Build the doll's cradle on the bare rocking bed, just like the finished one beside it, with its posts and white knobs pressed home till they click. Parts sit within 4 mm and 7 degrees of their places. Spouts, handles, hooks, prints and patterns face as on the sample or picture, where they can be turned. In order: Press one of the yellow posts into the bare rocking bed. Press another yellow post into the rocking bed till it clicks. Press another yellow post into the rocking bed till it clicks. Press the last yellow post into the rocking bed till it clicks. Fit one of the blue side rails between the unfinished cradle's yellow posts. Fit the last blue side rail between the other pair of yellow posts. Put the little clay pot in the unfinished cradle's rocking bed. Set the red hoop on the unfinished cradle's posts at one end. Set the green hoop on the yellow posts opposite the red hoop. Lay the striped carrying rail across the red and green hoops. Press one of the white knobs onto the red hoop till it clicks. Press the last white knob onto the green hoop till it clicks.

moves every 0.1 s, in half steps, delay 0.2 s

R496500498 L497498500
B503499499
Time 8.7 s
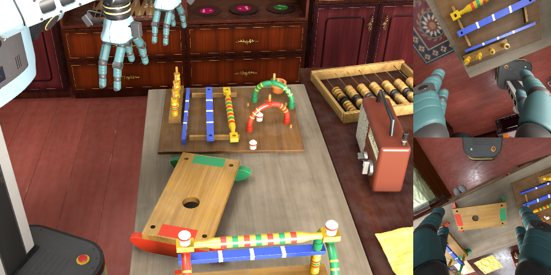C535 R450648530500600500539500592112t519434631i519566631m481566631r481434631e382610498 L469675641500600500461500408112t519566631i519434631m481434631r481566631e411643685

B512495496
B523490493
R504502492 B534485490
B543481487
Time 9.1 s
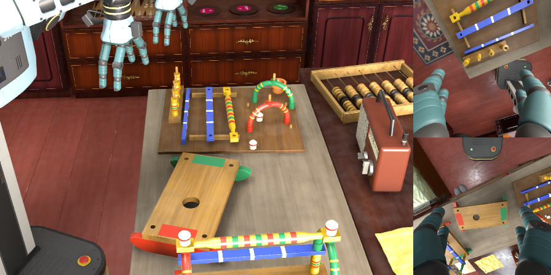C535 R452648526500600499540500592112t519434631i519566631m481566631r481434631e385610494 L472674637500600499460499408112t519566631i519434631m481434631r481566631e416643680

L502500493 B549478485
B551477485
B550478485
B547479485
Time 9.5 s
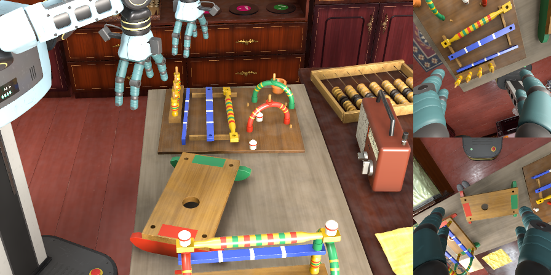C535 R466648504500600500543500590112t519434631i519566631m481566631r481434631e396610476 L490675614500600500457500410112t519566631i519434631m481434631r481566631e434643661

B541482487
B533486490
B522491493
B510495497
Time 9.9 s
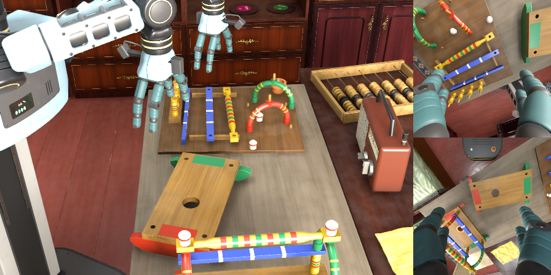C535 R476648485500600500547500588112t519434631i519566631m481566631r481434631e405609460 L505675594500600500453500412112t519566631i519434631m481434631r481566631e450644644

hold
hold
hold
hold
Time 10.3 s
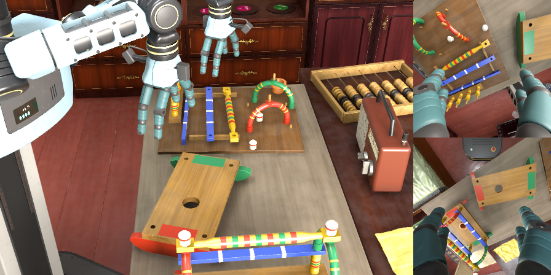C535 R477648483500600500547500588112t519434631i519566631m481566631r481434631e406609458 L505674592500600500453500412112t519566631i519434631m481434631r481566631e452644641

hold
hold
hold
hold
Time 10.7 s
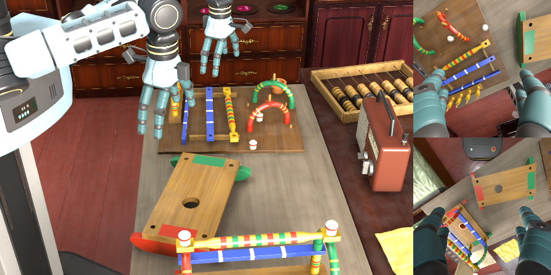C535 R477648482500600500547500588112t519434631i519566631m481566631r481434631e406610458 L506675591500600500453500412112t519566631i519434631m481434631r481566631e453643641

hold
hold
R495500491500494500500 L487506506t500497500i500504500m500504500r500496500
R493500485500488500500 L472516516500502500500t500488500i500512500m500512500r500488500
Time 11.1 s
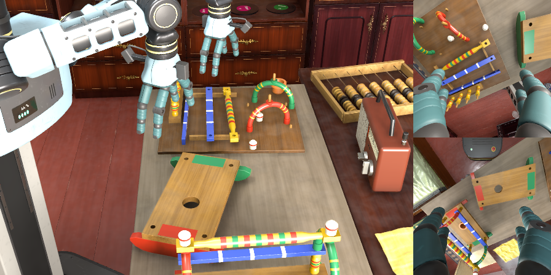C535 R477648483500600500547500588112t519434631i519566631m481566631r481434631e406610458 L506675591500600500453500412112t519566631i519434631m481434631r481566631e453643641

R488502471500476500500 L446534535500504500500t500488500i500512500m500512500r500488500
R485502458500466500500 L425550550t500489500i500511500m500511500r500489500e437584540
R484504446500456500500 L406564563500506500500t500489500i500511500m500511500r500489500e411592543
R483504439500452500500 L394572570500506500500t500489500i500511500m500511500r500489500e384584545
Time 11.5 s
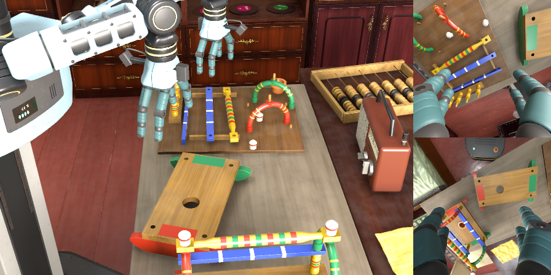C535 R476648479500600500538500592112t519434631i519566631m481566631r481434631e405610455 L500679595500600500451500413091t519553631i519446631m481446631r481554631e448651645

R483506436500448500500 L388574575501506502500t500489500i500511500m500511500r500489500e366568542
R483506436500448500500 L385576578503506500500t500489500i500511500m500511500r500489500e343544537
R483506436500448500500 L388576578503506500500t500489500i500511500m500511500r500489500e334518526
R482506434499448498500 L393574574503506500500t500489500i500511500m500511500r500489500e327490517
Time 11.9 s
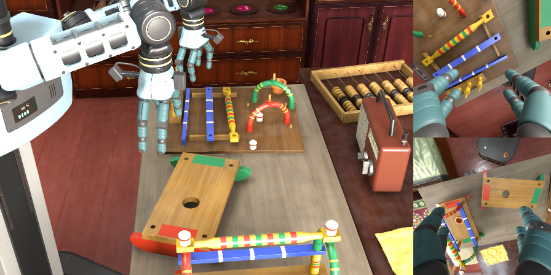C535 R474649470500600500512500599112t519434631i519566631m481566631r481434631e403611449 L484691606500600499448499414065t519540631i519458631m481458631r481542631e428664651

R482506434499448498500 L409570563t500488500i500512500m500512500r500488500e349468506
R482506434499448498500 L426566549501504502500t500488500i500512500m500512500r500488500e381450498
R483506436500448500500 L453554531t500489500i500513500m500513500r500487500e422452497
R483506436500448500500 L474540516501502502500t500494499i500506499m500506499r500494499e460458499
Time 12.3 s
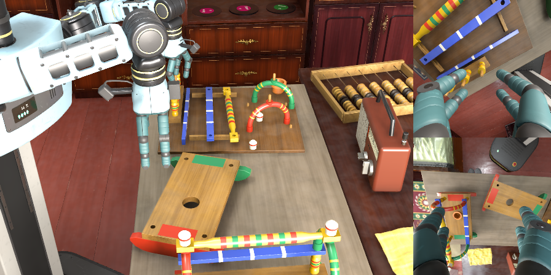C535 R472650460500600500484500599112t519434631i519566631m481566631r481434631e399613443 L469703616500600499446500416038t519525632i519471632m481471632r481529632e404662653

R483506436500448500500 L488522507t500496499i500506499m500506499r500494499e484476500
R483506436500446500500 L494510502t500496499i500505499m500505499r500495499
R483506436500446500500 Lt500490497i500515495m500515495r500485495
R482504434500446500500 Lt500498500i500504499m500505499r500496499
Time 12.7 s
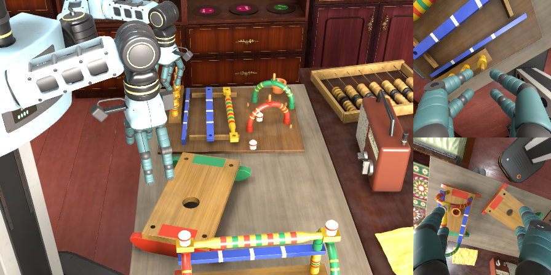C535 R470651450500600501457500590112t519434631i519566631m481566631r481434631e397616438 L467708619500600500445500416022t519518631i519480631m481480631r481520631e398657653

R482506434499448498500 Lt500492497i500514495m500514495r500486495
R482506434499448498500 Lt500505502i500495503m500495503r500505503
R483506436499448498500
R483504436498448501500 Li500492503r500508503
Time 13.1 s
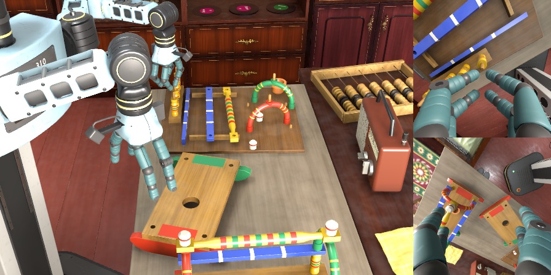C535 R468652440500600501433500574112t519434631i519566631m481566631r481434631e394618434 L466708619500600500445500416005t519511629i519490628m481491628r481510628e398657653

R483506436498448501500
R483506436498448501500 Lm500498500
R483508436500448500500
R483508439500450500500
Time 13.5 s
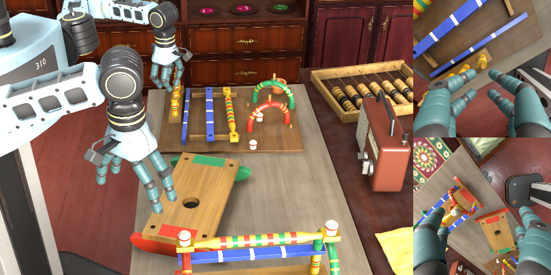C535 R465654429499600500413499550112t519434631i519566631m481566631r481434631e392620431 L466708619500600500445500416018t519517631i519483631m481483631r481517631e398657653

R485516448499458498500
R488524461499466498500
R492528475
R494526487500488500500
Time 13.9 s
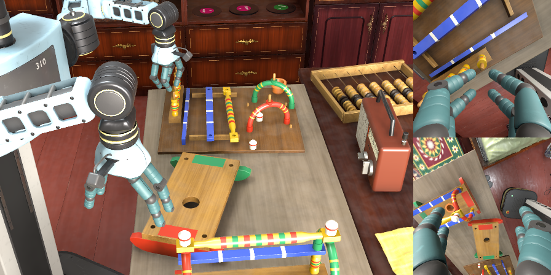C535 R463656421500600500405500531112t519434631i519566631m481566631r481434631e391622429 L466708619500600500445500416019t519517631i519483631m481482631r481517631e398657653

R496518495
R496510498
hold
hold
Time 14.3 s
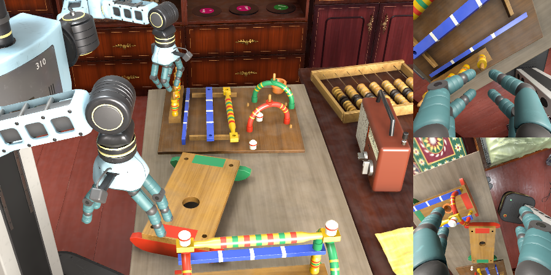C535 R463659420500600500403500526112t519434631i519566631m481566631r481434631e390624428 L466708619500600500445500416019t519517631i519483631m481482631r481517631e398657653

hold
hold
hold
hold
R494498499 L497498500
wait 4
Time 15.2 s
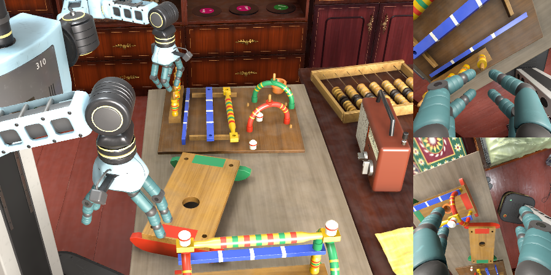C535 R463659420500600500403500526112t519434631i519566631m481566631r481434631e389624427 L466708619500600500445500416019t519517631i519483631m481482631r481517631e398657653

L497508500
L497520500
L498536501
L498546501t500495500i500505500m500505500r500495500
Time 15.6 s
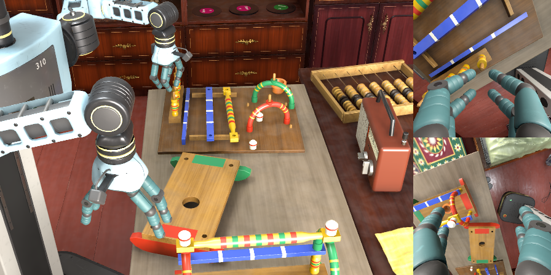C535 R463659420500600500403500526112t519434631i519566631m481566631r481434631e389624427 L466709618500600500445500416019t519517631i519483631m481482631r481517631e398656653

L498542501
L497532500t500495500i500505500m500505500r500495500
L497518500t500495500i500505500m500505500r500495500
Lt500495500i500505500m500505500r500495500
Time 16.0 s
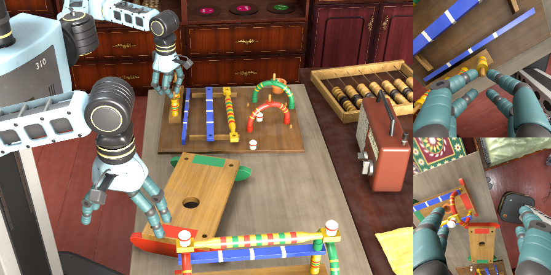C535 R463659420500600500403500526112t519434631i519566631m481566631r481434631e389624427 L466716619499600500446500416009t519512631i519487631m481487631r481513631e398656653

Lt500495500i500505500m500505500r500495500
Lt500500499i500500499m500505500r500495500
R498500501 Li500500499m500505500r500495500
Lt500495498i500507497m500504498r500496498
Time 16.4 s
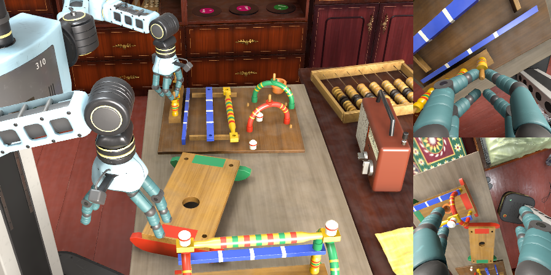C535 R463659420500600500403500526112t519434631i519566631m481566631r481434631e389624427 L466716619500600500445500416005t519510632i519488632m481492631r481508631e398655653

Lt500491498i500512496m500508496r500492496
Lt500491497m500508495r500492495
L497492500i500512496
L498486501t500493497e497510500
L500472500i500512495e500508500
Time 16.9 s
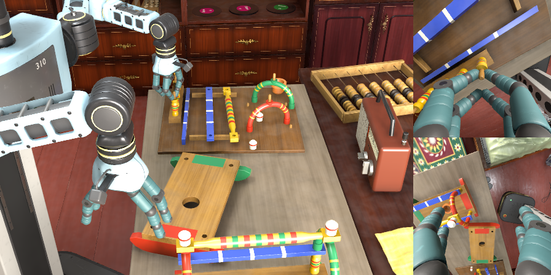C535 R463659420500600500403500526112t519434631i519566631m481566631r481434631e389624428 L466716619500600500445500416003t519508631i519489631m481494630r481506630e398656653

L499462498
L504456489
L511454475
L523456447
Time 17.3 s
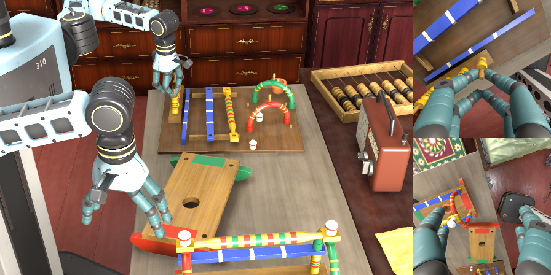C535 R463659420500600500403500526112t519434631i519566631m481566631r481434631e389624427 L466712619500600500445500416003t519509631i519489632m481494630r481506630e398656653

L539460418
L548470392500502500500e634492505
L552476375e655488493
L552482366e665484477
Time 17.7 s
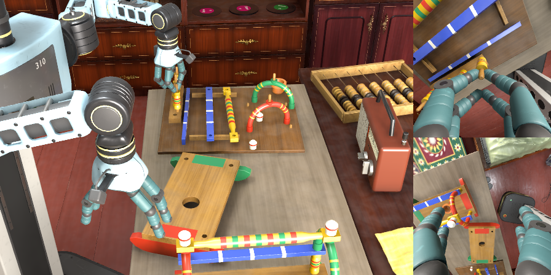C535 R463659420500600500403500526112t519434631i519566631m481566631r481434631e389624427 L471706610500600500445500416003t519509631i519489632m481494630r481506630e411655654

L550482360
L547484357499502498500
L544484353
L542484353
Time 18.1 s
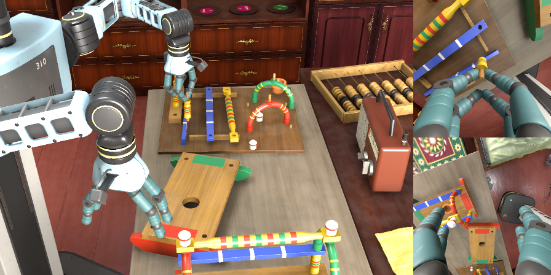C535 R463659420500600500403500526112t519434631i519566631m481566631r481434631e389624427 L479703590499600501445500417003t519509631i519489632m481494630r481506630e437652650

L538486351
L532486351
L529488351
L525490349499502498500e596474375
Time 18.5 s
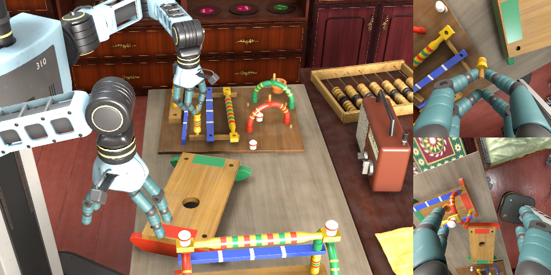C535 R463659420500600500403500526112t519434631i519566631m481566631r481434631e389624427 L487701568499600501444500417003t519509631i519489632m481494630r481506630e459648636

L521492347
L517492348
L514492348
L509494349
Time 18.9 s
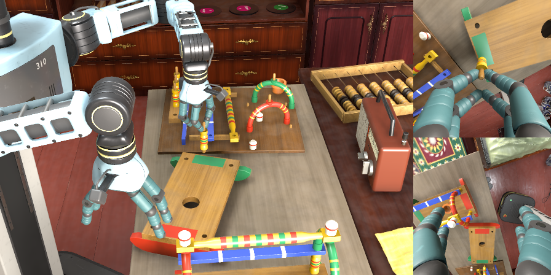C535 R463659420500600500403500526112t519434631i519566631m481566631r481434631e389624427 L491699544499600501444501417003t519509631i519489632m481494630r481506630e474644615

L505494347
L502494347496502498500e519490351
L498494348
L494494349
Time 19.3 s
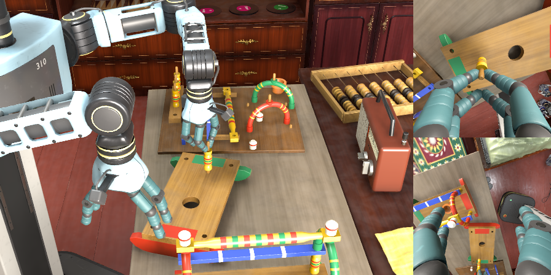C535 R463659420500600500403500526112t519434631i519566631m481566631r481434631e389624427 L493698521499600501443501418003t519509631i519489632m481494630r481506630e480643593

L491494349
L486496353
L484500359499502498500
L485508382
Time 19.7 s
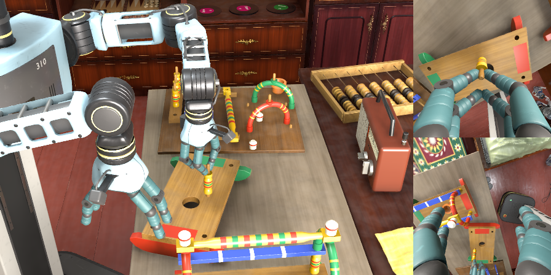C535 R463659420500600500403500526112t519434631i519566631m481566631r481434631e389624427 L492697497499600501443500418003t519509631i519489632m481494630r481506630e478643570

L488518411
L492524447
L497524474
L499518493
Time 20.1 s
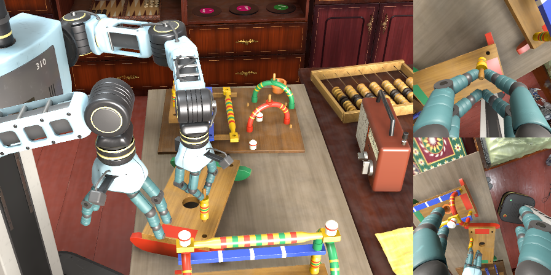C535 R463659419500600500403500526112t519434631i519566631m481566631r481434631e389624427 L490699479499600501442501418003t519509631i519489632m481494630r481506630e472645552

hold
hold
hold
hold
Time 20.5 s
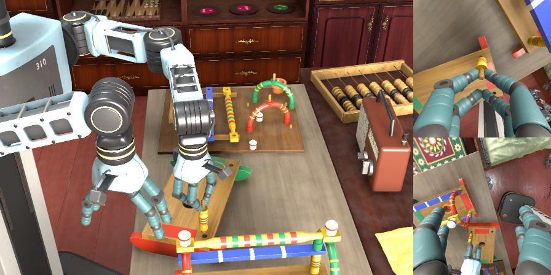C535 R463659419500600500403500526112t519434631i519566631m481566631r481434631e389624427 L490702477500600501442501418003t519509631i519489632m481494630r481506630e471646551

L500498503
hold
L500500503
L500504503
L501508504
L499514506
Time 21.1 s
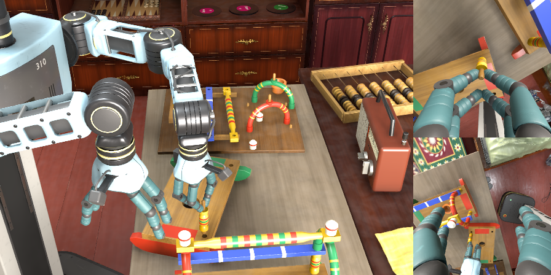C535 R463659419500600500403500526112t519434631i519566631m481566631r481434631e389624427 L490702477500600501442501418003t519509631i519489632m481494630r481506630e471646551

L501518507e500502503
L499520506
L499516506
L498512504
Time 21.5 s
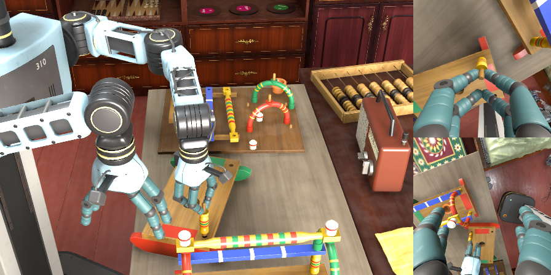C535 R463659419500600500403500526112t519434631i519566631m481566631r481434631e389624427 L490705477500600501442501418003t519509631i519489632m481494630r481506630e471647551

L498508504t500494498i500513495
hold
hold
hold
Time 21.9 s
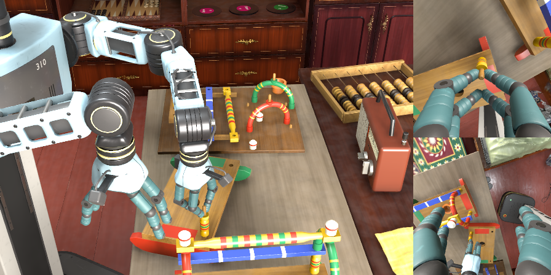C535 R463659419500600500403500526112t519434631i519566631m481566631r481434631e389624427 L490706477500600501442501418003t519509632i519490632m481494630r481506630e471647551

hold
hold
hold
L498498504
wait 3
L498502504t500489495i500518491m500513494r500487494
L498506504t500484492i500525486m500520489r500480489
L498512504i500525485m500520488r500480488
L500516503t500483492i500526485m500520488r500480488
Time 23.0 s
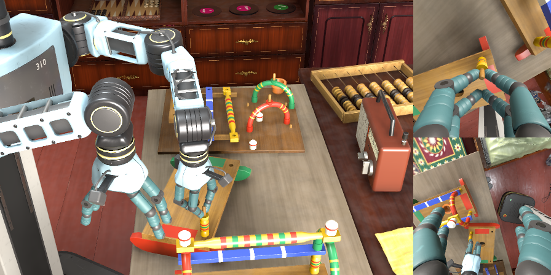C535 R463659419500600500403500526112t519434631i519566631m481566631r481434631e389624427 L490706477500600501442501418003t519509631i519490631m481494630r481505630e472647552

L500520503
L500522503
L499524506
L501524504
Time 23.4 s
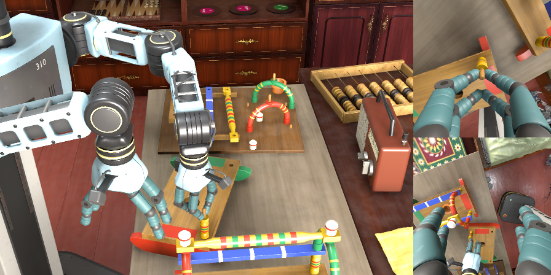C535 R462659419500600500403500526112t519434631i519566631m481566631r481434631e389624427 L490708477500600500442500418002t519509631i519490631m481495630r481505630e472648552

Lt500483491i500525486
hold
L501514504
L501504504
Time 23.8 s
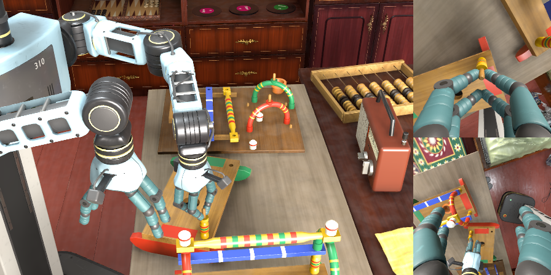C535 R462659420500600500403500526112t519434631i519566631m481566631r481434631e389624427 L490708477502600499442500418003t519509631i519490631m481495630r481505630e472648552

L501498504
L501492504
hold
L498492504
hold
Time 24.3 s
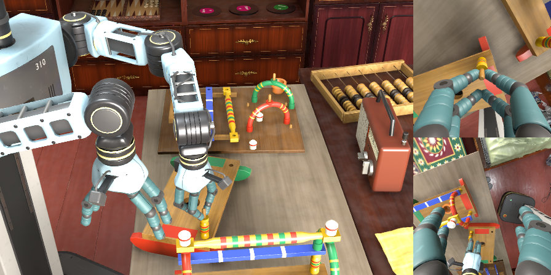C535 R463660419500600500403499526112t519434631i519566631m481566631r481434631e389624427 L491708477500600500442500418003t519509631i519490631m481495630r481505630e472648552

hold
hold
hold
L500500503t500487494i500520491m500516492r500485492
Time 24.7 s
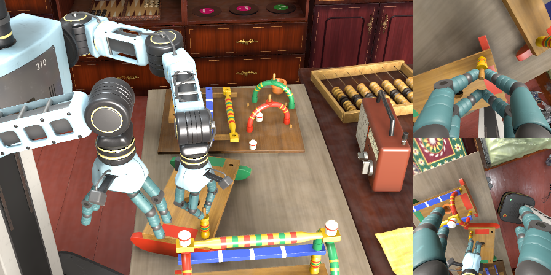C535 R463659419500600500403500526112t519434631i519566631m481566631r481434631e389624427 L490708477500600501442501418003t519509631i519490631m481495630r481505630e472648552

L500502503t500496498i500507497m500505497r500495497
Lt500501500i500499500m500499500r500501500
Lt500503500i500497500m500497500r500503500
L498492504t500505500i500495500m500495500r500505500
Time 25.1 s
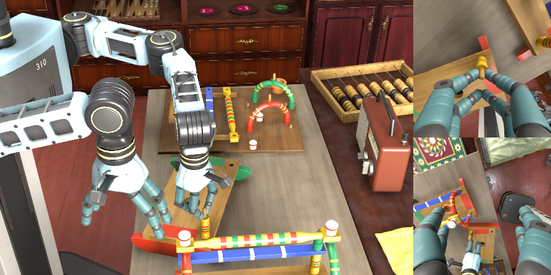C535 R463659419500600500403500526112t519434631i519566631m481566631r481434631e389624427 L491708477500600501442501418004t519510631i519489631m481494630r481506630e472648552

L498482504t500508500i500492500m500491501r500509501
L499462508t500506500i500495500r500509501
L501446520m500494501
L501440548m500496500
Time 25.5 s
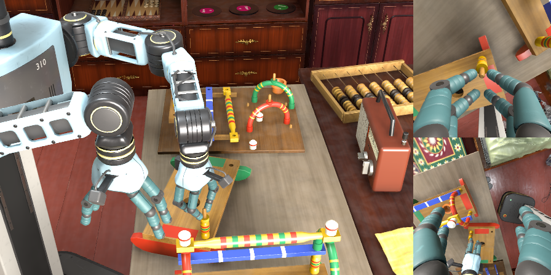C535 R463659419500600500403500526112t519434631i519566631m481566631r481434631e389624427 L491706478500600500442500418018t519517631i519482631m481486631r481514631e472647552

L504448580r500502500e533468577
L505466613
L508484637500498500500
L505496650
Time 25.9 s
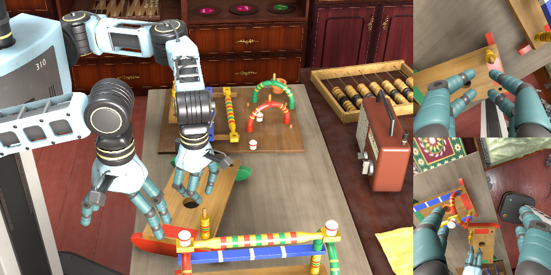C535 R463659419500600501403500526112t519434631i519566631m481566631r481434631e389624427 L491698487501600500442500418020t519518631i519482631m481482631r481518631e476643562

L503502656
L499504657
L496506660e494504649
L493506660e481504646
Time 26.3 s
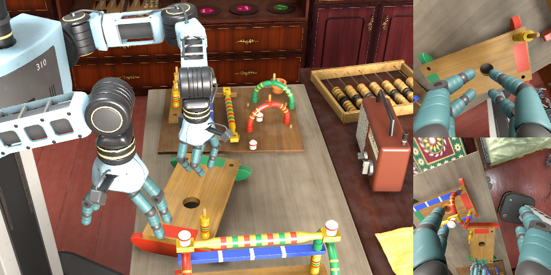C535 R463659420500600501403500526112t519434631i519566631m481566631r481434631e389624427 L492698510501600499443500418020t519518631i519482631m481482631r481518631e480643586

L490506660503498503500
L486506658
L483506658
L480506657
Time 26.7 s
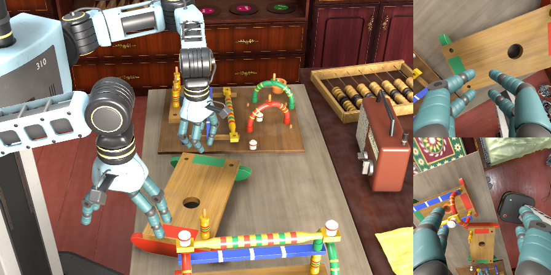C535 R463659420500600500403499526112t519434631i519566631m481566631r481434631e389624427 L491698534501600499443500418020t519518631i519482631m481482631r481518631e476644609

L479506656
L475506654503498500500
L472506654
L468506655
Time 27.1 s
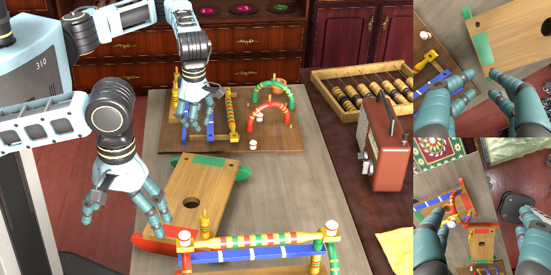C535 R463659420500600500403499526112t519434631i519566631m481566631r481434631e389624427 L488699558501600499444500417020t519518631i519482631m481482631r481518631e464647631

L465506654
L462506654e356530581
L461506653501498502500e351534567
L457506651
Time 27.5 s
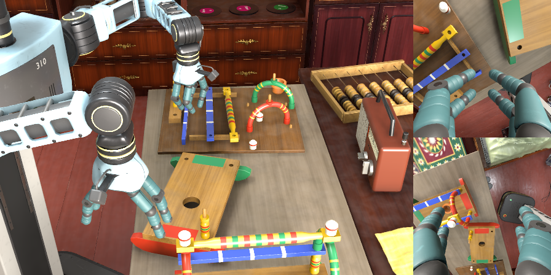C535 R463659420500600500403499526112t519434631i519566631m481566631r481434631e389624427 L484700581501600500444500417020t519518631i519482631m481482631r481518631e444651647

L453506649
L450506649
L447506649e352522507
L447508646e361518496
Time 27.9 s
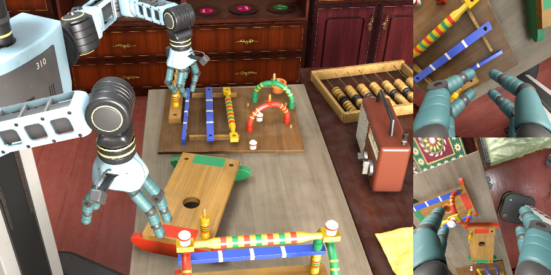C535 R463659420500600500403499526112t519434631i519566631m481566631r481434631e389624427 L477701604501600499445499417020t519518631i519482631m481482631r481518631e419656654

L446510639e376518486
L452518618503498500500
L462524592
L473528559
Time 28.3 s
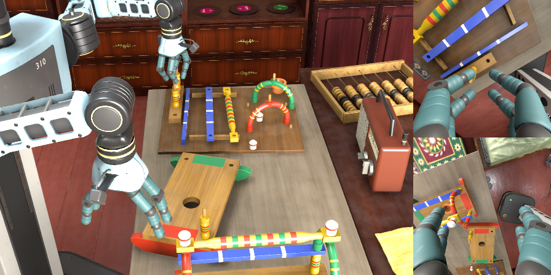C535 R463659420500600500403500526112t519434631i519566631m481566631r481434631e389624427 L470703625501600499445499416020t519518631i519482631m481482631r481518631e399659653

L484526531
L490518513
hold
L497504503
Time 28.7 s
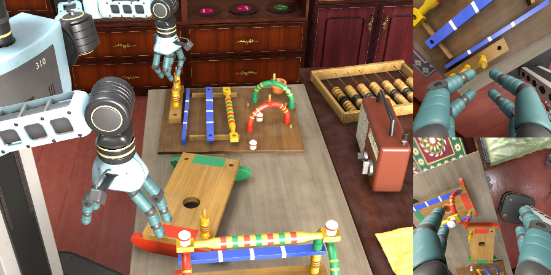C535 R463659420500600500403500526112t519434631i519566631m481566631r481434631e389624428 L467707632500600500446500416020t519518631i519482631m481482631r481518631e393659651

hold
hold
hold
hold
hold
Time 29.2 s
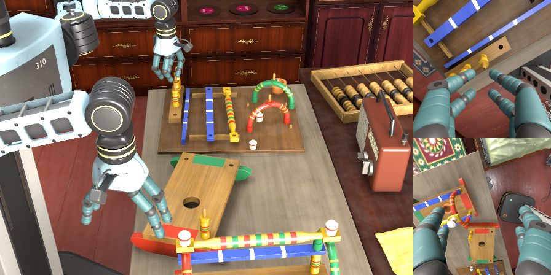C535 R463659420500600500403500526112t519434631i519566631m481566631r481434631e389624427 L467708633500600500446500416020t519518631i519482631m481482631r481518631e392659651

L497498497
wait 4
L497508497
L497520497
L497536497
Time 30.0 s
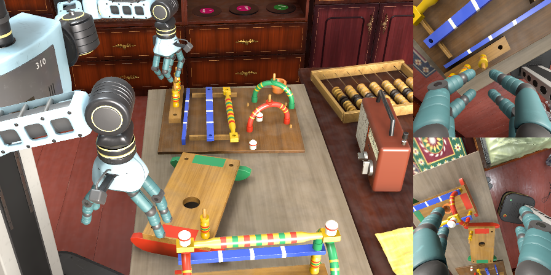C535 R463659420500600500403500526112t519434631i519566631m481566631r481434631e389624427 L467708633500600500446500416020t519518631i519482631m481482631r481518631e392659651

L497546497t500495500i500506499m500504500r500495500e502506499
L497542497e502508499
L499532498t500495500i500506500m500504500r500495500
L497518500t500495500i500505500m500504500r500495500
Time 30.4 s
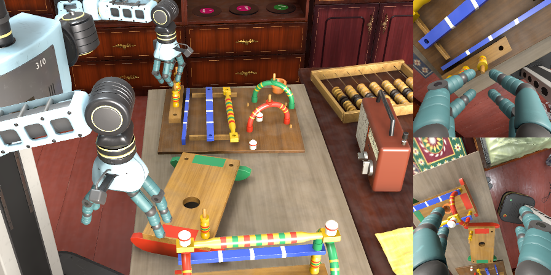C535 R463659420500600500403500526112t519434631i519566631m481566631r481434631e389624427 L467713632500600500446500416015t519516631i519484631m481484631r481516631e392659651

Lt500495500i500504500m500504500r500495500
Lt500495500i500505500m500504500r500495500
Lt500501500i500500499m500504500r500495500
Li500500499m500504500r500495500
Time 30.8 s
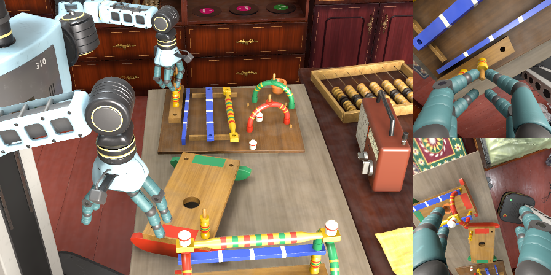C535 R463659420500600500403500526112t519434631i519566631m481566631r481434631e389624427 L467716632500600500446500416006t519510631i519489631m481488631r481510631e392659651

Lm500504500
Lm500504500
Lt500497499i500502499m500502499r500498499
L497492500t500494498i500507498m500506497r500493497
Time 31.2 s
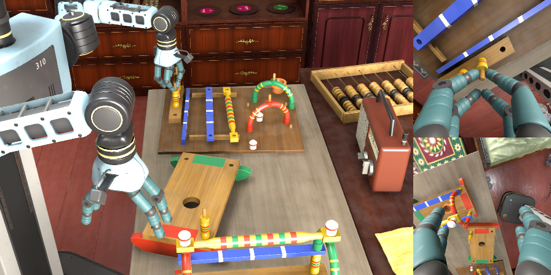C535 R463659420500600500403500526112t519434631i519566631m481566631r481434631e389624427 L467716632500600500446500416007t519512631i519488631m481492631r481506631e392659651

L497484500t500493497i500510496m500509495r500490495
L499472498
L500462497r500490495
L503456487498502501500
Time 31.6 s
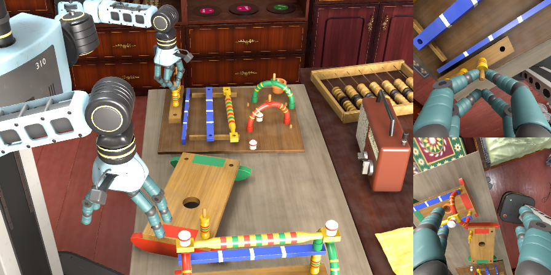C535 R463659420500600500403500526112t519434631i519566631m481566631r481434631e389624427 L467715632500600500446500416004t519510630i519489630m481493630r481505631e392659651

L509452474
L522456442500506500500e554502512
L535462411500508500500
L543472383500510500500
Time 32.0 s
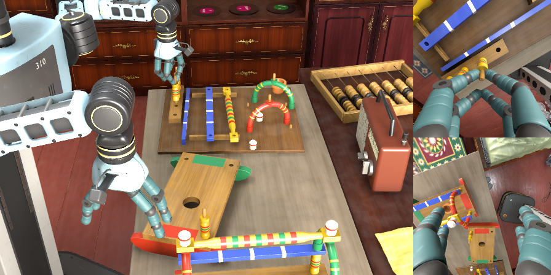C535 R463659420500600500403500526112t519434631i519566631m481566631r481434631e389624427 L468708628500600500445500417004t519510630i519489630m481493630r481505631e395658652

L548478367500510500500
L544484356500510500500
L540484352499510498500
L535486348497510500500
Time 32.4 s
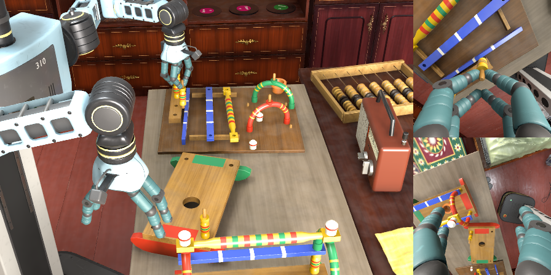C535 R463659420500600500403500526112t519434631i519566631m481566631r481434631e389624427 L476704610500600501440500420004t519510630i519490630m481493630r481505631e414656654

L530486345497512500500
L523486343497512500500
L517486342497512500500
L509486342499512498500
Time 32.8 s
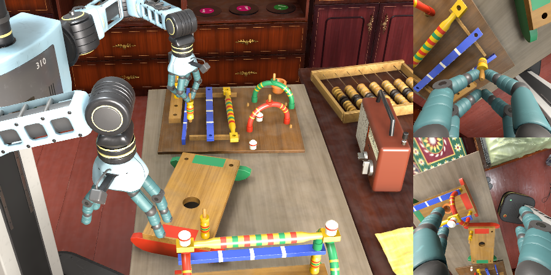C535 R463659420500600500403500526112t519434631i519566631m481566631r481434631e389624427 L481702586500600501436500423004t519510630i519490630m481493630r481505631e439652649

L503486341497512500500
L497488341497512500500e623466382
L490490341497512500500
L483492342499512498500
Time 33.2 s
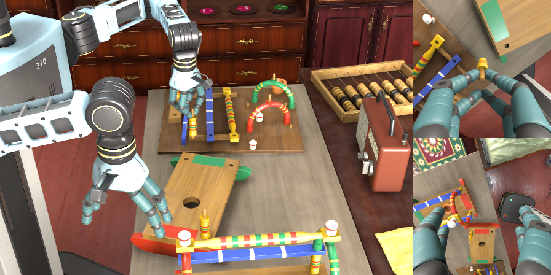C535 R463659420500600500403500526112t519434631i519566631m481566631r481434631e389624427 L483700562500600501431500428004t519510630i519490630m481493630r481505631e460648635

L477492345499510498500
L471492344497510500500
L464492345497512500500e554482353
L458494347497512500500e540484352
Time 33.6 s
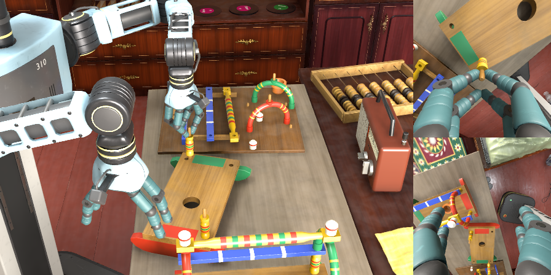C535 R463659420500600500403500526112t519434631i519566631m481566631r481434631e389624427 L481699538500600501427501432004t519510630i519490630m481493630r481505631e474643614

L451494348497512500500e526484348
L445494350497512500500e512486346
L442492353497510500500
L438494357496510498500
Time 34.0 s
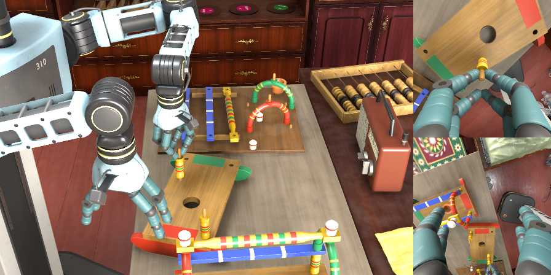C535 R463659420500600500403500526112t519434631i519566631m481566631r481434631e389624427 L474698514500600501423500437004t519510630i519490630m481493630r481505631e480640590

L437496365496510498500
L442508387497510500500
L453518412
L469524445497504500500
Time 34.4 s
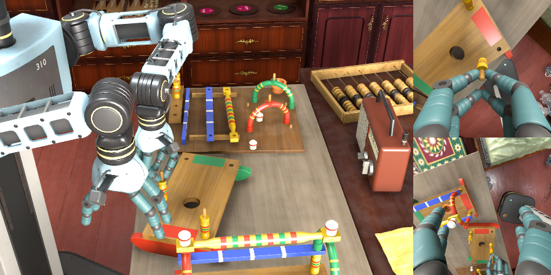C535 R463659419500600500403500526112t519434631i519566631m481566631r481434631e389624427 L465697493500600501419501441004t519510630i519490630m481493630r481505631e478640568

L484524472
hold
L497510500
L498504501
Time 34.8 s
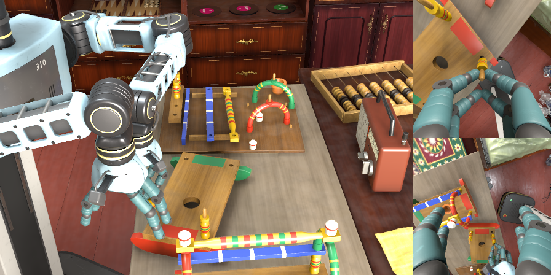C535 R463659419500600500403500526112t519434631i519566631m481566631r481434631e389624427 L462701486500600500418500442004t519510630i519490630m481493630r481505631e476642561

hold
hold
Lt500495499i500510496
hold
hold
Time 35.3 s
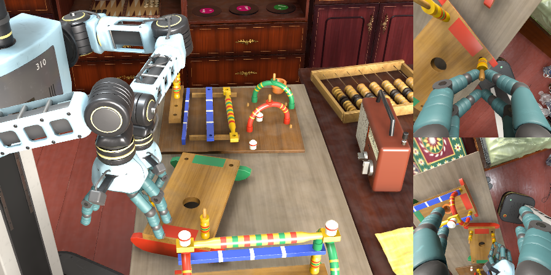C535 R463659419500600500403500526112t519434631i519566631m481566631r481434631e389624427 L462702486500600500418500442004t519510630i519490630m481493630r481505631e476642561

hold
L499498506
hold
hold
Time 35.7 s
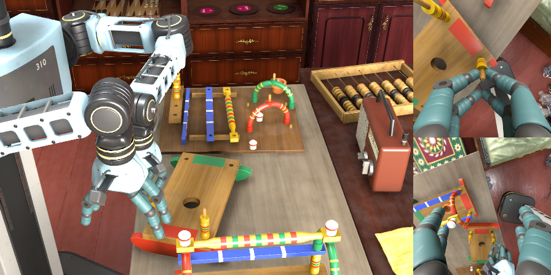C535 R463659419500600500403500526112t519434631i519566631m481566631r481434631e389624427 L462702486500600500418500442004t519510631i519490630m481493630r481505631e476642561

hold
L500500503
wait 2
L500502503498500501500
L500506503
L501512504497500503500
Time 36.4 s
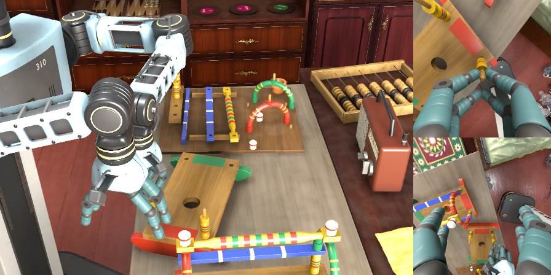C535 R463659419500600500403500526112t519434631i519566631m481566631r481434631e389624427 L462702486500600500418500442004t519510631i519490630m481493630r481505631e476642562

L501518504497500505500
L501520504e504510507
L503520503e502506506
L500516503
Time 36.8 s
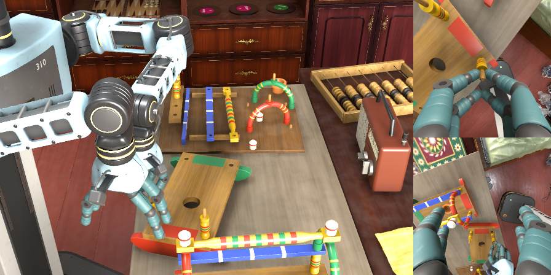C535 R463659419500600500403500526112t519434631i519566631m481566631r481434631e389624427 L462704486498600499418498442004t519510631i519490630m481493630r481505631e476644563

L500512503
hold
hold
hold
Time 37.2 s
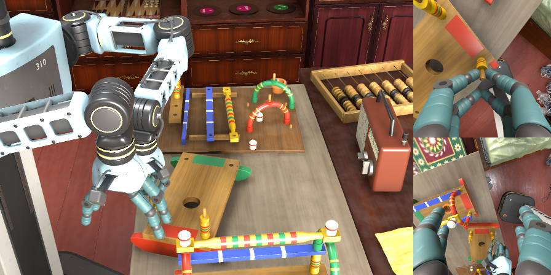C535 R463659419500600500403500526112t519434631i519566631m481566631r481434631e389624427 L462706486497600498418497442004t519510631i519490630m481493630r481505631e477644563

hold
L498502501t500492496i500511495m500511495r500488494
L498504501t500487494i500519491m500518491r500481490
L498510501t500485492i500522488m500522488r500478487
L500516503i500523488
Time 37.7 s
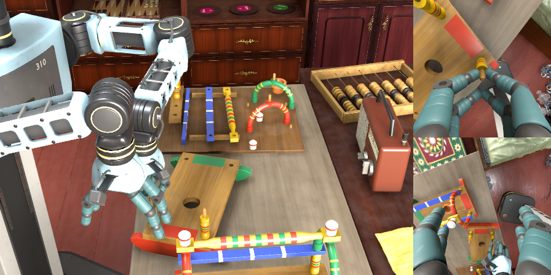C535 R463659419500600500403500526112t519434631i519566631m481566631r481434631e389624427 L462707486497600498418497442003t519510631i519490630m481493630r481504631e477644563

L498520504
L498522504t500486493
L497522503
L500524503
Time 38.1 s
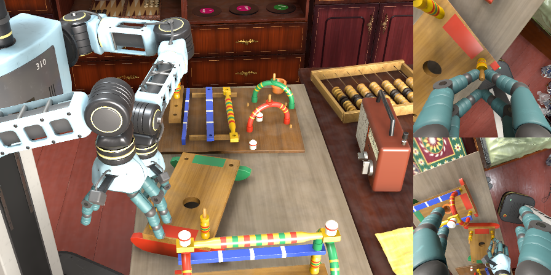C535 R463659420500600500403500526112t519434631i519566631m481566631r481434631e389624427 L462709486498600498418497442003t519510630i519490630m481494630r481504630e477645563

hold
L500522503
L500512503
L498504501
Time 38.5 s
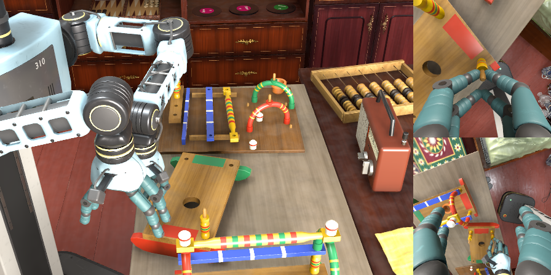C535 R462659420500600500403500526112t519434631i519566631m481566631r481434631e389624427 L462709486499600497418497442003t519510630i519491630m481494630r481504630e477646563

L498496501
L498492501
L500490503
hold
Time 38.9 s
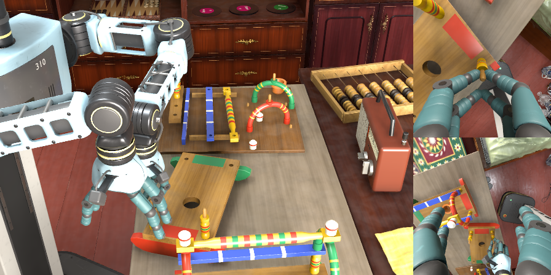C535 R463660419500600500403500526112t519434631i519566631m481566631r481434631e389624427 L462709486498600498418497442003t519510630i519490630m481494630r481504630e477646563

hold
hold
hold
hold
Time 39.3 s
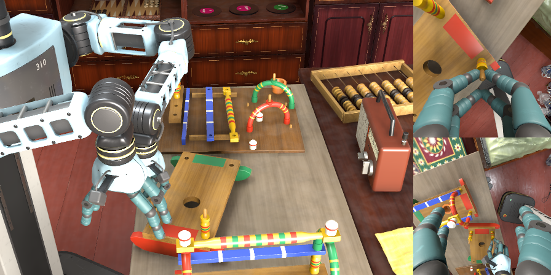C535 R463659419500600500403500526112t519434631i519566631m481566631r481434631e389624427 L462708487497600498418497442003t518510630i519490630m481494630r481504630e477645563

L498500501t500489495i500518491m500517491r500483490
L498502501t500496498i500506497m500506497r500494497
Lt500501500i500499500m500499500r500501500
Lt500503500i500497500m500497500r500503500
L498492504t500505500i500495500m500495500r500505500
L498482504t500508500i500492500m500492500r500511500
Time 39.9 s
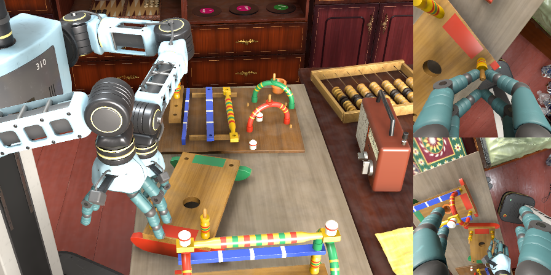C535 R463659419500600500403500526112t519434631i519566631m481566631r481434631e389624427 L462708486497600498418497442006t518511630i519489631m481492630r481506631e477645563

L501462510499502498500t500505500i500495500m500492500
L505444519499506498500r500508500
L513442547500514500500
L523450577500524500500e516474572
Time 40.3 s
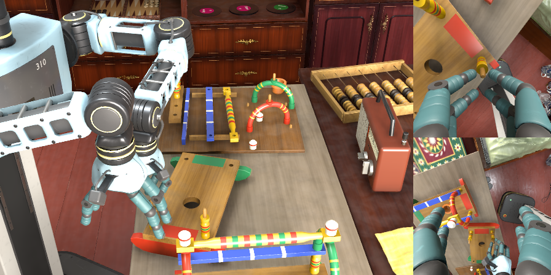C535 R463659419500600500403500526112t519434631i519566631m481566631r481434631e389624427 L462705487498600498418497443019t518518630i519483631m481485630r481515631e477643564

L531468609500534500500t500500501m500499501
L538486633502540499500
L539498647502544499500
L539504653503546500500
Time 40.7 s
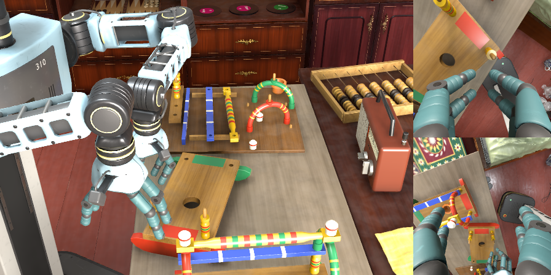C535 R463659419500600501403500526112t519434631i519566631m481566631r481434631e389624427 L466698498498600498411497454019t518518631i519482631m481482631r481518631e480640578

L536506655503548500500
L534506656503550500500
L530506657502550499500e457510651
L527506657502548499500
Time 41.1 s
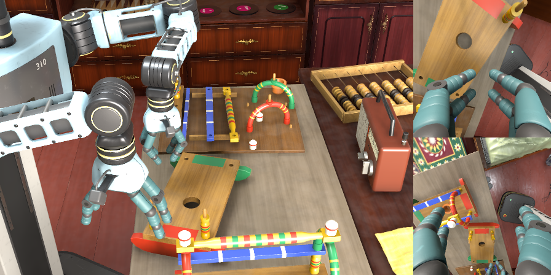C535 R463659420500600500403500526112t519434631i519566631m481566631r481434631e389624427 L472698521498600498403498477019t518518631i519482631m481482631r481518631e479643602

L521506657502548499500
L519506656503548500500
L517506658504550499500
L516506659504550499500
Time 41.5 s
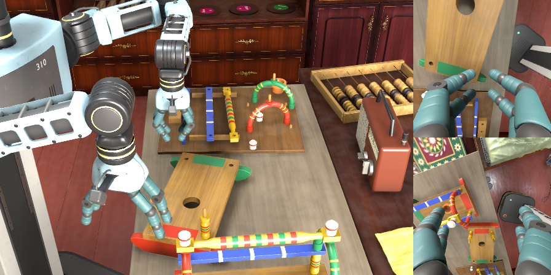C535 R463659420500600500403500526112t519434631i519566631m481566631r481434631e389624427 L476699545498600498400498502019t518518631i519482631m481482631r481518631e468645625

L511506660503550497500
L507506658502548499500
L504506658502548499500
L503506659503548500500
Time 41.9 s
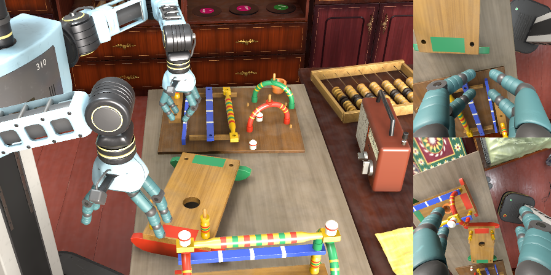C535 R463659420500600500403499526112t519434631i519566631m481566631r481434631e389624427 L479700569499600499404499529019t518518631i519482631m481482631r481518631e450650643

L498506660503548500500
L496506660504550499500e369524536
Re498494501 L493506660503550497500e374524527
L490506660502550499500e379522515
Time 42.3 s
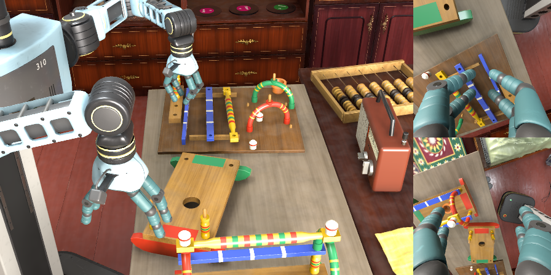C535 R463659420500600500403500526112t519434631i519566631m481566631r481434631e389624428 L480701593499600499414500552019t518518631i519482631m481482631r481518631e428653653

L487506659502548499500e390516506
L483506658503548500500e402510501
L480506654503546500500e418512495
L479508650503544500500
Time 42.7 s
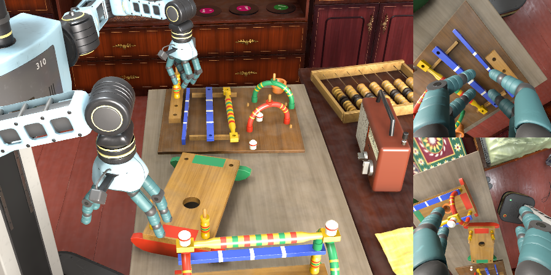C535 R463659420500600500403499526112t519434631i519566631m481566631r481434631e389623428 L479702618500600499431501572019t518518631i519482631m481482631r481518631e410657654

L480518629502538499500
L482526601502530499500
L487530566503520500500
L491526536
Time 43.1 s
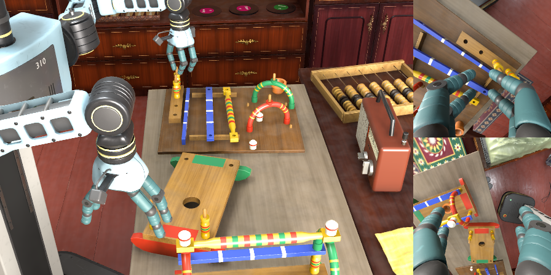C535 R463659420500600500403500526112t519434631i519566631m481566631r481434631e389623428 L476703639500600498449501586019t518518631i519482631m481482631r481518631e401658653

L494518515
hold
hold
hold
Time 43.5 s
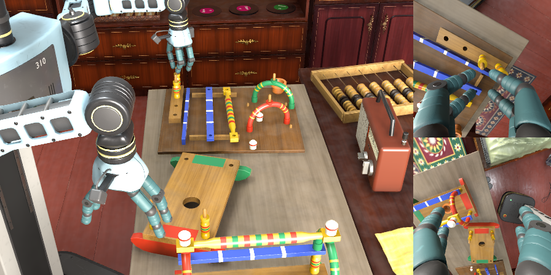C535 R463659420500600500403500526112t519434631i519566631m481566631r481434631e389623428 L475707645500600499455500589019t518518631i519482631m481482631r481518631e399657653

hold
hold
hold
L497498497
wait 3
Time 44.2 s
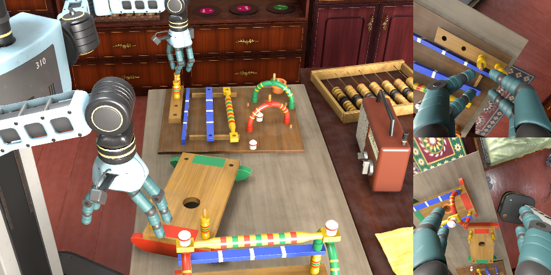C535 R463659420500600500403500526112t519434631i519566631m481566631r481434631e389623428 L475708645500600500455500589019t518518631i519482631m481482631r481518631e399657653

hold
L499508498
L497520497
L497536497
L497546497t500494500i500504501m500506500r500496501e494510499
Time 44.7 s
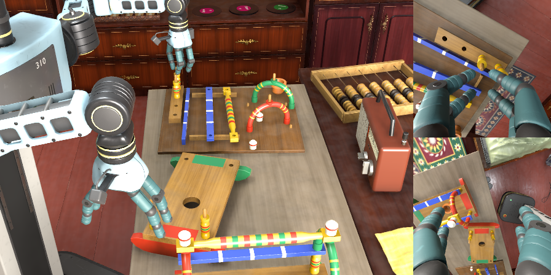C535 R463659420500600500403500526112t519434631i519566631m481566631r481434631e389623428 L475709645500600500455500589019t518518631i519482631m481482631r481518631e399657653

L497542500r500496501
L497532500t500494499i500504500m500506499r500495500
Lt500494500i500505500m500506500r500494500
Lt500495500i500506500m500505500r500494500
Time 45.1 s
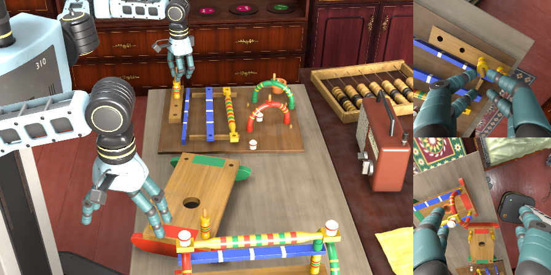C535 R463659420500600500403500526112t519434631i519566631m481566631r481434631e389623428 L475715645499600500455500589010t518512631i519486631m481487631r481514632e399658653

L497502500t500495500m500505500r500494500
Lt500501500i500500499m500505500r500494500
Lt500497499i500505498m500503499r500497499
Lt500493497i500510496m500507497r500493496
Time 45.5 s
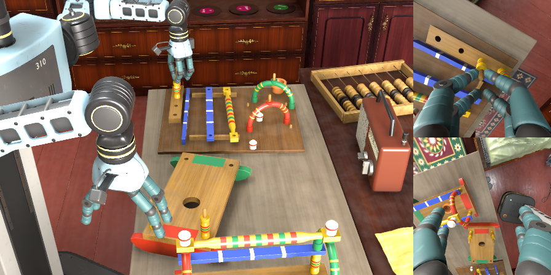C535 R463659420500600500403500526112t519434631i519566631m481566631r481434631e389623428 L475716645500600500455500589006t518510632i519488632m481493631r481507632e399658653

Lt500491496i500512495m500509495r500491495
Lm500508496
L497492500t500493497
L497484500
L497472500
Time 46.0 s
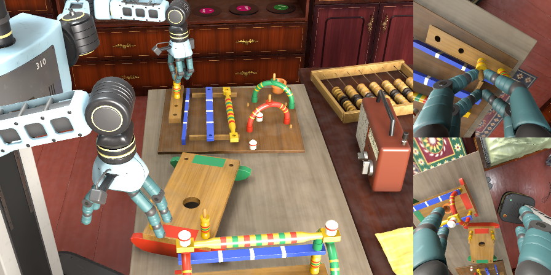C535 R463659420500600500403500526112t519434631i519566631m481566631r481434631e389623428 L475716645500600500455500589003t518508631i519489631m481494630r481506630e399658653

L497462497
L503454487
L508452472
L521456444e536498506
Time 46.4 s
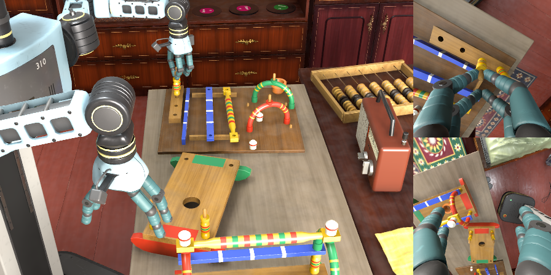C535 R463659420500600500403500526112t519434631i519566631m481566631r481434631e389623428 L475711645500600500455500589003t518508631i519489631m481494630r481506630e399658653

L532462416499502498500e555500506
L543472389e576498507
L547478372e596494503
L551484364
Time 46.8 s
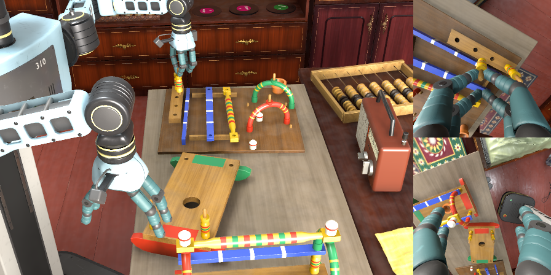C535 R463659420500600500403500526112t519434631i519566631m481566631r481434631e389623428 L480705634500600500455500589003t518508631i519489631m481494630r481506630e406657654

L551484358
L551486358
L553486357500502500500
L553486357
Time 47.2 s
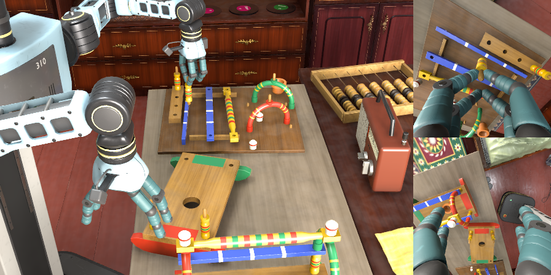C535 R463659420500600500403500526112t519434631i519566631m481566631r481434631e389623428 L488703613500600500455500589003t518508631i519489631m481494630r481506630e424655654

L553486357
L551486356
L551486356497502500500
L551486356
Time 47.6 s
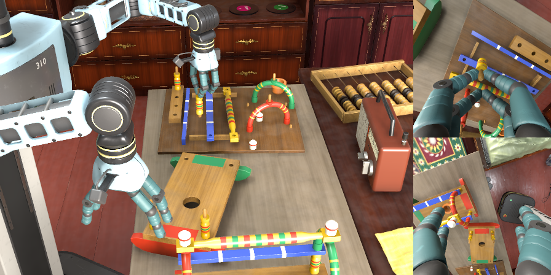C535 R463659420500600500403500526112t519434631i519566631m481566631r481434631e389623428 L497701591500600501456499590003t518508631i519489631m481494630r481506630e445651646

L554486356
L554486356e604474390
L553486357
L552488360
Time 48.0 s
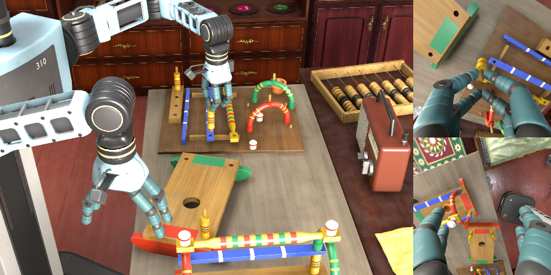C535 R463659420500600500403500526112t519434631i519566631m481566631r481434631e389623428 L506699569499600500457499590003t518508631i519489631m481494630r481506630e463647632

L549490365
L541502387497502497500
L531514412
L519522445
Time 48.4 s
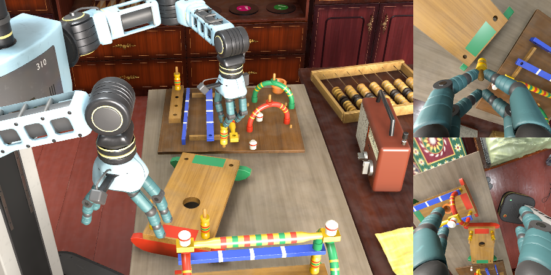C535 R463659420500600500403500526112t519434631i519566631m481566631r481434631e389623428 L514698548499600500457499590003t518508631i519489631m481494630r481506630e474644614

L511522473
L504516489
hold
hold
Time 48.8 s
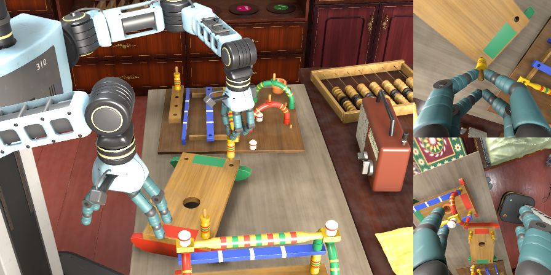C535 R463659420500600500403500526112t519434631i519566631m481566631r481434631e389623428 L516701541500600500458500591003t518508631i519489631m481494630r481506630e477645608

L498500501
hold
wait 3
L498498501
hold
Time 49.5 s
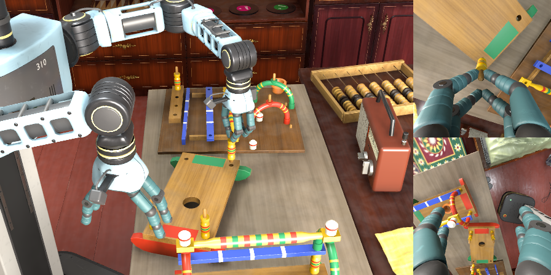C535 R463659420500600500403500526112t519434631i519566631m481566631r481434631e389623428 L516702541500600499458501591003t518508631i519489631m481494630r481506630e477645608

hold
L497502503
L497506503
L497512503
L497516503
L497518503
L497518503
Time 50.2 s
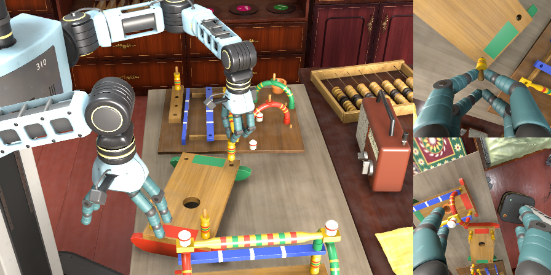C535 R463659420500600500403500526112t519434631i519566631m481566631r481434631e389623428 L516703542500600499458501591003t518508631i519489631m481494630r481506630e477646608

L497516503
L498512501
hold
hold
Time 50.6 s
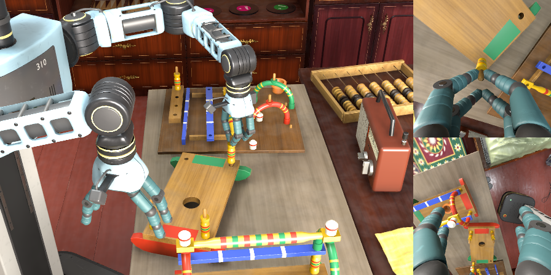C535 R463659420500600500403500526112t519434631i519566631m481566631r481434631e389623428 L516706542500600499458501591003t518508631i519489631m481494630r481506630e477647608

L497500500
hold
hold
hold
L498502501t500492497i500514494m500510495r500490495
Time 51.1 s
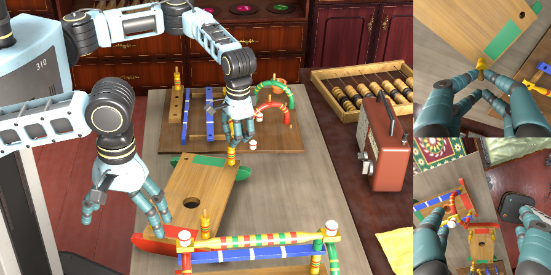C535 R463659420500600500403500526112t519434631i519566631m481566631r481434631e389623428 L516706542500600499458501591003t518508631i519489631m481494630r481506630e477647608

L498504501t500487494i500521490m500517491r500483491
L498510501t500484492i500525487m500520488r500480488
L498516501m500520488r500479488
L497520500m500520488
L497522500e500502497
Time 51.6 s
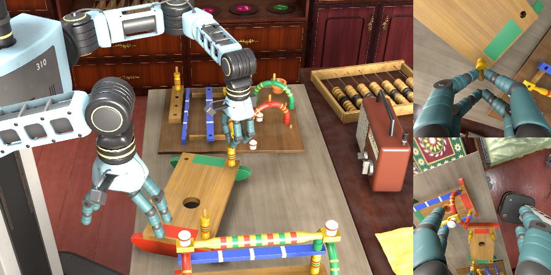C535 R463659420500600500403500526112t519434631i519566631m481566631r481434631e389623428 L516708542500600499458501591003t518508631i519489631m481495630r481506630e477648608

L497522500
L497524500
hold
L498522501
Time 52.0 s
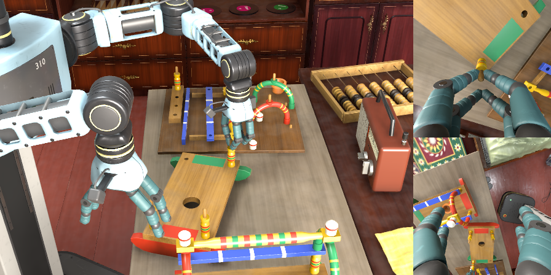C535 R462659420500600500403500526112t519434631i519566631m481566631r481434631e389623428 L516708542500600499458501591003t518508631i519489631m481495630r481505630e477647608

L498514501
L498504501
L497498500
L497492500
L497490500
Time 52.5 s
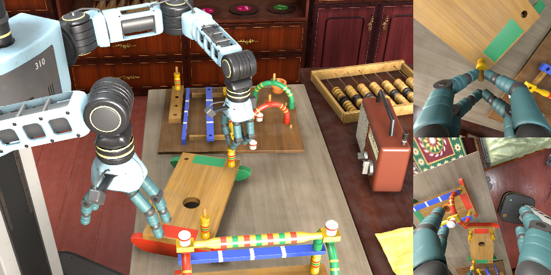C535 R463659420500600500403500526112t519434631i519566631m481566631r481434631e389623428 L516708542499600499458501591003t518508631i519489631m481495630r481505630e477647608

hold
hold
hold
hold
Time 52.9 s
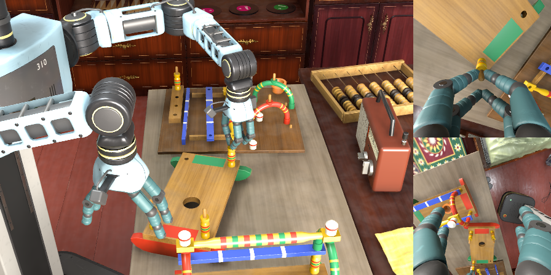C535 R463659420500600500403499526112t519434631i519566631m481566631r481434631e389623428 L516708542500600499458501591003t518508631i519489631m481495630r481505630e477647608

hold
L498500501t500487494i500519491m500515491r500484491
L498502501t500496498i500507497m500505497r500494497
Lt500501500i500499500m500499500r500501500
Lt500503500i500497500m500497500r500503500
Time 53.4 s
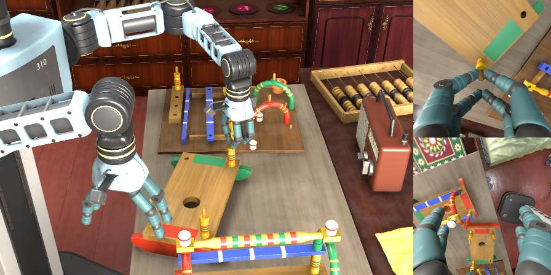C535 R463659420500600500403500526112t519434631i519566631m481566631r481434631e389623428 L516708542500600499458501591003t518508631i519489631m481495630r481506630e477647608

L497492500t500505500i500495500m500496500r500505500
L497482503t500509499i500492499m500491500r500509500
L495462507t500507500i500495500m500491501r500509501
L491444518t500504500i500498500
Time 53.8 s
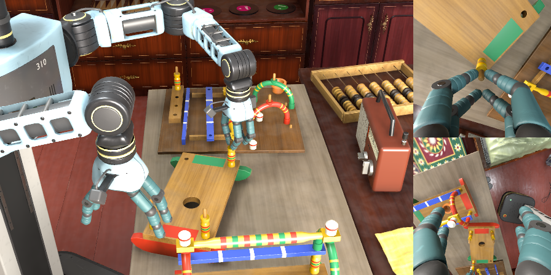C535 R463659420500600500403500526112t519434631i519566631m481566631r481434631e389623428 L516708542500600499458501591011t518513631i519485631m481491630r481509630e477647608

L482440544
L473448574m500498500
L462468605r500501500
L455486627500498500500
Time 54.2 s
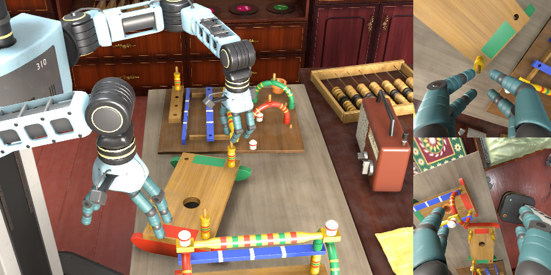C535 R463659420500600500403499526112t519434631i519566631m481566631r481434631e389623428 L515700545500600499458501591020t518518631i519482631m481483631r481517631e475645614

L449500642
L446506647501498502500
L444506648
L446506647
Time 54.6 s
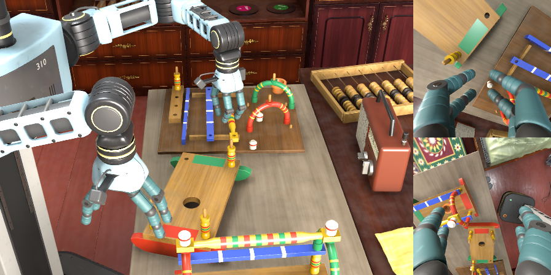C535 R463659420500600500403499526112t519434631i519566631m481566631r481434631e389623428 L509697564501600499457502590020t518518631i519482631m481483631r481518631e464647631

L447508649
L445508650
L444508648503498500500e377528561
L444508648e378528550
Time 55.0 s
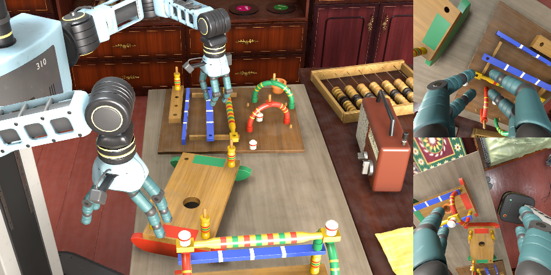C535 R463659420500600500403499526112t519434631i519566631m481566631r481434631e389623428 L501699587501600498457502590020t518518631i519482631m481483631r481518631e446650646

L444508648e374532540
L446508647501498502500e382526528
L444508648e383522519
L444508648e391522510
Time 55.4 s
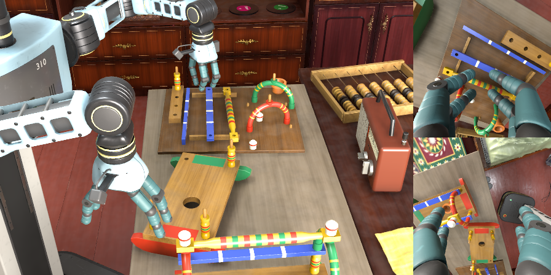C535 R463659420500600500403500526112t519434631i519566631m481566631r481434631e389623428 L493700610501600499456502590020t518518631i519482631m481482631r481518631e426655653

L444508648
L444508648
L446508647503498500500
L448510640e437508493
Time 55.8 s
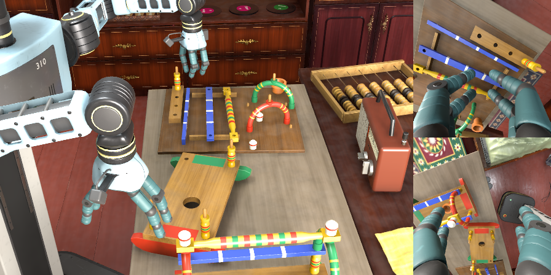C535 R463659420500600500403500526112t519434631i519566631m481566631r481434631e389623428 L485701632501600498456502590020t518518631i519482631m481482631r481518631e410658654

L455518621
L462526595
L476530562
L484528534
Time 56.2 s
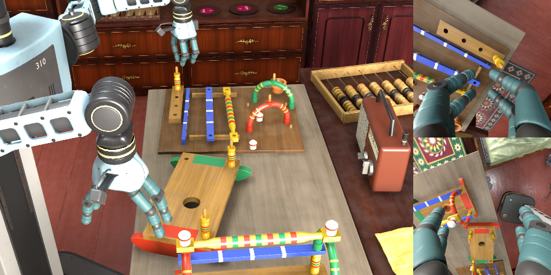C535 R463659420500600500403500526112t519434631i519566631m481566631r481434631e389623428 L477703653501600499455502589020t518518631i519482631m481482631r481518631e400659653

L493518514
hold
L496502501501500502500
L497500500
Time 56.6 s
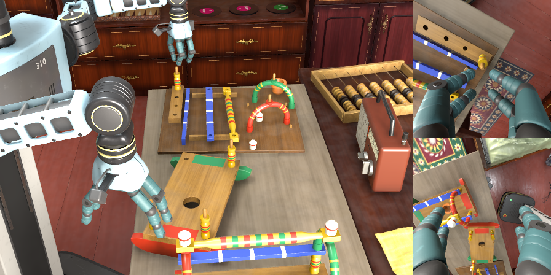C535 R463659420500600500403500526112t519434631i519566631m481566631r481434631e389623428 L475707659501600499455501589020t518518631i519482631m481482631r481518631e399659653

hold
hold
hold
hold
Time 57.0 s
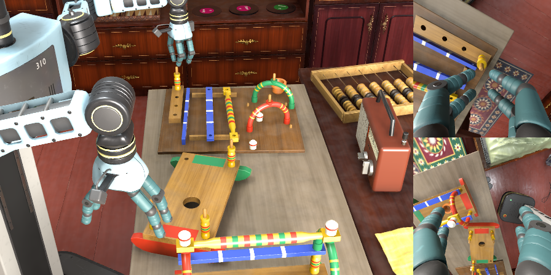C535 R463659420500600500403500526112t519434631i519566631m481566631r481434631e389623428 L475708659500600500455500589020t518518631i519482631m481482631r481518631e399659653

hold
L497498497
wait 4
L497508500
L497520500
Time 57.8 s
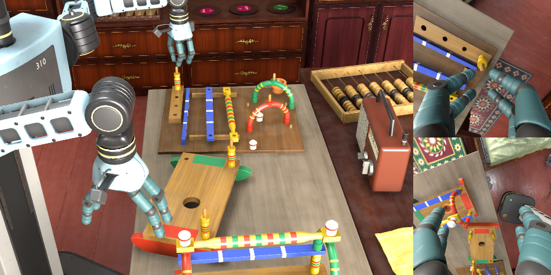C535 R463659420500600500403500526112t519434631i519566631m481566631r481434631e389623428 L475708659500600500455500589020t518518631i519482631m481482631r481518631e399659653

L497536500
L497544500t500496500i500505500m500504500r500495500
L497542500
L497532500t500496500i500505500m500504500r500495500
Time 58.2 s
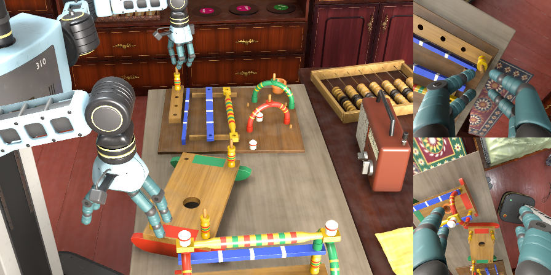C535 R463659420500600500403500526112t519434631i519566631m481566631r481434631e389623428 L475712659500600500455500589018t518518631i519483631m481483631r481517631e399659653

Lt500496500i500505500m500504500r500495500
Lt500496500i500505500m500504500r500495500
Lt500496500i500505500m500504500r500495500
Lt500498500i500503500m500504500r500495500
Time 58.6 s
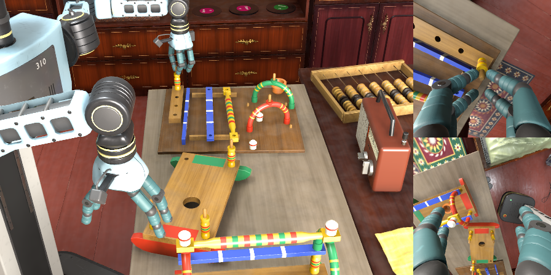C535 R463659420500600500403500526112t519434631i519566631m481566631r481434631e389623428 L475716659500600500455500589007t518512631i519489631m481488631r481511631e399660653

Lt500501500i500500499m500504500r500495500
Li500500499m500504500
L499500498m500505500
L499498498t500496499i500506498m500504498r500495498
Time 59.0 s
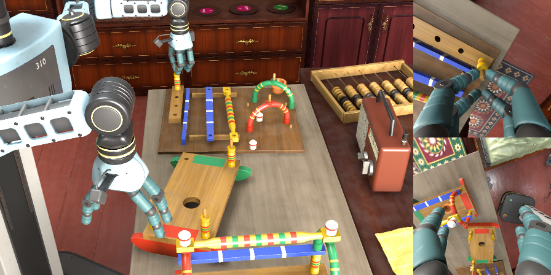C535 R463659420500600500403500526112t519434631i519566631m481566631r481434631e389623428 L475716659500600500455500589007t518513631i519489631m481492631r481506632e399660653

L499492498t500493498i500511496m500508496r500490495
L497484500t500493497i500511496m500508495e500502500
L497472500t500493497r500490495e500500500
L497462497m500508496
L498456488t500494498i500510496
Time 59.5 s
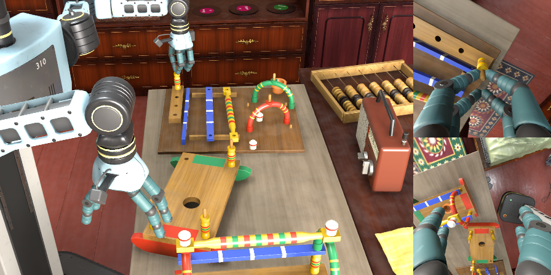C535 R463659420500600500403500526112t519434631i519566631m481566631r481434631e389623428 L475715659500600500455500589004t518511631i519491631m481493631r481505631e399660653

L500454472
L503456441
L507462411e515502503
L509470383e524506504
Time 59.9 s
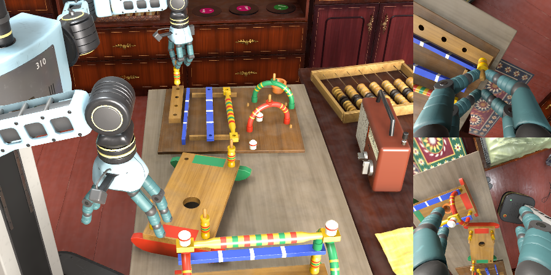C535 R463659420500600500403500526112t519434631i519566631m481566631r481434631e389623428 L475709656500600500455500589004t518511631i519491631m481493630r481505631e399659653

L511478366
L510482356500502500500
L511484350
L509486349e575494505
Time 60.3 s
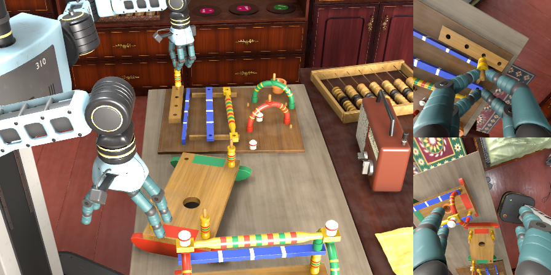C535 R463659420500600500403500526112t519434631i519566631m481566631r481434631e389623428 L477704639500600500455500589004t518511631i519491631m481493630r481505631e404659654

L511486348e592492501
L511488348497502500500e600492498
L512486349
L509486349
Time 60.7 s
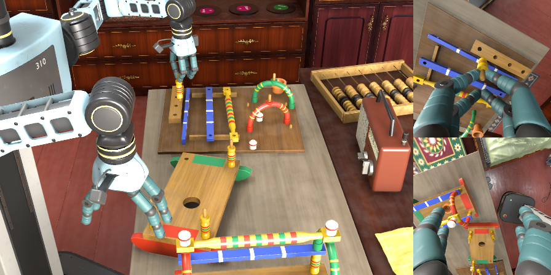C535 R463659420500600500403500526112t519434631i519566631m481566631r481434631e389623428 L480702616500600501456499590004t518511631i519491631m481493630r481505631e417657654

L509486349
L509486349
L511488348497502500500
L511488348
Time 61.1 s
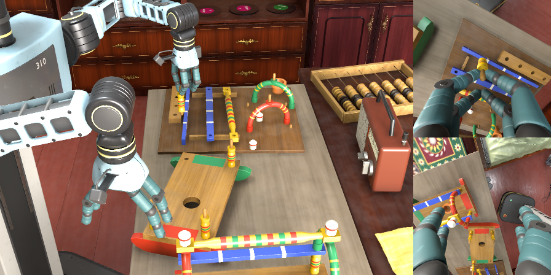C535 R463659420500600500403500526112t519434631i519566631m481566631r481434631e389623428 L482700593500600501456499590004t518511631i519491631m481493630r481505631e436653650

L511488348
L511488350
L509492357e607468395
L507502380497502500500e584474407
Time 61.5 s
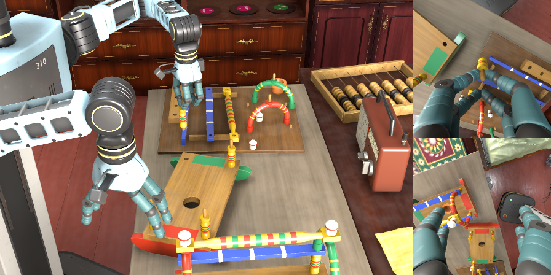C535 R463659420500600500403500526112t519434631i519566631m481566631r481434631e389623428 L484698570500600501457499590004t518511631i519491631m481493630r481505631e457648638

L506514407
L502520443
L501522470
L500516487
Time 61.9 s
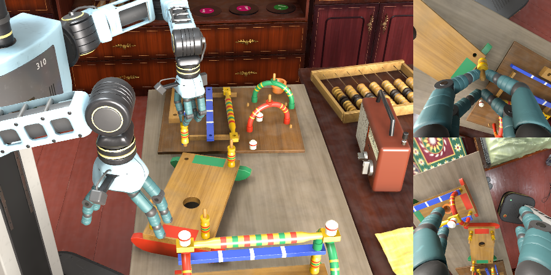C535 R463659420500600500403500526112t519434631i519566631m481566631r481434631e389623427 L486699552500600501458499591004t518511631i519491631m481493630r481505631e468645625

hold
hold
hold
hold
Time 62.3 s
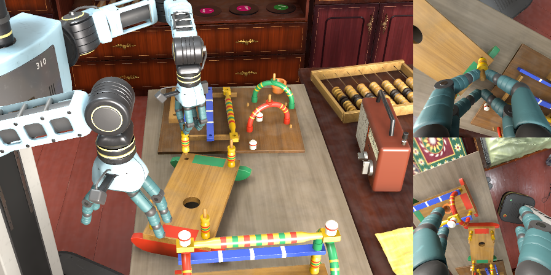C535 R463659420500600500403500526112t519434631i519566631m481566631r481434631e389623427 L486701549500600500458500591004t518511631i519491631m481493630r481505631e469645624

L498502501
L498506501
L498512501
L498518501
L498520501
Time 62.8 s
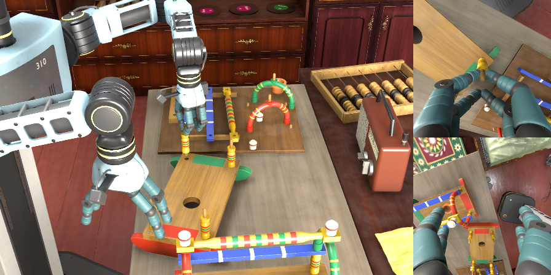C535 R463659420500600500403500526112t519434631i519566631m481566631r481434631e389623427 L486702549500600500458500591004t518511631i519491631m481493630r481505631e469645624

L498520501
L498516501
L497512500
hold
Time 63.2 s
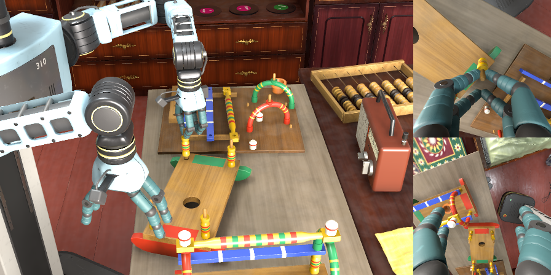C535 R463659420500600500403500526112t519434631i519566631m481566631r481434631e389623427 L486705549500600500458500591004t518511631i519491631m481493630r481505631e469646624

hold
hold
hold
L498502501t500490496i500516492m500514493r500485492
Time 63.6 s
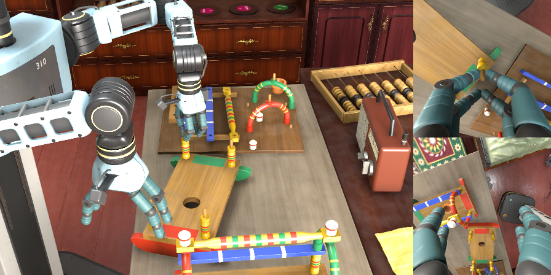C535 R463659420500600500403500526112t519434631i519566631m481566631r481434631e389623427 L486707549500600500458500591004t518511631i519491631m481493630r481505631e469646624

L498504501t500485493i500523487m500521488r500478487
L498510501i500524487m500522488
L498516501r500478487
L497520500
L497522500
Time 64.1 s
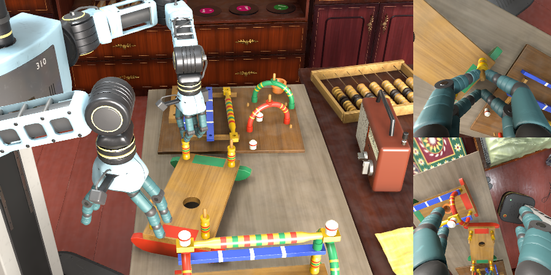C535 R463659420500600500403500526112t519434631i519566631m481566631r481434631e389623427 L486708549500600500458500591003t518510631i519491631m481493630r481504631e469647624

L497522500
L497524500
hold
L498522501
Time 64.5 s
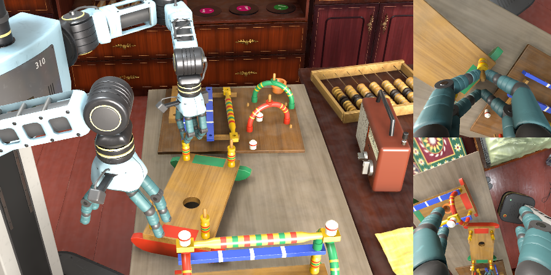C535 R462659420500600500403500526112t519434631i519566631m481566631r481434631e389623428 L486709549500600499458501591003t518511630i519491630m481493630r481504631e469647624

L498514501
L498504501
L498496501
L497492500
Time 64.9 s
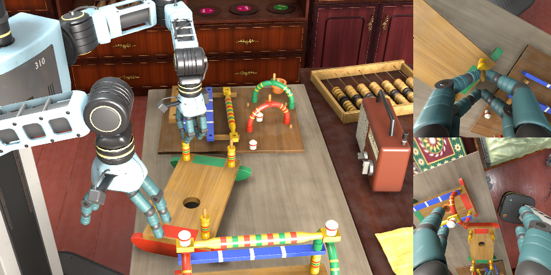C535 R463659420500600500403500526112t519434631i519566631m481566631r481434631e389623428 L486709549500600499458500591003t518511630i519492630m481493630r481504631e469647624

L496490501
hold
hold
hold
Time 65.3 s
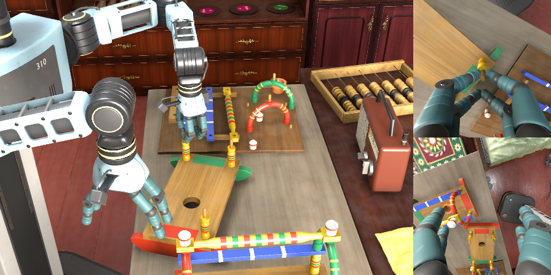C535 R463659420500600500403499526112t519434631i519566631m481566631r481434631e389623428 L486708549500600500458500591003t518511630i519491631m481493630r481504631e469647624

L498496501
hold
Lt500488495i500518491m500517492r500483491
L497500500t500496498i500506497m500506497r500494497
L497502500t500501500i500499500m500499500r500501500
Lt500503500i500497500m500497500r500503500
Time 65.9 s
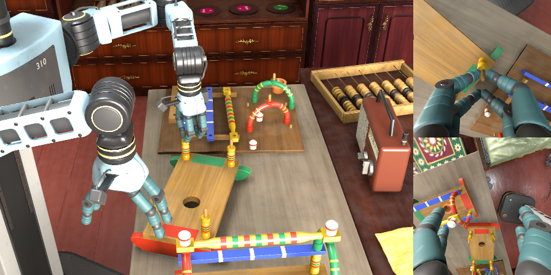C535 R463659420500600500403500526112t519434631i519566631m481566631r481434631e389623427 L486708549500600500458500591003t518511630i519491631m481493630r481504631e469647624

Lt500505500i500495500m500495500r500505500
L498494501t500508500i500492500m500492500r500511500
L498484501
L499462506500498500500t500508500i500489500m500488500r500514500
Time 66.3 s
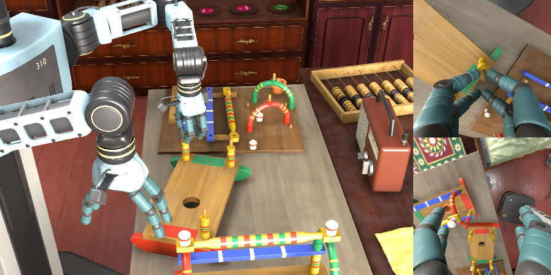C535 R463659420500600500403500526112t519434631i519566631m481566631r481434631e389623427 L486708549500600500458500591011t518515631i519488631m481489631r481508631e469647624

L499444511500494500500t500505500i500492500
L503442531500484500500
L507454552500476500500r500504500
L510480575500464500500
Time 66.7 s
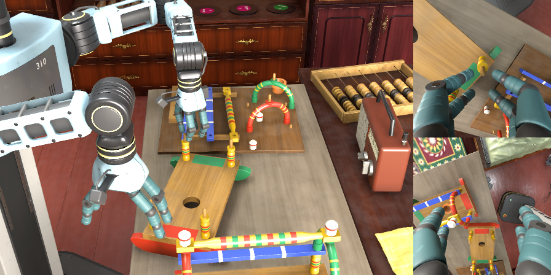C535 R463659420500600500403500526112t519434631i519566631m481566631r481434631e389623428 L486702550500600500456500590030t518524631i519477631m481478631r481522631e468646626

L515506589500456500500
L516524601500452500500
L516536607501450502500
L516540607503448500500
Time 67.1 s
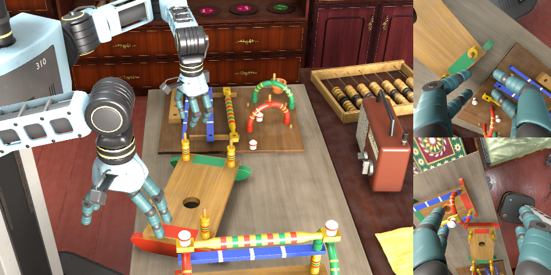C535 R463659420500600500403500526112t519434631i519566631m481566631r481434631e389623428 L488699561501600499440501580032t518524631i519476631m481476631r481524631e460648635

L516542607503448500500
L516540607502448499500
L516540607502448499500
L516540607502448499500e433516535
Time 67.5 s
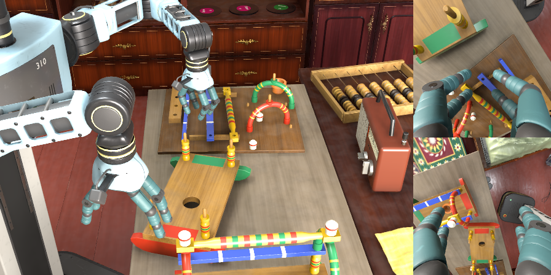C535 R463659420500600500403500526112t519434631i519566631m481566631r481434631e389623428 L491706578500600500421500561032t518524631i519476631m481476631r481524631e449650644

L516542607500448500500e438516528
L516542607500448500500e442518525
L516542607500448500500
L515542605502450499500
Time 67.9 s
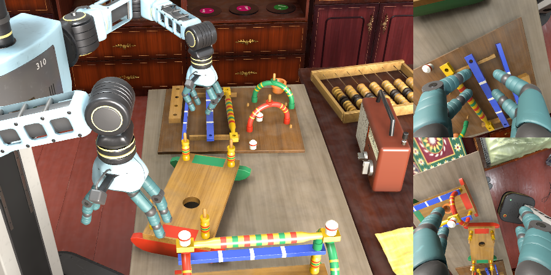C535 R463659420500600500403500526112t519434631i519566631m481566631r481434631e389623428 L494712594500600499407500536032t518524631i519476631m481476631r481524631e439653649

L514542601502452499500
L511544585502460499500
L508546566502468499500
L505542540
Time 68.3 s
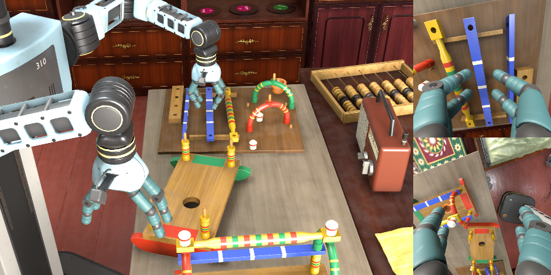C535 R463659420500600500403500526112t519434631i519566631m481566631r481434631e389623428 L497719610500600499401500510032t518524631i519476631m481476631r481524631e432654652

L501534520
L499520508500496500500
hold
hold
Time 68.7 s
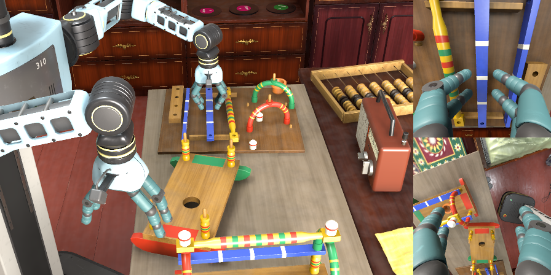C535 R463659420500600500403500526112t519434631i519566631m481566631r481434631e389623428 L498726617500600500400500500032t518524631i519476631m481476631r481524631e431654652

hold
hold
L499506498
L499512498
L497524500
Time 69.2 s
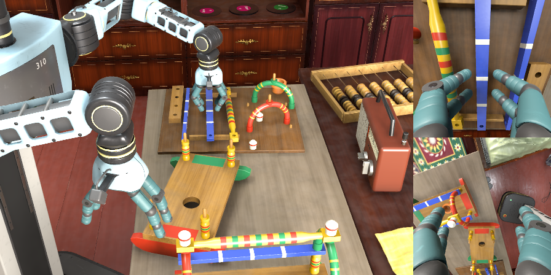C535 R463659420500600500403500526112t519434631i519566631m481566631r481434631e389623428 L498727617500600499400500499032t518524631i519476631m481476631r481524631e432654652

L497530500502500499500
L497528500
L497520500t500495500i500506500m500505500r500494500
L499512498500500500500t500498500i500503500m500502500r500497500
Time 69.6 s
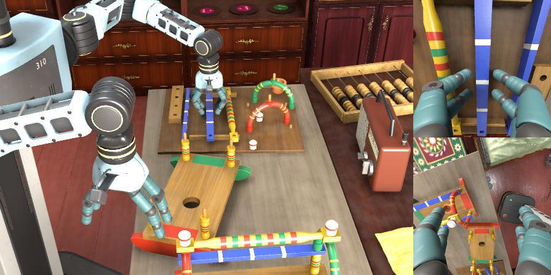C535 R463659420500600500403500526112t519434631i519566631m481566631r481434631e389623428 L498731617500600500400500499032t518524631i519476631m481476631r481524631e433653651

Lt500492498i500513496m500513497r500487496
L497504500t500496500i500505500m500504500r500495500
Lm500503501r500496501
L497500500t500499500i500503500m500504499r500496499
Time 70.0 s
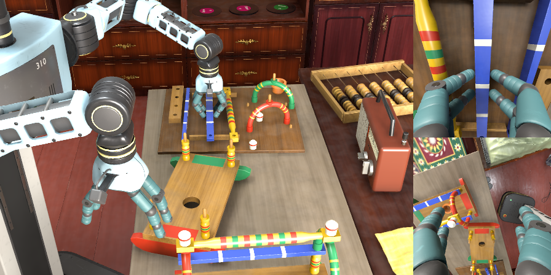C535 R463659420500600500403500526112t519434631i519566631m481566631r481434631e389623428 L498733617500600500400500499019t518519630i519483630m481483630r481517630e434653651

Lt500491496i500516493m500517493r500484493
L497494500t500483492i500527486m500527486r500473486
L497484497t500482492i500528485m500529485r500471485
L498468488r500472485
L500454472500502500500t500484493
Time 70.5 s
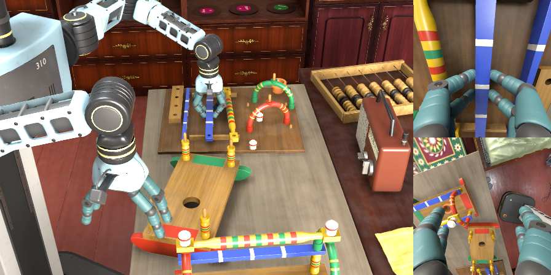C535 R463659420500600500403500526112t519434631i519566631m481566631r481434631e389623428 L498733617500600500400500499015t518517629i519485630m481484630r481516630e433653651

L500440440500504500500
L502434409500506500500
L503432382500508500500
L503436367500510500500
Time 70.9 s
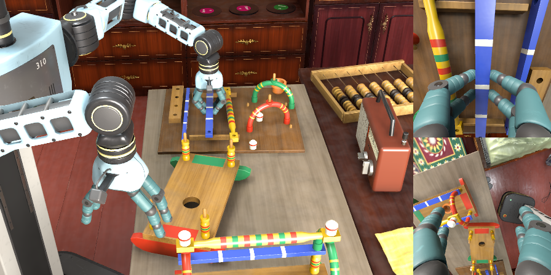C535 R463659420500600500403500526112t519434631i519566631m481566631r481434631e389623428 L498726612500600500400500500015t518517629i519485630m481484630r481516630e435653651

L503438360500510500500
L502438355500510500500
L503438354500510500500
L503438354500510500500e596476425
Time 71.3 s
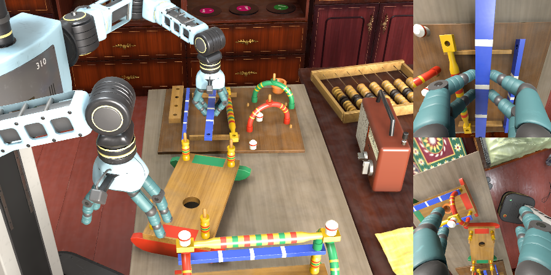C535 R463659420500600500403500526112t519434631i519566631m481566631r481434631e389623428 L499716592500600500400500505015t518517629i519485630m481484630r481516630e447651645

L503440354499510498500e593470415
L503440354497510500500e588462408
L503442354499510498500e585466395
L503444354500510500500e577464389
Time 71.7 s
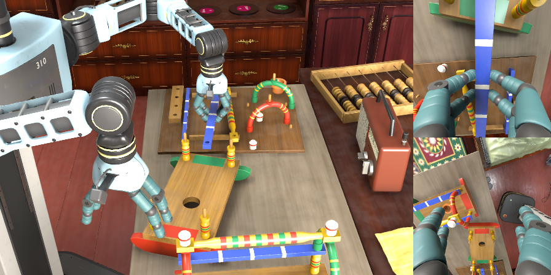C535 R463659420500600500403500526112t519434631i519566631m481566631r481434631e389623427 L501707569500600501401500510015t518517629i519485630m481484630r481516630e462647633

L503454351500512500500
L502462350497512500500
L502474347497512500500
L503480344497510500500
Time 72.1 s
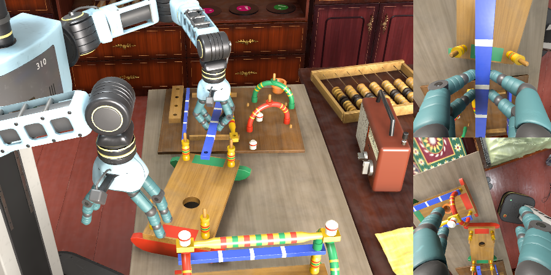C535 R463659420500600500403500526112t519434631i519566631m481566631r481434631e389623428 L502699547500600501401500516015t518517629i519485630m481484630r481516630e474642615

L502486347497510500500e530486352
L502492352499510498500
L501502374499510498500
L502514402
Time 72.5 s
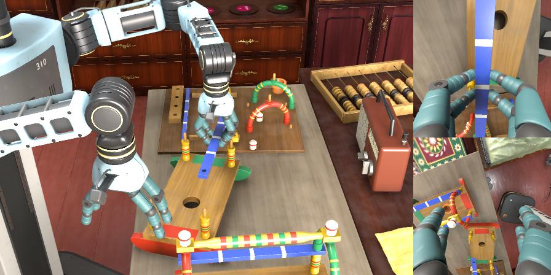C535 R463659420500600500403500526112t519434631i519566631m481566631r481434631e389623428 L503696523499600501402499521015t518517629i519485630m481484630r481516630e480640593

L501522439
L501524470
L499518490
L499510498
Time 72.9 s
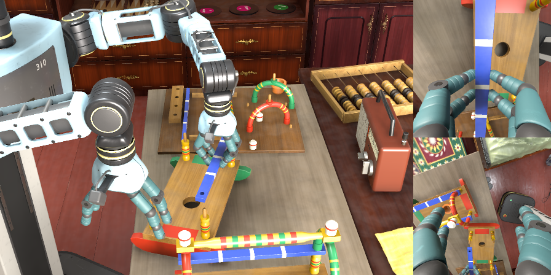C535 R463659419500600500403500526112t519434631i519566631m481566631r481434631e389623428 L503697507500600501403499525015t518517629i519485630m481484630r481516630e480641580

hold
hold
hold
hold
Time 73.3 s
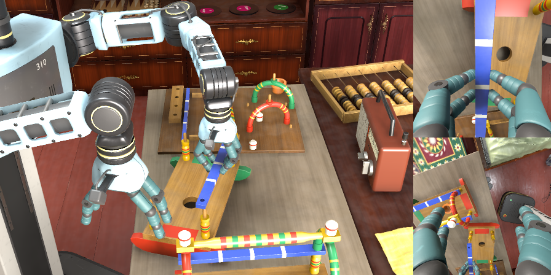C535 R463659420500600500403500526112t519434631i519566631m481566631r481434631e389623428 L503699507500600500403500525015t518517629i519485630m481484630r481516630e480642580

hold
L500498503
L499500506
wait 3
L498498501
hold
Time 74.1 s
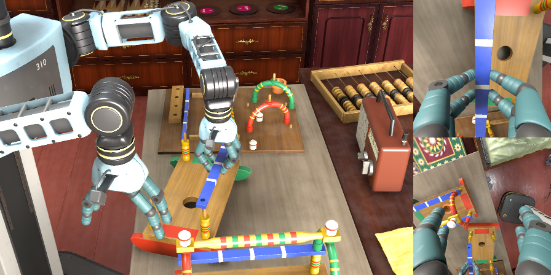C535 R463659420500600500403500526112t519434631i519566631m481566631r481434631e389623428 L503700507500600500403500525015t518517629i519485630m481484630r481516630e480642580

hold
L498502501499498498500
L498508501499496496500
L500510503
L500510503
L498512501
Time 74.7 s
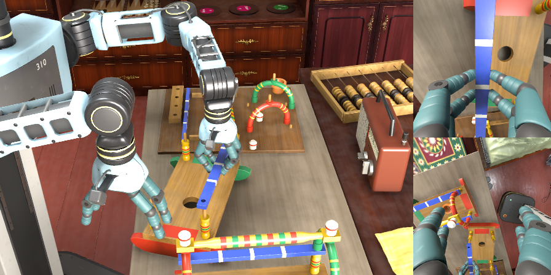C535 R463659420500600500403500526112t519434631i519566631m481566631r481434631e389623428 L504700507501600500403501524015t518517629i519485630m481484630r481516630e480642580

L498516501
L498522501t500485494i500527485m500528485r500472484
L498528501
L497532503
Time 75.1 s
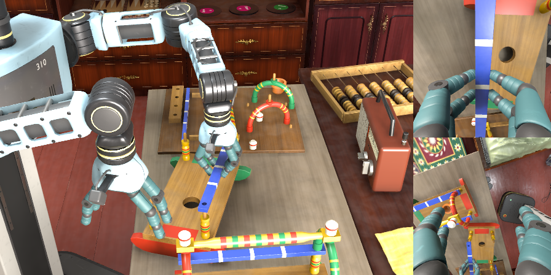C535 R463659420500600500403500526112t519434631i519566631m481566631r481434631e389623428 L504703507502600500403502523015t518517629i519485630m481484630r481516630e480643580

L497532503
L498526501
L498518501
hold
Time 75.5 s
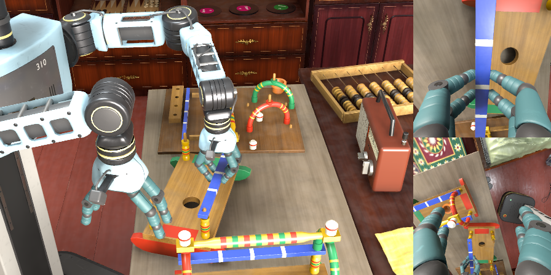C535 R463659420500600500403500526112t519434631i519566631m481566631r481434631e389623428 L504708507502600500403502523015t518517629i519485630m481484630r481516630e480645580

hold
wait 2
Lt500492498i500515494m500515494r500485494
Lt500500501i500499500m500500499r500499500
L498500501t500502500i500498500m500498500r500502500
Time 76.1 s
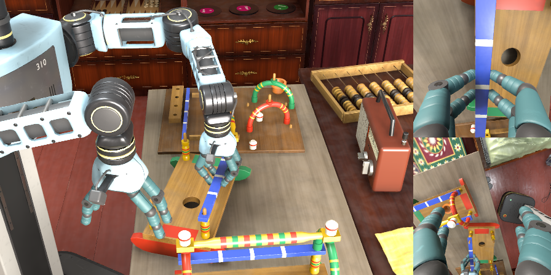C535 R463659420500600500403500526112t519434631i519566631m481566631r481434631e389623428 L504709507502600500403502523015t518517629i519485630m481484630r481516630e480646580

Lt500504500i500496500m500496500r500504500
Lm500497500
Li500498500
Li500496500m500497500r500503500
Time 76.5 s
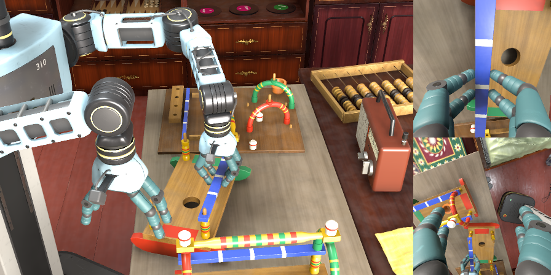C535 R463659420500600500403500526112t519434631i519566631m481566631r481434631e389623428 L504709507502600500403502523022t518520630i519482630m481481630r481519630e480646580

Lt500502501i500496501m500497501r500503501
Li500496501m500497501r500503501
Lt500502501
L500494503r500502500
L498488504t500501500
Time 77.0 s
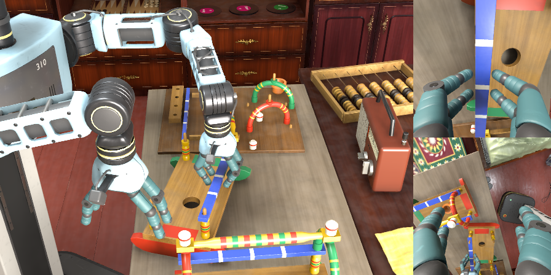C535 R463659420500600500403500526112t519434631i519566631m481566631r481434631e389623428 L504709507502600500403502523030t518523631i519477631m481477631r481523631e480646580

L496474508i500499500e500486503
L494458518e499474514
L488448541500496500500t500497499i500504499m500503499r500496499
L479448575498494501500t500490497i500514496m500514496r500486496
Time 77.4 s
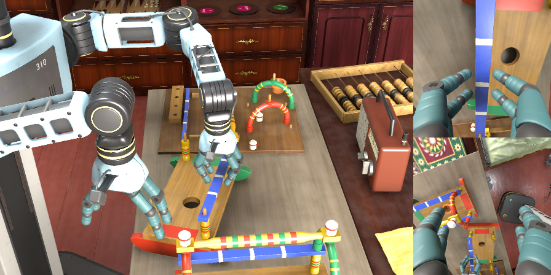C535 R463659420500600500403500526112t519434631i519566631m481566631r481434631e389623427 L504706508502600500403502523032t518524631i519476631m481476631r481524631e480644581

L471458605500492503500t500498499i500503499m500504499r500497499
L464470629500492503500t500492498i500513496m500514496r500487496
L460480643501490502500t500501502i500497502m500497502r500503502
L458484650501490502500t500496499i500507498m500507498r500493498
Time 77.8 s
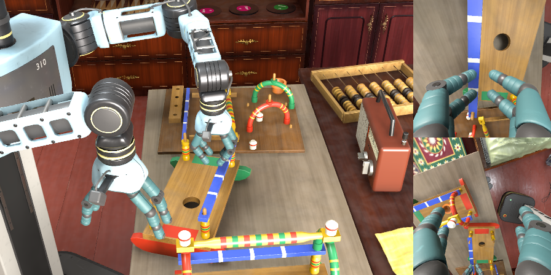C535 R463659419500600501403500526112t519434631i519566631m481566631r481434631e389623427 L500699521502600499402502520018t518518629i519484629m481485629r481516629e479641596

L457490651501490502500t500503502i500494503m500494503r500506503
L457496651501490502500m500495502
L457510648503490503500
L459528644503490503500
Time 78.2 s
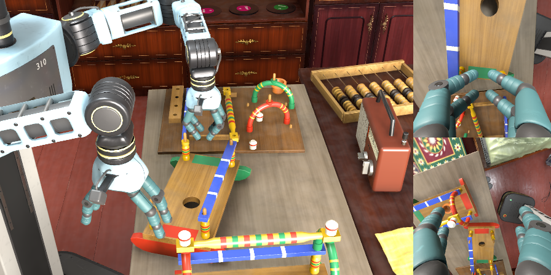C535 R463659420500600500403499526112t519434631i519566631m481566631r481434631e389623428 L494697544502600499401502515018t518518631i519484630m481484630r481516630e472643618

L460546640503490503500i500499500r500501500
L461562637501490502500
L461570634501490502500
L460576633501492502500
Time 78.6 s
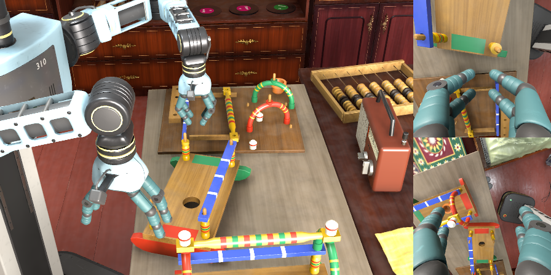C535 R463659420500600500403499526112t519434631i519566631m481566631r481434631e389623428 L488703565501600499400501510021t518519631i519481631m481482631r481519631e458648637

L461576629501492502500e377530568
L462576626501492502500e377524559
L466574612501492502500e391522541
L470572592
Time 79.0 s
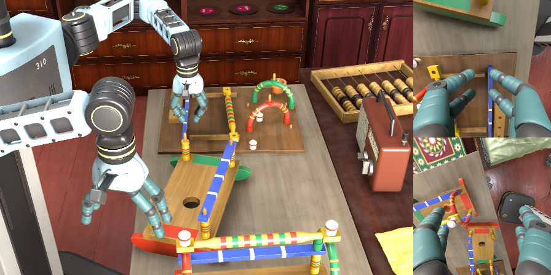C535 R463659420500600500403500526112t519434631i519566631m481566631r481434631e389623428 L483715586500600499400501505021t518519631i519481631m481481631r481519631e439653649

L480562566503496500500
L486550540
L493532519
hold
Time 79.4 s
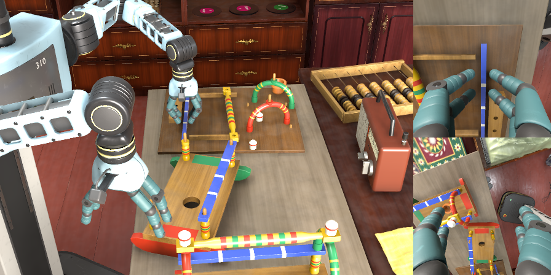C535 R463659420500600500403500526112t519434631i519566631m481566631r481434631e389623428 L479726598500600499400500502021t518519631i519481631m481481631r481519631e428655653

hold
hold
hold
hold
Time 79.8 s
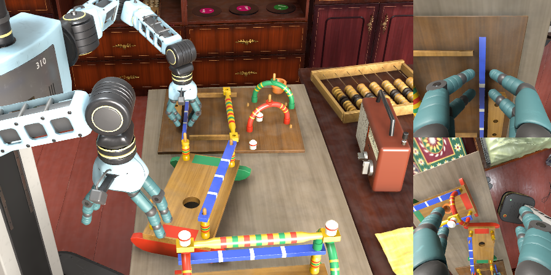C535 R463659420500600500403500526112t519434631i519566631m481566631r481434631e389623428 L479728599500600500400500502021t518519631i519481631m481481631r481519631e427654653

hold
L497498497
L499498496
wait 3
L497506500
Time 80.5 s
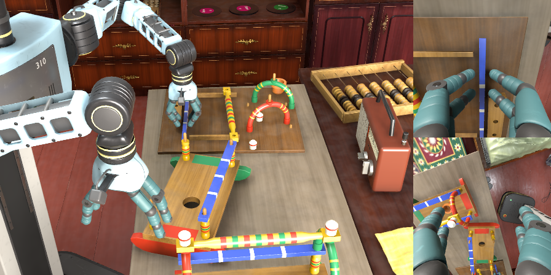C535 R463659420500600500403500526112t519434631i519566631m481566631r481434631e389623428 L479728598500600500400500502021t518519631i519481631m481481631r481519631e428654653

L497514500
L497526500
L497532500t500494500i500505500m500505500r500495500
L497530500
L497524500t500494500i500505500m500505500r500495500
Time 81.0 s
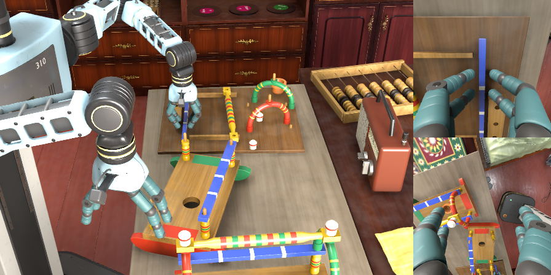C535 R463659420500600500403500526112t519434631i519566631m481566631r481434631e389623428 L479730598500600500400500502021t518519631i519481631m481482631r481519631e429654652

Lt500494500i500505500m500505500r500495500
Lt500494500i500505500m500505500r500495500
Lt500499500i500505500m500503500r500495500
Lt500498499i500502499m500502499r500499499
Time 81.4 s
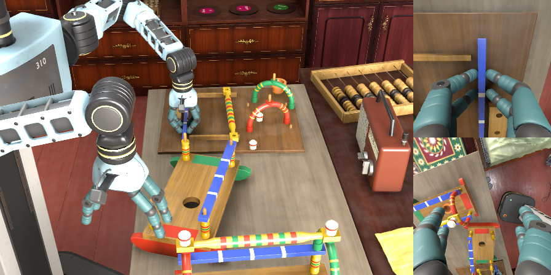C535 R463659420500600500403500526112t519434631i519566631m481566631r481434631e389623428 L479734598500600500400500502008t518511632i519487631m481487631r481513631e430654652

Lt500490495i500513494m500513494r500488494
Lt500482491i500524487m500524487r500477487
Lt500478488i500531481m500531481r500470482
L497498500
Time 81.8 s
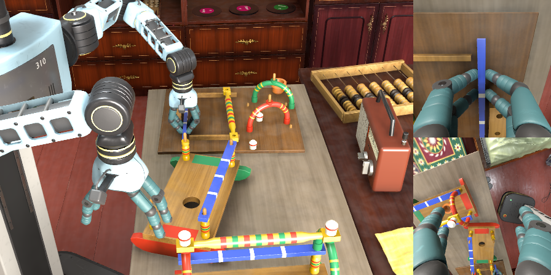C535 R463659420500600500403500526112t519434631i519566631m481566631r481434631e389623428 L479734598500600500400500502005t518510631i519488631m481489631r481510630e430654652

L497492500
L497484500r500472483
L497472500
L498462501
L500454500501500504500
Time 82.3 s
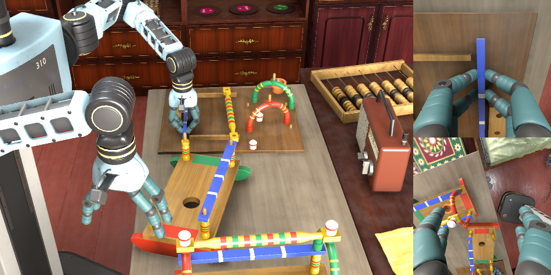C535 R463659420500600500403500526112t519434631i519566631m481566631r481434631e389623428 L479733598500600500400500502004t518509630i519489631m481489631r481510630e429654652

L504454499501500510500
L510464499502498522500
L517474499501498533500
L522486498502498543500
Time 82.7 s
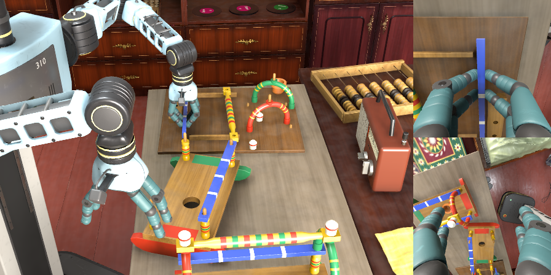C535 R463659420500600500403500526112t519434631i519566631m481566631r481434631e389623428 L479727598497600500400497502004t518509630i519489631m481489631r481510630e430654652

L526494497500500547500
L526498497501500551500
L526502497501500551500
L524502498501500551500
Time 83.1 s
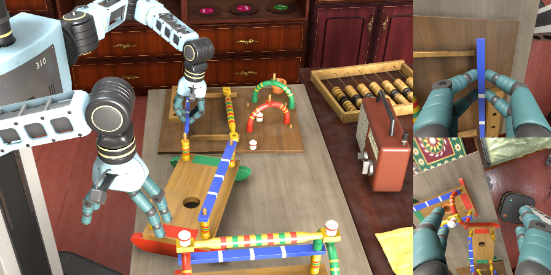C535 R463659420500600500403500526112t519434631i519566631m481566631r481434631e389623428 L482725598475597500403475501004t518509630i519489631m481489631r481510630e442653648

L524504498501500551500
L524508498501500548500
L522514498502500543500
L516524497501500533500
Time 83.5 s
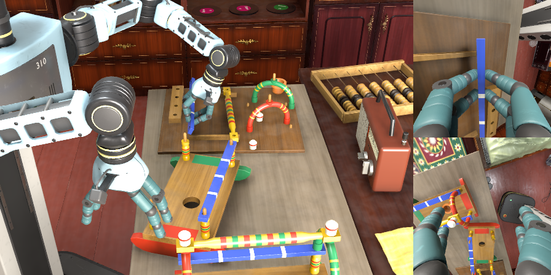C535 R463659420500600500403500526112t519434631i519566631m481566631r481434631e389623427 L486725598449586500414449501004t518509630i519489631m481489631r481510630e456652639

L509530498502500522500
L504528499502500512500
L500520500499500506500t500485493i500524487m500524488r500478489
L498512501t500495498i500509497m500508497r500492497
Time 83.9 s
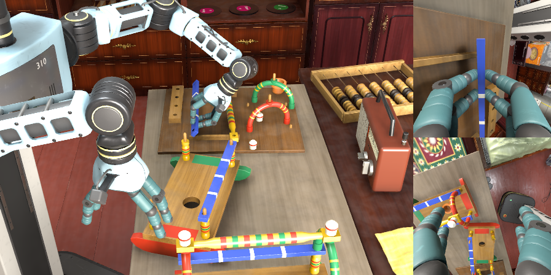C535 R463659420500600500403500526112t519434631i519566631m481566631r481434631e389623427 L488729598434575501425434501004t518509630i519489631m481489631r481510630e464654631

Lt500501500i500499500m500499500r500501500
Lt500503500i500497500m500497500r500503500
Lt500503500i500497500m500497500r500503500
hold
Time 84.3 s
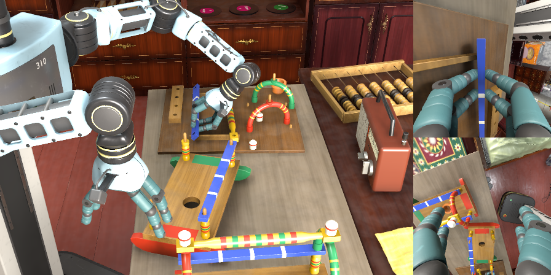C535 R463659420500600500403500526112t519434631i519566631m481566631r481434631e389623427 L488731598433574500426433501008t518511631i519487631m481487631r481512631e465655630

hold
hold
Lt500505500i500496500m500496500r500504500
Lt500506500m500495500r500505500
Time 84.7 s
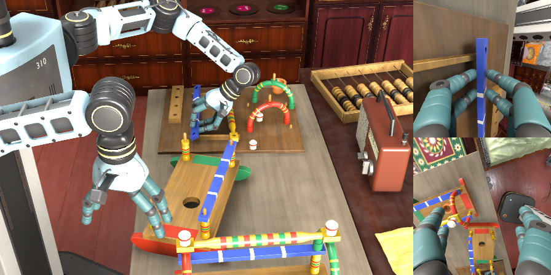C535 R463659420500600500403500526112t519434631i519566631m481566631r481434631e389623427 L488731598433574500426433501012t518513631i519485631m481485631r481514631e465655630

hold
Lr500503500
Lt500505500i500495500m500496500r500506500
hold
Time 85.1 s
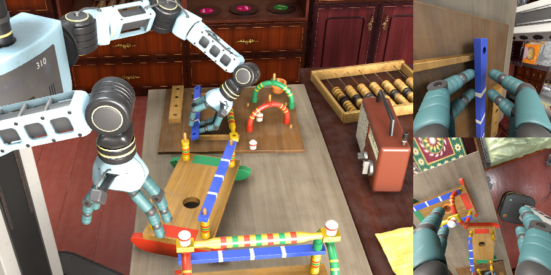C535 R463659420500600500403500526112t519434631i519566631m481566631r481434631e389623427 L488731598433574500426433501022t518519631i519481631m481481631r481518631e465655630

hold
hold
hold
hold
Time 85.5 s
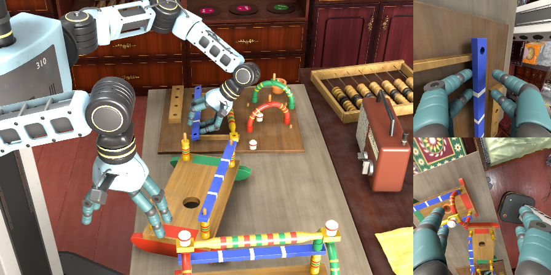C535 R463659420500600500403500526112t519434631i519566631m481566631r481434631e389623427 L488731598433574500426433501030t518523631i519477632m481477632r481523631e465655630

hold
L504496499
L512492498
L512486498
L507480499t500501500m500499499r500501500
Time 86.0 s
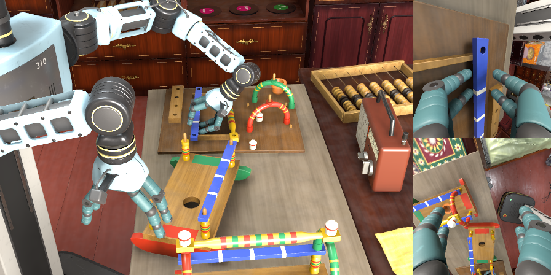C535 R463659420500600500403500526112t519434631i519566631m481566631r481434631e389623427 L489731598433574500426433501031t518524631i519476632m481477631r481524631e465655629

L501464502500500497500
L498450507501500492500m500499500
L496446517500500482500
L495454525500500472500
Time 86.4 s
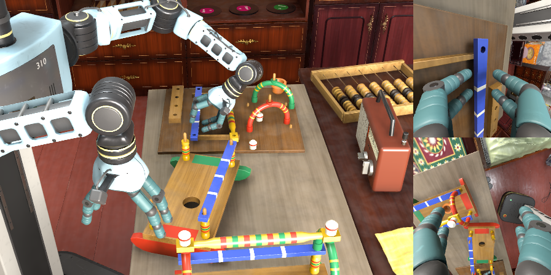C535 R463659420500600500403500526112t519434631i519566631m481566631r481434631e389623427 L490727598433575500425433501032t518524631i519476632m481476631r481524631e464654631

L495470538500500463500
L496484542500500456500
L496494545500500453500
L496498548500500450500e410508557
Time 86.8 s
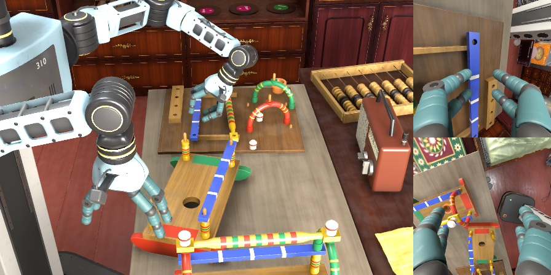C535 R463659420500600500403500526112t519434631i519566631m481566631r481434631e389623427 L490721602446584500416446501032t518524631i519476632m481476631r481524631e455652640

L496498548499500449500e403516552
L496498548499500449500
L494502546499500449500
L495506544500500453500
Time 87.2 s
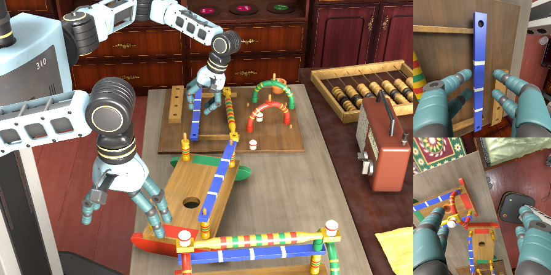C535 R463659420500600500403499526112t519434631i519566631m481566631r481434631e389623428 L491721610470595500405470501032t518524631i519476632m481476631r481525631e440653649

L495514538501500460500
L496520529500500469500
L497524518
L498524510499500490500
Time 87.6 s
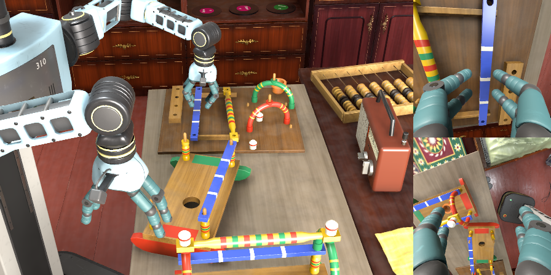C535 R463659420500600500403500526112t519434631i519566631m481566631r481434631e389623428 L491723616494600500400494501032t518524631i519476632m481476631r481525631e427656653

L497516503
hold
L497502500
hold
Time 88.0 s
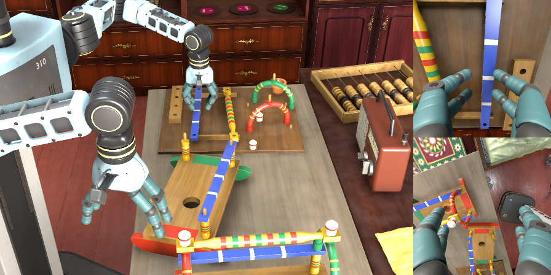C535 R463659420500600500403500526112t519434631i519566631m481566631r481434631e389623428 L491726618500600500400500501032t518524631i519476632m481476631r481525631e424656653

hold
L492504499
L486510499500502500500
L482520500500504500500
L480528501500506500500e488508502
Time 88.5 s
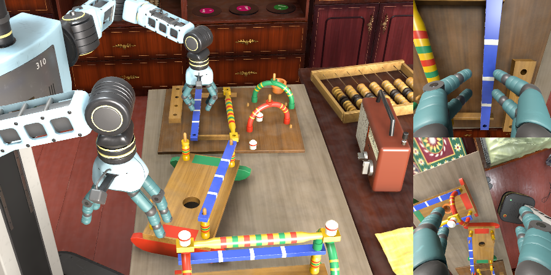C535 R463659420500600500403500526112t519434631i519566631m481566631r481434631e389623428 L490727618500600500400500501032t518524631i519476632m481476631r481525631e424656653

L483530501e493508501
L490524501t500494500i500506500m500506500r500494500e500504500
L494516499t500489500m500510500r500489500
L497510500t500495500i500506500m500505500
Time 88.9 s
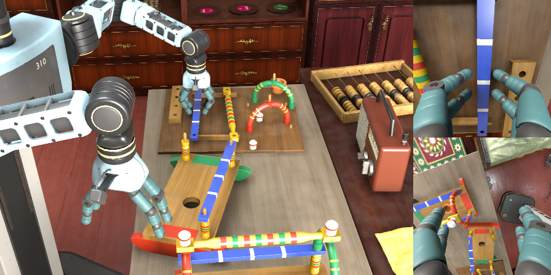C535 R463659420500600500403500526112t519434631i519566631m481566631r481434631e389623428 L488731618500600500400500504032t518524631i519476632m481476631r481524631e423657654

Lt500495500i500506500m500506500r500495500
Lt500496499i500507498m500507498r500495499
Lt500488495i500518492m500519492r500484493
L497500500t500481491i500529485m500529485r500473486
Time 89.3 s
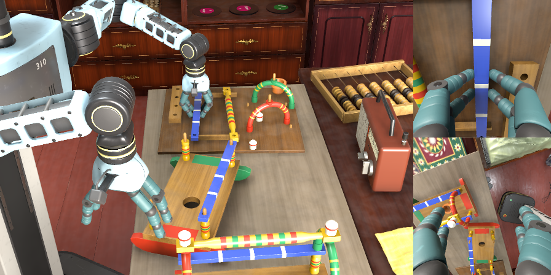C535 R463659420500600500403500526112t519434631i519566631m481566631r481434631e389623428 L488733618500600500400500504018t518517631i519482632m481482632r481517631e423656654

L497494500i500529484m500530484r500472484
L497484497t500481491i500529484m500530484r500471484
L497464490i500530484m500530483
L495444478
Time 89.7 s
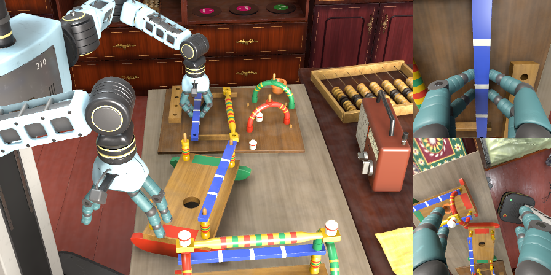C535 R463659420500600500403500526112t519434631i519566631m481566631r481434631e389623428 L488732618500600500400500504015t518515630i519484631m481484631r481515630e423656654

L491420455502502499500
L488402432502504499500
L487392412500506500500e536500493
L484390399500506500500e549502490
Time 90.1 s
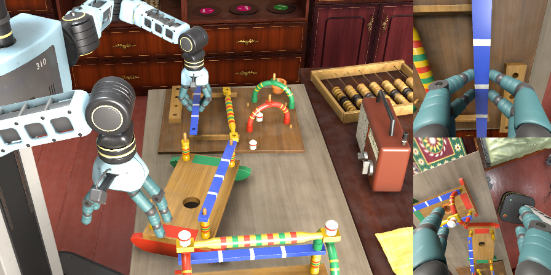C535 R463659420500600500403500526112t519434631i519566631m481566631r481434631e389623428 L487722613500600500400500505015t518515630i519484631m481484631r481515630e423656654

L483392392500508500500
L480396386500508500500
L478414377500508500500
L476436369498508501500
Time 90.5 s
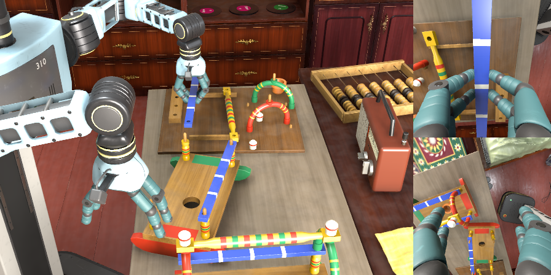C535 R463659420500600500403500526112t519434631i519566631m481566631r481434631e389623428 L485705597501600500400501508015t518515630i519484631m481484631r481515630e431655652

L476460359498508501500
L475476352498510501500
L473486346498510501500
L472490341498510501500
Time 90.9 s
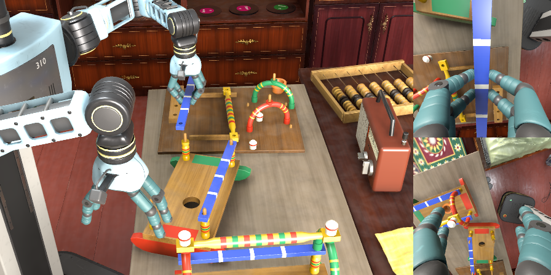C535 R463659420500600500403500526112t519434631i519566631m481566631r481434631e389623428 L482697576500600501401500512015t518515630i519484631m481484631r481515630e448650644

L472492341498510501500e613454380
L472494341498510501500e603458367
L472494341497510500500e588458359
L472492341497510500500e574466352
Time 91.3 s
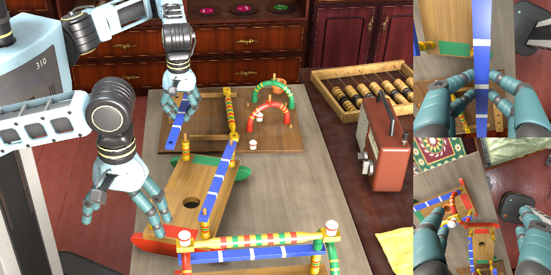C535 R463659420500600500403500526112t519434631i519566631m481566631r481434631e389623428 L479696552500600501402500518015t518515630i519484631m481484631r481515630e467643627

L473494343497508500500
L474498350497508500500
L476508371497508500500
L481518399
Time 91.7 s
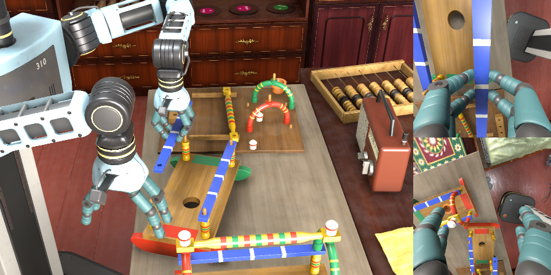C535 R463659420500600500403500526112t519434631i519566631m481566631r481434631e389623428 L475695528500600501403500522015t518515630i519484631m481484631r481515630e477638604

L487524435497504500500
L493524467
L497518487
hold
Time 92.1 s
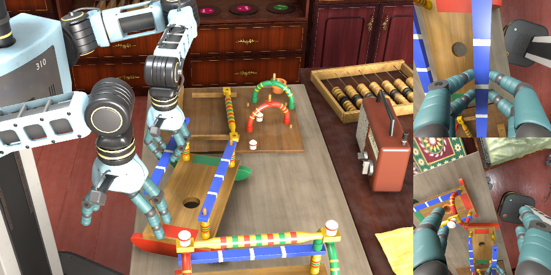C535 R463659419500600500403500526112t519434631i519566631m481566631r481434631e389623427 L473698515500600501403500525015t518515630i519484631m481484631r481515630e480639591

hold
hold
hold
hold
hold
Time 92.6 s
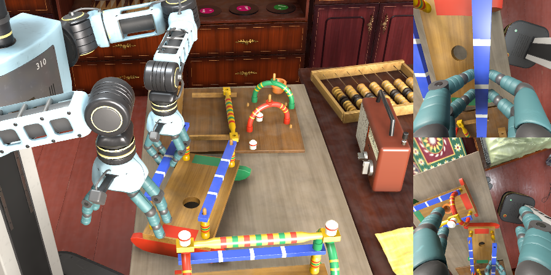C535 R463659420500600500403500526112t519434631i519566631m481566631r481434631e389623427 L473699515500600500403500525015t518515630i519484631m481484631r481515630e480640591

hold
hold
L498500504
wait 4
L498502501
L498506501499502498500
L498514501
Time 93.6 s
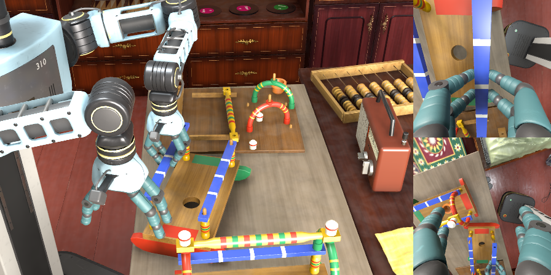C535 R463659420500600500403500526112t519434631i519566631m481566631r481434631e389623427 L473700515500600500403500525015t518515630i519484631m481484631r481515630e480640591

L498520504
L498526504499500498500
L498530501
L498534501
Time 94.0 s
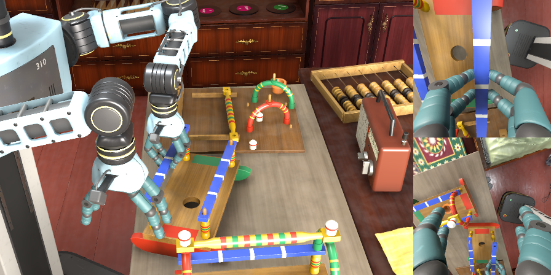C535 R463659420500600500403500526112t519434631i519566631m481566631r481434631e389623427 L473702515500600500403500526015t518515630i519484631m481484631r481515630e480641591

L498536501e501508492
L498530501e501506492
L498520501
hold
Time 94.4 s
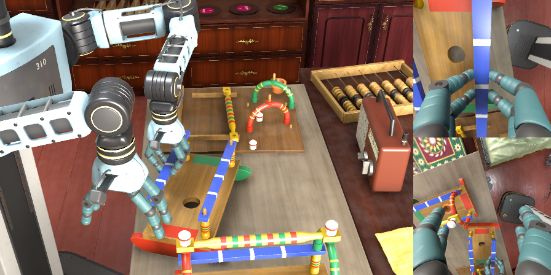C535 R463659420500600500403500526112t519434631i519566631m481566631r481434631e389623428 L473707515501600500403501526015t518515630i519484631m481484631r481515630e480643591

hold
hold
hold
Lt500490496i500516493m500516493r500484493
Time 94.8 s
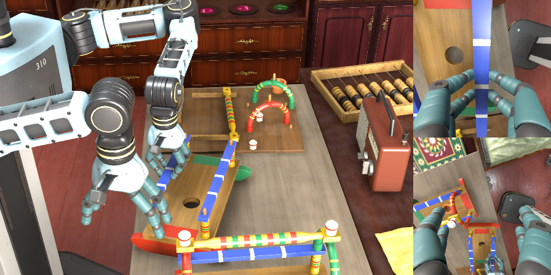C535 R463659420500600500403500526112t519434631i519566631m481566631r481434631e389623427 L473709515501600499403501526017t518516630i519483631m481483631r481516631e480643591

L498500501t500501500i500501500m500499500r500500501
Lt500502500i500498500m500498500r500502500
Lt500504500i500496500m500496500r500504500
Lt500507500i500494500m500494500r500507500
Lt500507501i500494500m500494500r500507500
Li500496500m500496500r500505500
Lt500502500r500502500
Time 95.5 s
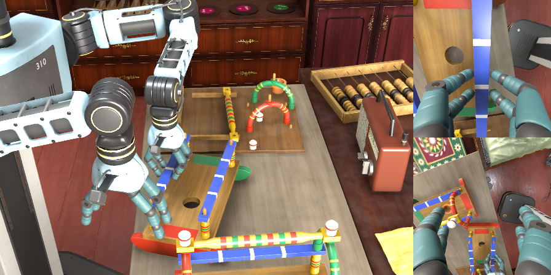C535 R463659420500600500403500526112t519434631i519566631m481566631r481434631e389623427 L473709515501600499403501526029t518523631i519477631m481477631r481522631e480643591

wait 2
L498496501
L498490501
L498476501
L498458501
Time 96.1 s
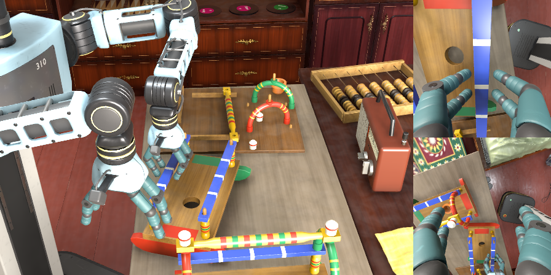C535 R463659420500600500403500526112t519434631i519566631m481566631r481434631e389623427 L473709515501600499403501526033t518525631i519475631m481476631r481524631e480643591

L498448501
L498448501
L498458501
hold
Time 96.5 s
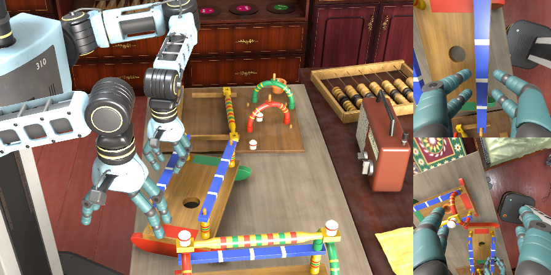C535 R463659420500600500403500526112t519434631i519566631m481566631r481434631e389623427 L473702515501600499403501526033t518525631i519475631m481476631r481524631e480640592

hold
hold
hold
L498498501
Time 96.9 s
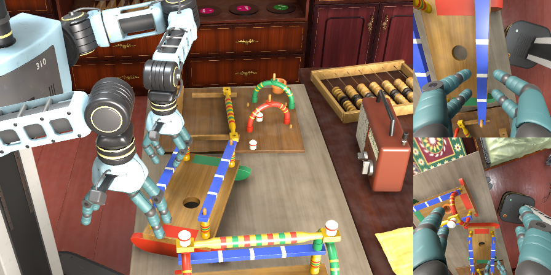C535 R463659420500600500403500526112t519434631i519566631m481566631r481434631e389623427 L473699515501600499403501526033t518525631i519475631m481476631r481524631e480639592

hold
B499503495
B496512482
B492525464
B490537448
B488543439
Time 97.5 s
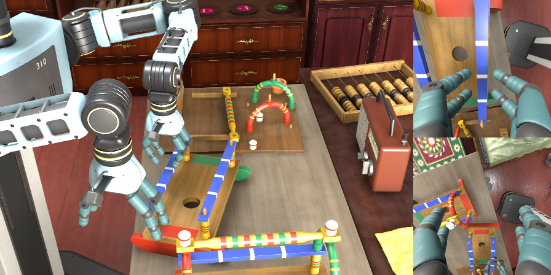C535 R459660419500600501404499529112t519434631i519566631m481566631r481434631e384623432 L473699514501600500404501529033t518525631i519475631m481476631r481524631e483639591

B488543438
B489538446
B492528459
B496515478
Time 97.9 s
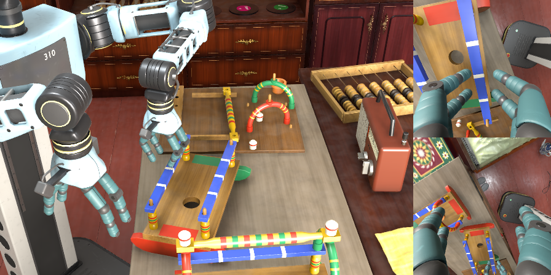C535 R441659425500600500411500545112t519434631i519566631m481566631r481434631e369623448 L471699516501600499411501545033t518525631i519475631m481476631r481524631e494639588

hold
hold
hold
hold
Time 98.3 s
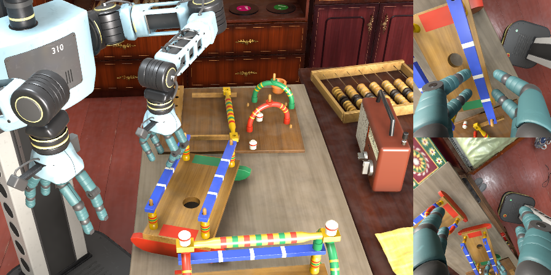C535 R436659426500600500414500550112t519434631i519566631m481566631r481434631e366623452 L471699515501600499413501550033t518525631i519475631m481476631r481524631e497639587

hold
hold
hold
hold
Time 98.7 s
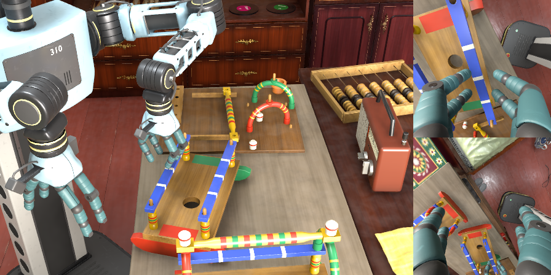C535 R436659425500600500414500550112t519434631i519566631m481566631r481434631e366623452 L470699515501600499413501550033t518525631i519475631m481476631r481524631e497639587

hold
hold
L501498504t500501500i500499500m500499500r500502500
L507498515500502500500t500512500i500488500m500488500r500512500
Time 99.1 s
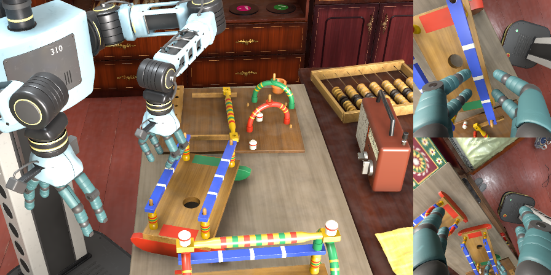C535 R436659425500600500414500550112t519434631i519566631m481566631r481434631e366623452 L471699515501600499413501550033t518525631i519475631m481476631r481524631e497639587

L518496531500506500500r500512500
L534492560500514500500
L552490587500520500500
L567488611500524500500
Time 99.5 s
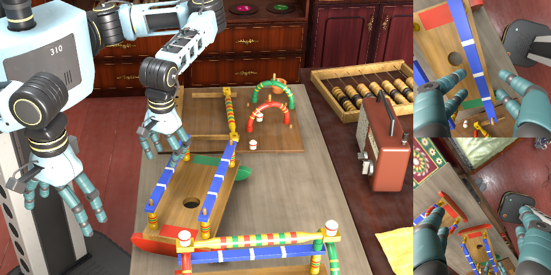C535 R436659425500600501414500550112t519434631i519566631m481566631r481434631e366623452 L473699518501600499415501552054t518535631i519465631m481465631r481534631e498640591

L573488624500528500500
L578492631502528499500
L579496632502530499500
L580498634503530500500
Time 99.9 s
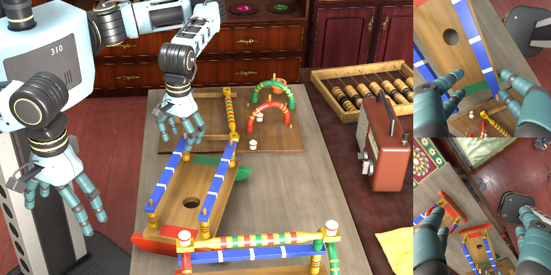C535 R436659425500600501414500550112t519434631i519566631m481566631r481434631e366623452 L484697536500600498423501564056t518536631i519464631m481464631r481536631e497642612

L579502635503530500500
L579504635503530500500
L579506635502530499500
L579506635502530499500
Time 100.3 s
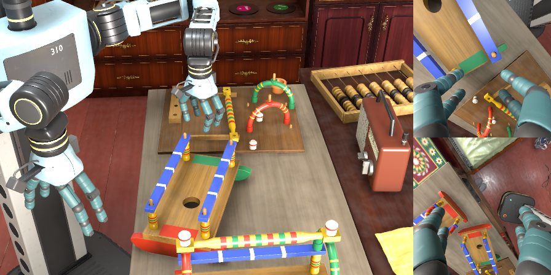C535 R436659425500600501414500550112t519434631i519566631m481566631r481434631e366623452 L496697556500600498434501575056t518536631i519464631m481464631r481536631e490647633

L580506636503530497500
L582504635503530497500
Re501500502 L582504635503530497500e441522557
L582506635503530500500e448522546
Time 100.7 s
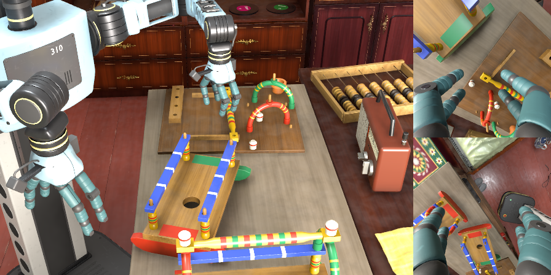C535 R436659426500600500414500550112t519434631i519566631m481566631r481434631e366623452 L509698577500600498447502585056t518536631i519464631m481464631r481536631e479650648

L579506635503530500500e456524534
L579506635503530500500e463516528
L579506635502530499500
L579506635502530499500
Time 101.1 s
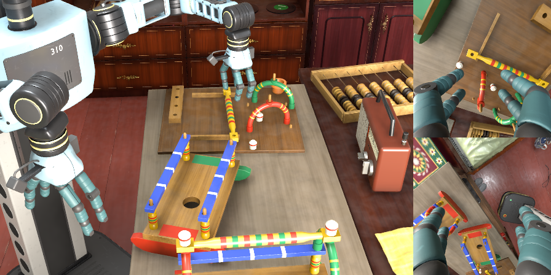C535 R436659426500600500414500550112t519434631i519566631m481566631r481434631e367623452 L521699597499600499461501592056t518536631i519464631m481464631r481536631e471654654

L580504634503530497500
L579506635503530497500
L580504634503530497500
L580504634503530497500
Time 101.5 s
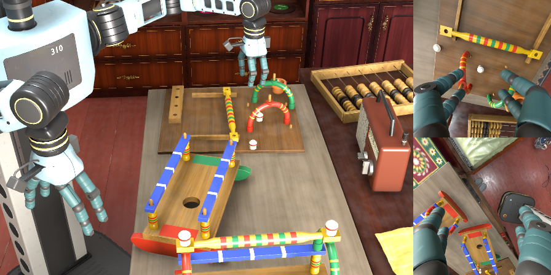C535 R436659426500600500414500550112t519434631i519566631m481566631r481434631e367623452 L534700618499600499477501597056t518536631i519464631m481464631r481536631e468654656

L580506634503530497500
L576514629503528497500
L571526623503528497500
L562554605503524497500
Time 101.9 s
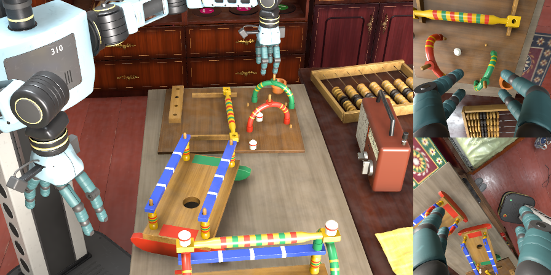C535 R436659426500600500414500550112t519434631i519566631m481566631r481434631e367623452 L546702638499600499492501600056t518536631i519464631m481464631r481536631e472652654

L551578585503520497500
L536592561503514497500
L523592543
L513574528
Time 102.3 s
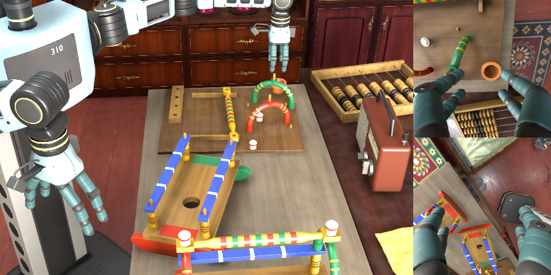C535 R436659426500600500414500550112t519434631i519566631m481566631r481434631e366623452 L555712652498600499504501600056t518536631i519464631m481464631r481536631e479651647

L506550516502502496500
L501526507
L500512503
hold
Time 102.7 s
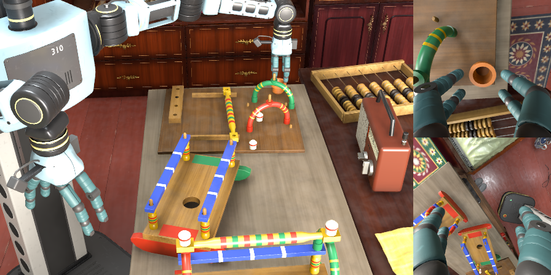C535 R436659426500600500414500550112t519434631i519566631m481566631r481434631e366623452 L557722656499600500506500600056t518536631i519464631m481464631r481536631e482652644

hold
L497498500
hold
hold
L494504499
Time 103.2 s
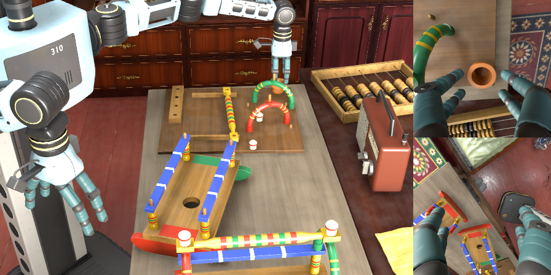C535 R436659426500600500414500550112t519434631i519566631m481566631r481434631e367623452 L557723656500600500506500600056t518536631i519464631m481464631r481536631e483653644

L493512498
L493522498
L493528498
L493526498
L494518499t500494500i500506500m500506500r500494500
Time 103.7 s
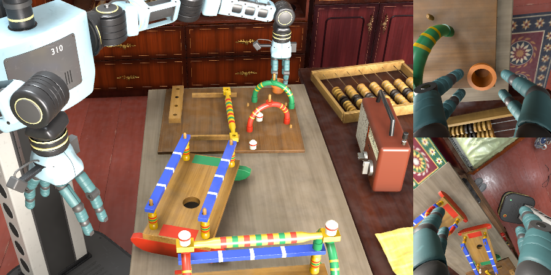C535 R436659426500600500414500550112t519434631i519566631m481566631r481434631e366623452 L556725656500600500506500600056t518536631i519464631m481464631r481536631e483653644

L494510499t500488500i500512500m500512500r500488500
L497506500t500488500i500512500m500512500r500488500
L497502500t500498500i500504499m500503499r500496499
Lt500496499i500508498m500509498r500492498
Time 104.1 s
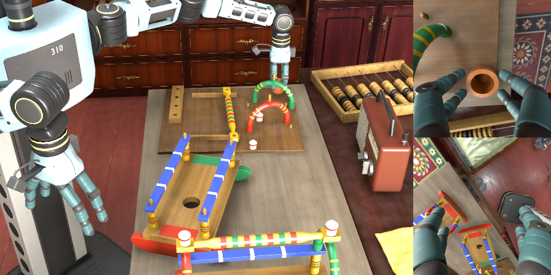C535 R436659426500600500414500550112t519434631i519566631m481566631r481434631e366623452 L556728656500600500506500600042t518529631i519471631m481471631r481529631e483653643

Lt500492498i500514496m500515496r500486496
Lt500489498i500516496m500517496r500483496
Lt500490498
hold
L497492500
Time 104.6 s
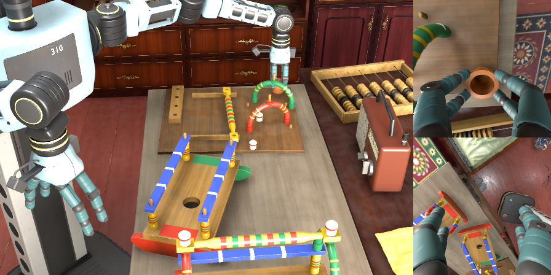C535 R436659426500600500414500550112t519434631i519566631m481566631r481434631e367623452 L556728656500600500506500600035t519525631i519474631m481474631r481526631e483653643

L497484500
L496460495
L494436492
L487404482
L484378472
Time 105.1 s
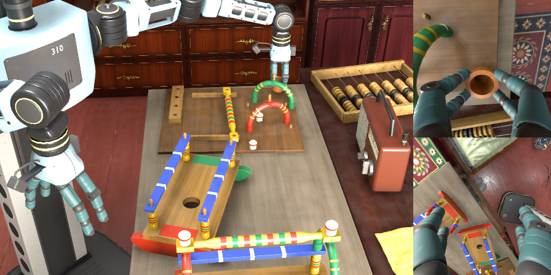C535 R436659426500600500414499550112t519434631i519566631m481566631r481434631e366623452 L556724655500600500506500600035t519525631i519474631m481474631r481526631e482653645

L477366457
L469366445
L460386424
L452410405
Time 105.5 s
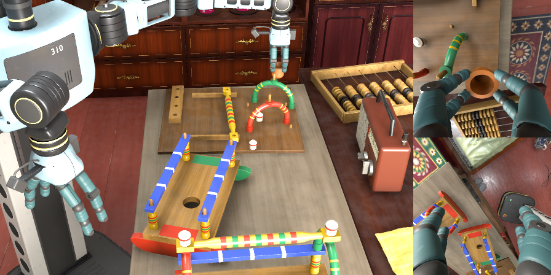C535 R436659426500600500414499550112t519434631i519566631m481566631r481434631e367623452 L554706649500600500506500600035t519525631i519474631m481474631r481526631e476651650

L442442384
L435466369500502500500e485504513
L430482360e492506506
L428488357e502504499
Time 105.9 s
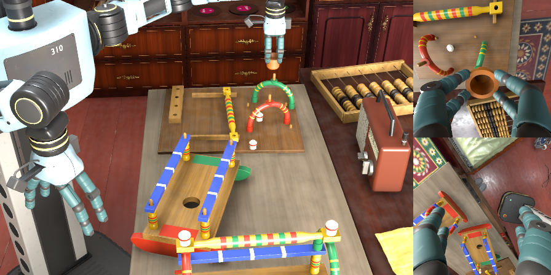C535 R436659426500600500414499550112t519434631i519566631m481566631r481434631e367623452 L546694633501600500506499600035t519525631i519474631m481474631r481526631e472650653

L428490354e511500491
L426492356e520496483
L426494356e530494477
L426494356e538492468
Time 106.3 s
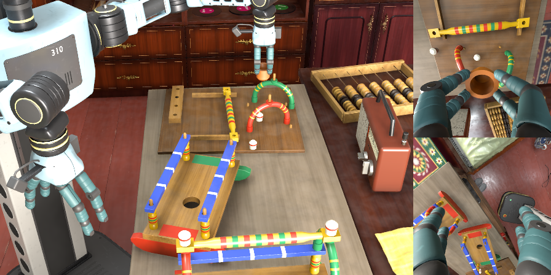C535 R436659426500600500414500550112t519434631i519566631m481566631r481434631e367623453 L536693611501600501507499600035t519525631i519474631m481474631r481526631e473651653

L428494354
L428492354
L428492354
L426492356
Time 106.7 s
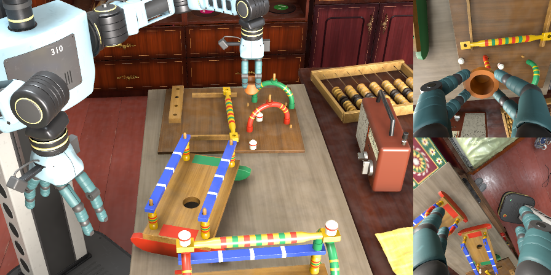C535 R436659426500600500414500550112t519434631i519566631m481566631r481434631e367623452 L526692589501600501506499600035t519525631i519474631m481474631r481526631e478650648

L426494356500502503500e560484419
L428494354e561482408
L427494353e559476399
L428496354
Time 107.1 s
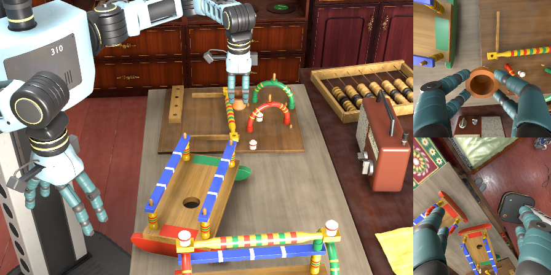C535 R436659426500600500414500550112t519434631i519566631m481566631r481434631e366623452 L516691567501600501507499600035t519525631i519474631m481474631r481526631e488648637

L426500356
L428506357
L428518357
L429526359497502503500
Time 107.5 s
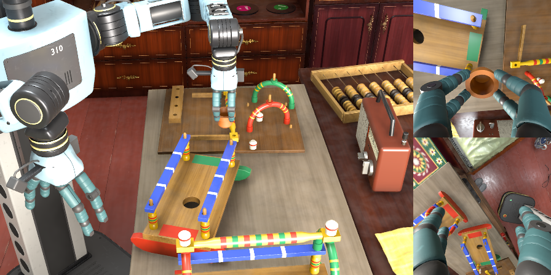C535 R436659425500600500414500550112t519434631i519566631m481566631r481434631e366623452 L506690545501600502507498600035t519525631i519474631m481474631r481526631e496645619

L430538360
L431550365e503508367
L432562369e495514372
L437572381e487522378
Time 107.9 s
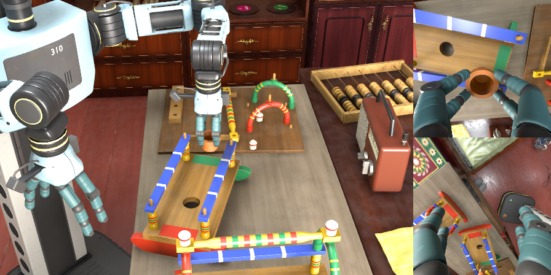C535 R436659425500600500414500550112t519434631i519566631m481566631r481434631e366623452 L496695523500600501508499600035t519525631i519474631m481474631r481526631e499645599

L448578400e482526395
L457576424e483532418
L473564452e486528446
L484546474
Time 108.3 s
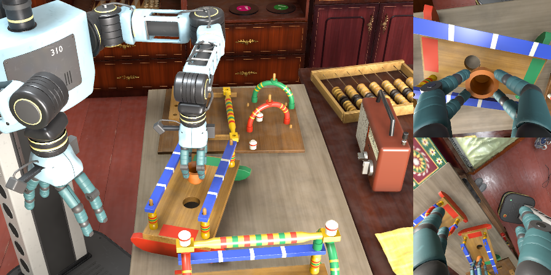C535 R436659425500600500414500550112t519434631i519566631m481566631r481434631e366623452 L488706506500600501508499600035t519525631i519474631m481474631r481526631e497648582

L492530491
hold
hold
hold
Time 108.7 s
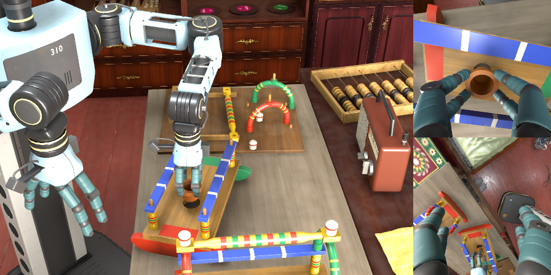C535 R436659425500600500414500550112t519434631i519566631m481566631r481434631e366623452 L486712503500600501508499600035t519525631i519474631m481474631r481526631e496651578

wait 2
L500502503
L501506504
L501514504
L501520504
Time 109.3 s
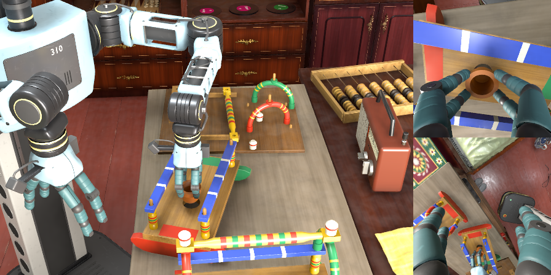C535 R436659425500600500414500550112t519434631i519566631m481566631r481434631e366623452 L486713503500600500508500600035t519525631i519474631m481474631r481526631e496651579

L500528503
L500534503
L498538504
L498538504
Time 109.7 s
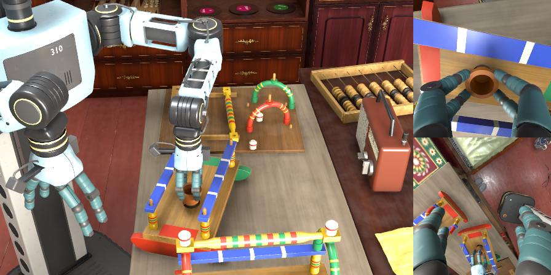C535 R436659425500600500414500550112t519434631i519566631m481566631r481434631e366623452 L486716503500600500508500600035t519525631i519474631m481474631r481526631e496653579

L500530503
L498522501
hold
L498504501
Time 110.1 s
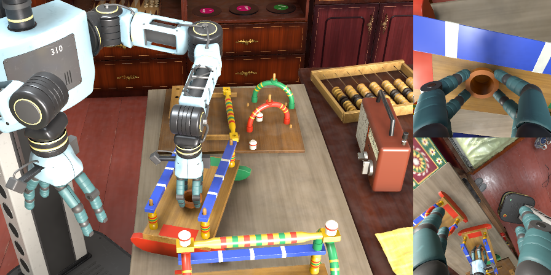C535 R436659425500600500414500550112t519434631i519566631m481566631r481434631e366623452 L486722503500600500508500600035t519525631i519474631m481474631r481526631e495655578

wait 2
Lt500495498i500507498m500508498r500492498
Lt500501500i500501500m500501500r500501500
Lt500502500i500498500m500498500r500502500
Lt500504500i500496500m500496500r500504500
Lt500509500i500490500m500490500r500509500
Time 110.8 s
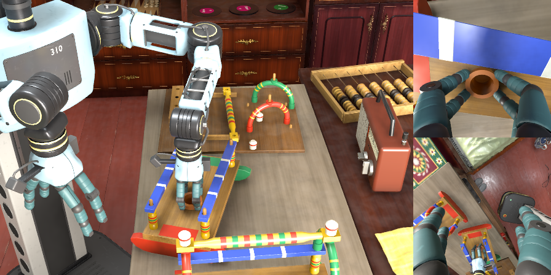C535 R436659425500600500414500550112t519434631i519566631m481566631r481434631e366623452 L486723503500600500508500600038t519527631i519473631m481473631r481528631e495656578

Lt500510500i500489500m500489500r500510500
Lt500506500i500493500m500489500r500510500
Li500497500m500492500r500507500
Lr500503500
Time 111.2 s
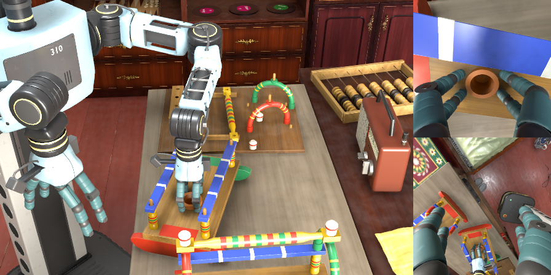C535 R436659425500600500414500550112t519434631i519566631m481566631r481434631e366623452 L486723503500600500508500600056t519536631i519464631m481463631r481536631e495656578

Lm500501500r500499500
L498496501m500504500r500497500
L498490501
L500470503
L500442503
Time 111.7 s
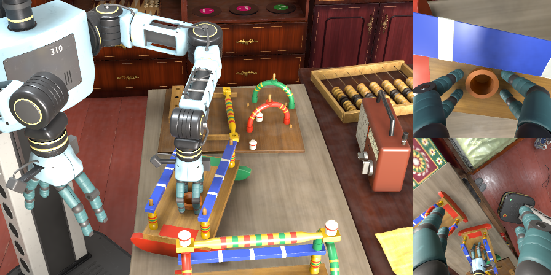C535 R436659425500600500414500550112t519434631i519566631m481566631r481434631e366623452 L486723503500600500508500600057t519536631i519463631m481461631r481538631e495656578

L503414510e505462509
Re504500502 L509394521500498500500e505452519
L523394543500496500500t500488500i500512500m500512500r500488500
L539412572502492499500
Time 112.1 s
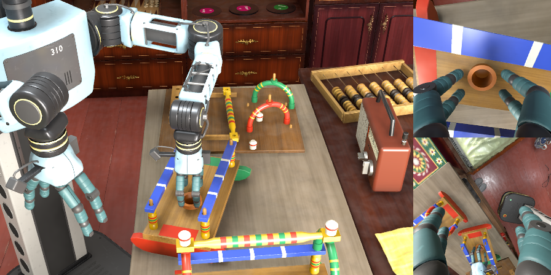C535 R436659425500600500414500550112t519434631i519566631m481566631r481434631e366623452 L487714504500600500508500600057t519536631i519463631m481463631r481537631e496651580

L554436599502488499500t500488500i500512500m500512500r500488500
L565456618500486500500t500498500i500503500m500503500r500497500
L572470630500486500500t500495499i500509498m500509498r500491498
L576478635501484502500t500499500i500502500m500502500r500497500e496494626
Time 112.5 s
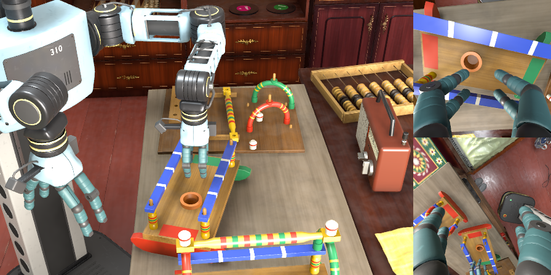C535 R436659425500600501414500550112t519434631i519566631m481566631r481434631e366623452 L493701514500600500504500600033t519524631i519475631m481474631r481525631e499646593

L577484636503484500500t500495499i500508498m500508498r500492498
L576488637503484500500t500499500i500501500m500501500r500499500
L576494637503484500500t500495499i500508498m500508498r500493498
L577500639502484499500t500501501i500498501m500498501r500503501
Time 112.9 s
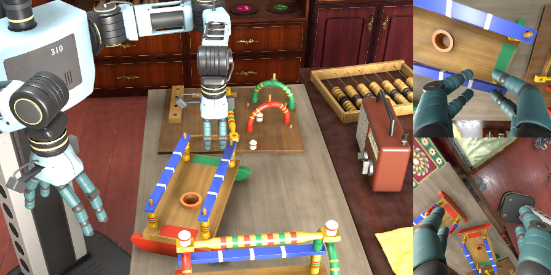C535 R436659425500600501414500550112t519434631i519566631m481566631r481434631e366623453 L504697534500600499496501600024t519521630i519480630m481480630r481519630e497646613

L577504639502484499500
L577508639502484499500
L576508637502484499500r500502501
L576510637502484499500
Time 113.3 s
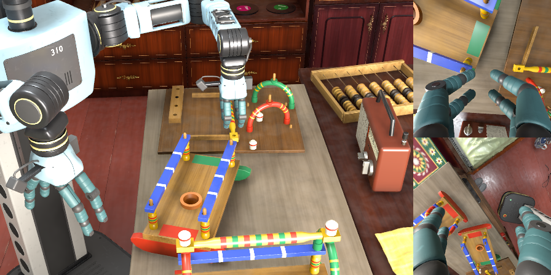C535 R436659425500600500414500550112t519434631i519566631m481566631r481434631e366623453 L516697555500600499487501599024t519521631i519480630m481480630r481520630e491648630

L576512637503484500500
L574512639503484500500
L576512637502484499500
L573512634502484499500
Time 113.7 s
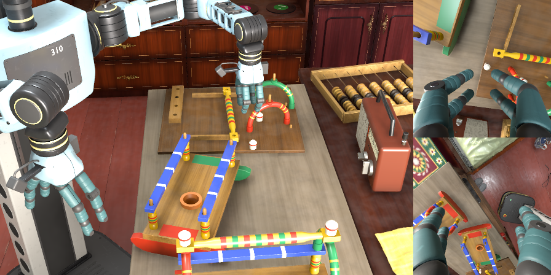C535 R436659426500600500414500550112t519434631i519566631m481566631r481434631e367623453 L528699576500600499479501598026t519521631i519479631m481479631r481522631e485650641

L564516621502486499500
L554524599502488499500
L536530571
L522530542
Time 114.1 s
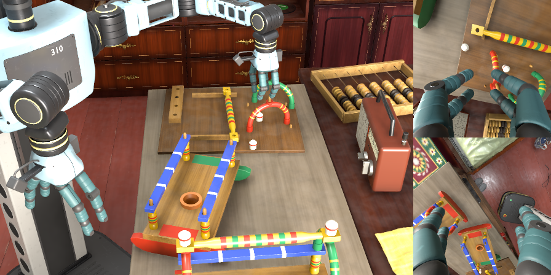C535 R436659426500600500414500550112t519434631i519566631m481566631r481434631e367623453 L539701596500600499471501596026t519521631i519479631m481479631r481522631e481650646

L509524521
hold
hold
hold
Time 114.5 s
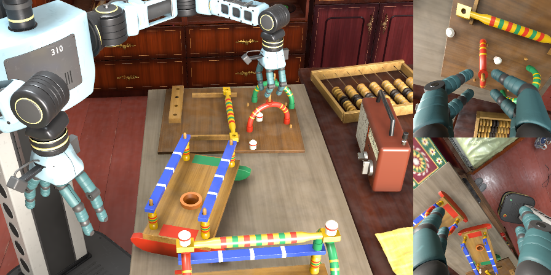C535 R436659426500600500414500550112t519434631i519566631m481566631r481434631e367623453 L543706603500600500469500595026t519521631i519479631m481479631r481522631e480651646

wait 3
L496498498
L495496497
hold
hold
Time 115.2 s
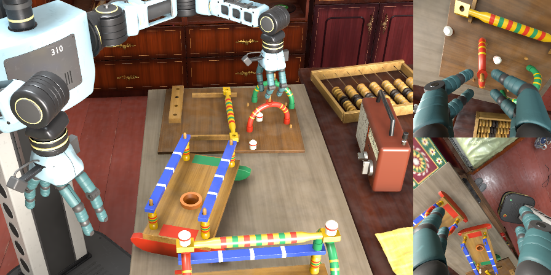C535 R436659426500600500414500550112t519434631i519566631m481566631r481434631e367623453 L543706603500600500469500595026t519521631i519479631m481479631r481522631e480651646

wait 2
L497506500
L498514501
L497530503
L497546503
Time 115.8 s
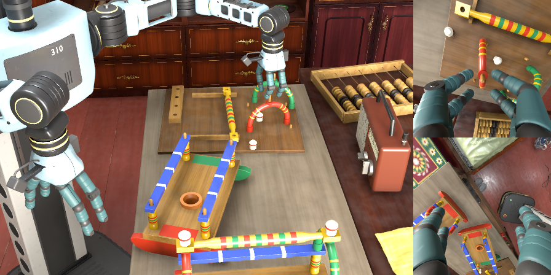C535 R436659426500600500414500550112t519434631i519566631m481566631r481434631e367623453 L543707603500600500469500595026t519521631i519479631m481479631r481522631e480651646

L496554501
L497552500
L497540500
L497526500t500494500i500505500m500505500r500494500
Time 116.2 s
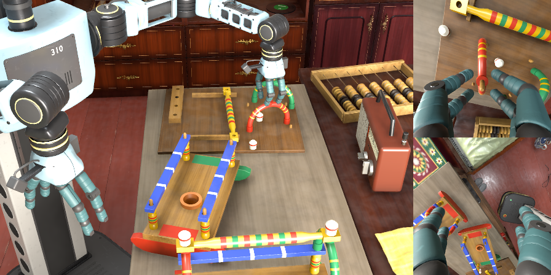C535 R436659426500600500414500550112t519434631i519566631m481566631r481434631e367623453 L543714603500600500469500595026t519521631i519479631m481479631r481522631e480651646

L497514500t500498500i500501500m500501500r500497500
L497506500t500494498i500510497m500510497r500490497
L497502500t500495500i500504500m500504500r500495500
Lt500496501m500503501
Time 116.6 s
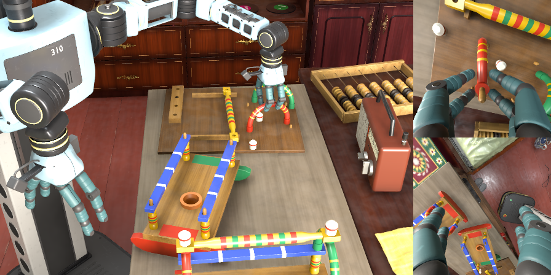C535 R436659426500600500414500550112t519434631i519566631m481566631r481434631e367623453 L543718603500600500469500595019t519518631i519482630m481482630r481517631e480651646

Lt500500501i500497501m500497501r500503501
Lt500497498i500507497m500507497r500493497
L497492500t500491495i500516493m500516493r500484492
L497484500t500484493i500525489m500524489r500475488
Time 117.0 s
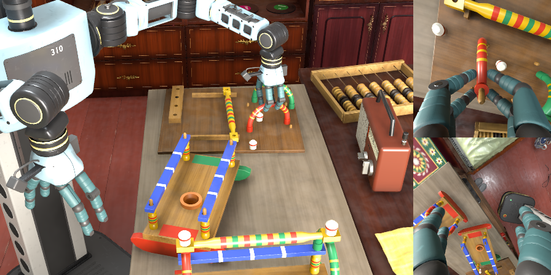C535 R436659426500600500414500550112t519434631i519566631m481566631r481434631e367623453 L543718603500600500469500595014t519514631i519484630m481484630r481515631e480651646

L497470500i500522490m500522490r500477489
L496460498t500486494
L491452489r500478490
L484446474500502500500
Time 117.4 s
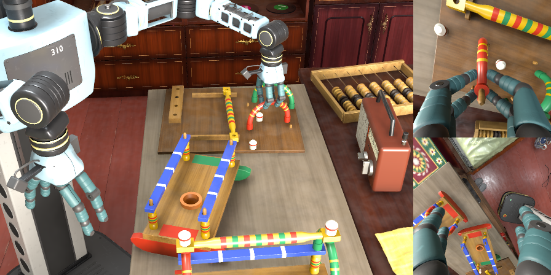C535 R436659426500600500414500550112t519434631i519566631m481566631r481434631e367623453 L543715603500600500469500595009t519513630i519487630m481486630r481512630e480651646

L469444445500506500500
L454444416500512500500
L440448391500514500500
L433452376500516500500
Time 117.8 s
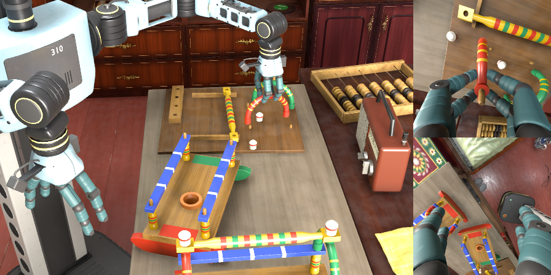C535 R436659426500600500414500550112t519434631i519566631m481566631r481434631e367623453 L540707596500600500471500596009t519513630i519487630m481486630r481512630e481651646

Re503498500 L429456369500518500500e539488450
L427458366500518500500
L426458364500518500500
L426458364498518501500
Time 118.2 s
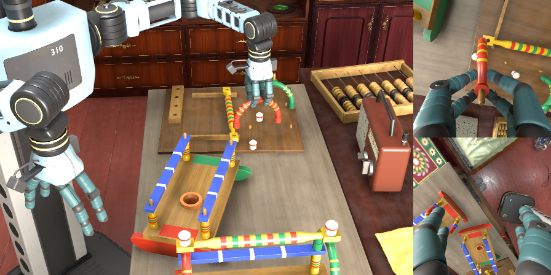C535 R436659426500600500414500550112t519434631i519566631m481566631r481434631e367623453 L530700576501600500480500598009t519513630i519487630m481486630r481512630e486649639

L426458364498518501500
L426458364498520501500
L426458364498520501500e539478394
L426458364498518501500e533472389
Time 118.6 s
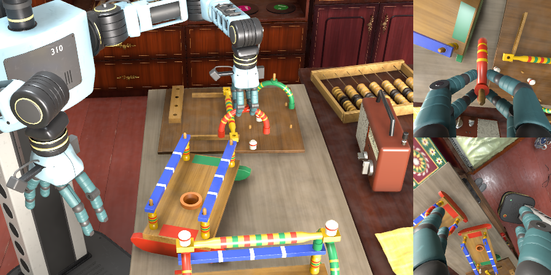C535 R436659425500600500414500550112t519434631i519566631m481566631r481434631e366623453 L519694555500600500490500599009t519513630i519487630m481486630r481512630e493647627

L426458364498518501500
L427460366500518500500
L427462366500518500500
L426462364497518500500
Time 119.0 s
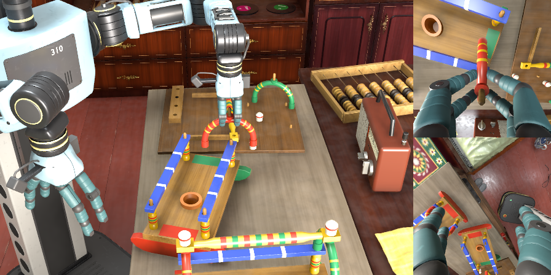C535 R436659425500600500414500550112t519434631i519566631m481566631r481434631e366623453 L508687534500600501500499600009t519513630i519487630m481486630r481512630e498643609

L424466363497518500500
L424468363497520500500e477474363
L424472363498520501500
L426474361497520500500
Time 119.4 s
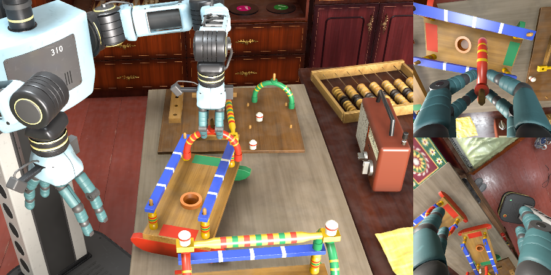C535 R436659425500600500414500550112t519434631i519566631m481566631r481434631e366623453 L497682512500600501509499600009t519513630i519487630m481486630r481512630e497639588

L426476364497518500500
L428480367497518500500
L438490385499516498500
L449504407499514498500
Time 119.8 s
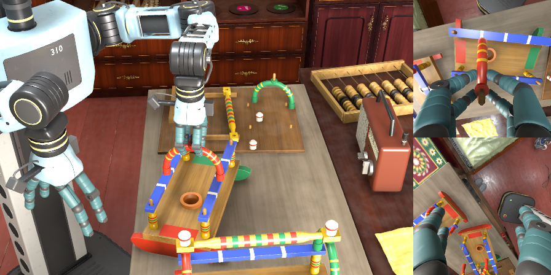C535 R436659425500600500414500550112t519434631i519566631m481566631r481434631e366623452 L486678491500600501520499598009t519513630i519487630m481486630r481512630e489636566

L466516440
L482522469
L494518490
Lt500487495i500522490r500478489
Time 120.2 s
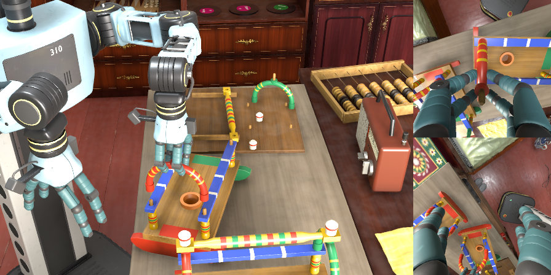C535 R435659425500600501414500550112t519434631i519566631m481566631r481434631e366623452 L479680479500600501525499597009t519513630i519487630m481486630r481512630e480637554

hold
hold
hold
hold
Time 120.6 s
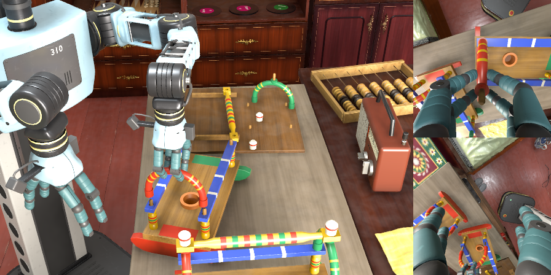C535 R435659425500600500414500550112t519434631i519566631m481566631r481434631e366623452 L479681478500600500525499597009t519513630i519487630m481486630r481512630e480638554

hold
L502500506
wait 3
L499502506
L499504506e500496503
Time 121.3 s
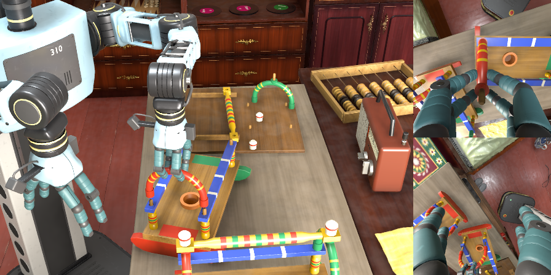C535 R436659425500600501414500550112t519434631i519566631m481566631r481434631e366623452 L480681478501600500525500597009t519513630i519487630m481486630r481512630e481638554

L502510506498498501500
L502514506498496501500
L501520504
L501524504500498500500
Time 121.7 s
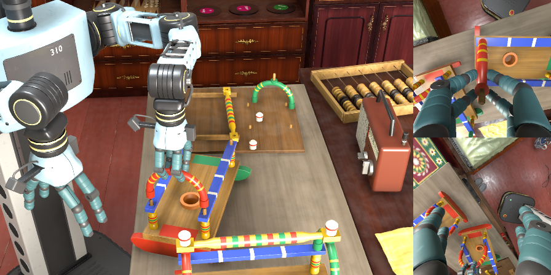C535 R435659425500600501414500550112t519434631i519566631m481566631r481434631e366623452 L480683479500600500525500597009t519513630i519487630m481486630r481512630e481638555

L500524503
L500524503
L498520504
L498514504
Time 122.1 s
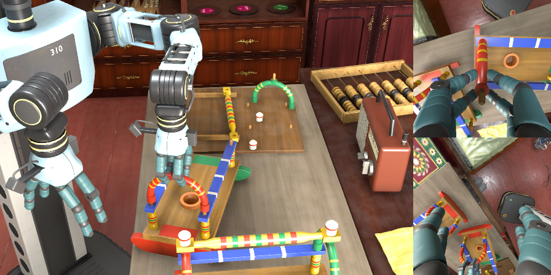C535 R436659425500600501414500550112t519434631i519566631m481566631r481434631e366623452 L480686479500600500524500597009t519513630i519487630m481486630r481512630e482639555

hold
hold
L500500503
hold
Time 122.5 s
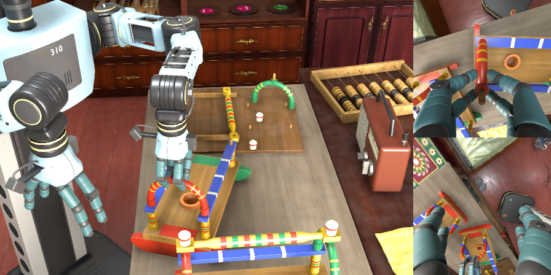C535 R435659425500600500414500550112t519434631i519566631m481566631r481434631e366623452 L480688479500600500524500597009t519513630i519487630m481486630r481512630e482640555

hold
Lt500490497i500517493m500517493r500483492
Lt500497499i500506498m500506498r500494498
Lt500501500i500499500m500499500r500501500
Lt500503500i500497500m500497500r500503500
Lt500505500i500495500m500495500r500505500
Lt500506500i500494500m500493500r500508500
Lt500505500m500496500r500506500
hold
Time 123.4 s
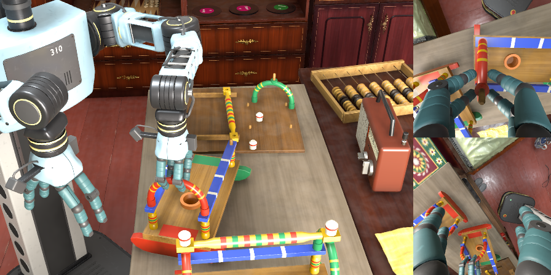C535 R436659425500600501414500550112t519434631i519566631m481566631r481434631e366623452 L480688479500600500524500597020t519518631i519482631m481481630r481518631e482640555

Lm500499500
hold
Lm500499501
L500492503
L500480503
L499454506
L502430512
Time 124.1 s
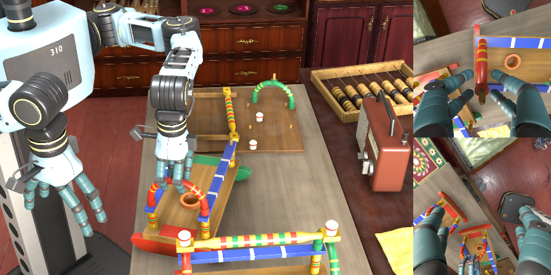C535 R436659425500600501414500550112t519434631i519566631m481566631r481434631e366623452 L480688479500600500524500597026t519521631i519479631m481478631r481521631e482640555

L510416531
L522418555
L537444589500502500500e546476574
L552472615e562490602
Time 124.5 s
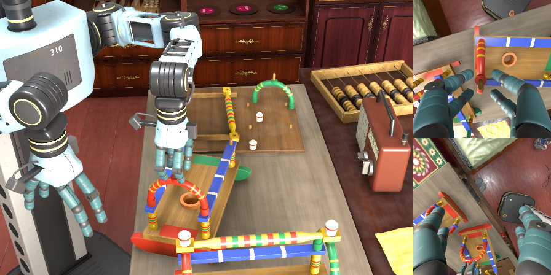C535 R435659425500600501414500550112t519434631i519566631m481566631r481434631e366623452 L481678481500600500524500597026t519521631i519479631m481478631r481521631e483635558

L560500635e567504624
L562516643501502502500e561514632
L562524646501504502500
L562528646
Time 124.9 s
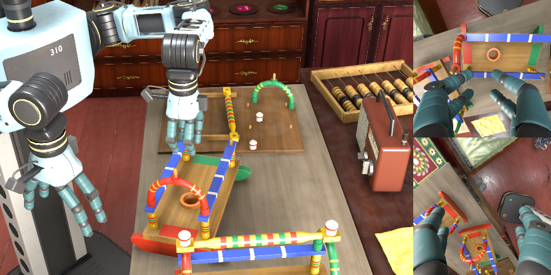C535 R436659425500600501414500550112t519434631i519566631m481566631r481434631e366623452 L488673497501600499525501597026t519521631i519479631m481478631r481521631e493635575

L562528646503504500500
L563530648
L563530648503502500500
L562528646503502500500
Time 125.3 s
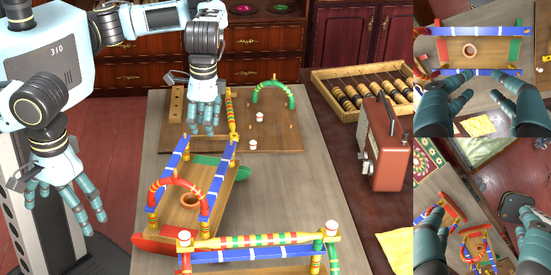C535 R436659425500600501414500550112t519434631i519566631m481566631r481434631e366623452 L498677519500600499527501596026t519521631i519479631m481478631r481521631e498639597

L562528646e480524632
L562528646503504500500e472524622
L562528646e462520620
L562530646
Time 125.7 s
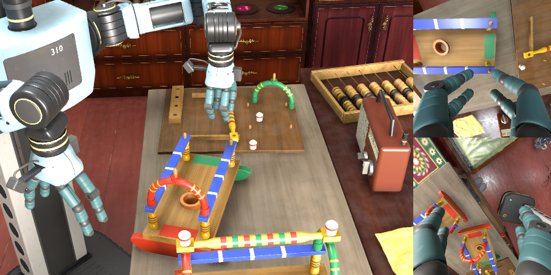C535 R436659425500600501414500550112t519434631i519566631m481566631r481434631e366623453 L508682541500600499528501596026t519521631i519479631m481478631r481521631e496643618

L562530646502502499500
L561528645502502499500
L562528646502504499500
L562528646
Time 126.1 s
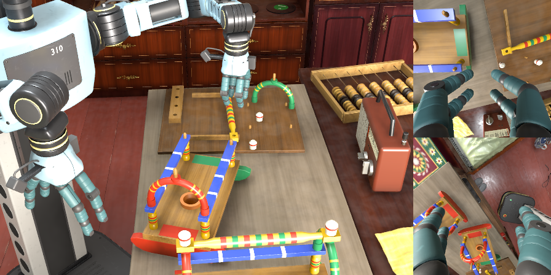C535 R436659425500600501414500550112t519434631i519566631m481566631r481434631e366623453 L518686564500600499529501596026t519521631i519479631m481478631r481521631e488647635

L562528646
L562528646503502500500
L562526646
L562528646502504499500
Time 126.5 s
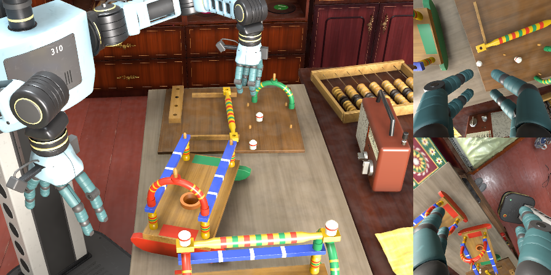C535 R436659426500600500414500550112t519434631i519566631m481566631r481434631e366623453 L528691586500600499531501595026t519521631i519479631m481478631r481521631e480649646

L562528646
L562528646502504499500
L561528645
L560528640e497504503
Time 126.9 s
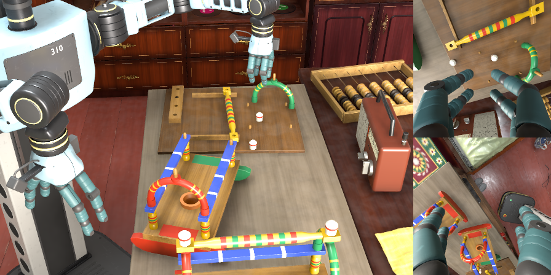C535 R436659426500600500414500550112t519434631i519566631m481566631r481434631e366623453 L538695608500600499533501595026t519521631i519479631m481478631r481521631e475650651

L553532625502502499500e503506497
L543538605
L529538572503502497500
L516536544
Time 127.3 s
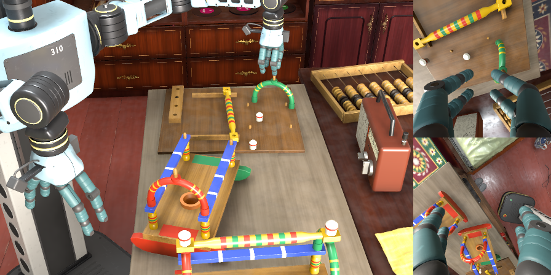C535 R436659426500600500414500550112t519434631i519566631m481566631r481434631e367623453 L547700628499600499534502594026t519521631i519479631m481478631r481521631e475651652

L507524520
L501514510
hold
hold
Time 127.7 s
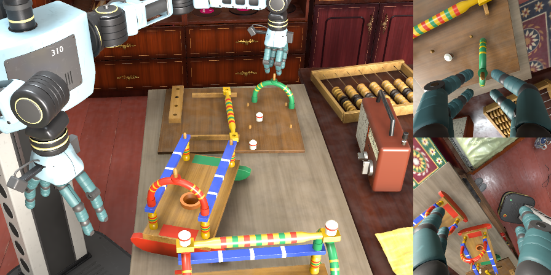C535 R436659426500600500414500550112t519434631i519566631m481566631r481434631e367623453 L550705636500600500534500594026t519521631i519479631m481478631r481521631e475651651

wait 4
L496496498
L496496495
hold
L495498497
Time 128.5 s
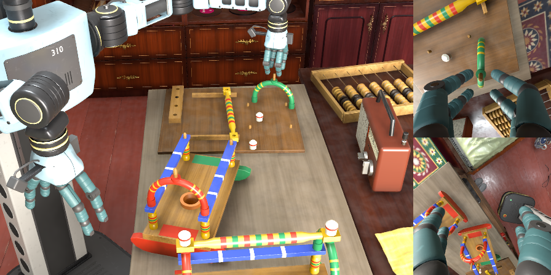C535 R436659426500600500414500550112t519434631i519566631m481566631r481434631e367623453 L550705636500600500534500594026t519521631i519479631m481478631r481521631e475651651

L496498498
hold
hold
L497504500
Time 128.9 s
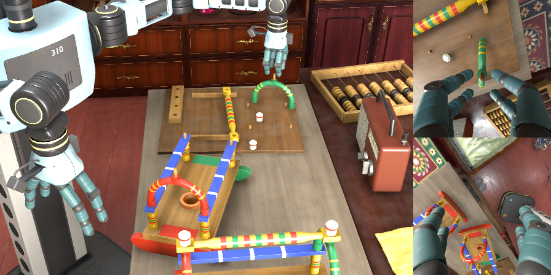C535 R436659426500600500414500550112t519434631i519566631m481566631r481434631e367623453 L550705635500600500534500594026t519521631i519479631m481478631r481521631e475651651

L497514500
L496532501
L496548501
L496556501
L497556500
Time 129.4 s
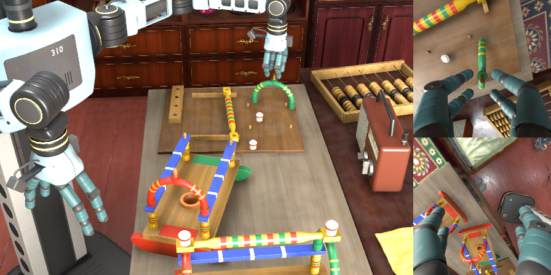C535 R436659426500600500414500550112t519434631i519566631m481566631r481434631e367623453 L550709635500600500534500594026t519521631i519479631m481478631r481521631e475651651

L497542500
L497528500t500495501i500505501m500506500r500495501
L497514500t500498500i500501500m500503499r500499500
L497506500t500494498i500510497m500511496r500490497
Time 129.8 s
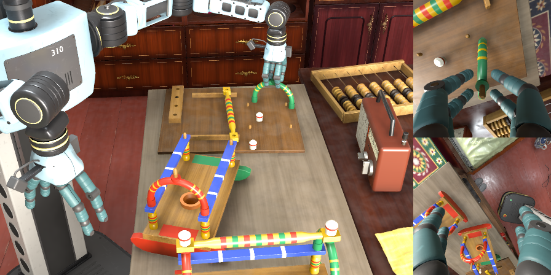C535 R436659426500600500414500550112t519434631i519566631m481566631r481434631e367623453 L550717635500600500534500594024t519520631i519480631m481479631r481521631e475651651

L497502500t500495500i500505500m500505500r500495500
Lt500496501m500503501
Lt500502501i500498501m500497501r500502501
Lt500496498i500508497m500508497r500492497
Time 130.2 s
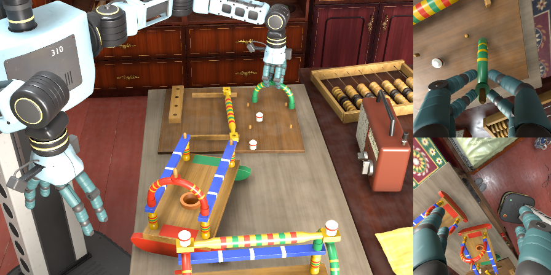C535 R436659426500600500414500550112t519434631i519566631m481566631r481434631e367623453 L550718635500600500534500594013t519515631i519485631m481485631r481515631e475651651

L497492500t500490495i500516493m500516493r500483493
L497484500t500486493i500521489m500522489r500478489
L497470500i500519490m500520490r500480490
L496460498t500488495
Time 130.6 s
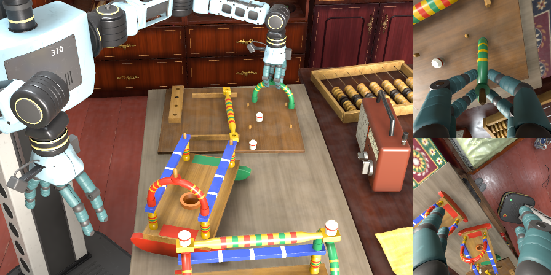C535 R436659426500600500414500550112t519434631i519566631m481566631r481434631e367623453 L550718635500600500534500594010t519514630i519487630m481487630r481513630e475651651

L491452492i500519491
L484448477t500489495
L469444450
Re502500499 L453442425498498501500e488504510
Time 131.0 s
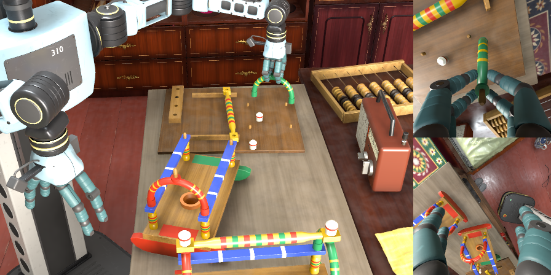C535 R436659426500600500414500550112t519434631i519566631m481566631r481434631e367623453 L549711634500600500534500594010t519514629i519488630m481487630r481513630e474651652

L439444402
L432448387498496501500
L426454380
L423456377500496500500
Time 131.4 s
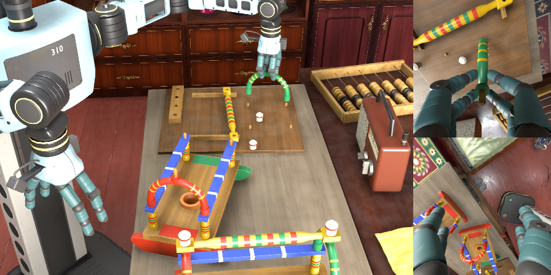C535 R436659426500600500414499550112t519434631i519566631m481566631r481434631e367623452 L542703621500600500534500594010t519514629i519488630m481487630r481513630e472651654

L423456374500496500500
L423456374
L423454374498496501500
L423454374
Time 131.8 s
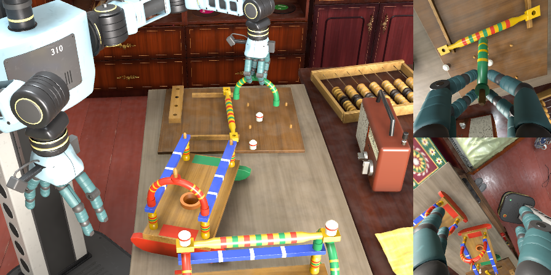C535 R436659426500600500414499550112t519434631i519566631m481566631r481434631e367623452 L531696602501600501531499595010t519514629i519488630m481487630r481513630e473651653

L422454375498496501500
L422456372498496501500
L420456374500496503500
L422456372e557480424
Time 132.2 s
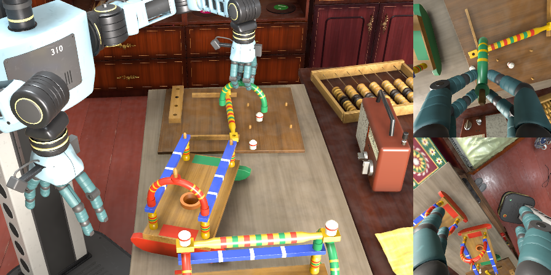C535 R436659426500600500414500550112t519434631i519566631m481566631r481434631e367623452 L520689583501600501529499596010t519514629i519488630m481487630r481513630e480649647

L423456374498496501500e557474419
L423456374498496501500
L423458377498496501500
L425462383498496501500
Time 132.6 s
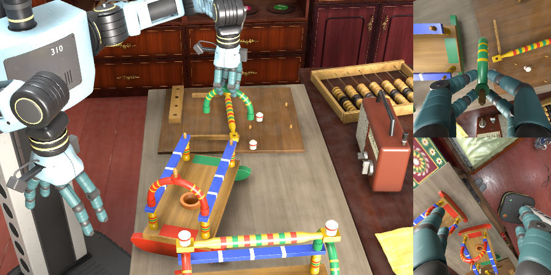C535 R436659425500600500414500550112t519434631i519566631m481566631r481434631e367623452 L508683563501600500528499596010t519514629i519488630m481487630r481513630e489646635

L438478401
L452496423
L467510452
L482516476
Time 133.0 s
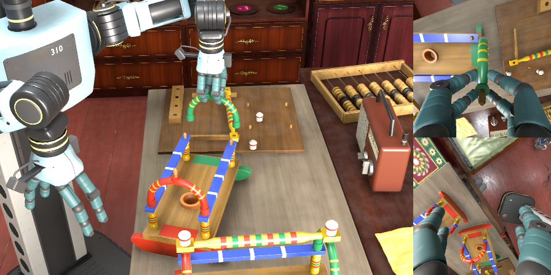C535 R436659425500600500414500550112t519434631i519566631m481566631r481434631e366623452 L499679547501600501526499597010t519514629i519488630m481487630r481513630e495642621

hold
L496508498
hold
hold
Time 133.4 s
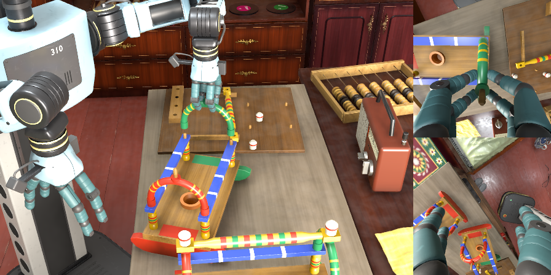C535 R436659425500600500414500550112t519434631i519566631m481566631r481434631e366623452 L497681544500600500526500597010t519514629i519488630m481487630r481513630e496643618

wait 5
L497500503t500490496m500520490r500480490
hold
hold
L498498501
hold
L498498501
hold
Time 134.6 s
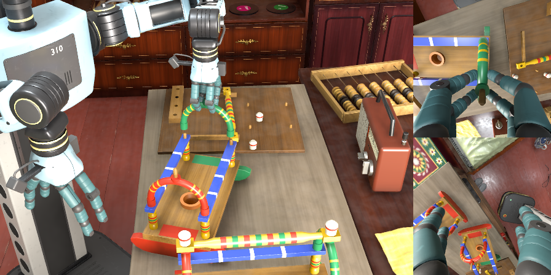C535 R436659425500600500414500550112t519434631i519566631m481566631r481434631e366623452 L497681544500600500526500597010t519514629i519488630m481487630r481513630e496643619

L498502501500498500500
L498506501499498498500
L498512501499496498500
L498516501
L498520501499496498500
L498522501
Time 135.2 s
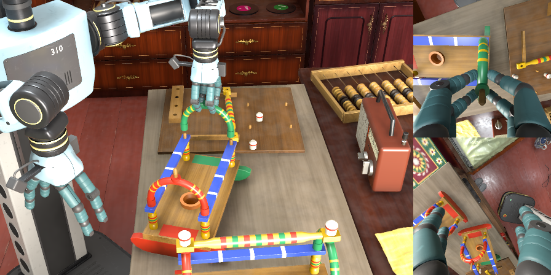C535 R436659425500600500414500550112t519434631i519566631m481566631r481434631e366623452 L497682544500600500525500597010t519514629i519488630m481487630r481513630e496643619

L498524501
L498524501
L498520501
L498514501
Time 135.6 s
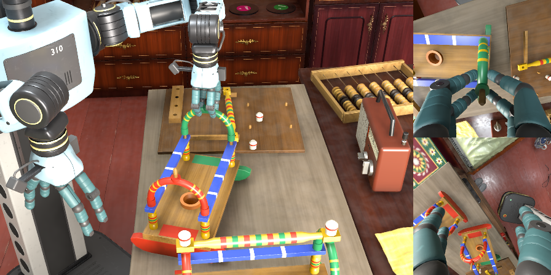C535 R436659425500600500414500550112t519434631i519566631m481566631r481434631e366623452 L497686544501600499523501597010t519514629i519488630m481487630r481513630e495644620

hold
hold
hold
hold
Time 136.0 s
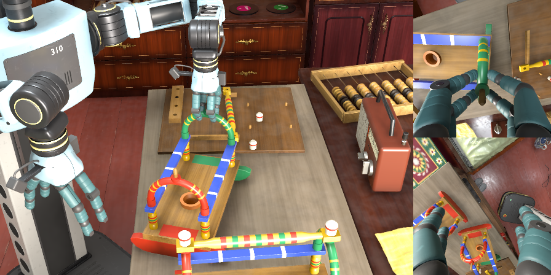C535 R436659425500600500414500550112t519434631i519566631m481566631r481434631e366623452 L497688544501600499523501597010t519514629i519488630m481487630r481513630e495645620

Lt500495498i500510496m500511495r500489495
Lt500499500i500501500m500499500r500501500
Lt500502500i500498500m500498500r500502500
Lt500504500i500496500m500496500r500504500
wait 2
Lt500502501i500496501m500497501r500503501
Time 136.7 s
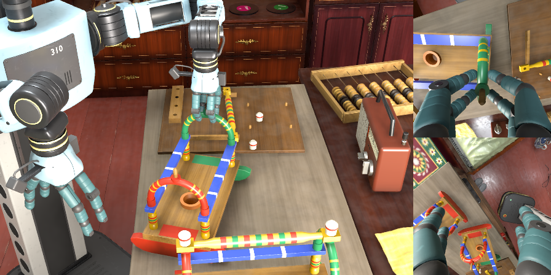C535 R436659425500600500414500550112t519434631i519566631m481566631r481434631e366623452 L497688544501600499523501597016t519517630i519485630m481484630r481516630e495645620

Lt500502501i500496501m500497501r500503501
Lt500502501i500496501m500497501r500503501
Lt500502501
L498496501m500498500r500502500
L498488501i500499500
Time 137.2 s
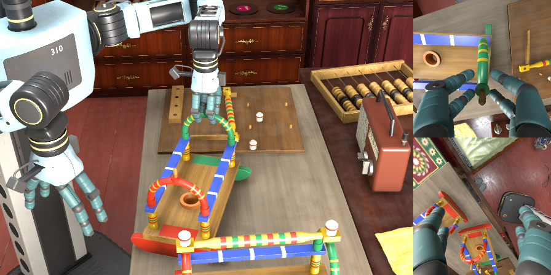C535 R436659425500600500414500550112t519434631i519566631m481566631r481434631e366623452 L497688544501600499523501597025t519521631i519480631m481480631r481520631e495645620

L498468501m500499500
L498442501499502498500
L500422513499506498500t500503500i500497500m500497500r500503500e497474497
L503414529502514499500e495476509
L511430551502526499500e487482532
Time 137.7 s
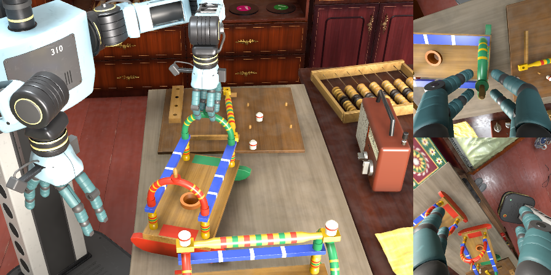C535 R436659425500600500414500550112t519434631i519566631m481566631r481434631e366623452 L497683544501600499524501597026t519521631i519479631m481479631r481521631e495643620

L516462572501536502500
L520500590501546502500
L522534599501550502500
L522556604502552499500
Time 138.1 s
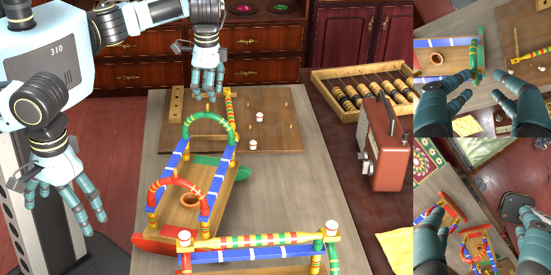C535 R436659425500600501414500550112t519434631i519566631m481566631r481434631e366623452 L499674551501600499537501593032t519524631i519476631m481476631r481524631e492642627

L522570604502552499500
L522576604503552500500
L522578604503554500500
L522580604503554500500
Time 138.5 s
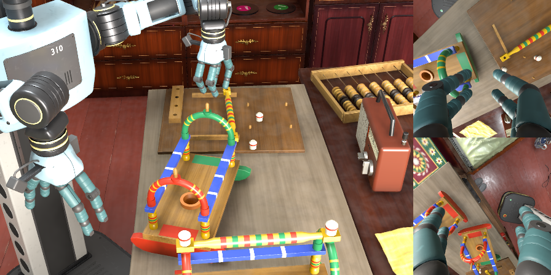C535 R436659425500600500414500550112t519434631i519566631m481566631r481434631e366623452 L503682567501600498561501579032t519524631i519476631m481476631r481524631e484648642

L522580604502554499500
L522580604502554499500
L522580604502554499500e427514553
L522580604502554499500e431512545
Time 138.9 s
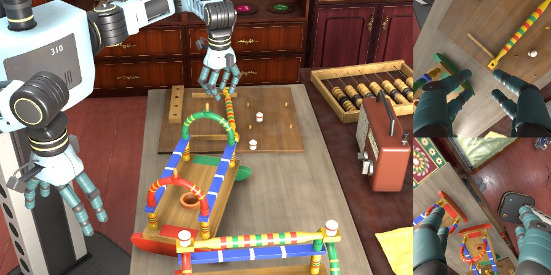C535 R436659425500600500414500550112t519434631i519566631m481566631r481434631e367623452 L507695583500600499581501559032t519524631i519476631m481476631r481524631e472651653

L522580604502552499500e436510538
L521580603502552499500e440504532
L521580603502552499500e450500524
L517578592502548499500e460500518
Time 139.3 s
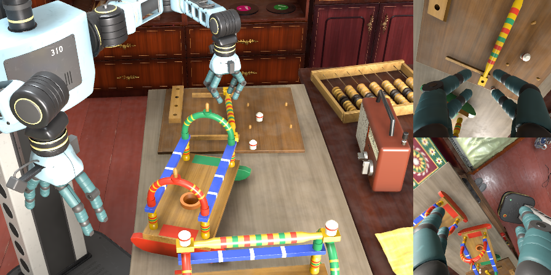C535 R436659426500600500414500550112t519434631i519566631m481566631r481434631e367624453 L511708599500600499594501534032t519524631i519476631m481476631r481524631e462652660

L514576577502540499500
L509566555502528499500
L504550533
L500532516502508499500
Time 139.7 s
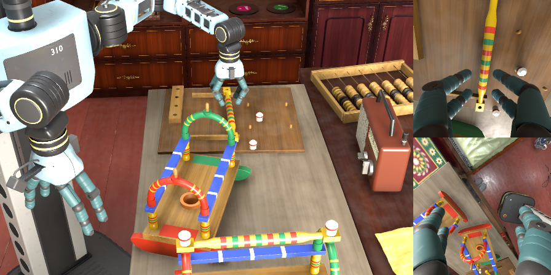C535 R436659426500600500414500550112t519434631i519566631m481566631r481434631e367623452 L514720613499600499600501510032t519524631i519476631m481476631r481524631e456652663

hold
L498506501
hold
hold
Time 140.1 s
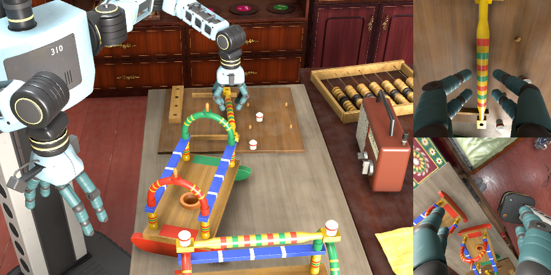C535 R436659426500600500414500550112t519434631i519566631m481566631r481434631e367623452 L514725616500600500600500505032t519524631i519476631m481476631r481524631e456652663

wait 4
L497498497
hold
hold
hold
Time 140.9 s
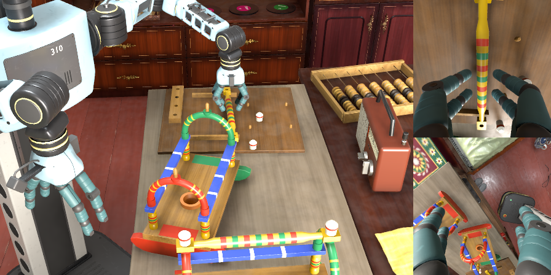C535 R436659426500600500414500550112t519434631i519566631m481566631r481434631e367623452 L514726616500600500600500505032t519524631i519476631m481476631r481524631e456652663

hold
L498506501
L498514501
L498526501
L497532500
L497530500
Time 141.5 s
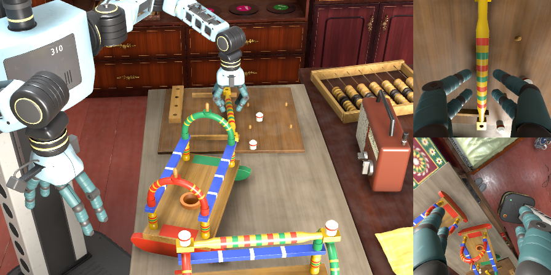C535 R436659426500600500414500550112t519434631i519566631m481566631r481434631e367623452 L514727616500600500600500505032t519524631i519476631m481476631r481524631e457652662

L497522500t500493500i500506500m500506500r500494500
L497514500t500497499i500503499m500503499r500497499
Lt500491497i500513496m500513496r500487496
L497504500t500495500i500504500m500504500r500496500
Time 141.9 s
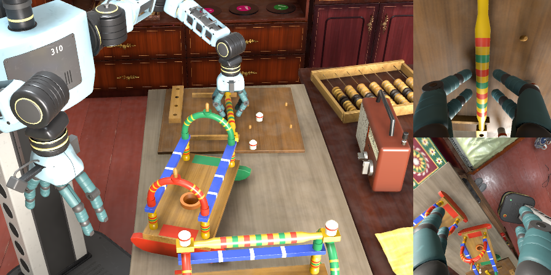C535 R436659426500600500414500550112t519434631i519566631m481566631r481434631e367623452 L514732616500600500600500505026t519521631i519478631m481478631r481522631e458652662

Lt500497501
Lt500499500i500503500m500503500r500497500
Lt500491495i500516493m500516493r500484493
L498494501t500483491i500527486m500527486r500473486
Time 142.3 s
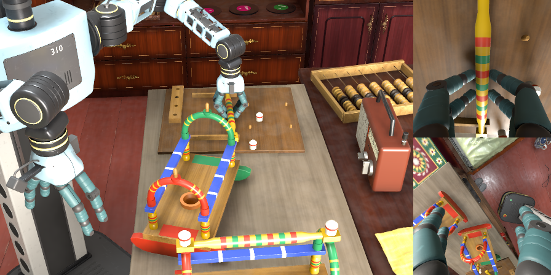C535 R436659425500600500414500550112t519434631i519566631m481566631r481434631e367623452 L514732615500600500600500505018t519517631i519482631m481482630r481518631e459652662

L497484500t500483491i500527485m500527485r500473485
L496462495t500484493m500526486r500474486
L493440485e493502504
L490414469502502499500e496508501
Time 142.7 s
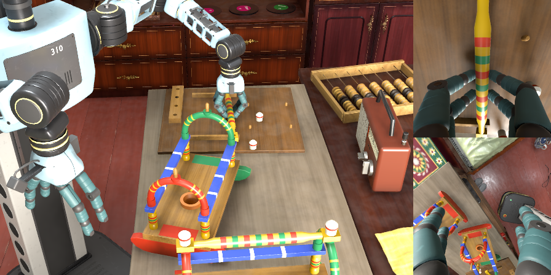C535 R436659426500600500414500550112t519434631i519566631m481566631r481434631e367623452 L514731616500600500600500505014t519515629i519485630m481485629r481515629e458651662

L486392452500504500500
L483376439500506500500
L479370429500506500500
L477368423500508500500
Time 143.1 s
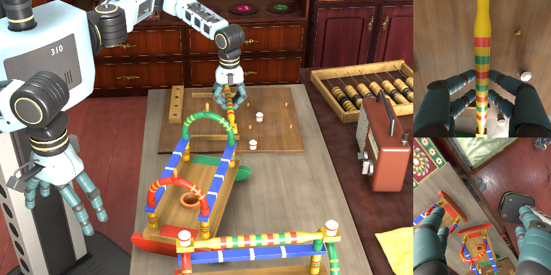C535 R436659426500600500414500550112t519434631i519566631m481566631r481434631e367623452 L513718611500600500600500504014t519515629i519485630m481485629r481515629e458652662

L477368420500508500500
L477368420500508500500
L477368420501508502500
L476372418
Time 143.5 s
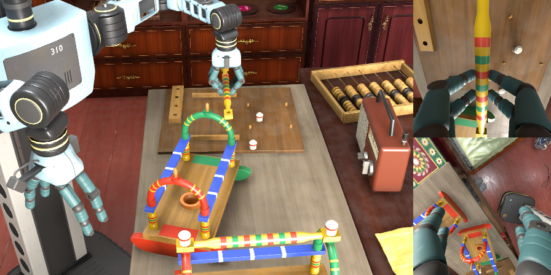C535 R436659426500600500414500550112t519434631i519566631m481566631r481434631e367623452 L510698599501600500600499500014t519515629i519485630m481485629r481515629e464651659

L475380414500508503500
L471400399498508501500
L468424386498510501500
L464450369500512500500
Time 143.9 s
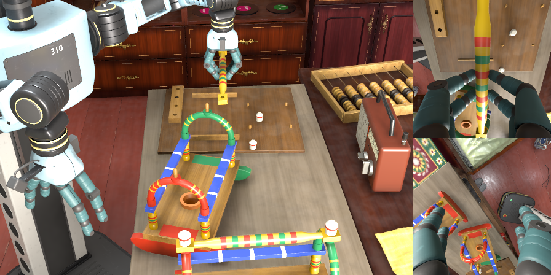C535 R436659426500600500414500550112t519434631i519566631m481566631r481434631e367623452 L507679586500600501600500496014t519515629i519485630m481485629r481515629e477649650

L461470360500512500500e578470388
L458484353498512501500e571470379
L458490350498512501500e560466375
L458492350498512501500
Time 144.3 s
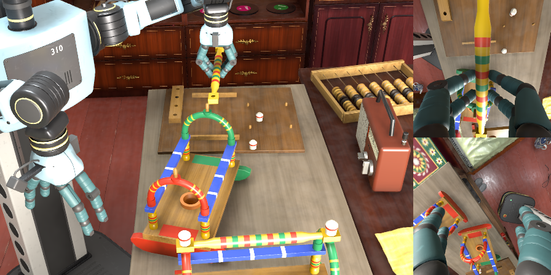C535 R436659425500600500414500550112t519434631i519566631m481566631r481434631e367623452 L502671567500600501600500491014t519515629i519485629m481485629r481515629e490644633

L458492350497514500500
L458492350497514500500
L458494350497514500500
L458496353497512500500
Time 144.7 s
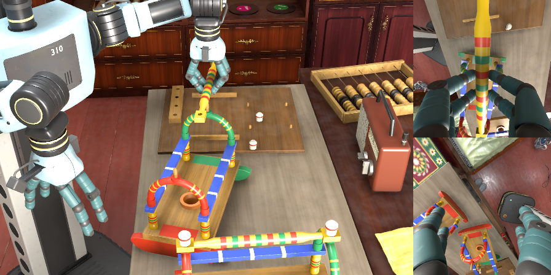C535 R436659425500600500414500550112t519434631i519566631m481566631r481434631e366623452 L497670543500600501599500484014t519515629i519485629m481485629r481515629e497640612

L460500359497512500500
L465510380e489488387
L473520408499508498500
L484524443
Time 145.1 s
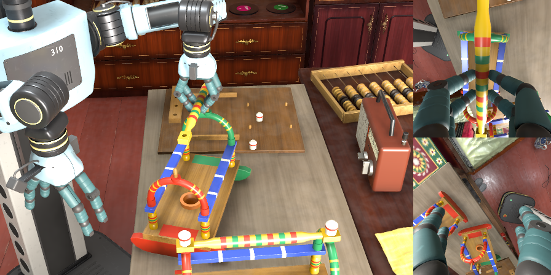C535 R436659425500600500414500550112t519434631i519566631m481566631r481434631e366623452 L491669521500600501597501477014t519515629i519485629m481485629r481515629e497637591

L491524471
L497518490
Lt500486494i500527485m500527485
hold
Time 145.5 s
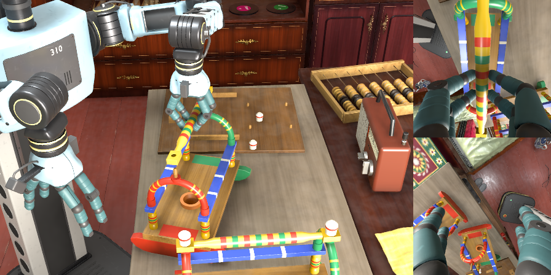C535 R436659425500600500414500550112t519434631i519566631m481566631r481434631e366623452 L488673511500600501597500475014t519515629i519485630m481485629r481515629e496637584

hold
hold
hold
hold
hold
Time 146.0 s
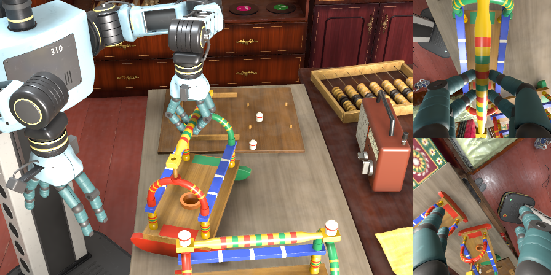C535 R436659425500600500414500550112t519434631i519566631m481566631r481434631e366623452 L488674511500600501597500475014t519515629i519485629m481485629r481515629e496638585

L499500506
hold
hold
L500498503
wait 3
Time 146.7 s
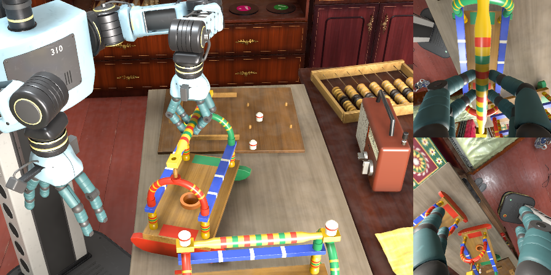C535 R436659425500600500414500550112t519434631i519566631m481566631r481434631e366623452 L489674511500600501597500475014t519515629i519485629m481485629r481515629e496638585

L498502501500500503500
L498506501499500506500
L500514500501500510500
L500520500501498510500
L500526500501498510500
L498530501
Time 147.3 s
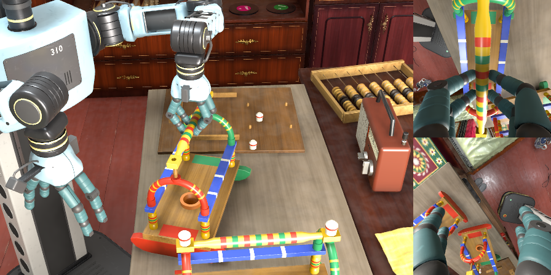C535 R436659425500600500414500550112t519434631i519566631m481566631r481434631e366623452 L489675511497600501597503475014t519515629i519485629m481485629r481515629e496639585

L500532503
L500532503
L500526503
L498520501
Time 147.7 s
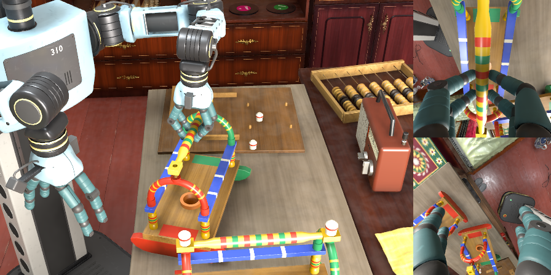C535 R436659425500600500414500550112t519434631i519566631m481566631r481434631e366623452 L489680511494600501597506475014t519515629i519485629m481485629r481515629e497642585

L498510501
hold
hold
hold
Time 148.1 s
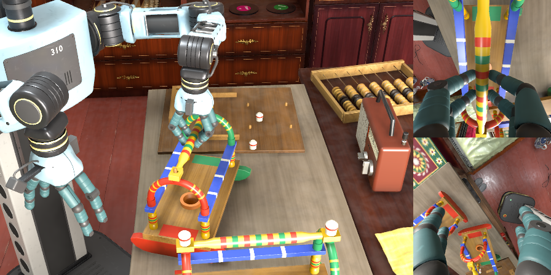C535 R436659425500600500414500550112t519434631i519566631m481566631r481434631e366623452 L489683511494600501597506475014t519515629i519485629m481485629r481515629e497643586

Lt500490497i500521490m500521490r500480491
Lt500496499i500508497m500508497r500493497
Lt500501500i500499500m500499500r500501500
Lt500503500i500497500m500497500r500503500
Lt500503500i500497500m500497500r500503500
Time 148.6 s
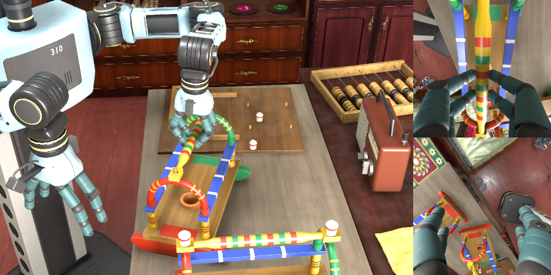C535 R436659425500600500414500550112t519434631i519566631m481566631r481434631e366623452 L489683511494600501597506475015t519516629i519484630m481484630r481516629e497643586

Li500498500
Li500498500m500498500r500502500
Lt500503501i500497501m500497501r500503501
Lt500503501i500496501m500496501r500504501
Lt500503501
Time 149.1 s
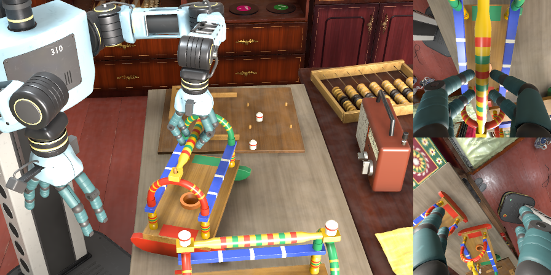C535 R436659425500600500414500550112t519434631i519566631m481566631r481434631e366623452 L489683511494600501597506475025t519521630i519480630m481479630r481520630e497643586

Lt500502501i500497501r500503501
L498494501
L498484504t500502500i500498500m500498500r500502500
L503466510500502500500t500502500r500502500
L511450522
L528444547500504497500i500499500e502476537
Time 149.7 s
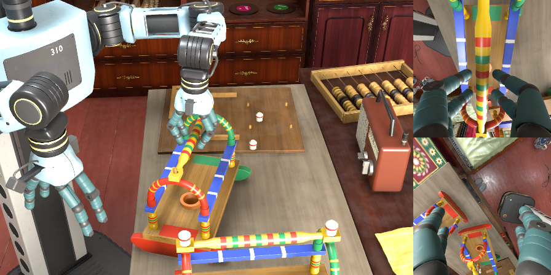C535 R436659425500600500414500550112t519434631i519566631m481566631r481434631e366623452 L489682511494600501597506475031t519524631i519476631m481476631r481524631e497642586

L546450574500506497500
L563464601500508497500
L573476619500508497500
L580488626500508497500
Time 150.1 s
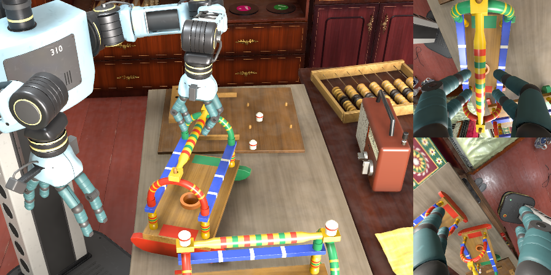C535 R435659425500600501414500550112t519434631i519566631m481566631r481434631e366623452 L493674518495600501596505473033t519525631i519475631m481475631r481525631e498639594

L581498628499510496500
L578516625501510494500e486516608
L574538620501510494500
L564566608502508496500
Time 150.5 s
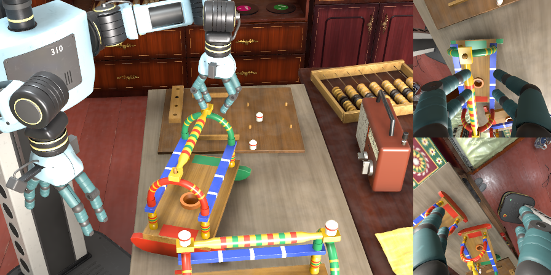C535 R436659425500600500414500550112t519434631i519566631m481566631r481434631e366623452 L506672537496600500595504469033t519525631i519475631m481475631r481525631e497642611

L555590594
L548612580502506499500
L542624569500506497500
L538630564
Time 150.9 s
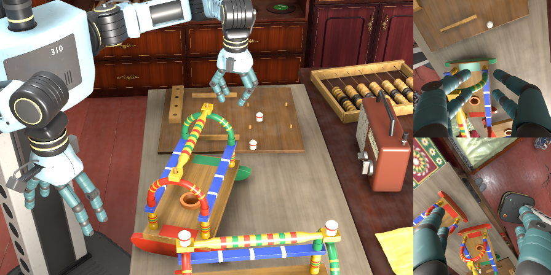C535 R436659425500600500414500550112t519434631i519566631m481566631r481434631e366623452 L516683553498600500594502465033t519525631i519475631m481475631r481525631e494647625

L536634561500504497500
L534632560500504497500
L533630558500504497500
L528620549499504496500
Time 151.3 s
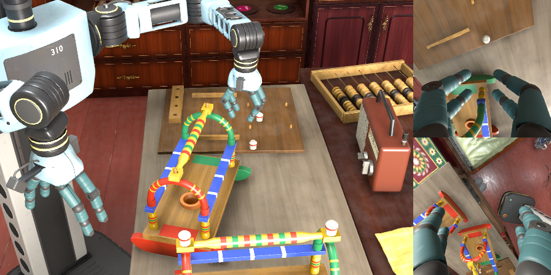C535 R436659425500600500414500550112t519434631i519566631m481566631r481434631e366623452 L523703563498600500593502462033t519525631i519475631m481475631r481525631e490651633

L521604540
L512578524
L506552513
L501528504
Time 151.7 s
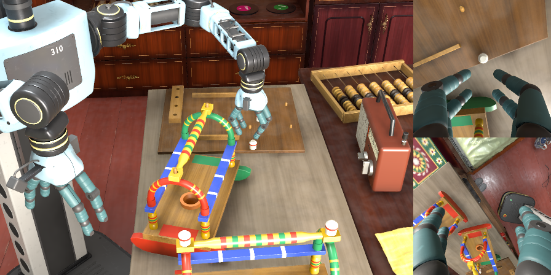C535 R436659426500600500414500550112t519434631i519566631m481566631r481434631e366623452 L527722571499600500592501460033t519525631i519475631m481475631r481525631e488654635

hold
hold
hold
hold
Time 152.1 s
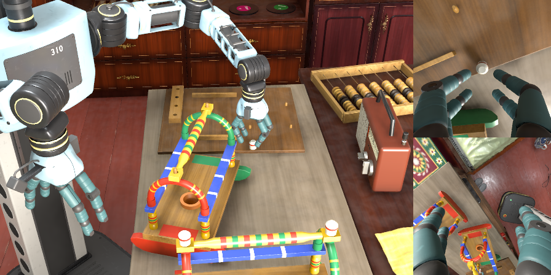C535 R436659425500600500414500550112t519434631i519566631m481566631r481434631e366623452 L528727572500600500592500460033t519525631i519475631m481475631r481525631e488655635

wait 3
L496496498
hold
hold
L497498500
hold
hold
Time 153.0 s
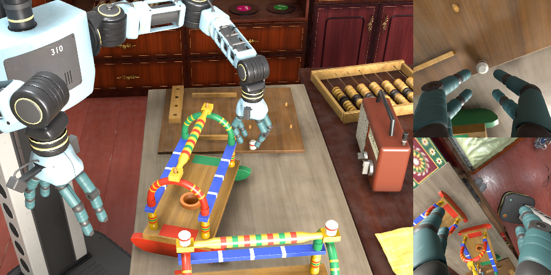C535 R436659425500600500414500550112t519434631i519566631m481566631r481434631e366623452 L528727571500600500592500460033t519525631i519475631m481475631r481525631e488655635

L498506501
L498514501
L498526501
L498532501
L498530501
L497522500
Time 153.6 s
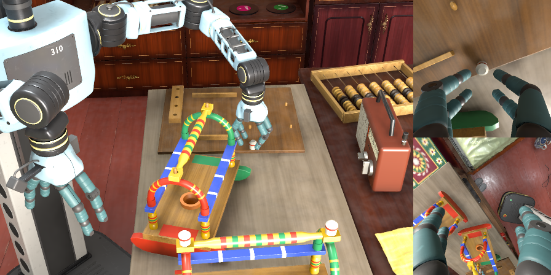C535 R436659425500600500414500550112t519434631i519566631m481566631r481434631e366623452 L528730571500600500592500460033t519525631i519475631m481475631r481525631e489655635

L497512500
hold
hold
Lt500494500i500506500m500505500r500495500
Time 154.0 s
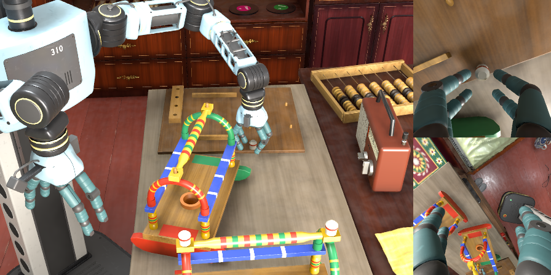C535 R436659425500600500414500550112t519434631i519566631m481566631r481434631e366623452 L528733571500600500592500460033t519525631i519475631m481475631r481525631e489656634

Lt500498500i500502500m500501500r500498500
Lt500495499i500507499m500507499r500493499
Lt500495500i500505500m500504500r500496500
Lr500496500
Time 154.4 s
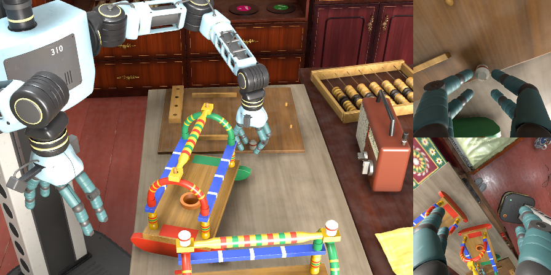C535 R436659425500600500414500550112t519434631i519566631m481566631r481434631e366623452 L528733571500600500592500460026t519521631i519479631m481478631r481522631e489656634

Lt500496501i500504501m500503501r500496501
Lt500501500i500499500m500504500r500496500
Lt500499499i500502499m500501500r500499500
Lt500494498i500508497m500505498r500495498
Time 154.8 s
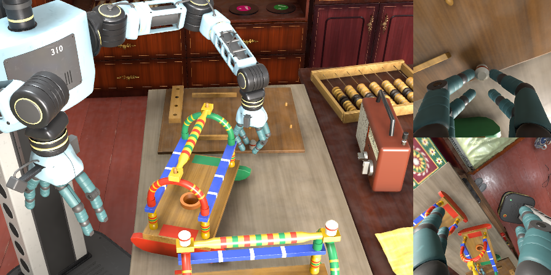C535 R436659425500600500414500550112t519434631i519566631m481566631r481434631e366623452 L528733571500600500592500460021t519518631i519481631m481484631r481516631e489656634

Lt500490497i500514495m500511496r500489496
Lt500488496i500517493m500514494r500486494
L497492500
L497484500t500489496i500518493
L496464495500502500500m500504498r500495498
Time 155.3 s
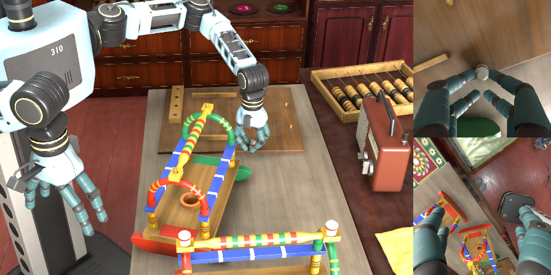C535 R436659425500600500414500550112t519434631i519566631m481566631r481434631e366623452 L528733571500600500592500460017t519516631i519482631m481493627r481507627e489656634

L491440489e503484500
L484410474500504500500
L475388461500506500500
L471372449500510500500
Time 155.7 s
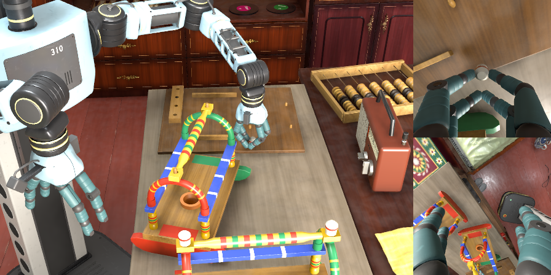C535 R436659426500600500414500550112t519434631i519566631m481566631r481434631e366623452 L527727570500600500592500460017t519516631i519483631m481494627r481506627e489654635

L465366443501510502500
L463362437501510502500
L462362436501512502500
L461362434500512500500
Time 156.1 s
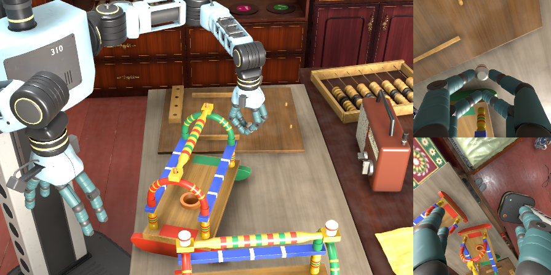C535 R436659425500600500414500550112t519434631i519566631m481566631r481434631e366623452 L523708563500600500590500456017t519516631i519483631m481493627r481506627e491651631

L459364432500512500500e526464434
L454376423500512500500e525458424
L448390413500514500500
L441418398501518502500
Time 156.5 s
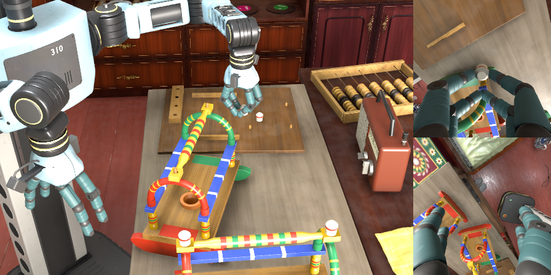C535 R436659425500600500414500550112t519434631i519566631m481566631r481434631e366623452 L518687552500600500587500450017t519516631i519483631m481493627r481506627e495646623

L432440385501520502500
L427460376500522500500
L424472368500522500500
L423478367500522500500
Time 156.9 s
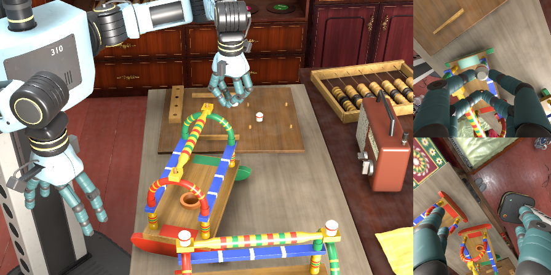C535 R436659425500600500414500550112t519434631i519566631m481566631r481434631e366623452 L509675536500600501582501443017t519516631i519483631m481493627r481506627e498641606

L423480367498522501500e483476368
L423480367497522500500e472474367
L423482367497522500500e461474369
L423482367497522500500
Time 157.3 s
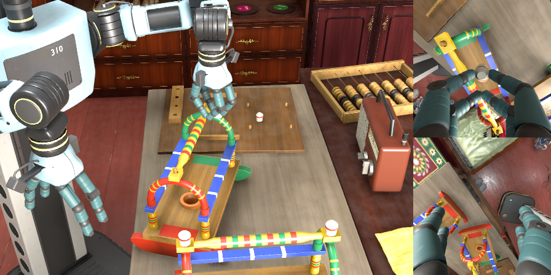C535 R436659425500600500414500550112t519434631i519566631m481566631r481434631e366623452 L498671516500600501574501433017t519516631i519483631m481493627r481506627e496637586

L423482367497522500500
L424482368497522500500
L428486373497520500500
L439498392497518500500
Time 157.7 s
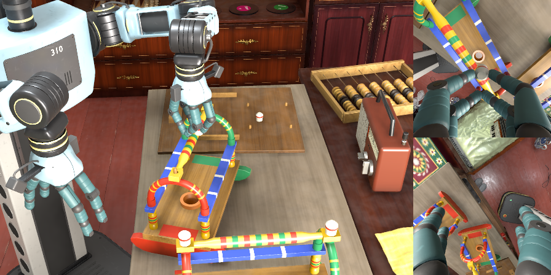C535 R436659425500600500414500550112t519434631i519566631m481566631r481434631e366623452 L486668495500600501566501425017t519516631i519483631m481493627r481506627e487634565

L452512418497514500500
L469520450
L485524476
hold
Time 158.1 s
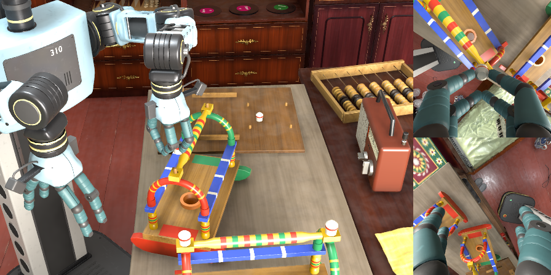C535 R435659425500600500414500550112t519434631i519566631m481566631r481434631e366623452 L477668478499600501559501419017t519516631i519483631m481493627r481506627e476634551

hold
L500504503
L500502503499500498500
L500500503
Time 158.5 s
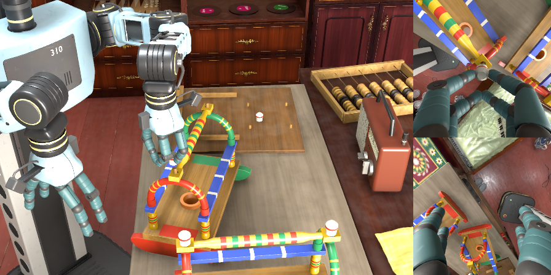C535 R436659425500600500414500550112t519434631i519566631m481566631r481434631e366623452 L476670476500600500558501418017t519516631i519483631m481493627r481506627e475635550

hold
hold
hold
L499498506
L501500507
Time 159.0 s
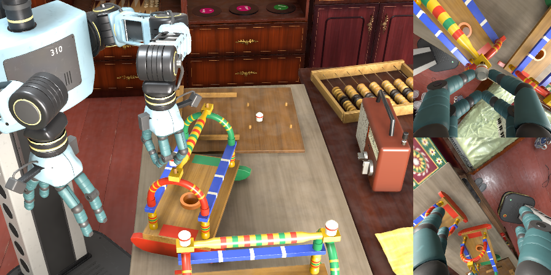C535 R435659425500600501414500550112t519434631i519566631m481566631r481434631e366623452 L476671475500600500558500418017t519516631i519483631m481493627r481506627e475635550

hold
L502500506
hold
hold
hold
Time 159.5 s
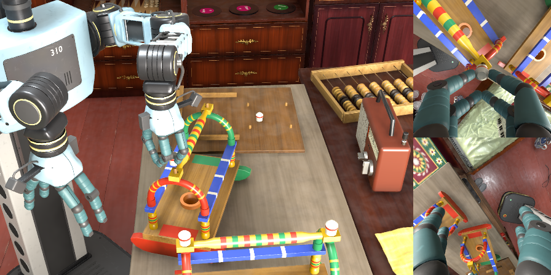C535 R435659425500600501414500550112t519434631i519566631m481566631r481434631e366623452 L476671476500600500558500418017t519516631i519483631m481493627r481506627e476635550

L500502503
L500506503t500485494i500523490m500510495r500490495
L500512503t500484493i500525489m500511494r500489494
L500518503r500489494e502502499
L501522504m500511495
L501522504
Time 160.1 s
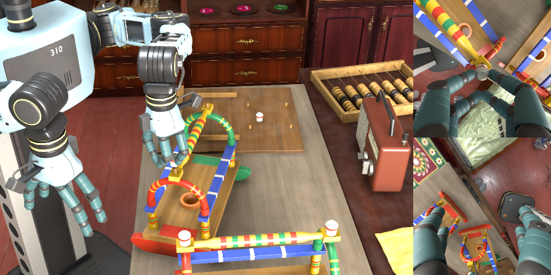C535 R435659425500600501414500550112t519434631i519566631m481566631r481434631e366623452 L476672476500600500558500418016t519515630i519483631m481494626r481505627e476635550

L498520504
L498514504
hold
Lt500488496i500520492m500508496r500492496
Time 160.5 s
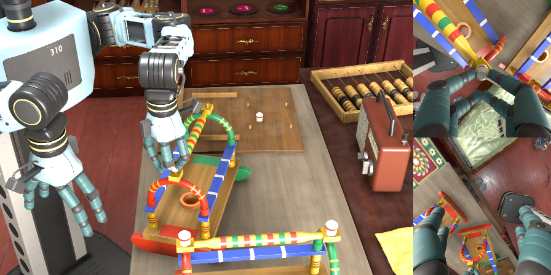C535 R435659425500600500414500550112t519434631i519566631m481566631r481434631e366623452 L476675476500600500558500418016t519515630i519483631m481494627r481505627e477636551

Lt500496499i500507498m500503499r500497499
L500496503t500501500i500499500m500499500r500501500
L501486504t500503500i500497500m500497500r500503500
L501476504t500505500i500495500m500495500r500505500
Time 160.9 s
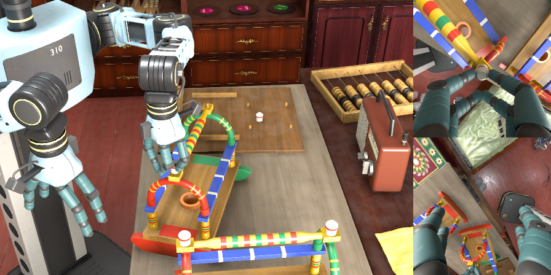C535 R435659425500600501414500550112t519434631i519566631m481566631r481434631e366623452 L476676476500600500558500418018t519516631i519482631m481494627r481506627e477636551

L499470506t500507500i500494500m500489502r500511502
L499472506t500496500i500504500m500497504r500503504
Lt500490500i500511500m500498503r500502503
Lm500500502
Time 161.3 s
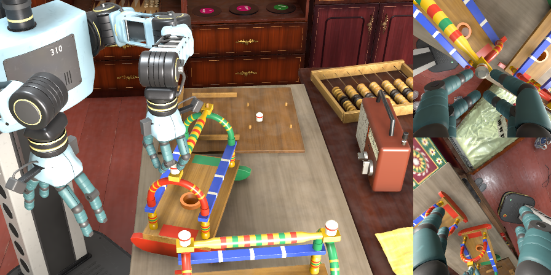C535 R435659425500600501414500550112t519434631i519566631m481566631r481434631e366623452 L476673476500600500558500418029t519522631i519477631m481487628r481513628e477635551

L501498504t500495500i500505500m500503501r500498501
Lt500498499i500504498m500503499r500497499
Lt500494497i500510496m500511496r500489496
Lt500496500i500504500m500504500r500496500
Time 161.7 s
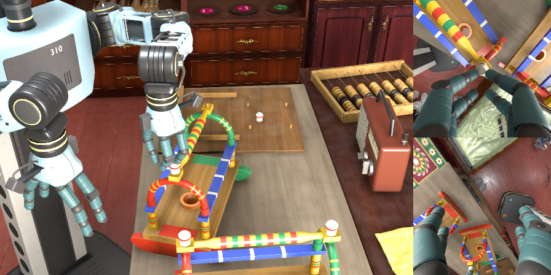C535 R435659425500600501414500550112t519434631i519566631m481566631r481434631e366623452 L476671476500600500558500418008t519512631i519487631m481487631r481513631e476634551

L498500504t500498501
Lt500499502i500500502m500501502r500500502
Lt500497501i500503501m500503501r500497501
Lt500496500i500504500m500504500r500496500
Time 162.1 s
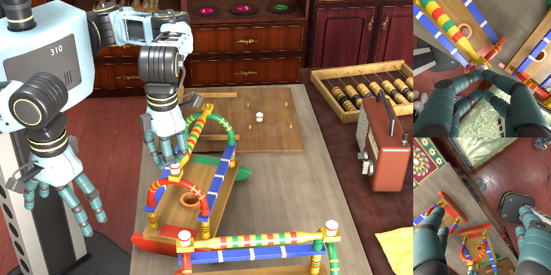C535 R435659425500600501414500550112t519434631i519566631m481566631r481434631e366623452 L476672476500600500558500418000t519508631i519492631m481492631r481508631e476634551

L500504503t500496499i500505498m500505498r500495498
L500514503t500490495i500515493m500515493r500485493
L500522503t500496498i500507497m500507497r500493497
L498526504i500505498m500506498r500495498
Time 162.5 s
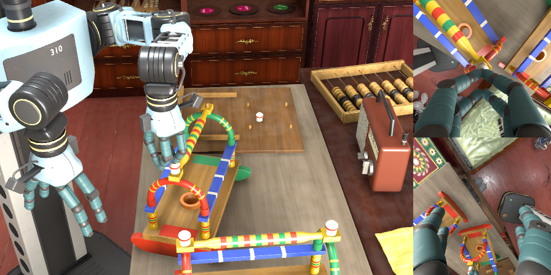C535 R435659425500600501414500550112t519434631i519566631m481566631r481434631e366623452 L476672476500600500558500418000t519505631i519493631m481494631r481506631e477635551

L500530503t500495498i500509496m500509496r500492496
Lr500491496
L501520502
L501510502
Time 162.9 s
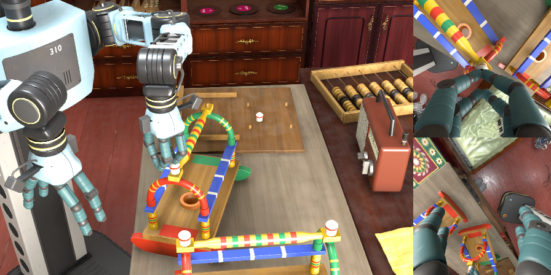C535 R435659425500600500414500550112t519434631i519566631m481566631r481434631e366623452 L476673476502600500558499418000t519505630i519493631m481494631r481506631e477635551

L501502502
L501496502
L501496504t500497499i500507497m500507497r500494497
L501500504t500506500i500498499m500497499r500503499
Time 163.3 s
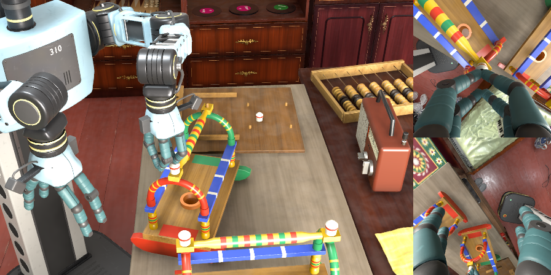C535 R435660425500600501414500550112t519434631i519566631m481566631r481434631e367623452 L476673476501600500558500418000t519505630i519493631m481494631r481506631e476635550

L499508506t500515501i500487500m500486500r500514500
L498518504t500517501i500484500m500483500r500517500
L498522504
L500520503
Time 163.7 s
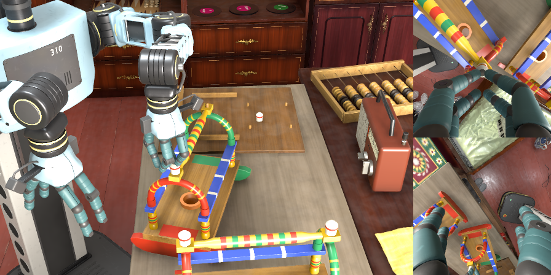C535 R435659425500600500414500550112t519434631i519566631m481566631r481434631e366623452 L476674476500600500558500418017t519517631i519484631m481484631r481516631e477636551

Lt500497499i500504499m500505499r500496499
L500506503t500490498i500513497m500514497r500486497
L498504504t500495500i500504500m500505500r500496500
Lt500501501i500498501m500503501r500497501
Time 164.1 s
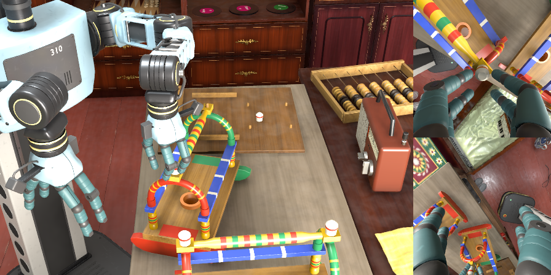C535 R435659425500600501414500550112t519434631i519566631m481566631r481434631e366623452 L476676476500600500558500418020t519519631i519482630m481483630r481518630e478637551

Lt500497499i500505499m500503499r500497499
Lt500490496i500515494m500513494r500487495
L500498503t500484493i500523490m500521489r500480490
L500492503m500517491
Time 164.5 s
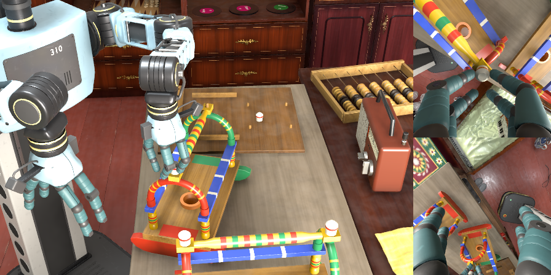C535 R435659425500600501414500550112t519434631i519566631m481566631r481434631e366623452 L476677476500600500558500418018t519518631i519483630m481490629r481511629e478637551

Lt500485494i500523490r500487494
L498492504m500512494r500488494
hold
hold
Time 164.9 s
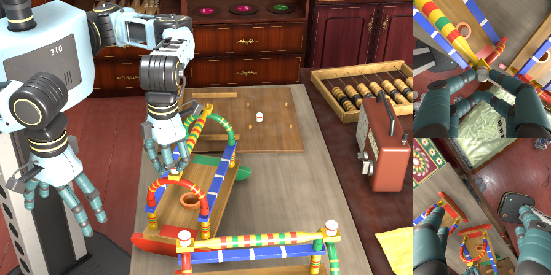C535 R435659425500600501414500550112t519434631i519566631m481566631r481434631e366623452 L476676476500600500558500419016t519516630i519484630m481495627r481506627e478637551

hold
L501502504t500489497i500518493m500509496r500491496
L501506504t500496499i500506498m500503499r500497499
Lt500501500i500499500m500499500r500501500
Lt500503500i500497500m500497500r500503500
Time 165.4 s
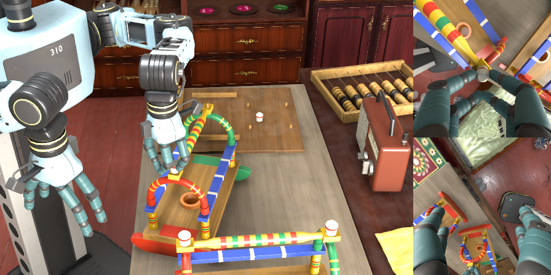C535 R435659425500600501414500550112t519434631i519566631m481566631r481434631e366623452 L476676476500600500558500418017t519517630i519483630m481495627r481507627e478637551

L498494504t500505500i500495500m500495500r500505500
L499484506t500508500i500493500m500487502r500512502
L504466515500496500500t500505500i500495500m500486503r500513503
L513454531500492500500m500488503r500511503e511476519
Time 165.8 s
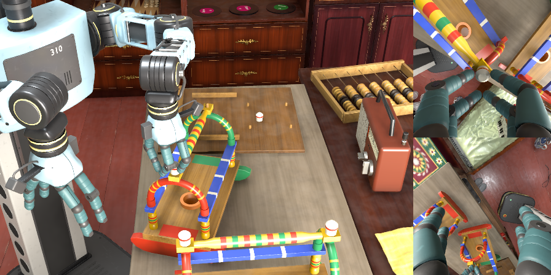C535 R435659425500600501414500550112t519434631i519566631m481566631r481434631e366623452 L476676476500600500558500418028t519522631i519478631m481489628r481512628e478637551

L527452561500482500500m500492502r500507502e535474549
L542462590500474500500m500495501r500505501
L553478617500466500500t500500501
L562492633501462502500
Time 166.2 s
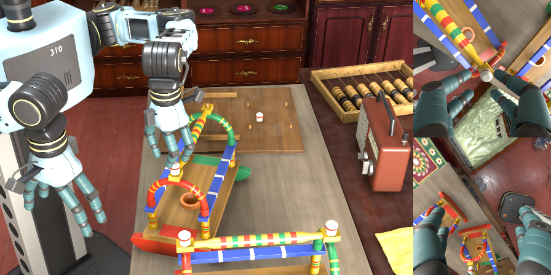C535 R435659425500600501414500550112t519434631i519566631m481566631r481434631e366623452 L480669483501600500564499423033t519525630i519476631m481477631r481523631e482634557

L565502641501458502500e565498631
L567508642501456502500e553496635
L566510645501456502500
L565510646501456502500
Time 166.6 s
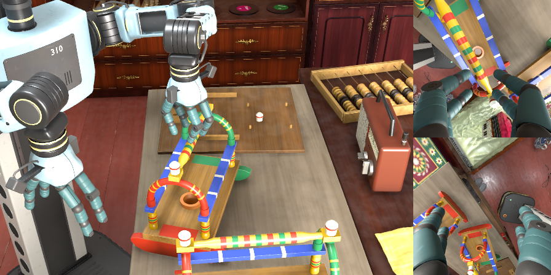C535 R436659425500600501414500550112t519434631i519566631m481566631r481434631e366623452 L490669503501600499579499438033t519525631i519476631m481476631r481525631e493634577

L565510646503456500500
L566512645503456500500
L565512644503456500500
L565516644501456502500e490522625
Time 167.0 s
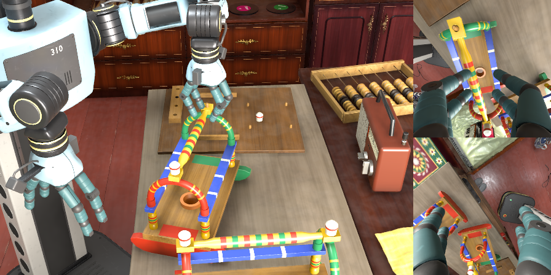C535 R436659425500600501414500550112t519434631i519566631m481566631r481434631e366623452 L500670525500600499591499458033t519525631i519476631m481476631r481525631e497636599

L564524642501458502500
L563534638503458500500
L559552630503460500500
L557568624503462500500
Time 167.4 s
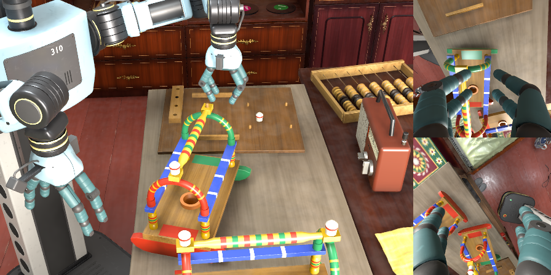C535 R436659425500600501414500550112t519434631i519566631m481566631r481434631e366623452 L510673546500600499598500480033t519525631i519476631m481476631r481525631e495640619

L555582619502464499500
L552588615502466499500
L551592614502466499500
L549592615502466499500
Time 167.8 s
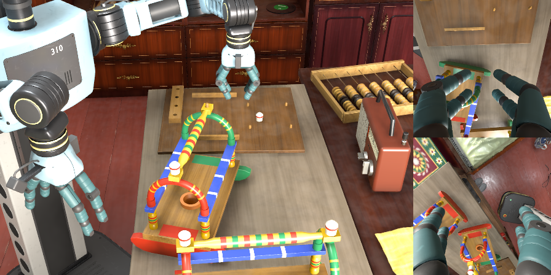C535 R436659425500600500414500550112t519434631i519566631m481566631r481434631e366623452 L519685565500600499600500499033t519525631i519476631m481476631r481525631e489646634

L551592614502464499500
L551592614502466499500
L551592614502466499500
L550592612502466499500
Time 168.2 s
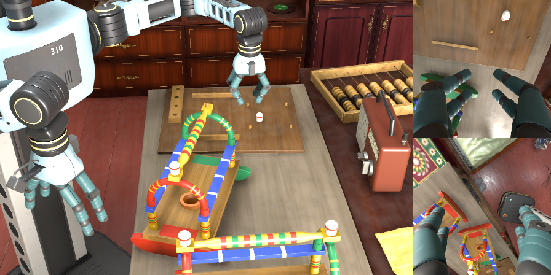C535 R436659426500600500414500550112t519434631i519566631m481566631r481434631e366623452 L527700582500600500598501518033t519525631i519476631m481476631r481525631e482650644

L550592612502466499500
L547590606502466499500
L540586592500472497500
L531578571500478497500
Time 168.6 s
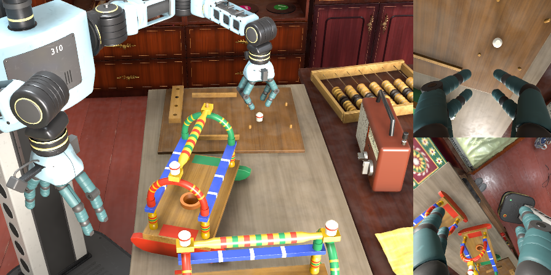C535 R436659426500600500414500550112t519434631i519566631m481566631r481434631e366623452 L535714600499600500593501536033t519525631i519476631m481476631r481525631e477651649

L519562544
L508544522
L502524509
hold
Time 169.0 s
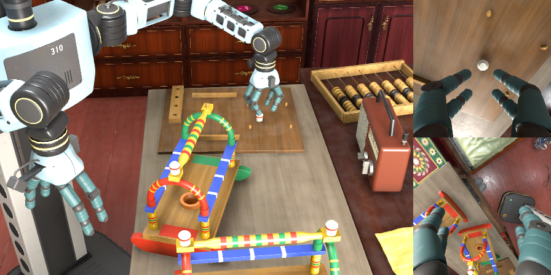C535 R436659426500600500414500550112t519434631i519566631m481566631r481434631e366623452 L540725609500600500590500544033t519525631i519476631m481476631r481525631e477651649

hold
hold
hold
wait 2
L496496495
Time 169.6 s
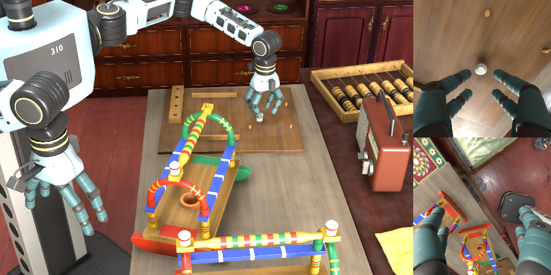C535 R436659426500600500414500550112t519434631i519566631m481566631r481434631e366623452 L540727609500600500590500544033t519525631i519476631m481476631r481525631e477651649

L495496494
hold
hold
hold
hold
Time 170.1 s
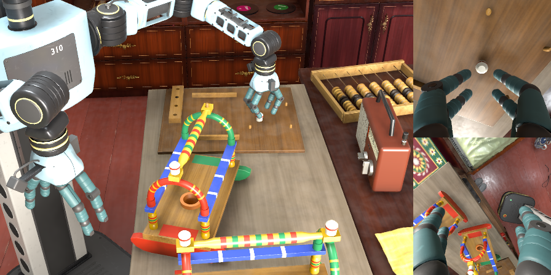C535 R436659426500600500414500550112t519434631i519566631m481566631r481434631e366623452 L539727608500600500590500544033t519525631i519476631m481476631r481525631e477651649

L497506500
L497514500
L496526501
L496532501500498500500
L496530501
L497522500
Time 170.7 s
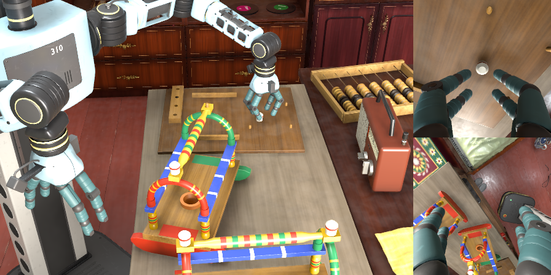C535 R436659426500600500414500550112t519434631i519566631m481566631r481434631e366623452 L539729608500600500590500544033t519525631i519476631m481476631r481525631e478651648

L497512500500500500500
hold
hold
Lt500494499i500505500m500505500r500494500
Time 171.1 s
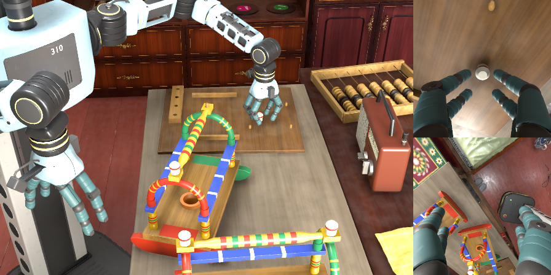C535 R436659426500600500414500550112t519434631i519566631m481566631r481434631e366623452 L539733608500600500589500545033t519525631i519476631m481476631r481525631e479652648

Li500510500m500510500r500490500
Lt500494500m500506500r500495500
Lt500496500i500504500m500504500r500495500
Lt500501500i500499500r500499500
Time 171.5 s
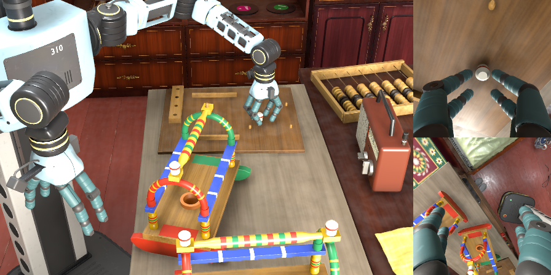C535 R436659426500600500414500550112t519434631i519566631m481566631r481434631e366623452 L539733608500600500589500545022t519520631i519481631m481481631r481519631e479652648

Lt500497498i500506498m500506498r500493498
Lt500493497i500513495m500512496r500488495
Lt500490497i500516494m500515494r500485494
hold
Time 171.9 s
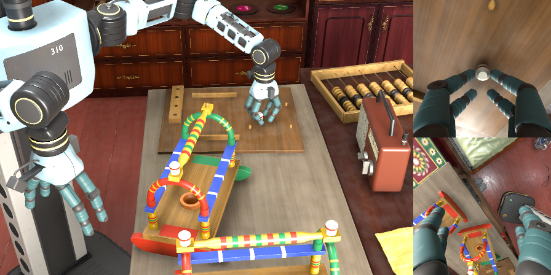C535 R436659426500600500414500550112t519434631i519566631m481566631r481434631e366623452 L539733608500600500589500545018t519518630i519484630m481488629r481512629e479652648

L498492501t500490497i500515494
L497484500t500490497
L494466492500498500500
L487448482500496500500
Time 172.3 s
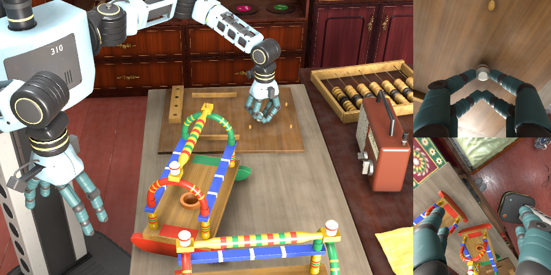C535 R436659426500600500414500550112t519434631i519566631m481566631r481434631e366623452 L539732608500600500589500545017t519518630i519484630m481494627r481506627e479652648

L475428461500492500500
L463414440500488500500
L452406420500484500500
L446402410500480500500
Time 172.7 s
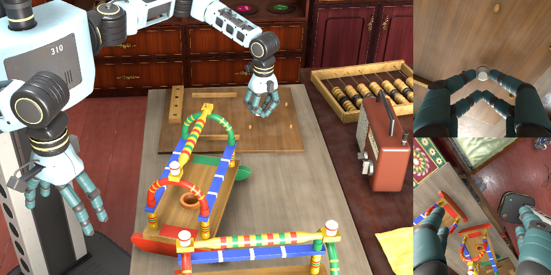C535 R436659426500600500414500550112t519434631i519566631m481566631r481434631e366623452 L537723604500600500588500548017t519518630i519484630m481494627r481506627e477651649

L442402402500478500500
L438402401500478503500
L438402398500478503500
L437402399500478503500
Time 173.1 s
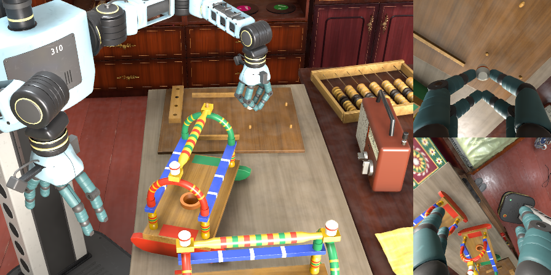C535 R436659426500600500414500550112t519434631i519566631m481566631r481434631e367623452 L528708589500600500582500557017t519518630i519484630m481494627r481506627e479650648

L438402398500478500500
Re501500502 L438402398500478500500e547484440
L438402398500478500500e547476432
L439402399500480500500
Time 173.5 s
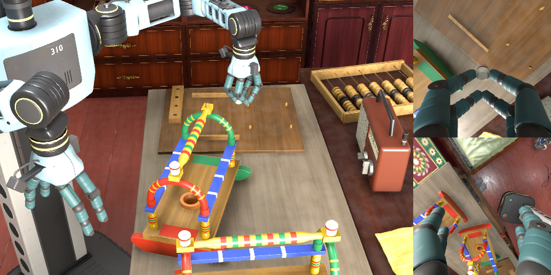C535 R436659426500600500414500550112t519434631i519566631m481566631r481434631e366623452 L519694573500600500575500566017t519518630i519484630m481494627r481506627e485649641

L439402399500480500500
L438404401498478501500
L437410399498478501500
L439422402498478501500
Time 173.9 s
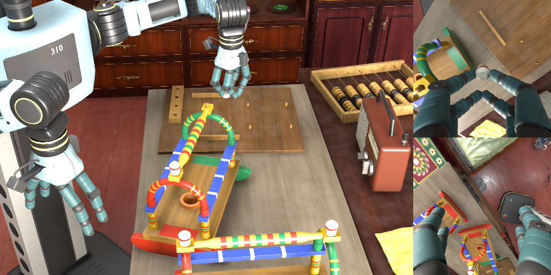C535 R436659425500600500414500550112t519434631i519566631m481566631r481434631e366623452 L511679558501600500567499575017t519518630i519484630m481494627r481506627e492644629

L448448416498482501500e522466417
L458474434498486501500e513474437
L471498459
L485510479
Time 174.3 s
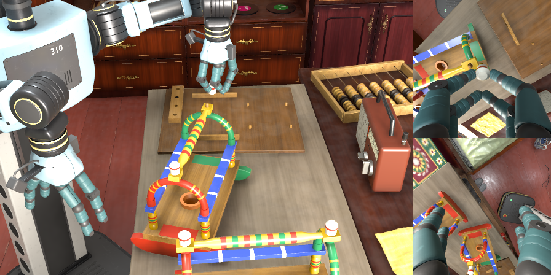C535 R436659425500600500414500550112t519434631i519566631m481566631r481434631e366623452 L502669544500600500558500581017t519518630i519484630m481494627r481506627e496639616

hold
hold
L498502501
hold
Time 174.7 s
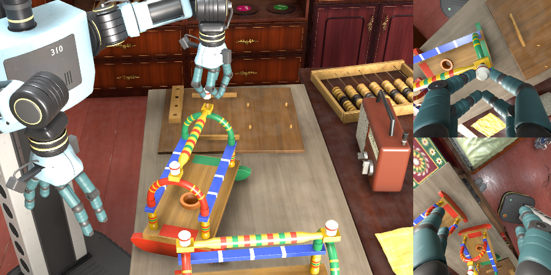C535 R436659425500600500414500550112t519434631i519566631m481566631r481434631e366623453 L501670541500600500557500582017t519518630i519484630m481494627r481506627e496639614

hold
hold
hold
L497500503
L498500504
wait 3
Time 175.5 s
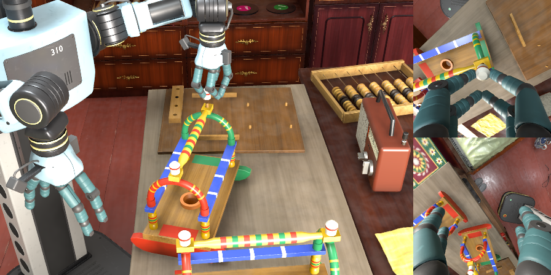C535 R436659425500600500414500550112t519434631i519566631m481566631r481434631e366623453 L501671541500600500557501582017t519518630i519484630m481494627r481506627e496639614

hold
L498502501t500486495i500521491m500511495r500489495
L498508501t500485494i500522490m500512494r500488494
L499514498t500485494i500523490m500513494r500487494
L499520498
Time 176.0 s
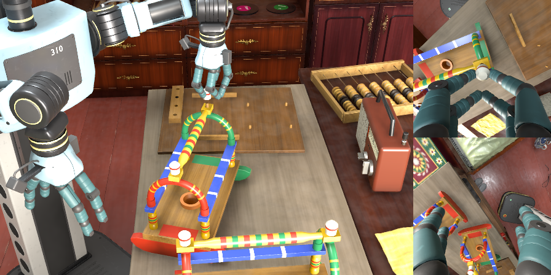C535 R436659425500600500414500550112t519434631i519566631m481566631r481434631e366623453 L501671541500600500557501582016t519517630i519484630m481494627r481505627e496639614

L499522498
L498524501
L498520501
L498516501
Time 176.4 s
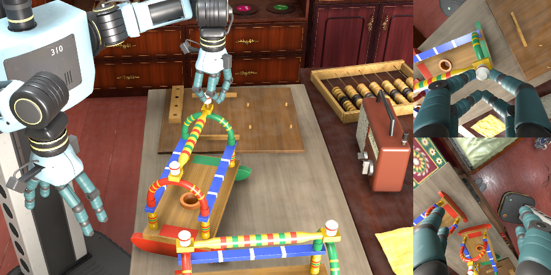C535 R436659425500600500414500550112t519434631i519566631m481566631r481434631e366623453 L501674541500600500557501582016t519517630i519484630m481494627r481505627e496640615

hold
Lt500489496i500518492m500510495r500490495
Lt500496499i500506498m500503499r500497499
L497496503t500501500i500499500m500499500r500501500
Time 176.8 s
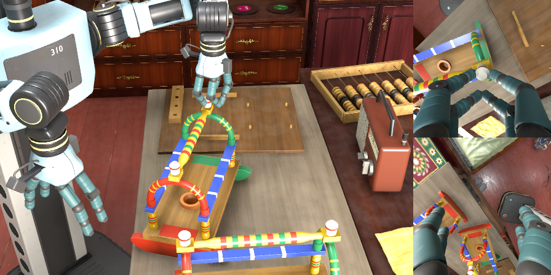C535 R436659425500600500414500550112t519434631i519566631m481566631r481434631e366623453 L501676541500600500557501582016t519517630i519484630m481494628r481505627e496641615

L497486503t500503500i500497500m500497500r500503500
L497474503t500505500i500495500m500495500r500505500
L497468503t500507500i500494500m500488502r500512502
L497470503502500499500t500496501i500504500m500498503r500503503
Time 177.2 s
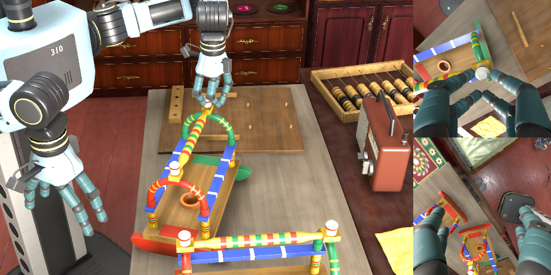C535 R436659425500600500414500550112t519434631i519566631m481566631r481434631e366623453 L501675541500600500557501582023t519520630i519481631m481491628r481508628e496640615

L497480503t500490501i500510501m500499503r500501503
Lt500489500i500510500r500499501
L498498501t500495500i500505500m500502501r500498501
L498502501t500497499i500505498m500506498r500495499
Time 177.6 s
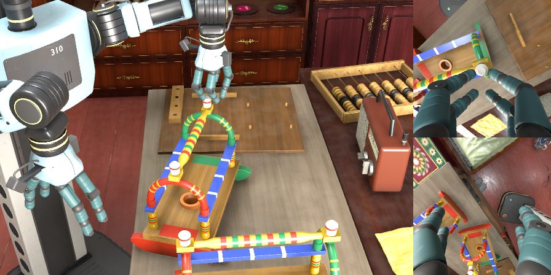C535 R436659425500600500414500550112t519434631i519566631m481566631r481434631e366623453 L501671541500600500557500582012t519514631i519486631m481487631r481513631e496639614

Lt500492497i500512495m500514495r500487495
Lt500495500i500505500m500505500r500495500
Lm500502501r500498501
Lt500498501i500500502m500502501r500498501
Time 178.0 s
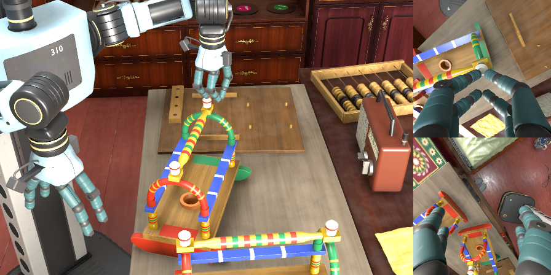C535 R436659425500600500414500550112t519434631i519566631m481566631r481434631e366623453 L501672541500600500557500582000t519508630i519494629m481494630r481507630e496639614

Lt500496500i500503501r500497500
L498508501t500496499i500505498m500506498r500494498
L497518503t500491496i500515493m500515493r500485493
L497524503t500496498i500507497m500508497r500492497
L498528501t500497499i500504499m500506498r500494498
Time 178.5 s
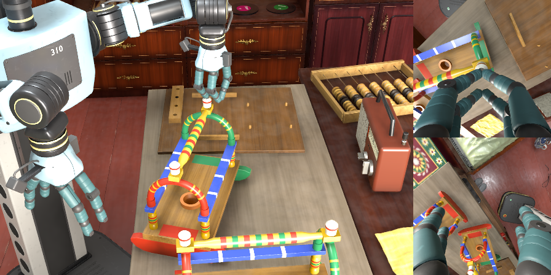C535 R436659425500600500414500550112t519434631i519566631m481566631r481434631e366623453 L501672541500600500557500582000t519507631i519495630m481494631r481506631e496640614

L500530500t500494498i500507497m500509496r500491496
L501526502
L500516503
L500504503
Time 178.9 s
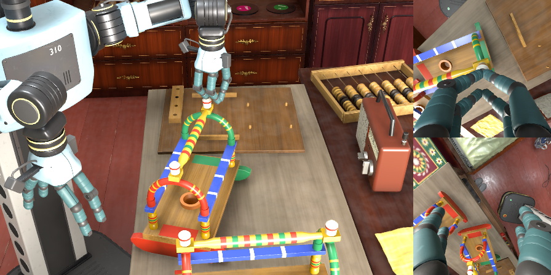C535 R435659425500600500414500550112t519434631i519566631m481566631r481434631e367623452 L501673541500600500557500582000t519507631i519495630m481494631r481506631e496640614

L500498503
L500496503t500495498
L497498503t500500499i500501499m500502498r500497498
L497504503t500510500i500491501m500491500r500509500
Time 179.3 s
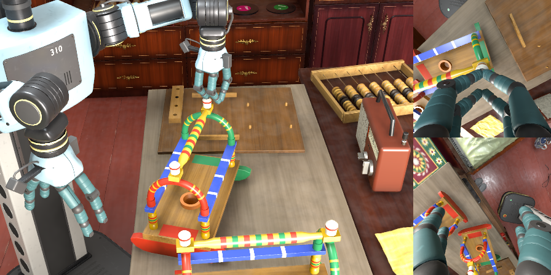C535 R436659425500600500414499550112t519434631i519566631m481566631r481434631e367623453 L501673541499600501557500582000t519506631i519494630m481494631r481506631e496640614

L497514503t500516500i500483501m500483500r500516500
L498522501t500515500i500482501m500484500r500516500
L498524501t500509500i500481502
L498524501t500496500i500493504m500504500r500496500
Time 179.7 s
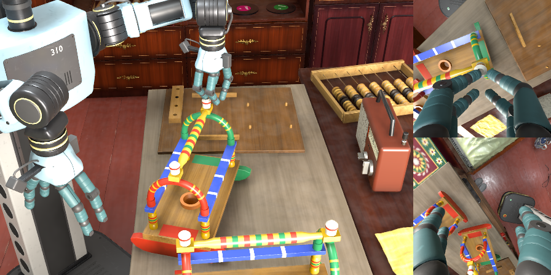C535 R436659425500600500414500550112t519434631i519566631m481566631r481434631e366623453 L501673541500600500557500582015t519520631i519489628m481482631r481518631e496640614

L498522501t500496500i500495505m500505500r500495500
L498522501t500496500m500505500r500495500
Lt500496500i500493506m500503500r500496500
Lt500496499i500493505m500507498r500494498
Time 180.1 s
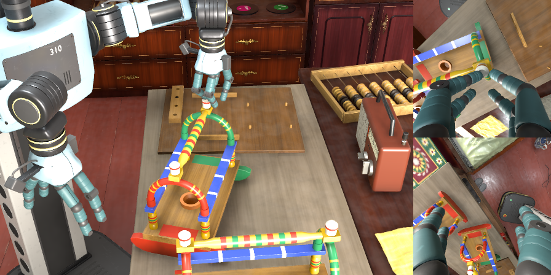C535 R435659425500600500414500550112t519434631i519566631m481566631r481434631e367623453 L500674541500600500557500582008t519519631i519494624m481483631r481517631e496641614

Lt500491497i500500503m500515494r500485494
Lt500495498i500494505m500508497r500493497
L504514505r500496499
L504510505i500494505
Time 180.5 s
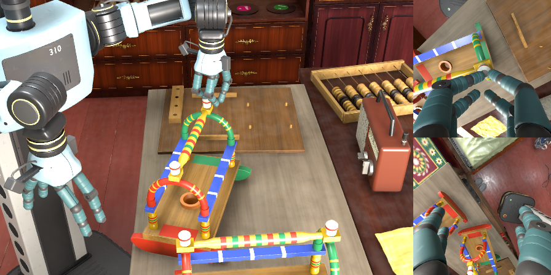C535 R435659425500600500414500550112t519434631i519566631m481566631r481434631e367623453 L500674541499600500557500582003t519516630i519496623m481493628r481507628e496641614

Li500495505
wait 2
L503516503
L503518503
Lt500500501i500492505m500497501r500503500
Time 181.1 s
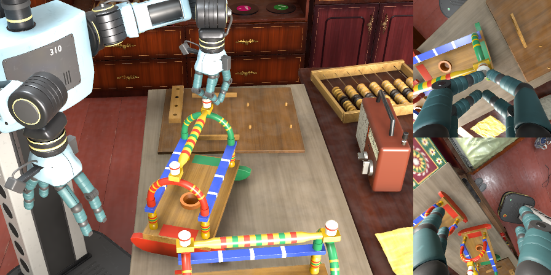C535 R435659425500600500414500550112t519434631i519566631m481566631r481434631e367623453 L500674541500600500557500582002t519514630i519496624m481493628r481508629e496641614

L503514503t500505501i500486506m500489502r500510502
L501504504t500509501i500481507m500485503r500515502
L502494506499500498500t500509501i500480507m500487502r500513502
L501486507i500478508
L498482507t500494500i500491506m500504500r500496500e498490501
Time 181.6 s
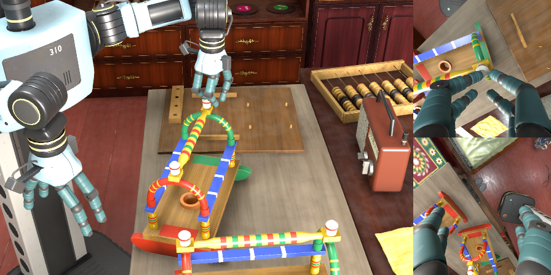C535 R436659425500600500414500550112t519434631i519566631m481566631r481434631e367623453 L501674541499600500557500582019t519523631i519488626m481479631r481521631e496641614

Lt500490500i500501503m500508500r500492500e498490501
L496490501t500496498i500507498m500507498r500493498
Lt500496500i500504500m500503500r500497500
L498502501t500496500i500504500m500504500r500496500
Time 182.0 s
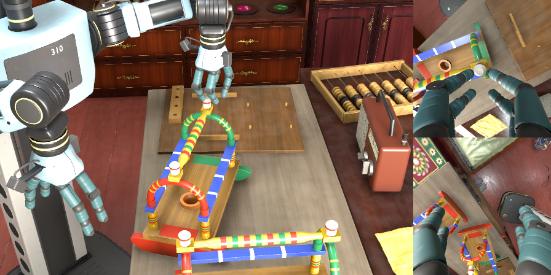C535 R436659425500600500414500550112t519434631i519566631m481566631r481434631e366623452 L501672542500600500557500582017t519516631i519483631m481484631r481516630e496640615

Lt500497501m500502501r500498501
Lt500496501i500504501m500503501r500497501
Lt500495500i500504500m500504500r500496500
Lt500495500i500505500m500505500r500496500
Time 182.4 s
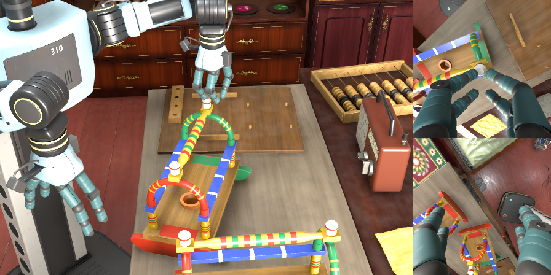C535 R436659425500600500414500550112t519434631i519566631m481566631r481434631e366623452 L501672542500600500557500582010t519513631i519487631m481487631r481513631e496640615

Lt500494500i500506500m500505500r500495500
Lt500495500i500505500m500504500r500496500
Li500505500m500505500r500496500
L498500501t500497499i500504499m500503499r500497499
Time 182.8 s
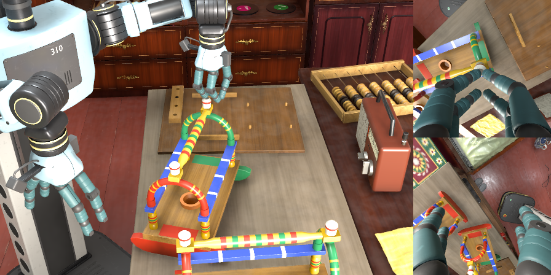C535 R436659425500600500414500550112t519434631i519566631m481566631r481434631e366623452 L501672542500600500557500582000t519506632i519492631m481492631r481508631e496640615

L497508500t500495498i500507497m500505498r500495498
L497518500m500505498r500494498
L498526501m500505498r500495498
L500532503
Lt500493496i500508497m500508496r500492496
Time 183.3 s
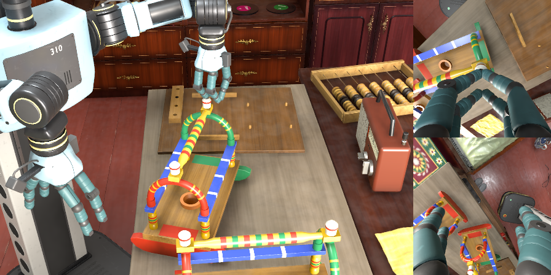C535 R435659425500600500414500550112t519434631i519566631m481566631r481434631e366623452 L501673542500600499557500582000t519506632i519494630m481494631r481507631e496640615

Lt500493497
L500518503
L501508504
L501502504
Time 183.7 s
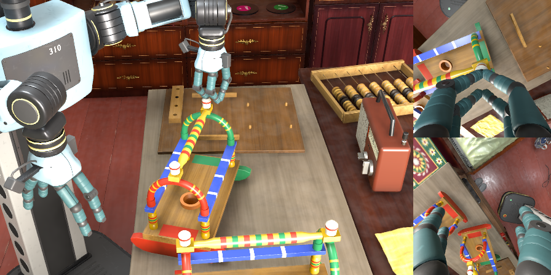C535 R435659425500600500414500550112t519434631i519566631m481566631r481434631e367623452 L501673542499600500557501582000t519506631i519495629m481494631r481506631e496640615

L501498504r500493497
L500502503t500499499i500502500m500502499r500498499
L500508503t500510500i500491501m500491500r500509500
L498518501t500517500i500484501m500483500r500516500
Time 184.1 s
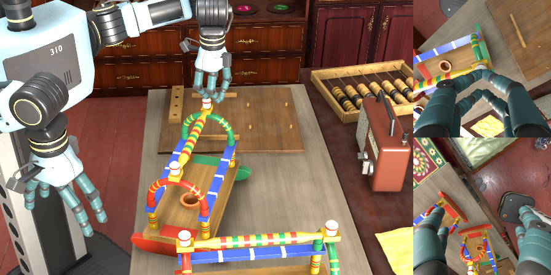C535 R436659425500600500414500550112t519434631i519566631m481566631r481434631e367623452 L501673542499600500557500582000t519506631i519494630m481494631r481506631e496640615

L498526501t500516500i500482501m500484500r500516500
L498526501i500480502
L498526501t500495500i500491504m500504500r500496500
Lt500493498i500496504m500509498r500491498
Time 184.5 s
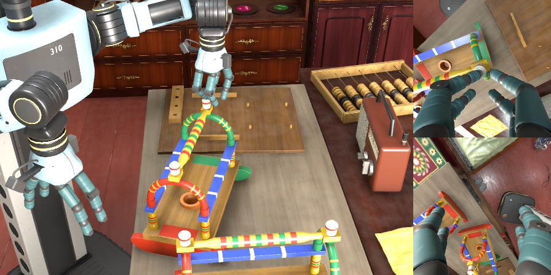C535 R435659425500600500414500550112t519434631i519566631m481566631r481434631e366623452 L501674542500600499557501582016t519523631i519490625m481479631r481522631e496641615

L500522503t500488497i500504503m500517495r500483495
Lt500486494i500510499m500522490r500478490
Lt500489496i500506501m500517493r500483493
Lt500493498i500500504m500504499r500496499
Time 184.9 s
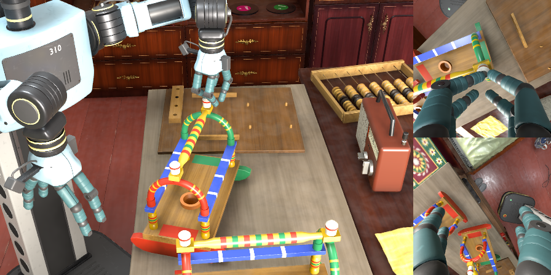C535 R435659425500600501414500550112t519434631i519566631m481566631r481434631e367623452 L500675541500600500557500582001t519515630i519498622m481493627r481507627e496641615

Lt500499501i500491508m500497502r500503502
L501512502t500500501
L501510502
hold
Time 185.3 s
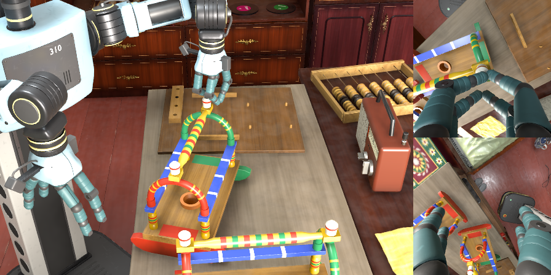C535 R435659425500600500414500550112t519434631i519566631m481566631r481434631e367623452 L500675542500600500557500582000t519513630i519501622m481492628r481508628e496641615

Lt500497499i500492506m500501500r500499500
Li500492506
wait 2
L501498502t500497500
L503486503
L501480502i500493506m500501500r500499500
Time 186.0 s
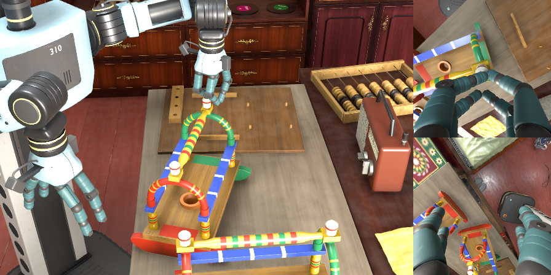C535 R435659425500600500414500550112t519434631i519566631m481566631r481434631e367623452 L501675542500600500557500582000t519513630i519500623m481492628r481508628e496641615

L500478503
Lt500502500i500493503m500497501r500503501
Lt500509501i500487503m500489502r500511502
Lt500513502i500483503m500484503r500516503
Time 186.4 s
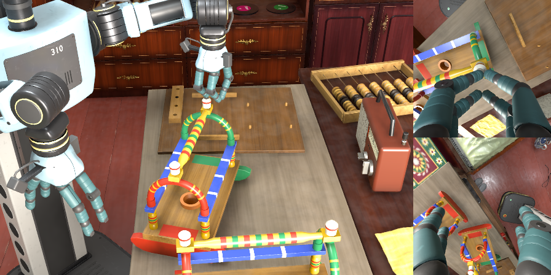C535 R436659425500600500414500550112t519434631i519566631m481566631r481434631e366623452 L501672542500600500557500582001t519511630i519493628m481492629r481508628e496640615

Lt500511501i500486502m500486502r500514502
hold
hold
Li500498500
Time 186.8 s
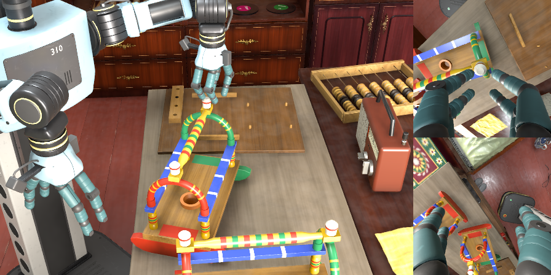C535 R436659425500600500414500550112t519434631i519566631m481566631r481434631e366623452 L501671542500600500557500582030t519524631i519478631m481477631r481523631e496640615

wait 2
L496504498
L495512497
L495522497
L496526498
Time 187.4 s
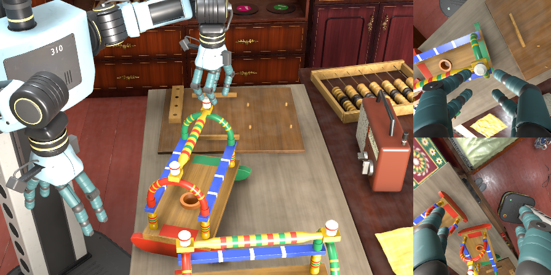C535 R436659425500600500414500550112t519434631i519566631m481566631r481434631e366623452 L501672542500600500557500582032t519524631i519476631m481476631r481524631e496640615

L497524500
L498518501t500494500i500505500m500505500r500495500
Lt500490500
L498506501t500495500i500505500m500505500r500495500
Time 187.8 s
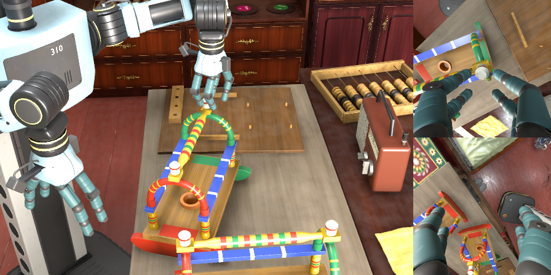C535 R436659425500600500414500550112t519434631i519566631m481566631r481434631e366623452 L501676541500600500557500582031t519523631i519476631m481477631r481524631e496641615

Lt500495500i500505500m500505500r500495500
L497502500t499500500i500505500m500505500r500495500
Lt500499500i500502500m500501500r500499500
Lt500493497i500510496m500509496r500491496
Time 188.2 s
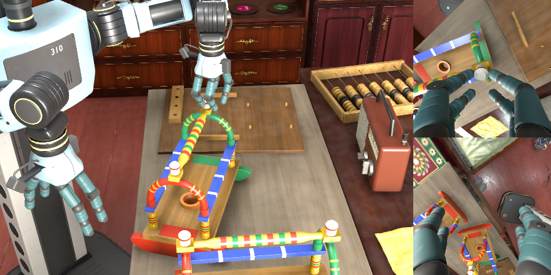C535 R436659425500600500414500550112t519434631i519566631m481566631r481434631e366623452 L501677541500600500557500582020t519517631i519481632m481483631r481517631e496642615

L498496501t500487495i500519492m500517493r500483493
L498494501t500484493i500524489m500521490r500479490
L498492501
Lt500484493i500524489m500512494r500488494
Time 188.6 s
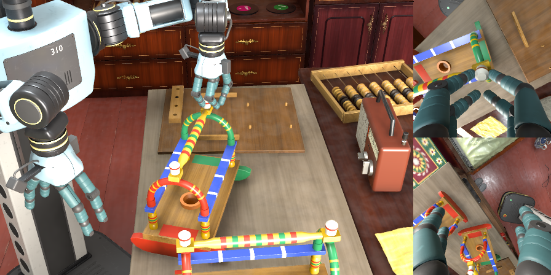C535 R436659425500600500414500550112t519434631i519566631m481566631r481434631e366623452 L501676541500600500557500582017t518516630i519483631m481494627r481506627e496642615

Lt500484494
Li500525489
hold
hold
L498502501t500492497i500513495m500506497r500494497e499492498
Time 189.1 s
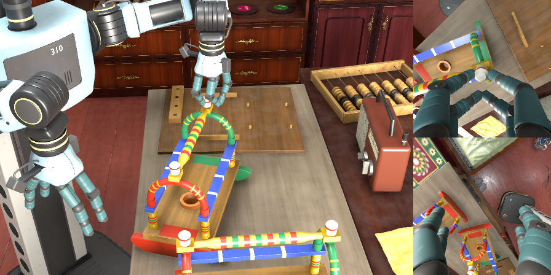C535 R436659425500600500414500550112t519434631i519566631m481566631r481434631e366623452 L501676541500600500557500582016t518515630i519483631m481495627r481506627e496641615

L497506503t500500499i500501500m500500499r500500499
Lt500502500i500498500m500498500r500502500
Lt500501500i500499500m500499500r500501500
L498494501t500502500i500498500m500498500r500502500
L498482501t500504500i500496500m500494501r500506501
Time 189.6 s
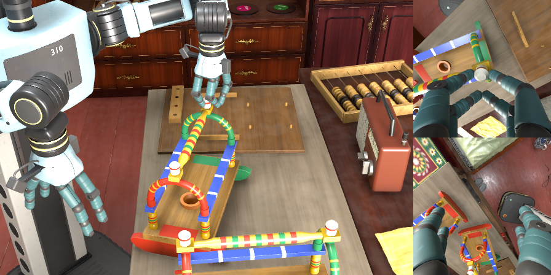C535 R436659425500600500414500550112t519434631i519566631m481566631r481434631e366623453 L501677541500600500557500582020t518517630i519481631m481493627r481508627e496641615

L499458506t500516500i500485499m500480503r500520503
L500436516t500513500i500488499m500479503r500521503
L505426543i500492500m500483503r500517503
L511428572t500503500m500490501r500510501
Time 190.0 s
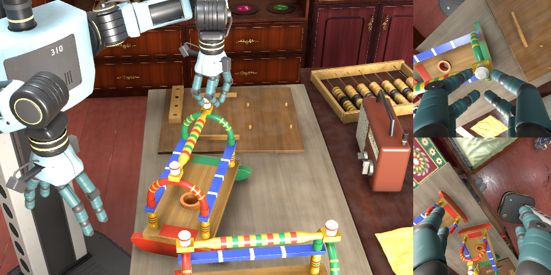C535 R436659425500600500414500550112t519434631i519566631m481566631r481434631e366623453 L501673541500600500557500582038t518527631i519473631m481482629r481518629e496639615

L516442607r500505501
L520456624m500497500
L519468622e464504585
L515478602r500501500e462496576
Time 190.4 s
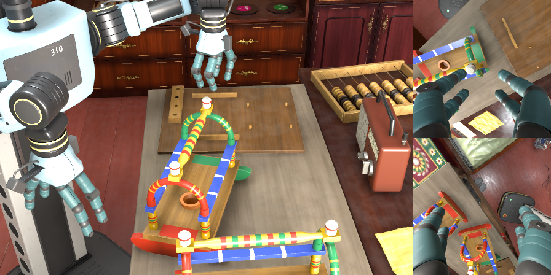C535 R436659425500600501414500550112t519434631i519566631m481566631r481434631e366623453 L503663552500600499557500582048t518532631i519468631m481469631r481531631e493639624

L508486566
L503494534
hold
hold
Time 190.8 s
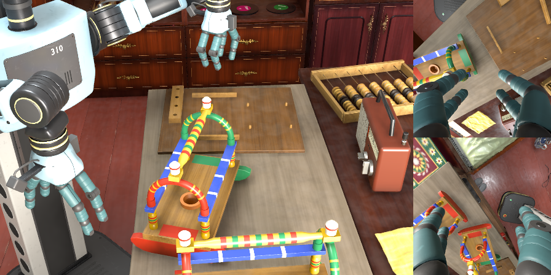C535 R436659426500600500414500550112t519434631i519566631m481566631r481434631e367623453 L505659567500600499557501582048t518532631i519468631m481468631r481532631e488639634

hold
hold
hold
hold
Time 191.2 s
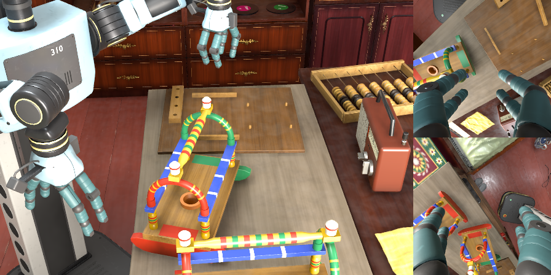C535 R436659425500600500414500550112t519434631i519566631m481566631r481434631e366623453 L505659568500600500557500582048t518532631i519468631m481468631r481532631e488639634

hold
hold
hold
hold
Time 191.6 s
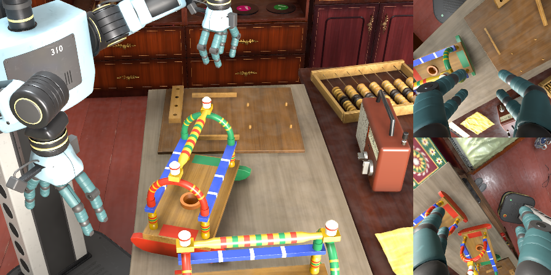C535 R436659425500600500414500550112t519434631i519566631m481566631r481434631e366623453 L505659568500600500557500582048t518532631i519468631m481468631r481532631e488639634

hold
hold
hold
hold
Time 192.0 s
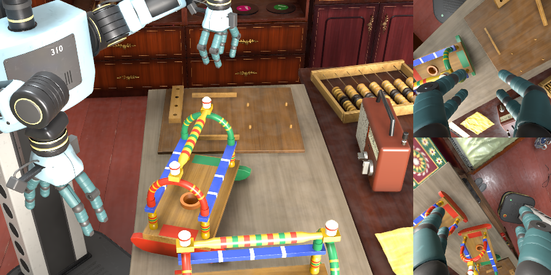C535 R436659425500600500414500550112t519434631i519566631m481566631r481434631e366623453 L505659568500600500557500582048t518532631i519468631m481468631r481532631e488639634

done
